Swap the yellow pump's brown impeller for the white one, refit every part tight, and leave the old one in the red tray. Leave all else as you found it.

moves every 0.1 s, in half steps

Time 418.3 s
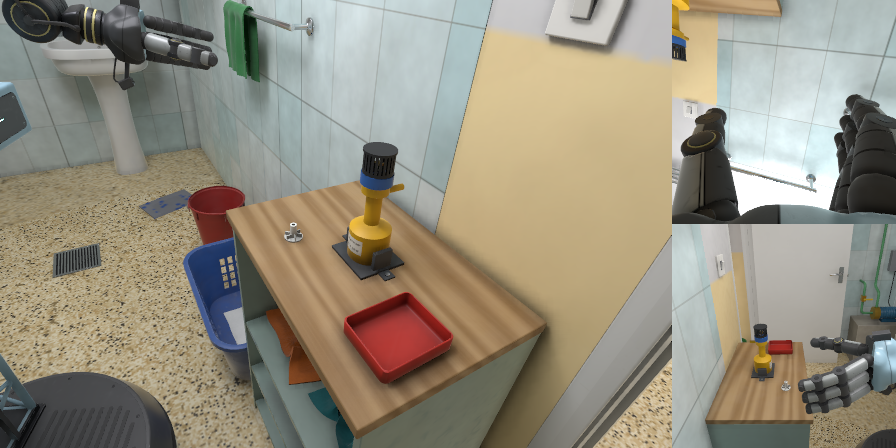C534 R432542461592525530467510594152t500408676i530590678m500590678r470590678e360413411

hold
Ri500503499r500503499
Ri500513494r500513494
Ri500520490r500520490
Ri500528482r500528482
Ri500522485r500522485
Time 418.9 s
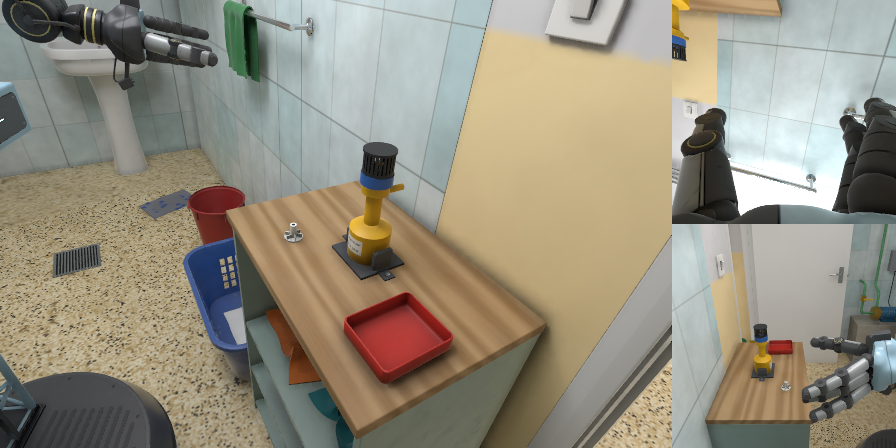C534 R432542461592525530467510594152t500407676i530613666m500590678r470613666e360413411

Ri500515489r500515489
Ri500508494r500508494
hold
hold
R507500499506502502500t500504500m500497500
R519500495514504508500t500507500m500493500
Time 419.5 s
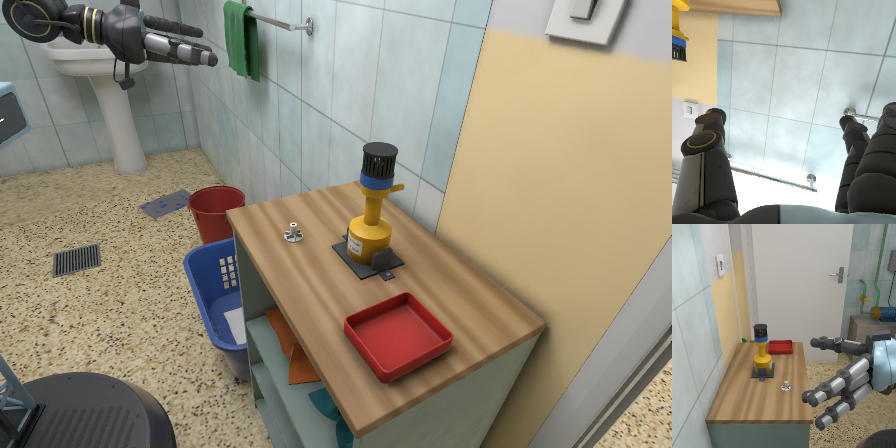C534 R432542461592525530467508594152t500408676i530625657m500590678r470625657e360413411

R534500490526508515500t500510500m500490500
R547498485536512522500t500511500m500489500
R553498481542516524500t500510499m500490499
R554498475543516527500t500508499m500490499
R553496472543516527500t500506499m500490499
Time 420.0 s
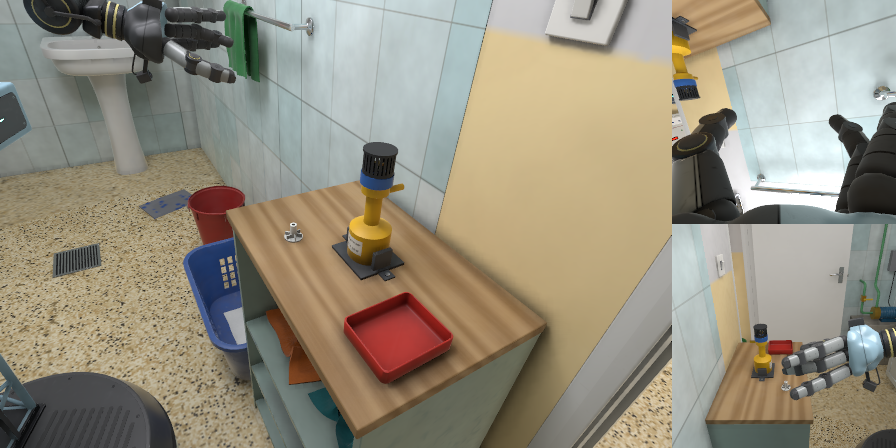C534 R444542457590532528480473594126t500423676i530625657m500573678r470625657e368409404

R552496468543518527500t500506500m500489500
R551496465544520525500t500507500m500489500
R549496460542520524500t500508500m500488500
R548496457542520524500t500508500m500488500
R547496455541522526500t500509500m500488500
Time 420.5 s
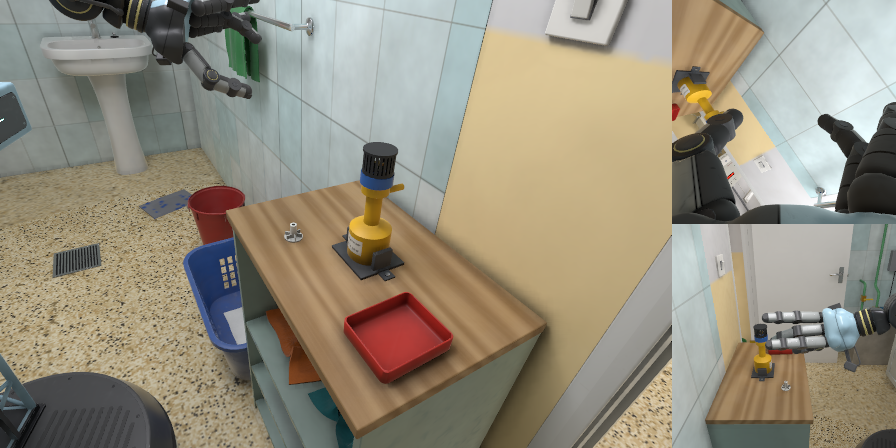C534 R457541447587542527506437577101t500432676i530625657m500556678r470625657e374405392

R547496455539522525500t500509500m500494500
R546494452540524523500t500509500m500495500
R547494450540524523500t500509500
R545496449540526523500t500509500
R544496447538526522500t500502500i500499501m500493500r500499501
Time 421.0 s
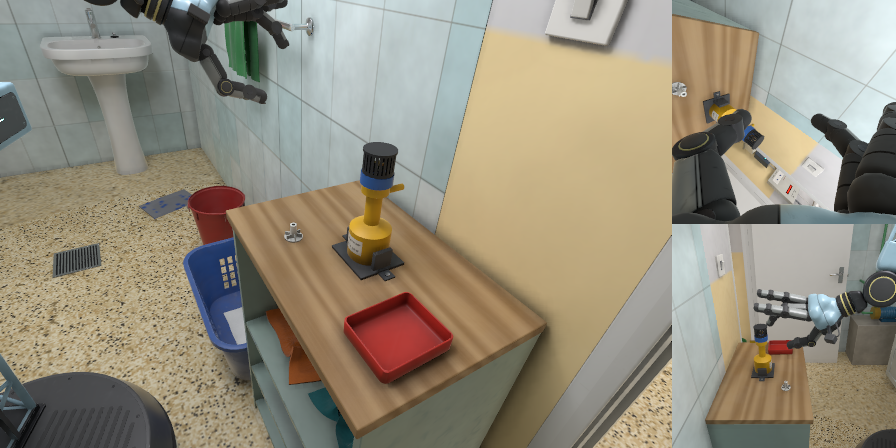C534 R470540435583550525536418544081t500444676i530625657m500548678r470625657e378401379

R542496446538528522500t500516499i500496503m500472495r500496503
R542496446538528522500t500501500i500499500m500501500r500499500
R542496446538528522500t500501500i500501499m500505501r500501499
R542498446536530524500t500498500m500516502
R540498445536532524500
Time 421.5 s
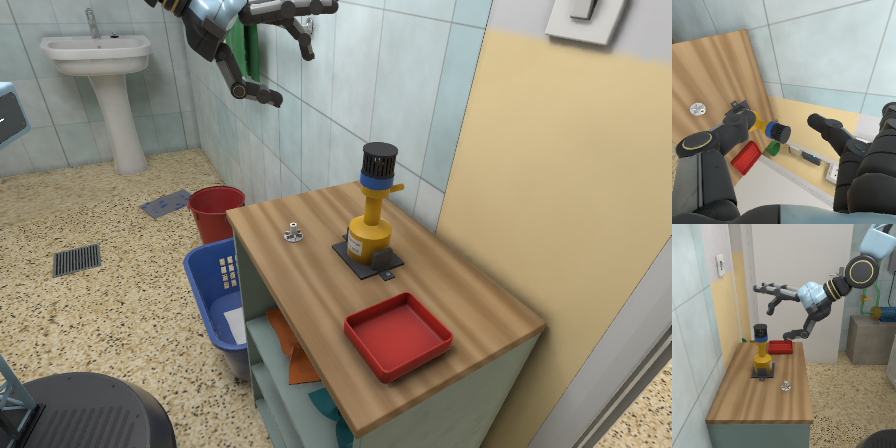C534 R480540421577559523560420503072t500449676i530625657m500545678r470625657e380399369

R539498449536532522500
R539500449535532521500
R539500449535534521500
R538502451535534521500
R537502453533536520500
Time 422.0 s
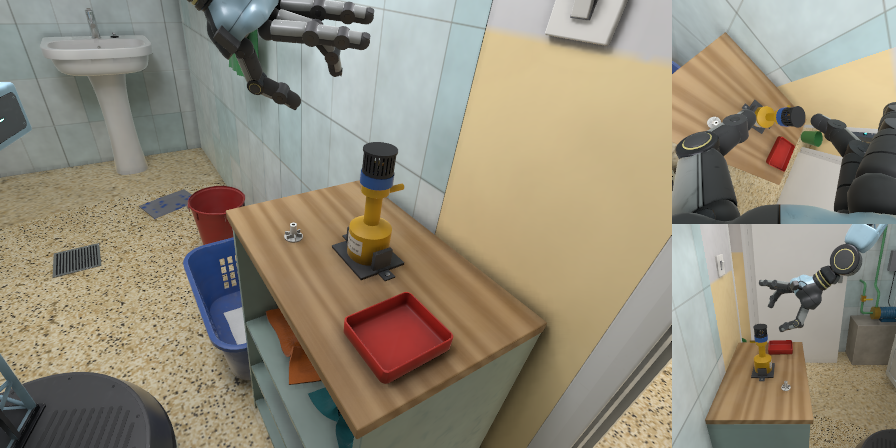C534 R490540407572567520568439459075t500449676i530625657m500548678r470625657e382399362

R536504454533536520500
R534504460531536519500
R535506458531538519500
R534508464531538519500
R535508467529538519500
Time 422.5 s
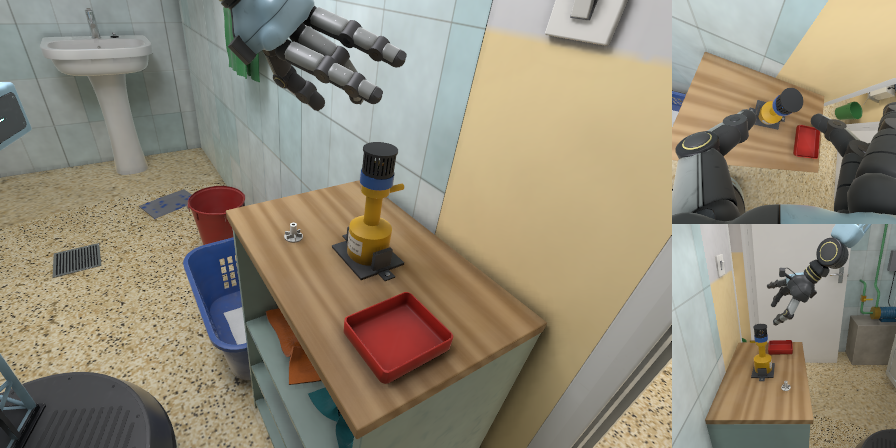C534 R500542396565574517556468423075t500449676i530625657m500548678r470625657e388400357

R534508471529540519500
R532512474529540519500
R528512479524536514500
R523508486517528511500
R511504494510516506500
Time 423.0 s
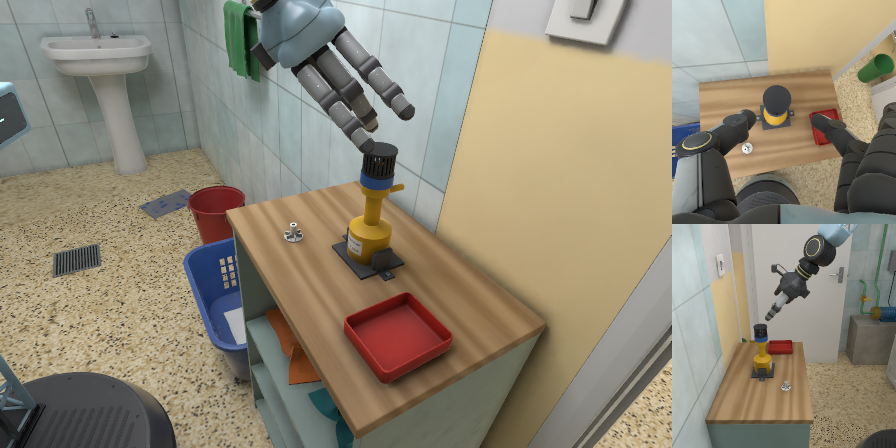C534 R507545390559580514530495405075t500449676i530625657m500548678r470625657e394402359

R505502498
hold
R498500499500500500500
hold
hold
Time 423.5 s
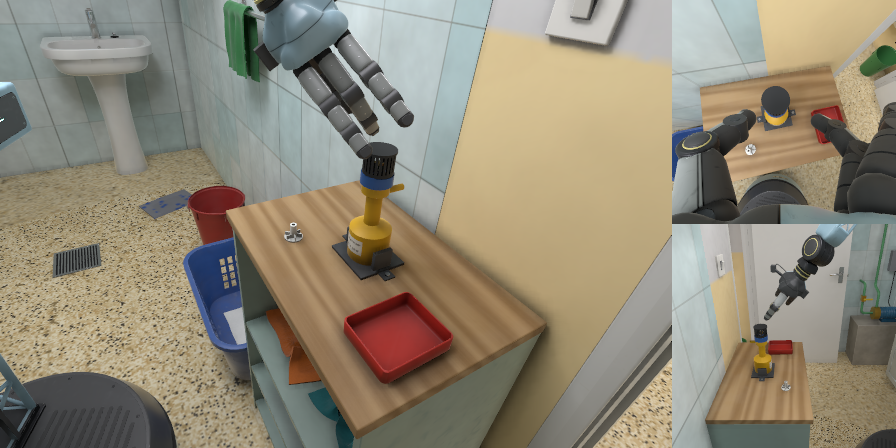C534 R508545390558580514527498404075t500449676i530625657m500548678r470625657e395402359

hold
hold
R511522509
R524544516
R532560522
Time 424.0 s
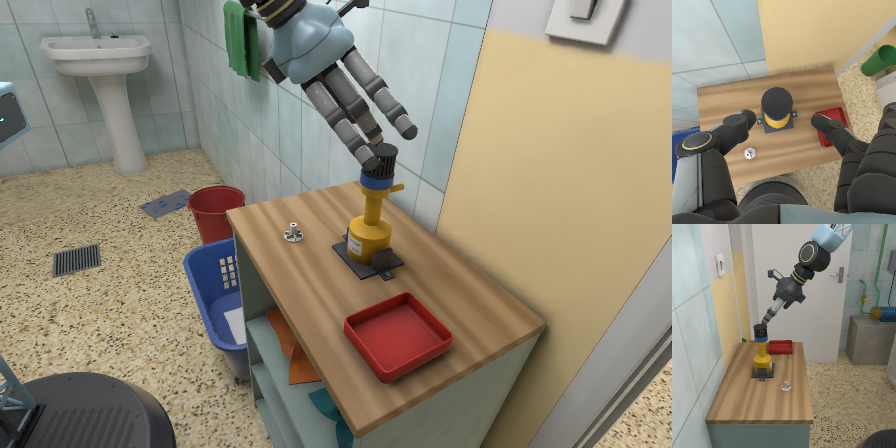C534 R511551392558580514527497404075t500449676i530625657m500548678r470625657e400404359

R531558524t500502500m500498500
R525548519t500505500m500495500
R521538513
R518530508t500505500m500495500
R516524504t500505500m500495500
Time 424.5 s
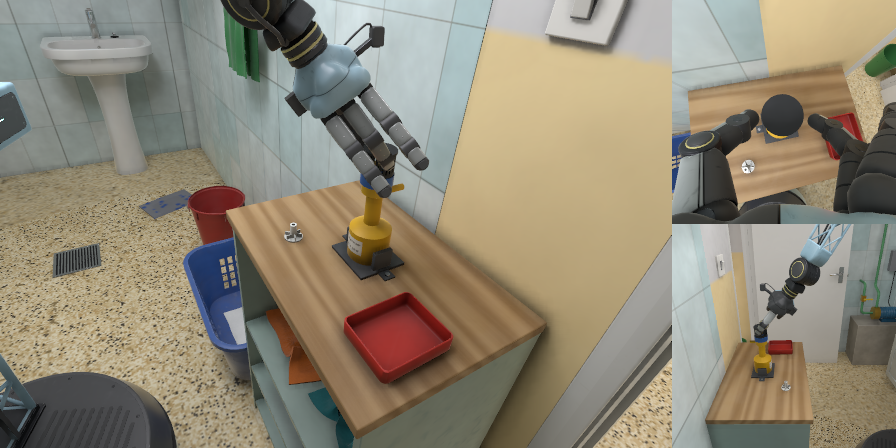C534 R517562396558580514527497404066t500454676i530625657m500543678r470625657e415412359

R511514505t500505500m500495500
Rt500505500m500495500
Rt500505500m500495500
R498500499t500505500m500495500
Rt500505500m500495500
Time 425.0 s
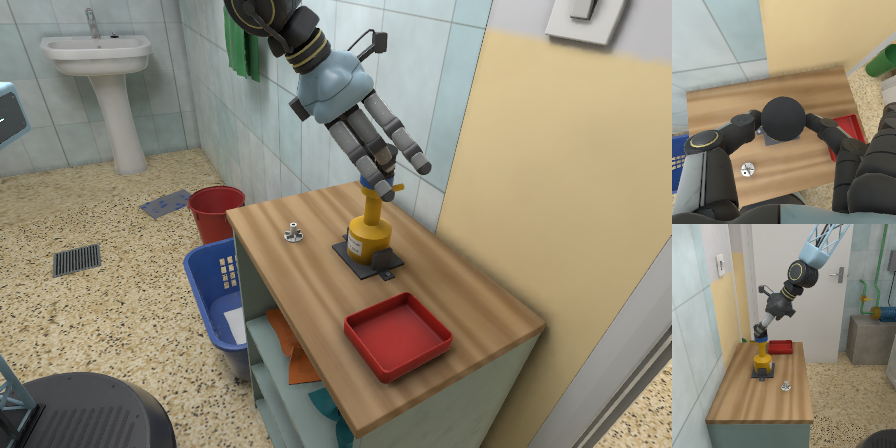C534 R518563397558580514527497404052t500460676i530625657m500536678r470625657e417413359

Rt500505500m500495500
Rt500501500m500495500
Rt500507499i500499501m500490498r500499501
Rt500522494i500494505m500469489r500494505
Rt500535487i500493506m500452477r500493506
R500498500t500538484i500493506m500447472r500493506
R500490500t500539484i500492506m500446472r500492506
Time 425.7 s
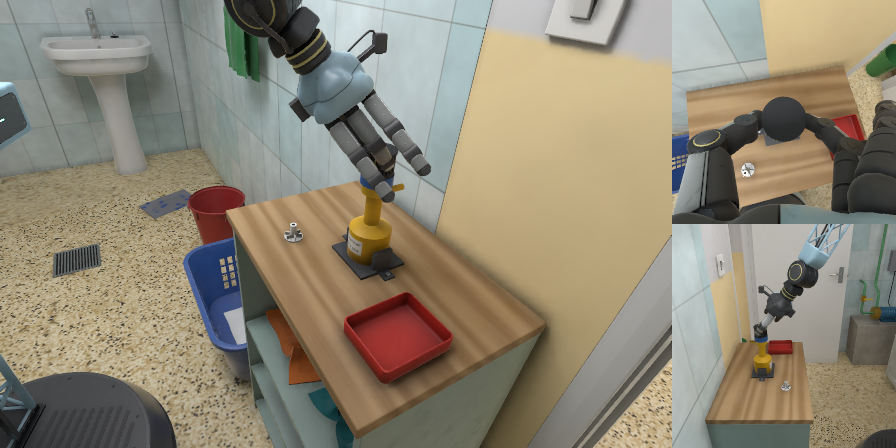C534 R518564397558580514527498404045t500464675i530618663m500532677r470618663e417413359

R499482497i500492506r500492506
R498478499t500537485i500492506r500492506
R500480500i500492505r500492505
R500478500i500492505r500492505
R498472499
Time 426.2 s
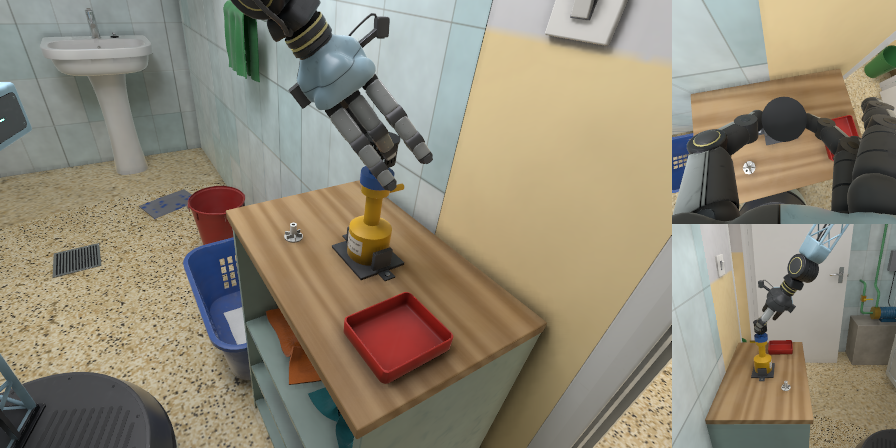C534 R518558396558580515527498404045t500465675i530606671m500533677r470606671e413411360

R498468499i500493504r500493504
R499470502
R500482500
Ri500497501r500497501
hold
Ri500497501r500497501
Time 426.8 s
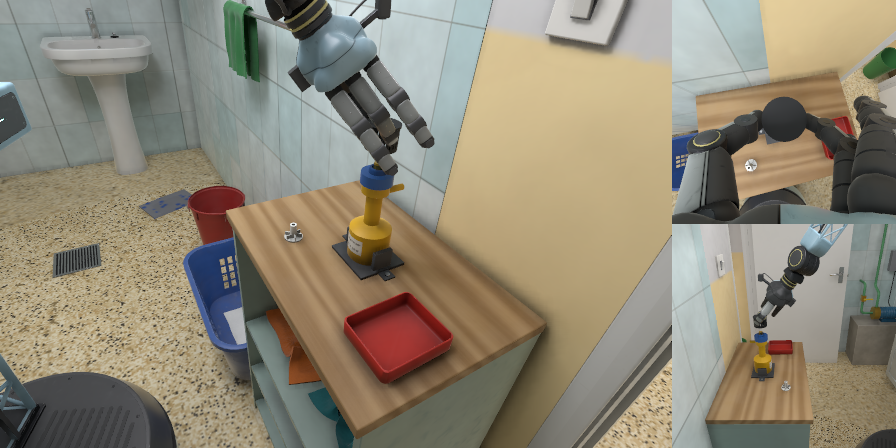C534 R518553396559580515527497404045t500465675i530598675m500533677r470598675e407408363

Ri500496501r500496501
R500500500
R499498497t500535486i500497501m500448474r500497501
R486490488500504500500t500530489i500498501m500455480r500498501
R468486474500508500500t500524493i500497502m500463486r500497502
R446504458499510502500t500519495m500471490
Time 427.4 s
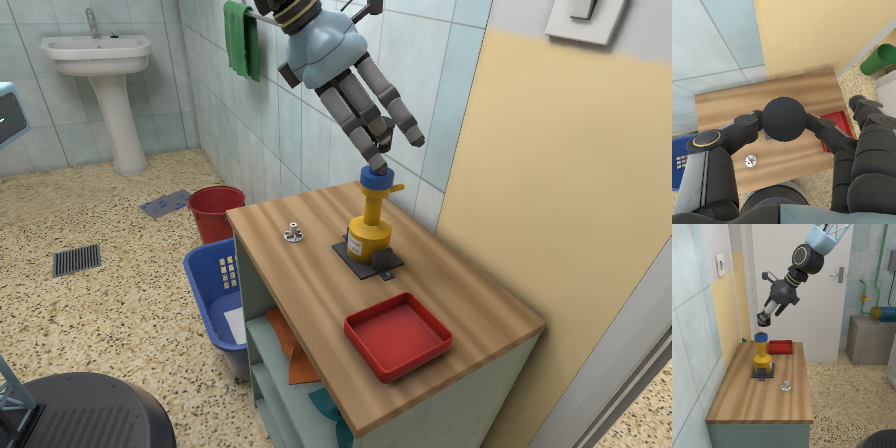C534 R513551393559580512524498403045t500465675i530593677m500533678r470593677e404406363

R435534443499514502500t500515496i500499501m500476493r500499501
R436564441499516502500t500513497i500501500m500479494r500501500
R442578448500516500500t500512497i500502499m500481495r500502499
R449588457500514500500t500511498m500483496
R457596463500514500500t500510498m500484496e574538489
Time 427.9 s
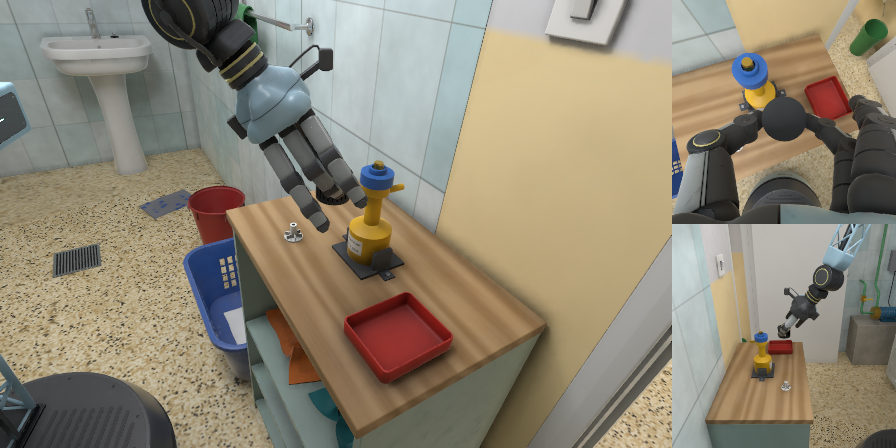C534 R498569379560580504510497401046t500464676i530594677m500533678r470594677e410408354

R465602470499516502500e588552502
R472606480499516502500t500509498m500485496e597564506
R479606483500516500500e602574510
R485604485501514498500m500486496e599582513
R490594494501512498500e587580515
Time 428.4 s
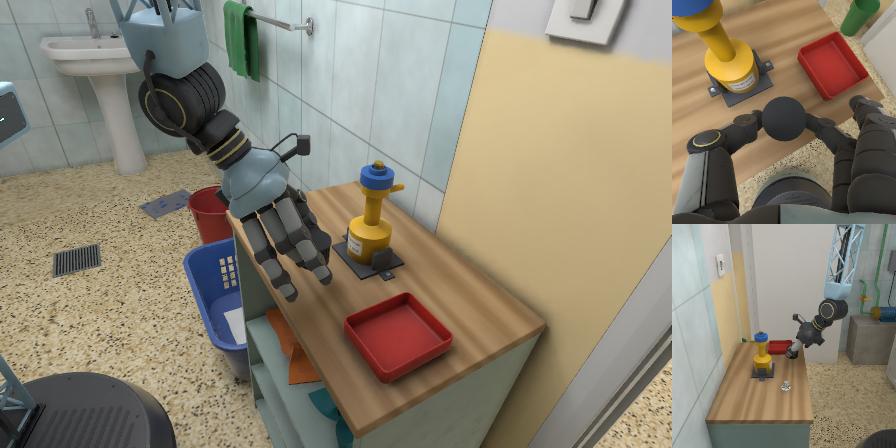C534 R492597374560580496497498400047t500463676i530594677m500534678r470594677e435426355

R494580498498510499500m500486497e571574512
R498556499e551554508
R498538499500502500500e533536503
R498526499e523526503
R500522500
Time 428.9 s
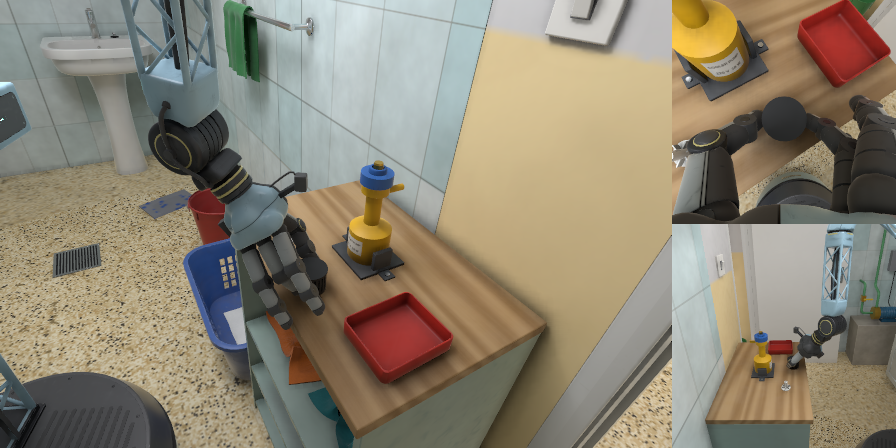C534 R491609374560580494493497400047t500464676i530594677m500534678r470594677e447439357

R502512501
hold
hold
R498502499500498500500t500506499m500489498
R498500499500496500500t500502499m500496499
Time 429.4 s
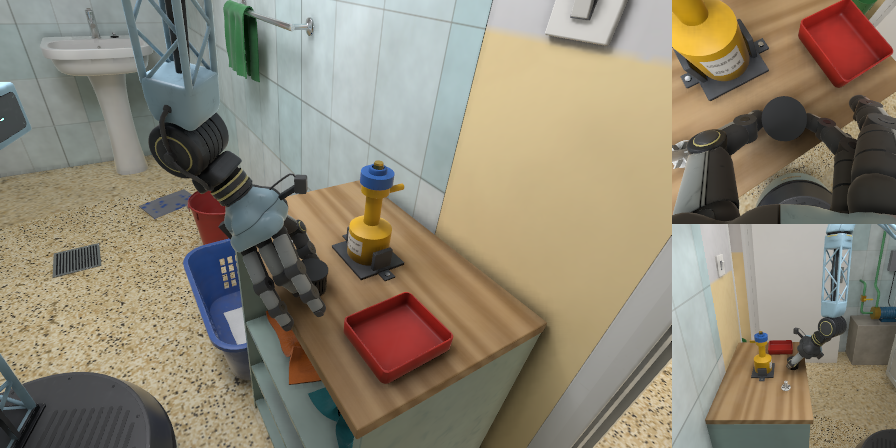C534 R491609374560580494494497400047t500464676i530594677m500534678r470594677e448440357

R500500500500498500500t500499500m500501500
R500500500500502500500
Rt500499500
Rm500501500
Rt500497500m500502500
Rt500493500i500509496m500507500r500509496
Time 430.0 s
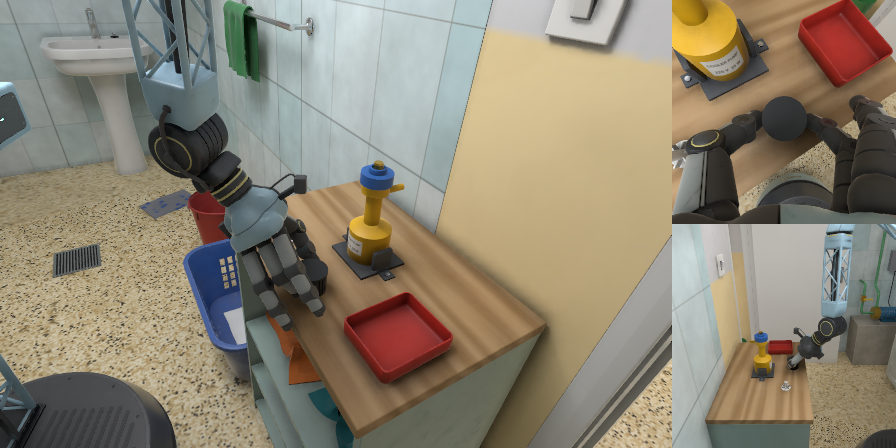C534 R491609374560580494494497400052t500461676i530594677m500536678r470594677e448440357

Rt500490500i500519490m500510500r500519490
R500496500t500490500i500520489m500510500r500520489
R500478500i500516489r500516489
R500458500i500511492r500511492
R500450500i500509492r500509492
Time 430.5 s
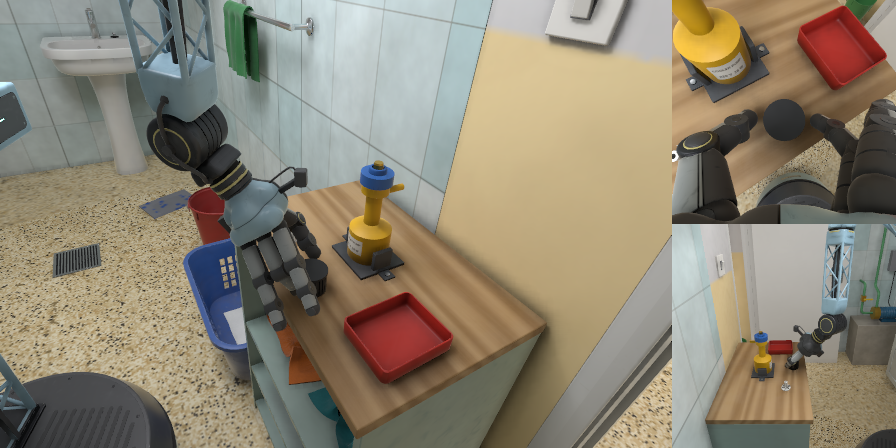C534 R492605374560579494494497400073t500451676i530615665m500547678r470615665e445436357

R500456500i500510491r500510491
R502464501500500504500
R502468501501500507500i500505496r500505496
R502470501501500509500i500505496r500505496
R504470502501500513500i500505496r500505496
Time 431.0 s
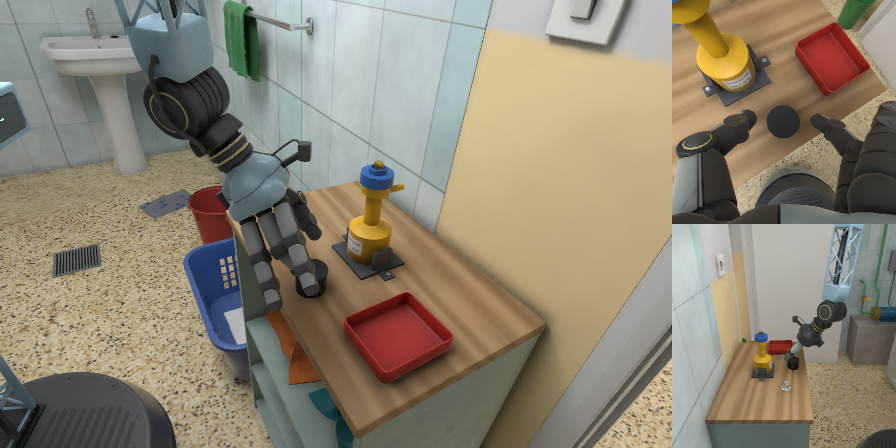C534 R492596374557582494494498400074t500450676i530622659m500547678r470622659e435426357

R506468502501500513500i500502498
R506468502501500513500
R506468502501500513500
R507468505501500513500
R507472505501500513500
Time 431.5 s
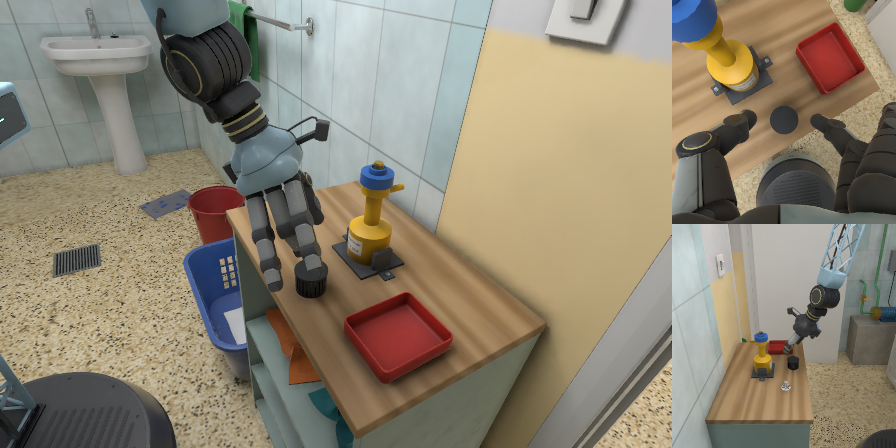C534 R493587374547588495494498400074t500450676i530624657m500547678r470625657e424418361

R507478505502500512500
R507480505501500509500
R505484504499500508500
R503488503500500506500
R505488504500500504500
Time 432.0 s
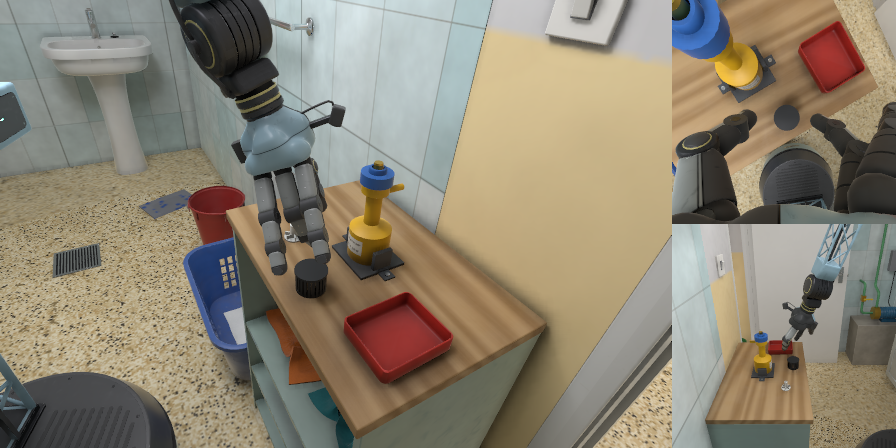C534 R494583376539592496494498400074t500450676i530624657m500547678r470625657e415415375

R506488500500500504500
R503488503500500504500
R504486506500500506500
R508478506501500509500
R511472509500500511500
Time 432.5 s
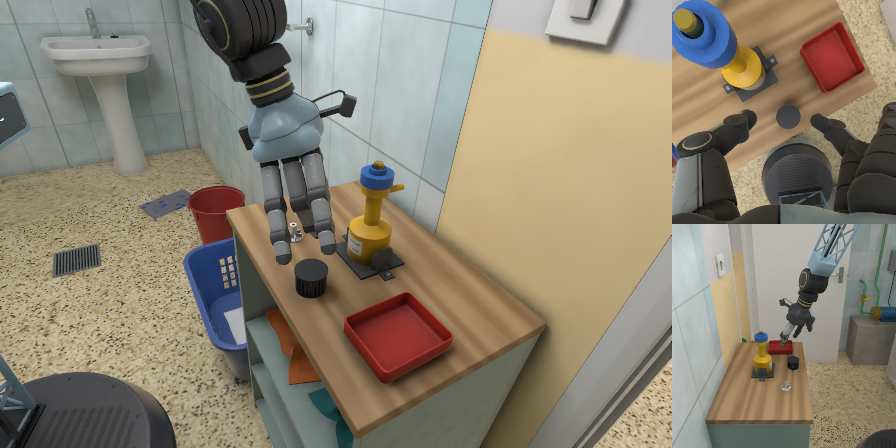C534 R496578377534594497495499400074t500450676i530624657m500547678r470625657e409417391

R512472512500500511500
R517468511499500513500
R519466512501500513500
R520466515501500513500
R522466516501500513500
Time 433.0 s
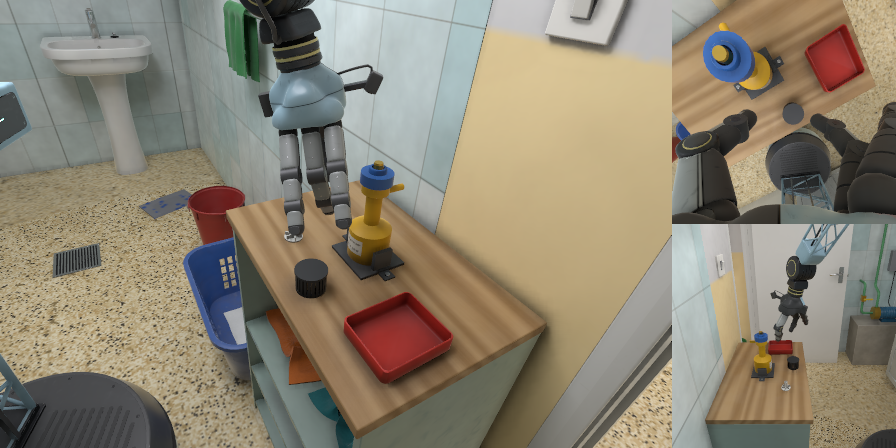C534 R500570380524597498494499400074t500450676i530624657m500547678r470625657e404421404

R525466519501502513500
R528466522503514514500
R529468523507530514500
R535470525510550513500
R538470529510568513500
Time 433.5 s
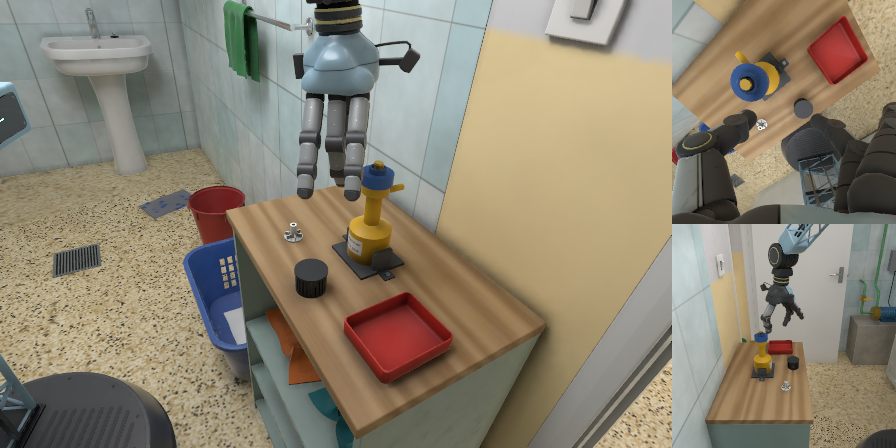C534 R507561386511599499473502404074t500450676i530624657m500547678r470625657e406428411

R544474535507576514500
R546480541505578513500
R547504539504576510500e539572547
R542528535504576506500e543578544
R528546522503578503500e533570540
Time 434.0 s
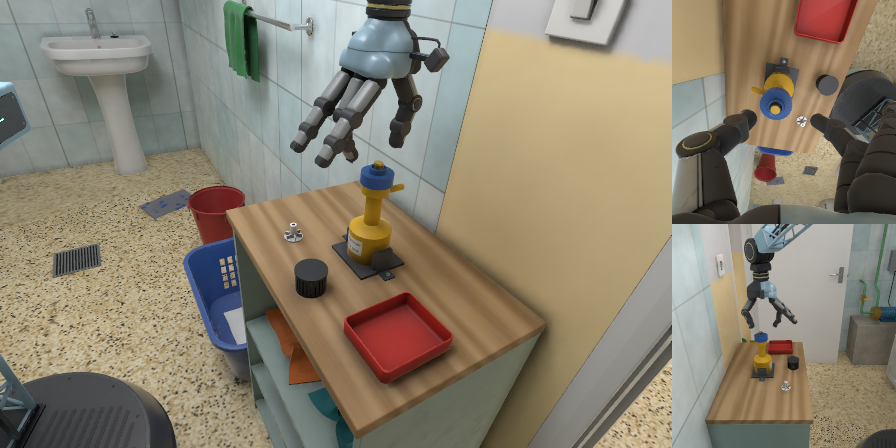C534 R518559396500600499417500444074t500450676i530624657m500547678r470625657e415445424

R511550509502576501500e520558534
R501546498503562499500e511556537
R498542499503546499500
R500526500500526500500
hold
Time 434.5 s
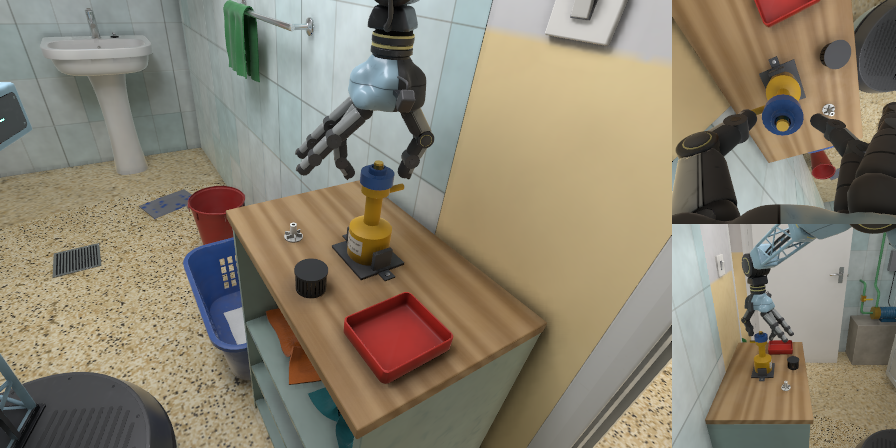C534 R519570397500600500400500491074t500450676i530624657m500547678r470625657e418458432

hold
R501500498
hold
hold
hold
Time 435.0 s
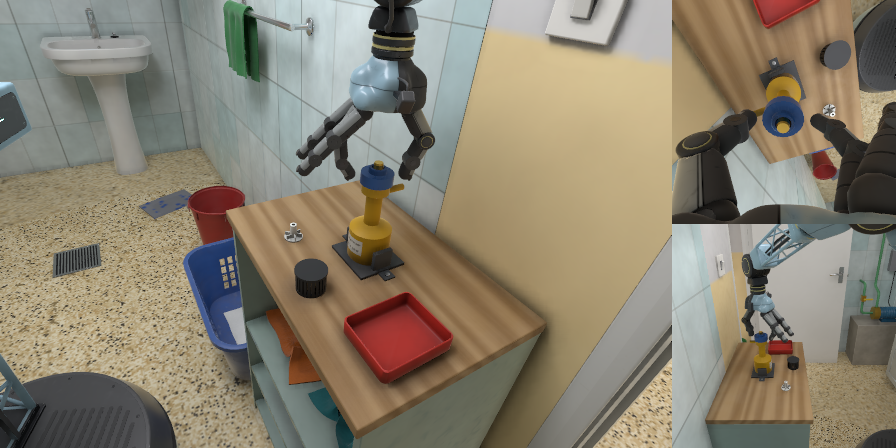C534 R519570397500600500400500491074t500450676i530624657m500547678r470625657e419458432

R500502500501502498500t500501500m500499500
R500502500501504498500t500505500m500495500
R500502500
Rt500505500m500495500
Rt500505500m500495500
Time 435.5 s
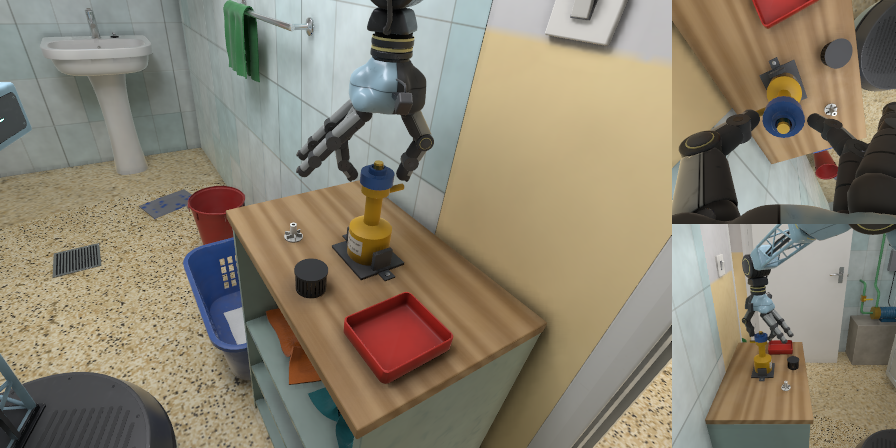C534 R520571397500600500400500493065t500455676i530624657m500543678r470625657e419458432

Rt500505500m500495500
Rt500505500m500495500
Rt500505500m500495500
Rt500505500m500495500
Rt500501500m500499500
Rt500514497i500497503m500478494r500497503
R501500498500498500500t500528492i500493506m500458484r500493506
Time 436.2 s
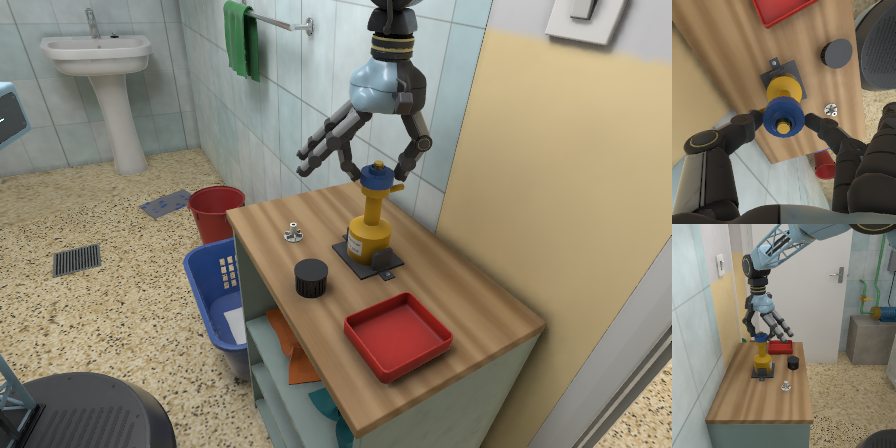C534 R520571397500600500400500493053t500460676i530624657m500537678r470625657e419458432

R501500498500486500500t500538486i500493506m500445473r500493506
R500498500500472500500i500492506r500492506
R498498499500454500500t500538485i500492506m500444472r500492506
R500498500500440500500i500492506m500445472r500492506e502482484
R500498500500424500500i500492505r500492505
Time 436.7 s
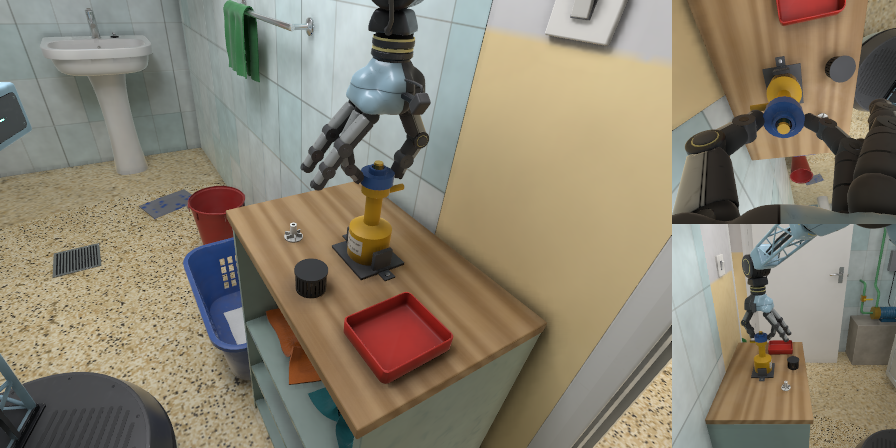C534 R520571397500600500407500463049t500462675i530613667m500535678r470613666e419455429

R498498499498414499500i500492505r500492505
R499498497500408500500i500493504r500492505
R499498497500406500500i500492504r500492505e505468467
R501498498500406500500i500493504r500492504
R498498499501406498500i500494503r500495502
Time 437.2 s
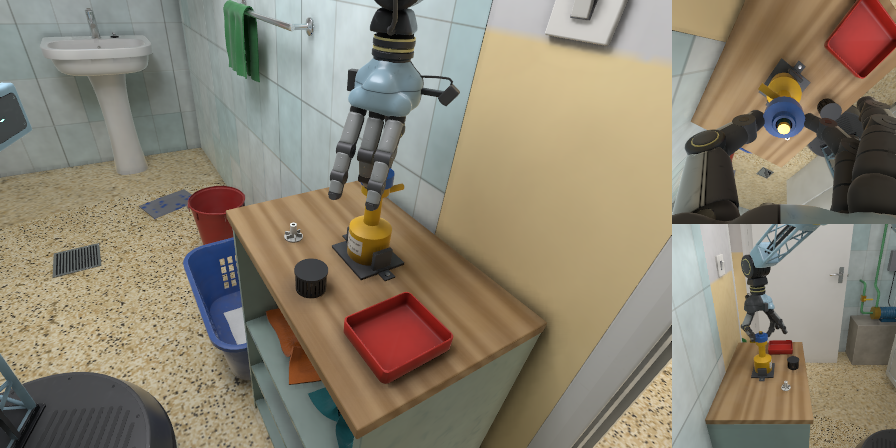C534 R520571397500600500465499406049t500463675i530601673m500535678r470601674e421447421

R499498497501404498500i500494503r500497501
R499496497500404500500i500496501r500496502e506472464
R500498500500406500500
R500498500500406500500i500498501
R499496497500404500500
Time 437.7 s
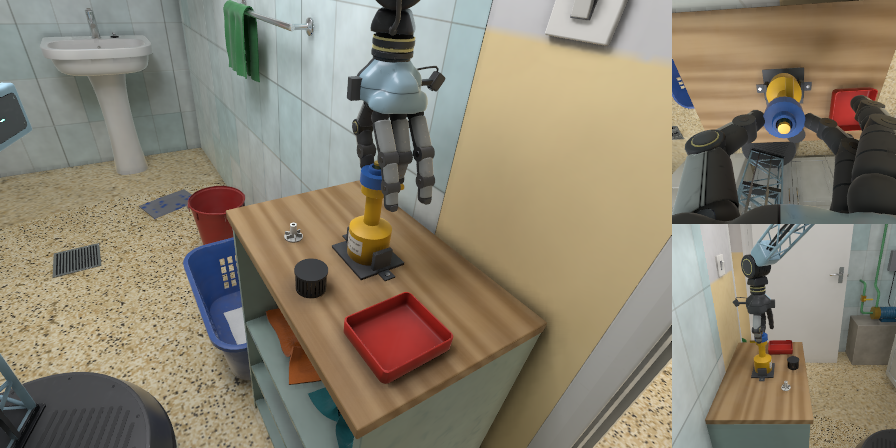C534 R520571397500600500549500413049t500463675i530595676m500535678r470595676e423439410

R501496498500402500500
R501496498500402500500e511478459
R501496498500402500500
R500496500500402500500
R501496498500402500500
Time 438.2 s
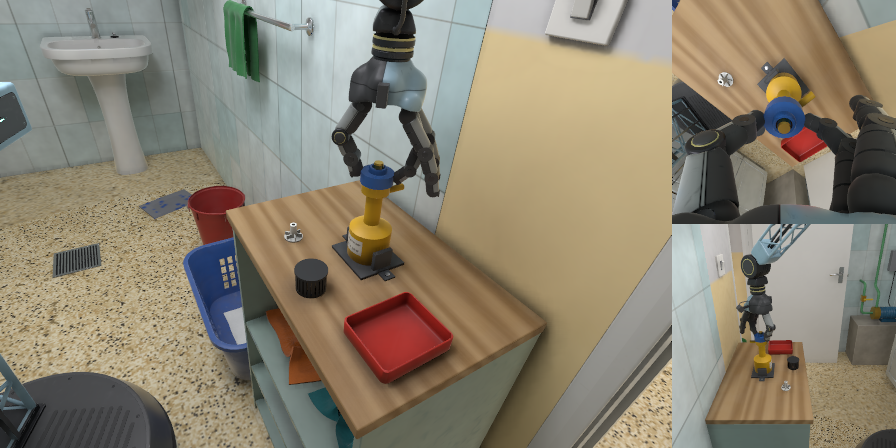C534 R520571397500600500599500484049t500463675i530594677m500535678r470595677e426434399

R501496498500402500500e509484458
R499496497500400500500
R501496498500400500500
R501496498500402500500
R499496497500402500500e511488459
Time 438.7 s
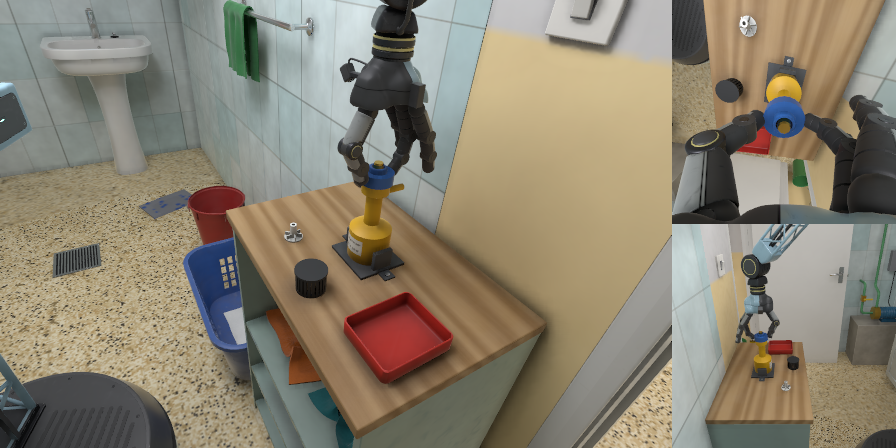C534 R520571397500600500573500568049t500463675i530594677m500535678r470595677e429430387

R499496497500402500500
R501496498500402500500
R501496498500402500500
R499496497500402500500
R499496497500402500500e509496463
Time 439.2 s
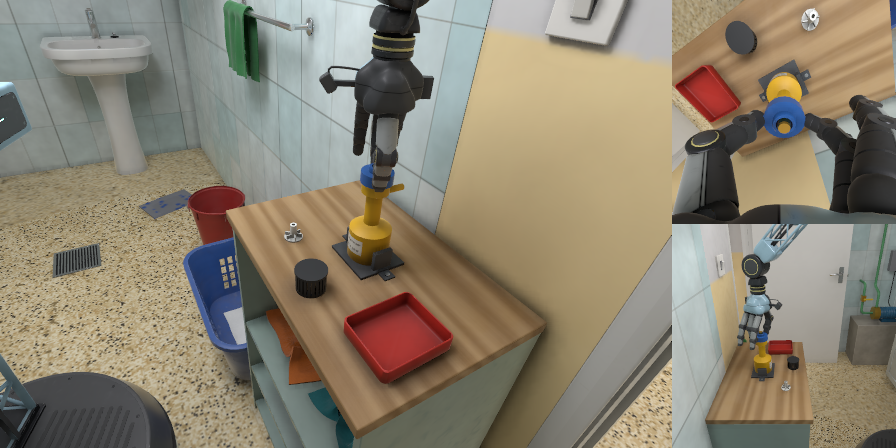C534 R520571397500600500492500600049t500463675i530594677m500535678r470595677e432428375

R499496497500402500500
R499496497500402500500
R499496497500400500500
R499496497498400499500
R499496497498402499500
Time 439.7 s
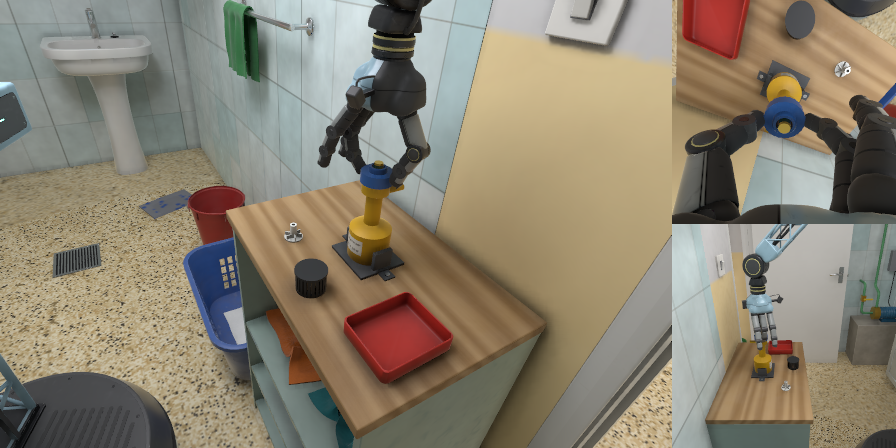C534 R520571397500600500416500555049t500463675i530594677m500535678r470595677e436428365

R499496497500402500500e511504463
R499496497500402500500
R499496497498402499500
R499498497498406499500
R499498497500428500500e521514433
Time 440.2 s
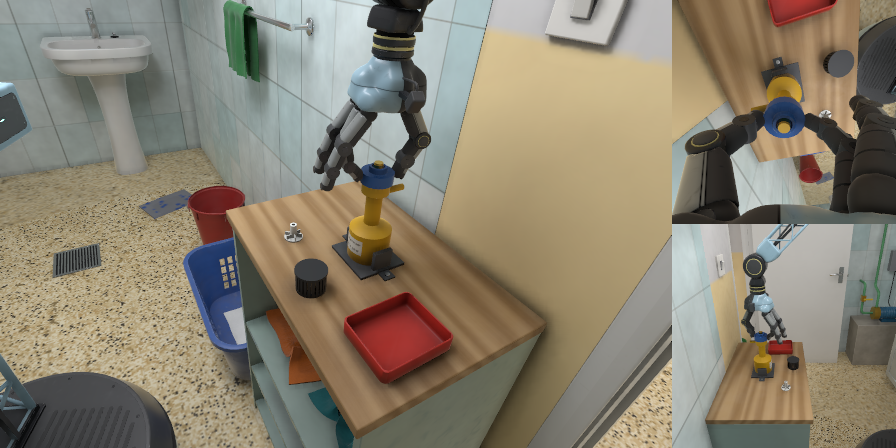C534 R520571397500600500405500469049t500463675i530594677m500535678r470595677e439430354

R499498497500452500500e528524412
R499498497502466501500e532534403
R500498496500476500500e523528425
hold
R499498497
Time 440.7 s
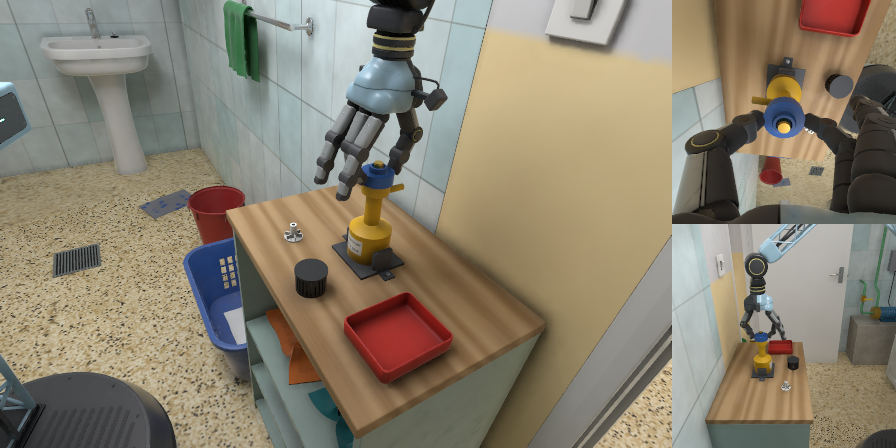C534 R520571397500600499419500442049t500463675i530594677m500535678r470595677e445436337

hold
hold
R499498497500500500500t500527492m500458484e500502489
R500498496501498498500t500508498m500487497e502504486
Rt500499500m500500501
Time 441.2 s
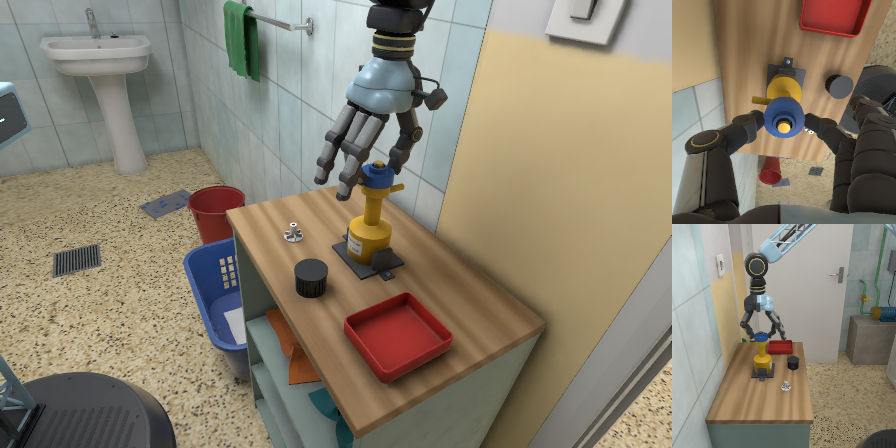C534 R520570397500600500419500441050t500462675i530594677m500536678r470595677e446437335

R499498497500504500500m500501500
R499498497500526500500e505506489
R498500499502552501500t500500499m500500499
R498500499502576501500t500498500m500502500
R497500501500590500500t500494500i500511494m500506500r500511494
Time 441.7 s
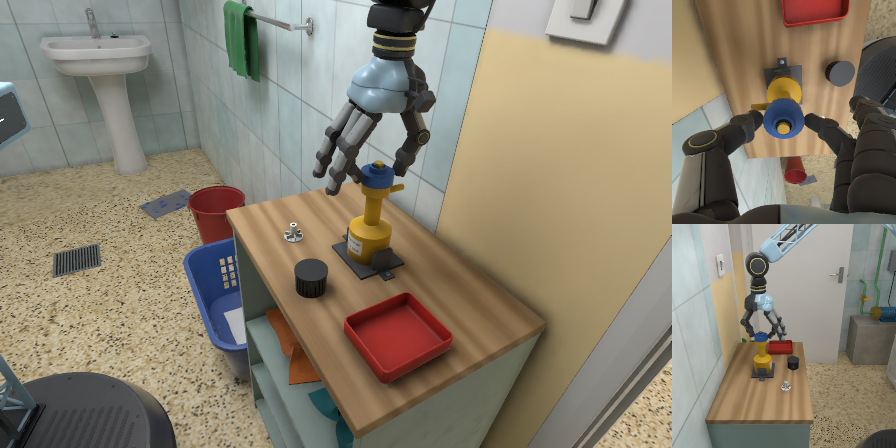C534 R520570397500600500405500470056t500459675i530594677m500538678r470595677e445436335

R497500503500596500500t500494501i500519490m500507500r500517491
R497500501500598500500t500496501i500520488m500504500r500517490
R500498500500598500500i500516489r500516489
R499498502500598500500i500511491r500512491
R500500500502600501500i500512490r500511491
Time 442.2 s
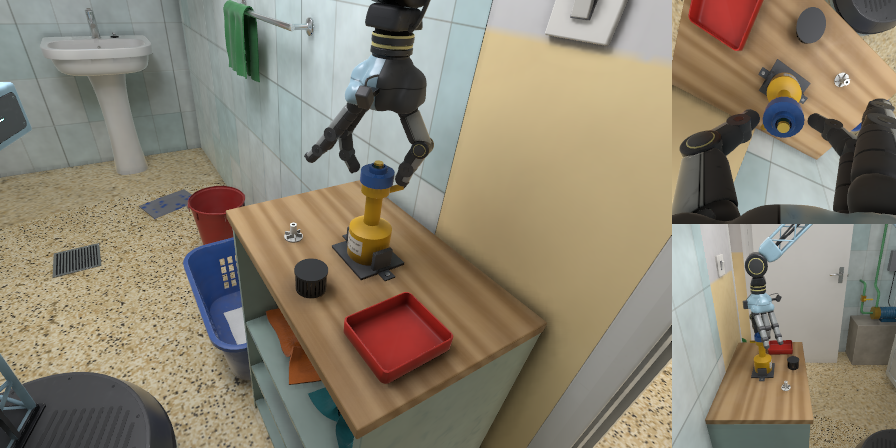C534 R519570397500600500417500556066t500454676i530614666m500544678r470617663e441431347

R500500500502600501500m500499500r500507494
R500500500500600500500
R500500500500600500500i500504496r500502498
R500498500500600500500
R501498498500600500500i500503497
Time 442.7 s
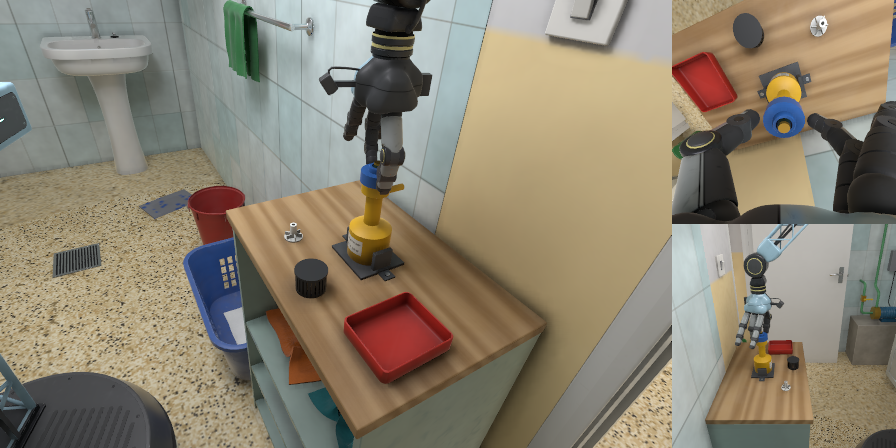C534 R519570397500600500495500600066t500454676i530622660m500543678r470624657e437429357

R500500500500600500500i500504496
R499500502500600500500
R500500500500600500500
R500500500502600501500
R500500500502600501500
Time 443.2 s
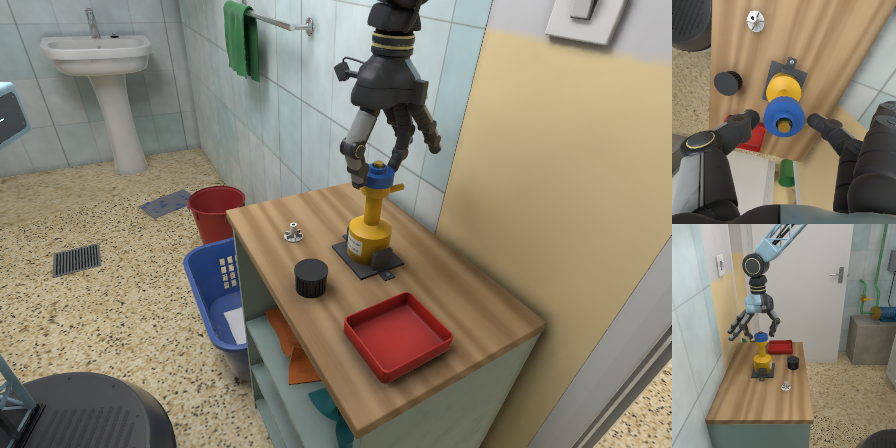C534 R520570397500600500576500564066t500454676i530622660m500543678r470624657e434428368

R498500499500600500500
R498500499500600500500
R500500500500600500500
R501500498500600500500
R500500500500600500500
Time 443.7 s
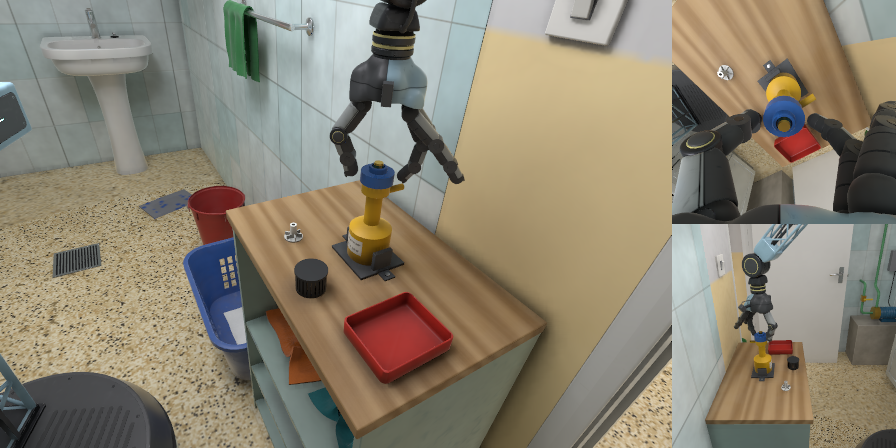C534 R520570397500600500597500478066t500454676i530622660m500543678r470624657e431428379

R499500502500600500500
R500500500500600500500
R500500500500600500500
R500500500502600501500
R500500500500600500500e486514548
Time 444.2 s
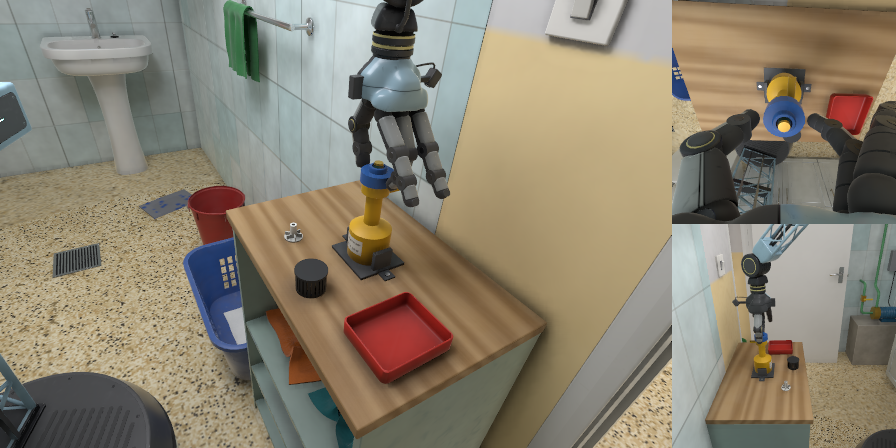C534 R520570397500600500541500409066t500454676i530622660m500543678r470624657e428431390

R501500498500600500500
R499500502500598500500
R500500500500598500500
R501500498500596500500
R500500500500596500500
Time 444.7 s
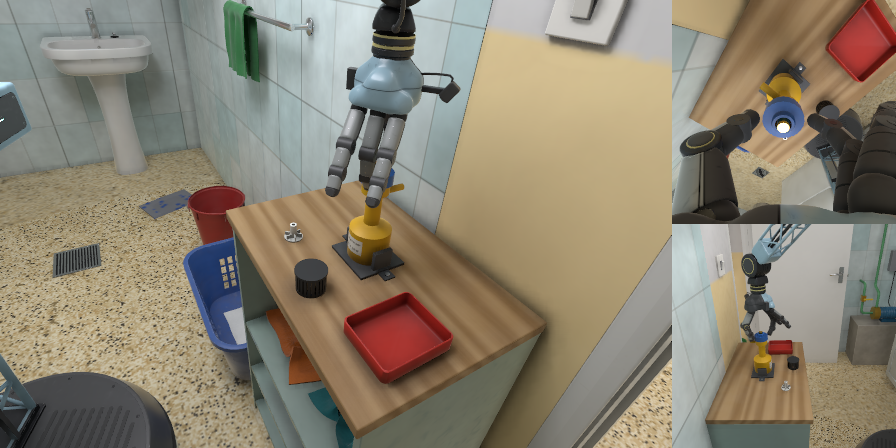C534 R520570397500600500453500412066t500454676i530622660m500543678r470624657e425435402

R498500499500594500500
R500502500500588500500e490526546
R500500500500582500500i500503497e489534554
R500500500500576500500t500504500m500496500
R500500500500566500500t500505500m500495500
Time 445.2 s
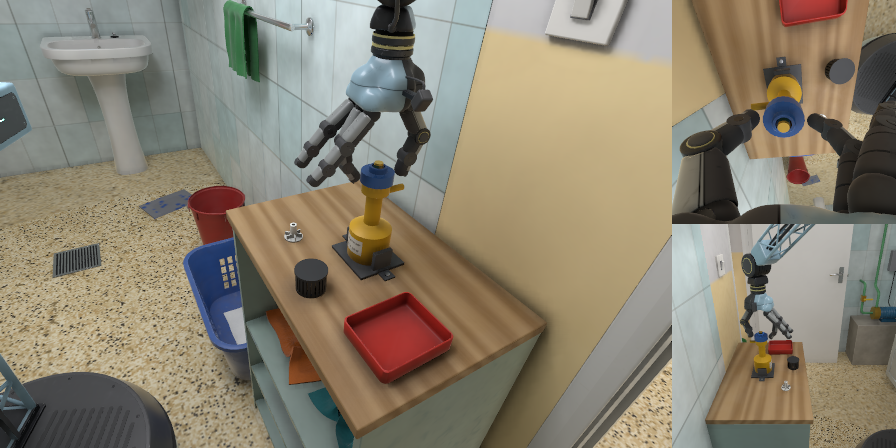C534 R520570397500600500404500472065t500455676i530621660m500543678r470624657e422442414

R501500498500544500500t500505500m500495500
Rt500505500m500495500
Rt500506500m500495500
R499500497500500500500t500506500m500495500
Rt500501499m500498499
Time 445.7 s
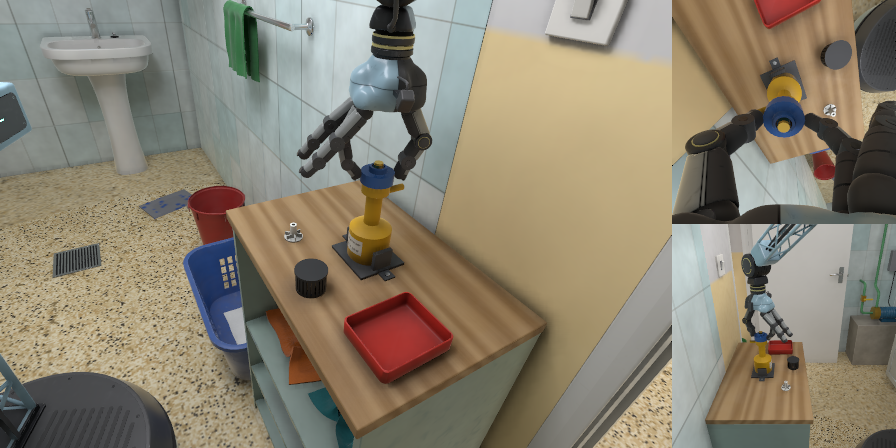C534 R520570397500600500400500491053t500461676i530621661m500537679r470624657e421443417

Rt500508498i500502498m500487497r500497503
R500500500500484500500t500516496i500498501m500476493r500494505
R500500500500462500500t500521494i500494504m500470490r500493506
R500498500500438500500i500493505r500492506
R500498500500418500500t500520494i500495503m500470490r500492506
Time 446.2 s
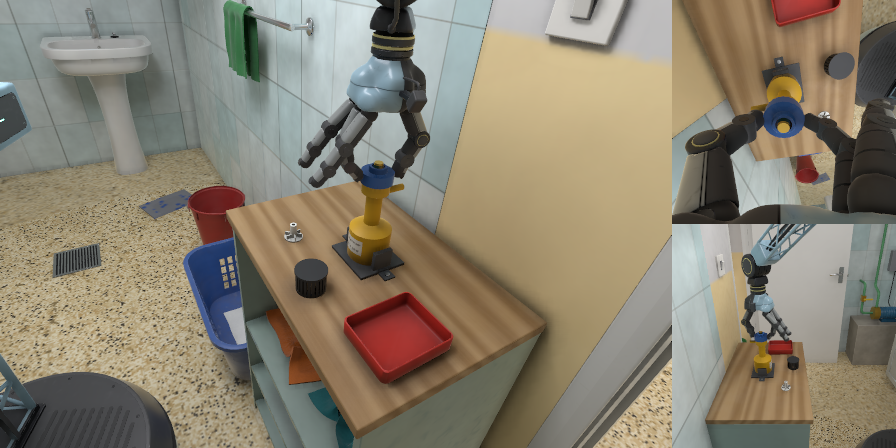C534 R520570397500600500406500467050t500462676i530611668m500535678r470618663e422441413

R500498500500406500500t500520495i500498501r500492506
R498498499500402500500i500501499r500492505e509478463
R498498499500402500500i500503498r500492505
R498498499500404500500r500492505
R500498500500404500500r500492505
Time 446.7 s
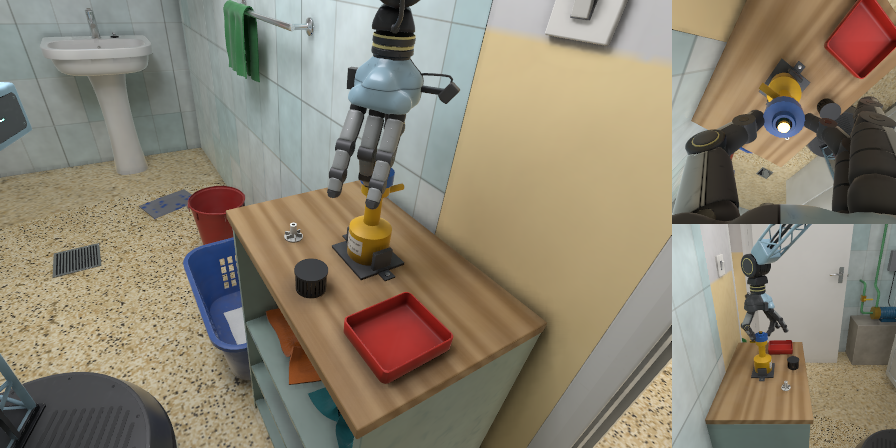C534 R520570397500600500465500406050t500462676i530604673m500535678r470606671e425435403

R500498500500402500500r500492504
R498498499500402500500r500493503
R498498499500400500500
R498498499500400500500i500503498r500496502
R498498499500400500500
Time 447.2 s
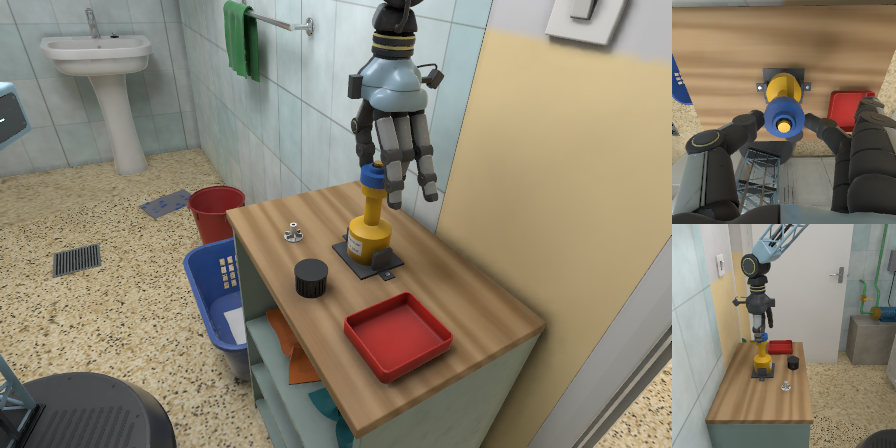C534 R520570397500600500553500415050t500462676i530605673m500535678r470596675e428431391

R498498499500400500500
R498498499500398500500
R498498499500398500500
R498498499500400500500
R498498499500400500500
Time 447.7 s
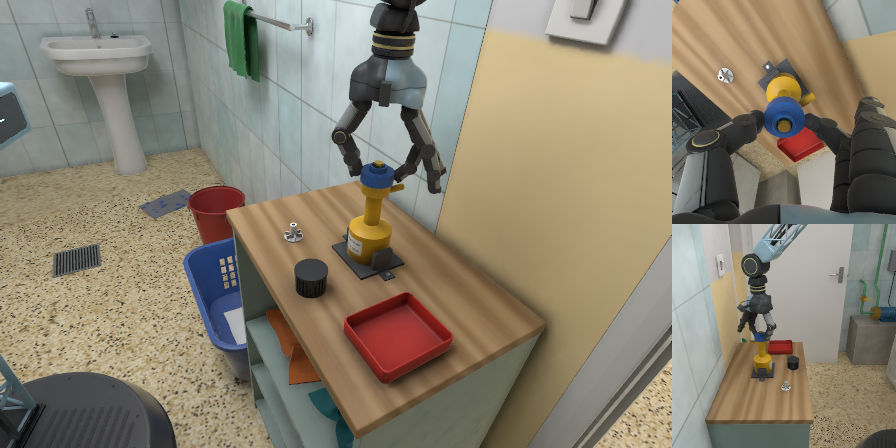C534 R520570397500600500600500491050t500463676i530604673m500536678r470594676e431428380

R500498500500400500500
R500498500500400500500
R498498499500400500500e509496463
R498498499500398500500
R498498499500398500500
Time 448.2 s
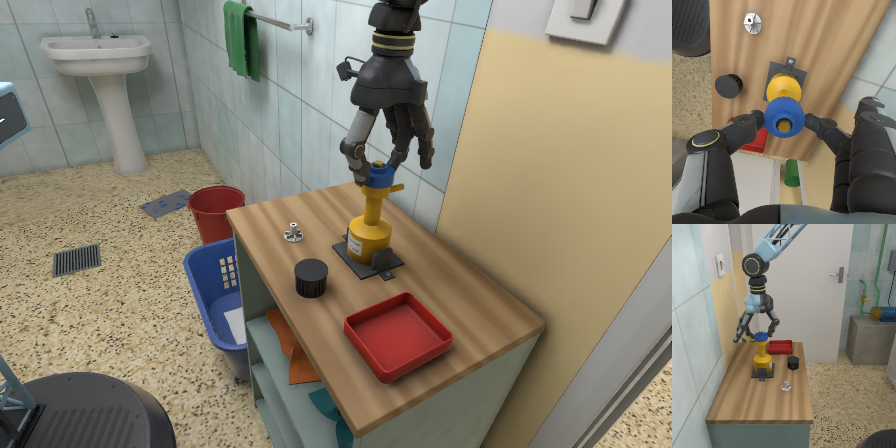C534 R520570397500600500567500574050t500463676i530604673m500536678r470594676e434428369

R498498499500400500500
R498498499500400500500
R498498499500400500500
R498498499500400500500
R498498499500400500500
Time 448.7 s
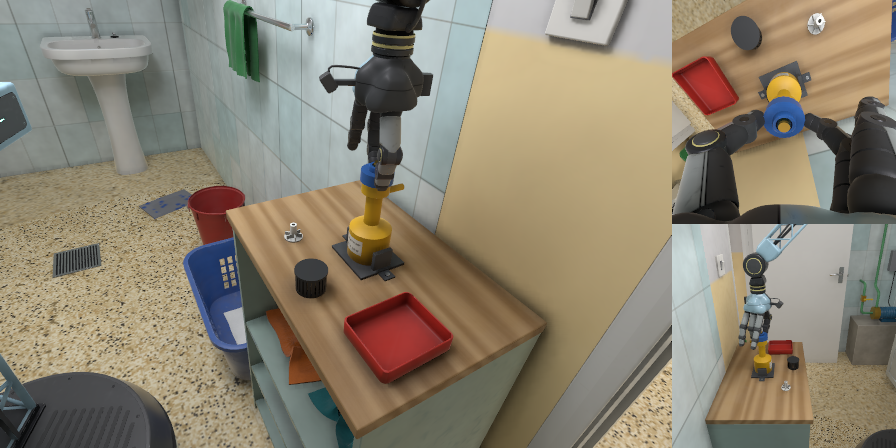C534 R520570397500600500481500598050t500463676i530605673m500535678r470594676e438429358

R498498499500400500500
R498498499500398500500
R498498499500398500500
R498498499500400500500
R498498499500400500500
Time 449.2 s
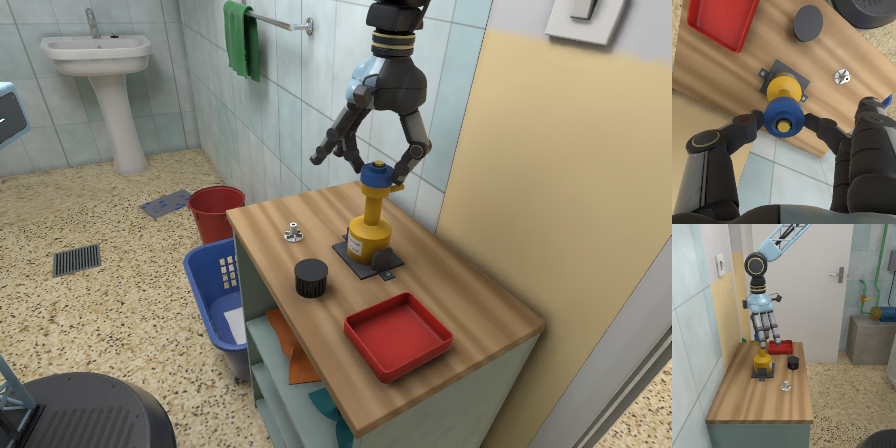C534 R520570397500600500410500544050t500462676i530605672m500535678r470594676e441431346

R498498499500400500500
R498498499500402500500
R498498499500404500500e512516466
R498498499500414500500
R497498501500430500500e517524455
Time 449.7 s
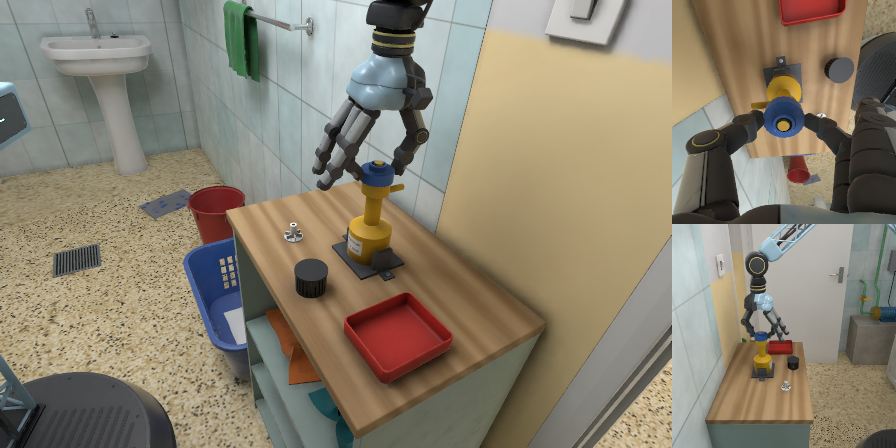C534 R519569397500600500409500459050t500462676i530605672m500535678r470594676e445436336

R498496499500458500500e517526453
R501494498500484500500e509518467
hold
hold
hold
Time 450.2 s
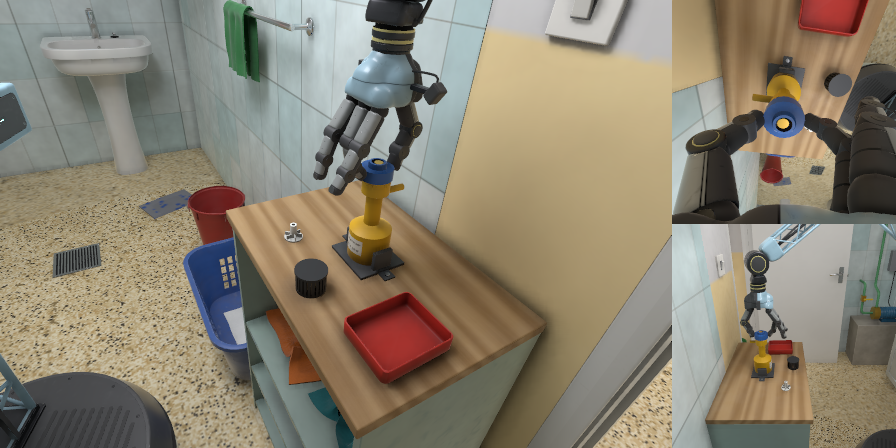C534 R519568397500600500418500442050t500462676i530605672m500535678r470594676e447439329

hold
R500476500
R501454498t500517496m500474493e491492481
R505440493t500514496m500478494e492496466
R516446483500502500500t500512497m500480495e494498472
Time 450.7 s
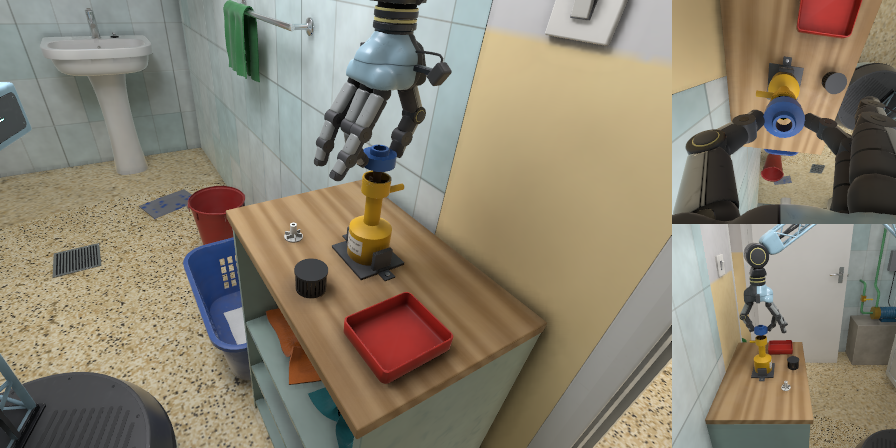C534 R520561397500600500418500443050t500462676i530605672m500536678r470594676e445438325

R546464463500518500500t500511498m500482496
R569486442500538500500t500510498m500484496
R585514427499564502500
R585532427500582500500t500509498m500485497
R580548433500590500500m500486497
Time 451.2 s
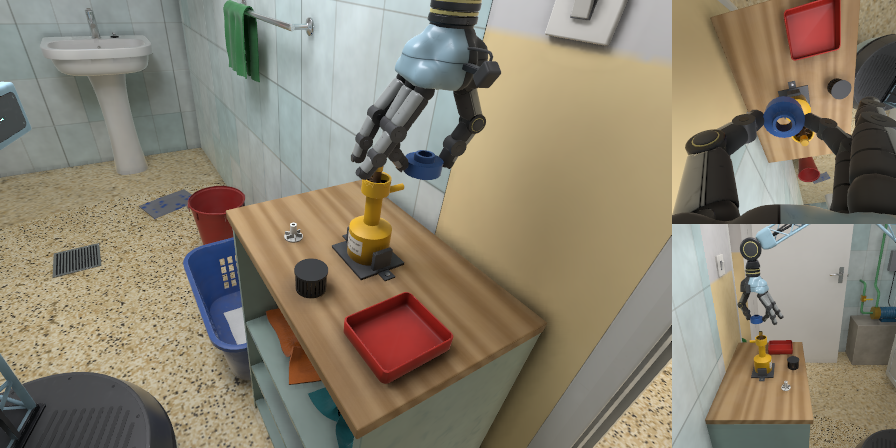C534 R537559382499600500402499482051t500462676i530605672m500536678r470594676e449443323

R575558438501590498500
R570572440501590498500
R563582446499592497500
R553590455498592499500
R546598463499590497500
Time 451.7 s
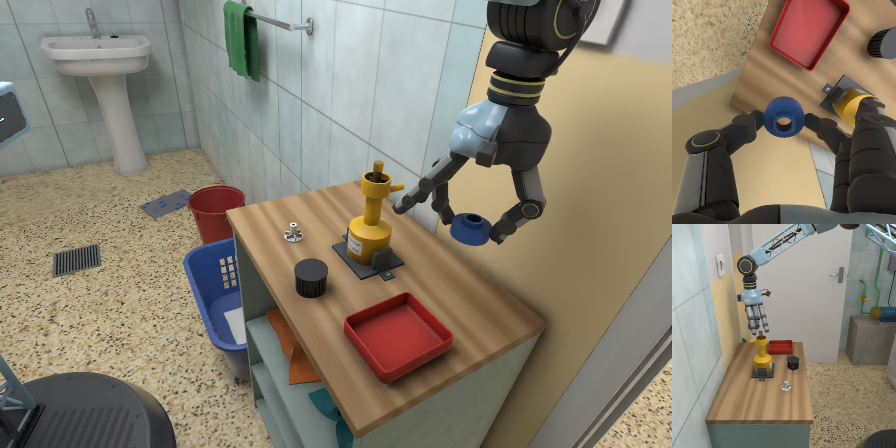C534 R554578368499600500421499561051t500462676i530605672m500536678r470594676e459457328

R535606469499590497500
R524608478499588497500
R515600489501572498500
R509586495501552498500
R501560498501528498500
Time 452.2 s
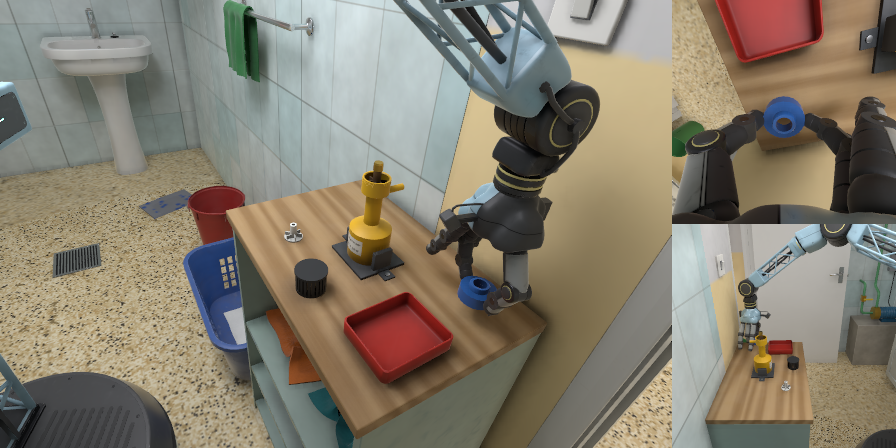C534 R561605362499600500479499598051t500462676i530605672m500536678r470594676e467472334

R500540500
R498528499498500499500
R500522500
R499512502
hold
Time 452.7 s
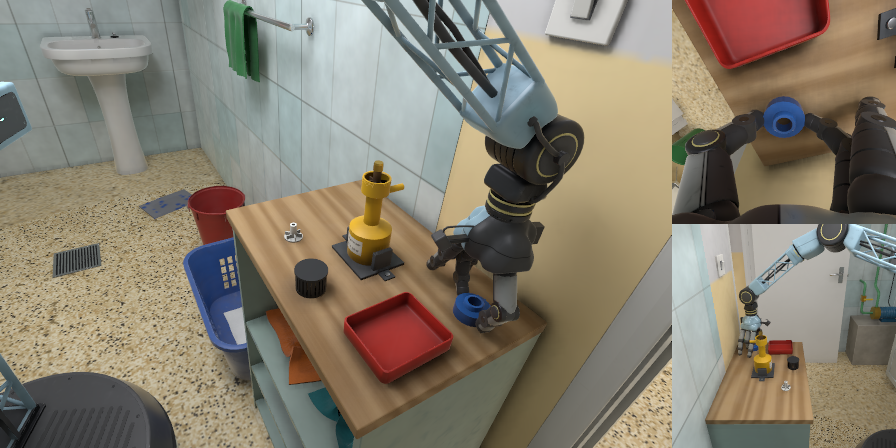C534 R561612362500600500483500598051t500462676i530605672m500536678r470594676e469477336

hold
hold
R500500500500498500500t500506499m500490498
R500500500500496500500t500502500i500501499m500497500
R500500500500498500500t500499500i500501500m500501500
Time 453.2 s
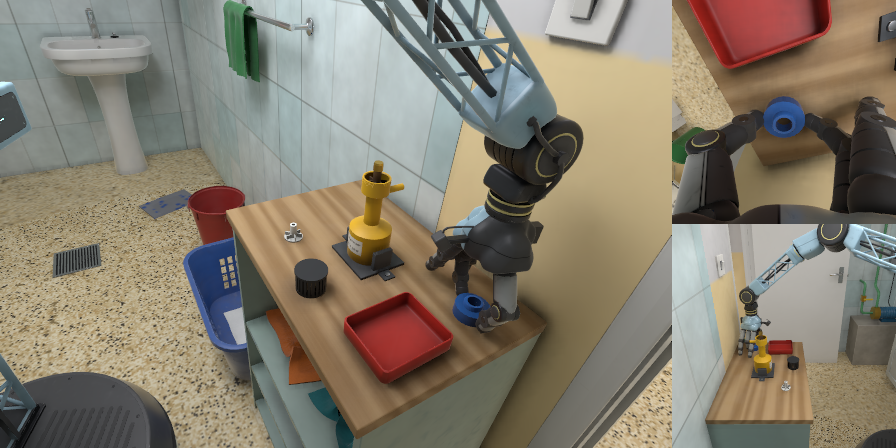C534 R561612362500600500481500598052t500461676i530604673m500537678r470594676e469477335

R500498500500502500500
Rt500499500i500502499
R500496500t500499500m500501500
R500478500t500497500m500503500r500502499
R500456500t500493500i500507495m500507500r500511494
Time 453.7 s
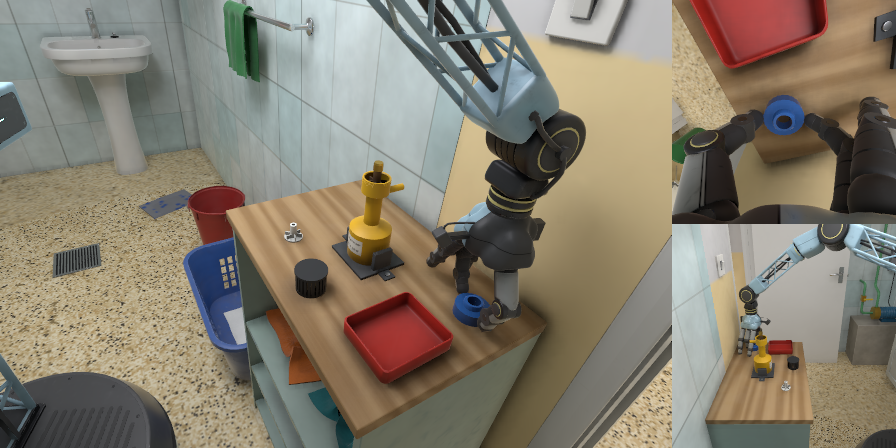C534 R561609362500600500482500598057t500459676i530605672m500539678r470595676e469475335

R500438500t500491500i500510493m500508500r500517491
R497432503t500503500i500518485m500497500r500528482
R488420508t500509500m500491500
R480406516t500512500m500488500
R470402524t500512500i500505496m500488500
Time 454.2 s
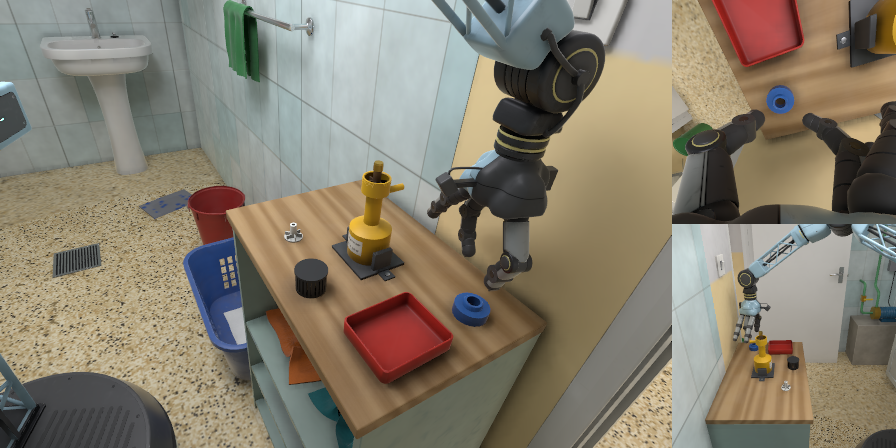C534 R558588364501600500482500598049t500463676i530623657m500535678r470624658e463462335

R463412532t500512500m500489500
R459426537t500503499i500500501m500496499
R456434538t500506499i500495505m500491498r500498502
R454444537t500502500i500499500m500497500r500500499
R456452538t500501500m500499500
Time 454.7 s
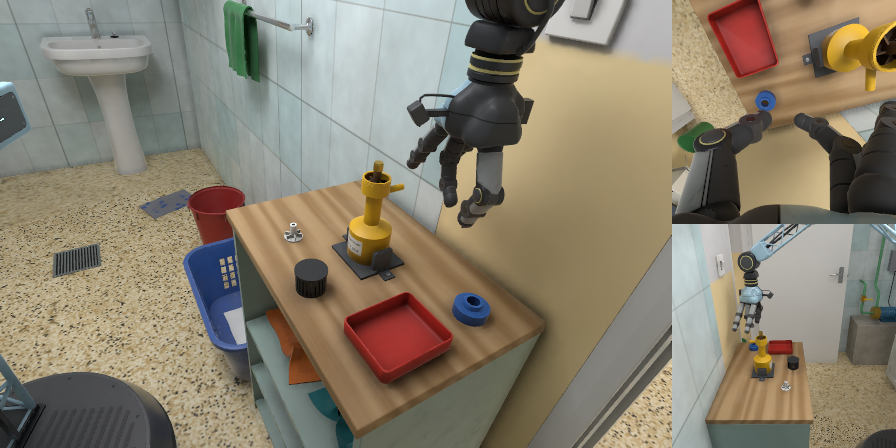C534 R547570374501600500482500598029t500471676i530622659m500524678r470622659e452445339

R457460536t500504499i500499500m500496499r500499500
R459464535502504501500t500502500i500502498m500499500r500503497
R461470531502522501500i500501500m500497500
R464474530501546503500t500500501i500502499m500502501
R468480530499568502500t500501500m500499500
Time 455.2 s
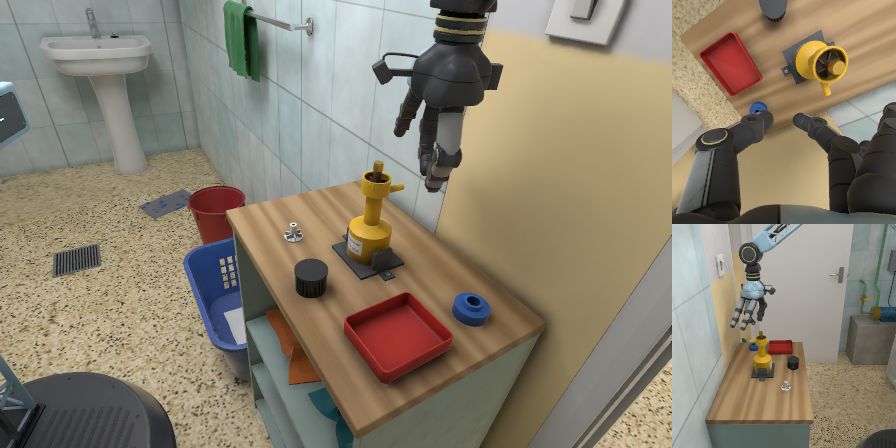C534 R536562383500600500505500600026t500473676i530625657m500523678r470620661e444434344

R471484527499582502500m500502500
R474486522502590501500
R474486520502592501500
R477488519500592500500
R478490521500592500500
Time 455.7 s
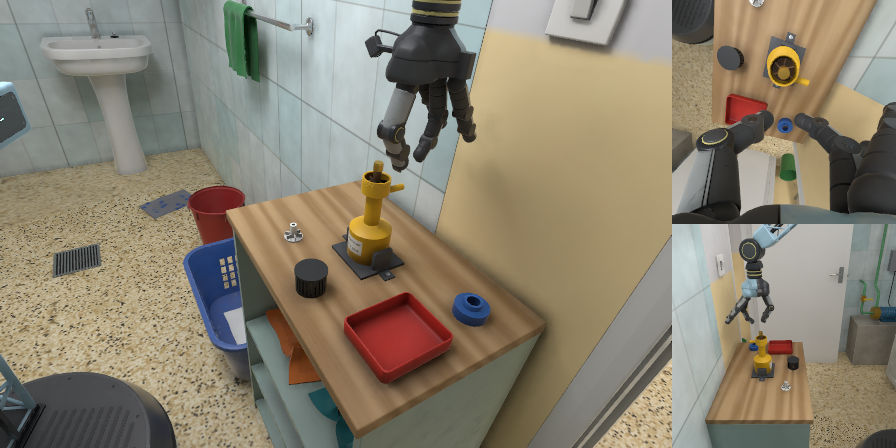C534 R530559388500600500577500564027t500474676i530625657m500524678r470620661e437428355

R479492519502592501500
R480494516502594501500
R481496514500594500500
R482496516499594502500
R483496515502594501500
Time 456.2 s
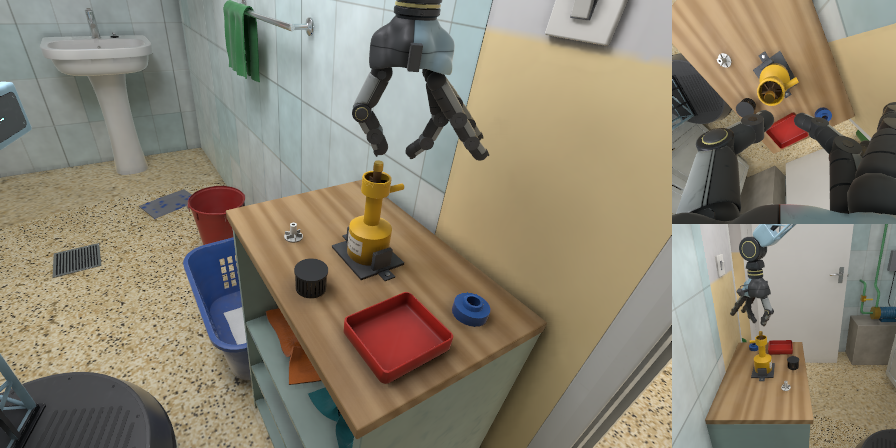C534 R525557393500600500599500483027t500474676i530625657m500524678r470620661e431425367

R486498512500594500500
R487500510500594500500
R488502512500594500500
R490502509500596500500
R491502507500596500500
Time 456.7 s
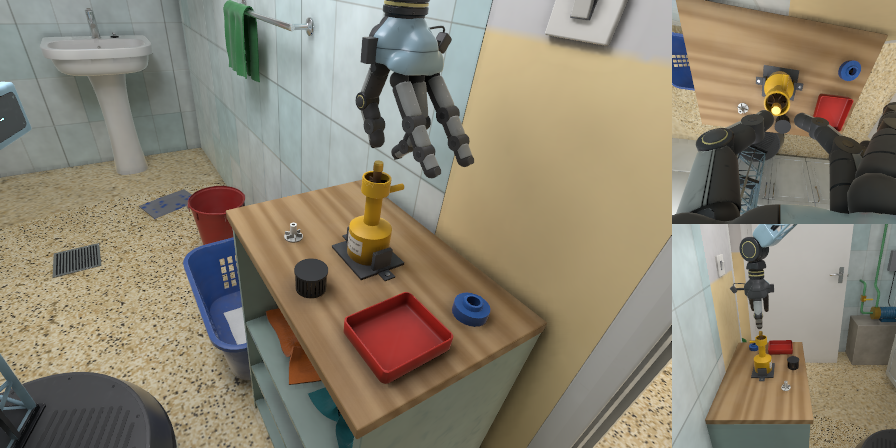C534 R522557395500600500550500414027t500474676i530625657m500524678r470620661e427424377

R491502507502594501500
R493504506502594501500
R494504504500594500500
R496506505500596500500
R496506505500598500500
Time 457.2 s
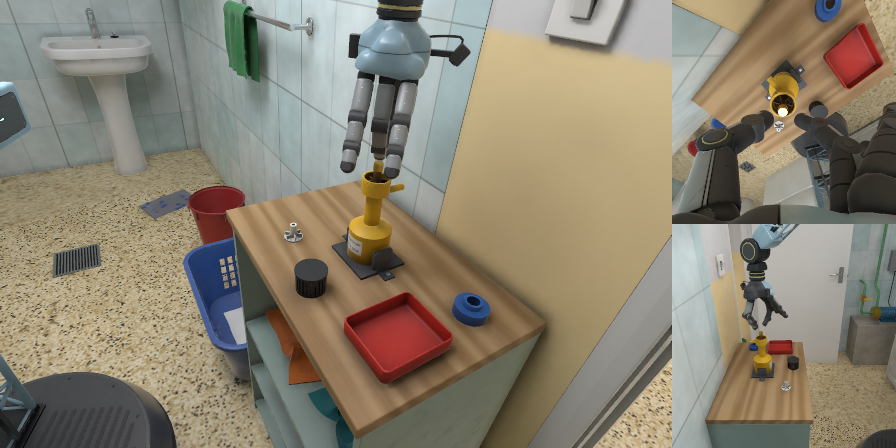C534 R520559396500600500466500406027t500474676i530625657m500524678r470620661e424426388

R497506503500598500500
R497508501499598502500
R497514501499598502500
R500520500500598500500
R500528500500584500500r500505496
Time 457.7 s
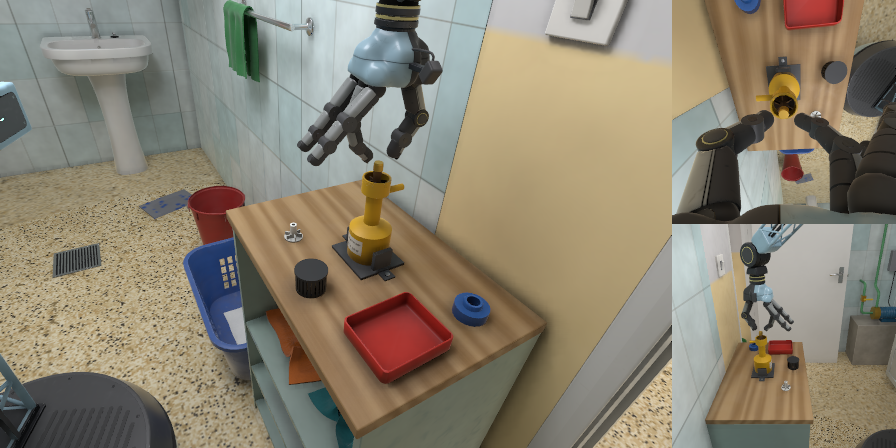C534 R520561397500600500408500460027t500474676i530625657m500524678r470620661e422430400

R500534500500566500500
R500528500500538500500
R500512500500514500500
hold
hold
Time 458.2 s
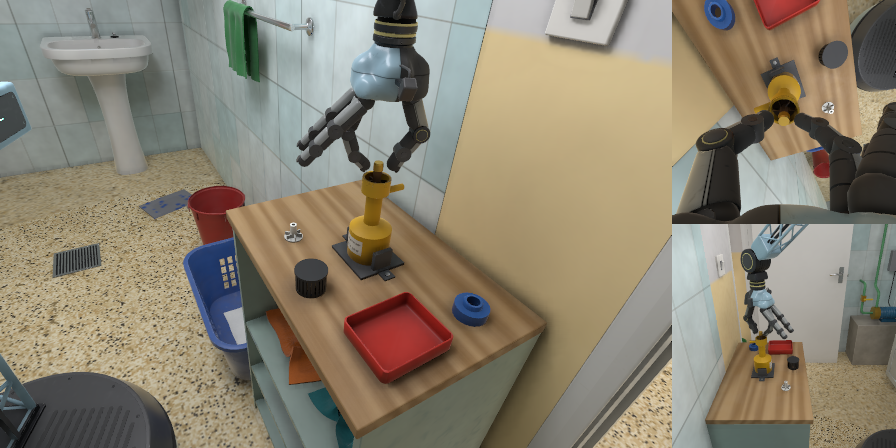C534 R520567397500600500400500491027t500474676i530625657m500524678r470625657e423435404

hold
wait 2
R498500499500502500500t500502500m500498500e496504509
R498502499500504500500t500504500m500496500e495508517
Re496506514
Rt500504500m500496500
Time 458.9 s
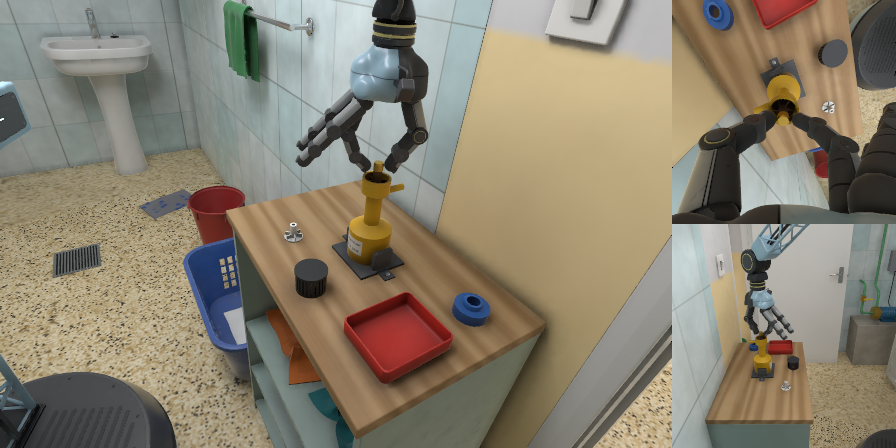C534 R519567397500600500400500493021t500477675i530625657m500521678r470625657e422436407

Rt500504500m500496500
Rt500504500m500496500
Rt500504500m500496500
Rt500499500m500496500
Rm500499500
R498500499500498500500t500511495i500497502m500484493r500498502
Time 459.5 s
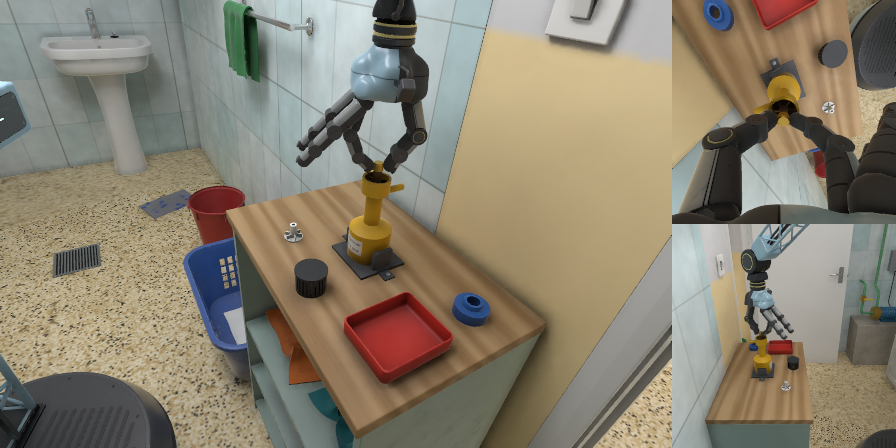C534 R519567397500600500400500493015t500479676i530625657m500517678r470625657e422436407

R500500500500486500500t500524489i500494505m500468482r500495504e496502505
R500500500500472500500t500533483i500493506m500457472r500492506
R500498500500454500500t500531484i500492506m500458473r500492506
R498496499500438500500i500492506m500458474r500492506
R497496501500422500500i500492506r500492505
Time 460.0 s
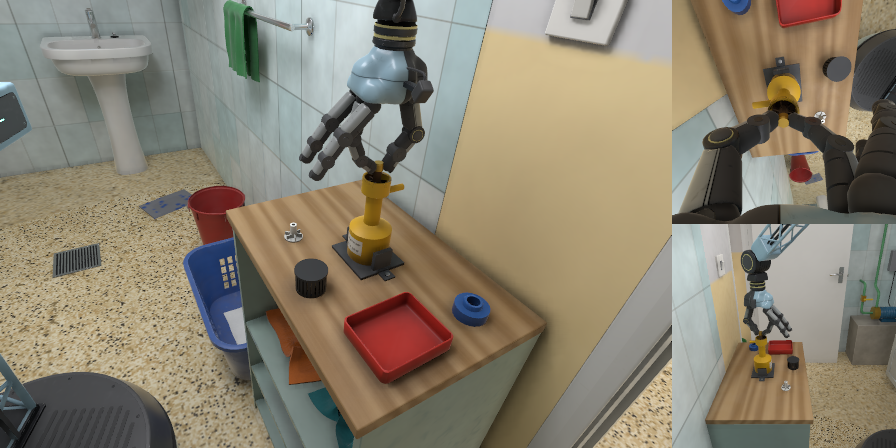C534 R520567397500600500407500462009t500482675i530615665m500514676r470615664e423435404

R497494501500408500500i500492505r500492505
R497494501501402498500i500492505r500492505
R497496501501400498500i500492505r500492505
R497494501500400500500i500492505r500492505
R497494501500400500500i500492505r500492504
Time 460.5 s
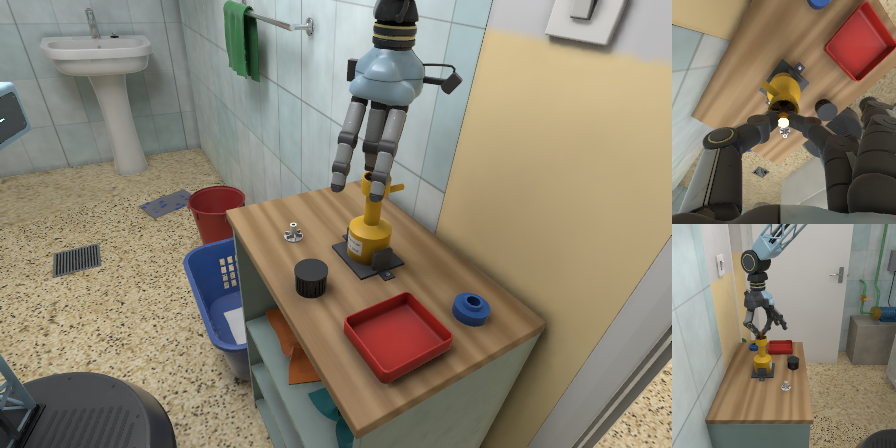C534 R520567397500600500469500405009t500482675i530604672m500514676r470603672e426430393

R497494501500400500500i500494503r500492504
R496494500500400500500
R496494500500400500500
R496494500500400500500t500529485i500498500r500498501
R496494500500402500500
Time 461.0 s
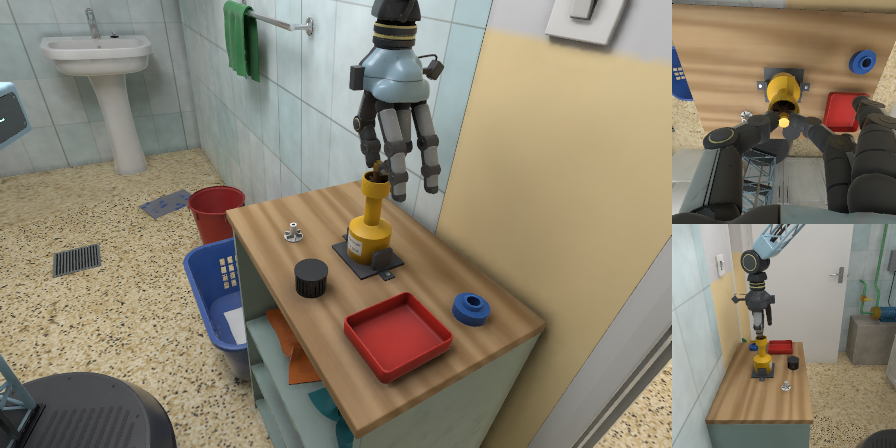C534 R520567397500600499556499417009t500482675i530597675m500515677r470596676e429427382

R496494500500402500500i500498501
R496494498502400501500
R496494498502400501500
R496494498500400500500
R496494498500400500500
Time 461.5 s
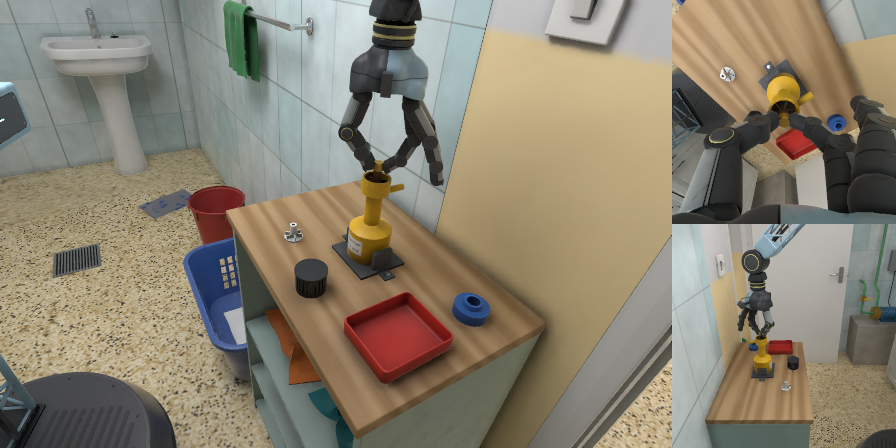C534 R520567397500600500600500493009t500483674i530595676m500515677r470595676e432426372

R496494498499400502500
R498496499499400502500
R498494499500402500500
R498494499500402500500
R499496497500400500500
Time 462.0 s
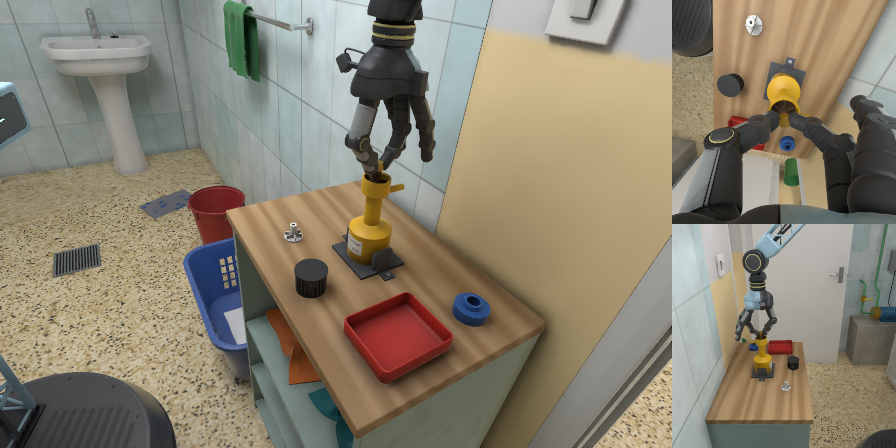C534 R519567397500600500567500574008t500483674i530595676m500515677r470595676e435427361

R498496499500400500500
R498494499500402500500
R498496499500402500500
R498496499500402500500
R500496500498402499500
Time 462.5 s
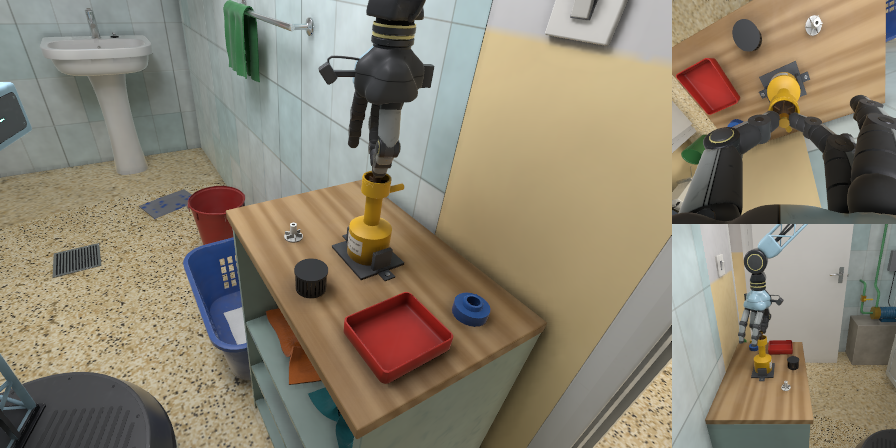C534 R519567397500600500483500599009t500483674i530595676m500515677r470595676e438429350

R500496500498402499500
R497496501500402500500
R497496501500400500500
R497496501500400500500
R497496501500402500500
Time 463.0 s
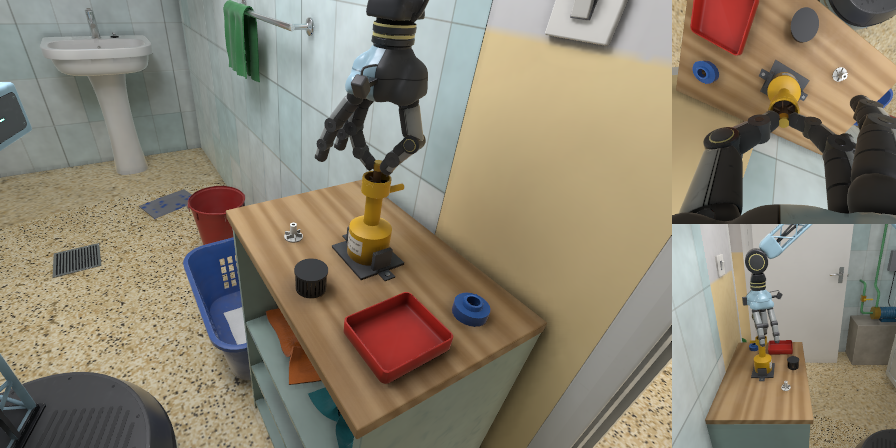C534 R519567397500600500412500547008t500483675i530595676m500515677r470595676e442433339

R497496501500402500500
R497496501498404499500e517524455
R497496503498408499500
R497496503500414500500
R495496502500426500500
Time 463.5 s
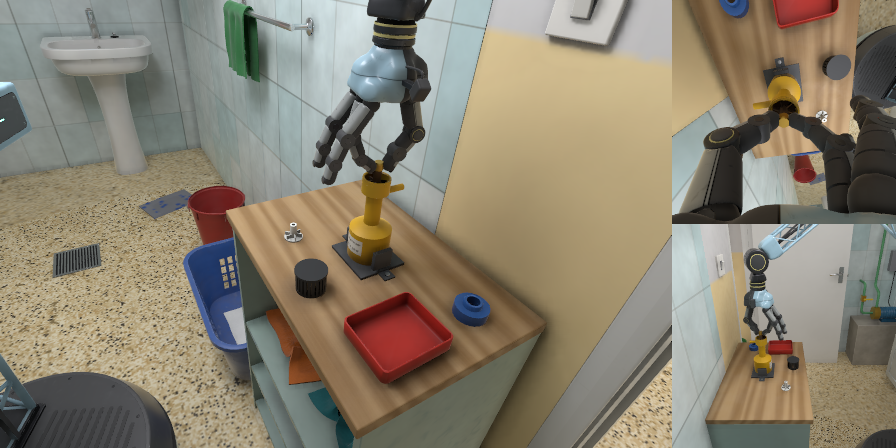C534 R520567397500600500407500464009t500483675i530595676m500515677r470595676e447439328

R495496502500446500500
R495496502500474500500
hold
hold
R495496502502500501500t500518492m500472486
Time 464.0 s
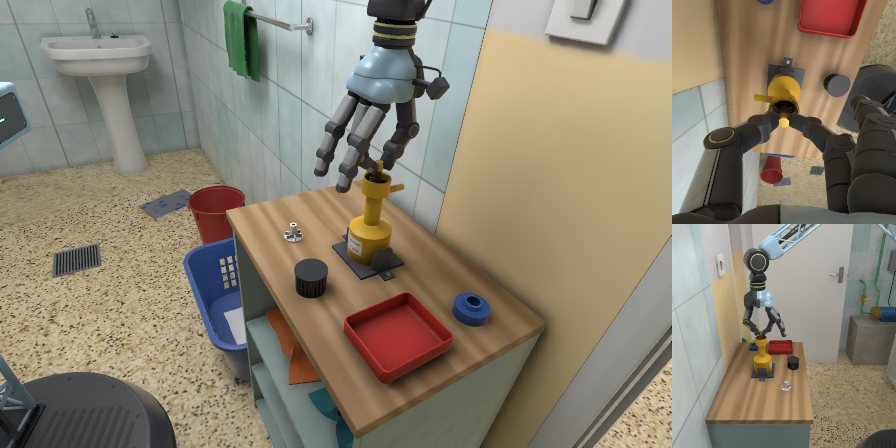C534 R520567397500600500418500442009t500482675i530595676m500515677r470595676e448441325

R495496502502498501500t500503499m500495498
R495496502500498500500t500499500m500500501
R495496502500504500500m500501500
R497498501500526500500t500500499
R498500499500552500500t500500499m500500499
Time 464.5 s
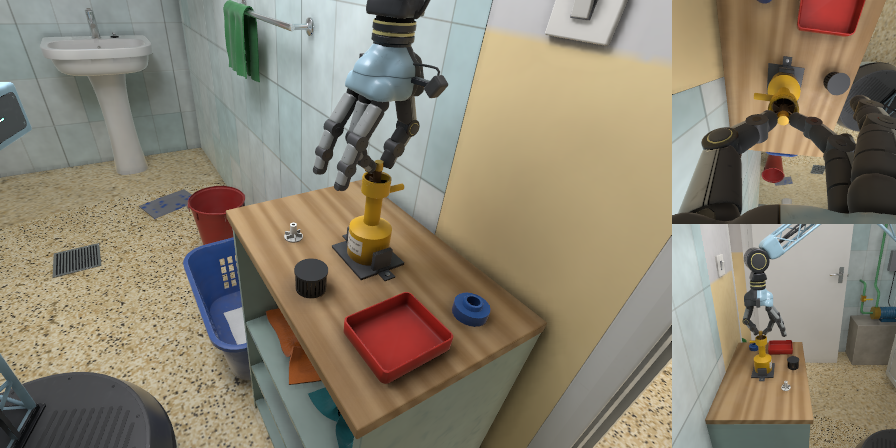C534 R519566397500600500415500447014t500479676i530595676m500517678r470595676e447440326

R498500499500574500500t500498499m500503499
R498500499500590500500
R500500500500596500500
R500500500502596501500m500501500
R500498500502596501500
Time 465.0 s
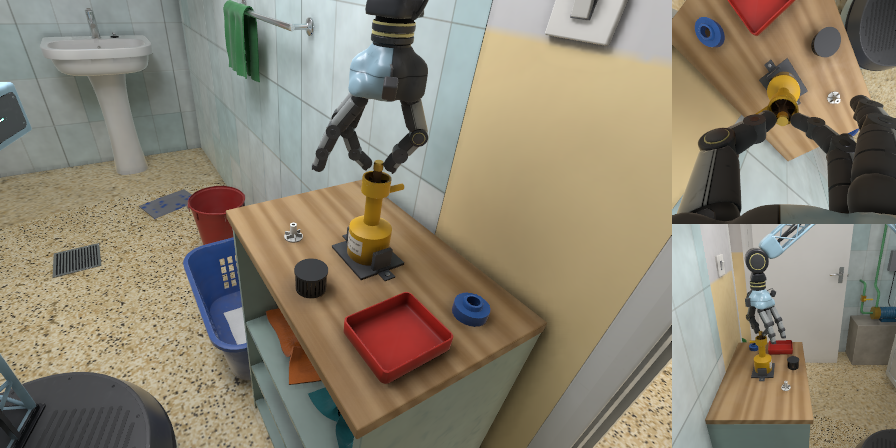C534 R519566397500600500403500522019t500477675i530595676m500519677r470595676e443434335

R501498498500598500500i500505497m500501500r500505497
R500498500500598500500t500500501i500515492m500502501r500515492
R500500500500596500500t500499501i500517491r500517491
R500500500500596500500i500516490m500502501r500516490
R500500500500596500500i500514490r500515489
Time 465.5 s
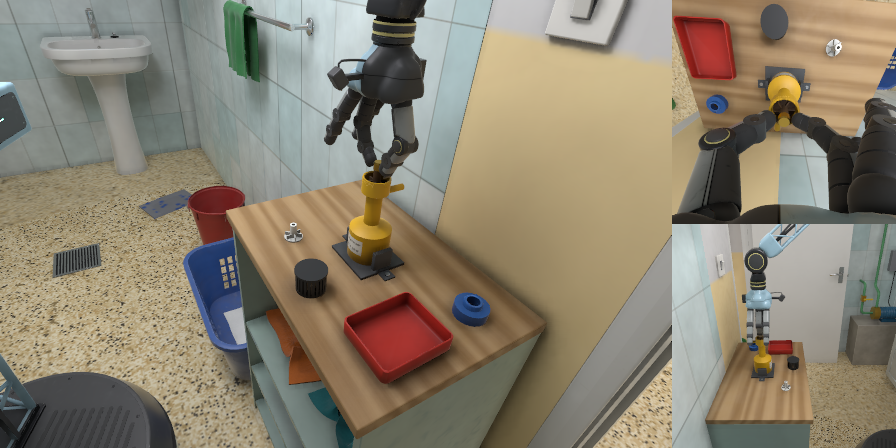C534 R519566397500600500456500590021t500477676i530612668m500521678r470611667e439430346

R500500500500598500500i500510492r500512491
R500498500502600501500t500499500i500509492r500509493
R498498499502602501500
R498500499500600500500i500504497r500501499
R500500500500600500500r500502498
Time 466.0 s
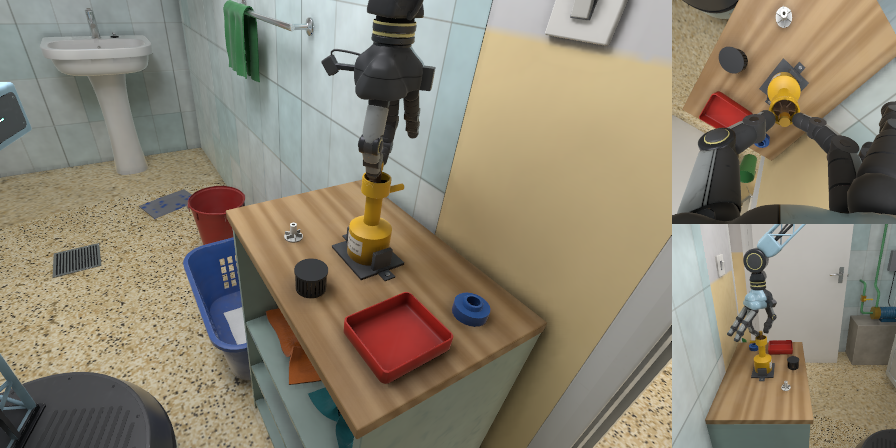C534 R519566397500600500545500589023t500476676i530624657m500522678r470623659e436427357

R500500500500600500500
R500498500500600500500
R500498500500600500500
R500500500500600500500
R500502500502600501500
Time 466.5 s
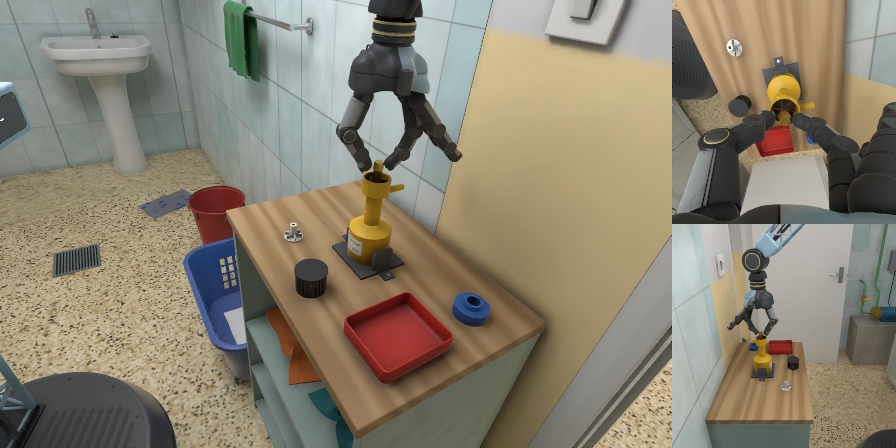C534 R519566397500600500598500518023t500476676i530625657m500522678r470623659e432426368

R500500500502600501500
R498500499500600500500
R498500499500600500500
R500500500500602500500
R501500498500602500500
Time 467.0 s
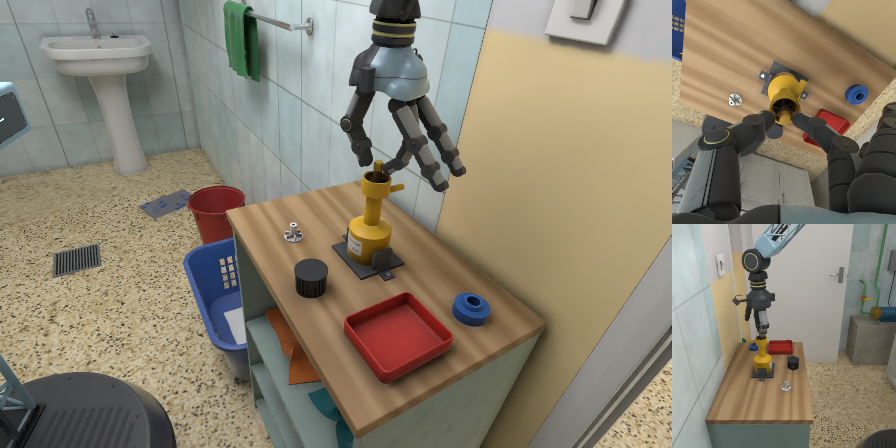C534 R519566397500600500573500432023t500476676i530625657m500522678r470623659e429426379

R500500500500600500500
R499500502500600500500
R500500500500600500500
R500500500500600500500
R500500500500600500500
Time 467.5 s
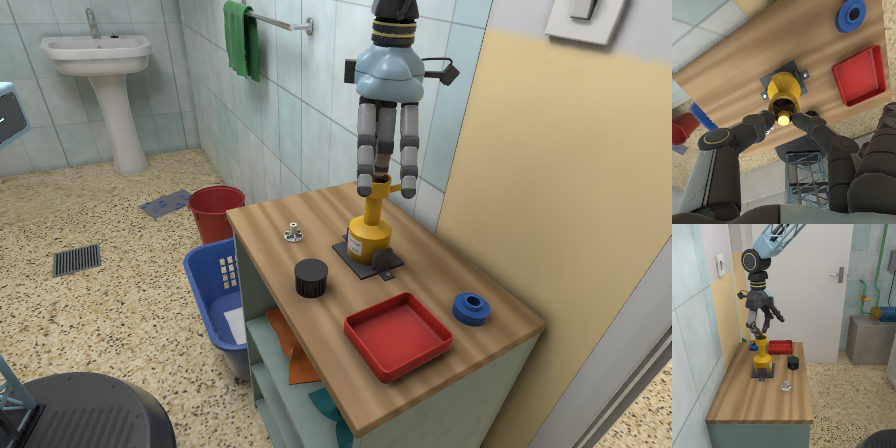C534 R519566397500600500490500401023t500476676i530625657m500522678r470623659e426429390

R500500500500598500500
R500500500500598500500
R500500500500596500500
R500500500500596500500
R500500500500594500500t500501500m500499500r500502498
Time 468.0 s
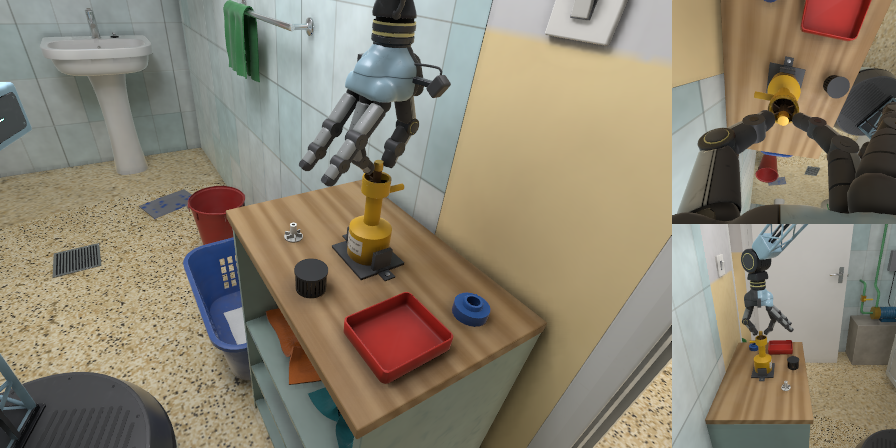C534 R519566397500600500416500446023t500476676i530625657m500522678r470623659e423433401

R500500500500582500500t500504500m500496500
R500500500502564501500
R501500498500536500500t500504500m500496500
R501500498500514500500t500504500m500495500
R500500500t500499500
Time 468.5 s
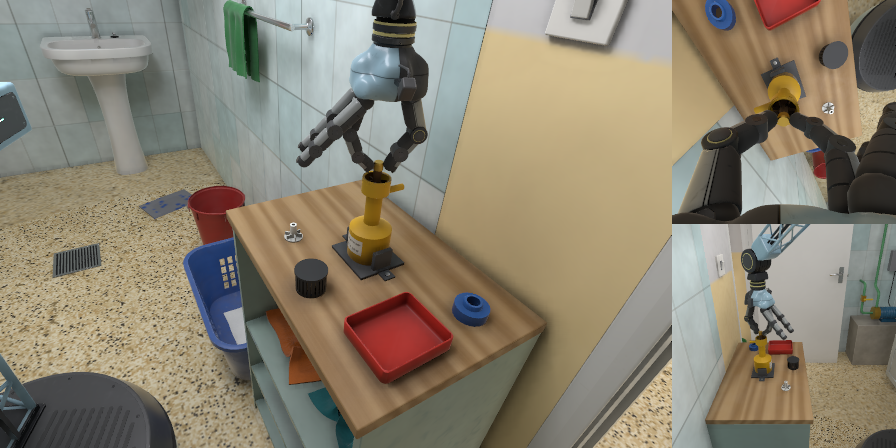C534 R520566397500600500400500492015t500479676i530625657m500517678r470622659e422436407

Rt500501500m500499500
Rt500503499i500498501m500495498r500502498
R500500500500496500500t500508497i500495505m500491496r500498502
R500500500500478500500t500509497i500493506m500488495r500494505
R500500500500456500500i500492506r500491507
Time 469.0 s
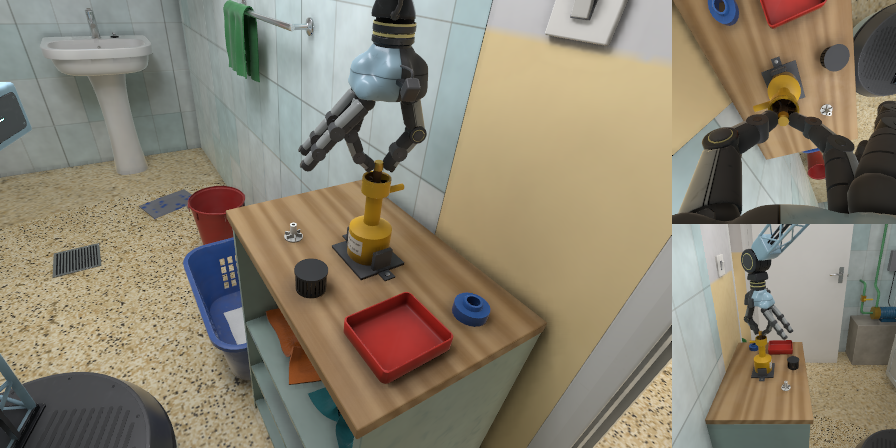C534 R519567397500600500402500481012t500481675i530619662m500516677r470618663e422435406

R498498499500430500500i500492506m500488495r500491506
R498498499498412499500t500508497i500492506r500494504
R500498500498404499500i500492505r500498501
R500498500500404500500i500492505r500501499
R500498500500404500500i500492505
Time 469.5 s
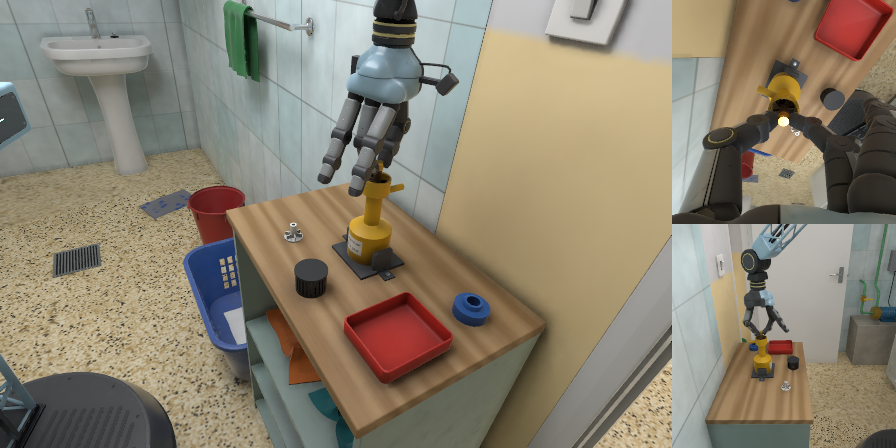C534 R519567397500600500446500416011t500481675i530607670m500515677r470604673e425431397

R498498499500402500500i500492505
R498498499500400500500i500492505
R500498500500400500500
R500498500500400500500
R498498499500398500500
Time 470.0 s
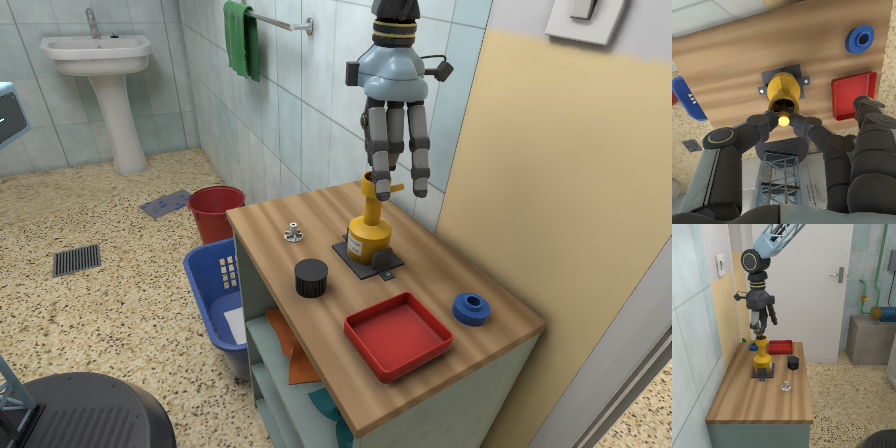C534 R520567397500600500534500406011t500481675i530598675m500516677r470603674e427428386

R498498499500398500500
R498498499500400500500
R498498499500400500500
R497498501500400500500
R498498499500400500500
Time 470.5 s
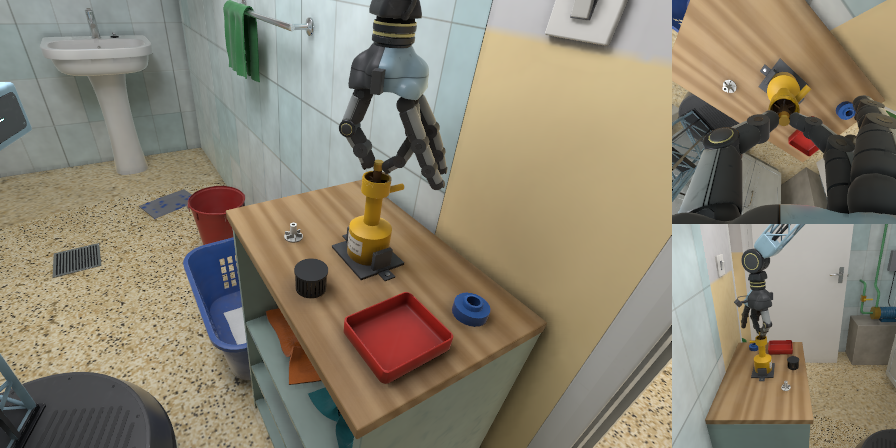C534 R519567397500600500596500471011t500482675i530598675m500516678r470603674e430426374

R498498499500400500500
R498498499500398500500
R498498499500398500500
R498498499499400502500
R498498499499400502500
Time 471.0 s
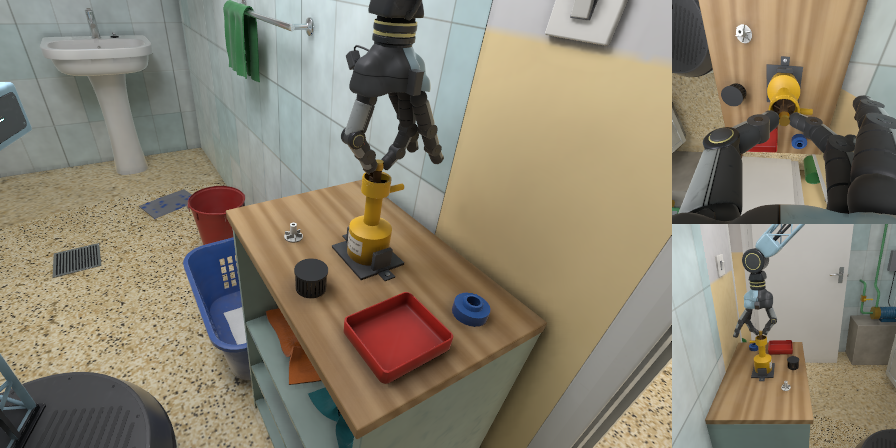C534 R520566397500600500581500559011t500482675i530598675m500516678r470603674e434426364

R498498499500400500500
R498498499500400500500
R498498499500400500500
R498498499500398500500
R496498498500398500500
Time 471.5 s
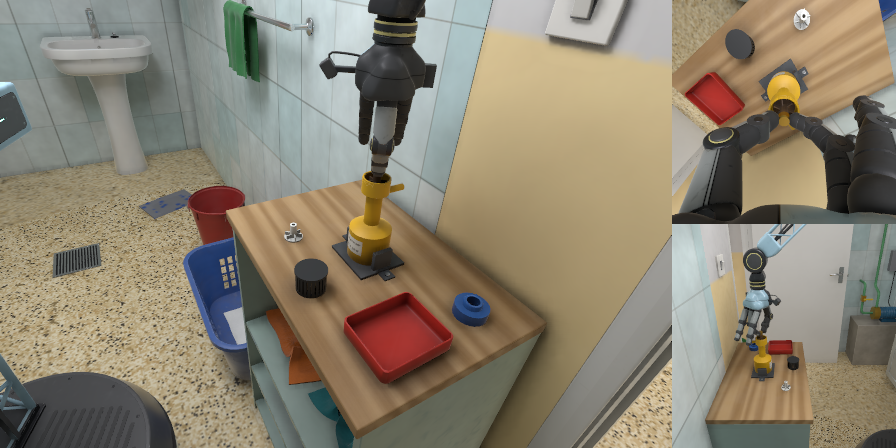C534 R520566397500600500501500600011t500481675i530598675m500516678r470603674e437428353

R498500499498400499500
R498500499498402499500
R496498498500404500500
R496498498500404500500e516518450
R498500499500404500500
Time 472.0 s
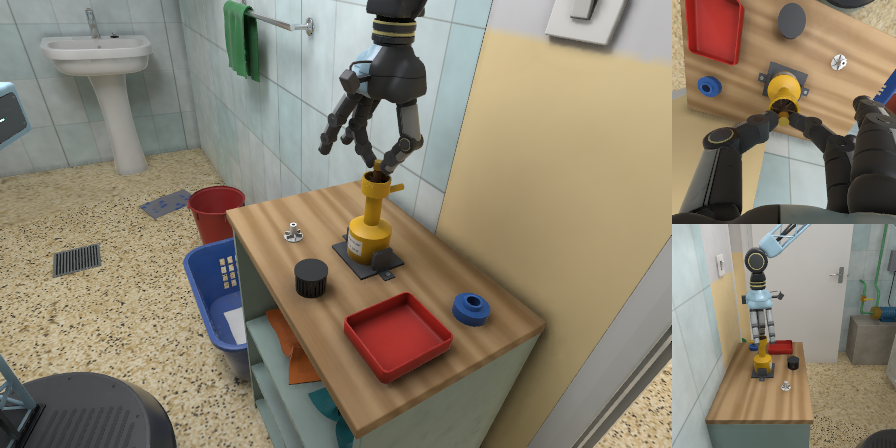C534 R519566397500600500423500563011t500481675i530598675m500516677r470603674e441431342

R498500499499404502500
R498500499499404502500
R498500499500404500500
R498498499500404500500
R498498499500404500500
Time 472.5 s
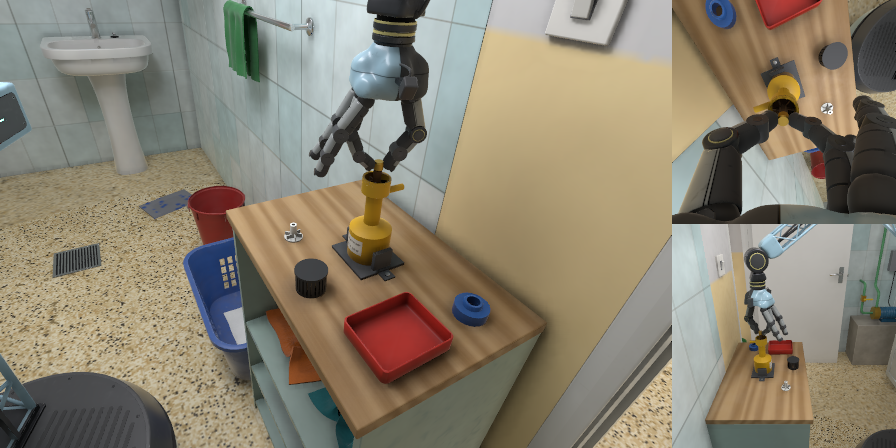C534 R519566397500600500402500480011t500480675i530598675m500515677r470603674e445437331

R498500499500416500500
R498498499500434500500
R498498499500460500500
R498500499500484500500
hold
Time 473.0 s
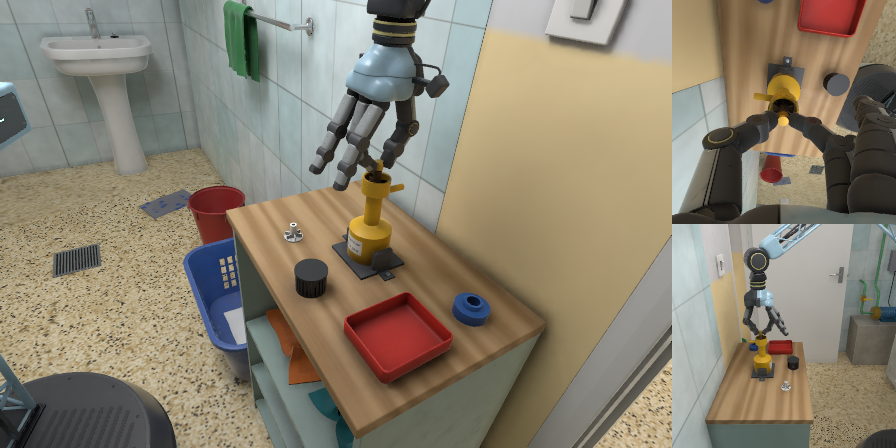C534 R519566397500600500419500442011t500480675i530598675m500515677r470603674e447441325

hold
R498498499500500500500t500507498m500490497
R498498499500498500500t500503499m500496499r500502499
R498500499500498500500t500499500m500501500r500501500
R498500499500504500500
R500498500500524500500
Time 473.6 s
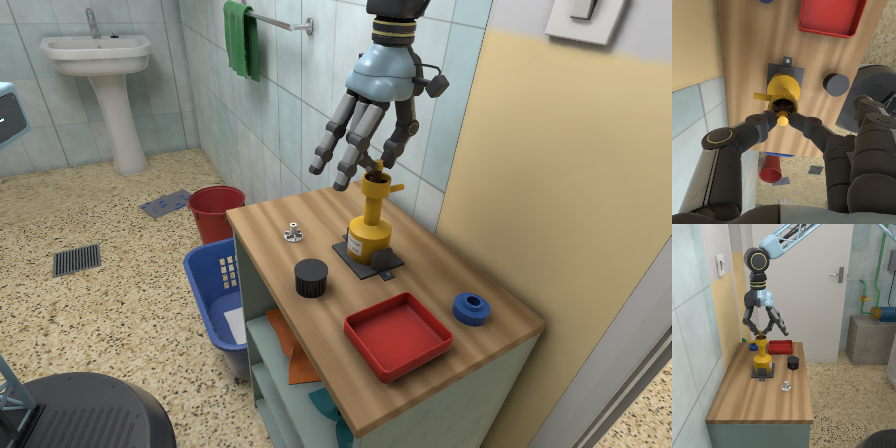C534 R519566397500600500419500442014t500479676i530598675m500516678r470603674e447441325

R500496500500550500500t500499500m500501500r500499500
R500496500500574500500t500498500i500505497m500504500r500504498
R500496500500590500500t500497500m500505500r500503499
R500496500500596500500m500504500r500504498
R500498500500596500500t500499500i500511493r500509494
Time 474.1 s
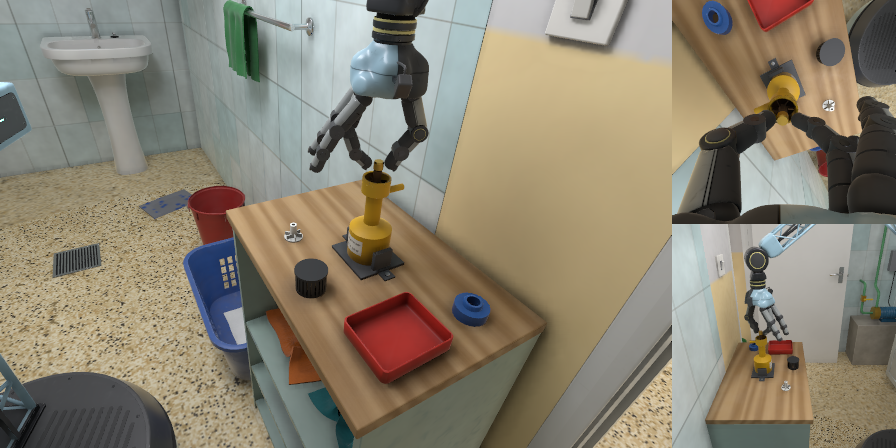C534 R519565397500600500400500505021t500476676i530603673m500521678r470606671e444435333

R500498500500596500500i500516490
R500498500502596501500i500516489r500513490
R500498500500596500500i500513490r500510492
R501500498500598500500r500509492
R500498500500598500500i500505496r500509492
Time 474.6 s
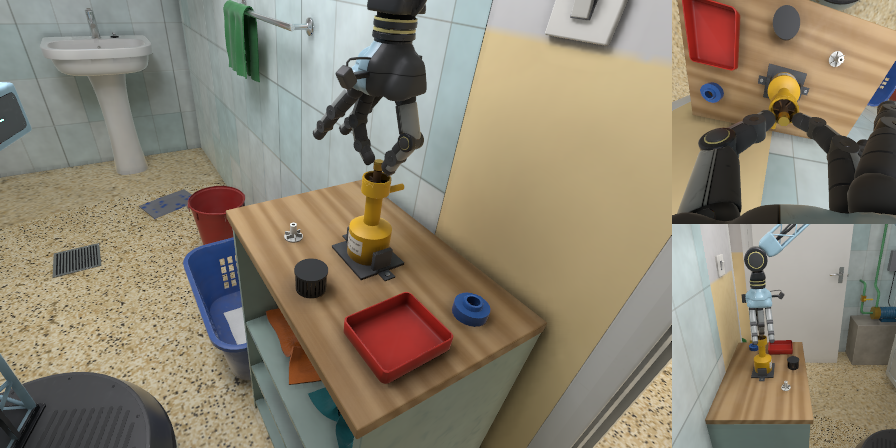C534 R519565397500600500441500581022t500476676i530622660m500521678r470618663e440430344

R500498500500596500500i500503497r500505496
R500500500500596500500m500501501r500503497
R500500500500596500500r500505496
R498500499500598500500m500501500r500503497
R498500499500600500500
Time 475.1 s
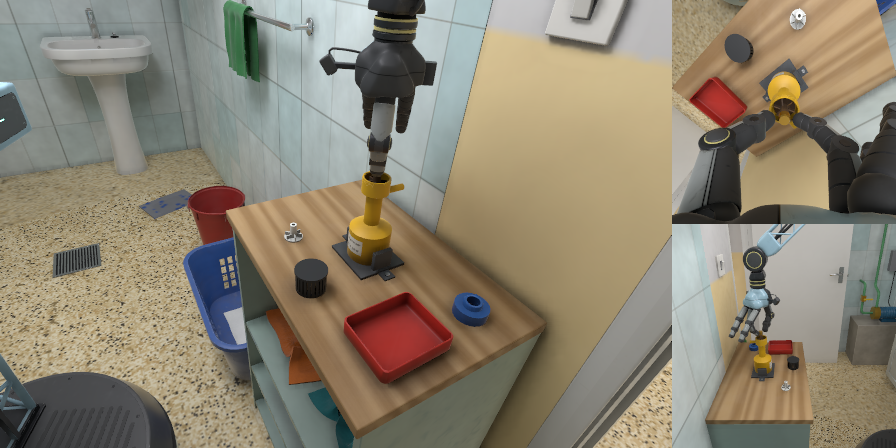C534 R519565397500600500526500597023t500476676i530624657m500522678r470624658e436427354

R500500500500600500500
R500498500500600500500
R500498500500600500500
R500500500500600500500
R500500500500600500500
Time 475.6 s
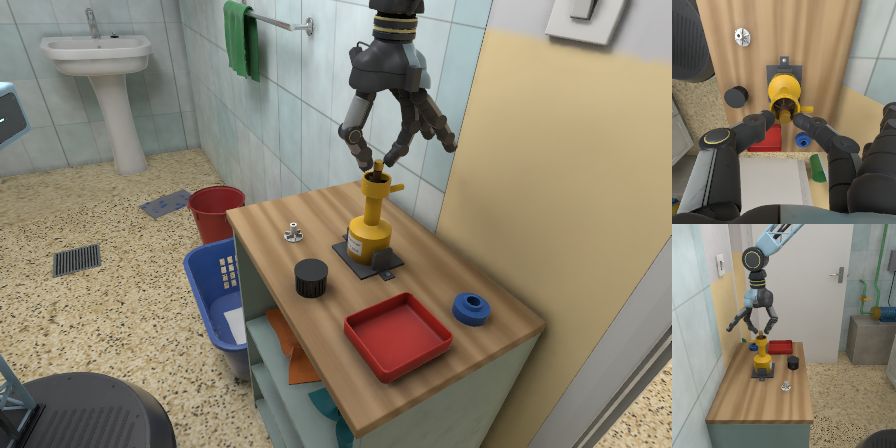C534 R519565397500600500593500537023t500476676i530625657m500522678r470624657e433426365

R500500500500600500500
R500500500501600498500
R500500500500600500500
R500500500500600500500
R500500500500600500500
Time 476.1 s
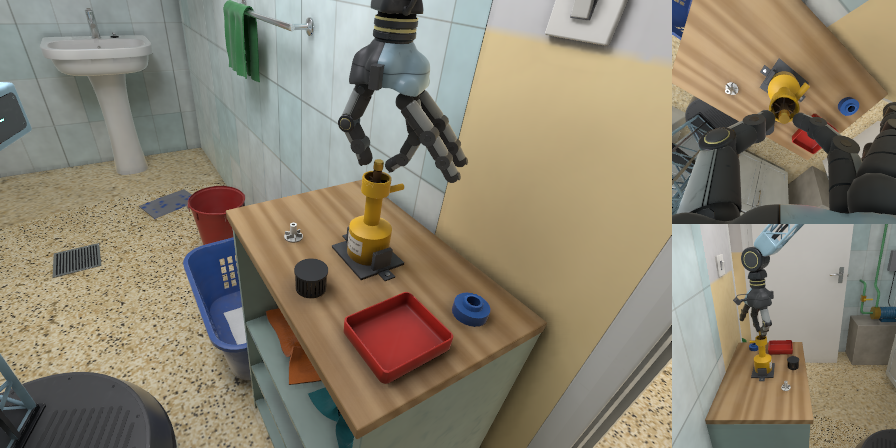C534 R519565397500600500586500449023t500476676i530625657m500522678r470624657e430426376

R497500501500600500500
R498500499500600500500
R500500500500600500500
R500500500500600500500
R500500500500600500500
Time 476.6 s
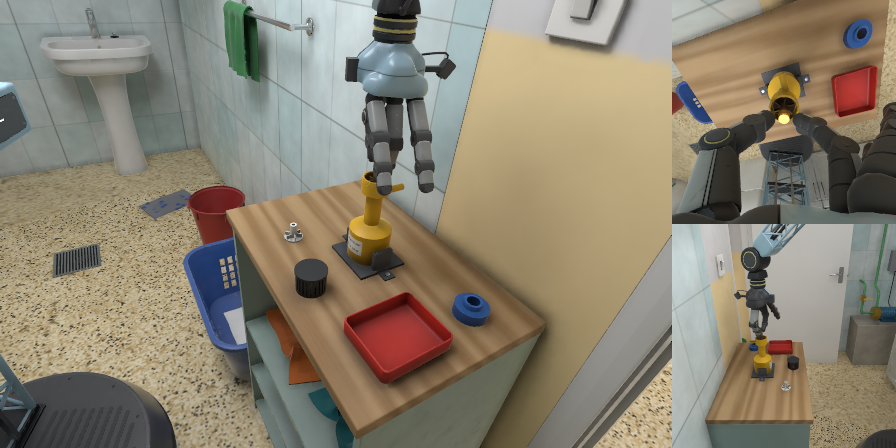C534 R519565397500600500511500401023t500476676i530625657m500522678r470624657e427428387

R500500500500598500500
R500500500500596500500
R500500500500596500500
R500500500500596500500
R500500500500596500500
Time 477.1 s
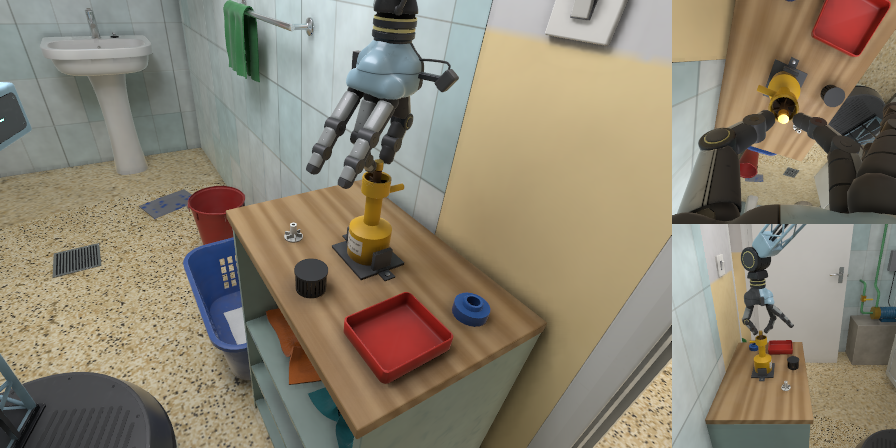C534 R519565397500600500429500430023t500476676i530625657m500522678r470624657e424431397

R500500500500596500500t500501500
R500500500500584500500t500505500m500496500
R500502500500568500500
R501500498500542500500t500505500m500496500
Rt500505500m500495500
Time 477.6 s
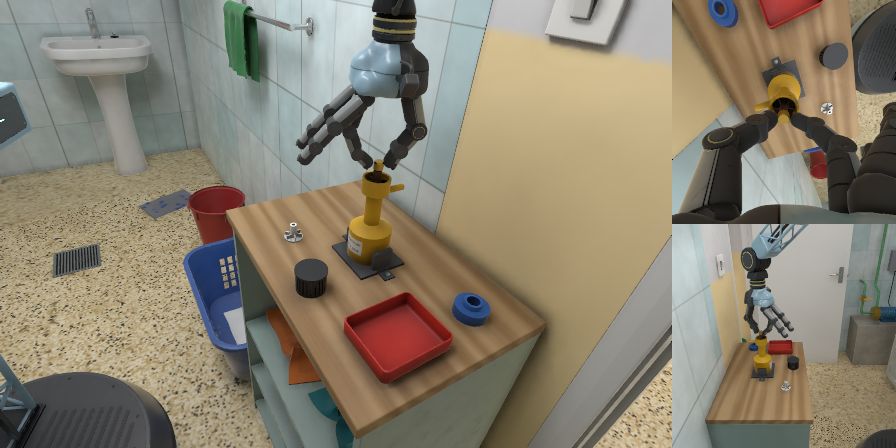C534 R519565397500600500401500490016t500479676i530625657m500519678r470624657e422435406

R499500497500502500500t500501500
Rm500496500
Rt500504499i500500501m500497499
Rt500508497i500495504m500493497r500496504
R500500500500484500500t500511496i500493506m500489495r500493506
R500500500500460500500i500490509m500488495r500493506
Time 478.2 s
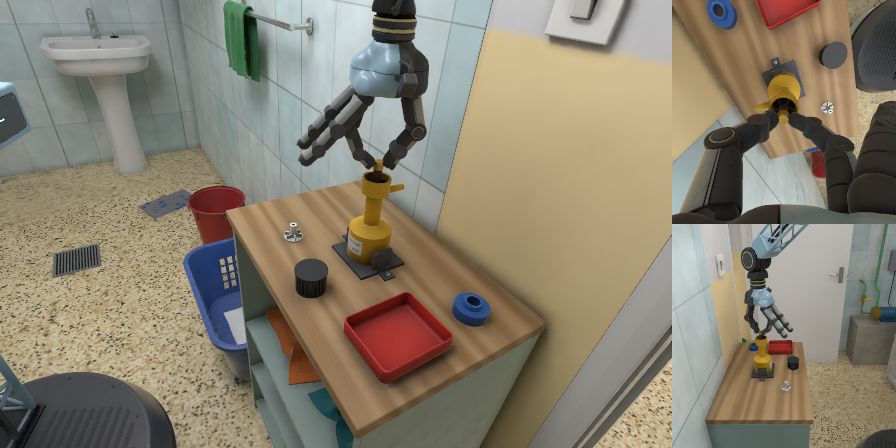C534 R519565397500600500401500487012t500481676i530619662m500516678r470622660e422434406

R498500499500434500500t500510496i500493505r500492506
R498500499500416500500i500495504r500492506
R500500500500406500500i500494504r500492506
R500500500500404500500i500493505r500492505
R498500499500404500500i500495503r500492505
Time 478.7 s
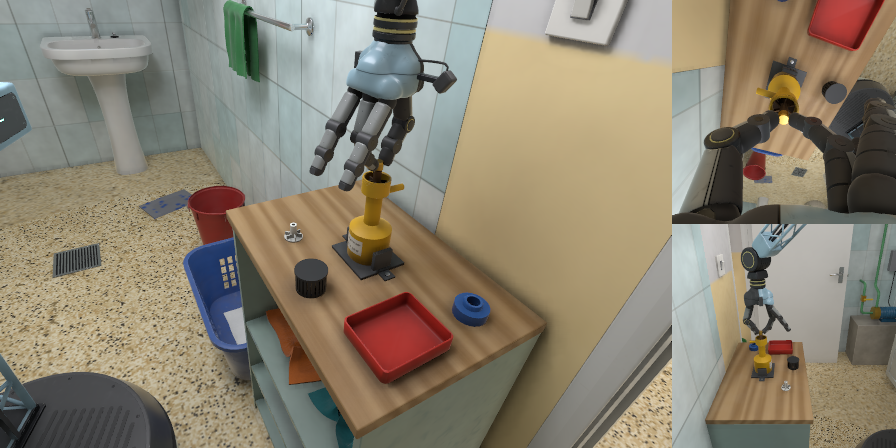C534 R519565397500600500436500423011t500482676i530609670m500516677r470610669e424430396

R498500499498404499500r500492505
R498500499498402499500i500500499r500492505
R500500500500402500500
R500500500500402500500
R498500499500400500500
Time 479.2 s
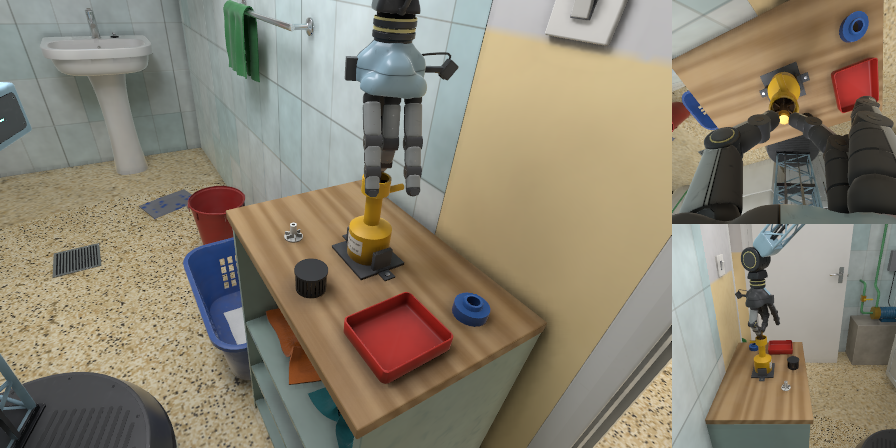C534 R519565397500600500520500402011t500482675i530601674m500516677r470600675e427427385

R498500499500400500500
R500500500500400500500
R500500500500398500500
R500500500500398500500
R498500499499400502500
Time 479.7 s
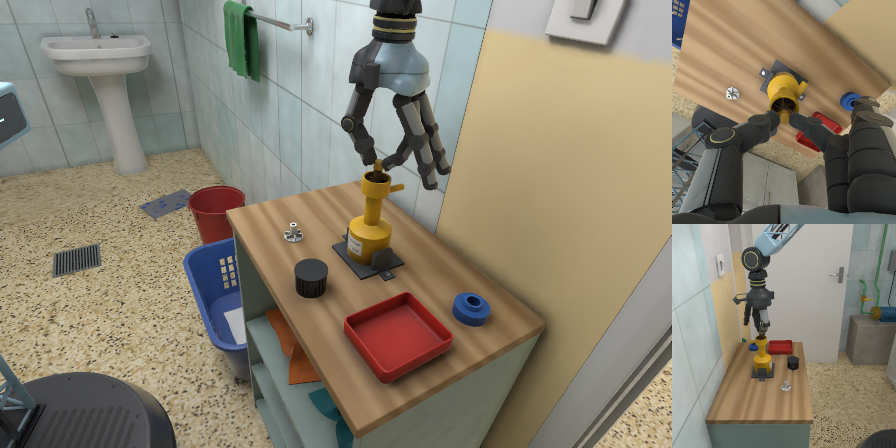C534 R519565397500600500590500457010t500483675i530601674m500516678r470599675e430426374

R498500499500400500500
R500500500500400500500
R498500499500400500500
R498500499500398500500t500507498m500486495r500500499
R498500499500398500500
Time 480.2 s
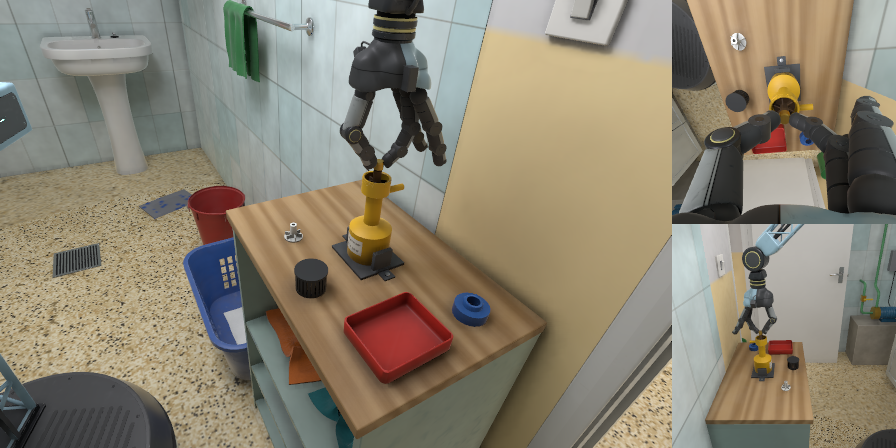C534 R519565397500600500589500546010t500483675i530601674m500517678r470599675e433425364

R498500499499400502500
R498500499497400501500r500496501
R497502501500400500500
R498500499500400500500
R498502499500402500500
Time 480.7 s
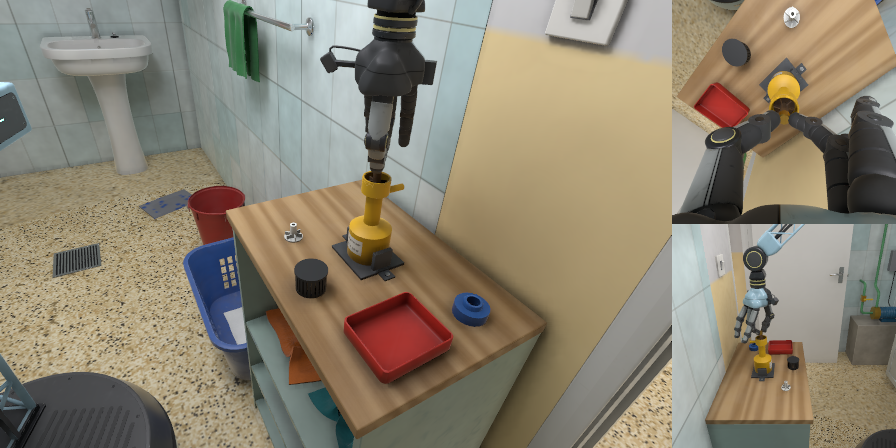C534 R520565397500600500517500599010t500483676i530601674m500516678r470595676e436427353

R498502499500402500500
R498502499500404500500
R498502499499404502500
R498502499497404501500
R498502499498404499500
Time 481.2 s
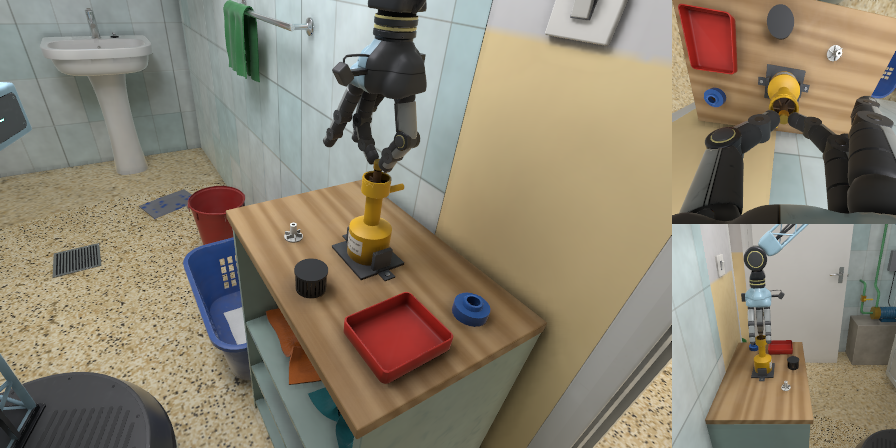C534 R520565397500600500434500575010t500482676i530601674m500515678r470595676e440430343

R498502499500404500500
R498502499500404500500e518522451
R499502497500404500500
R498502499500404500500
R498502499499402502500
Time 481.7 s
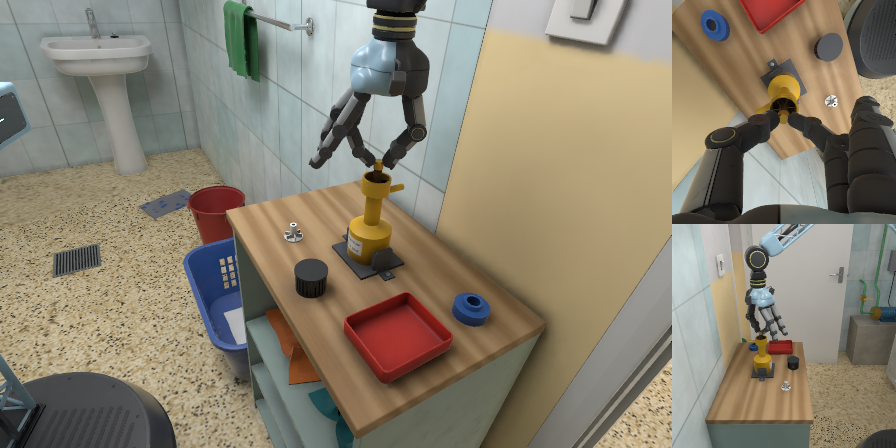C534 R519565397500600500400500496010t500482676i530601674m500515678r470595676e444436331

R498502499499410502500
R499500497500426500500
R498496499500450500500
R498494499500476500500
hold
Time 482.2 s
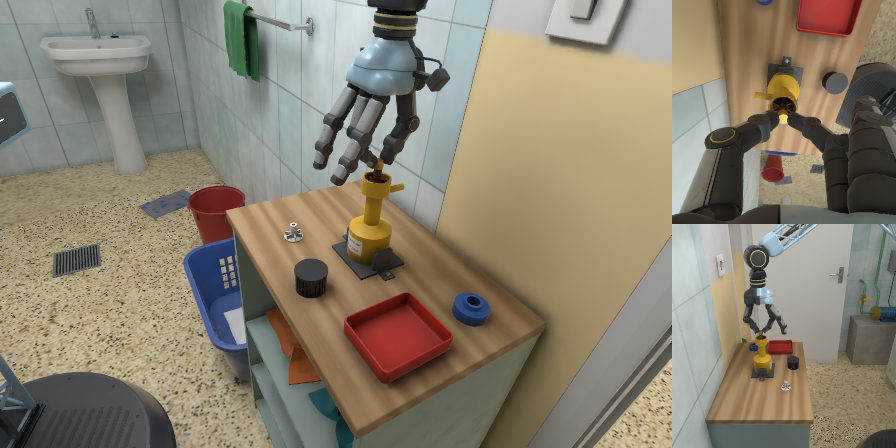C534 R519564397500600500418500442009t500482676i530601674m500514677r470595676e447440325

hold
R500498500
Rt500509496m500490495
hold
hold
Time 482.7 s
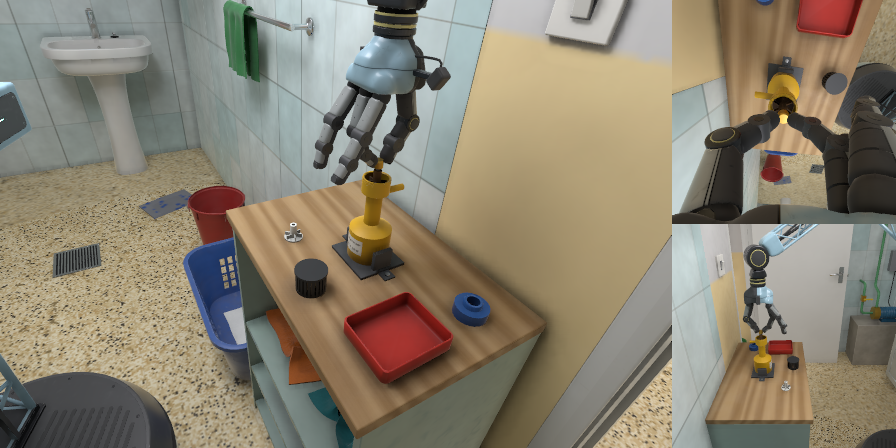C534 R519564397500600500418500443009t500482676i530601674m500515677r470595676e446440325

R500504500
R498506499500498500500t500505499i500504498m500494498
Rt500501500i500501500m500499500
R498502499500496500500t500499500m500501500
Rt500499500
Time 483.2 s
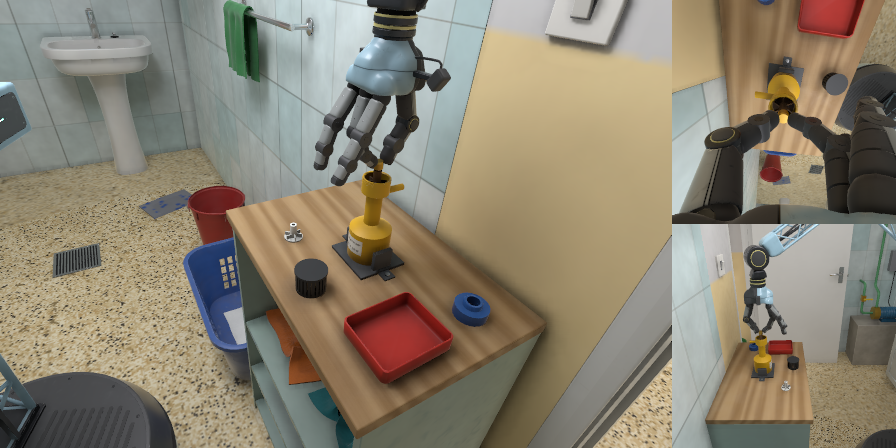C534 R519564397500600500419500441011t500481676i530602674m500515677r470595676e447440324

Rt500499500m500502500
Rt500499499
Rt500495500i500506497m500506501r500505498
Rt500495499m500504500
R500500500500512500500t500495500m500503500r500505498
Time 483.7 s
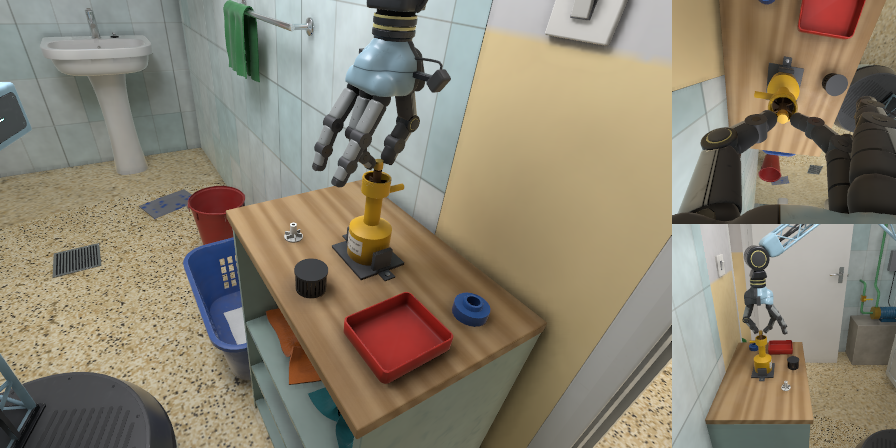C534 R519564397500600500419500441019t500477676i530603673m500520677r470598674e447440324

R500500500500536500500t500498500i500510493m500501500r500512493
R499500502500560500500i500514490m500501501r500516490
R500502500500580500500i500513490m500502501r500516490
R503500499500592500500i500512491r500512491
R500500500500596500500i500508493r500509493
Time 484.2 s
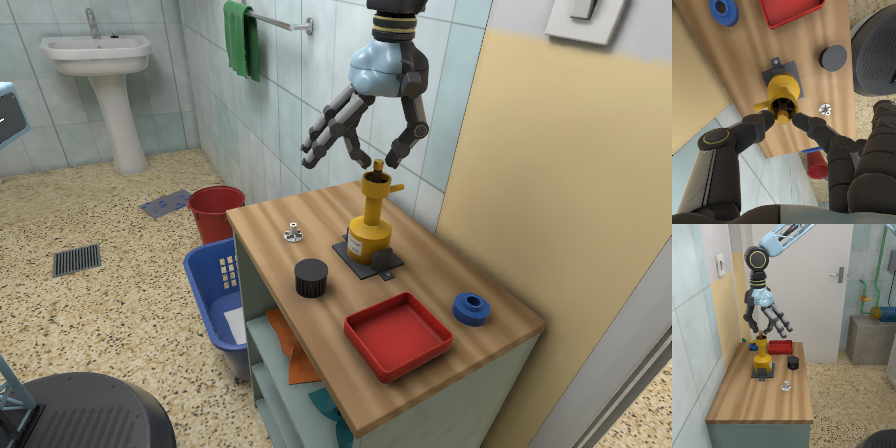C534 R519565397500600500400500494023t500475676i530619662m500522678r470616664e444436331

R500500500500596500500r500508494
R498500499500596500500r500505497
R501500498500596500500i500502499r500503498
R500500500500596500500
R500498500500596500500
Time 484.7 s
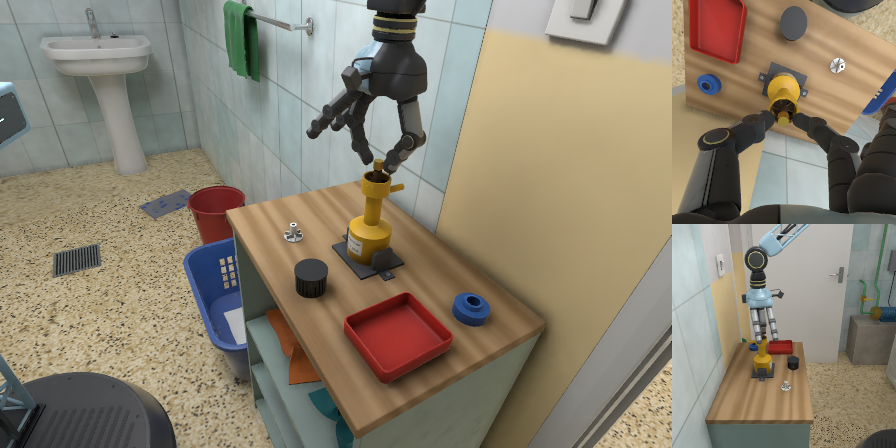C534 R519565397500600500432500573023t500475676i530625657m500522678r470624657e440431342

R500498500500596500500
R500500500500596500500
R500500500500598500500
R500498500500598500500
R500500500500600500500
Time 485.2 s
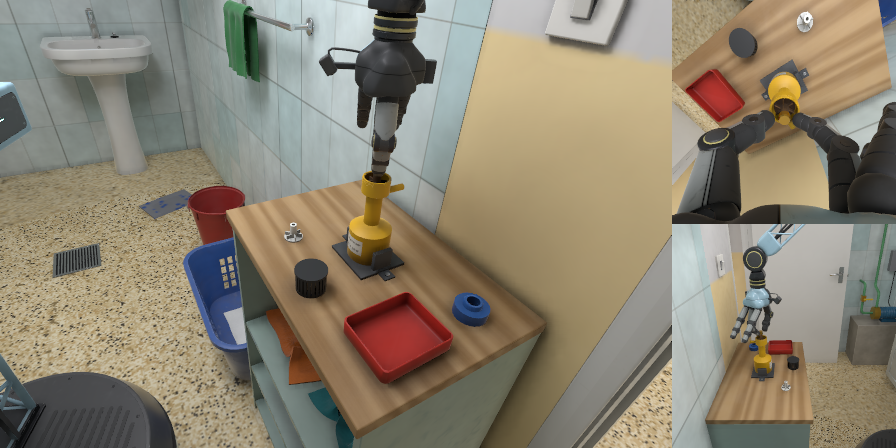C534 R519565397500600500515500599023t500475676i530625657m500522678r470624657e437427353

R500500500500600500500
R500500500500596500500t500502500m500498500
R498498499501578498500t500505500m500495500
R500500500501556498500
R500500500500530500500t500505500m500495500
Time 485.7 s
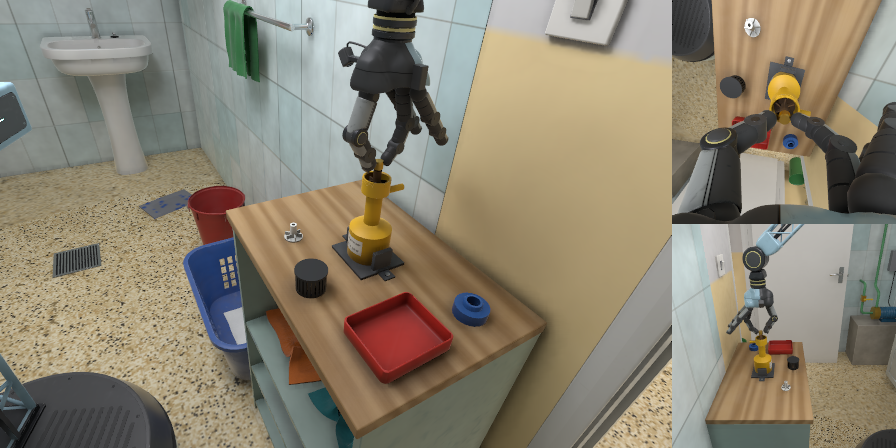C534 R519565397500600500579500561017t500478676i530625657m500519678r470624657e433426362

Rt500505500m500499500
Rt500505500m500501500
Rt500501500m500498499
Rt500502499i500498502m500491497r500499501
R500500500500492500500t500505497i500493506m500486495r500495504
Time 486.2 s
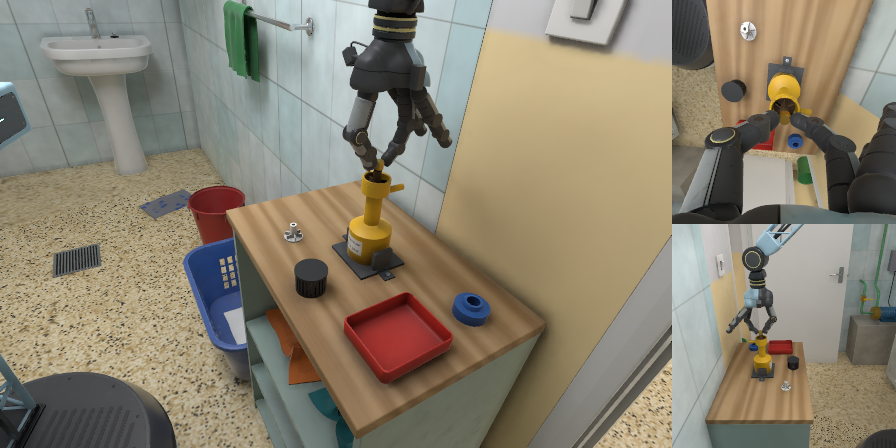C534 R519565397500600500582500557013t500482676i530624657m500518678r470624657e434426362

R500500500500472500500t500507497m500485495r500491508
R499500497500448500500i500492506m500487495
R499500497500422500500t500508497i500492506m500487495r500492506
R499500497500406500500i500492506r500492506
R498500499500400500500i500492505r500492506
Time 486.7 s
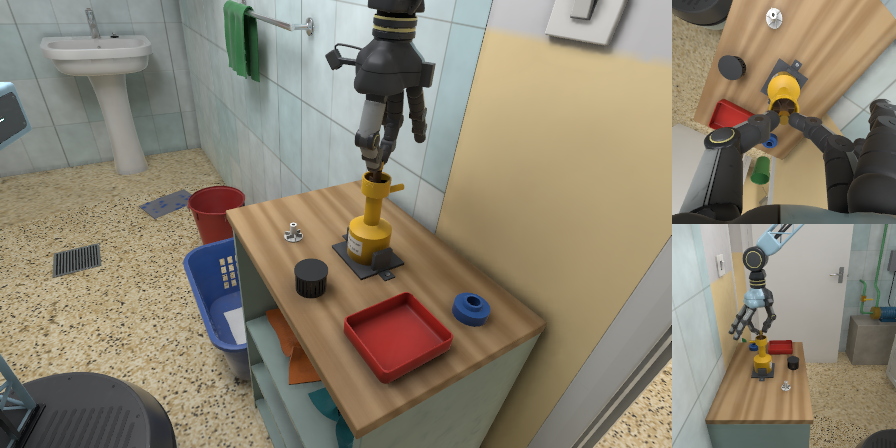C534 R519565397500600500541500591010t500482675i530613666m500516678r470613667e435426356

R498500499500400500500t500507497i500492505r500492505
R500500500498400499500i500492505r500496502
R500500500498402499500i500492505
R500500500500404500500i500492504r500497502
R500500500500404500500i500495502r500494503
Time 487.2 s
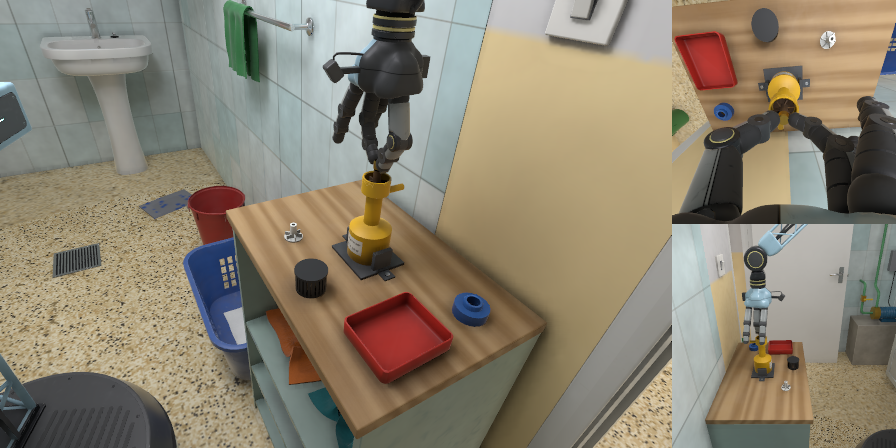C534 R519565397500600500454500589010t500482675i530601674m500516678r470606671e439429345

R500502500500404500500
R498502499500404500500i500496502r500497501
R500500500500404500500r500496502e517522453
R500500500500404500500
R500502500500404500500t500508497r500495502
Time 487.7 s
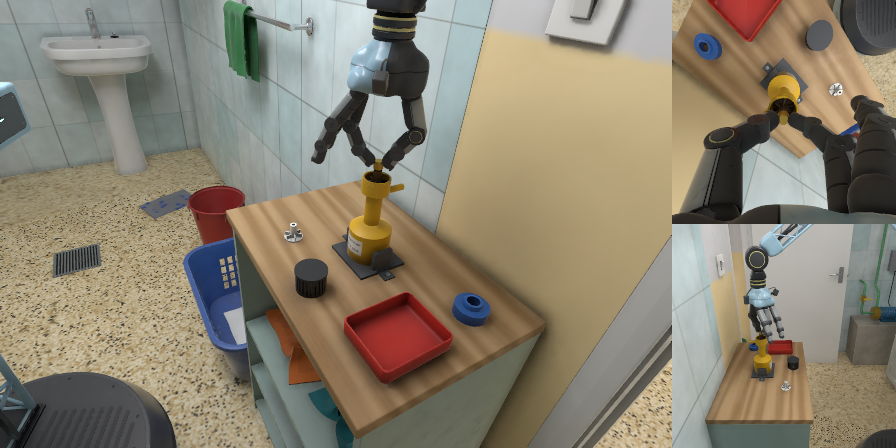C534 R519565397500600500402500520010t500482675i530595676m500515677r470598675e443434334

R498500499500404500500
R498500499498408499500
R500500500500420500500
R499498502500438500500
R498494499500466500500
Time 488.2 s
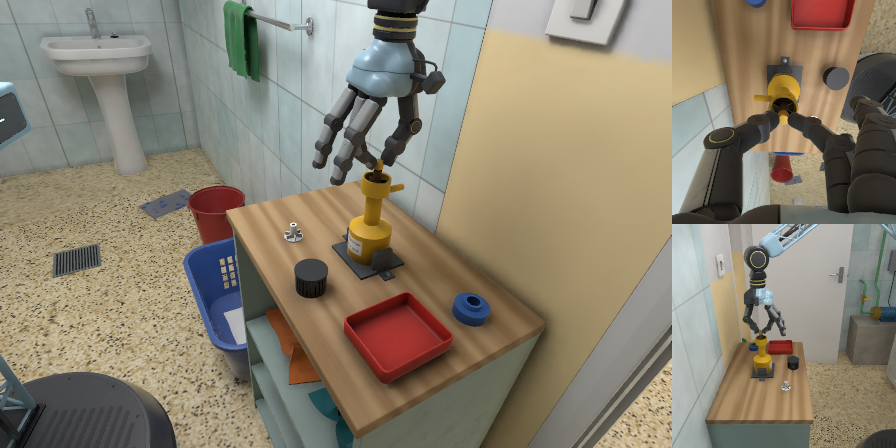C534 R519565397500600500415500447010t500482675i530595677m500515677r470595676e447440325

R498494499500488500500
hold
R500498500
Rt500508497m500490497
Rt500504499i500502499m500496499r500502499
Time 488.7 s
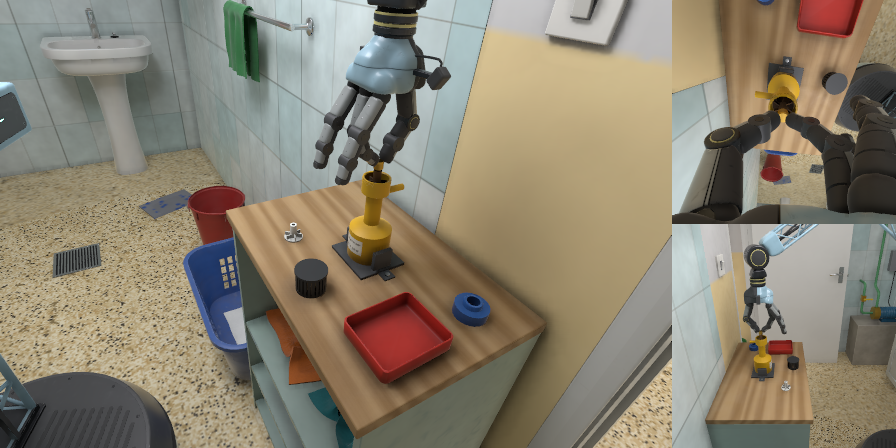C534 R519563397500600500418500442003t500484674i530595677m500511676r470595676e446440325

R499500502i500507496m500500501r500507497
R501486509t500501500i500509495m500498499r500509496
R499474523t500502500m500496499
R497488555t500503499i500502499m500494498r500501499
R496518583t500504499i500498501m500494498r500498501
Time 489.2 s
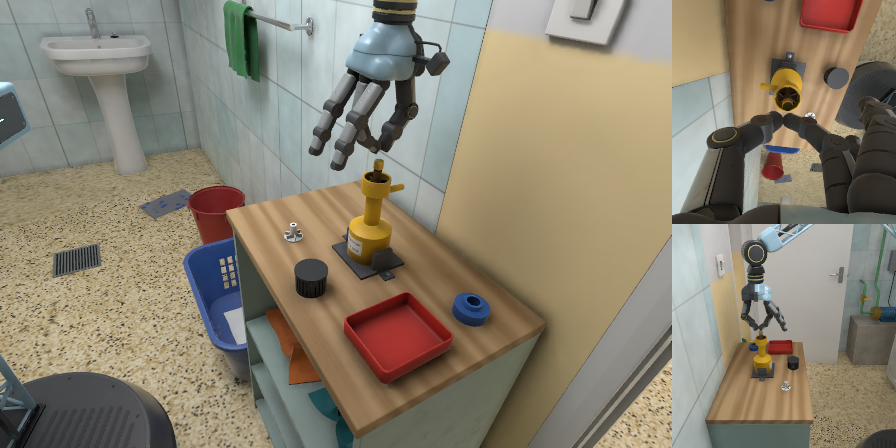C534 R519560402500600500418500442000t500487674i530603672m500508675r470603672e446439328

R495548595t500499502i500522485m500503503r500522484
R494562593t500501502m500501503r500523484
R495572585m500500502
R496580578t500504501m500497501
R497578564t500501500m500498499
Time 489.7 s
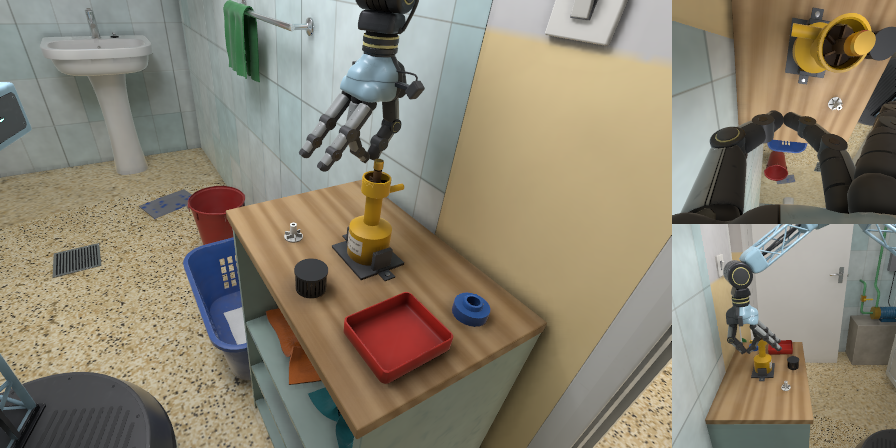C534 R518577426499600500418499442000t500487676i530623658m500509678r470624657e457451345

R496546535t500504498i500499500m500493497r500499501
R499514508t500505498i500495504m500491497r500494505
Rt500504499i500494505m500494498r500493506
R500496500500502500500
R500480500500518500500t500500499i500503498m500499498r500499501
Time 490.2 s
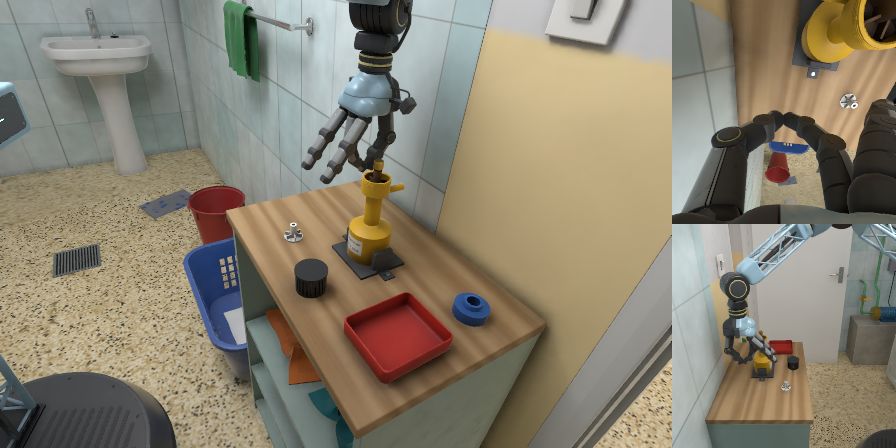C534 R517582430500600500418500443000t500488676i530615665m500507678r470619662e459454349

R499456493500538500500t500492500i500508493m500509500r500503497
R499436476500562500500t500486500i500509493m500516500r500506495
R502428460500582500500t500487500i500507494
R505432441500594500500
R505438431500596500500r500503497
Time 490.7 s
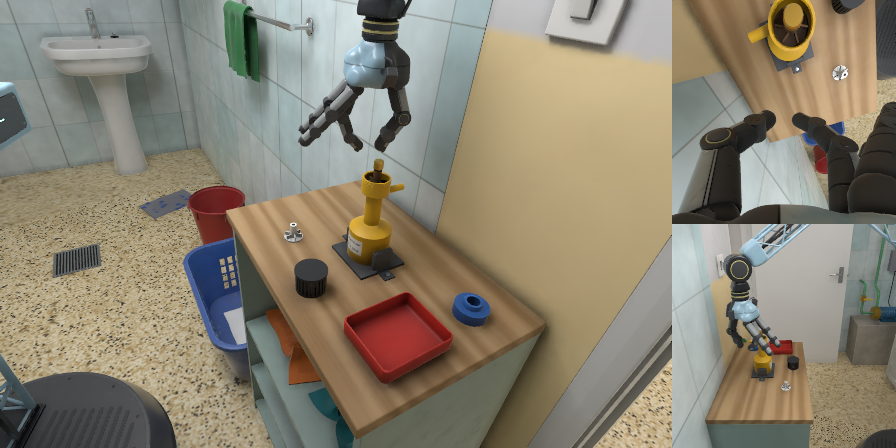C534 R518568423500600500400500499023t500476676i530624658m500522678r470623658e449440348

R504450422502594501500
R504460417501594503500
R505474415499594502500r500503497
R506486422499592502500
R504506443500578500500r500505496
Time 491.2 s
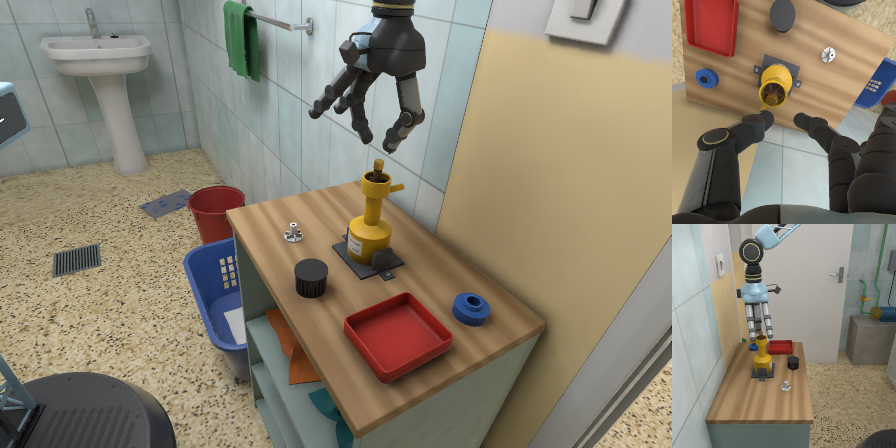C534 R519558402500600500435500576026t500474676i530624657m500524678r470621660e438428345

R501524466500558500500
R499536487500532500500r500503497
R500536496
R500522500
hold
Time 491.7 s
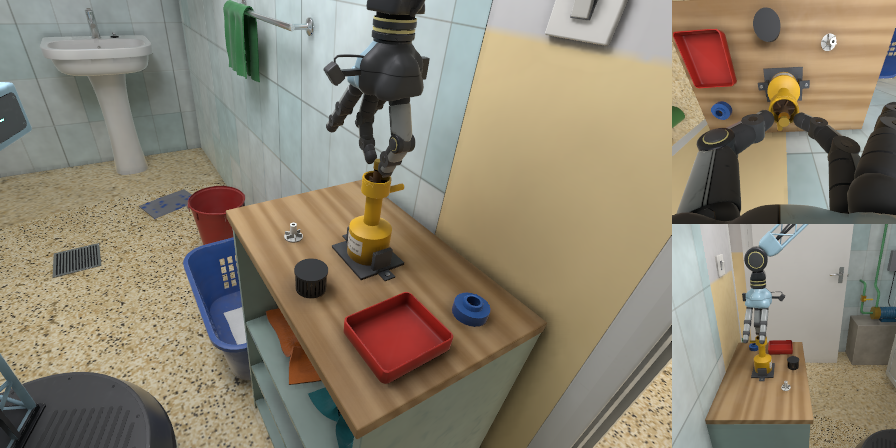C534 R519566397500600500458500591026t500474676i530624657m500524678r470625657e439429346

hold
hold
hold
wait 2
R501502498500502500500t500503500m500496500
R503502499500504500500t500505500m500494500
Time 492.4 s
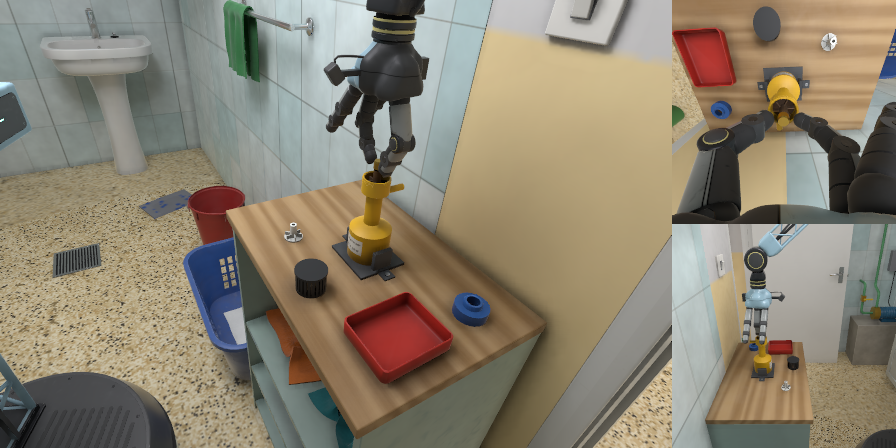C534 R519566397500600500458500591025t500474676i530624657m500523678r470625656e439429346

R502502501t500505500
Rt500505500m500494500
Rt500505500m500494500
Rt500505500m500494500
Rt500503499m500494498r500499501
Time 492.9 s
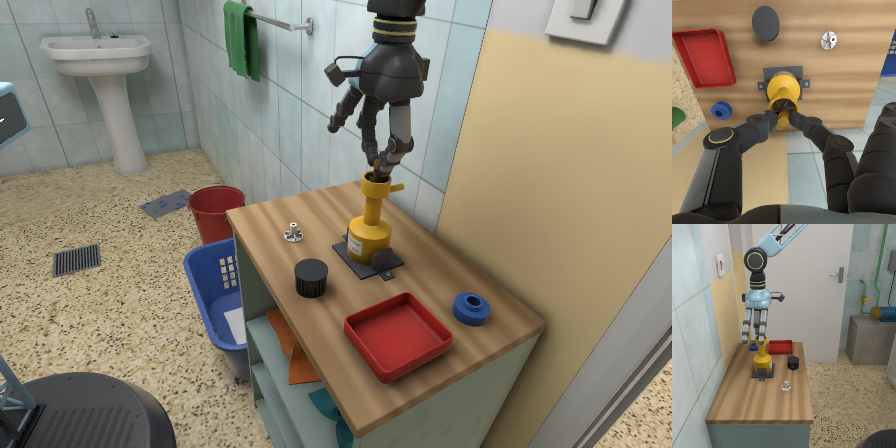C534 R519566397500600500459500591014t500480676i530624657m500517679r470625656e439429347

Rt500507497i500497503m500487494r500493506
Rt500512494i500493506m500480490
R500500500500496500500t500513494i500491508m500480490r500493506
R500500500500474500500t500514495i500492507m500479491r500492506
R501500498500450500500i500492506r500492506
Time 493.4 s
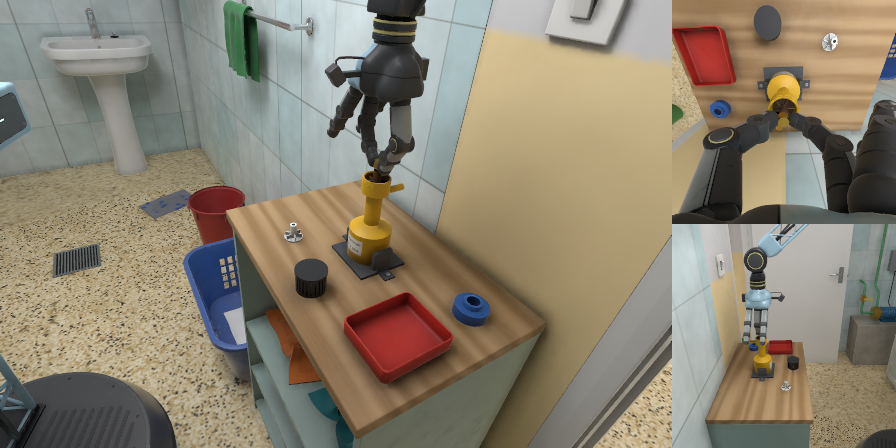C534 R519566397500600500453500588011t500481675i530616664m500515678r470617663e439430346

R500500500500428500500i500493505r500492506
R500500500498416499500i500494504r500492505
R498500499498412499500t500513495i500494504r500492505
R498500499500410500500i500495503r500492505
R498500499500410500500i500496503r500492504
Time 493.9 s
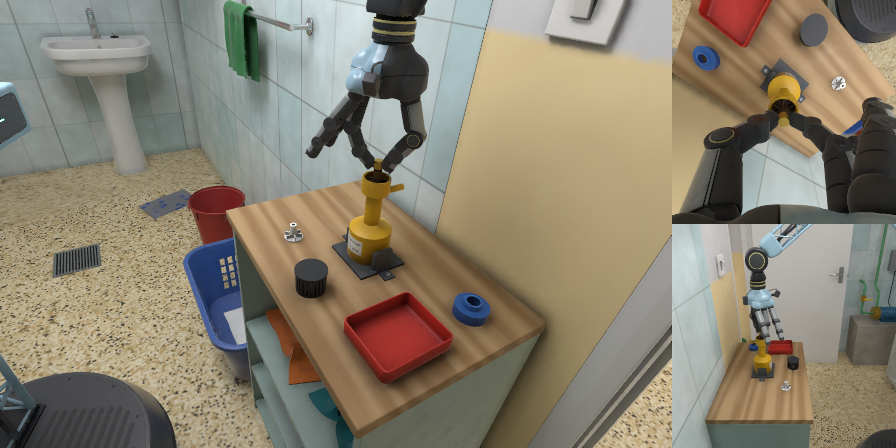C534 R519566397500600500406500533011t500481676i530607671m500515678r470605672e443433337

R500500500500410500500
R500500500500410500500
R498500499500412500500i500502499r500495502
R498500499500424500500
R497500501500440500500
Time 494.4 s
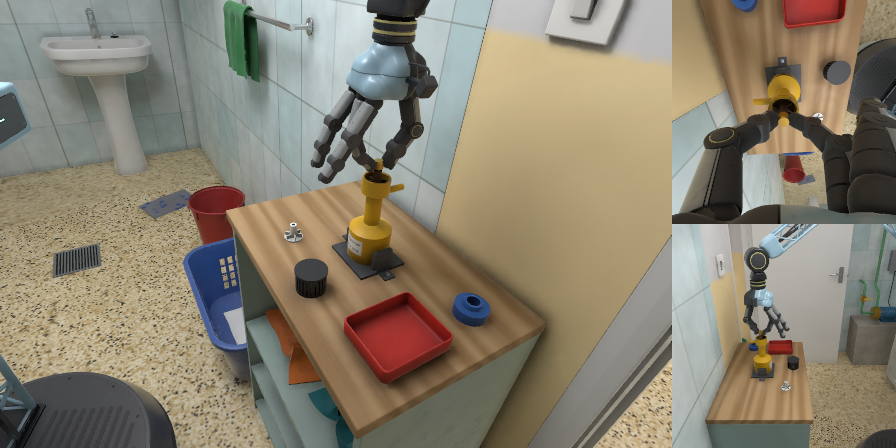C534 R519566397500600500410500456011t500481676i530606672m500515678r470596675e446439327

R497498501500464500500
R498496499
R497494501
R497492501
R498488499t500511495m500482492
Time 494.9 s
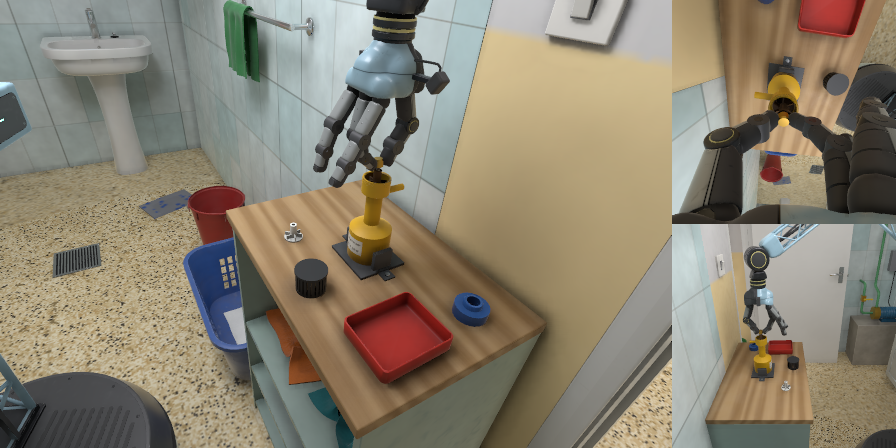C534 R519565397500600500418500442011t500481676i530606672m500515678r470595676e446439325

R498488499t500507497m500488495r500499501
R500492500t500506498m500490496
hold
hold
hold
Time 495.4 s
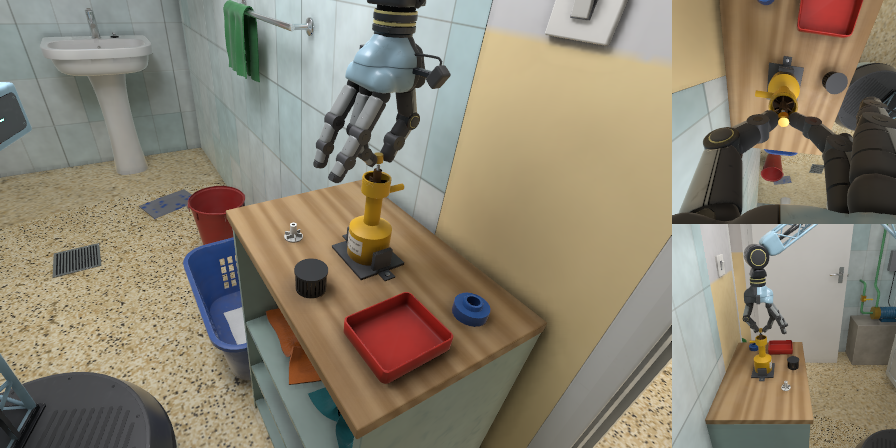C534 R519563397500600500418500442012t500481676i530606672m500516678r470594677e446439325

R499486517t500506498m500491496r500501499
R498476540t500505498i500503498m500491497r500502498
R496488572i500504497m500492497r500504498
R496516594i500505497r500506497e529526555
R495542600i500505497r500506498e539540562
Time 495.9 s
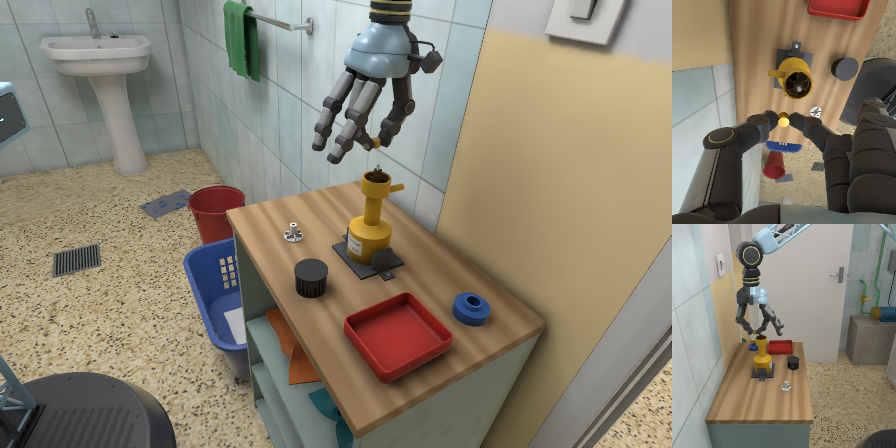C534 R518562410500600500418500442012t500481676i530607671m500516678r470598675e449441333

R496558594t500504499i500505496m500493498r500505498
R496570583i500503497r500504498
R497582575t500505499i500502498m500491497r500501499
R497592564t500506498i500503498m500490496r500499500
R498598551t500507498i500503498m500489496r500496502
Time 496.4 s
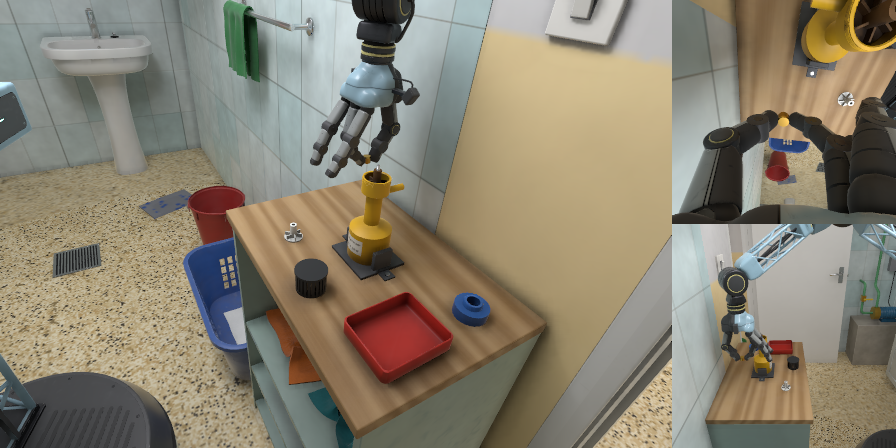C534 R518581432500600500418500442012t500480676i530607671m500516679r470602673e459454350

R497602538t500508497i500502498m500488495r500494503
R497604527t500509497i500501499m500487495r500494503
R498594514
R500576506t500508497r500497501
R501552503
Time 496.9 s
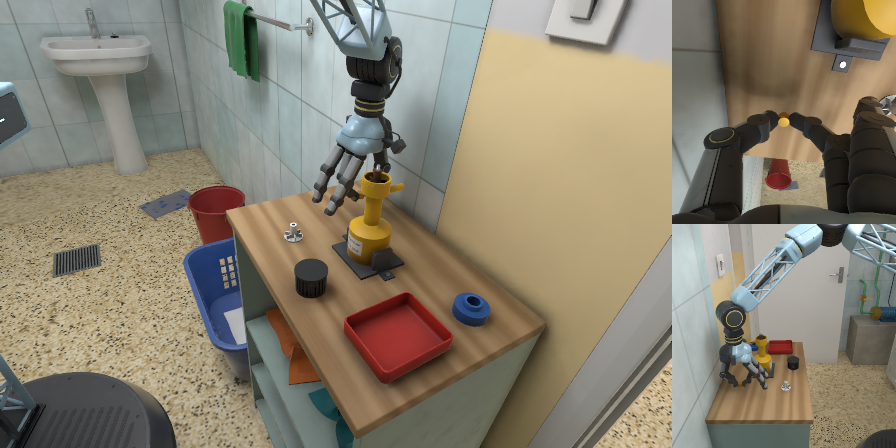C534 R517606438500600500418500442011t500481676i530604673m500516678r470596676e466469359

R499536502
R501526498t500507497i500504497m500488495
R499520497t500505498i500505497m500492497r500501500
R500510500t500503499i500507495m500493498r500505498
Ri500509494r500508496
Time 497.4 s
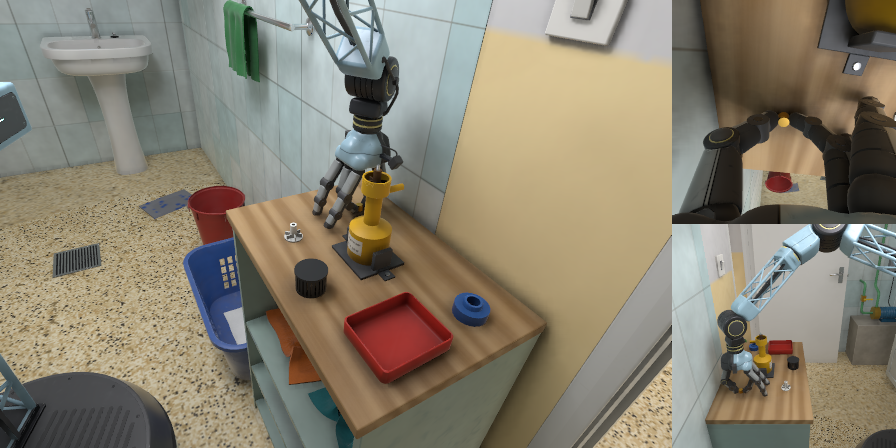C534 R517613438500600500418500443012t500481676i530605672m500516678r470596676e467473360

Ri500508494r500508496
Rt500505498m500492497
Rt500504499i500504497m500493498r500502499
R500502500500498500500t500501499i500501500m500498499r500498501
R500500500t500499500i500499500m500501500r500497502
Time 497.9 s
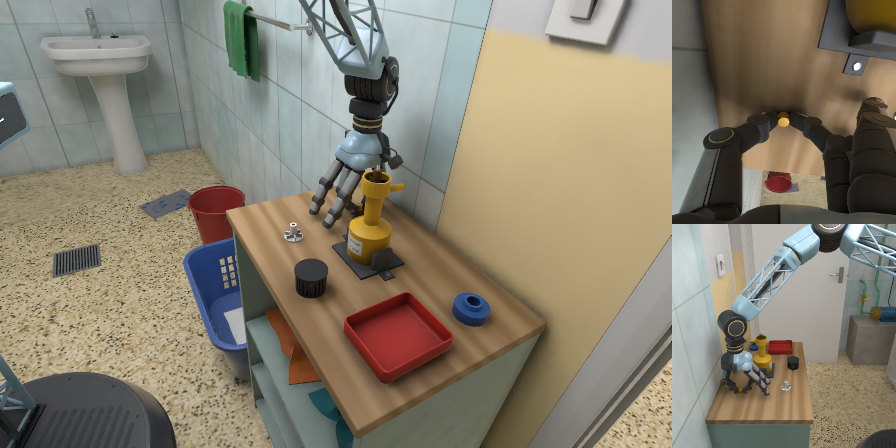C534 R517613438500600500418500442012t500480676i530607671m500516678r470603672e467473360

hold
R498500499500502500500t500499500i500499501m500501500r500498501
Rt500499500i500497502m500501500
R500496500t500497500m500504500
R500478500t500494500i500506496m500508500r500508495
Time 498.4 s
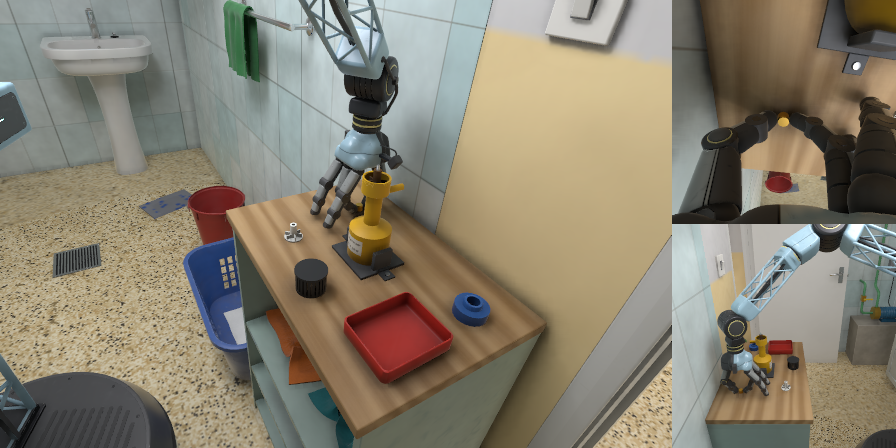C534 R517612438500600500418500442017t500478676i530604672m500518678r470600674e467473360

R500456500t500498500i500513491m500503500r500515491
R500432496t500501500i500513490r500516490
R500418489i500510492m500498500r500514490e483456473
R501406477i500509492r500511491
R500400463r500508493
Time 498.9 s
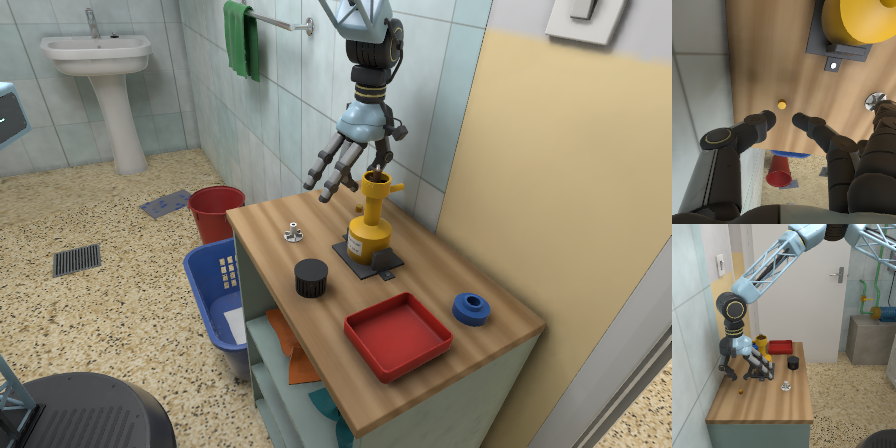C534 R517595436501600500418501442021t500477676i530619661m500521678r470619661e463462355

R502400449i500505496m500499500r500505496
R502406438r500503498
R502416427
R504422417
R505432411
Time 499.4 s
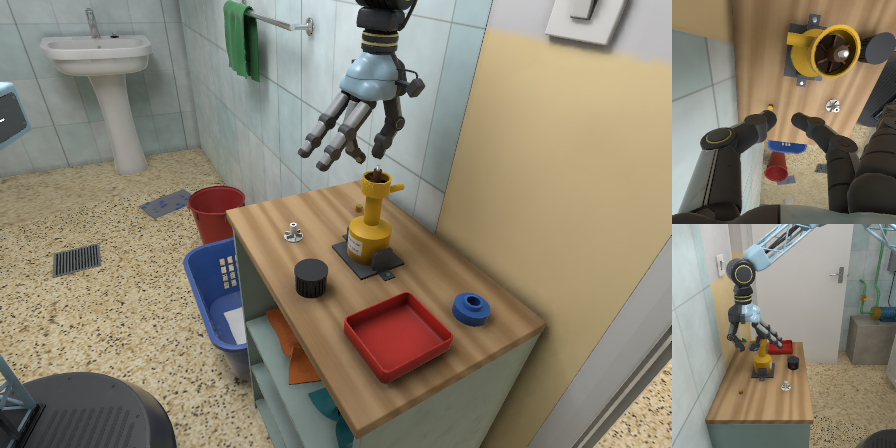C534 R518571419501600500418501443019t500478676i530625657m500520678r470625657e453446340

R504442406
R502460406
R504480413
R502508442
R502528475
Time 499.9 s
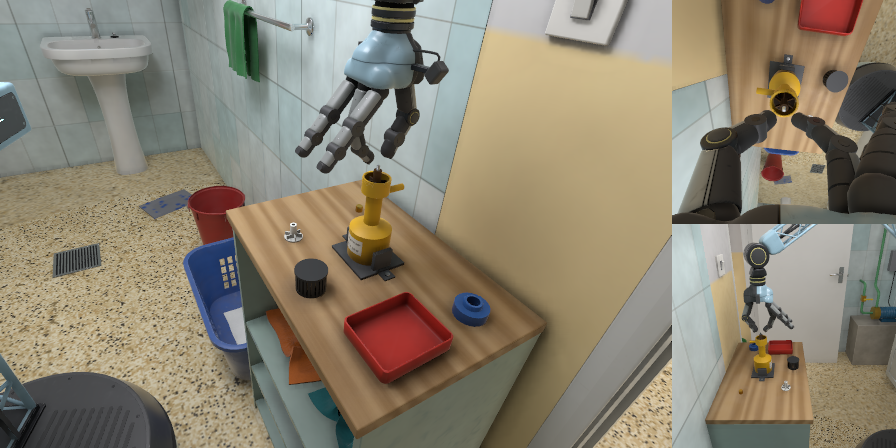C534 R519563397501600501418501442019t500478676i530624657m500520678r470625657e445438325

R500524496
R502510501
R500500500
hold
hold
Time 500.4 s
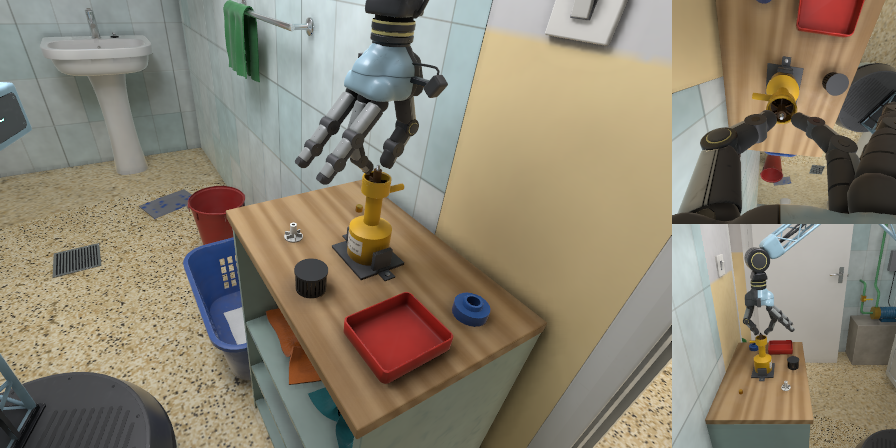C534 R519566397500600500418500442019t500478676i530624657m500520678r470625657e447440325

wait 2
R500502500t500502499m500497499
R500504500t500506498i500498502m500491497r500498502
R500510500t500502499i500500499m500497499r500499500
R500516500t500506498i500498502m500491497r500498502
R500520500t500499501i500501499m500504502r500502498
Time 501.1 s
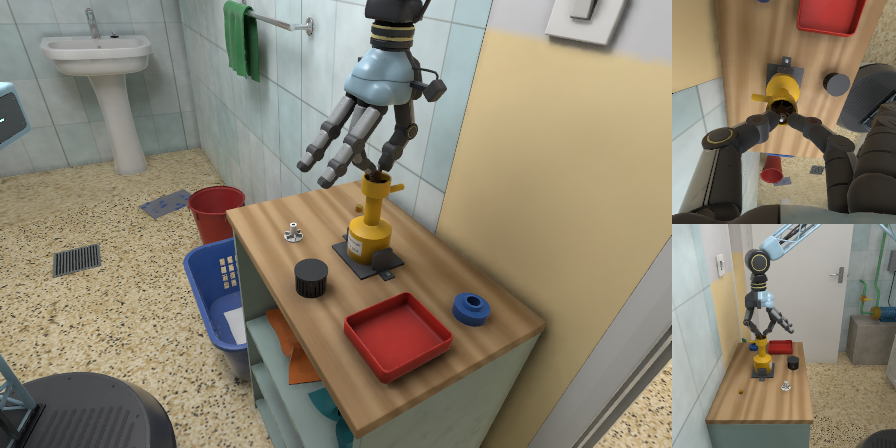C534 R519568397500600500418500442010t500481675i530622660m500514676r470621660e447441326

R500518500t500497501m500502502r500503497
R498514499499502502500t500502500m500497499
R498506499500504500500t500504499i500500499m500493497r500500499
Rt500504499i500499501m500492497r500500499
Rt500504499i500498501m500493497r500500499
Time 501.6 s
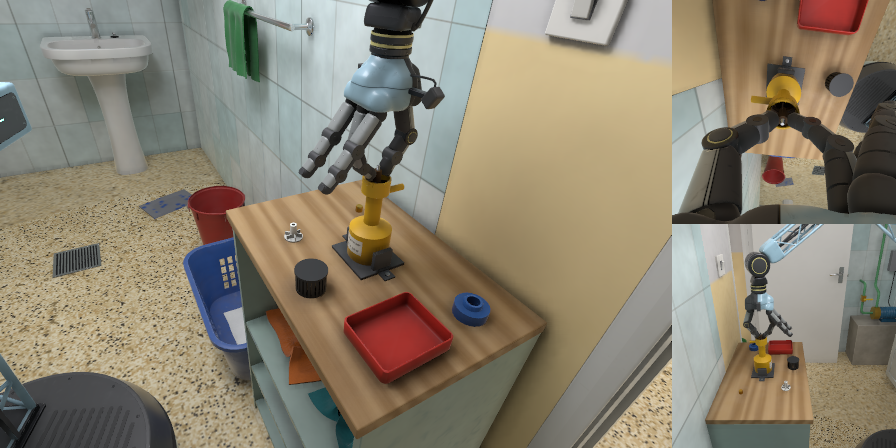C534 R519570397501600500417501444010t500481675i530620661m500514677r470618663e448441326

R499504497499500502500t500505498m500492497r500502499
R499502497t500506498i500499500m500491497r500503498
R499498497t500507498i500496503m500490496r500503498
R498494499t500508498i500495504m500489496
R498492499t500509497i500495504m500487495r500499501
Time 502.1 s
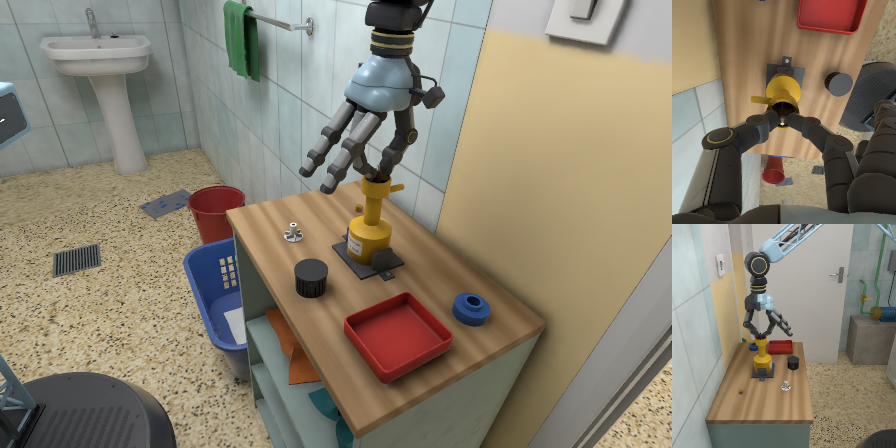C534 R519570397500600500417500444009t500481675i530617663m500513677r470619662e448441326

R499488497t500511496m500486494
R499484497t500512496i500497502m500485494r500499501
R498480499t500513495m500484493
R498480499r500499501
R500484500t500510496i500499501m500491496
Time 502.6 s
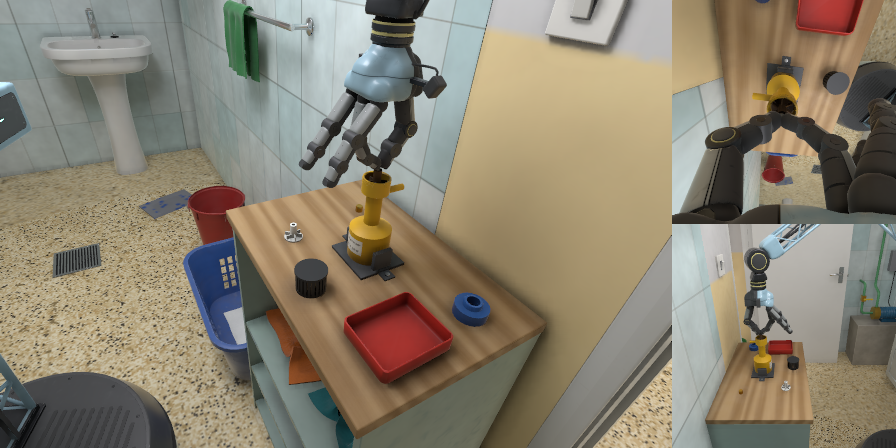C534 R519566397500600500417500444000t500487673i530612666m500504673r470618663e447440326

R501482498t500505499m500499501
R500480500t500502500i500501500m500499500
R500478500t500495503i500512490m500507504r500507494
R500476500t500499502i500512490m500502503
R500474500t500501502
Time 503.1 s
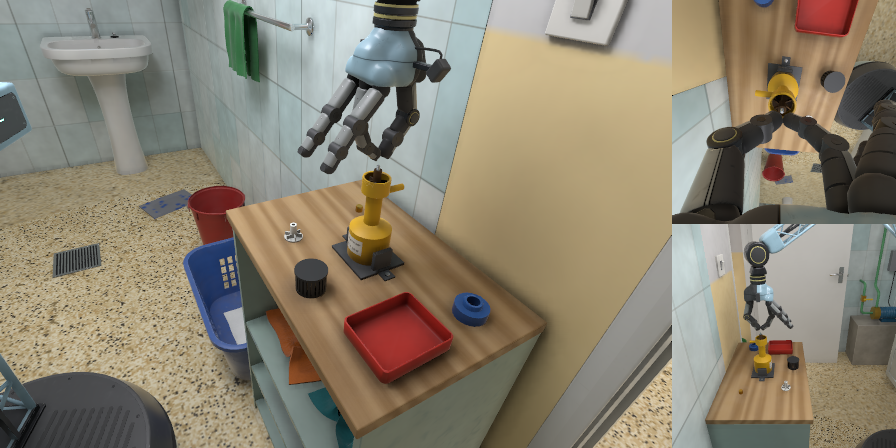C534 R519560397500600500417500444001t500485675i530620660m500509677r470622660e445437325

R500476500t500503501m500497501r500503497
R500486500t500504500
Rt500504498m500493497
Rt500518491i500496504m500472485r500499501
Rt500521489m500469481
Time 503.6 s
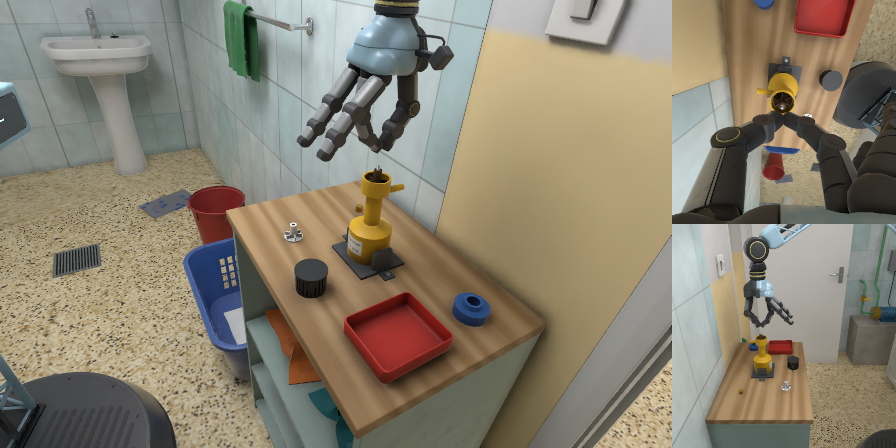C534 R519557397500600500417500444000t500488675i530624657m500507678r470621660e443436325

R500500500500498500500t500511494i500497502m500482489r500501499
R500500500500496500500t500496499i500501499m500503498r500502498
Rt500487501i500504497m500515501r500503497
Rt500487501m500515502r500505496
Rt500490501m500512502
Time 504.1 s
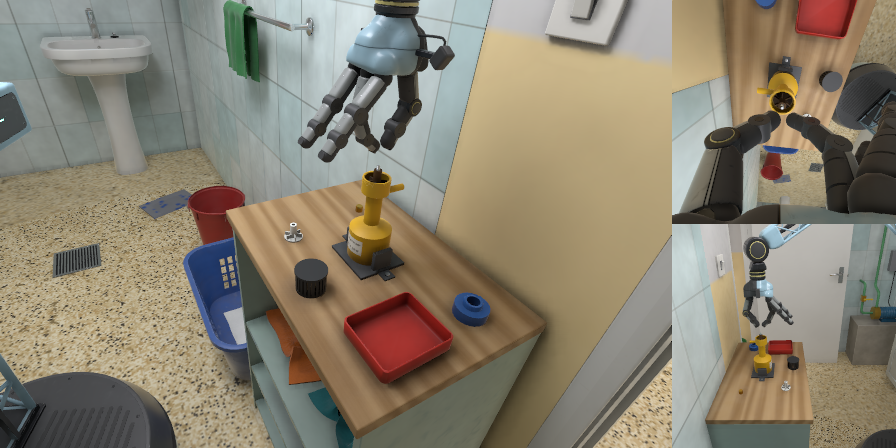C534 R519557397500600500418500442012t500481675i530624657m500516677r470621660e444436325

hold
Rt500499500r500501499
hold
hold
Rt500501500m500499500
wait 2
R498510499
R498522499
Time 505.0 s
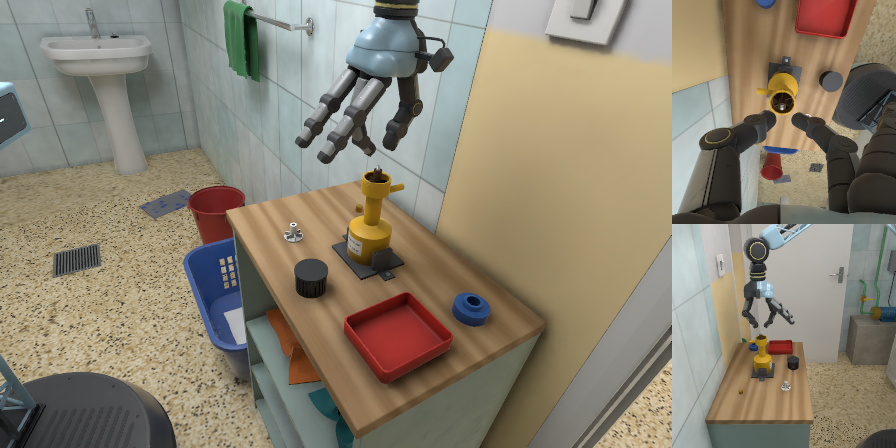C534 R519559397500600500418500442020t500477675i530625657m500521678r470625657e444437325

R500528500
R500528500
R500526500
R498524499
R498516499
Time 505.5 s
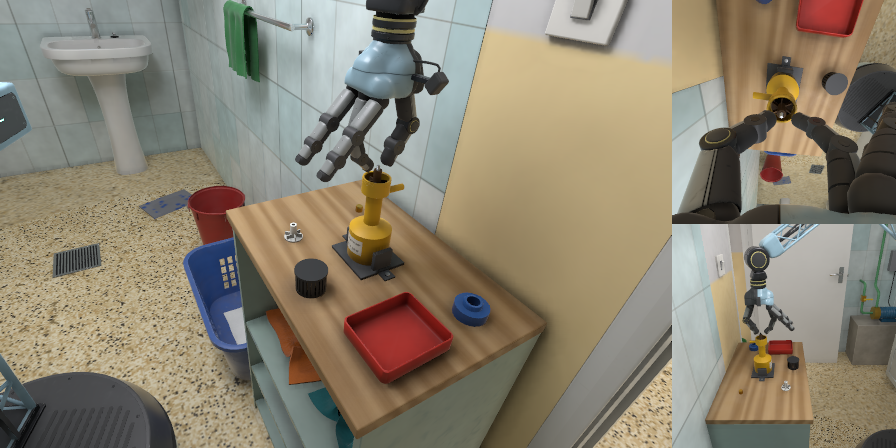C534 R519566397500600500418500442020t500477675i530625657m500521678r470625657e446439326

hold
hold
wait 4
R500502500t500502501m500498500
R502504501t500504499i500499501m500491497r500498502
R502510501t500501500i500500499m500498500r500499500
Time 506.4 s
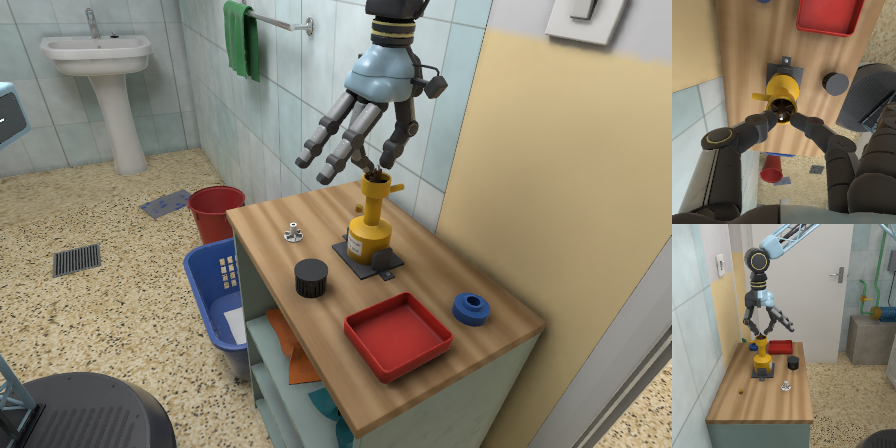C534 R519567397500600500418500442014t500479676i530624657m500516677r470624657e447440326

R500516500t500503499i500499500m500495499
R498518499t500500501i500501499m500503501r500501499
R500516500t500499501m500500501r500503497
R499512497500502500500m500497501
R499508497500504500500t500499500
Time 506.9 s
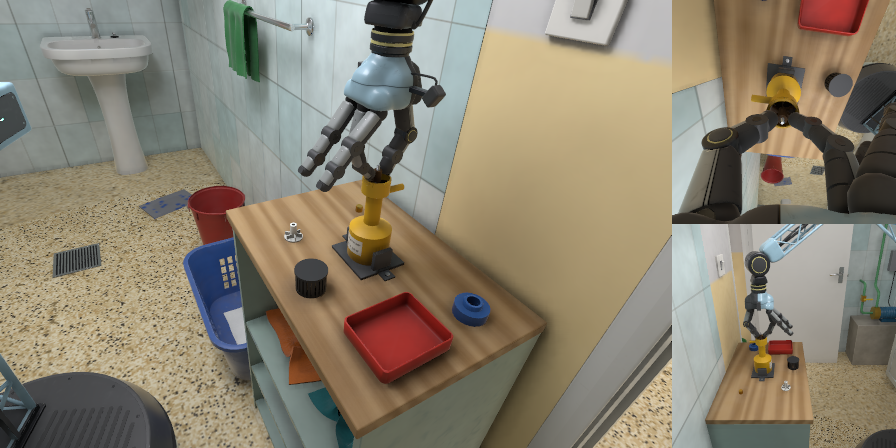C534 R519569397501600501418501443012t500479676i530625656m500515678r470621661e448441326

Rm500495500
Rm500494499
Rt500512496i500496503m500480491r500503498
Rt500525488i500493506m500463477r500499500
R501502498t500536481i500493506m500451463r500495504
R501496498i500492506m500452465r500492506
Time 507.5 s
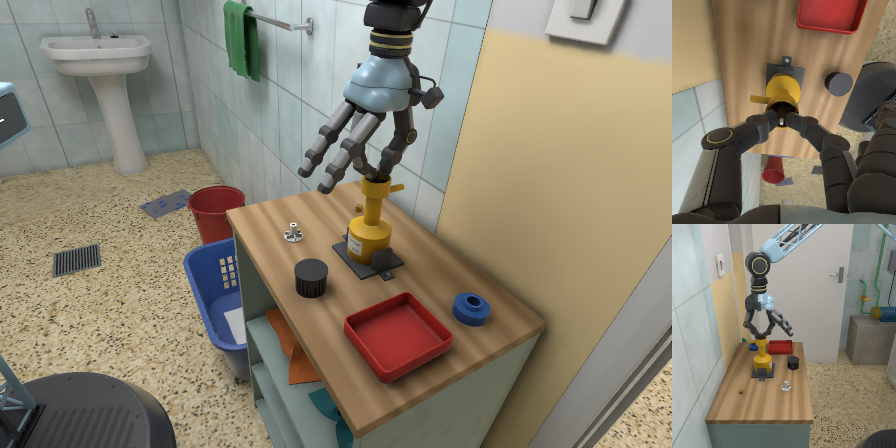C534 R519570397500600500417500444006t500481675i530620661m500511677r470619662e448441326

R501490498t500534482i500492506r500492506
R501486498i500492506r500492506
R501482498i500492505r500492505
R501478498i500492505r500492505
R501476498i500492505r500493504
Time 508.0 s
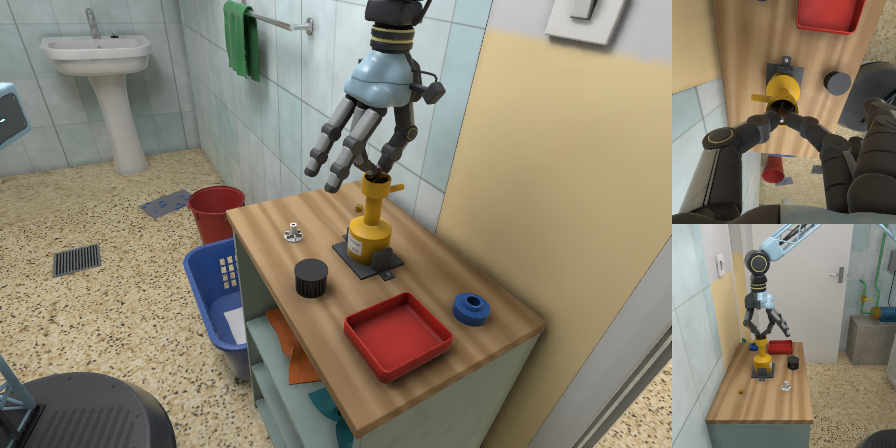C534 R519568397500600500417500444006t500482674i530608670m500511677r470607670e447440326

R501470498i500492505r500493504
R501468498i500492505r500494503
R499468497
R498468499i500497501r500496502
R500466500r500496502
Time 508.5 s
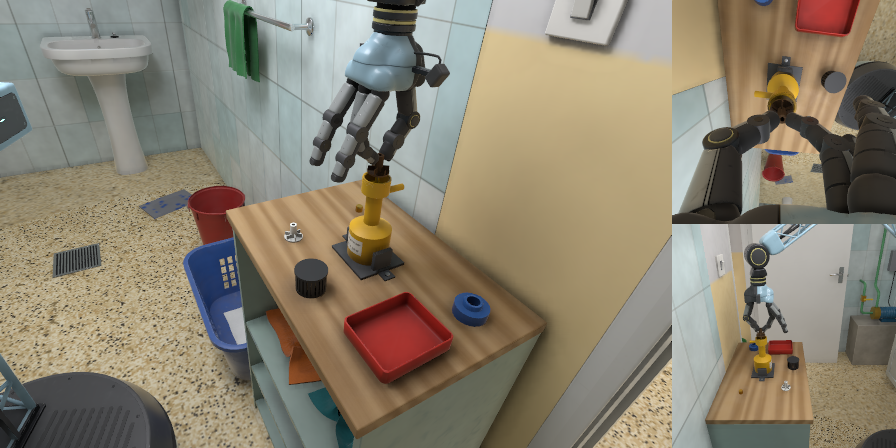C534 R519562397500600500417500444006t500482674i530598675m500511677r470599674e445438326

R500468500
R503476497t500526485i500497501m500458468r500497501
R500494500
Rt500495504i500528482m500503503r500529481
Rt500496504m500502503
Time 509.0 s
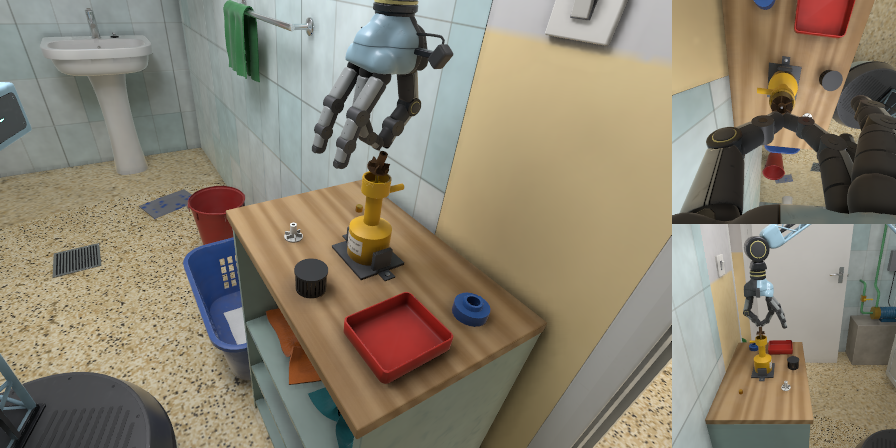C534 R519557397500600500417500444000t500488672i530600674m500505675r470600674e443436325

Rt500498504
Rt500502502
R500500500t500504500
Rt500506500
Rt500513494i500497502m500480490r500499501
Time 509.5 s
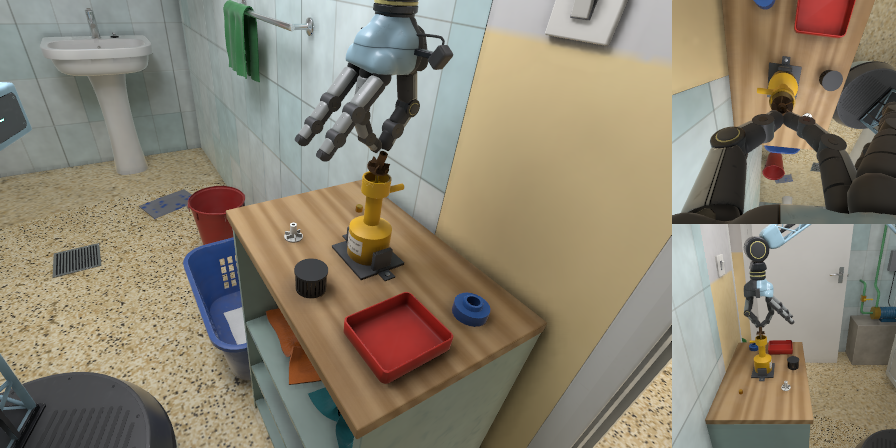C534 R519557397500600500417500444000t500488676i530624657m500508678r470624657e443436325

Rt500515492i500493506m500475487r500493506
R500500500500498500500t500510494i500494505m500480490r500494505
Rt500499498i500500501m500497496r500498501
R498500499500498500500t500490500i500505496m500511500r500504496
Rt500488501i500506495m500516501r500506495
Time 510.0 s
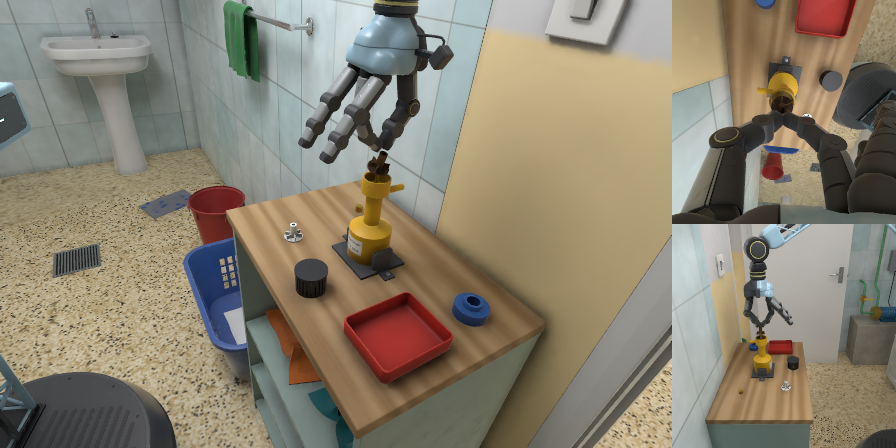C534 R519557397500600500418500443000t500487675i530621660m500508676r470620661e443436325

Rm500514502
Rm500508501
Rm500502500
Rt500499500
hold
Rt500501500m500499500
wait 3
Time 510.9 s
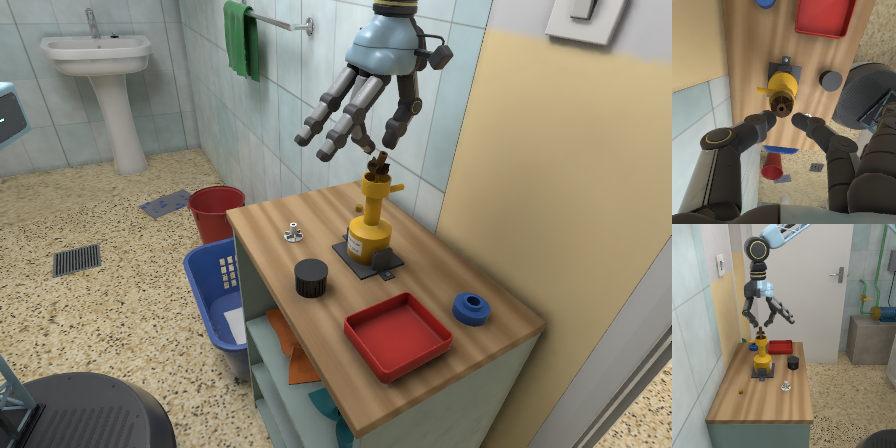C534 R519557397500600500418500443020t500477676i530625657m500520678r470625657e443436325

R503502497507500505500t500499500e509516478
R505502493513500510500t500498500m500502500e519534454
R510504487518500514500e526552433
R509504489522500516500e529564425
R508506490524500516500e531580415
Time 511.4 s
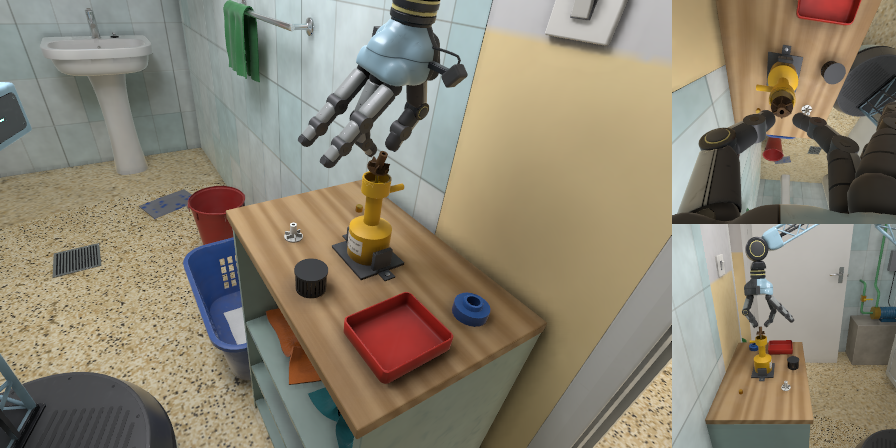C534 R520558395490599514418500443023t500476676i530625657m500522678r470625657e448445313

R509506489522500516500e532592414
R508508490519500512500e527584431
R504510495514500508500t500502500m500498500e518566451
R499514502t500505500m500495500e514548471
R496518505m500495500e511534483
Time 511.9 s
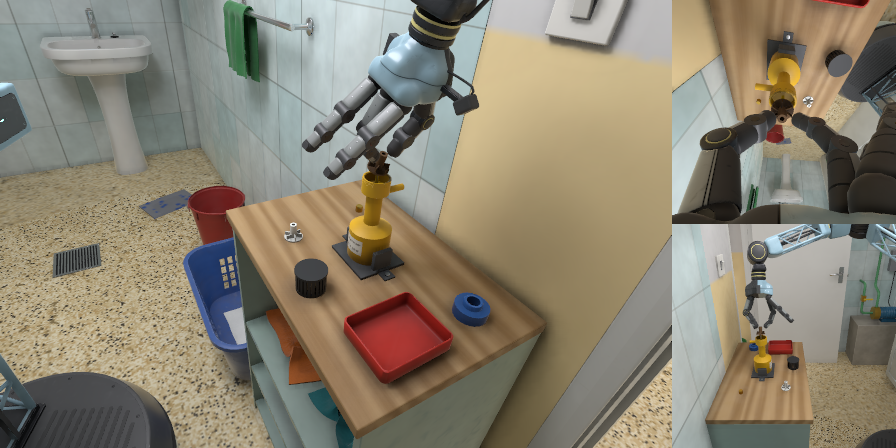C534 R521560394482595525418500442018t500478676i530625657m500520678r470625657e453464298

R498514506502500501500t500505500m500495500e507518494
Rt500501500m500495500e503506499
Rm500495500
Rm500495500
Rt500502499m500499499
Rt500507497i500498502m500492496r500498501
Rt500513495i500494505m500484492r500495505
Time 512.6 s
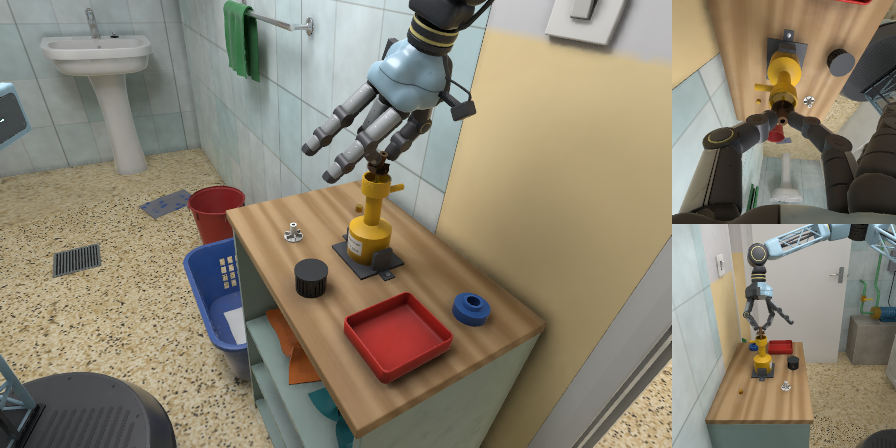C534 R521562395482595526418500442011t500480676i530625657m500514678r470624658e454466297

R498500499498500499500t500516494i500492506m500479490r500492506
R497498501492500494500i500492506r500492506e500496504
R496496505485500489500t500514495i500492506r500492506
R494494508478500484500i500492505r500492505
R491494511475500483500i500492505r500492505
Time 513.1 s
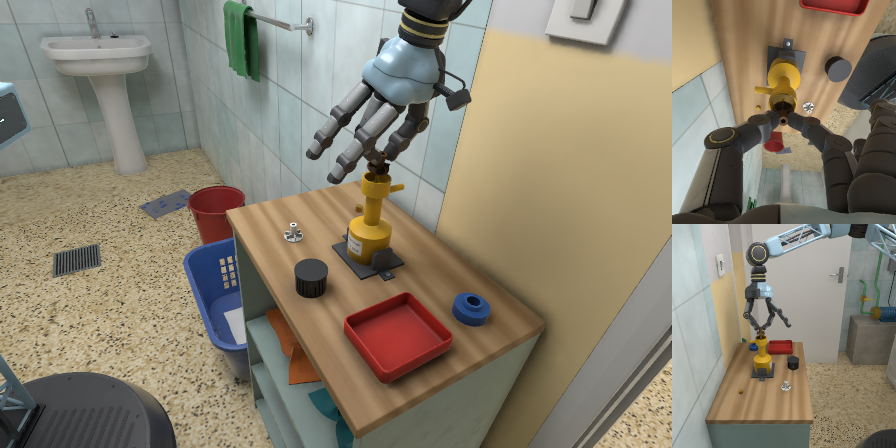C534 R520562395488598517418500442008t500482675i530613666m500513677r470613666e454462301

R491494511473500482500i500492505r500492505
R494494510475500483500i500492505r500492505
R495490507483500489500i500492505r500492505
R497486503i500492504r500492504
R500480500i500492504m500479490r500492504
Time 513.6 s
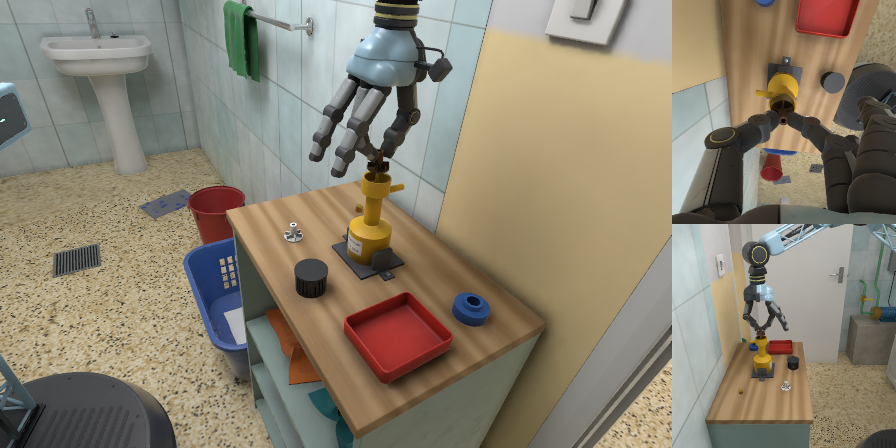C534 R519561397500600500418500442008t500482676i530601673m500514678r470601673e451451311

R500476500
hold
Rm500488495
Rt500509496m500487495
Rt500497502i500529481m500508504r500529481
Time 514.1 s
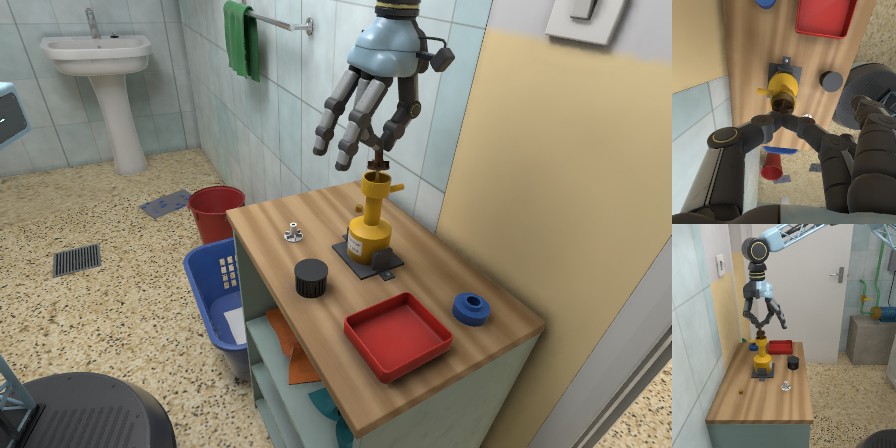C534 R519558397500600500418500442000t500487674i530595676m500505675r470596676e451450312

Rt500501502
Rm500507503
Rt500497501m500505501
R500498500t500491500m500506500
R501496498t500486500m500509500
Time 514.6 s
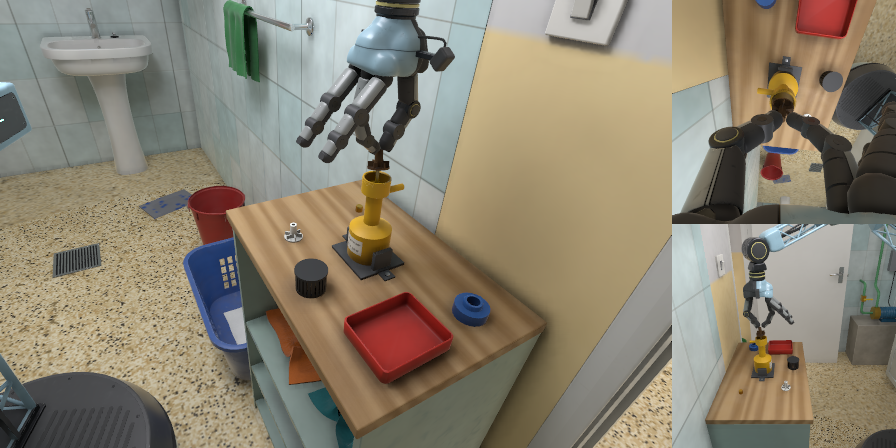C534 R519558397500600500418500442006t500485676i530624657m500514678r470624657e451450312

Rt500488500m500508500
R500496500t500494500
R498498504t500499500m500503500
R497500507
R497502507
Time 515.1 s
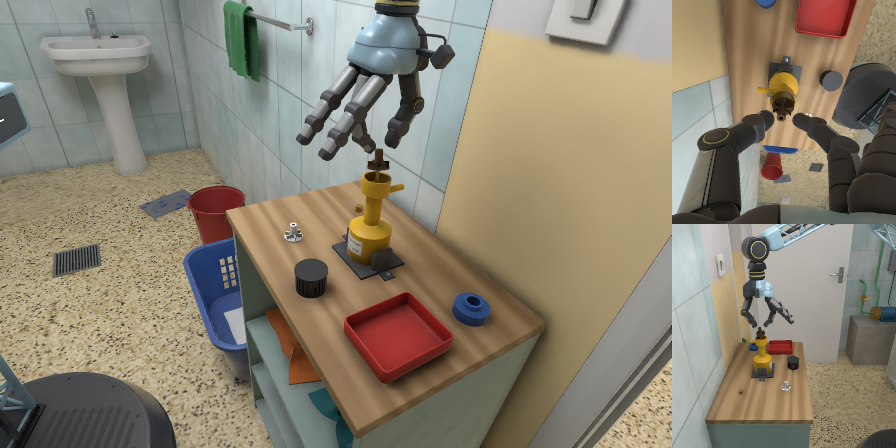C534 R519557398500600500418500442024t500475676i530624657m500522678r470624657e451450312

R497504507
hold
hold
hold
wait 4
R502504501
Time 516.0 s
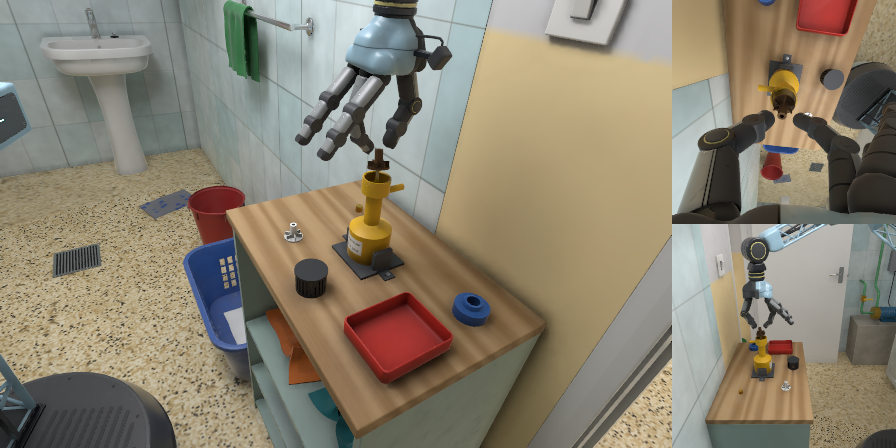C534 R519558399500600500418500442024t500475676i530624657m500522678r470624657e451450313

R502508501
R500510500
R500512500t500502500m500499500
R500512500t500505500m500496500
R500512500t500505500
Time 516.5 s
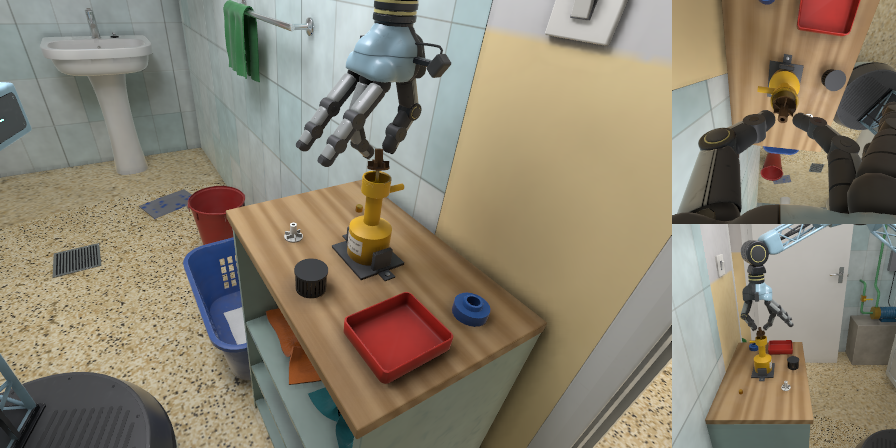C534 R519560399500600500418500442022t500477676i530624657m500522678r470624657e452451313

R498508499t500505500m500496500
Rt500505500m500495500
Rt500501500
Rm500495500
Rt500499500m500495500
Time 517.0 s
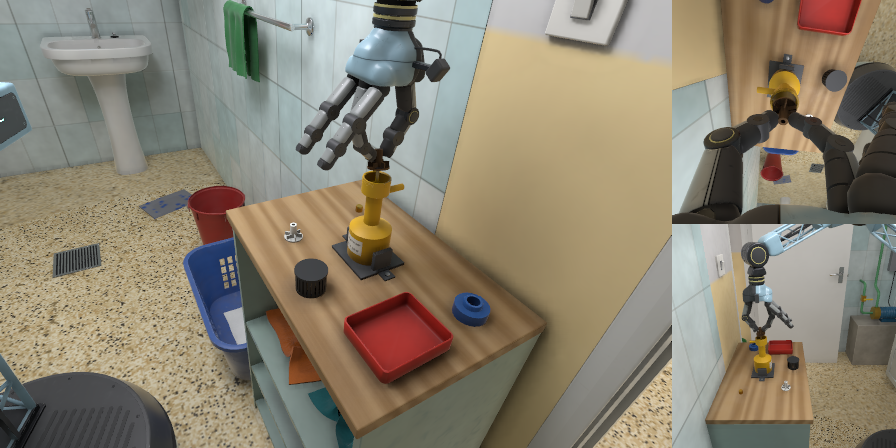C534 R519561399500600500418500442011t500480676i530624657m500515678r470624657e452451313

Rt500502499m500499499
Rt500506498i500498502m500494497r500498502
Rt500510496i500493506m500489494r500493506
Rt500512496m500485494
Ri500492506r500492506
Ri500492506r500492506
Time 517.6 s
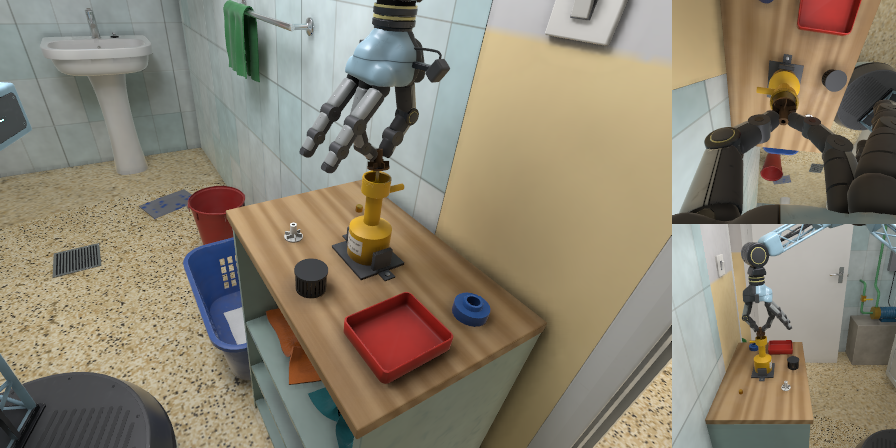C534 R519561399500600500418500442008t500483675i530616664m500514677r470617664e452451313

Ri500492506r500492506
Ri500492505m500485494r500492505
Ri500492505r500492505
Ri500492505r500492505
R500498500i500492505r500492505
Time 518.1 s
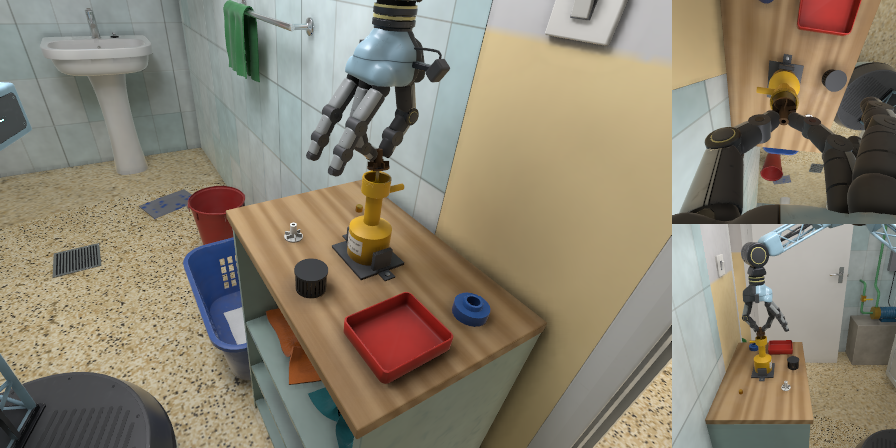C534 R519561399500600500418500442008t500483675i530605672m500514677r470605671e452451313

R500496500i500492504r500492505
R500492500
R500490500
R500488500t500509496i500497501r500499500e499500493
R499486502
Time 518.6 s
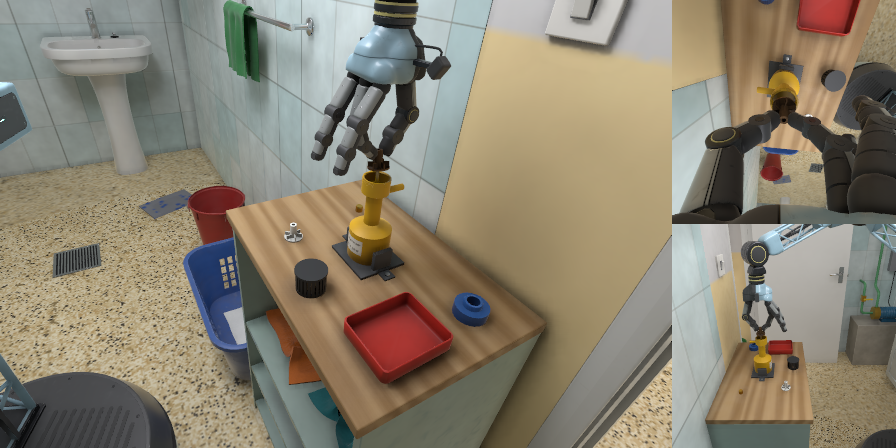C534 R519560398500600500418499442008t500483676i530596675m500514678r470598676e452451312

R499486502
R499486502i500498501r500498500
Rt500509497r500497501
Rt500504499i500501499m500495498r500499500
Rt500505499i500503499m500494498r500502499
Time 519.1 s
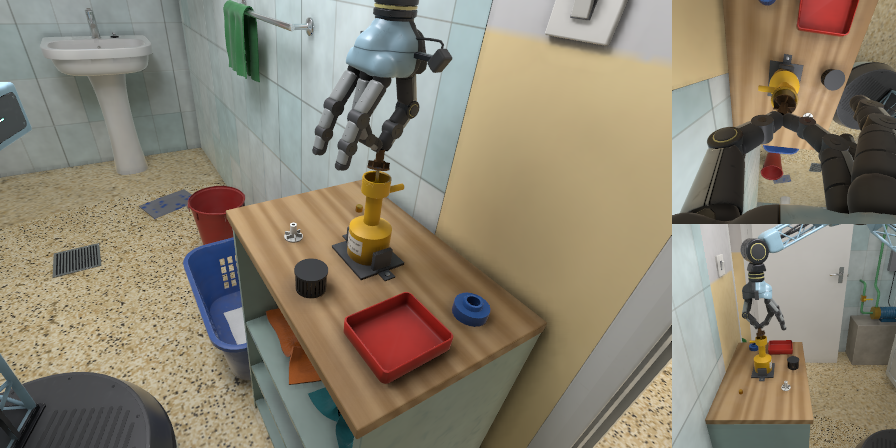C534 R519558399500600500418500442000t500487674i530595676m500507675r470596676e451451312

Rt500498502i500530481m500504503r500529481
Rt500501502i500529481m500501503
R500500500
Rt500503501m500498501
Rt500501500
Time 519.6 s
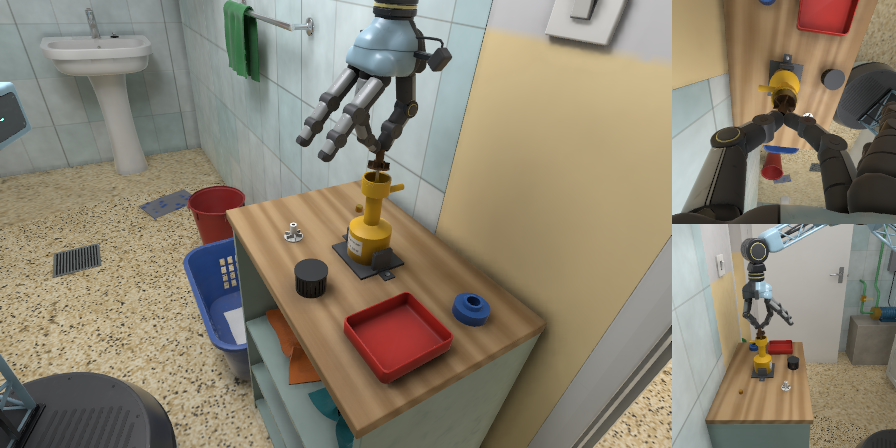C534 R519558399500600500418500442000t500488676i530624657m500509679r470624657e451451312

Rt500502499i500500501m500495498r500500501
R500500500t500499499i500500501m500500498
R500496500t500492500m500508500r500499500
Rt500488500i500500499m500514500
R500496500r500502498
R503498499i500502498r500503497
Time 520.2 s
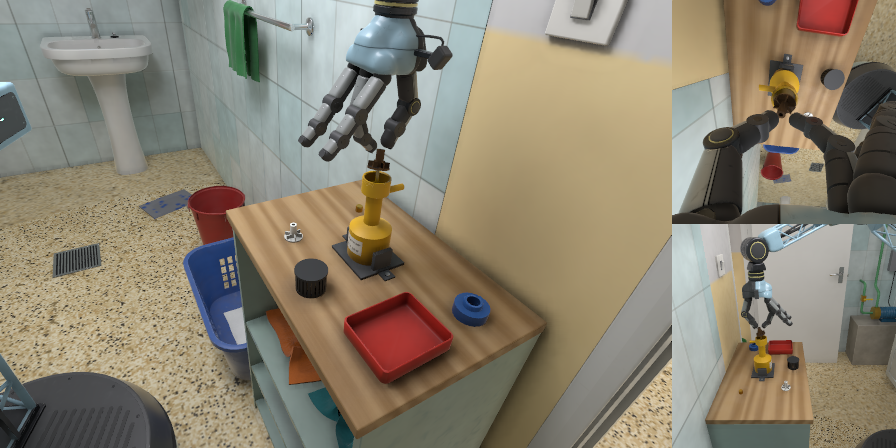C534 R519558399500600500418500442017t500479676i530621660m500519678r470620661e451450312

R506500500i500505496r500503497
R508502501r500505496
R508504501t500499500i500503497
Rr500505496
Rr500504496
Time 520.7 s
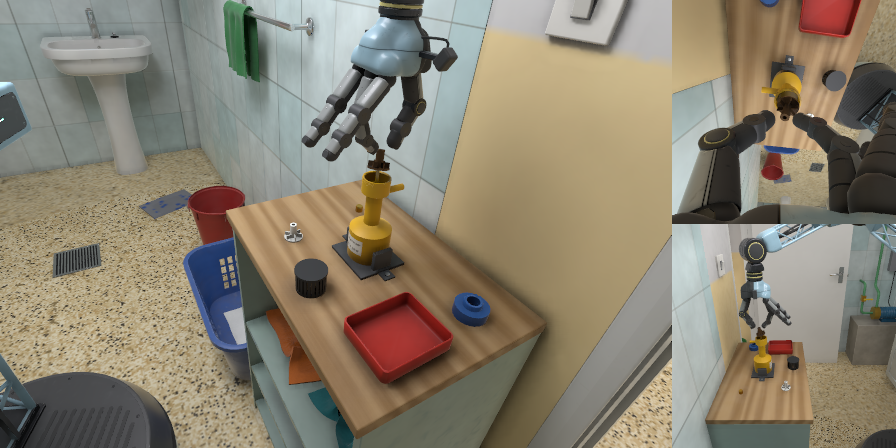C534 R521558399500600500418499442023t500476676i530625657m500522678r470623659e452451313

Rr500502498
hold
hold
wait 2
R496504498
R492508499
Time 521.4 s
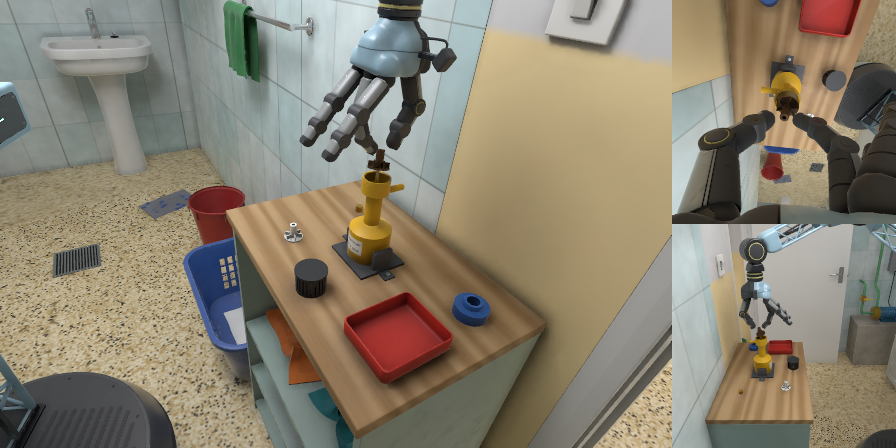C534 R520559399500600500418500442023t500475676i530625657m500522678r470625657e452451313

R494510498
R498512499t500502500m500499500
R500514500t500505500m500495500
R500512500
R500506500t500505500m500495500
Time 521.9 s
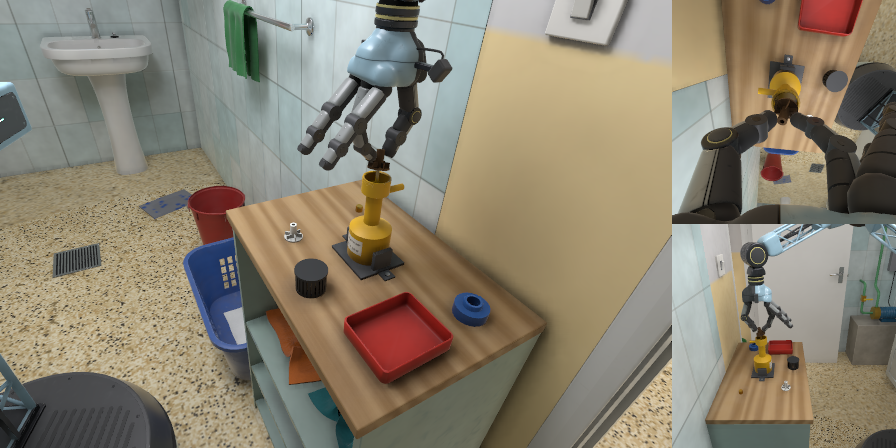C534 R520562399500600500418500442016t500479676i530625657m500518678r470625657e453452313

Rt500505500m500495500
Rt500499500m500495500
Rt500499500m500495500
Rt500503499m500497499
Rt500508498i500495504m500491496r500495504
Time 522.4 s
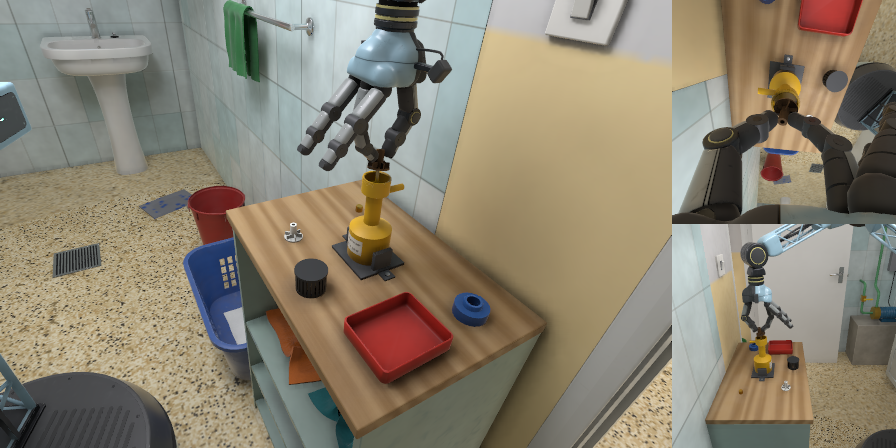C534 R520562399500600500418500442011t500480676i530624657m500515678r470625657e453452313

R500500500t500510497i500493506m500488495r500493506
Rt500506498i500493506m500493497r500493506
R499500497i500492506m500493497r500492506
R499498497i500492506r500492506
R500498496i500492506m500492496r500492506
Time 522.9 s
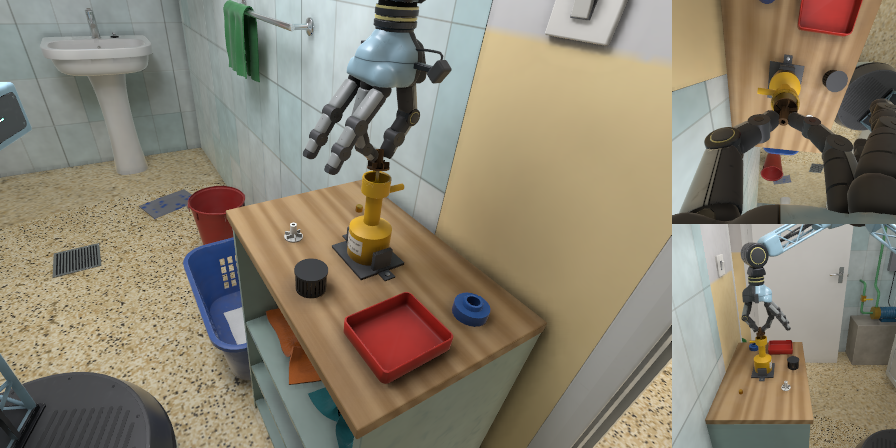C534 R519562399500600500418500442009t500482676i530613666m500515678r470613666e452452313

R499498493i500492505m500491496r500492505
R499498491t500505498i500492505r500492505
R499498493t500506498i500492505m500489496r500492505
Rt500505498i500492505m500492497r500492505
Rt500504498m500493497
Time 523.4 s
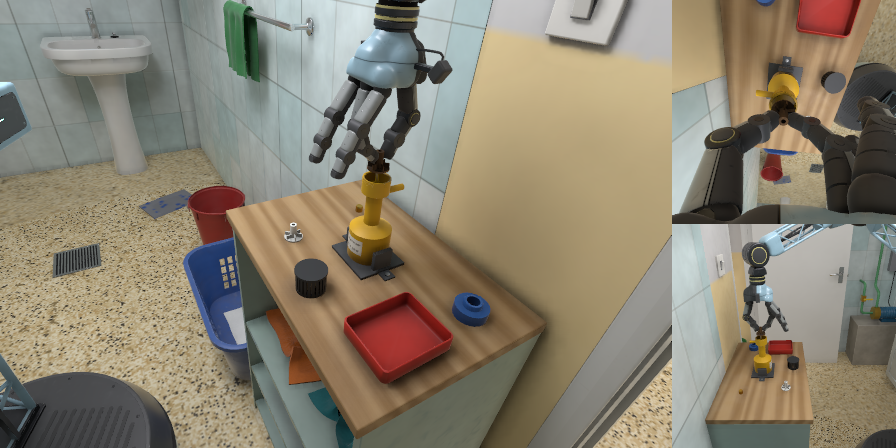C534 R519562397500600500418500442008t500482676i530602674m500514678r470602674e452452312

Ri500497501r500497501
hold
hold
R498500499500502500500t500509497m500488495
R500498500500504500500t500514495m500480491
R500498500500508500500t500516494i500498501m500478489r500498501
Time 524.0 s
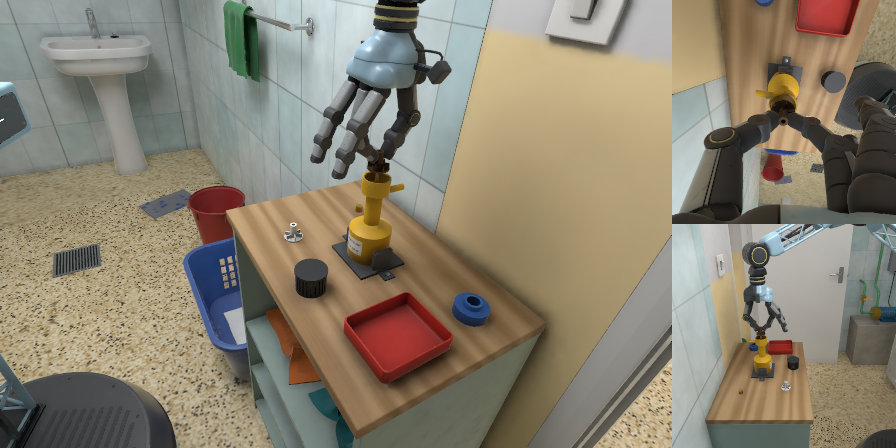C534 R519562397500600500417500444008t500483675i530600674m500514677r470600674e452452312

R500498500500514500500i500497502m500477489r500497502
R498496499500520500500i500496502r500496502
R498494499500526500500
R500494500500530500500t500518492m500472486
R500492500501532498500t500522490i500499500m500467482r500499500
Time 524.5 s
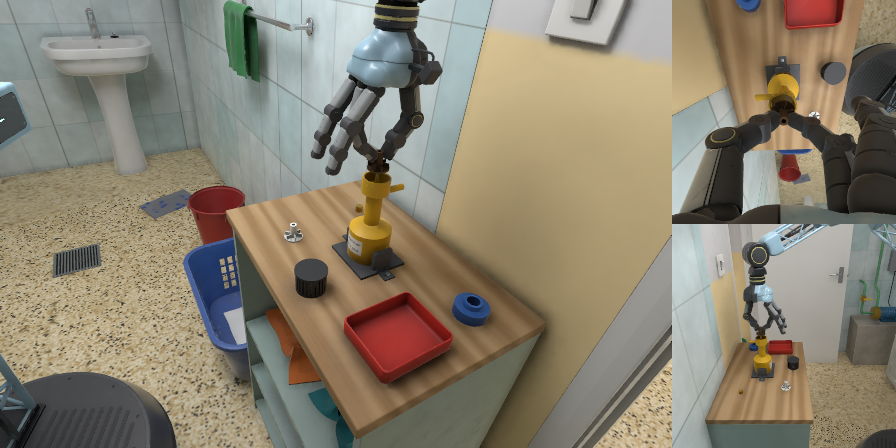C534 R519562397500600500408500461007t500483675i530596676m500514678r470596676e451449314

R500490500501530498500t500525488m500462478r500499500e494490504
R498490499500524500500t500527486m500458474e495494502
R500490500500514500500t500530483m500454469
Rt500531482m500453467
Ri500499500
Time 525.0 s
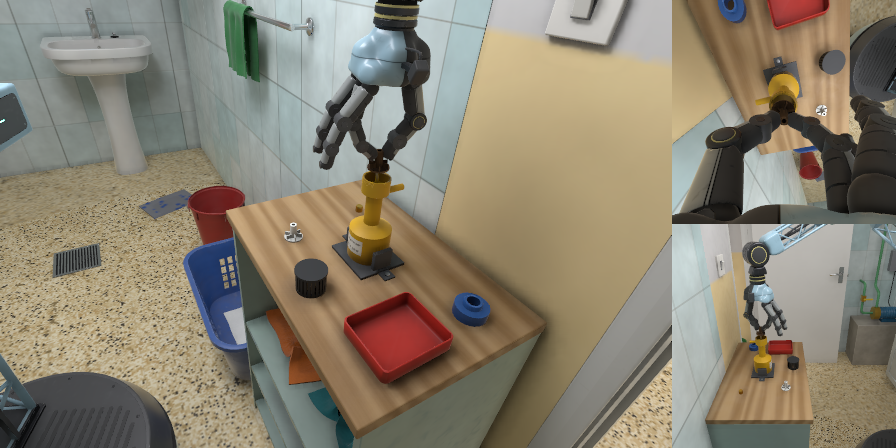C534 R519561397500600500403500477006t500484675i530595676m500513677r470595676e450448315

hold
hold
R498490499500510500500t500533480m500450463
R500488500500520500500t500535479m500448461
R500484500500528500500m500448460
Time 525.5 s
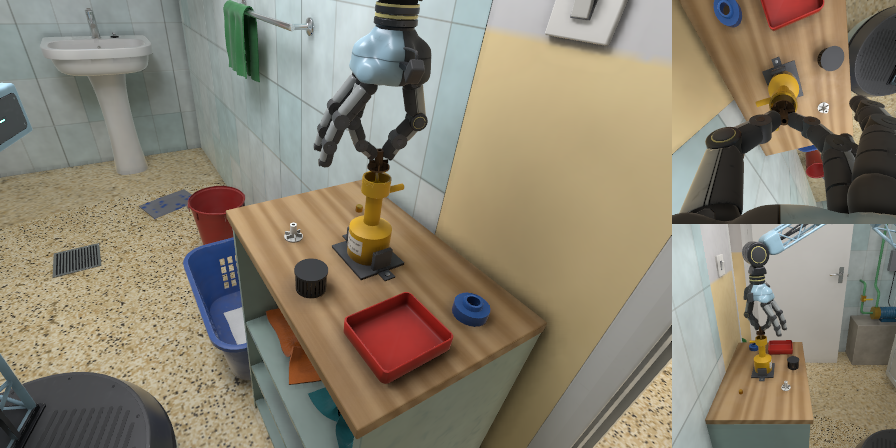C534 R519561397500600500401500486005t500485675i530594676m500513677r470595676e450447315

R500484500500532500500t500535478
R498484499500532500500
R498486499500532500500
R498486499500530500500
R501496498500524500500
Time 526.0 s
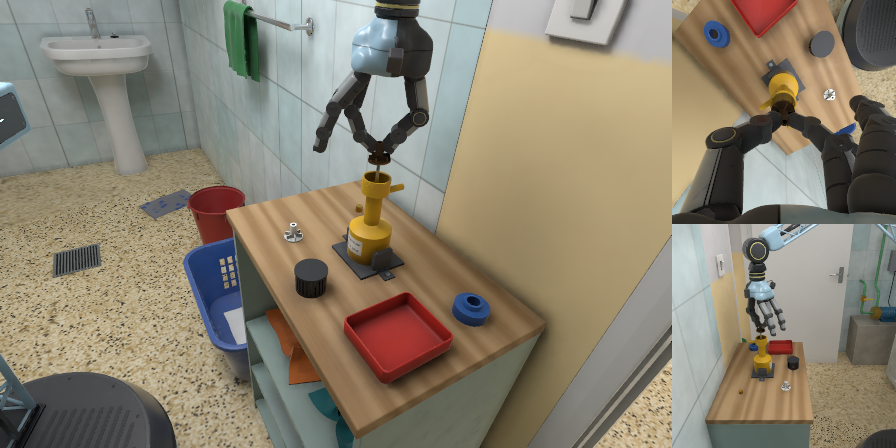C534 R519558397500600500401500515005t500485674i530594676m500514677r470595676e447443319

R500502500500514500500
hold
Rt500532482i500500501m500449463r500499501
Rt500527486i500496502m500454470r500495502
Rt500523489i500493503m500461476r500491504
Rt500518492i500492503m500468482r500493503
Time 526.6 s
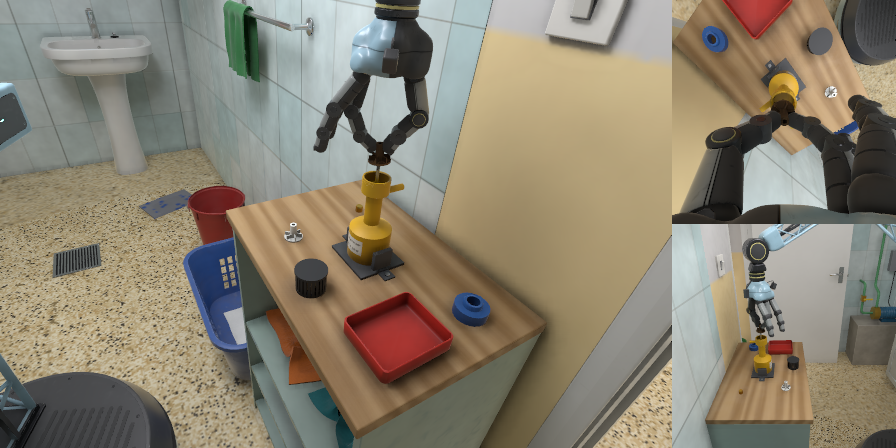C534 R519558397500600500402500519005t500485674i530591678m500514678r470591678e447442319

R501496498t500513495i500497501m500476489r500498501
R502484484t500510496i500502499m500481491r500503499
R504476465t500508497i500505498m500485493r500505498
R507488436t500506498i500505498m500487495
R512508414t500505498i500504499m500489495r500504498e484502444
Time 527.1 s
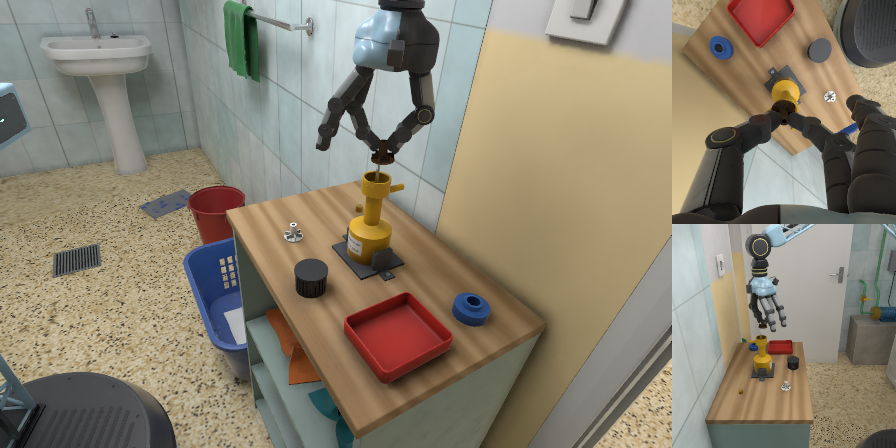C534 R520555390500600500402500519007t500484675i530591677m500514678r470591678e444440315

R515530402m500490496
R513542401t500504498
R512552410i500501499m500491497
R511558416t500504499i500502499m500492497r500502499
R510566418i500503499m500493497r500503499
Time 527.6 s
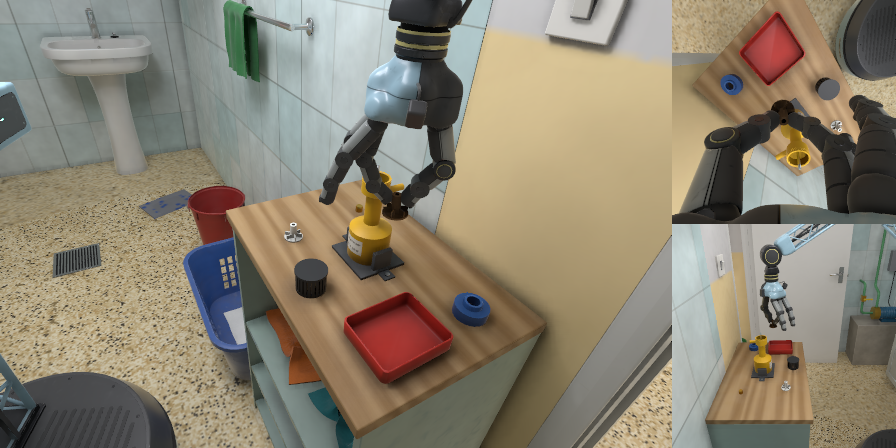C534 R524567366500600500402500519008t500483675i530594676m500514678r470594676e443445301

R510570424i500504498r500504498e507536457
R508580434i500503498r500504498e512544462
R509586443i500503498r500503498e517546470
R507590457e521546481
R503586471t500505498i500500501m500491497r500500501e522544488
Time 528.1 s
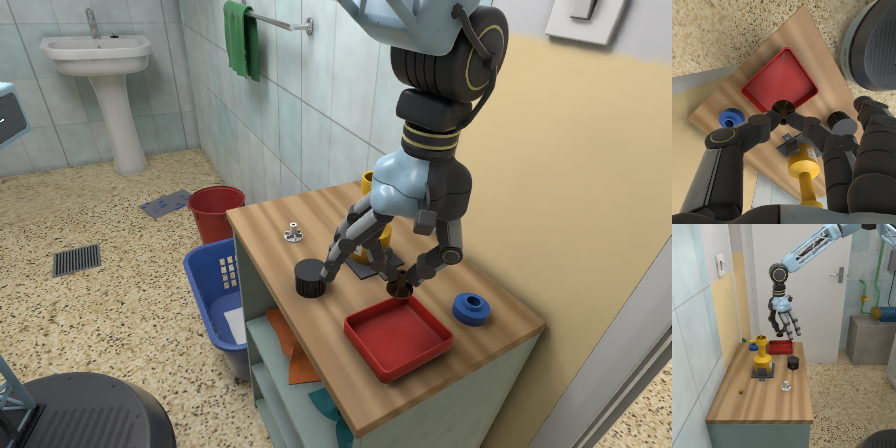C534 R526588349499600500402499519009t500482676i530599674m500514678r470599674e446456292

R502572484t500506498i500498501m500490496r500498501e520538493
R500550494t500507497i500497502m500488495r500497502
R498526499t500508497i500497501m500487495r500497501
Rt500505498i500497501m500492497r500497501
R500498500t500503499i500500499m500494498r500500499
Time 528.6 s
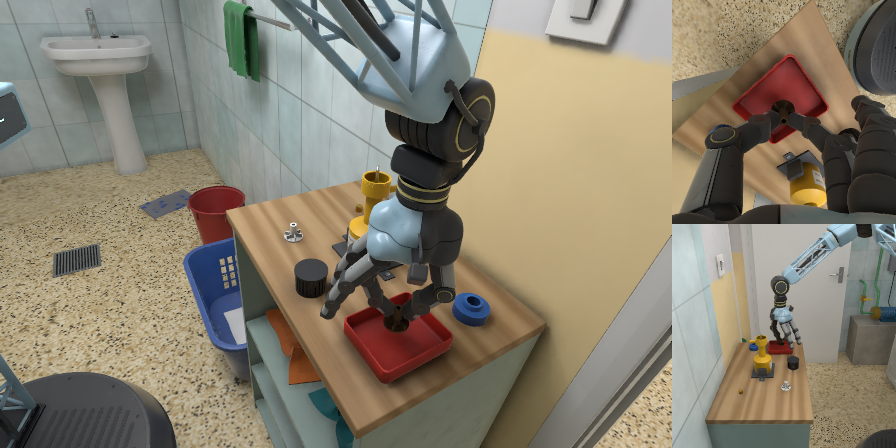C534 R526600347500600500402500519008t500483675i530596676m500514678r470596676e450462292

Ri500504498r500504498
Ri500506498r500506498
Ri500505498r500505498
R500502500
R500512500i500502499m500494498r500502499
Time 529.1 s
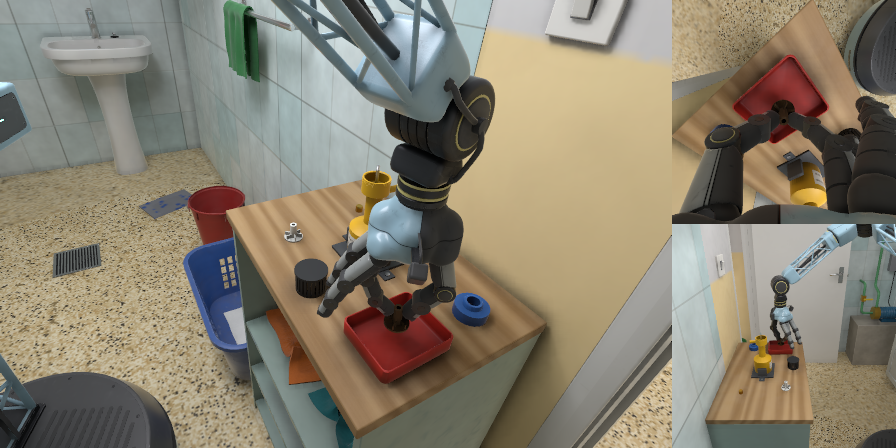C534 R526600347500600500402500519009t500482676i530601673m500514678r470601673e450462292

R502522501i500503498r500503498
R502528501i500503498r500503498
R500530500i500503498r500503498
R498528499t500503499m500495498
R500522500
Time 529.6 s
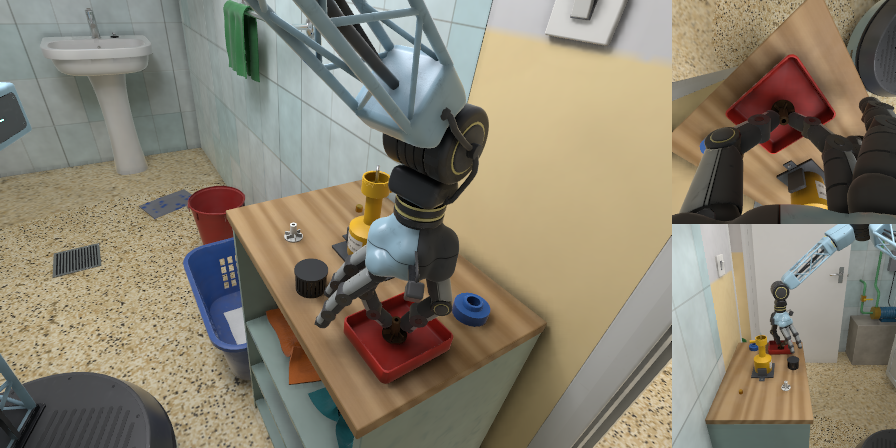C534 R526607347500600500402500519009t500482676i530604671m500515678r470604671e452466292

R500512500
Ri500502499r500502499
hold
R500502500
hold
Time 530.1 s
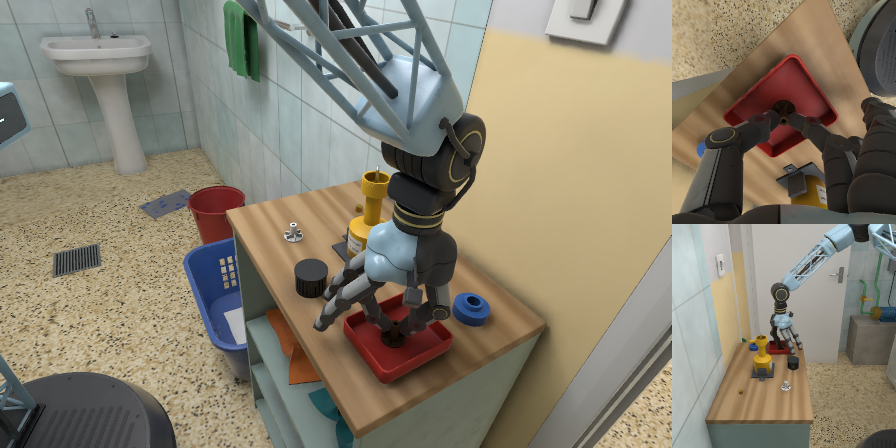C534 R526608347500600500402500519009t500482676i530606670m500515678r470606670e453467293

hold
R500500500500498500500t500501499m500497499
R500500500500496500500t500501500m500499500
R500500500500500500500t500499500m500501500
hold
Rt500499500m500501500
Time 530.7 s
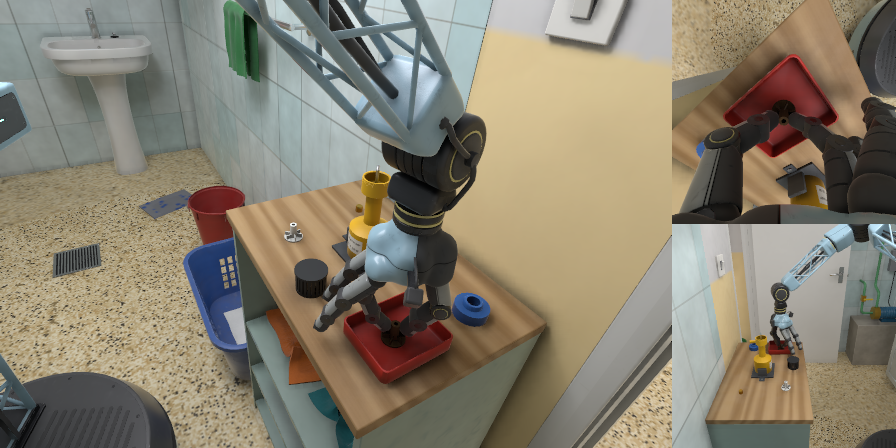C534 R526608347500600500402500518011t500481676i530606670m500516678r470606670e453467293

R499496502t500498500m500501500
R499476502t500494500i500501499m500506500r500501499
R496456505i500509494m500506500r500509494
R484440522t500496500i500513491r500513491e480460502
R469438543i500514490r500514490e479454513
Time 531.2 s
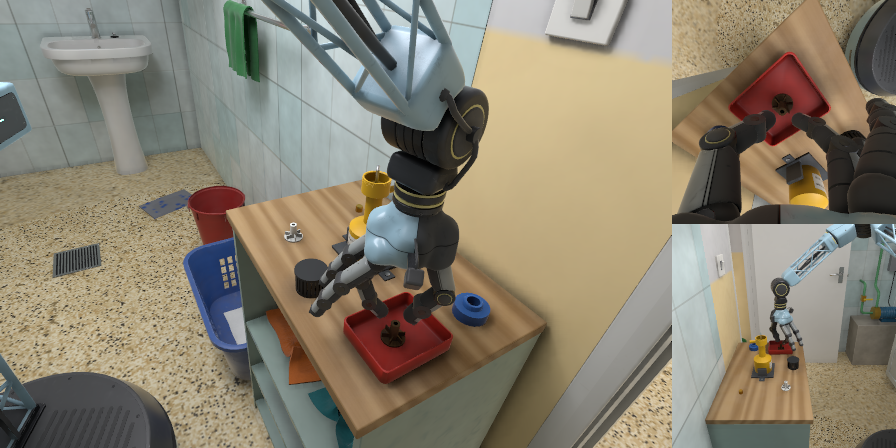C534 R525600349500600500402500518022t500476676i530613666m500521678r470613666e450462293

R451450566i500510492r500510492e482450527
R442462582i500506495r500506495e488454538
R437476589i500504497r500504497e495460543
R436484591e500466548
R434492592e503472551
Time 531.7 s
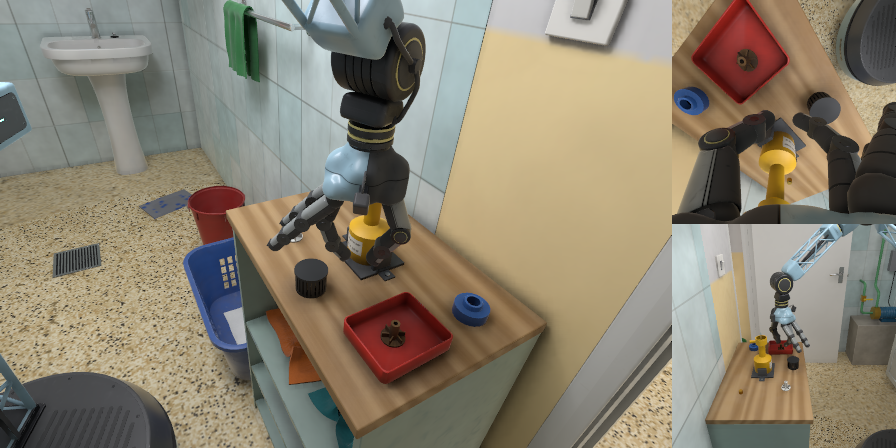C534 R510591370500600500402500518023t500476676i530625657m500522678r470625657e447450303

R434496592e504476554
R434502592e507482555
R436504592e509486558
R436512592e511492561
R436520591e516498565
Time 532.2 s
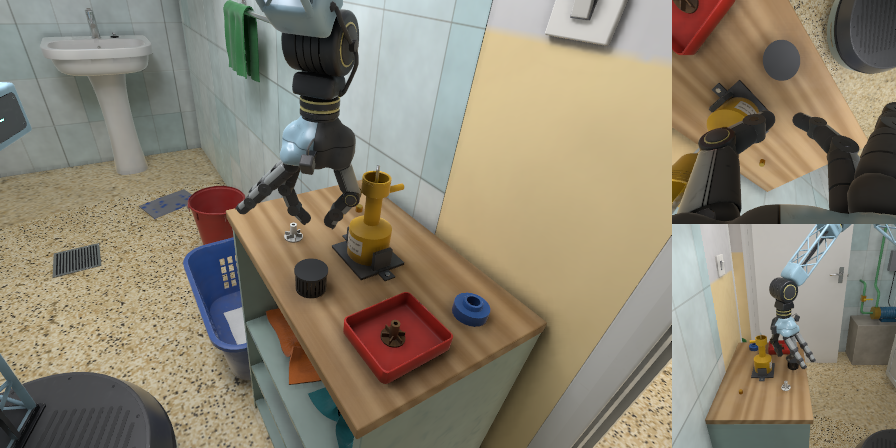C534 R493592394500600500402500519023t500476676i530625657m500522678r470625657e449445319

R439532583e520506567
R446542573e523514564
R465546548e521522548
R484542524e519524527
R495526507
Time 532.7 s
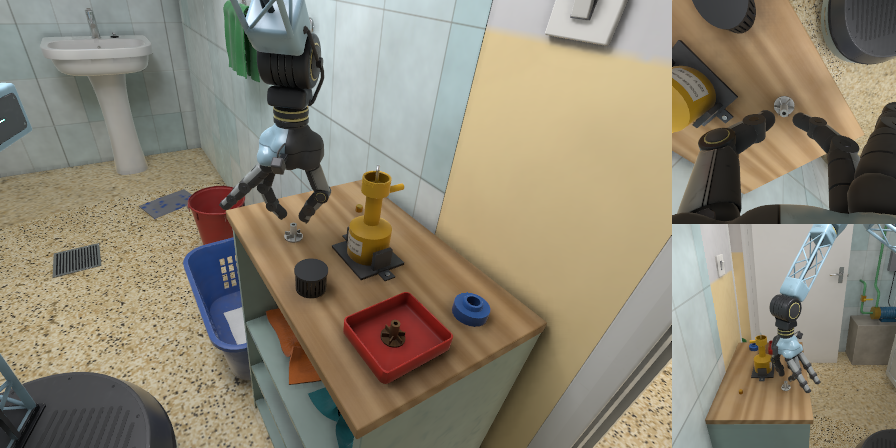C534 R482602409500600499402500518023t500476676i530625657m500522678r470625657e455449333

hold
hold
hold
hold
hold
hold
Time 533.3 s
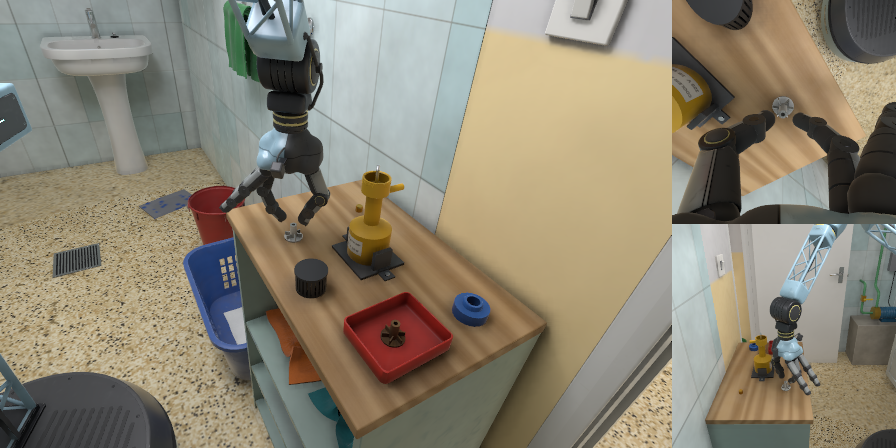C534 R482603409500600500402500518023t500476676i530625657m500522678r470625657e455450334

R502508501
R502514501
R502518501
R500516500t500502500m500498500
R499516502t500505500m500494500
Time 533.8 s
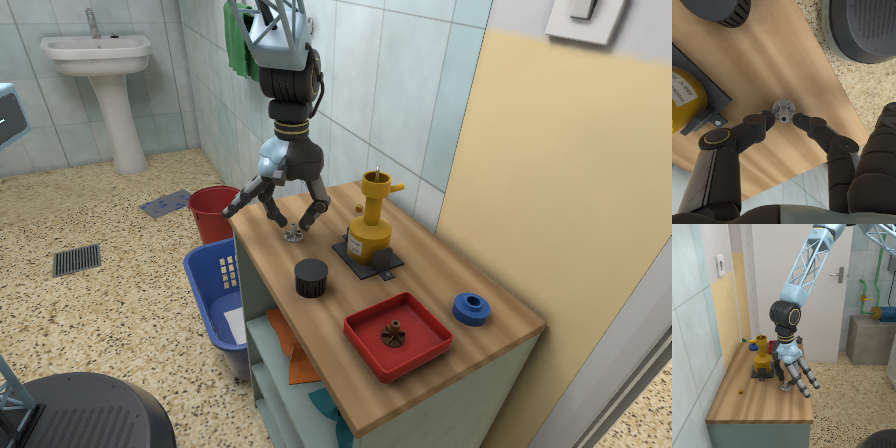C534 R482607409500600500402500518022t500476676i530625657m500522678r470625657e457452335

R499514502
R500508500t500505500m500494500
Rt500505500m500494500
Rt500505500m500494500
Rt500505498m500491496
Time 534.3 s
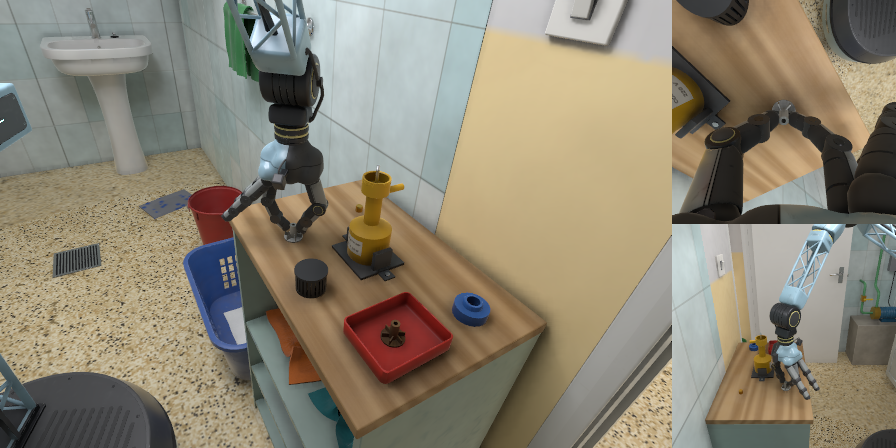C534 R482608410500600500402500518010t500482676i530625657m500515679r470625657e458453335

Rt500516492i500497503m500474486r500497503
Rt500527486i500493506m500460475r500493506
Rt500530484i500491508m500457472r500491508
Ri500492507m500457472r500492507
Ri500492506r500492506
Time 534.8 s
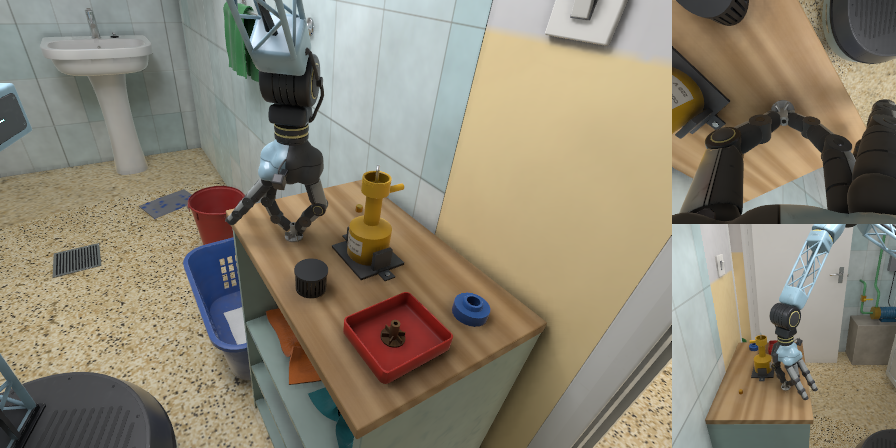C534 R482608410500600500402500518006t500484675i530615665m500513677r470616665e458453335

Ri500492505r500492506
Ri500494504r500494504
Ri500493504r500495503
R500498500i500492505r500498501
R500488500r500496502
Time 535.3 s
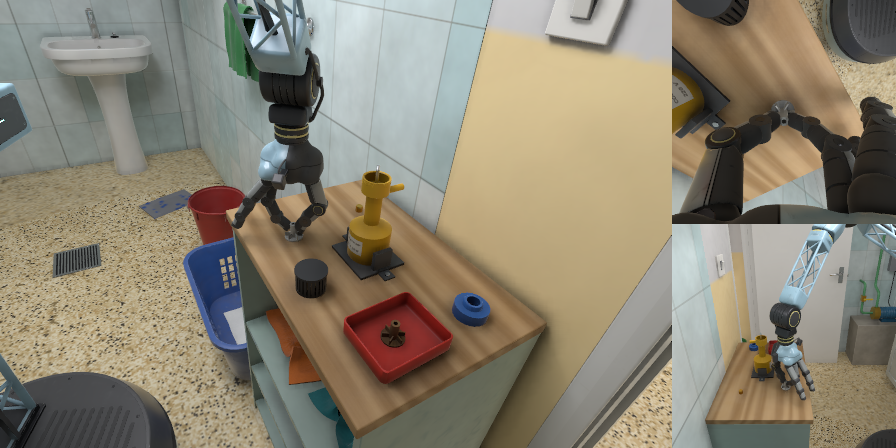C534 R482608410500600500402500518006t500484675i530604672m500513677r470607670e457453335

R500476500i500494503r500495503
R503456499500494500500
R505438498500484500500r500495503
R513416495499474502500i500497501e475470457
R525400491499468502500e474472448
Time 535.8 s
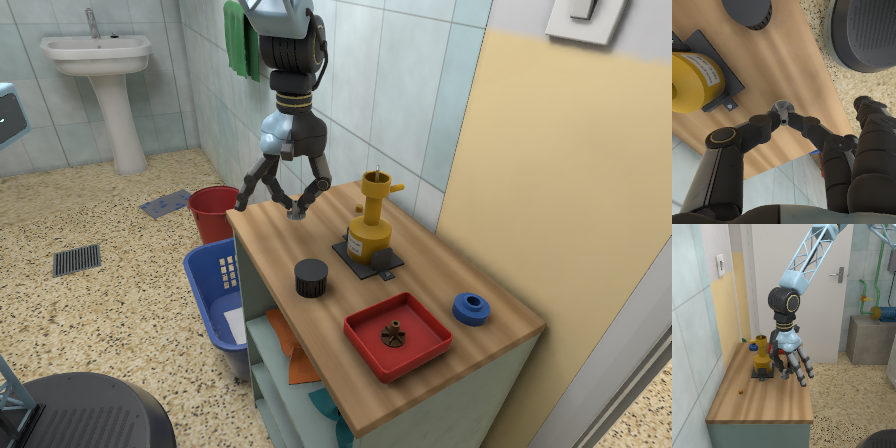C534 R484592409500600499400500505006t500484675i530598675m500513677r470601674e453447330

R540396488499464502500i500496501r500499500e475478446
R550400484499464502500
R560406481498464504500
R570410477498464504500i500499501r500497501
R577418476499464502500
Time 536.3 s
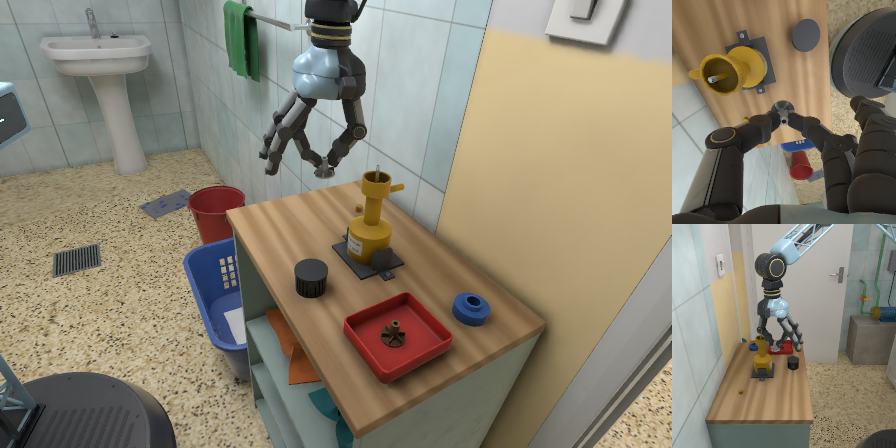C534 R499567404498600499404498472006t500484675i530595676m500513677r470599675e447443318

R583426472499464502500r500496502
R588438470499464502500e518532477
R590456472499464502500e524540484
R569488479499470502500
R542514487499480502500
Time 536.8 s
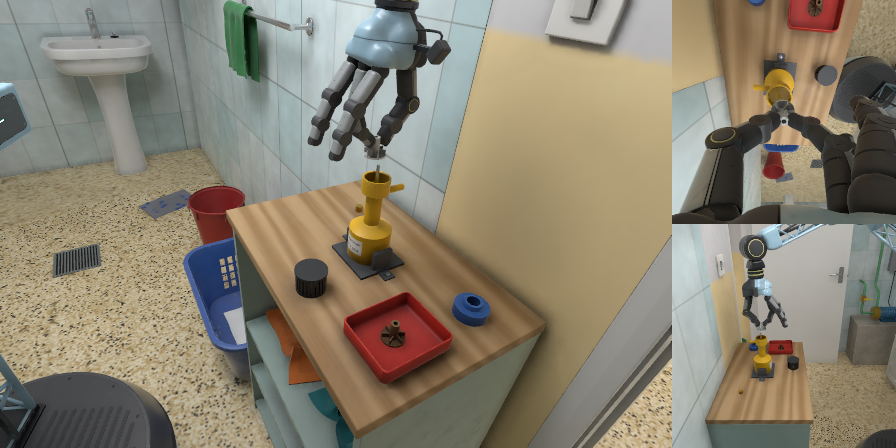C534 R518556398496600498417495445006t500484675i530594677m500513677r470596676e451450313

R518518494500490500500
hold
hold
hold
hold
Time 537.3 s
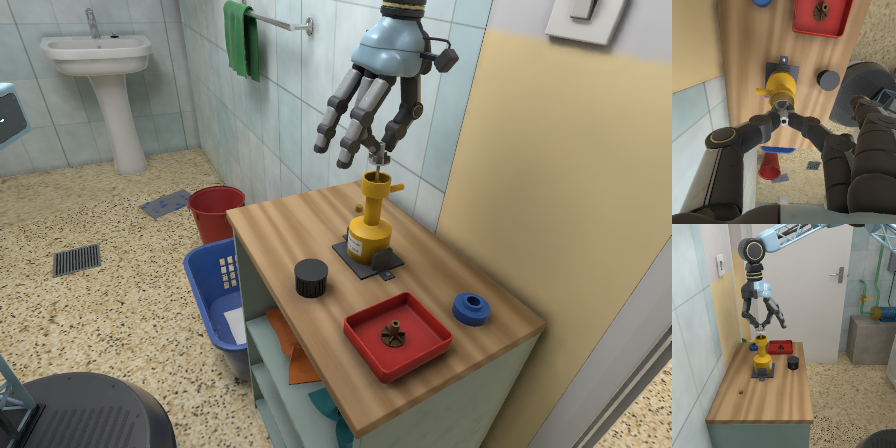C534 R520558397496600498418495443006t500484675i530594677m500513677r470596676e453453313

hold
hold
R500504500499500502500
R501510498500500504500
R501514498
R500514500
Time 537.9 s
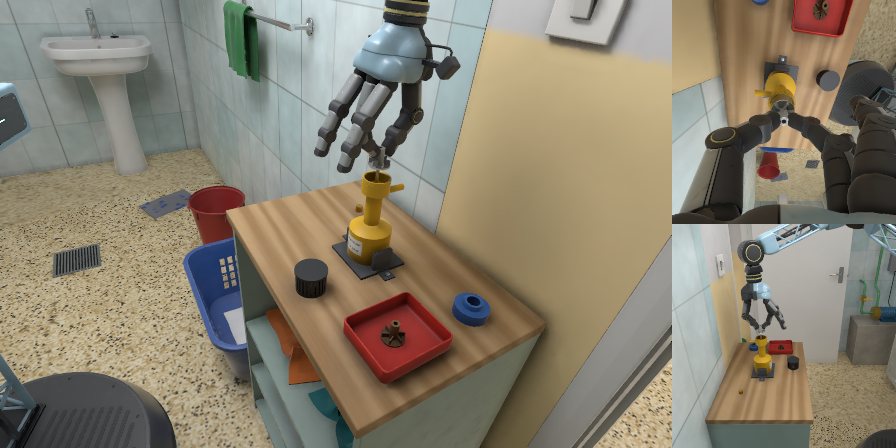C534 R520560397494600498418494443006t500484675i530594677m500513677r470596676e454454313

R499514502
R500516500
R500520500
R500520500
R500514500
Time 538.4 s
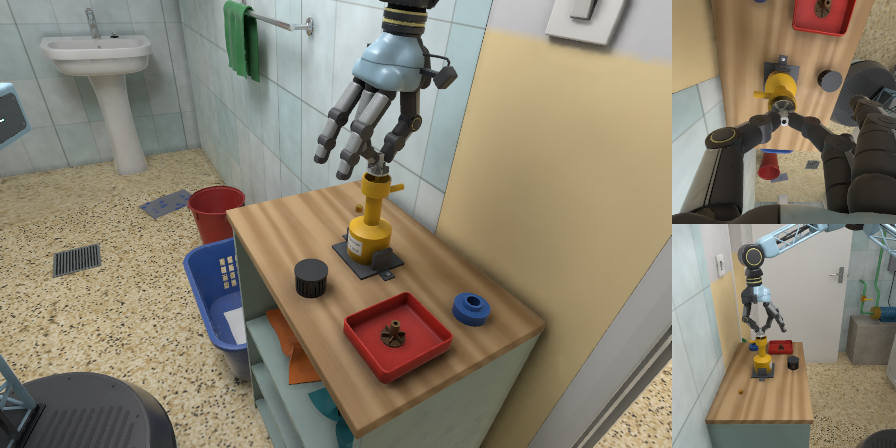C534 R520563397494600498418494443006t500484674i530594677m500513677r470596676e455456313

hold
hold
R500514500
R500522500
R500526500
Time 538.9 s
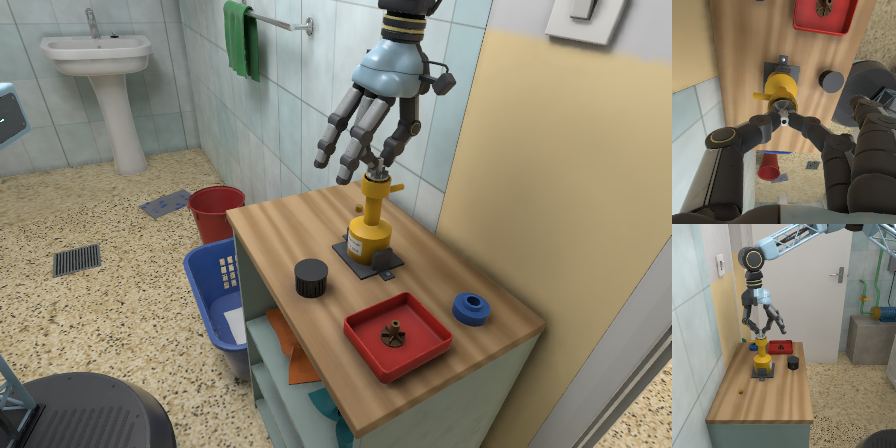C534 R520565397494600498418494443006t500484674i530594677m500513677r470596676e455456313

R501524498
R501524498
R500526500
R500526500
R500524500
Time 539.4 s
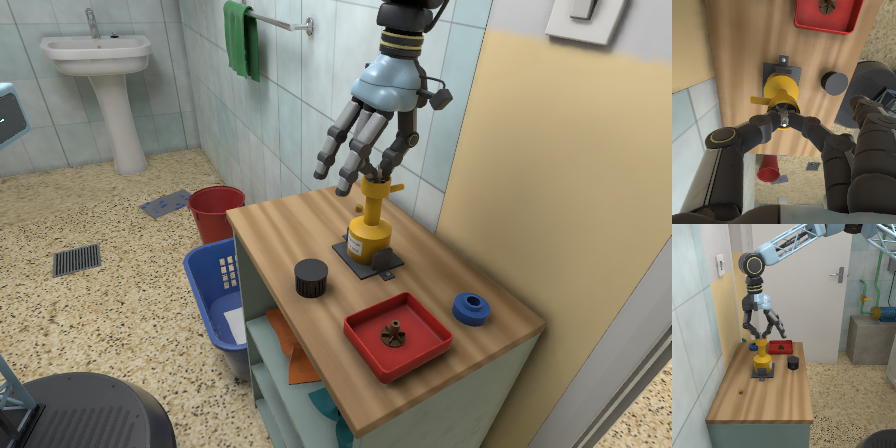C534 R520570397494600498418494443005t500485674i530594677m500514677r470596676e457459314

R501518498
hold
hold
R499506497
R499500497t500520490m500466481r500499500
R501500498t500507497m500488495
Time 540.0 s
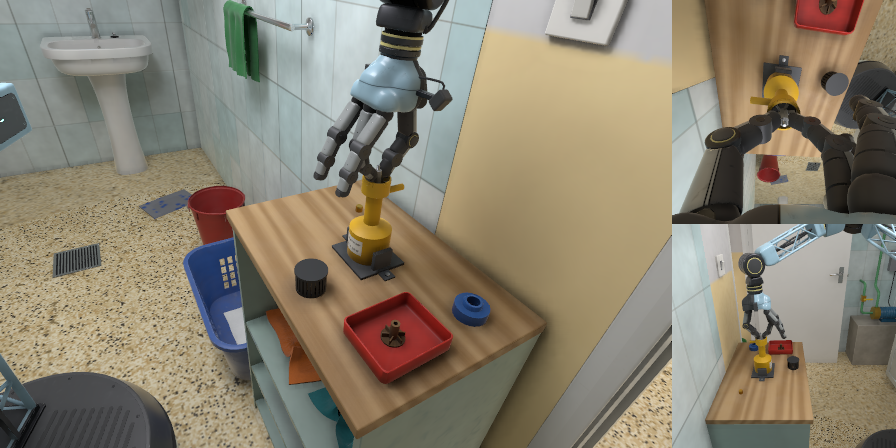C534 R520570397494600498418494443006t500485674i530594677m500514677r470595676e457458314

R501500498500502500500t500500499m500500501r500501500
R499500497502502494500t500500499m500501500r500501500
R499500497505498489500t500499500e489488480
R499498497504498491500m500500499
Rt500497500m500502499
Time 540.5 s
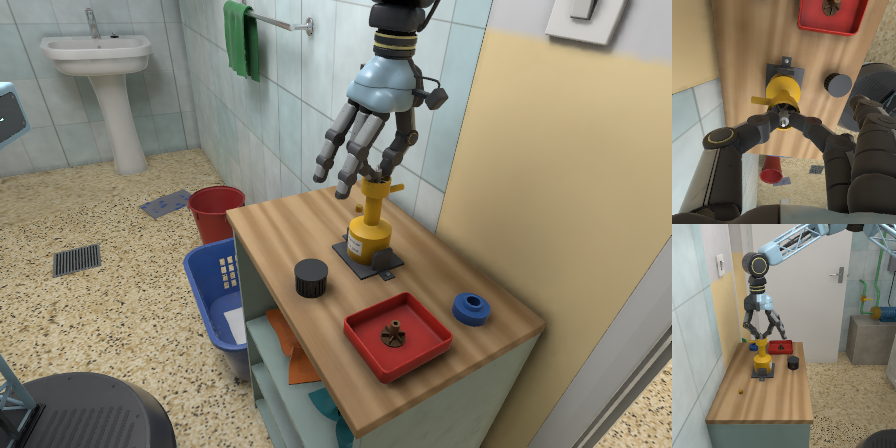C534 R520570397499600500418499443010t500482674i530594677m500516678r470596676e455457312

R500498500501500498500
R498494499t500497500
R498494499500502500500
Rt500495502i500531480m500500501r500529481
R500500500500500500500t500496502m500497501
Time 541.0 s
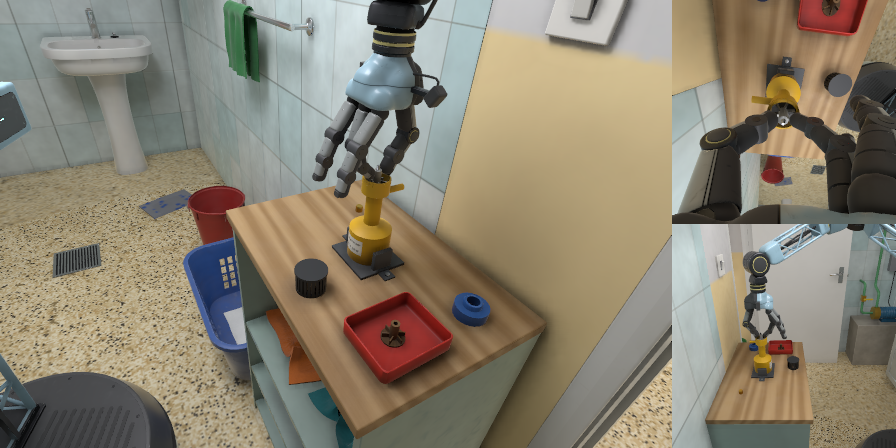C534 R520569397500600500418500443015t500479674i530600674m500518677r470601674e454456311

R500500500500498500500
Rm500495500
Ri500502498m500495500
Rt500500501m500499499
Rt500507498i500499501m500488495r500498502
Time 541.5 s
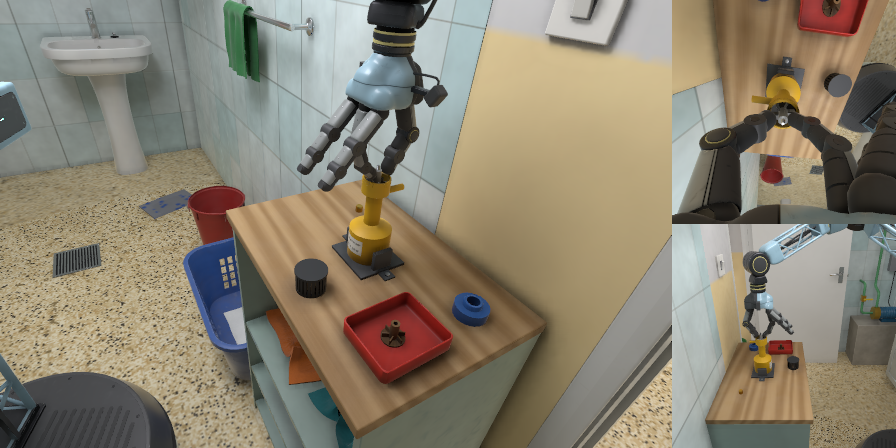C534 R519569397500600500418500443014t500477676i530624657m500515679r470624657e454456311

Rt500517493i500495505m500474487r500495504
R500502500t500526488i500493506m500461477r500493506
R502504501t500526487i500492506m500460474r500492506
R502508501t500526487i500492506m500460474r500492506
R502512501i500492506r500492506
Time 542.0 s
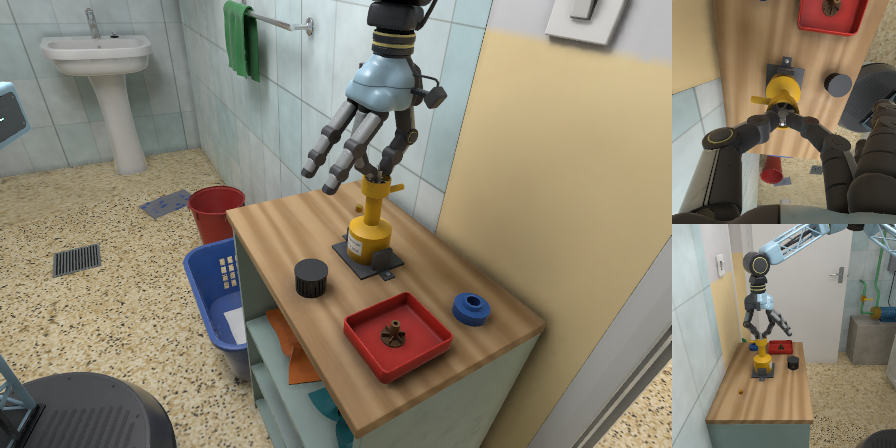C534 R519570397500600500418500443006t500482674i530616664m500511677r470615665e455456311

R502514501t500525488i500492505m500460475r500492505
Ri500492505r500492505
Ri500492505r500492505
Ri500492505r500492505
Ri500492505r500492504
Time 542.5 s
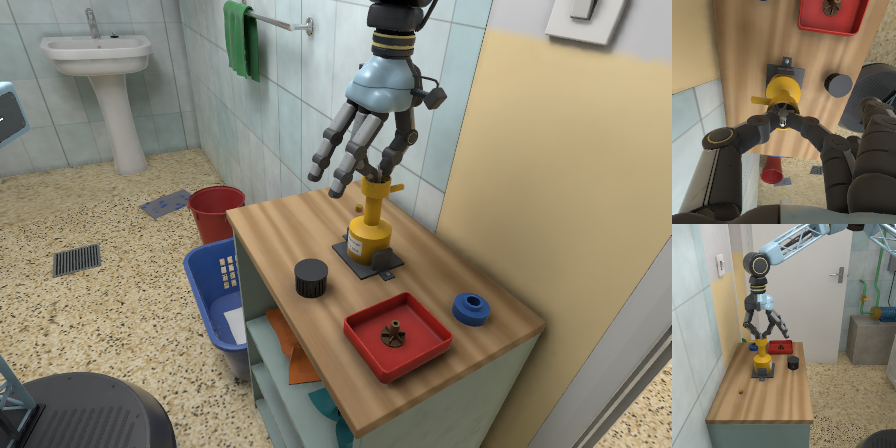C534 R519570397500600500418500443006t500482674i530604672m500511677r470604672e455456311

hold
hold
R500506500i500499500r500496502
R500502500t500519492m500468483r500497501
R500502500500498500500t500507498m500488496r500499500
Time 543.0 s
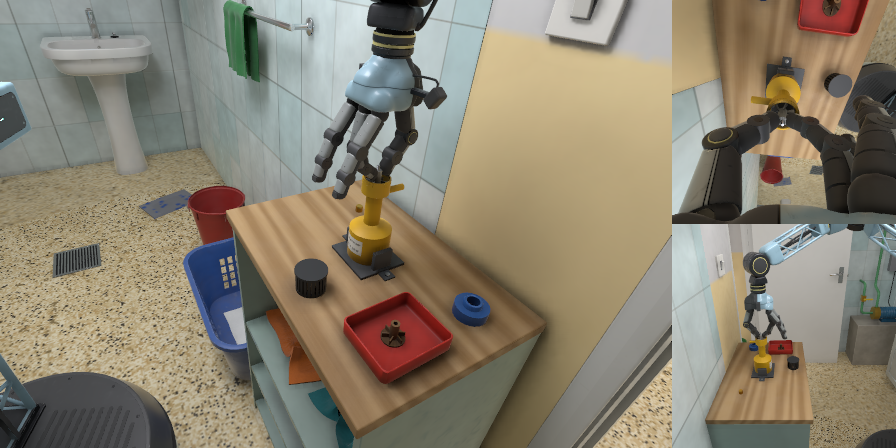C534 R519570397500600500418500443006t500482674i530598675m500511677r470596676e455456311

R502502501500496500500t500500499i500501500m500499500r500502499
R502502501500498500500t500500499m500501500
R500502500500502500500t500499499
Rt500499500m500500499
R500498500t500499500
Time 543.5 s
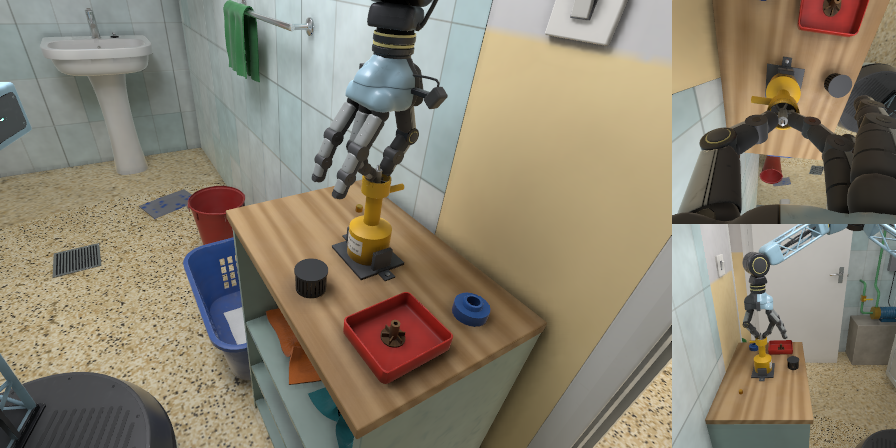C534 R519570397500600500418500442011t500480674i530599675m500514678r470598675e455456311

R500482500t500495500i500503498m500504499r500503498
R499462502t500492501i500513492m500509500r500514492
R499450513t500493502i500518488m500510501r500519488
R497456527t500496502i500518487m500506501r500519487
R498478558t500499501i500512491r500513491e511502535
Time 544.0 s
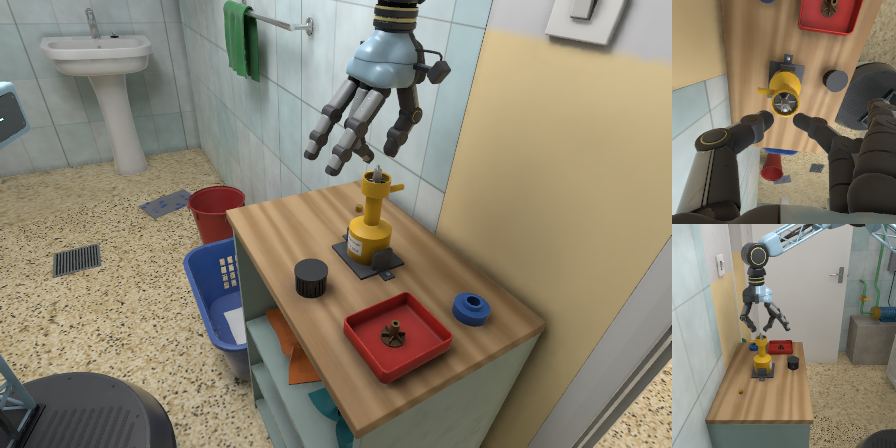C534 R519561400500600500418500442027t500473675i530615665m500523678r470615665e453452313

R495502585t500502500i500509493r500509493e525518556
R494530597t500502500r500505496e533528568
R495546595i500503497e534532570
R495558585r500504497e535540567
R496568576501500498500i500501499e531544561
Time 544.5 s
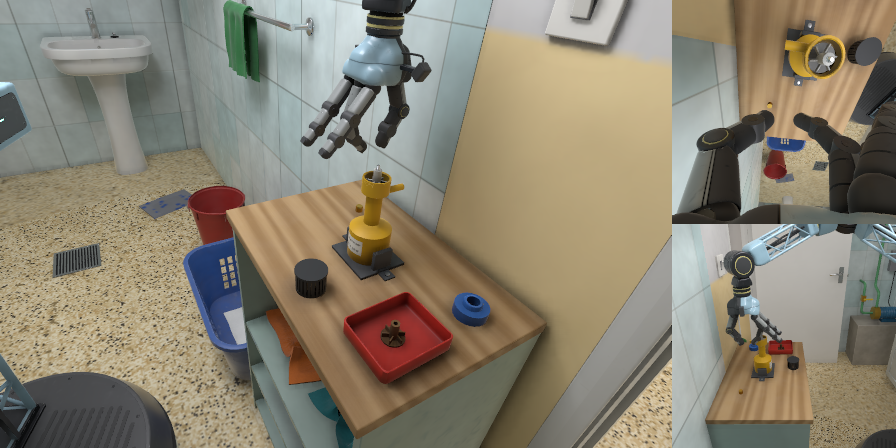C534 R518568422499600499418499442025t500475676i530622659m500523678r470622659e461460330

R496578568i500504496r500503497e529548555
R498584558r500501499e529552551
R498592547i500504496e527554544
R498596536e525556539
R497596523e521554528
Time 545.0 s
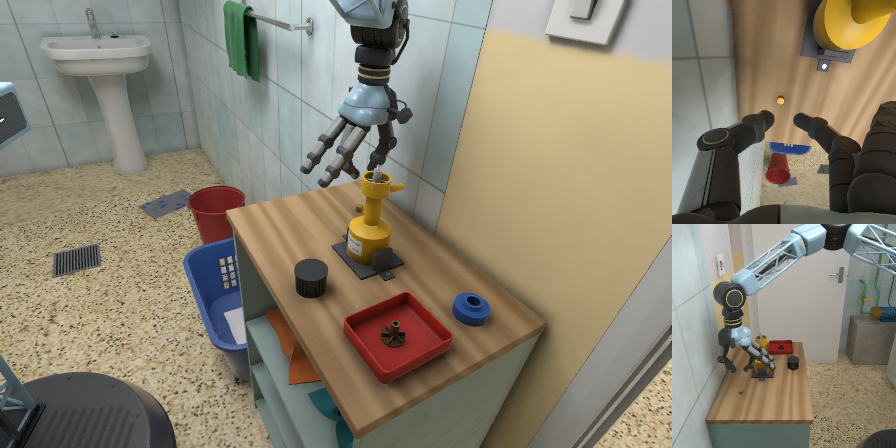C534 R517591437499600499418499442025t500475676i530622659m500523678r470625657e468474343

R498588514e518552520
R500570506
R499550502
R500526500
R501508498
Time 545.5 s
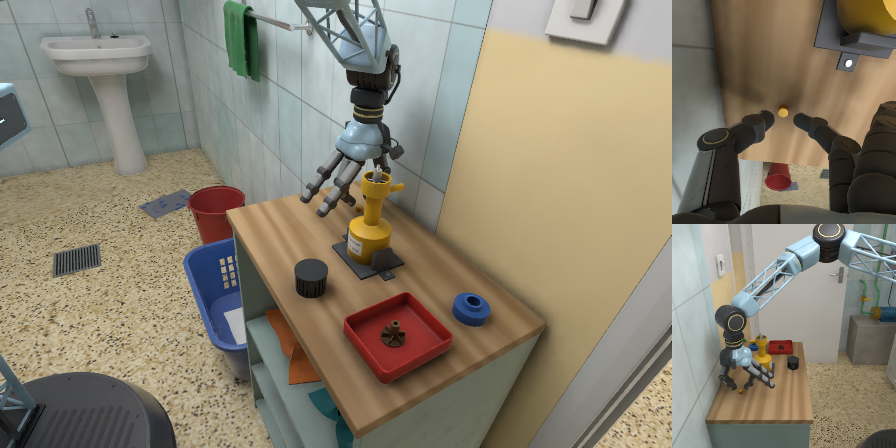C534 R517608439500600500418500442025t500475676i530622659m500523678r470625657e472483347

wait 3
R500500500
hold
hold
R500506500
R500514500t500501500i500503497m500499500
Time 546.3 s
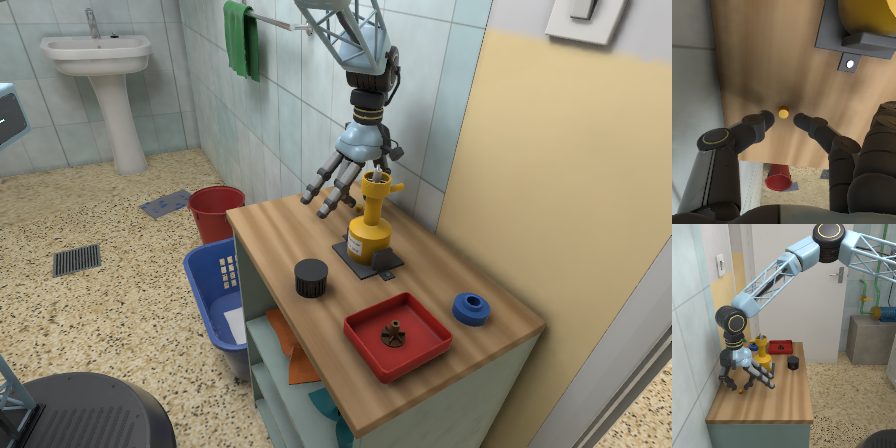C534 R517609439500600500418500442025t500475676i530622659m500523678r470625657e472484347

R500522500t500504500m500496500
R500524500
R498516499t500504500i500503497m500496500
Rt500504500m500496500
Rt500504500m500496500
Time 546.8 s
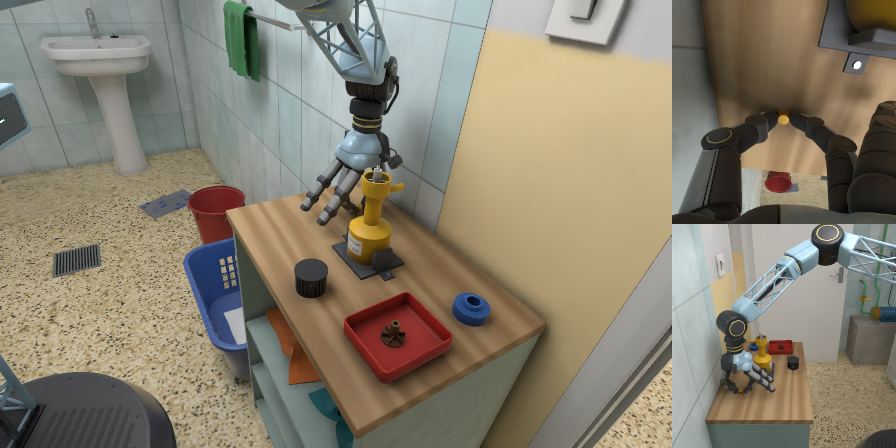C534 R517613439500600500418500442015t500480676i530621660m500518678r470625657e472486348

R500500500t500504500m500496500
Rt500499500m500501500
Rt500502499i500503497m500496498r500498502
Rt500505498i500499500m500491497r500493506
Rt500507498i500495504m500488496
Rt500507498i500493505r500492506
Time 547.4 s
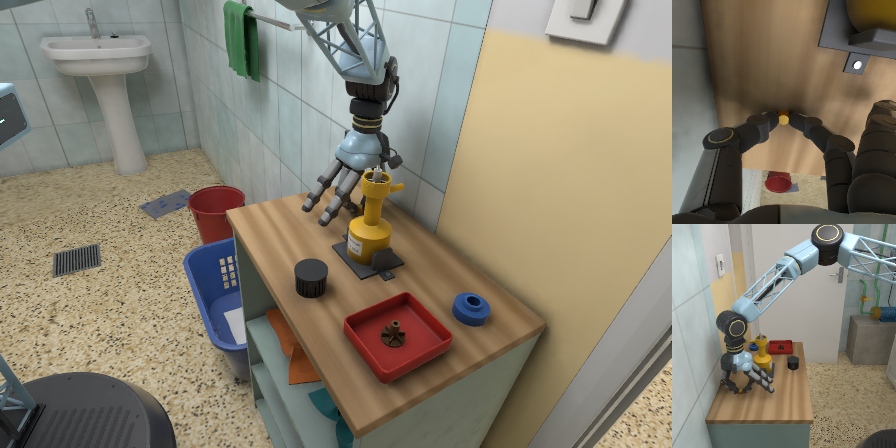C534 R517613439500600500418500442011t500481675i530616664m500516677r470620661e472486348

Ri500495504r500492506
Rt500507498i500497502r500492506
Ri500499500r500492505
R500498500i500499501r500492505
R500490500t500507497i500496502r500492505
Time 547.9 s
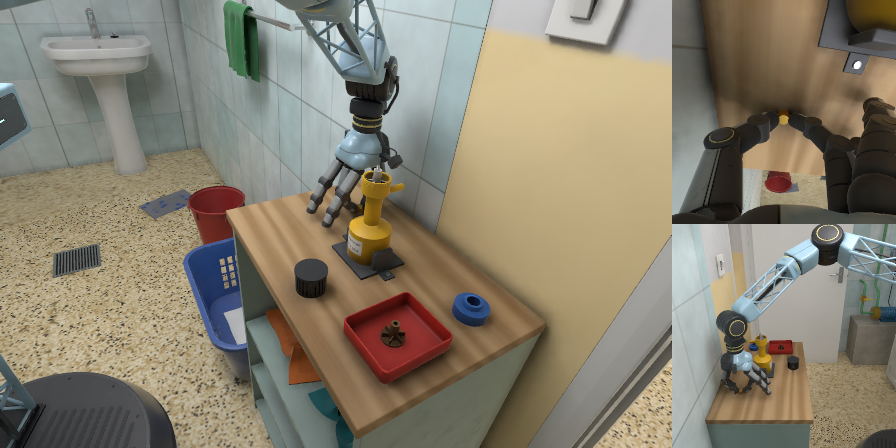C534 R517612439500600500418500442011t500481676i530608670m500516677r470608669e472486348

R500478500i500494503r500492505
R500464500i500496502r500492505
R499450497i500495503r500494503
R500430489i500494503e488462476
R502412479
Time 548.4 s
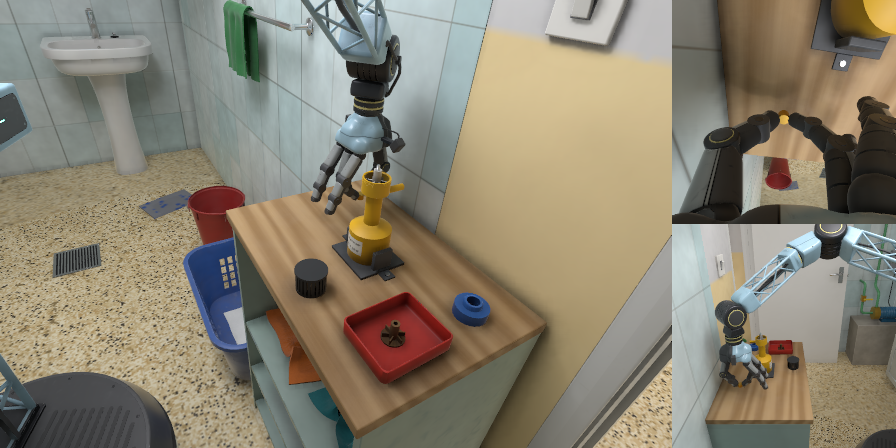C534 R517602438500600500418500442011t500482675i530601674m500516678r470598675e470479345

R503406467i500497501r500498501
R502406460i500497501r500497501
R502410449
R503414441e472450443
R504422432e471456438
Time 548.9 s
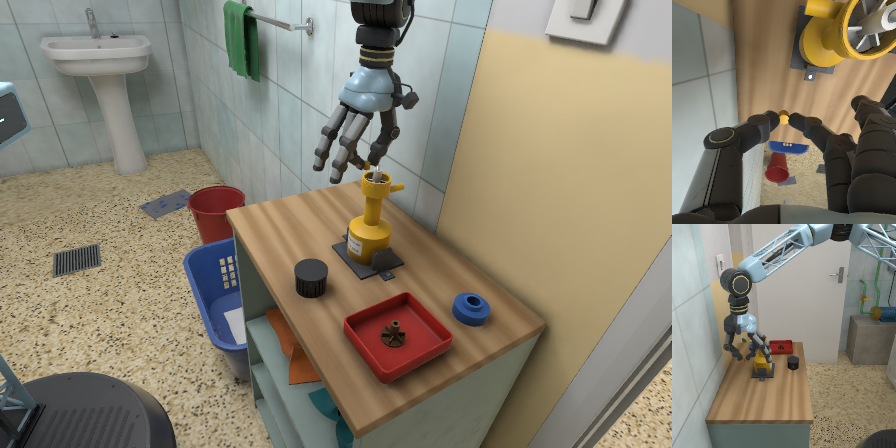C534 R518578426501600500418501442011t500482675i530596676m500516678r470595676e463464333

R504426428e469458439
R504432422
R504440417
R506454414
R506470418
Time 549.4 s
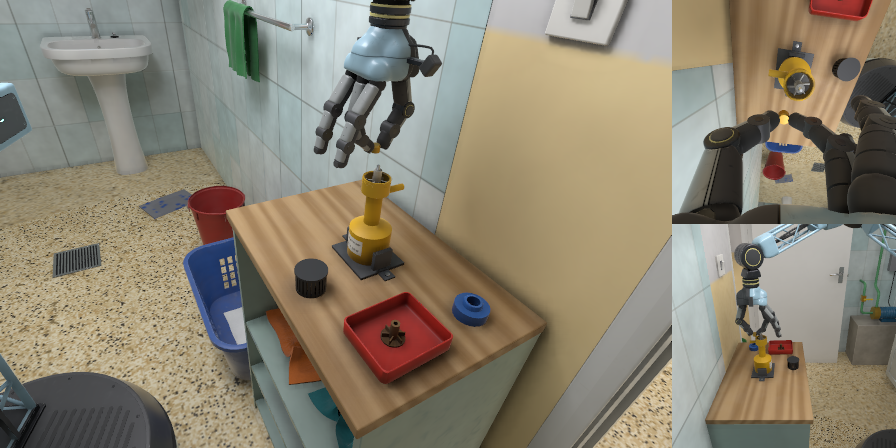C534 R519561406501600500418501442010t500482675i530596676m500516678r470595676e454453317

R503496441
R500516468e499510476
R501518487e505512489
R502508496
hold
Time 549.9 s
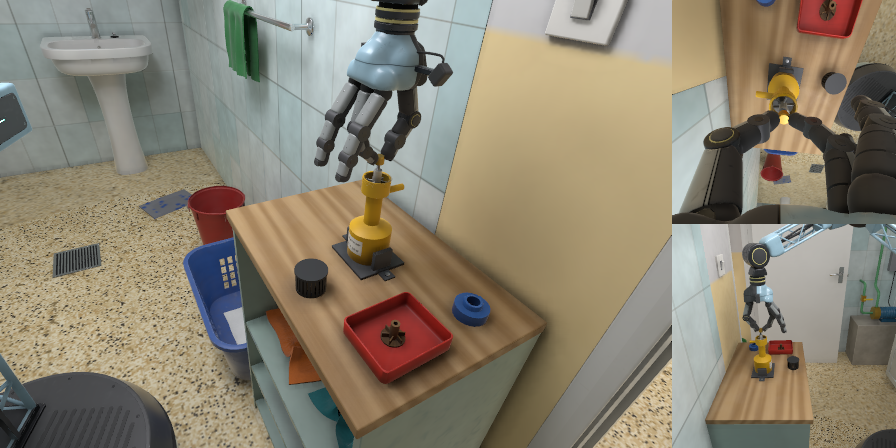C534 R520562397500600500418500442010t500482675i530596676m500516678r470595676e452453311

hold
hold
hold
hold
R501502503497500503500
R501504503494500504500
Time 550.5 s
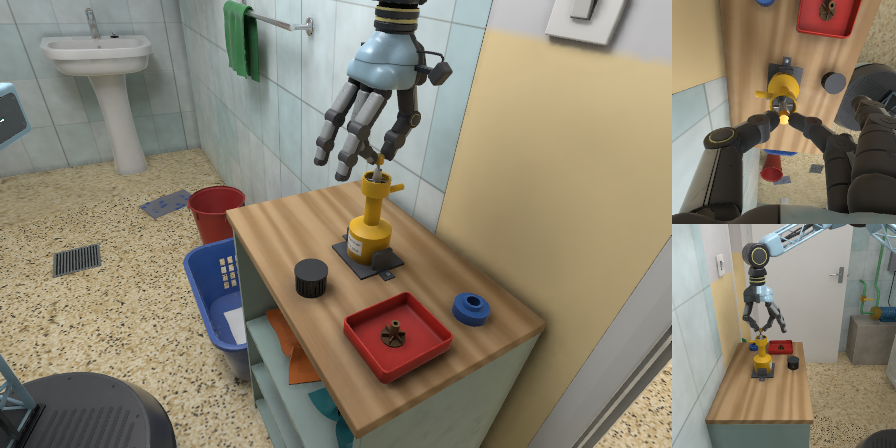C534 R519562397499600499418499442010t500482675i530596676m500516678r470595676e453453312

R501508503
R500510500497500501500
R499512497
R500512500500502500500
R500506500500512500500
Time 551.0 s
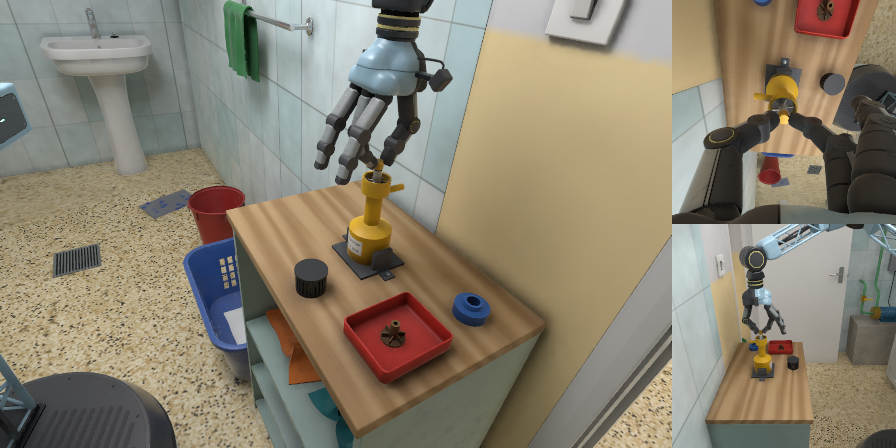C534 R520565397498600497418497443011t500482675i530596676m500516678r470595676e454454314

R500502500500524500500
R500502500500544500500
R501502498502560501500
R501502498502578501500e492480514
R501500498500588500500
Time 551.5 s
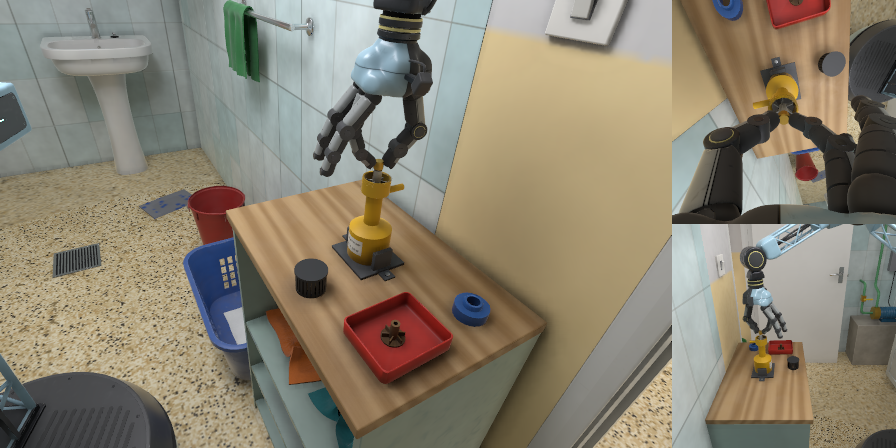C534 R520565397497600499401496484011t500482675i530596676m500516678r470595676e453450317

R500500500500594500500
R498500499500596500500
R499500497500596500500e484472524
R498502499500594500500
R499500497502594501500
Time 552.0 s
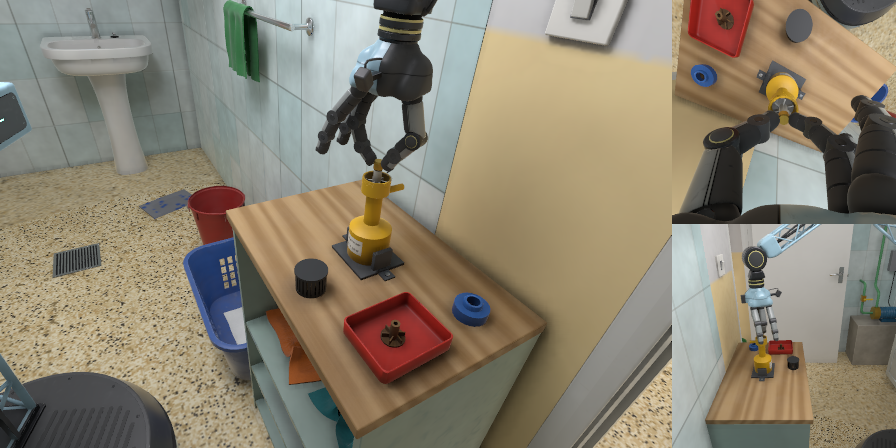C534 R520565397497600501424497564011t500482675i530596676m500516678r470595676e448442324

R498500499502594501500
R500500500500594500500
R500500500500594500500
R498500499500594500500e482474534
R498500499500594500500
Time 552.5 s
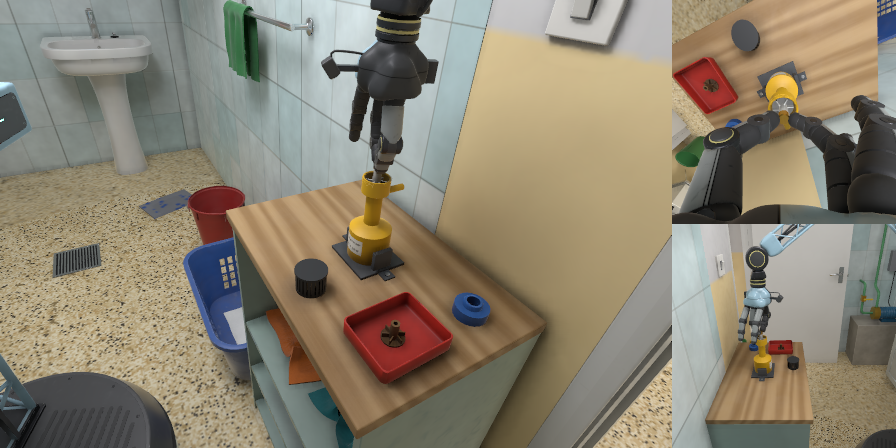C534 R520565397499600503499497600011t500482675i530596676m500516678r470595676e443435333

R498500499500596500500
R498500499500596500500
R498500499500594500500
R500500500500594500500
R499500502500594500500
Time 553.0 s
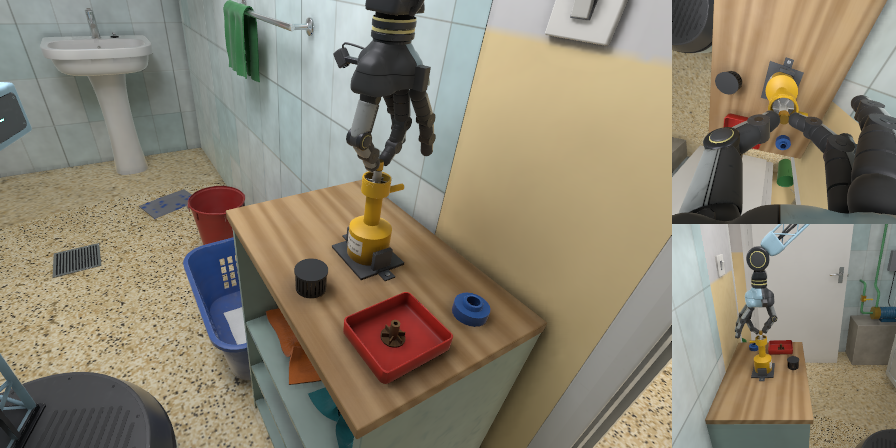C534 R520565397502600503576497565011t500482675i530596676m500516678r470595676e438428344

R499500502500594500500
R500500500500594500500e486488540
R499500502500594500500
R500500500501594498500
R499500502501594498500
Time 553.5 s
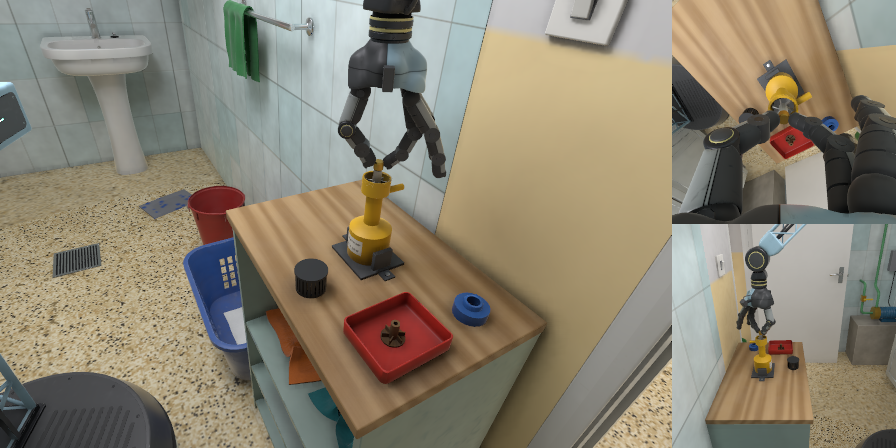C534 R520565397504600500599497484010t500482675i530596676m500516678r470595676e434425356

R499500502500594500500
R500500500500594500500
R500500500500596500500
R499500502500598500500
R502500501500598500500
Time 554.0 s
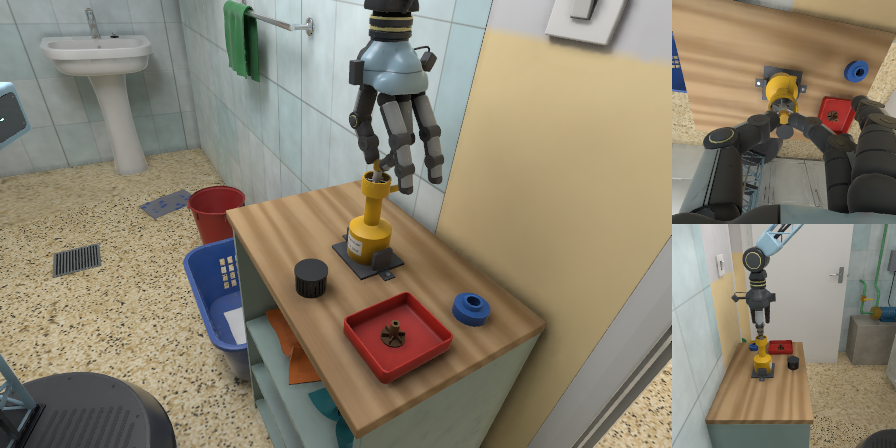C534 R520565397503600497550496414010t500482675i530596676m500516678r470595676e431425369

R502500501500598500500e494506536
R500500500500598500500
R500502500500598500500
R500500500500598500500
R500500500500598500500
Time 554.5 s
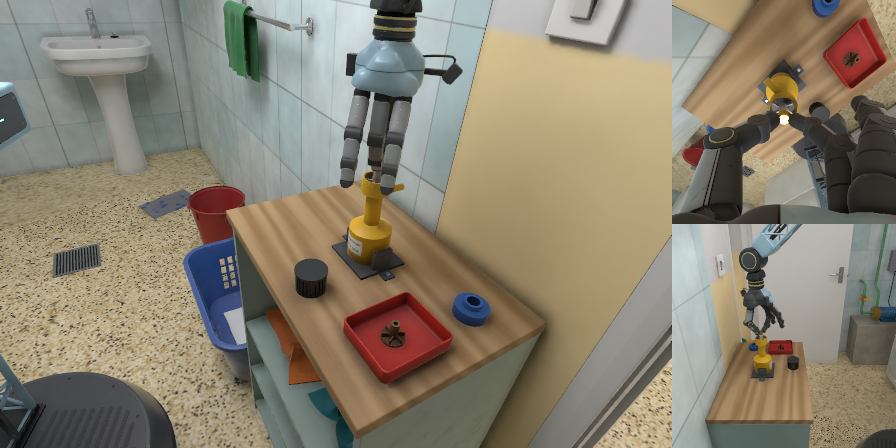C534 R520565397500600496463496407010t500482675i530596676m500516678r470595676e429427379

R502500501500600500500
R502500501500600500500
R500502500500600500500
R500502500500586500500
R500502500500564500500e492512540
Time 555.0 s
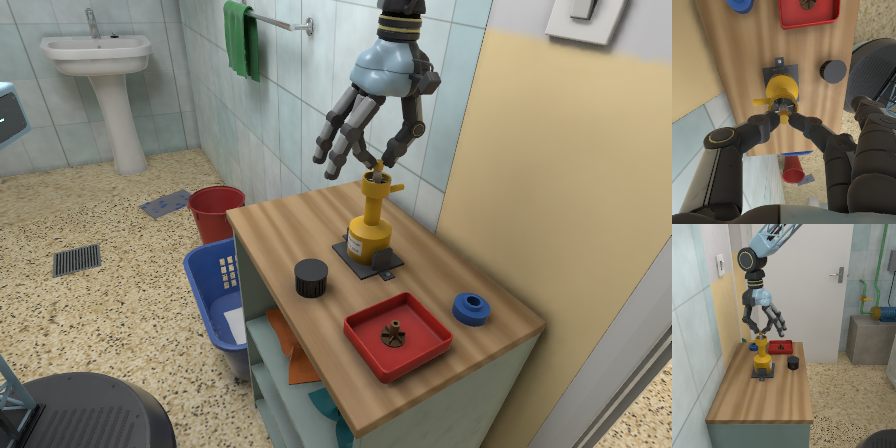C534 R520565397497600498405496469010t500482675i530596676m500516678r470595676e427430389

R501502498500546500500t500505498i500499501m500489495e487520557
R500502500500526500500e488518549
hold
hold
R500500500500500500500t500504499m500491497
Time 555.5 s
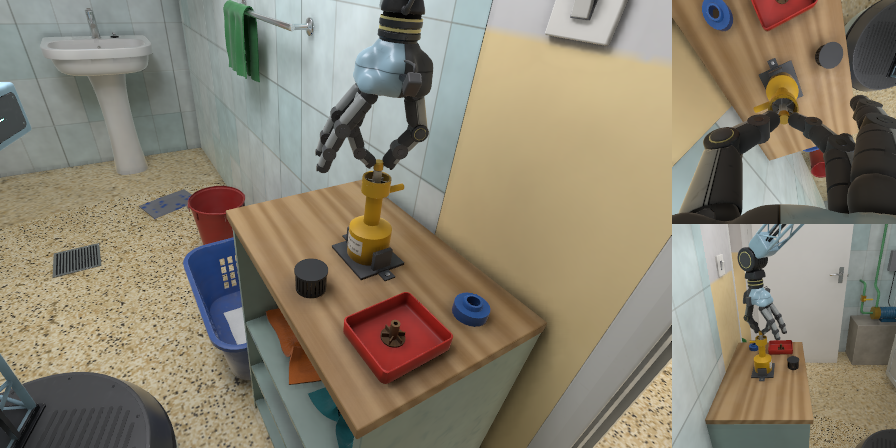C534 R520565397497600499400496491010t500482675i530595677m500516677r470595676e425432398

R500500500500504500500t500502500m500497499e498504510
Rt500499500m500501500e497506512
R500502500500496500500
R500502500500474500500t500499500m500501500e498506510
R500502500502450501500t500499500
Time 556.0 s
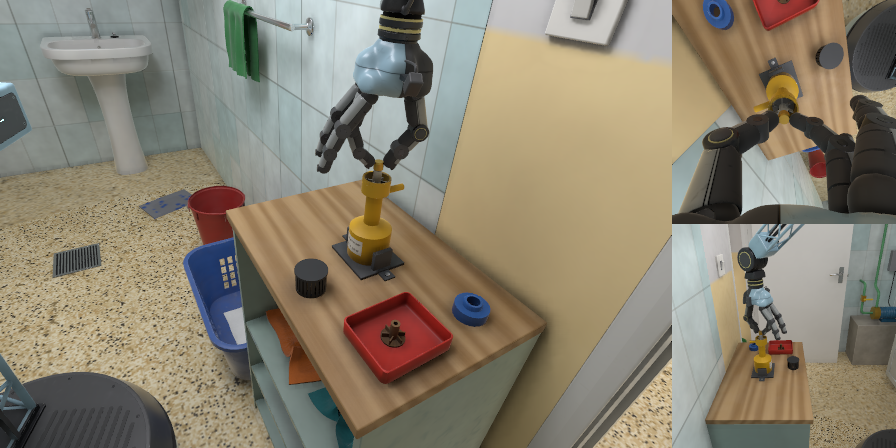C534 R520565397497600499401496486014t500481675i530595677m500518678r470595676e425433400

R499504502502426501500t500497500m500502500
R499504497503410499500t500497500m500503500
R499502497503404499500
R500502500504404502500i500509495r500509496
R500502500504404502500t500499500i500516491m500501500r500516492
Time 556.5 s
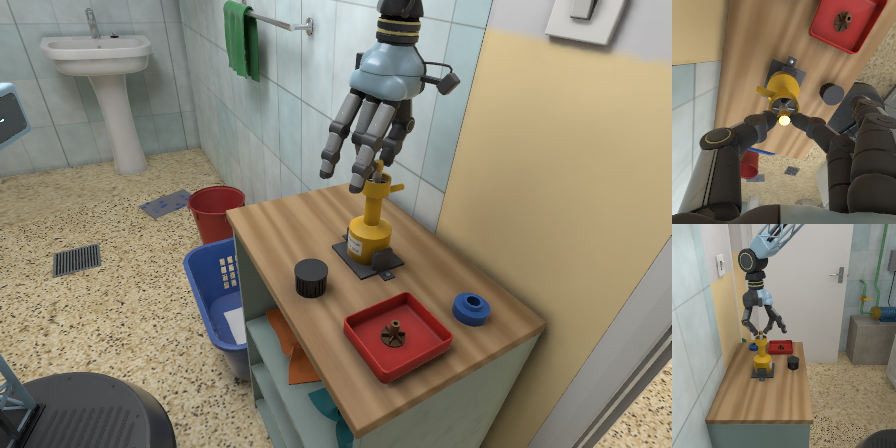C534 R520566397497600499440497420020t500478675i530596676m500521678r470596676e427430391

R499502497502404501500t500499500i500517490r500517490
R498498499503404499500t500498500i500516489m500501500r500516490
R499498502503402499500i500515489r500513490
R500500500504404502500i500512491r500511491
R500500500502404501500r500505496
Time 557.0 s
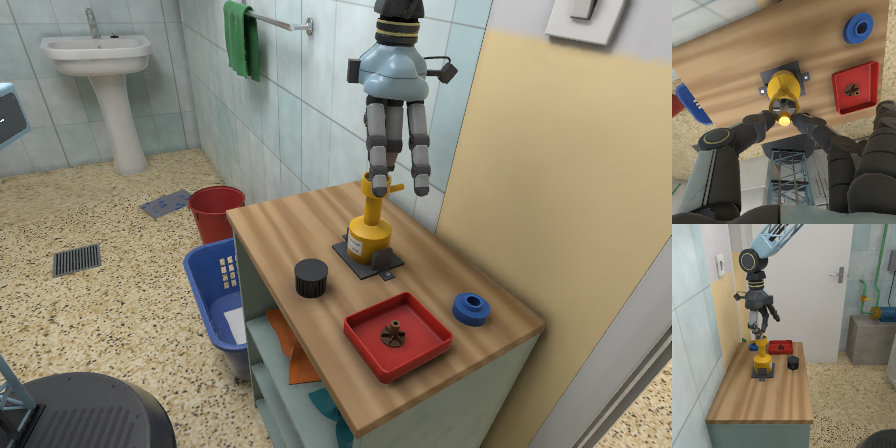C534 R519566397498600499525499403022t500476675i530622660m500522678r470618663e430428381

R500500500502404501500i500503497r500507494
R498498499502404501500
R501498498502404501500
R501500498502404501500i500504497
R500500500502402501500r500502498
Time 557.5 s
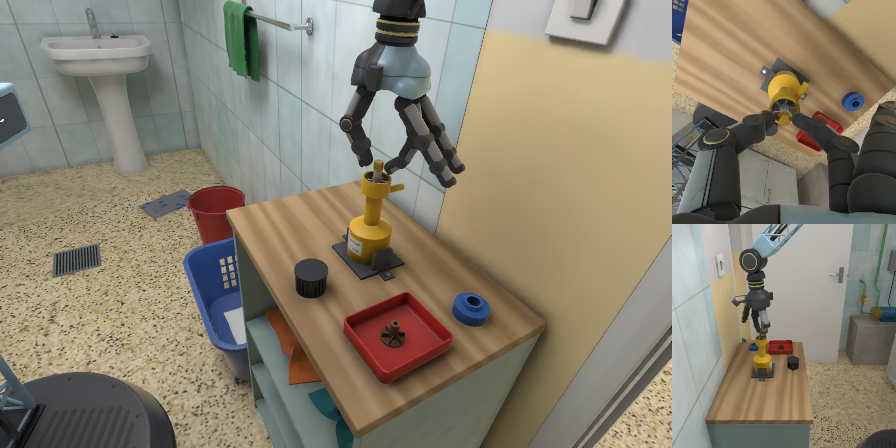C534 R520566397498600498591501458023t500476675i530622660m500522678r470623658e433427371

R500500500504400502500i500503497
R500498500504400502500
R501500498502400501500
R500500500503400499500
R498500499503400499500r500503497
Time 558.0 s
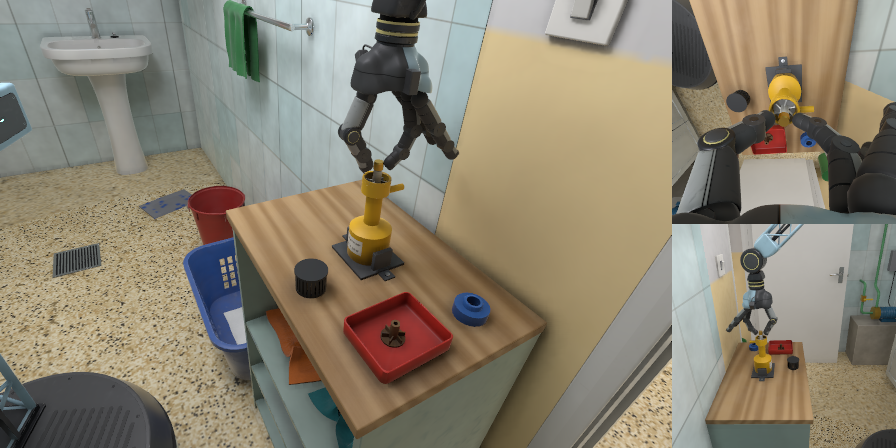C534 R520566397498600499592502538023t500476675i530625657m500522678r470623659e436428360

R499500497502400501500
R501500498500402500500
R502502501500402500500
R500500500502404501500
R498500499502404501500
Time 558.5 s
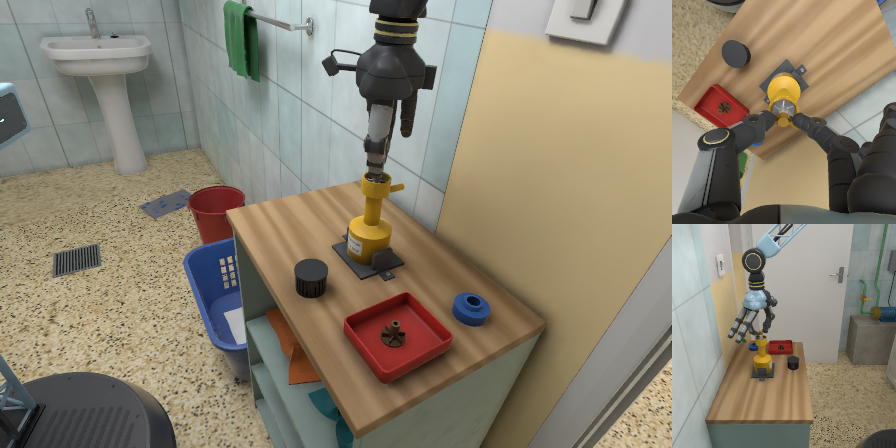C534 R520566397499600499518501598023t500476675i530625657m500522678r470623659e439430349

R501500498500404500500
R500500500500404500500
R500500500502404501500
R501500498502404501500
R498500499500404500500
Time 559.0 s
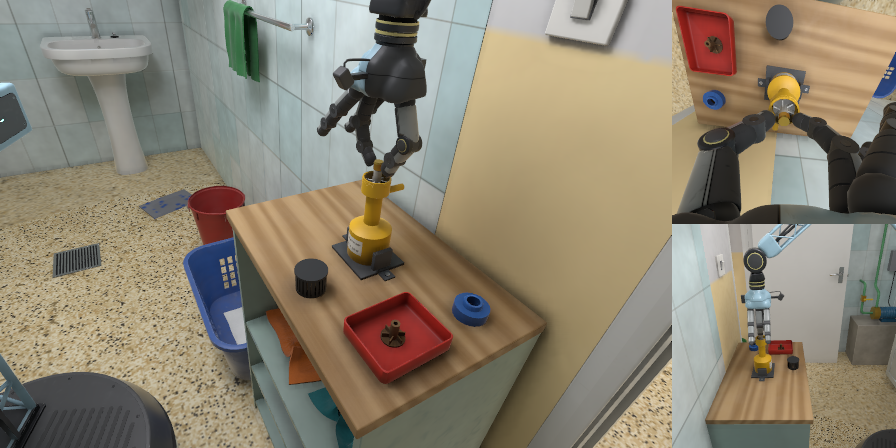C534 R520566397499600500435500576023t500476675i530625657m500522678r470622659e443433339

R499500502501404498500
R500500500501404498500e517524453
R499500497500404500500
R501502498500408500500
R499502502500410500500e518534456
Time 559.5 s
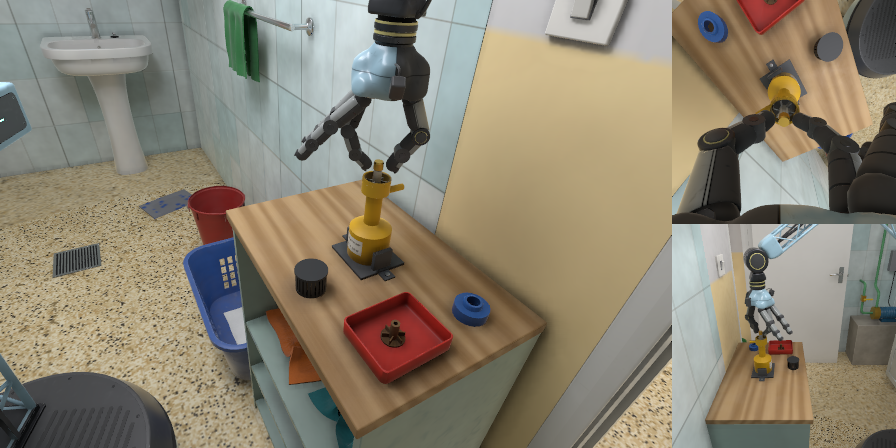C534 R520566397500600500400500498023t500476675i530625657m500522678r470622659e447439328

R499500502500416500500t500501500m500499500r500502498
R501500498500426500500t500504500m500496500
R500500500500442500500
R498500499500466500500t500504500m500496500
Rt500504500m500496500
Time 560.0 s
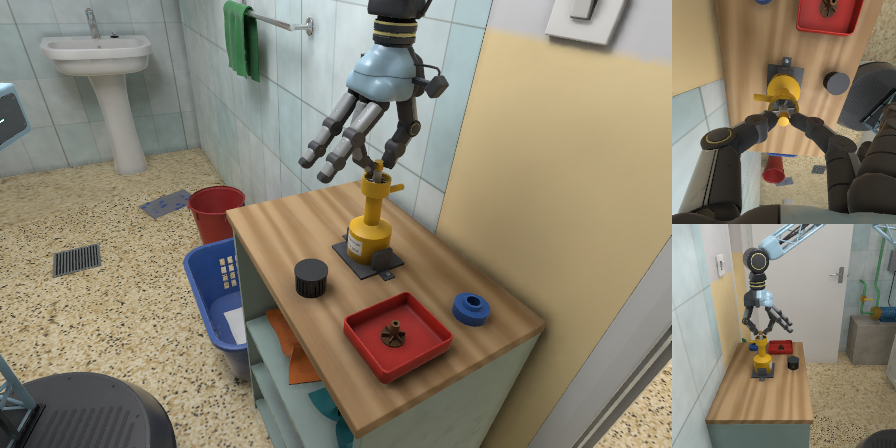C534 R520566397500600500418500443016t500479675i530625657m500518678r470621660e450445320

Rt500504500m500496500
Rt500499500m500499500
Rt500504498i500497502m500494497r500502498
R500500500500504500500t500508497i500493506m500487495r500498502
R500500500500522500500t500511496i500493506m500484493r500494505
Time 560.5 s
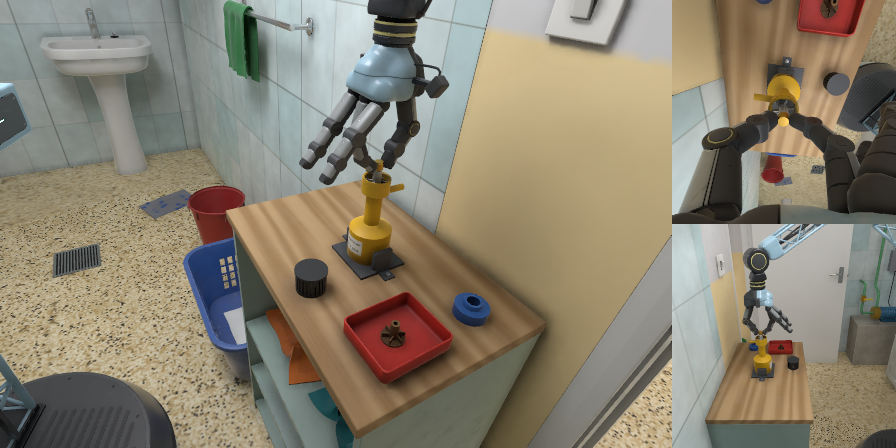C534 R520566397500600500417500445012t500480675i530621660m500516677r470620662e449445320

R500500500500546500500i500492506r500492506
R499500502500570500500t500511496i500492506m500484494r500491506e492480520
R500500500500586500500i500492506r500493505
R500498500502594501500i500492505r500492505
R500498500500596500500i500492505r500492505
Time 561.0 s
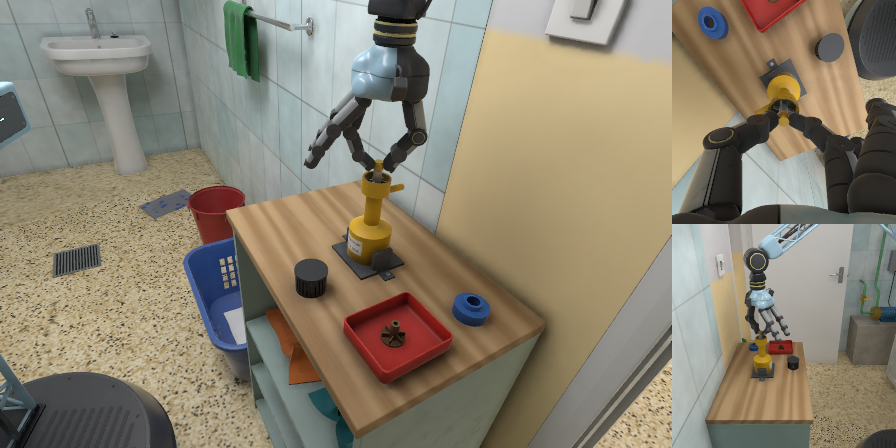C534 R520566397500600500401500512011t500481675i530609669m500516677r470608670e447440327

R500500500500596500500i500492505
R500498500500596500500t500510496i500492505r500494503
R500498500500596500500i500492504r500495502
R500498500500596500500i500493503r500496502
R500500500500596500500i500495502r500495502
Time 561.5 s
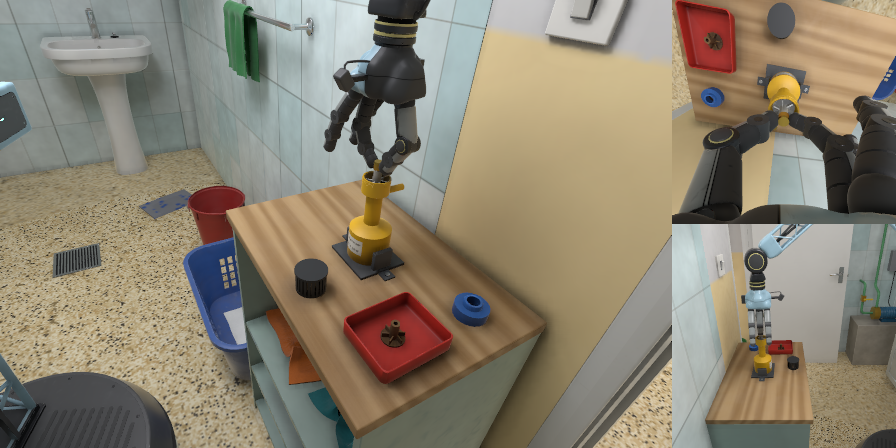C534 R520566397500600500447500585011t500481675i530597675m500516678r470599674e443433338

R500498500500596500500i500496502r500495502
R500498500500596500500
R500498500500596500500
R498498499500598500500
R500500500500600500500e485490535
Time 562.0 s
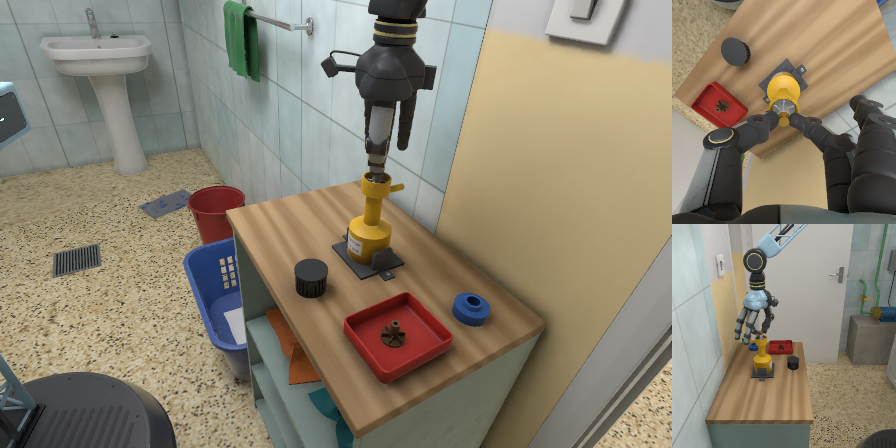C534 R520566397500600500532500595011t500481675i530594676m500516678r470595676e439429349

R500498500500600500500
R500498500500600500500
R498498499500602500500
R498498499500602500500
R500500500500600500500
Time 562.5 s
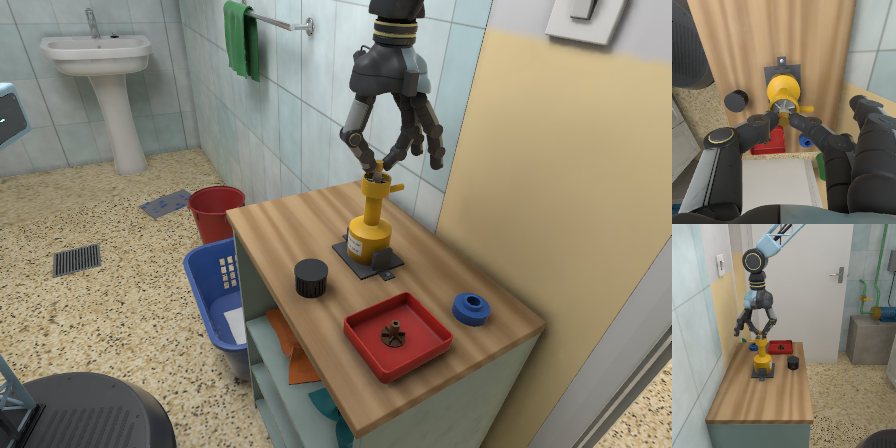C534 R520567397500600500595500531011t500481675i530594676m500516678r470595676e435427359

R500500500500600500500
R498498499500600500500
R498498499500600500500
R499500502500602500500
R499500502500602500500
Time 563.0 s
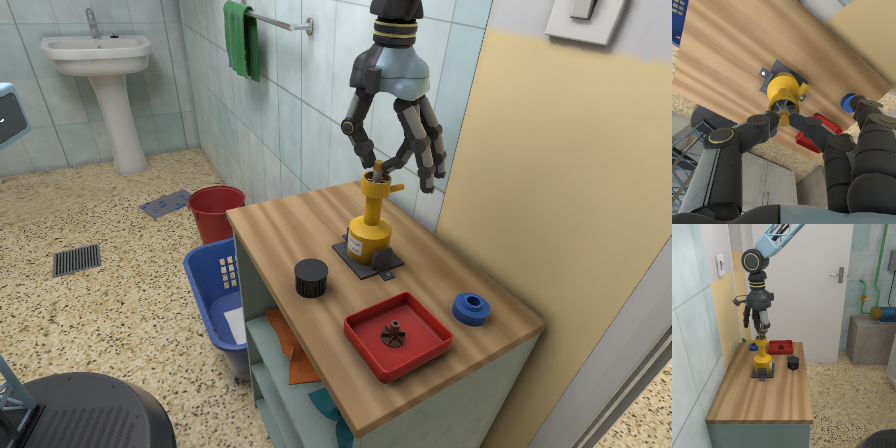C534 R520567397500600500582500442011t500481675i530594676m500516678r470595676e432426370

R499498502500600500500
R497498501500600500500
R499500502500600500500
R499500502500600500500
R499498502500600500500
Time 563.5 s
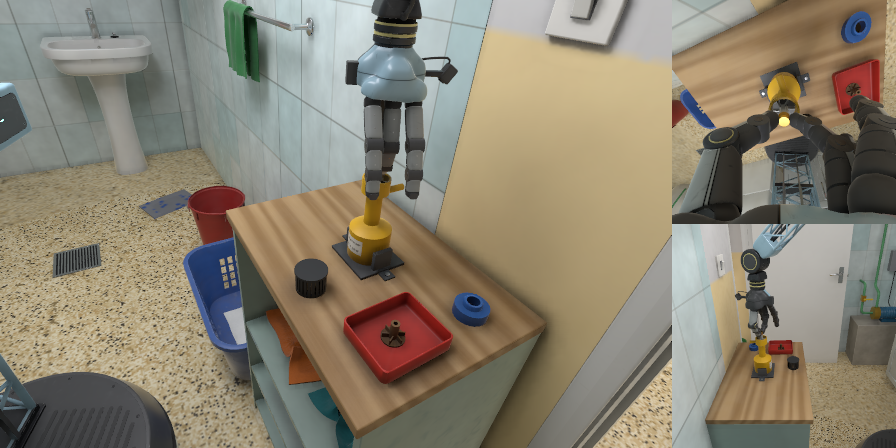C534 R520567397500600500503500400011t500482675i530594676m500516678r470595676e429427381

R499500502500600500500
R500500500500600500500
R500500500500602500500
R499500502500600500500e489508537
R499500502500598500500
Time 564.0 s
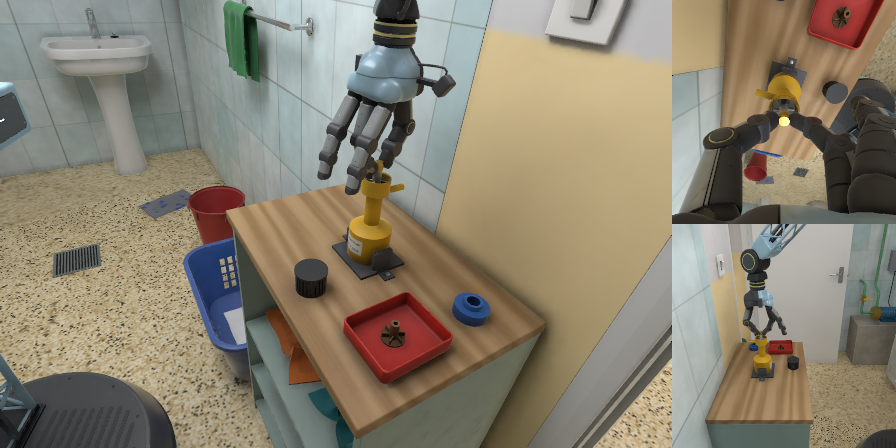C534 R520567397500600500422500437011t500482675i530594676m500516678r470595676e426430392

R500500500500596500500
R499500502500584500500
R500500500500566500500e486520548
R500500500500540500500
R499500502500516500500
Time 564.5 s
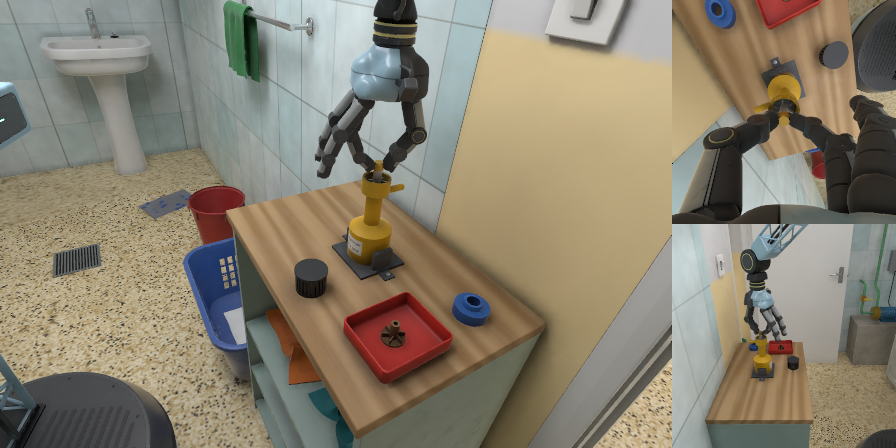C534 R520567397500600500400500491011t500482675i530594676m500516678r470595676e423434403

hold
hold
hold
R500500500500500500500t500506498m500490496e495506513
R500498500500502500500t500501500m500498500e494508519
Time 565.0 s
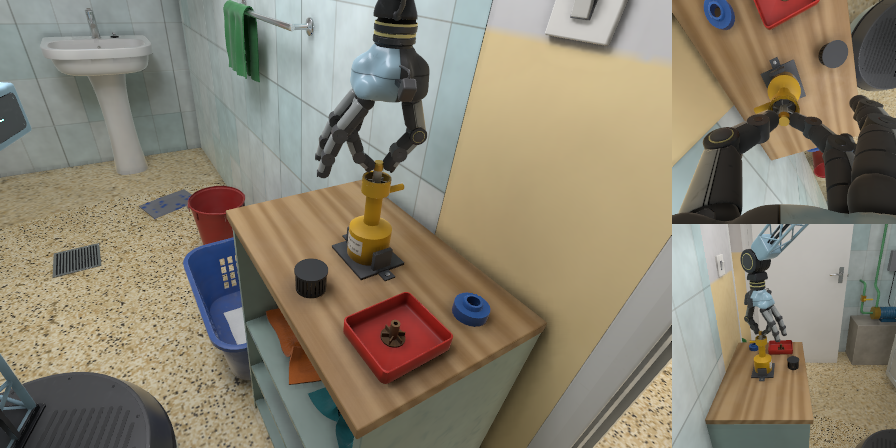C534 R520567397500600500400500492011t500481675i530594676m500516678r470595676e423434404

Rt500499500m500501500e495506513
R500500500500496500500
R498502499500476500500t500499499m500500499e499500502
R498500499500450500500t500499500m500501500
R498500499500426500500t500496500m500503500
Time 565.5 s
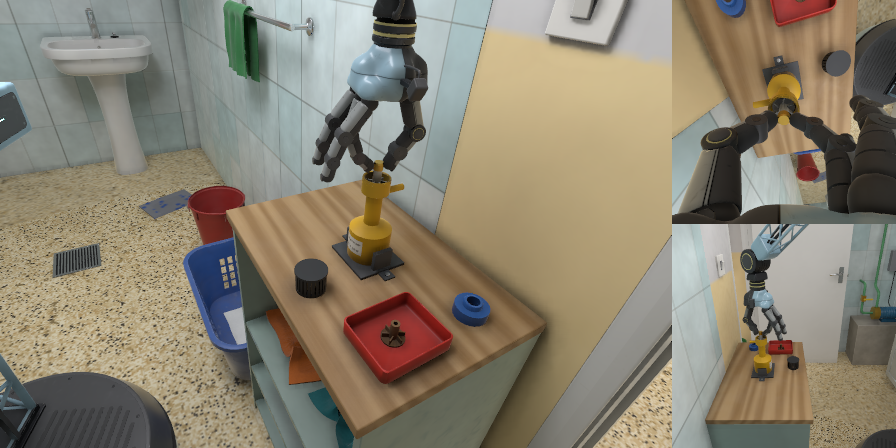C534 R519567397500600500405500468016t500479675i530594676m500518678r470595676e423435405

R502498496500410500500
R501498498500404500500
R500500500500404500500t500499500i500515492m500502500r500514493
R500500500501404498500i500517491m500502500r500520489
R500498500501404498500i500517490r500522486
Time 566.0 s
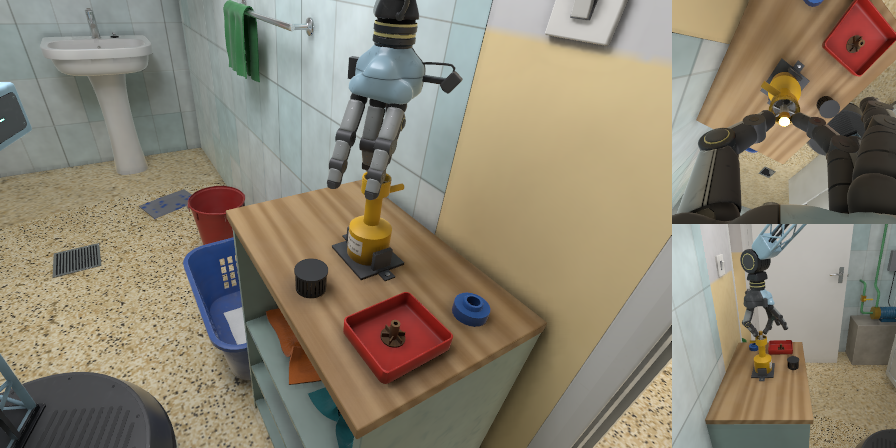C534 R520567397500600500463500407022t500476675i530608670m500522678r470609669e426430394

R498498499500404500500i500516489r500516489
R500500500500402500500i500514489r500511491
R501500498500400500500r500507494
R499498497500400500500i500506495
R500500500500400500500r500503497
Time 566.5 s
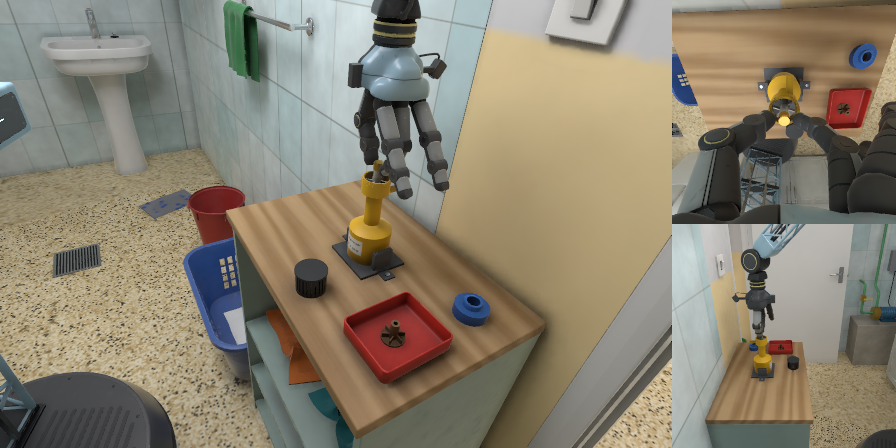C534 R519566397500600500551500414023t500476676i530624657m500522678r470620661e428427383

R500500500500400500500r500503497
R500500500500400500500
R500498500500400500500r500503497
R500498500500400500500r500503497
R501500498500400500500r500503497
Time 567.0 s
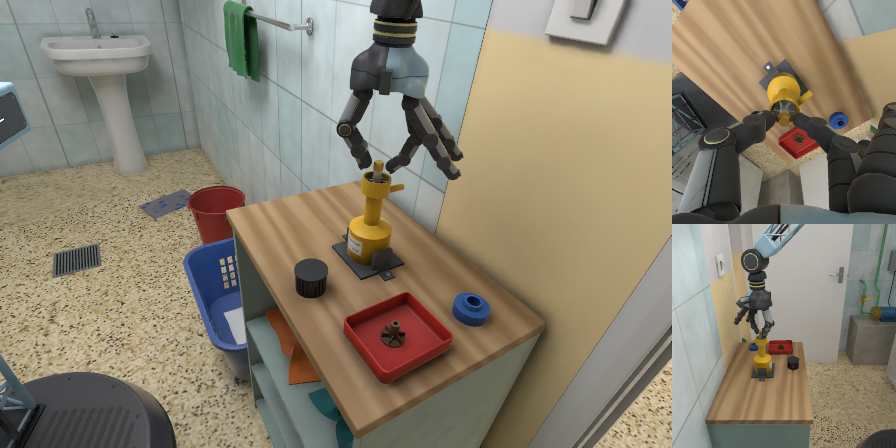C534 R520566397500600500599500489023t500476676i530625657m500522678r470618663e432426372

R499500497500400500500r500503497
R498500499500398500500r500503497
R500500500500398500500r500504496
R500500500500400500500
R501500498500400500500r500506495
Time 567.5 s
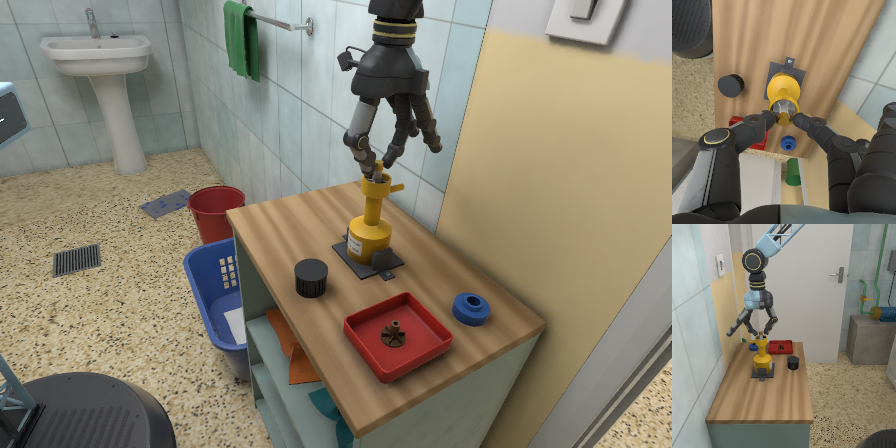C534 R520567397500600500568500573023t500476676i530625657m500522678r470615665e435427361

R501500498500400500500
R500500500500400500500
R500500500500400500500r500505496
R498500499500400500500r500505496
R499500497500400500500r500505496
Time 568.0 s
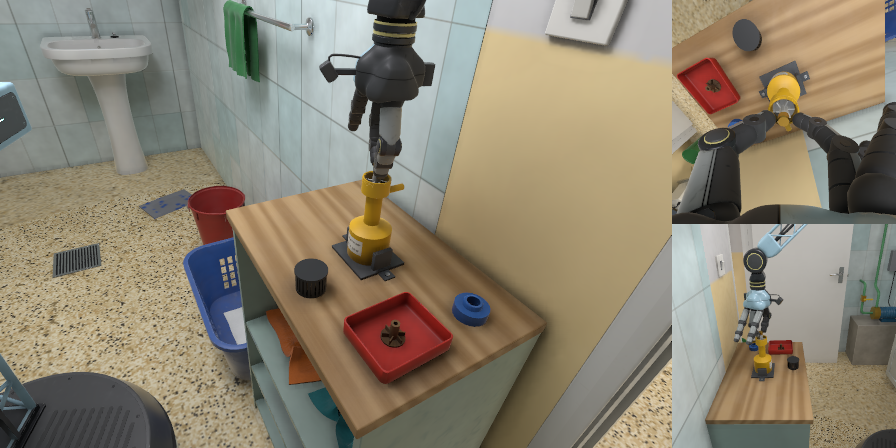C534 R519566397500600500483500599023t500476676i530625657m500522678r470621660e438429350

R500500500500402500500r500505496
R502500501500404500500
R500500500498404499500
R501502498498404499500
R500500500500404500500r500502498
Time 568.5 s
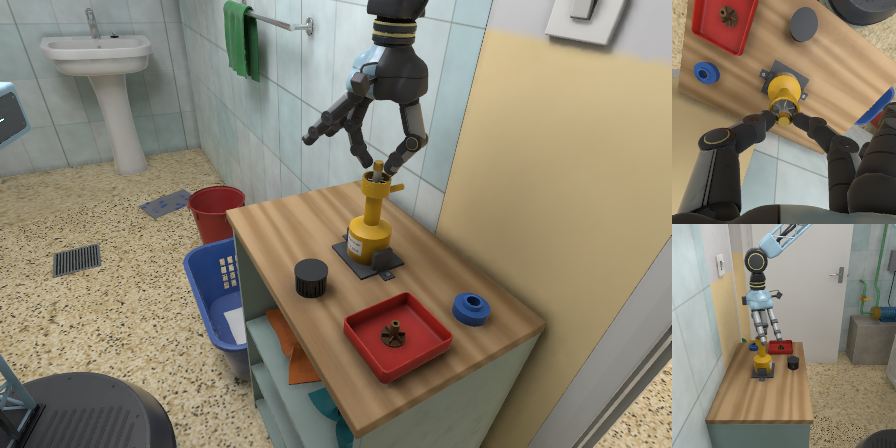C534 R520566397500600500413500549023t500476676i530625657m500522678r470623659e442432340

R500500500500404500500
R500500500500406500500
R499500502500410500500e518528451
R500502500500414500500r500503497
R501500498500422500500t500502500m500496500r500502498
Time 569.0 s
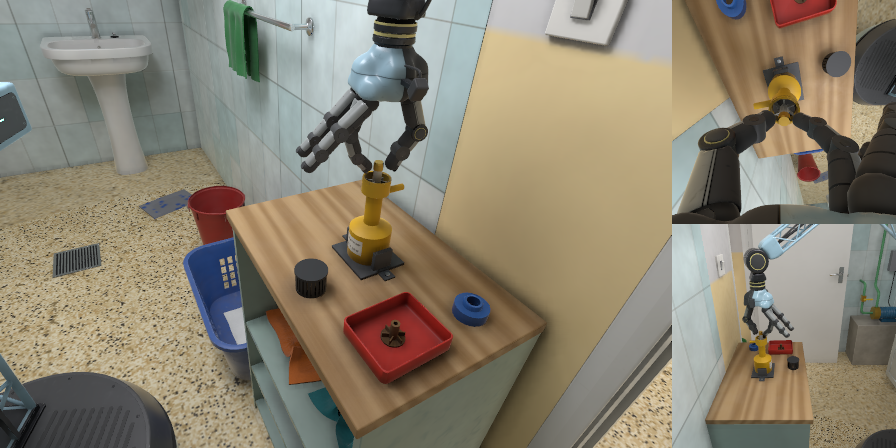C534 R520567397500600500405500468023t500476676i530625657m500522678r470623659e446439328

R498500499500434500500t500504500m500495500
R499500502500452500500m500495500
R501502498500476500500t500504501m500494500
R500500500t500504501m500494500
Rt500501500m500499499
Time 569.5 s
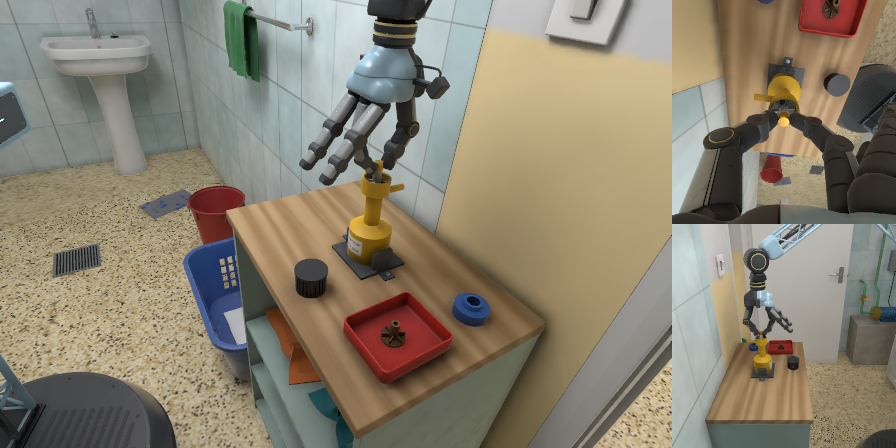C534 R520566397500600500418500442013t500480677i530625657m500517679r470622660e448442324

Rt500509496i500497502m500485493r500501499
Rt500520490i500494505m500469483r500498502
R500498500500510500500t500529485i500493506m500457474r500494505
R499498502500532500500t500527486i500492506r500492506
R499496502500558500500t500527486i500492506r500492506
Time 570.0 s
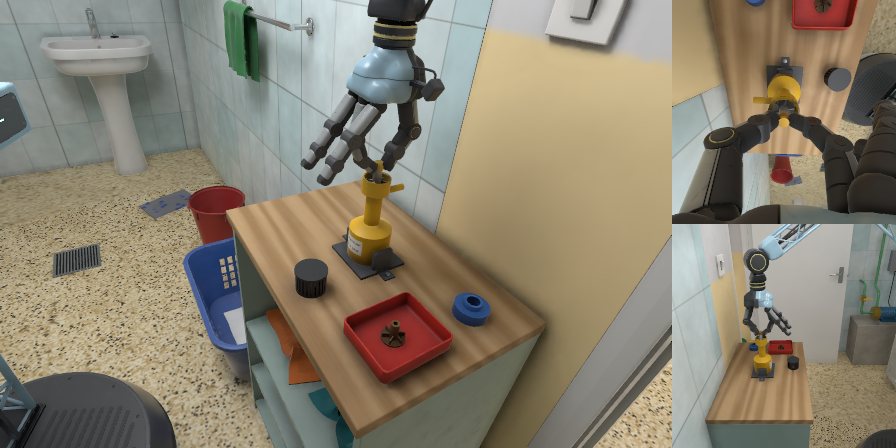C534 R520567397500600500410500456009t500482675i530616664m500515677r470613666e448441325

R499496502500578500500i500492506r500494505
R500496500500590500500i500492505r500498502
R500496500500596500500i500492505r500499500e484478532
R499496502501596498500i500492505
R500496500501596498500i500492505
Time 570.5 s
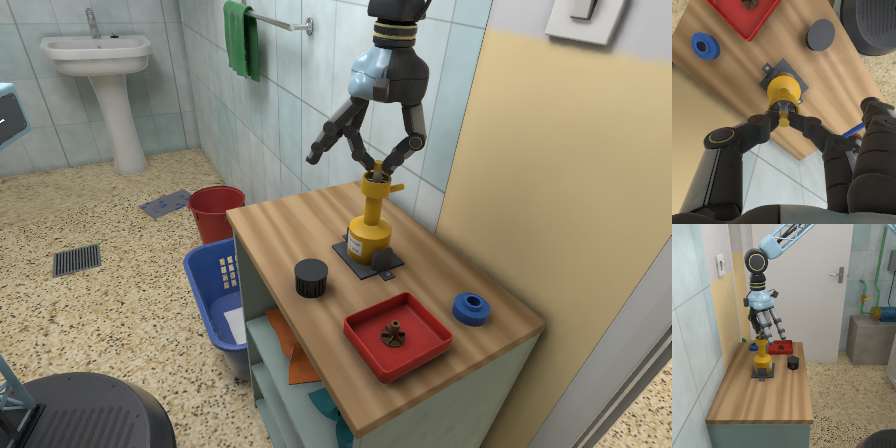C534 R520567397500600500407500537009t500482675i530605672m500515677r470604673e444436334

R500496500500598500500i500492505
R500496500500598500500
R500496500500598500500
R500496500501600498500
R500496500500600500500i500500499
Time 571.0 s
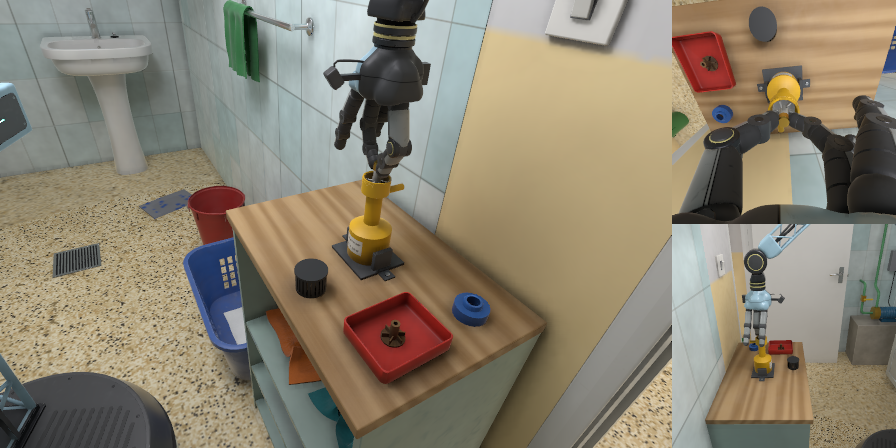C534 R519567397500600500472500596009t500482675i530598676m500515677r470602674e440431345

R500496500500598500500
R500496500500598500500
R500496500500600500500i500497501r500506496
R500496500500600500500
R500496500500598500500
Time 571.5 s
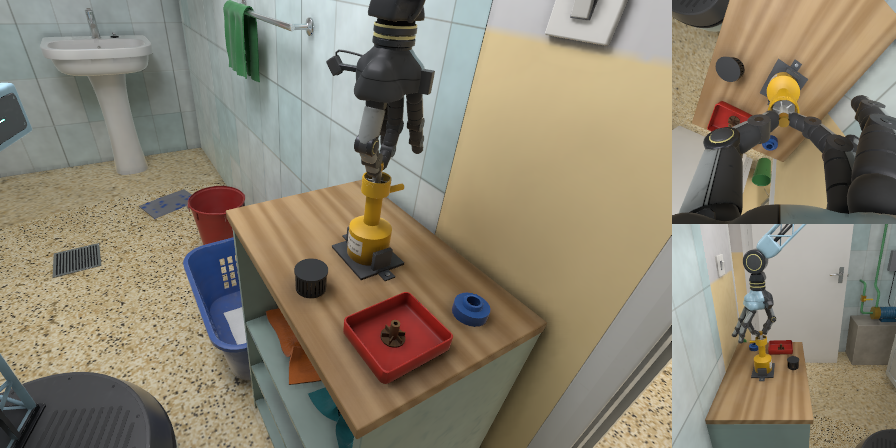C534 R520567397500600501558500581009t500482675i530595676m500514677r470603673e437428356

R500496500500598500500
R500496500500600500500
R500496500500600500500
R498496499499598502500
R498496499499598502500
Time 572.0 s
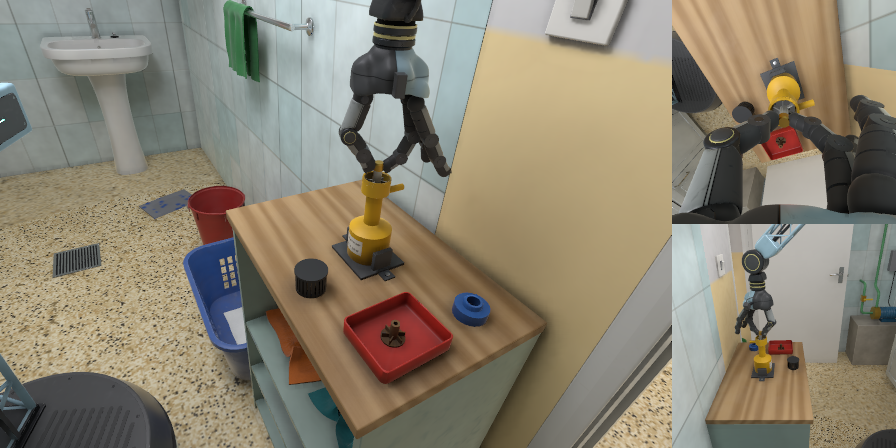C534 R520567397500600500600500504009t500482675i530595676m500515677r470603673e433427367

R498496499500600500500
R498496499500600500500
R498496499500598500500
R498496499500598500500
R498496499500600500500
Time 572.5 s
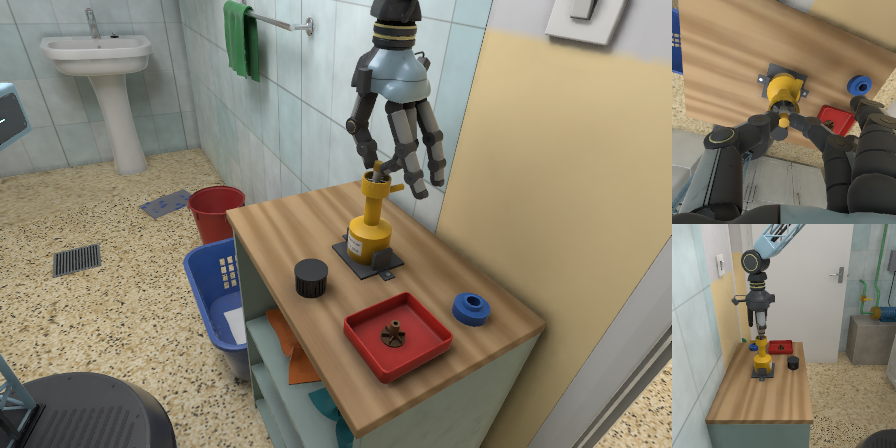C534 R520567397500600500564500423009t500482675i530595676m500515677r470603673e430427378

R498496499502600501500
R498496499502598501500
R497496501500598500500
R497496501500600500500
R497496501500600500500
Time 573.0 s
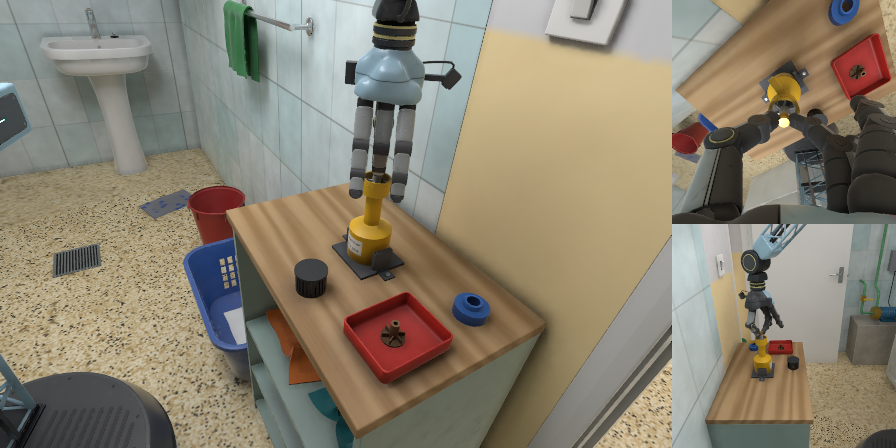C534 R520567397500600500479500402009t500482675i530595676m500515677r470603673e427429389

R497496501502598501500
R497496501502598501500
R497496501500594500500
R499496502500586500500
R499496502500574500500
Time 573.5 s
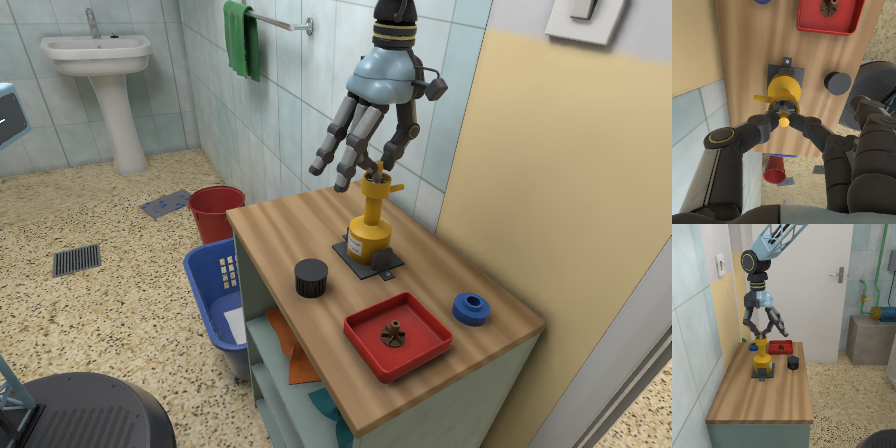C534 R520567397500600500413500451009t500482675i530595676m500515677r470603673e424433400

R499496502502562501500
R499496502500546500500
R499496502500532500500
R499496502500518500500
hold
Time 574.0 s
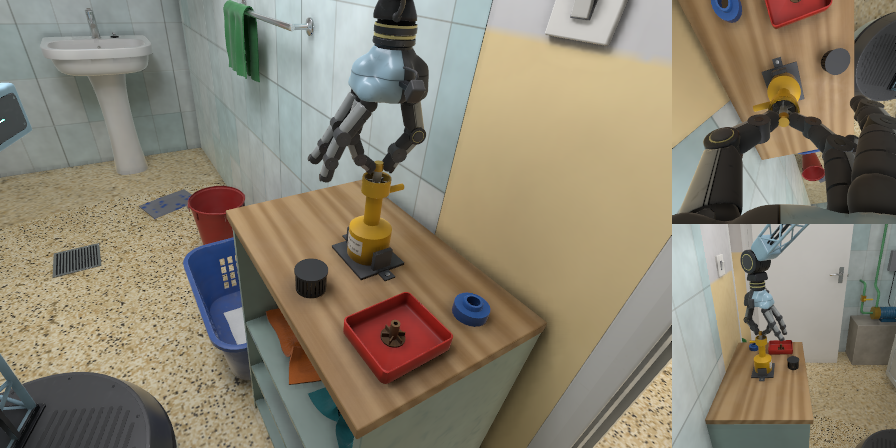C534 R520567397500600500402500481009t500482675i530595676m500515677r470603673e423435404

hold
Rt500521490m500468483r500504498
R499496502500496500500t500507497m500488496r500501499
R499496502500498500500t500499500m500499500r500500499
R499496502501502498500m500500499r500499501
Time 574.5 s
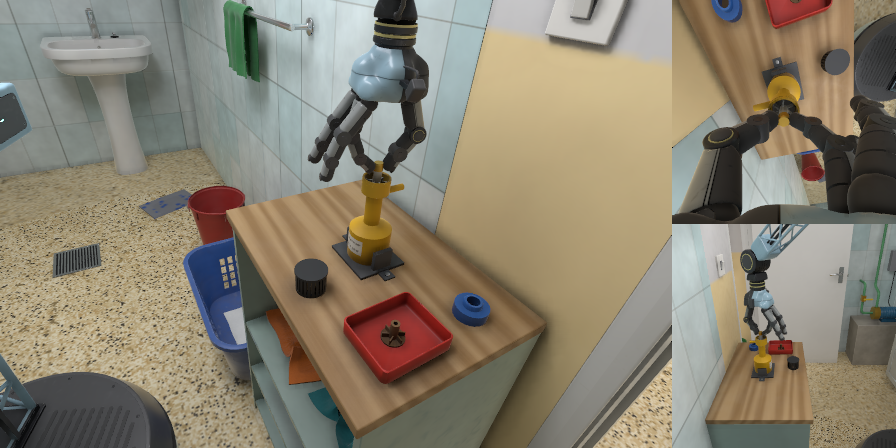C534 R520567397500600500402500480013t500481675i530595676m500517678r470603673e423435404

Rm500500499r500496503
R498496499m500498499r500498502
R498478499t500499500i500504498m500500499r500502499
R498460499500496500500t500495500i500505497m500505500r500505497
R501462498500476500500t500490500i500515492m500510500r500510493
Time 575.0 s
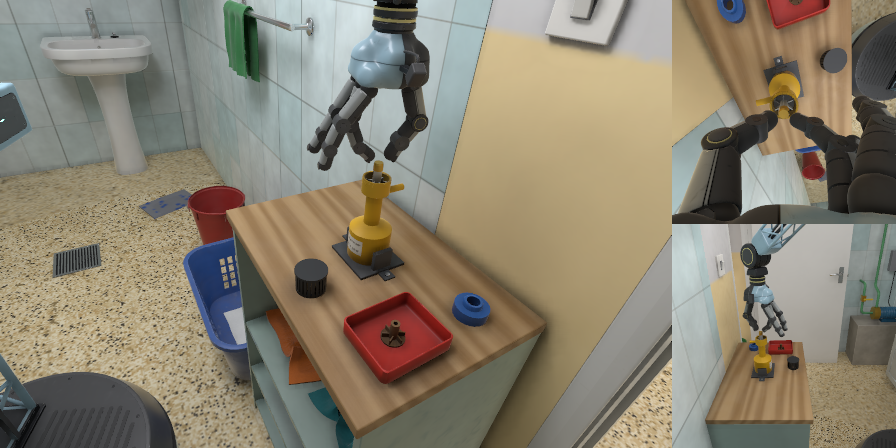C534 R519561397501600500402501478018t500478675i530598674m500520678r470605672e421432404

R501478498499452502500t500488500i500517490m500512500r500515489
R503490497499428502500t500487500i500521487m500512500r500511492
R503492499500412500500t500487500i500516489m500512500
R503494497500404500500t500487500i500510492m500512500r500511491
R503494497500404500500t500487500i500504496m500512500
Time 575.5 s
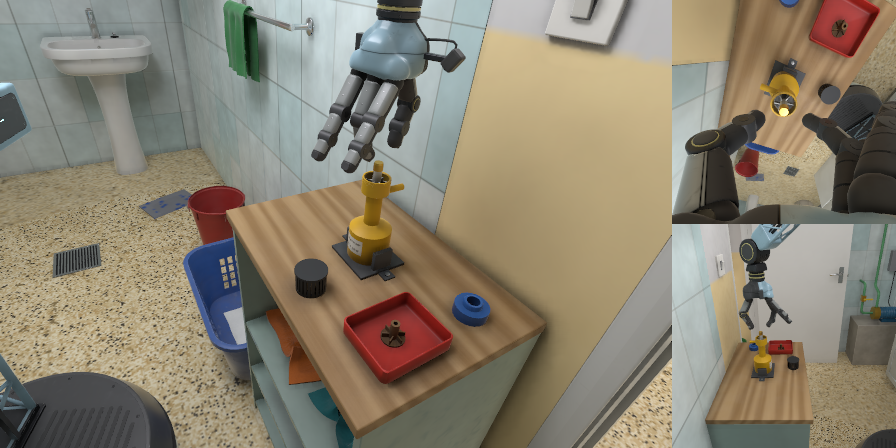C534 R520559397500600500442500418054t500460676i530622660m500538678r470619662e422428395

R504494495500404500500t500488500i500502498m500511500
R505494493500404500500t500493500i500503497r500504497
R507496494500402500500i500503497
R507496494500402500500i500505496
R508496492500404500500
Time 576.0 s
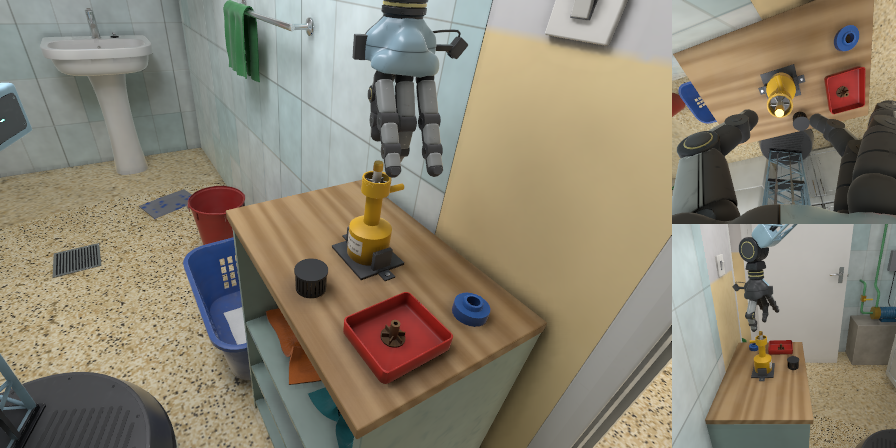C534 R522557395500600499527500404071t500452676i530620661m500546678r470624658e425425384

R508498490500406500500i500505496
R510500491500406500500i500504496
R510498491500406500500i500502498
R511498489500408500500
R512500486500408500500
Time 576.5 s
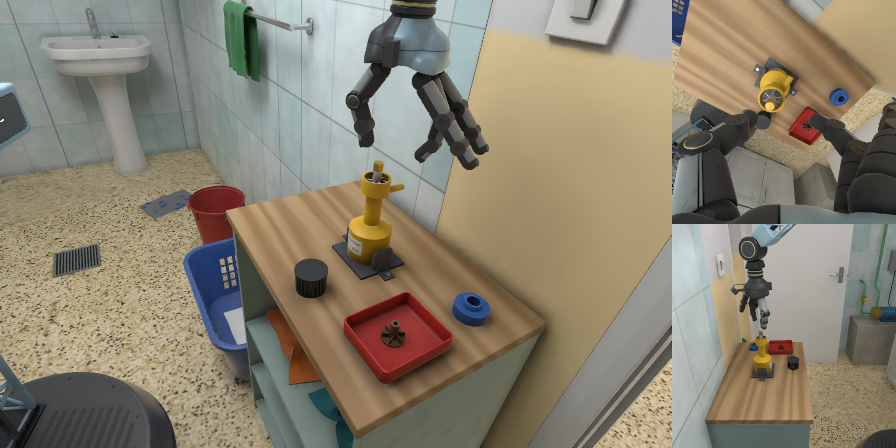C534 R524557393500600499591500458071t500452676i530625657m500546678r470624658e429425373

R514502486500408500500
R516504487500408500500
R517504485500408500500
R518506484500408500500
R518506482500408500500
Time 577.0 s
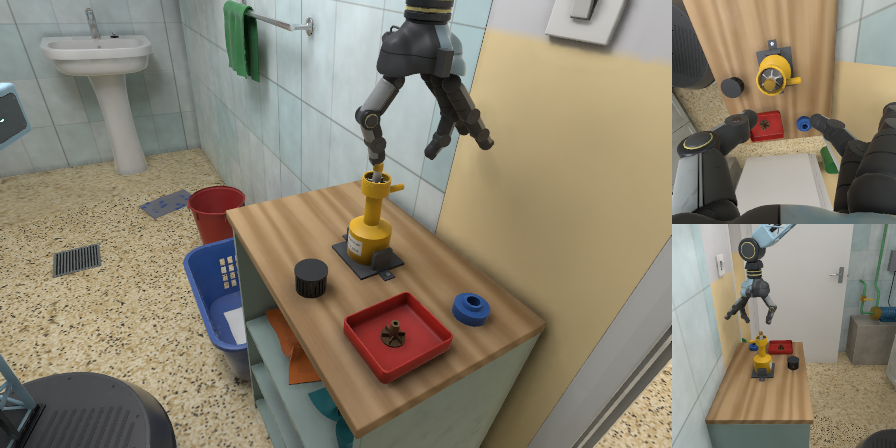C534 R529558389500600500591500541071t500452676i530625657m500546678r470624658e434427362

R518508482500408500500
R520508482500408500500
R523510481500406500500
R524512480500406500500
R524512478500408500500
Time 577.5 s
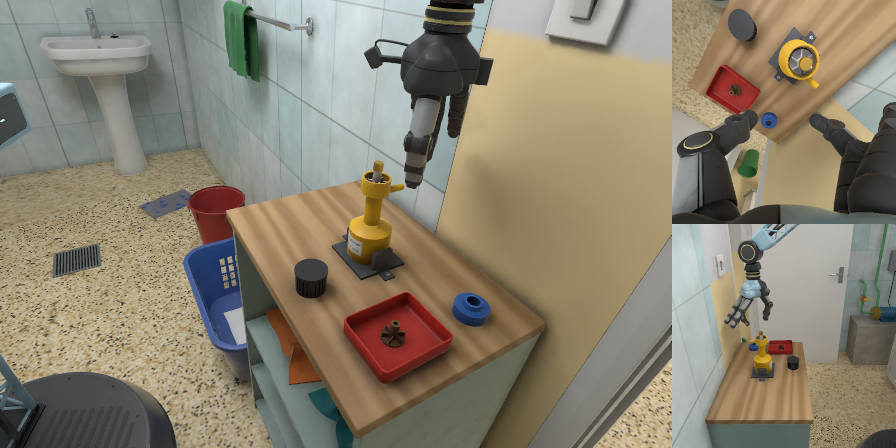C534 R535561384500600500529500596071t500452676i530625657m500546678r470624658e441431351

R527516477500414500500
R533520473501428498500
R536526470501450498500
R537530468500476500500
R540536467
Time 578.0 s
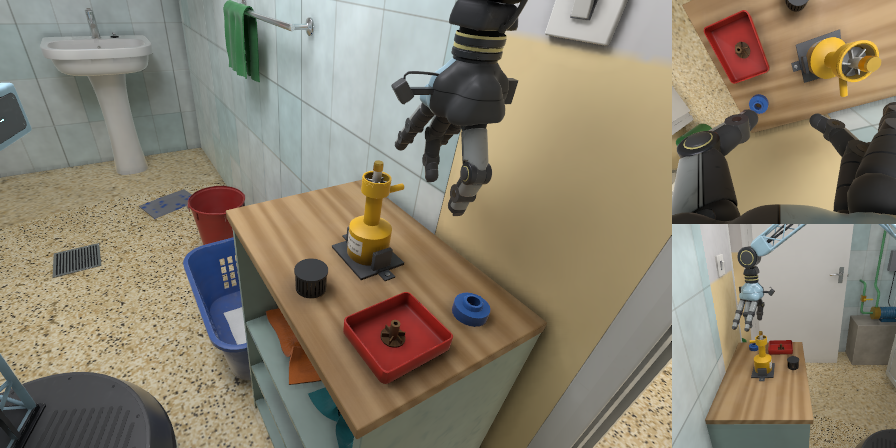C534 R544567377499600500482500598071t500452676i530625657m500546678r470624658e448440341

R542542466
R544546462
R543554459499500497500
R542564461
R541574465
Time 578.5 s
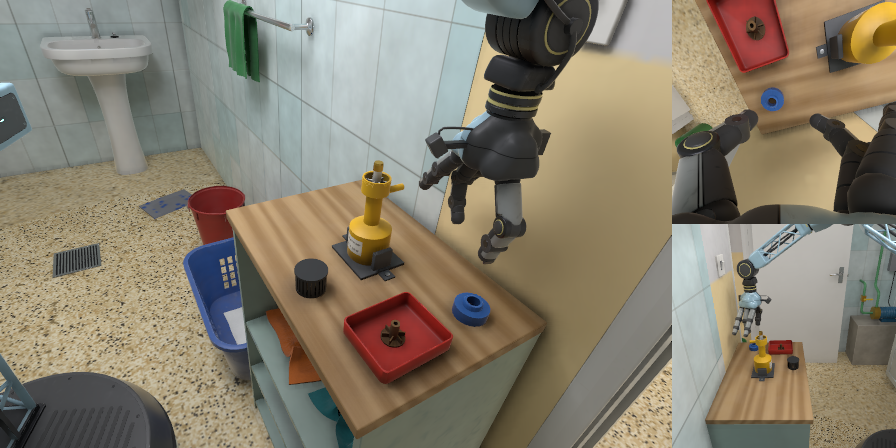C534 R555582367500600500482500598071t500452676i530625657m500546678r470624658e458453338

R539582469
R530592476
R520588484
R510572491
R503546497
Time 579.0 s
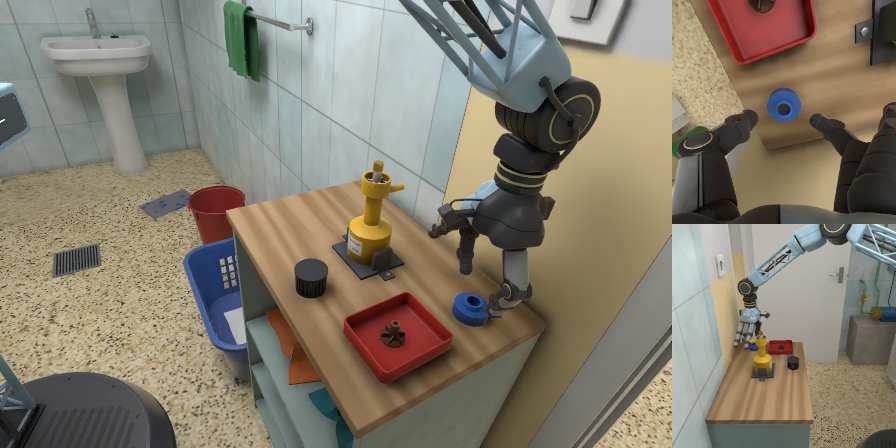C534 R561603362500600500482500598071t500452676i530625657m500546678r470624658e466470337

R500520500
hold
hold
hold
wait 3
R497508501
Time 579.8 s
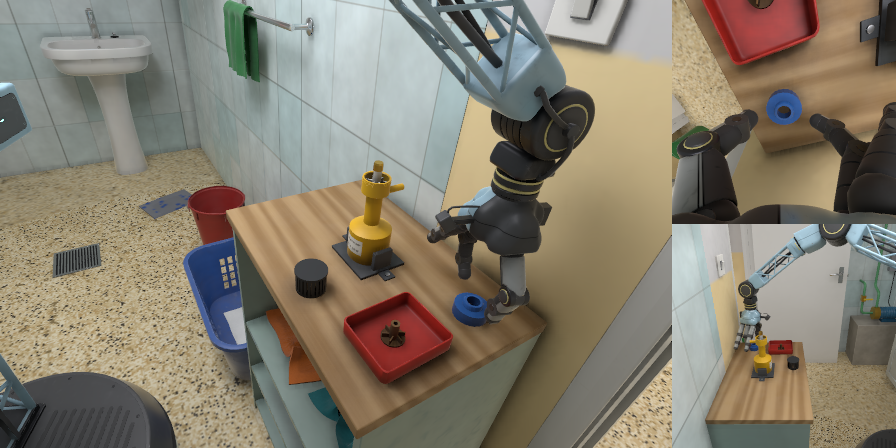C534 R561604362500600500482500598071t500452676i530625657m500546678r470624658e467471337

R496516500
R496522498
R498524499t500502500m500498500
R500528500t500505500m500495500
R500526500
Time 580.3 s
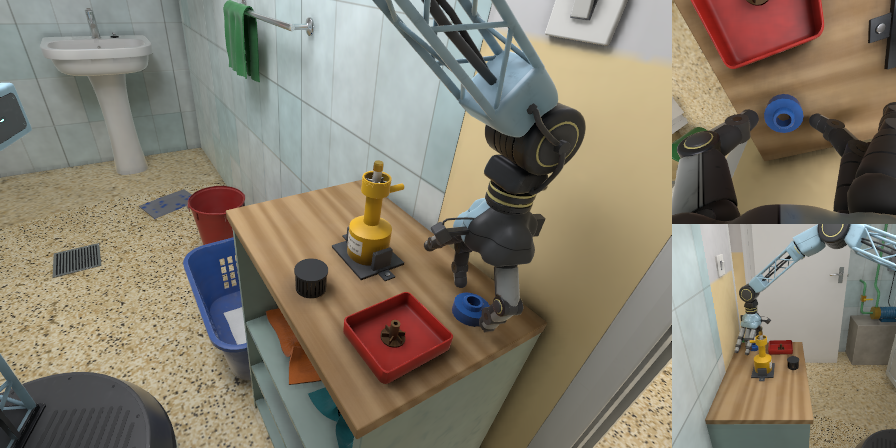C534 R560610362500600500482500598068t500453676i530625657m500545678r470624658e468474337

R500516500t500505500m500495500
R500504500t500505500m500495500
Rt500505500m500495500
Rt500505500m500495500
Rt500505500m500495500
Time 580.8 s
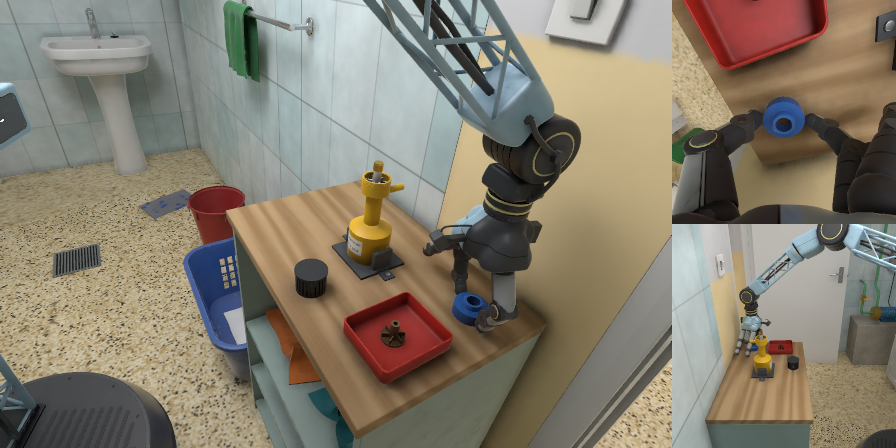C534 R560612362500600500482500598055t500460676i530625657m500538678r470624658e469475337

Rt500505500m500499500
Rt500504499i500498502m500492498r500500499
Rt500509498i500493506m500483496r500496503
Rt500513497m500476494r500493506
Ri500493506r500493506
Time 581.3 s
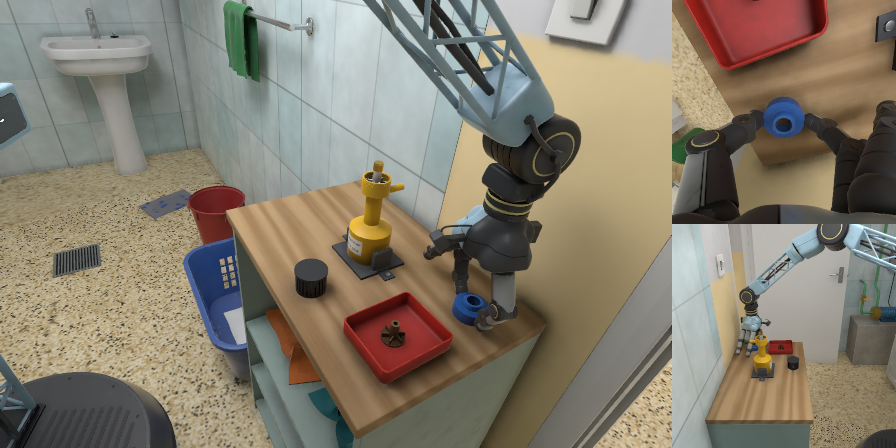C534 R560612362500600500482500598050t500462676i530619662m500535678r470616665e469475337

Rt500515496i500492506m500477494r500494504
Rt500516496i500492506r500494504
R500498500i500492506r500495503
R500488500i500492505r500493504
R500476500500496500500r500493504
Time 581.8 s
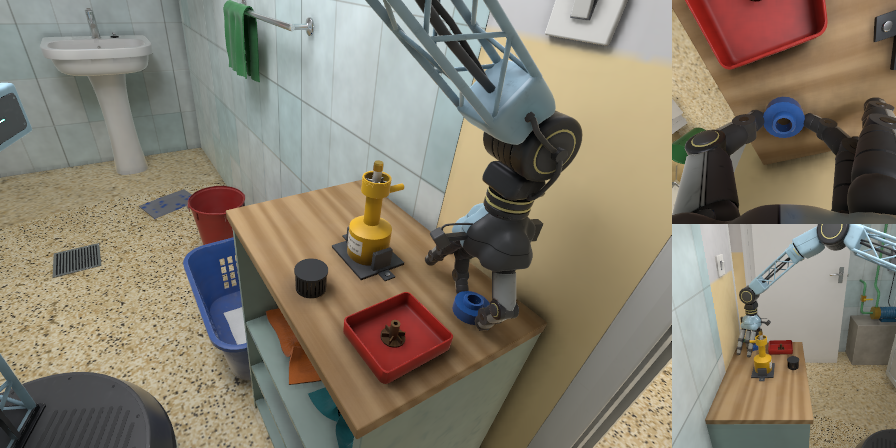C534 R560610362500600500482500598050t500462676i530607670m500535678r470607671e469475337

R498458499500478500500i500497502r500493504
R497446501500456500500i500496502r500494503
R494430504500430500500i500496502r500495503
R489416511499414502500i500497501r500496502
R481410514499406502500i500497502r500496502
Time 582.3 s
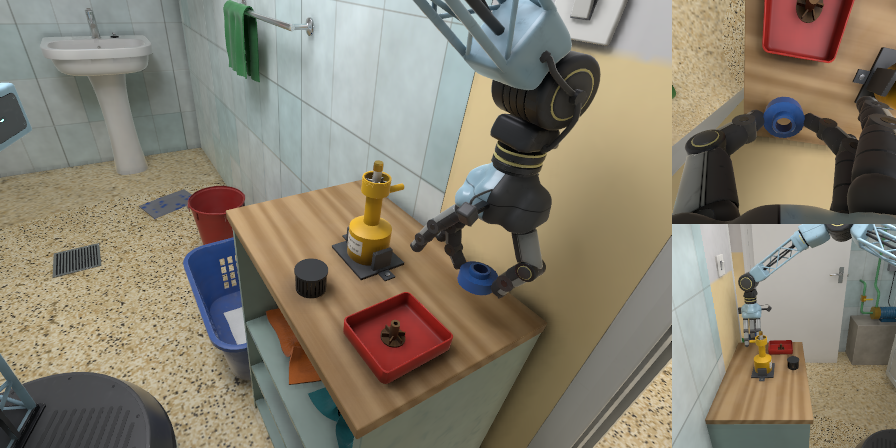C534 R559593364500600500433500574050t500462676i530602673m500535678r470599675e464466332

R476408520500402500500i500496502r500498501
R470410524500400500500
R464414530499400502500i500498501r500498500
R456420538499400502500i500498500r500499500e472460469
R451426545499400502500
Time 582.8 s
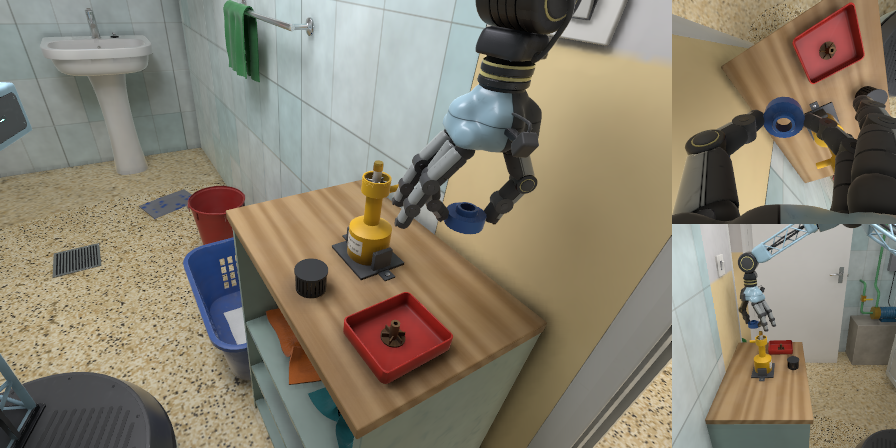C534 R549571372500600500400500492050t500462676i530597675m500535678r470596676e456453324

R447432545500406500500i500498501r500499500
R447446545500428500500i500498501
R449460544501452503500e485494468
R449466544501468503500e497514451
R440468551501484503500e491498470
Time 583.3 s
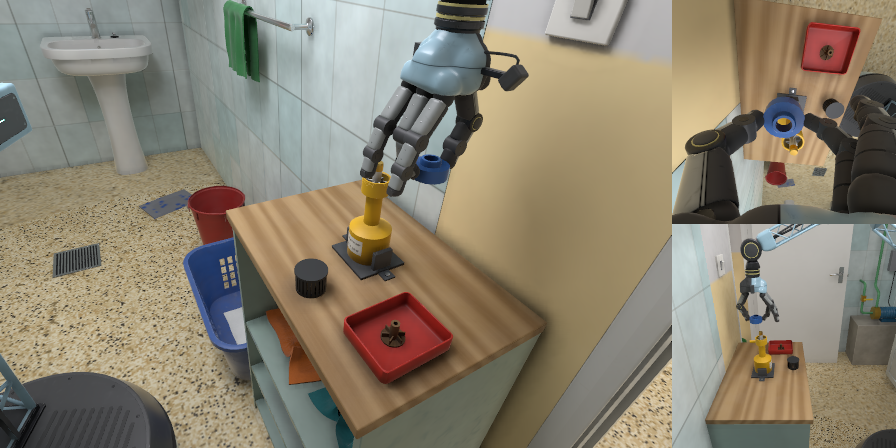C534 R536558383500600500418500443050t500462676i530595676m500535678r470594676e451448316

R429470561e480472502
R421486569500500500500e479466519
R432506559
R458524534
R480530518501500503500
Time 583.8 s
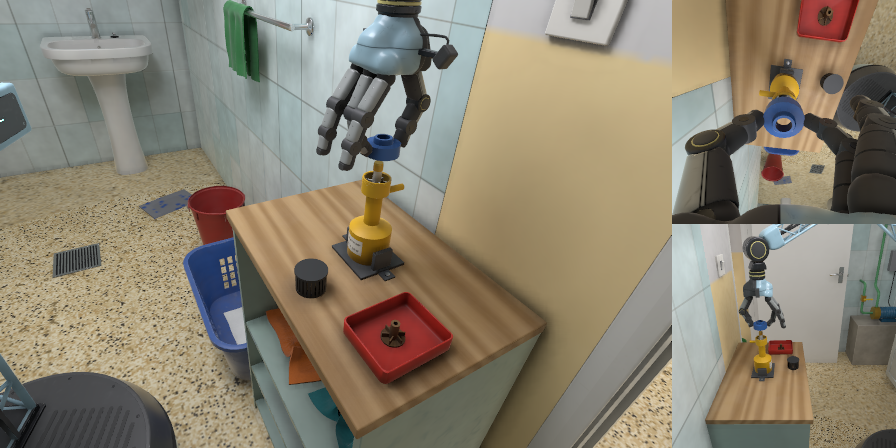C534 R520558397501600500418500442050t500462676i530595676m500535678r470594676e446442319

R493522506
hold
hold
hold
hold
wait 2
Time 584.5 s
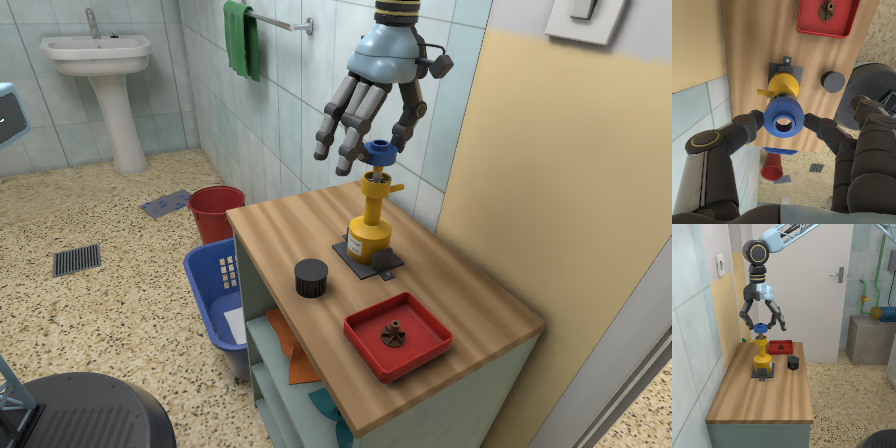C534 R519560397500600500418500442050t500462676i530595676m500535678r470594676e448443319

R500500500
R502504501
R500512500
R500520500
R500522500
R500522500
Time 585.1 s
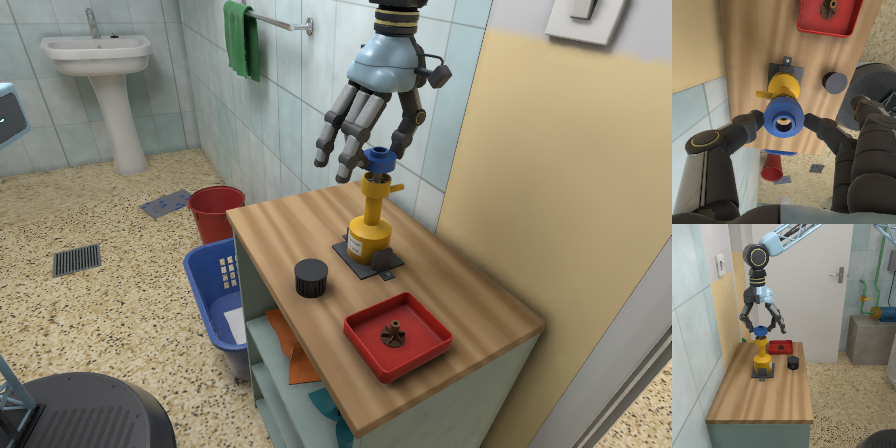C534 R520564397500600500418500442050t500462676i530595676m500535678r470594676e449444319

R500522500
R500520500
R500518500
R498516499
R498514499
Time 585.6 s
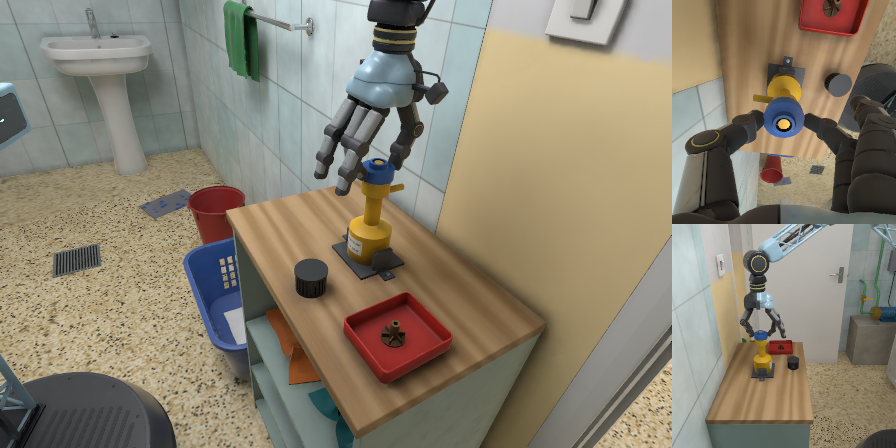C534 R520569397500600500418500442050t500462676i530595676m500535678r470594676e451447320

R500512500500502500500
R500508500500512500500
R498504499500524500500
R498504499500544500500
R498504499500560500500
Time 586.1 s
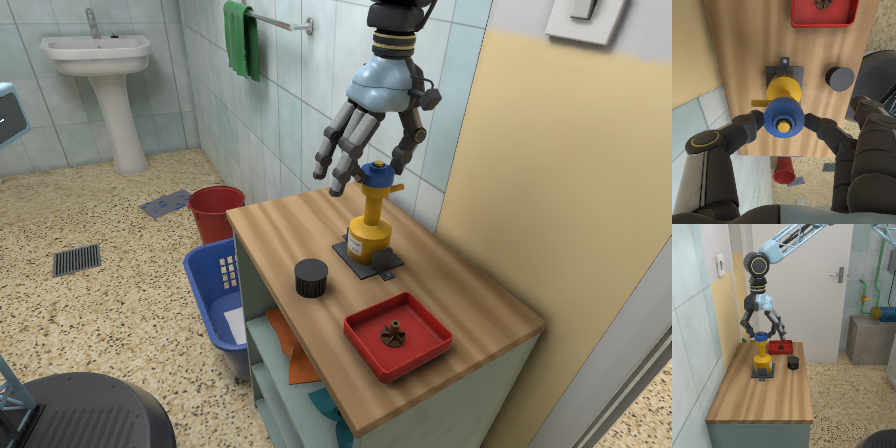C534 R520570397500600500409500457050t500462675i530595676m500535678r470594676e450445322

R498504499500578500500
R500504500500590500500
R500504500500596500500
R498502499500596500500e488478534
R498502499500596500500
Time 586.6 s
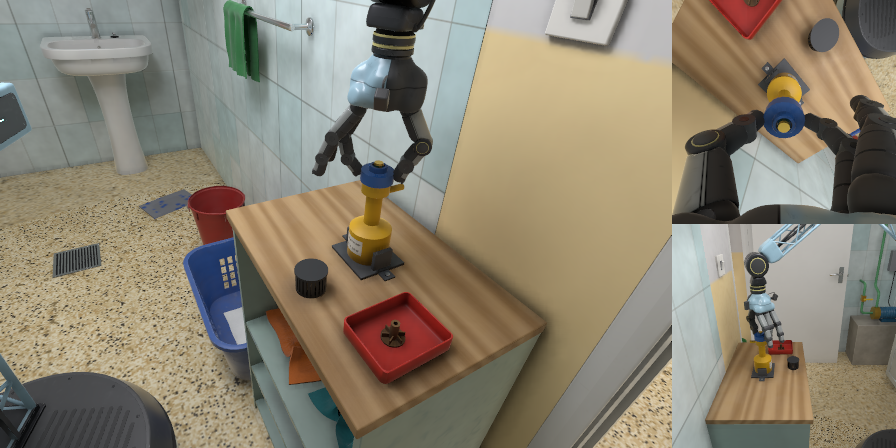C534 R520570397500600500406500534050t500462675i530595676m500535678r470594676e447439331

R500502500500598500500
R500502500500600500500
R498502499500600500500
R498502499500600500500
R500502500500600500500
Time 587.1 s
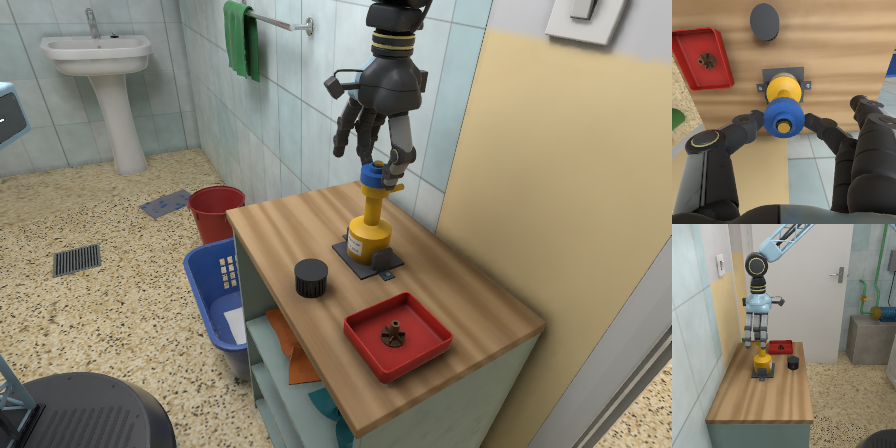C534 R519570397500600500468500595050t500462675i530595676m500536678r470594676e443433342

R500502500500600500500
R500500500500600500500
R500500500500598500500
R500500500500598500500
R498500499500598500500
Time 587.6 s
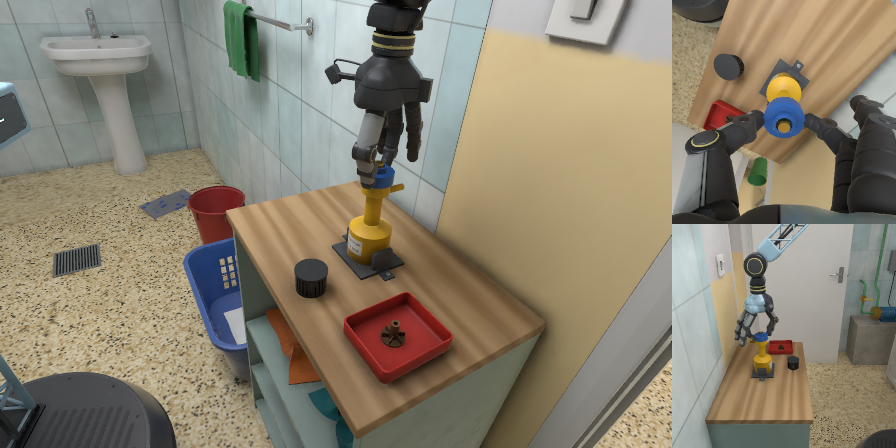C534 R519570397500600500555500584050t500462675i530595676m500536678r470594676e439430353

R500500500500600500500
R500500500500600500500
R500500500500598500500
R498500499500598500500
R498500499500598500500
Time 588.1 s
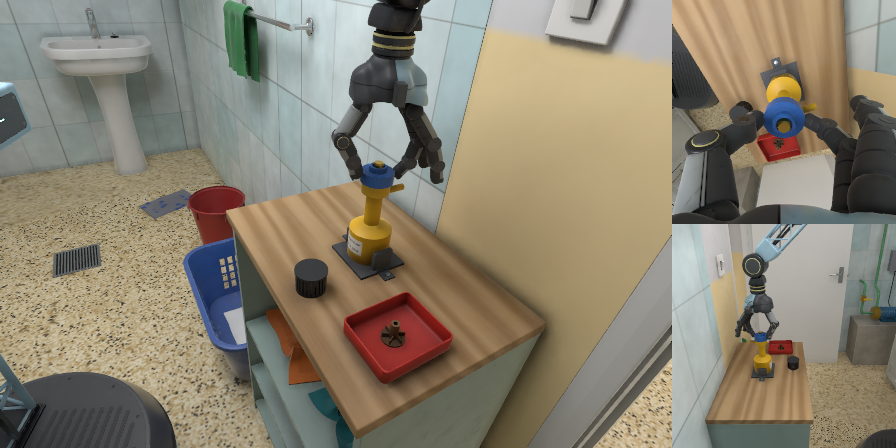C534 R520570397500600500600500508050t500463675i530595676m500536678r470594676e435428364

R500500500500598500500
R500500500500598500500
R498500499500598500500
R498500499500598500500
R500500500500598500500e490502535
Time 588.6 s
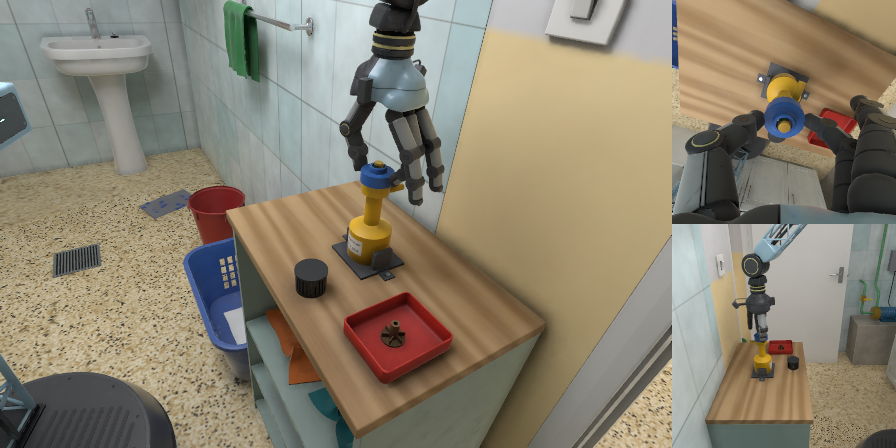C534 R520570397500600500568500427050t500463675i530595676m500536678r470594676e432428376

R500500500500598500500
R498500499500598500500
R498500499500598500500
R498500499500598500500
R498500499500598500500
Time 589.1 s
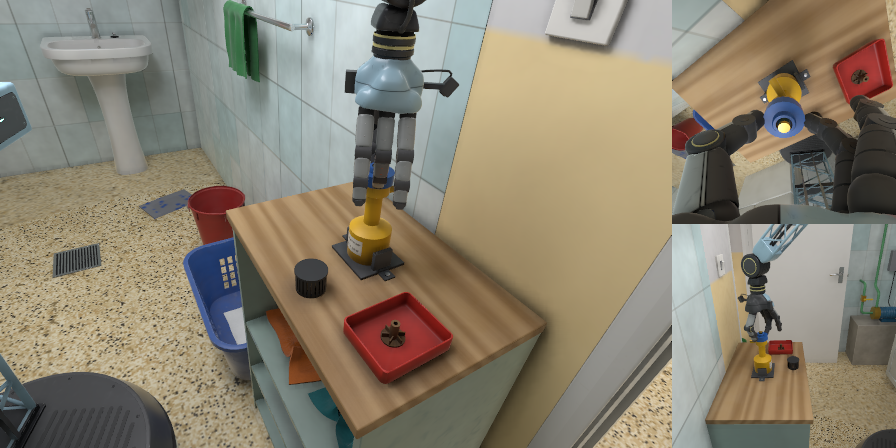C534 R520570397500600500485500401050t500462675i530595676m500536678r470594676e429430386

R498500499500598500500
R498502499500598500500
R498502499500598500500
R498500499500598500500
R498500499500592500500
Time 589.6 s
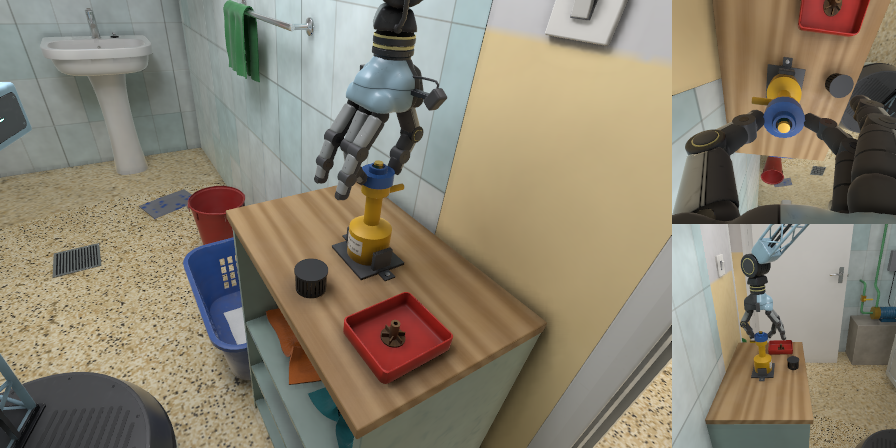C534 R520570397500600500413500451050t500462675i530595676m500536678r470594676e426433397

R498502499500578500500
R498500499501554498500e491514531
R497500501501526498500
R497500501500508500500
hold
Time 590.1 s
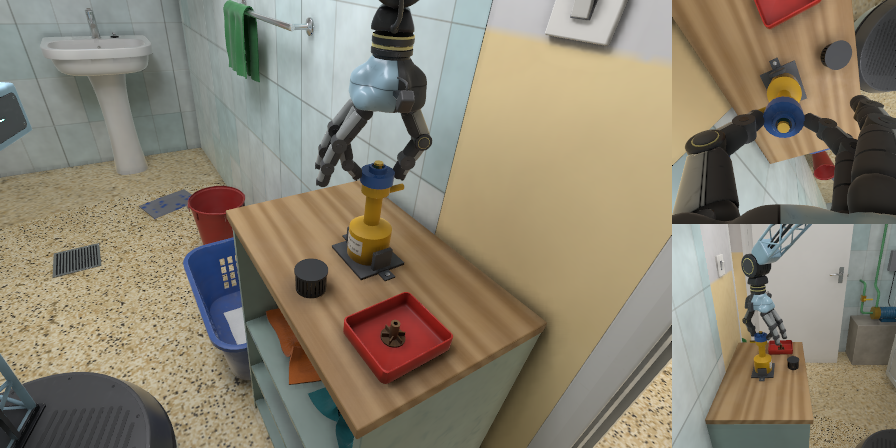C534 R520570397500600500400500491050t500462676i530595676m500535678r470594676e424436404

hold
R500500500500502500500t500509498m500486497e499504508
Rt500502500m500498500e496506514
R499500502500502500500t500499500m500501500
R497502501500496500500
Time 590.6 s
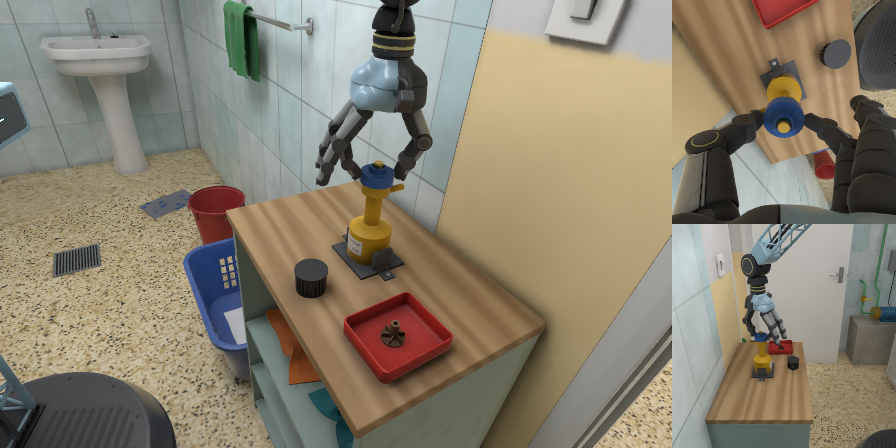C534 R520570397500600500400500493053t500461676i530595676m500537678r470594676e424437406

R498502499500474500500t500499500e497500501
R500500500500450500500t500499500m500501500
R500498500500426500500t500496500i500502499m500504500r500502499
R500498500500410500500t500494500i500514492m500507500r500514493
R499498497501402498500t500494500i500517491m500507500r500520489
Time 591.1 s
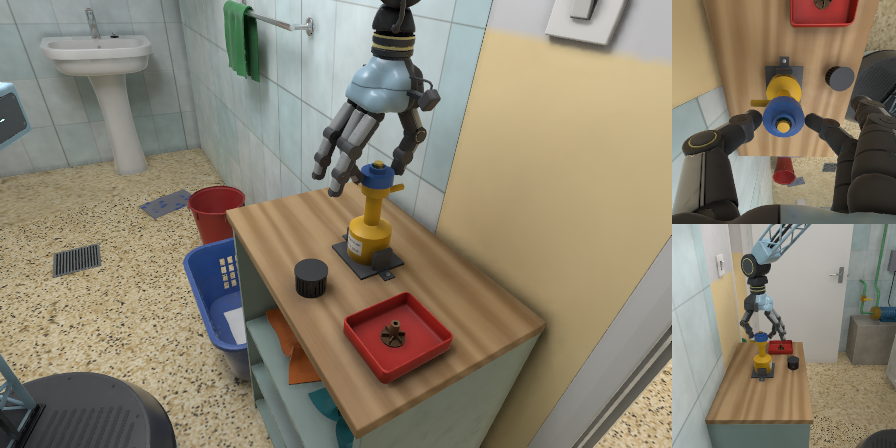C534 R519570397500600500416499445060t500457676i530598675m500540678r470598675e425434401

R500498500500400500500t500497500i500517490m500504500r500517490
R500498500500400500500i500515489m500501500r500515490
R500500500500400500500t500501500i500513490m500499500r500512491
R500500500500400500500i500510492r500509493
R500498500500400500500r500505496
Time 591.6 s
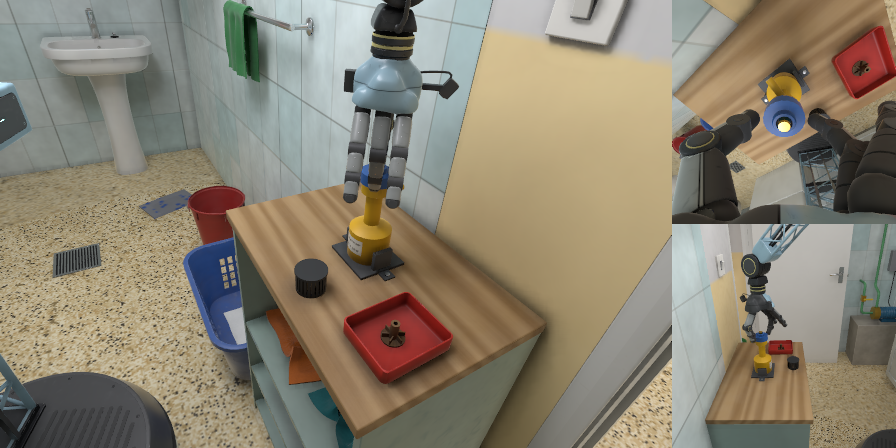C534 R519570397500600500493500400066t500454676i530622659m500544678r470622659e428430389

R500500500500400500500
R500500500500400500500i500501499r500501499
R500498500500400500500i500501499
R500498500500400500500
R499500497500400500500r500501499
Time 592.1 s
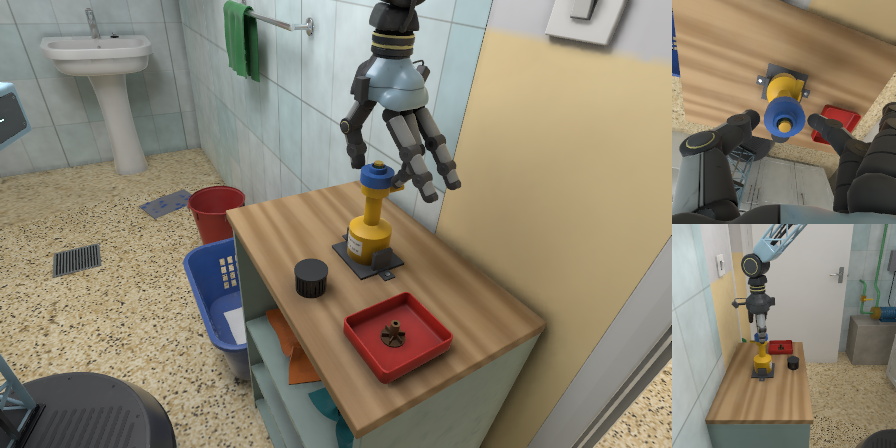C534 R519570397500600499575500434066t500455676i530624657m500543678r470624658e431428378

R499500497500400500500
R500500500500400500500
R500500500500400500500
R500500500500400500500
R501500498500400500500
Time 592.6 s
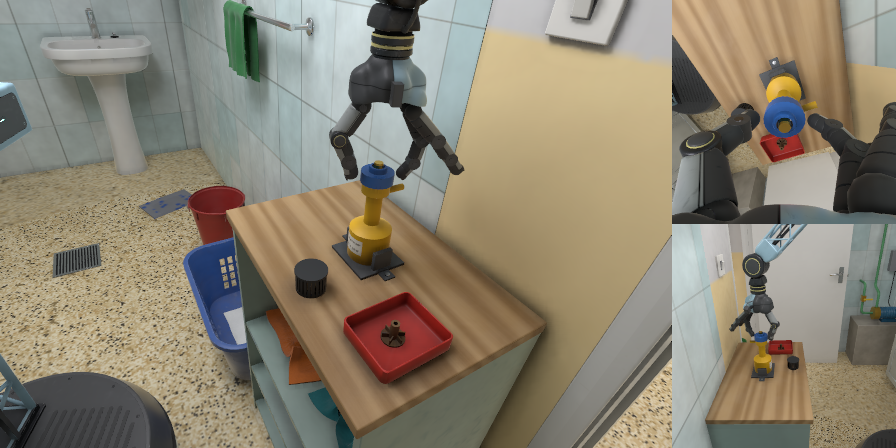C534 R519570397500600500598500520065t500455676i530625657m500543678r470625657e434428367

R500500500500400500500
R500500500499400502500
R500500500499400502500
R501500498500400500500
R498500499500400500500
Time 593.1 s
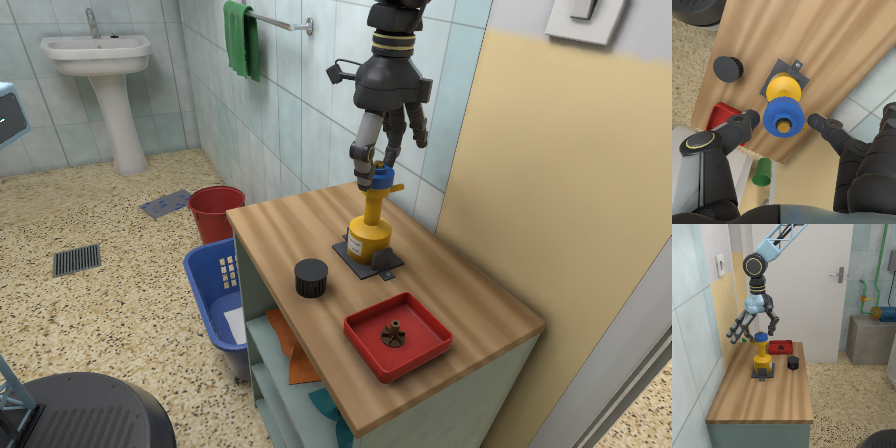C534 R520570397500600500542500591065t500455676i530625657m500543678r470625657e438429356

R498500499500400500500
R500500500500400500500
R501500498500400500500
R500500500500400500500
R500500500500400500500
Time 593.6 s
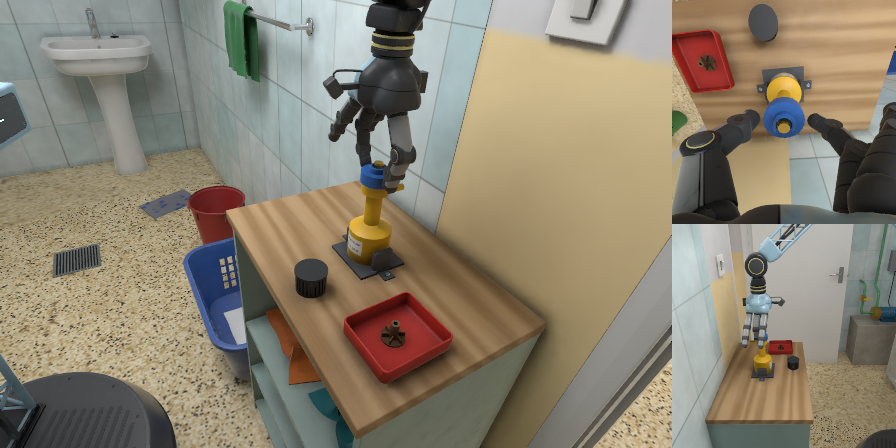C534 R519570397500600500453500588065t500455676i530625657m500543678r470625657e442432344

R500500500500402500500
R500500500500404500500
R500500500500404500500
R500500500500404500500
R500502500500406500500
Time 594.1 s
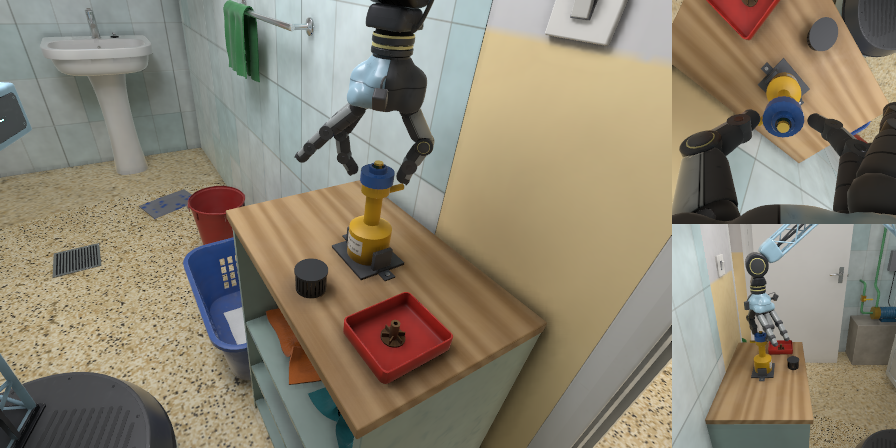C534 R519570397500600500402500519065t500455676i530625657m500543678r470625657e446437334

R500502500500412500500e519530454
R500502500500416500500
R501500498500426500500t500504500m500496500e514528460
R500498500500436500500t500505500m500495500
R499500502500460500500t500505500m500495500
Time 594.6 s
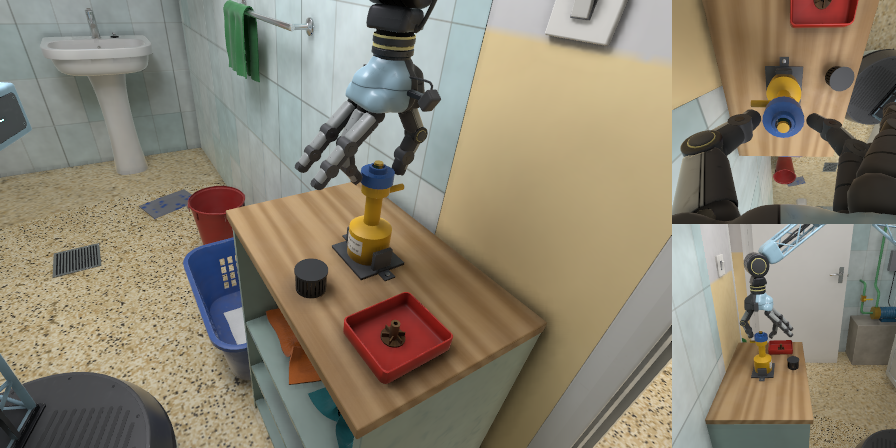C534 R520570397500600500414500449061t500457676i530625657m500541678r470625657e450444323

R499500502500484500500t500505500m500495500
Rt500505500m500495500
Rt500505500m500495500
Rt500503499m500496499
Rt500516496i500495504m500475493r500495504
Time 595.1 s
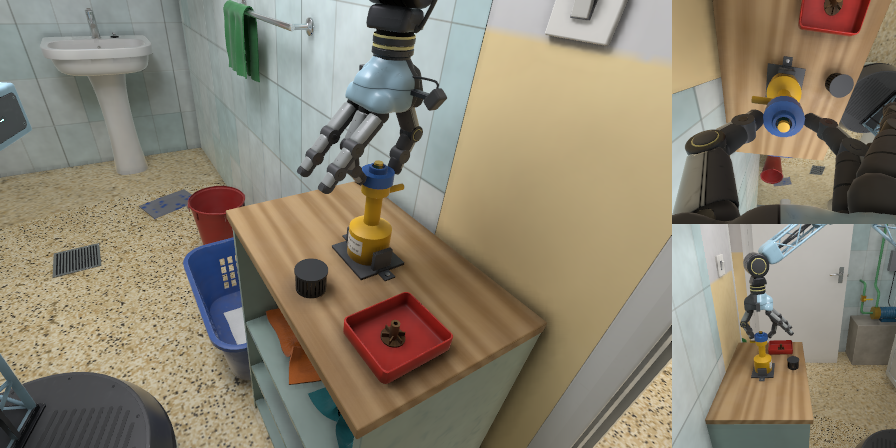C534 R520570397500600500418500443052t500461676i530625657m500537678r470625657e450445323

R499500497500516500500t500530490i500493506m500457482r500493506
R501500498500540500500t500536486i500493506m500448475r500493506
R500498500500564500500i500492506r500492506
R500498500500584500500t500537486i500492506m500448475r500492506
R498498499500594500500i500492506r500492506
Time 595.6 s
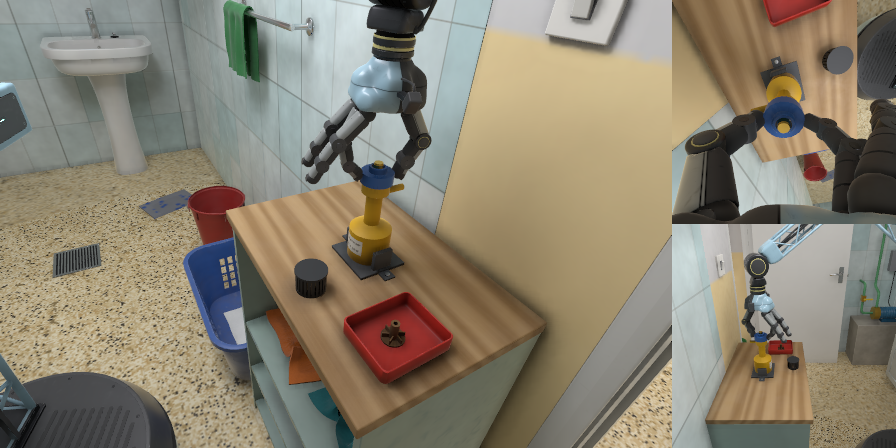C534 R520571397500600500400500490049t500463675i530613666m500535677r470613666e448441328

R498498499500594500500i500492505r500492505
R498498499500594500500i500492505r500492505
R498498499500596500500i500492505r500492505
R498498499500598500500i500492505r500492505
R498498499500600500500i500492504r500493504
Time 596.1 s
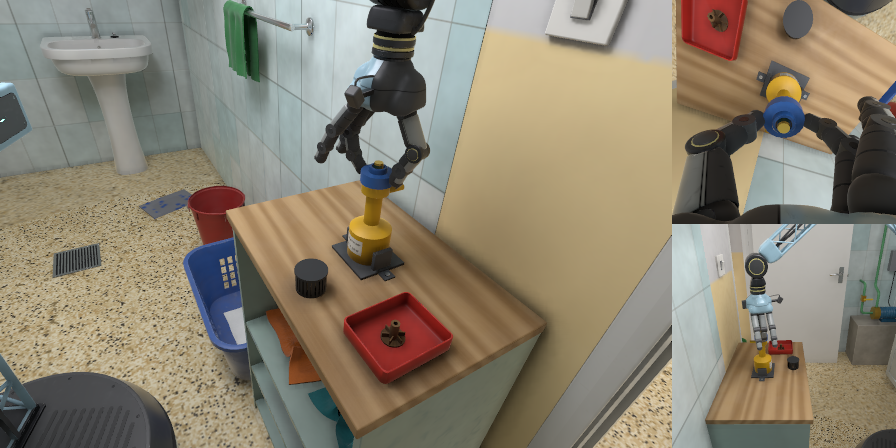C534 R520571397500600500429500570049t500463675i530602673m500535677r470602674e444435338

R498498499500600500500
R498498499500598500500
R498498499500598500500i500497501r500498500e486486538
R498498499500598500500
R498498499500600500500i500498501r500498501
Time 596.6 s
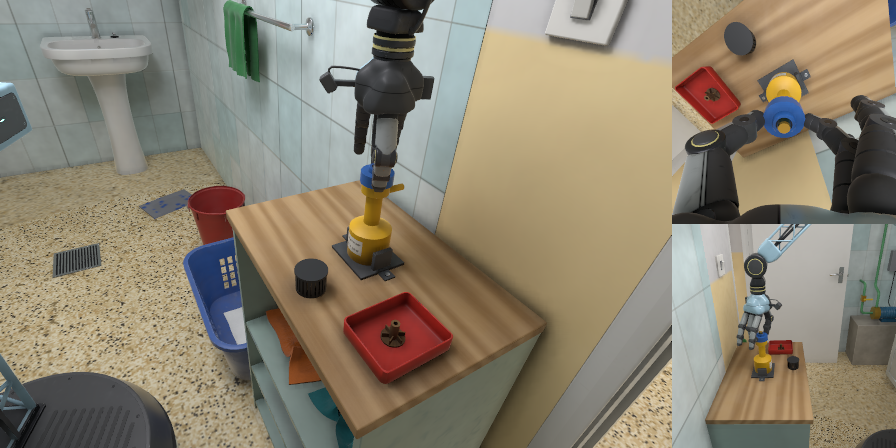C534 R520571397500600500511500599049t500463675i530595676m500535677r470597675e441431349

R498498499500600500500r500497501
R498498499500598500500
R498496499500598500500
R497496501500598500500
R497498501500600500500
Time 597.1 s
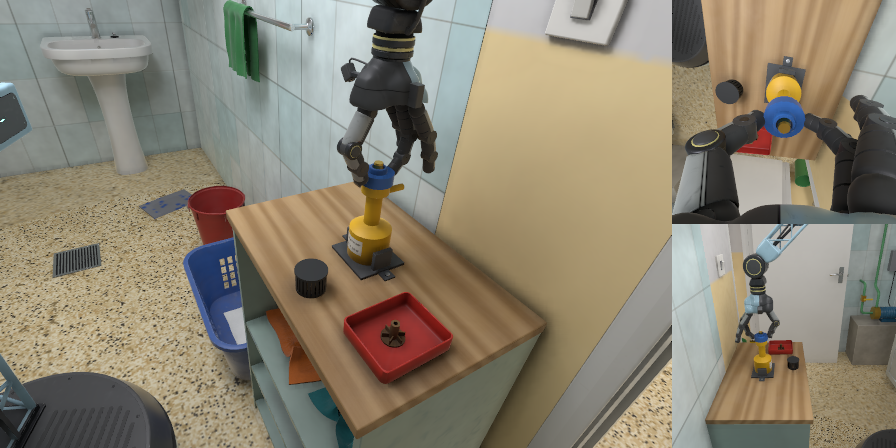C534 R520571397500600500585500552049t500463675i530595676m500535677r470594676e437429360

R497498501500600500500
R497498501500598500500
R500498500502598501500
R500498500502598501500
R499498502500598500500
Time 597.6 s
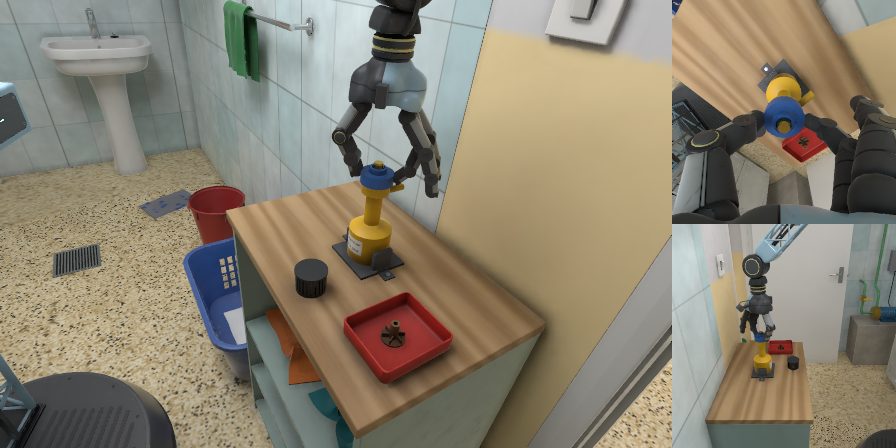C534 R520571397500600500594500465049t500463675i530595676m500535677r470594676e434428371

R499498502500598500500
R499498502500598500500
R500498500500598500500
R500498500500598500500
R500498500500600500500
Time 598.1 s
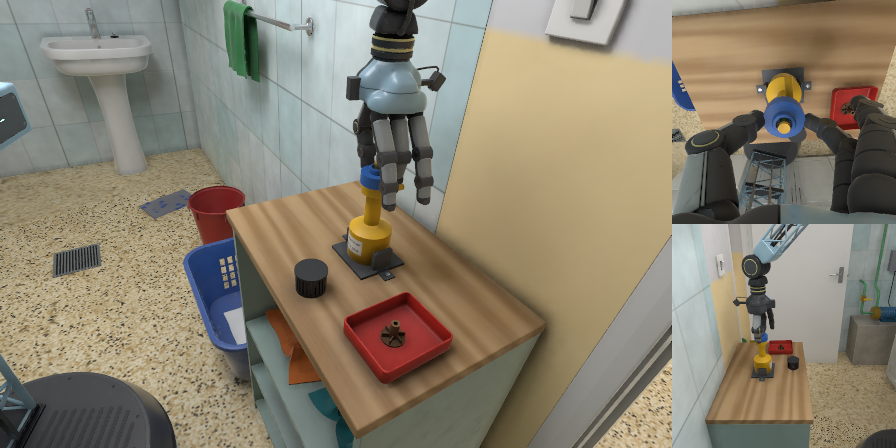C534 R519571397500600500530500405049t500463675i530595676m500535677r470594676e430429383

R500498500502600501500
R500498500502594501500
R498498499500588500500
R500498500500578500500
R500496500500566500500
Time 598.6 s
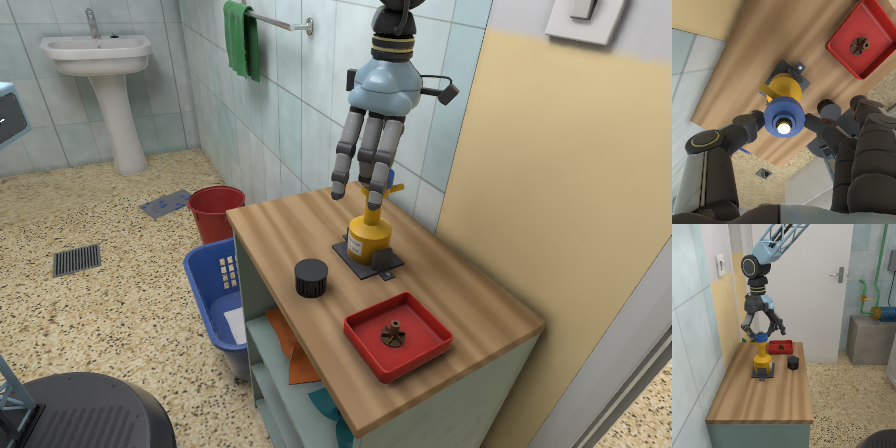C534 R520571397500600500453500412049t500463675i530595676m500535677r470594676e427432393

R498496499502550501500
R498498499500538500500
R500498500501524498500
R501498498501514498500
hold
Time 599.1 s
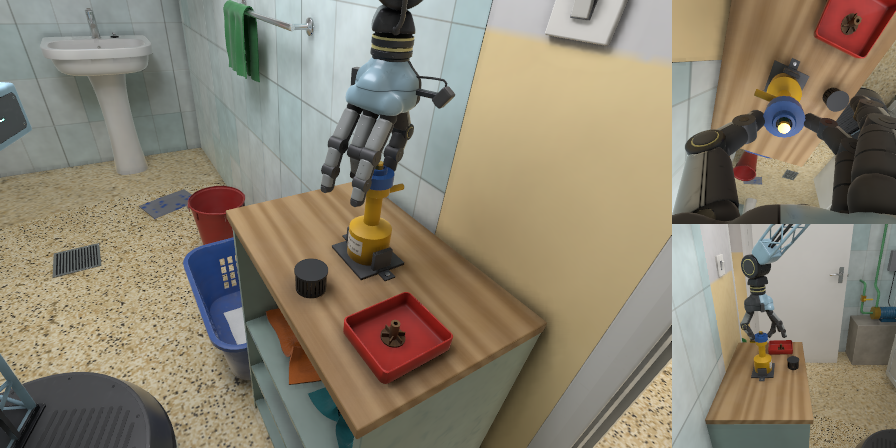C534 R520571397500600499436500423050t500463675i530595676m500536678r470594676e426433397

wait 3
R499496497
hold
hold
R499496497502508501500t500524493m500463487
R499496497502506501500t500506499m500490498
Rt500499500m500500501
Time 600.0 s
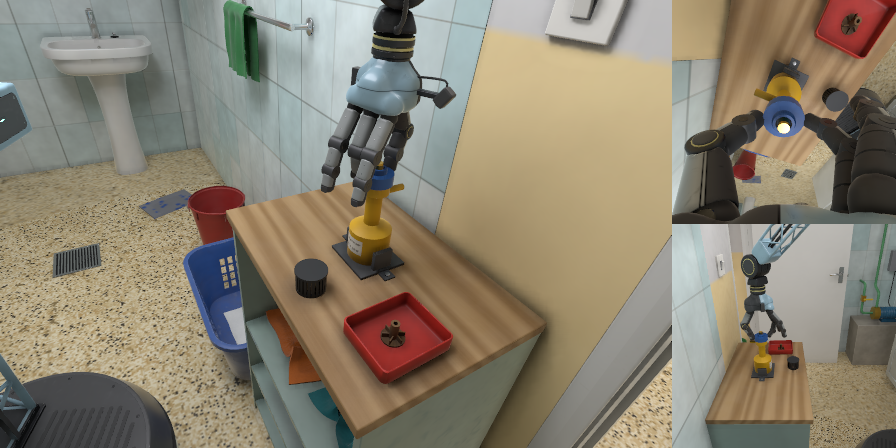C534 R519571397500600500437500422052t500461676i530595676m500536678r470594676e427433396

R498496499501510498500m500501500
hold
R500494500500506500500
R501478498t500499499m500502499
R499460497t500495500i500509496m500506500r500509496
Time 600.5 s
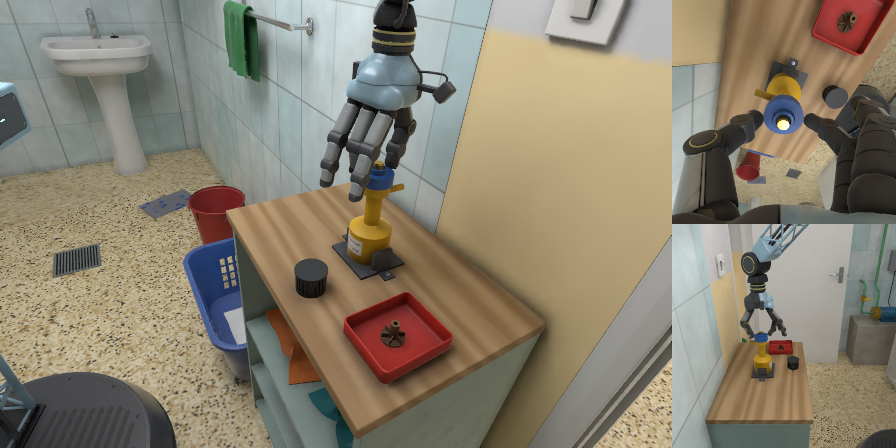C534 R520568397500600500433500425056t500459675i530595676m500538678r470594676e426432396

R496446498t500490500i500517491m500510500r500519490
R491446496t500492500i500520488r500520489
R466458477499494491500t500494500i500519487m500505500r500518488
R437470459497486481500i500513490r500514490
R420490447494480472500i500509492r500510492
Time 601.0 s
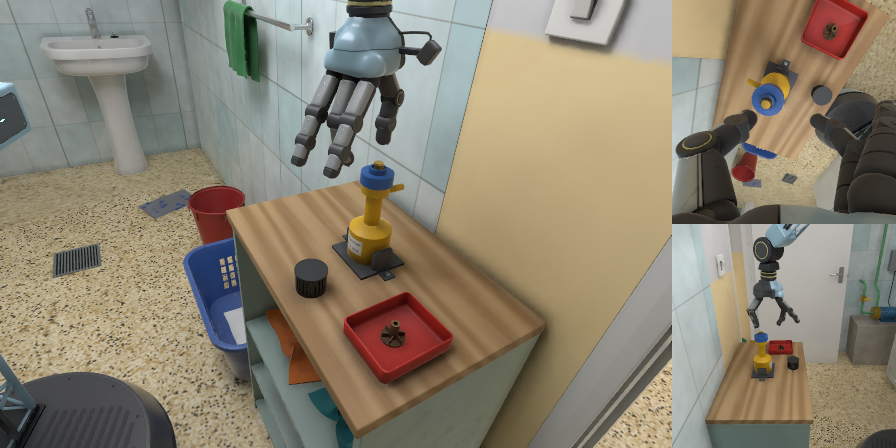C534 R511557391509600499439505421073t500451675i530620661m500547678r470620661e414421392

R419512449493476465500i500505495r500506495
R429536453489476463500
R435544458489476465500i500502498
R444552464488478467500r500501499
R452560469487480469500
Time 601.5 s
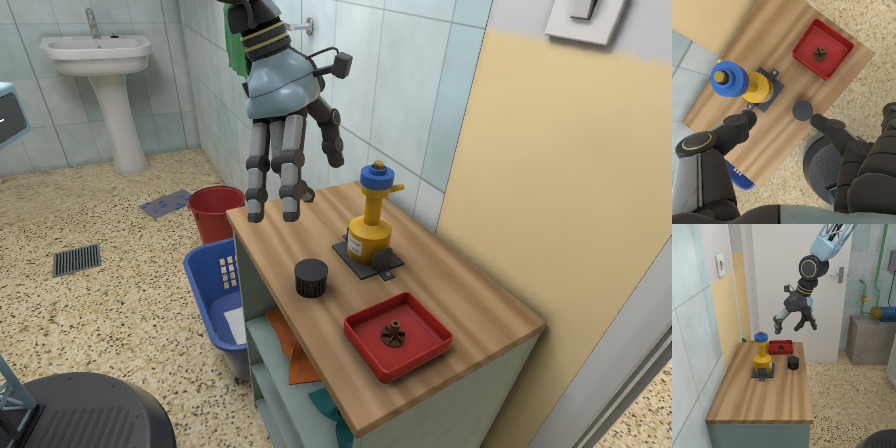C534 R494567380541591497461514409074t500450675i530624657m500547678r470624657e399409382

R459564474484482470500
R465572479484480472500
R469586481482478475500
R475598483482476482500
R482602490482476492500
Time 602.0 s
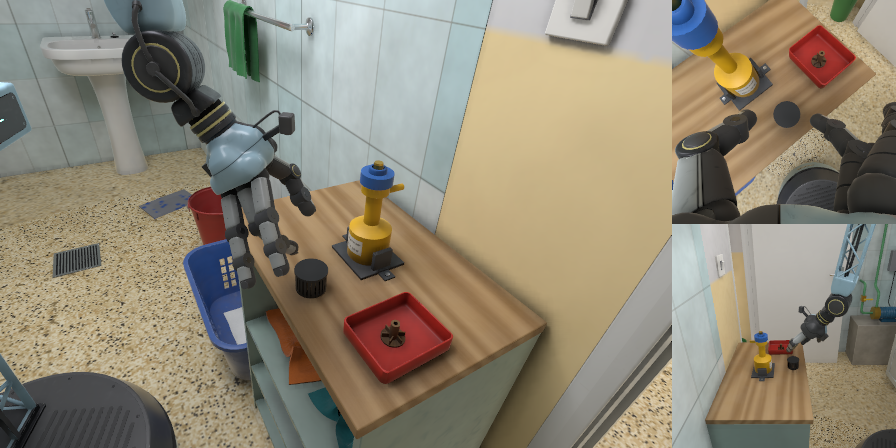C534 R486588374560580494483506402074t500450675i530624657m500547678r470625657e414419388

R492590494483478499500
R497566497487484501500
R499542497493490501500
R498518499497494501500
hold
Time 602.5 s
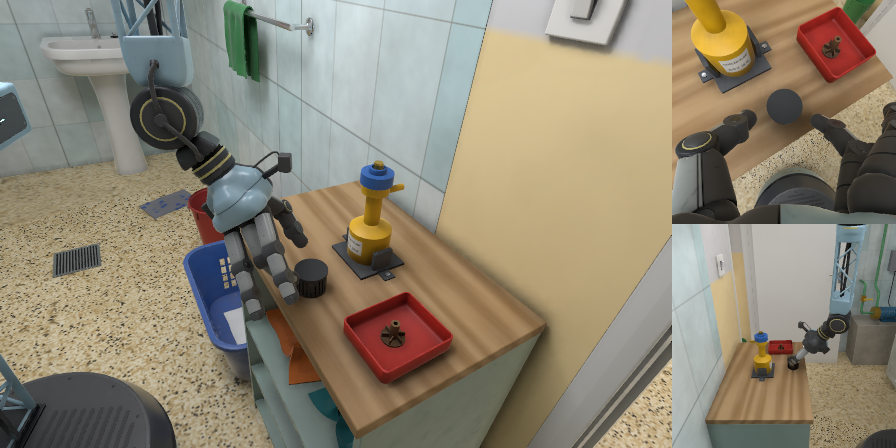C534 R486601374560580494494497400074t500450675i530624657m500547678r470625657e427433396

R500498500
hold
hold
hold
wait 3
R502502501
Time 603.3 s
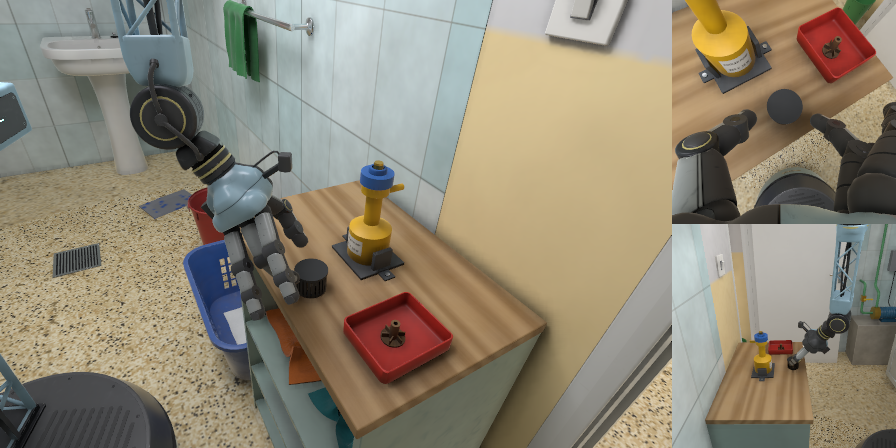C534 R486601374560580494494498400074t500450675i530624657m500547678r470625657e427432395

hold
hold
hold
R505508498
R512516496
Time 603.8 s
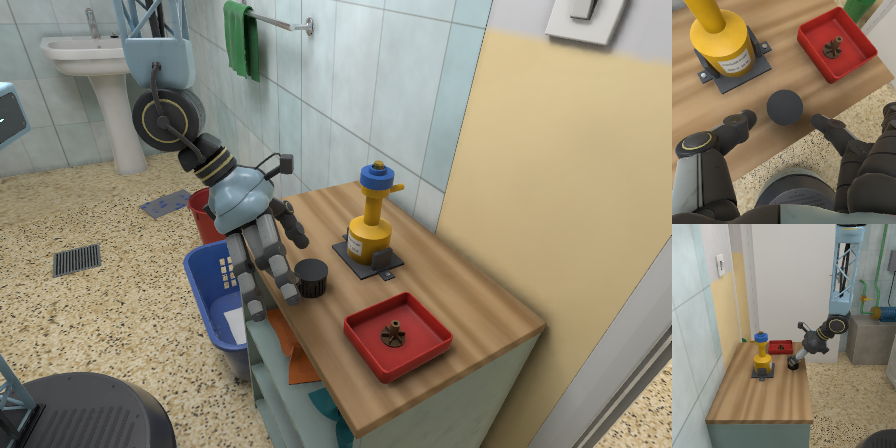C534 R487602374560580494494498400074t500450675i530624657m500547678r470625657e428433396

R515520495
R514518497
R512518498
R513518499t500502500m500498500
R514518497t500505500m500495500
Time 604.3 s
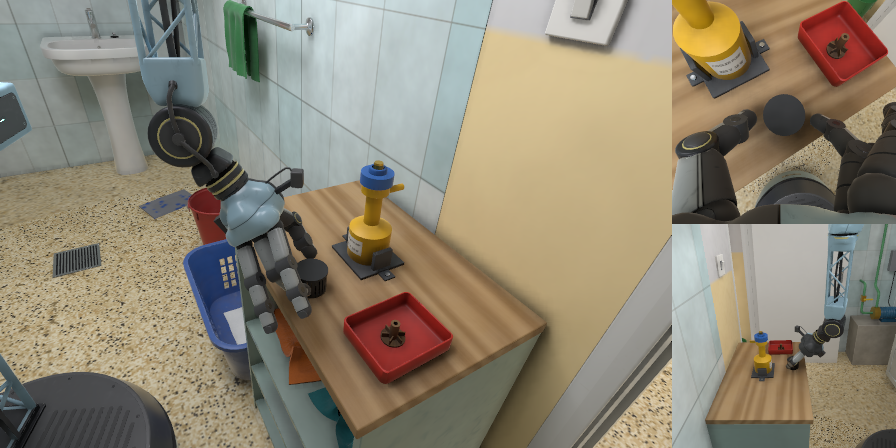C534 R490607373560580494494498400073t500451675i530624657m500547678r470625657e433438396

R512516498
R507510499t500505500m500495500
Rt500505500m500495500
Rt500505500m500495500
Rt500505500m500495500
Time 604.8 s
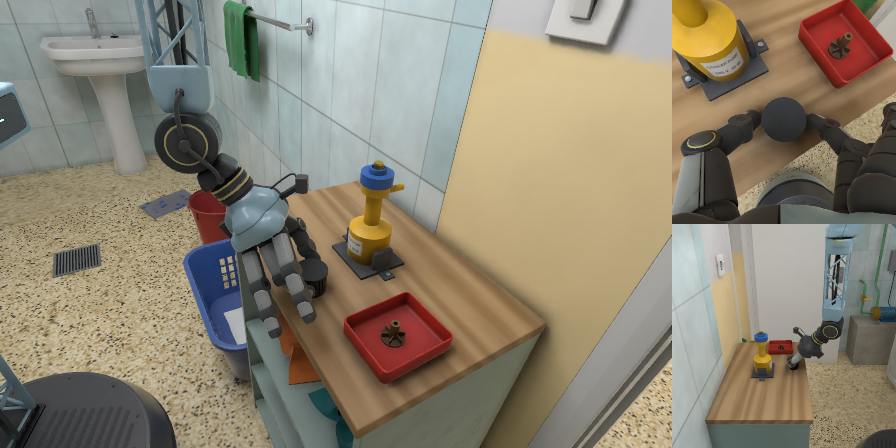C534 R492609373560580494494498400058t500458676i530624657m500539678r470625657e435440396

Rt500505500m500495500
Rt500504500m500495500
Rt500505500m500495500
Rt500504500m500495500
Rt500502500m500495499
Rt500509498i500498502m500484496r500495504
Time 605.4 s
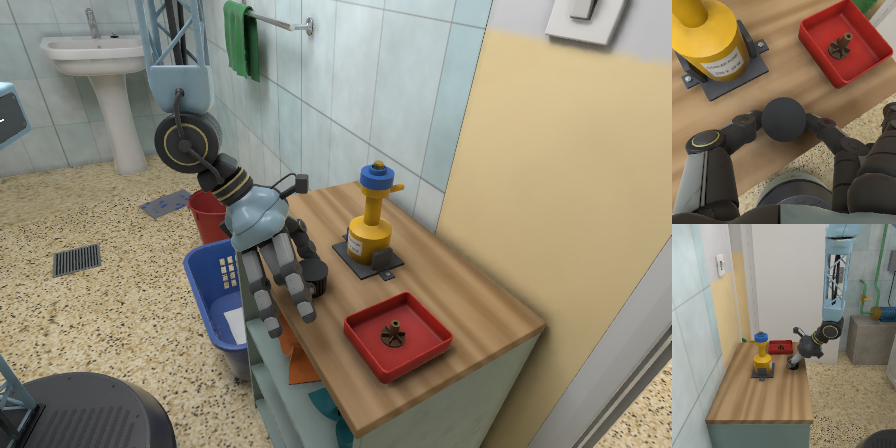C534 R492609373560580494494498400049t500462676i530624657m500534678r470625657e435440396

Rt500516496i500495504m500473491r500493506
Rt500519495i500492506m500471490r500493506
R500498500t500521495i500492506m500471490r500492506
R500488500i500492506r500492506
R498474499i500492505m500471490r500492506
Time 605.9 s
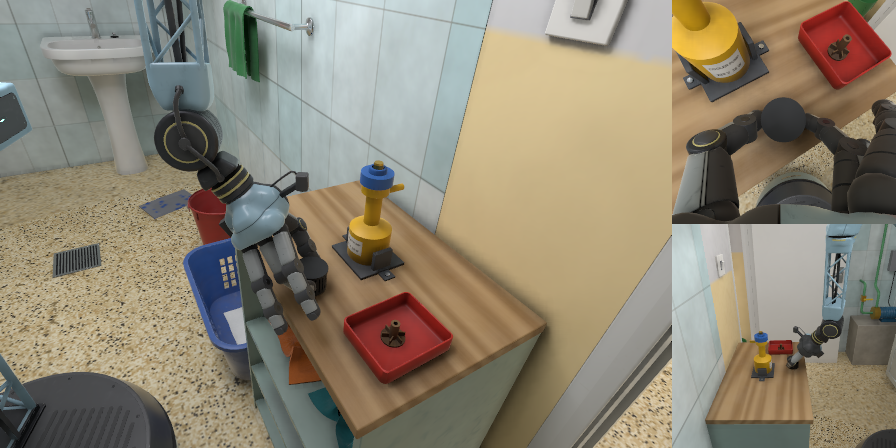C534 R492607373560580494494498400046t500463676i530614664m500532678r470613666e434440395

R500456500500496500500i500492505r500492505
R501438503500492500500i500493505r500492505
R506418507499488502500i500495504r500492505e441428460
R510402513499484502500i500495504r500492505e426418450
R517394522500480500500i500492504r500493504e419418440
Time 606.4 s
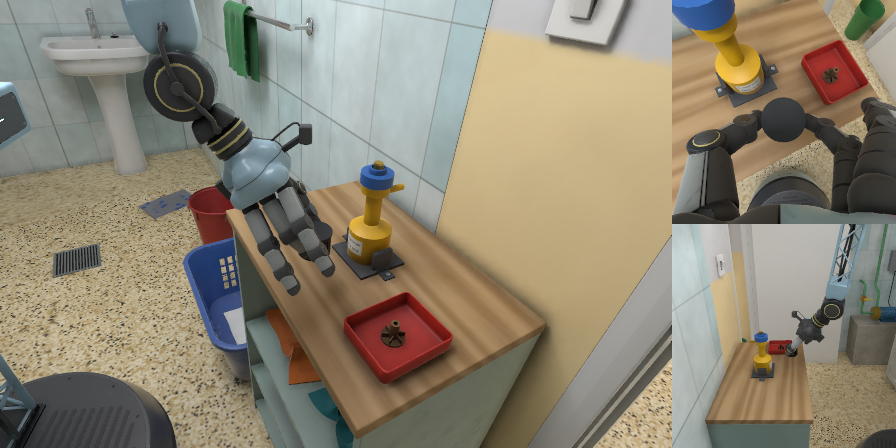C534 R493588376560580500504497400046t500463676i530605671m500532678r470602674e421424387

R523394527500480500500i500492504r500496502e419424438
R529396534500480500500i500492504e425436441
R534398542500480500500e432446444
R537408548500480500500i500496502r500498500e446460447
R541418552502480501500e462472452
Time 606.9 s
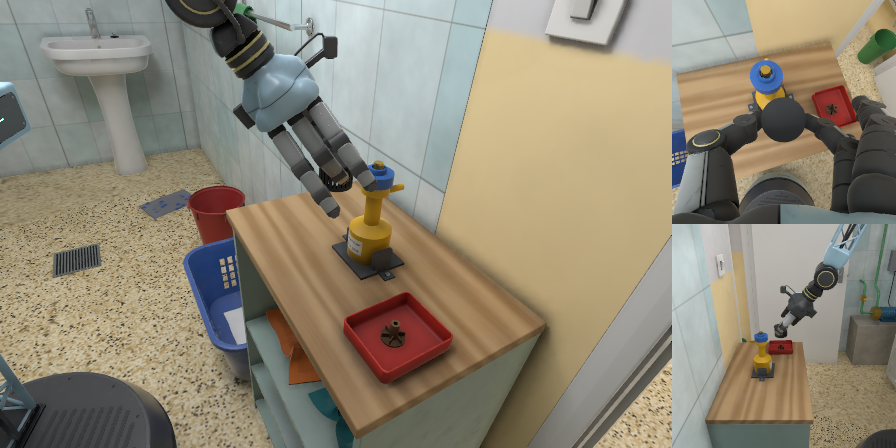C534 R501562386559580511522497403046t500463676i530596675m500532678r470597675e403408372

R535446547503484499500r500497501e484486465
R527472535501488498500e503496477
R516492520
hold
R499502502
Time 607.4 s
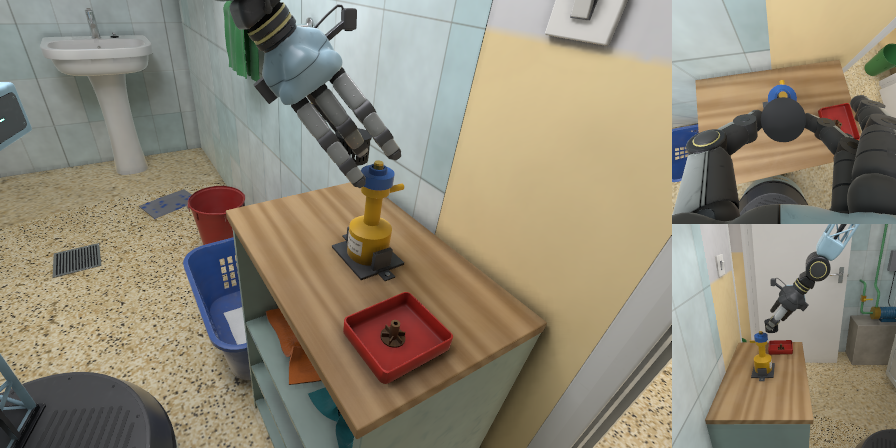C534 R506556393558580515529497404046t500463676i530595676m500532678r470595676e401406368

hold
hold
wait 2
R517500505t500524493i500501500m500465487
R538500512t500535486m500449475r500501499
R550500514t500537485m500447473
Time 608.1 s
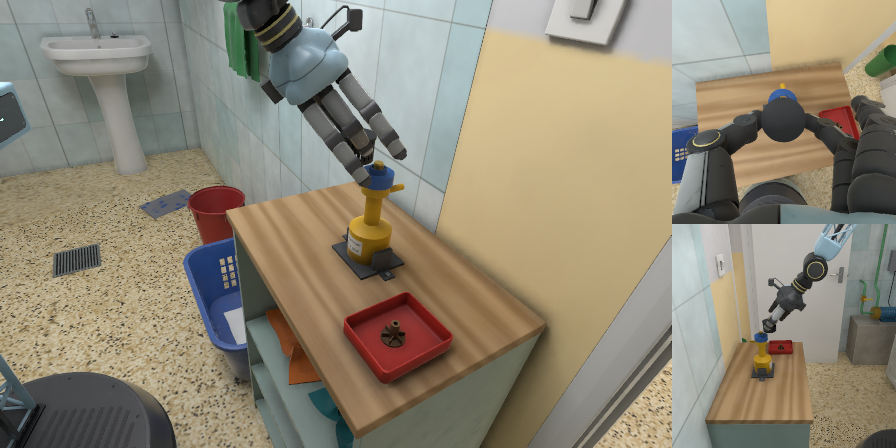C534 R510557394558580515529497404045t500464675i530596676m500532678r470595676e404407368

R548500514t500538485i500499500m500446472r500499500
R535506510
R522514505
R510520502
R502522501
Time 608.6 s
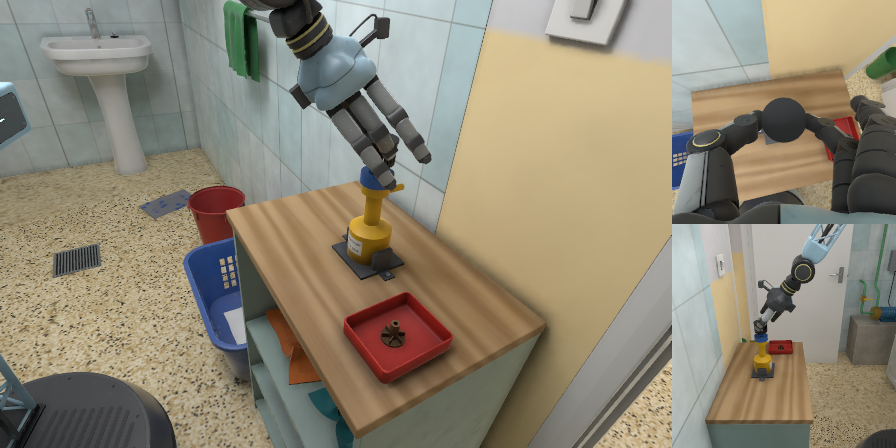C534 R518559396558580515529497404045t500465675i530595676m500532677r470595676e410411369

R498522499
R498522499
R501514498
hold
hold
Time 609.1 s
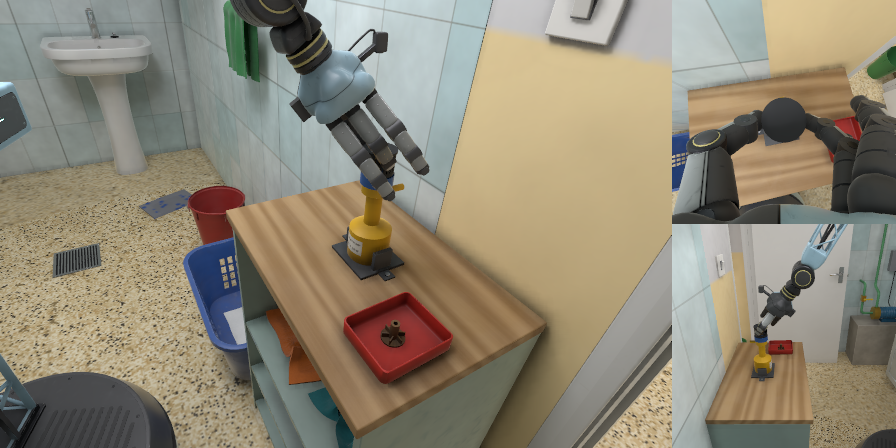C534 R518563396558580516529497404044t500464675i530595676m500532677r470595676e413413371

hold
R498506499
R498512499
R498518499
R499524497
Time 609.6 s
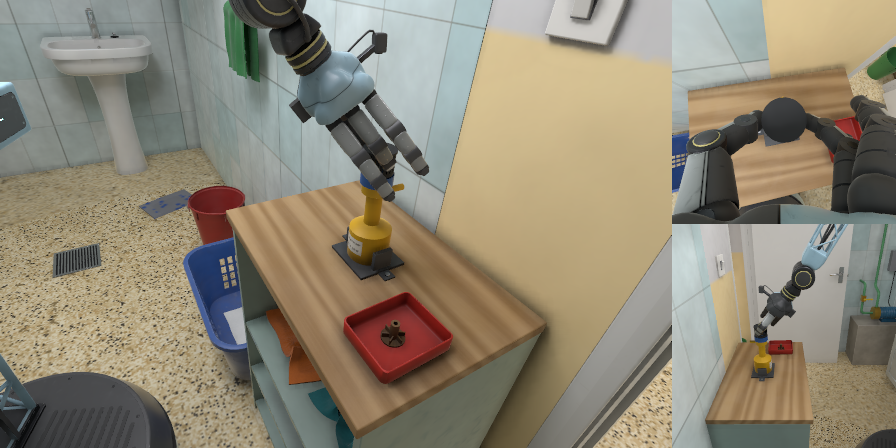C534 R518564397559579516529498404044t500465675i530595676m500533677r470595676e414413371

R499530497
R499532497
R499532497
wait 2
R499526497
R499518497
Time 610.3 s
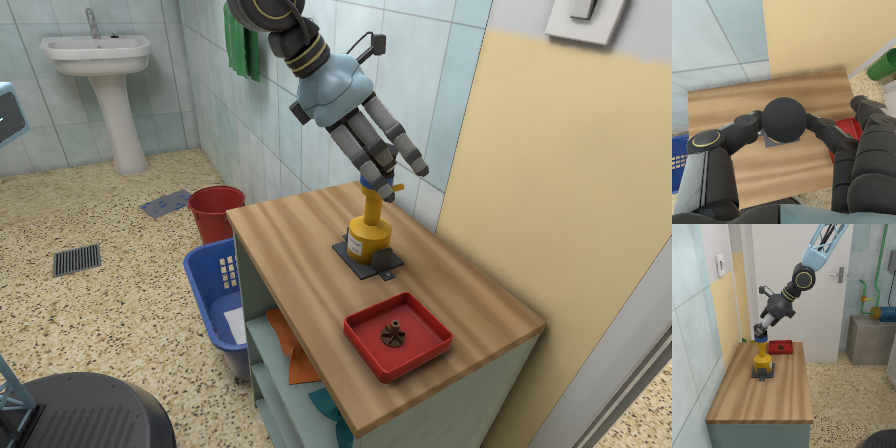C534 R518564397559579516529498404044t500465675i530595676m500533677r470595676e414414371

R499512497
R499506497
R499500497
R499494497
R499494497
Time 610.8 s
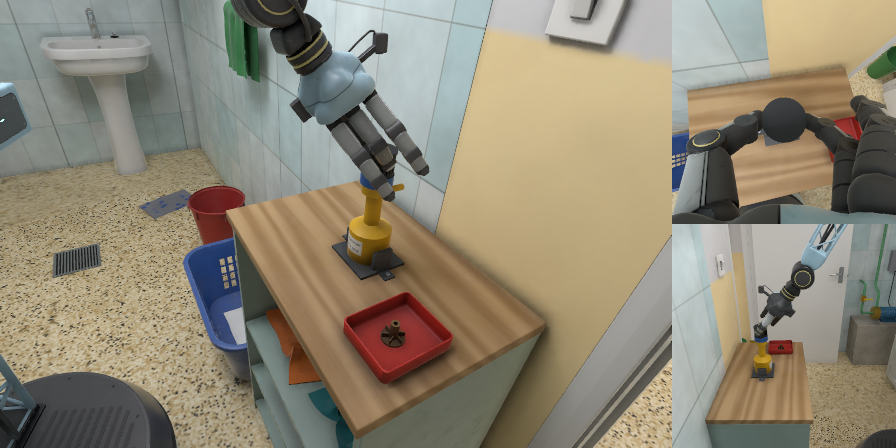C534 R518564397558580515529497404044t500465675i530595676m500533678r470595676e413413371

R499494497
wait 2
R499496497500498500500t500519495m500470490
R499500497500496500500t500501500m500499500
Rt500499500m500500501
Rm500501500
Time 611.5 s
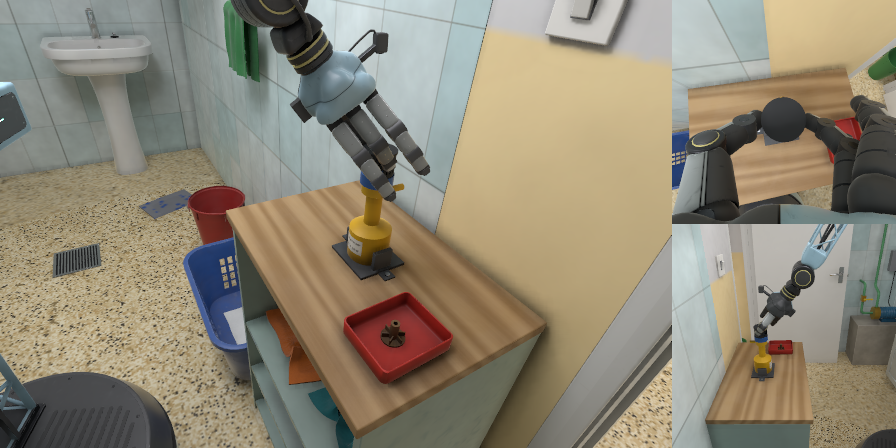C534 R518563396558580516531497405048t500462675i530595676m500534678r470595676e414413369

Rt500500499
R498500499i500502499m500501499r500502499
R491490496t500496500i500504498m500505500r500504498
R483476495500502500500t500491500i500516492m500510499r500516491
R471456492t500486500i500520489m500512500r500520489
R461444490500502500500t500484500i500516490m500512500r500517490
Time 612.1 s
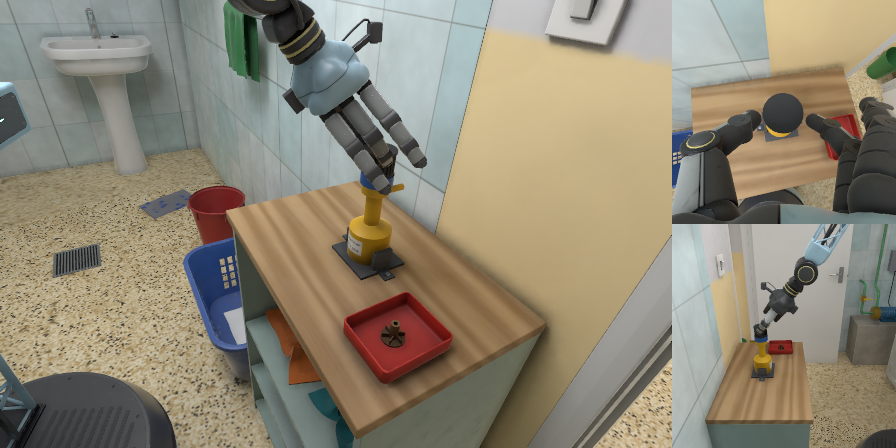C534 R515559395558580516530497405065t500455675i530608669m500543678r470608669e408410368

R455430488t500487500i500514489m500511500r500515490
R453422487i500510492m500509500r500510492
R455422488t500497500i500508494r500507494
R461430490i500504497r500503497
R471446492i500502499r500503497
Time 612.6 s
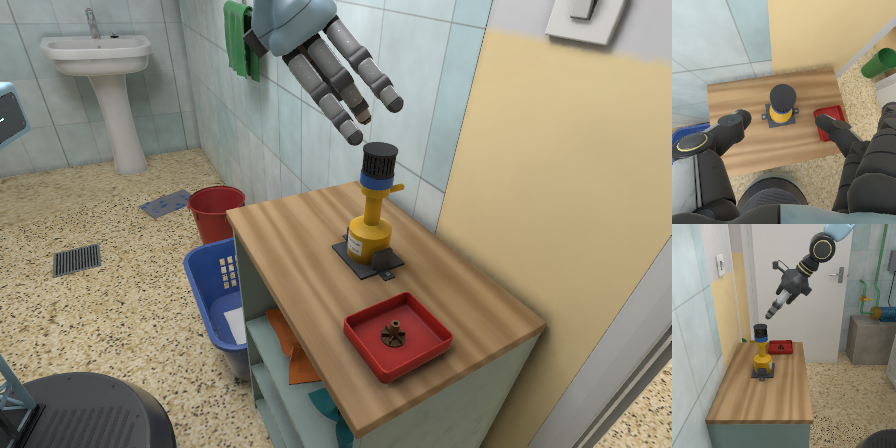C534 R503540392558580516529497404089t500443675i530624658m500555678r470620661e387400360

R481462494r500503497
R490480498r500503497
Rr500503497
Rr500503497
Ri500502498r500503497
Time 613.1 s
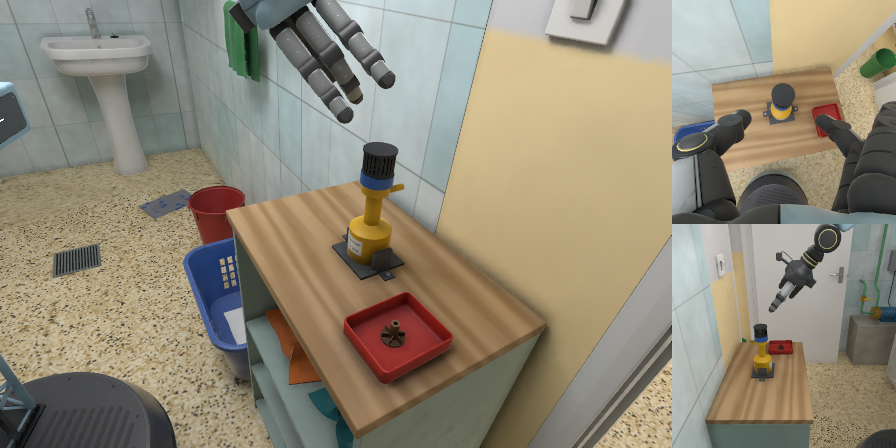C534 R501534392558580516529497404089t500443675i530623659m500555678r470618663e381398358

Rr500506494
hold
hold
hold
hold
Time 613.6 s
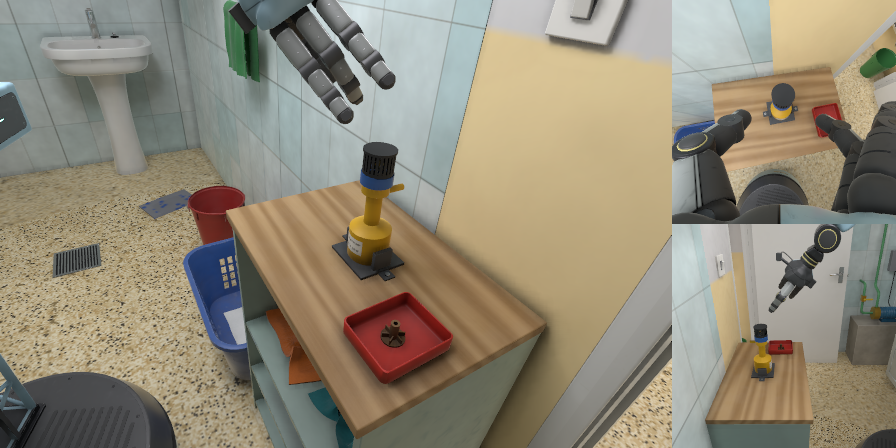C534 R501535392558580516529497404089t500443675i530623659m500555678r470619662e381398358

hold
hold
hold
hold
hold
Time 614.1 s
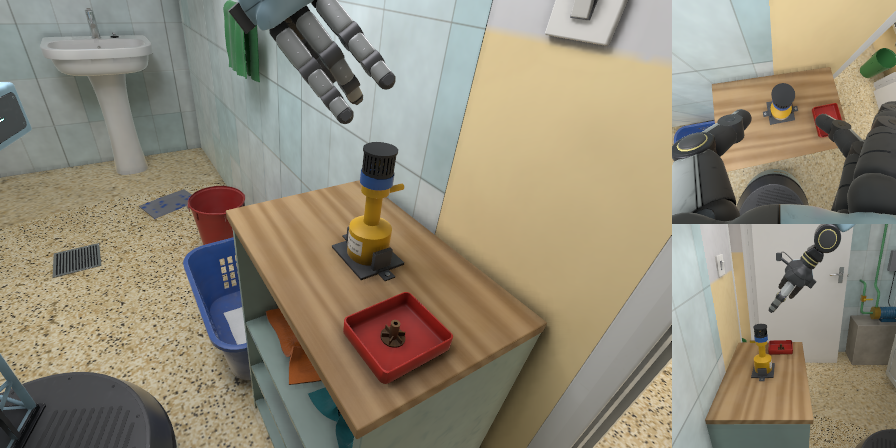C534 R501535392558580516529497404089t500443675i530623659m500555678r470619662e381398358

done
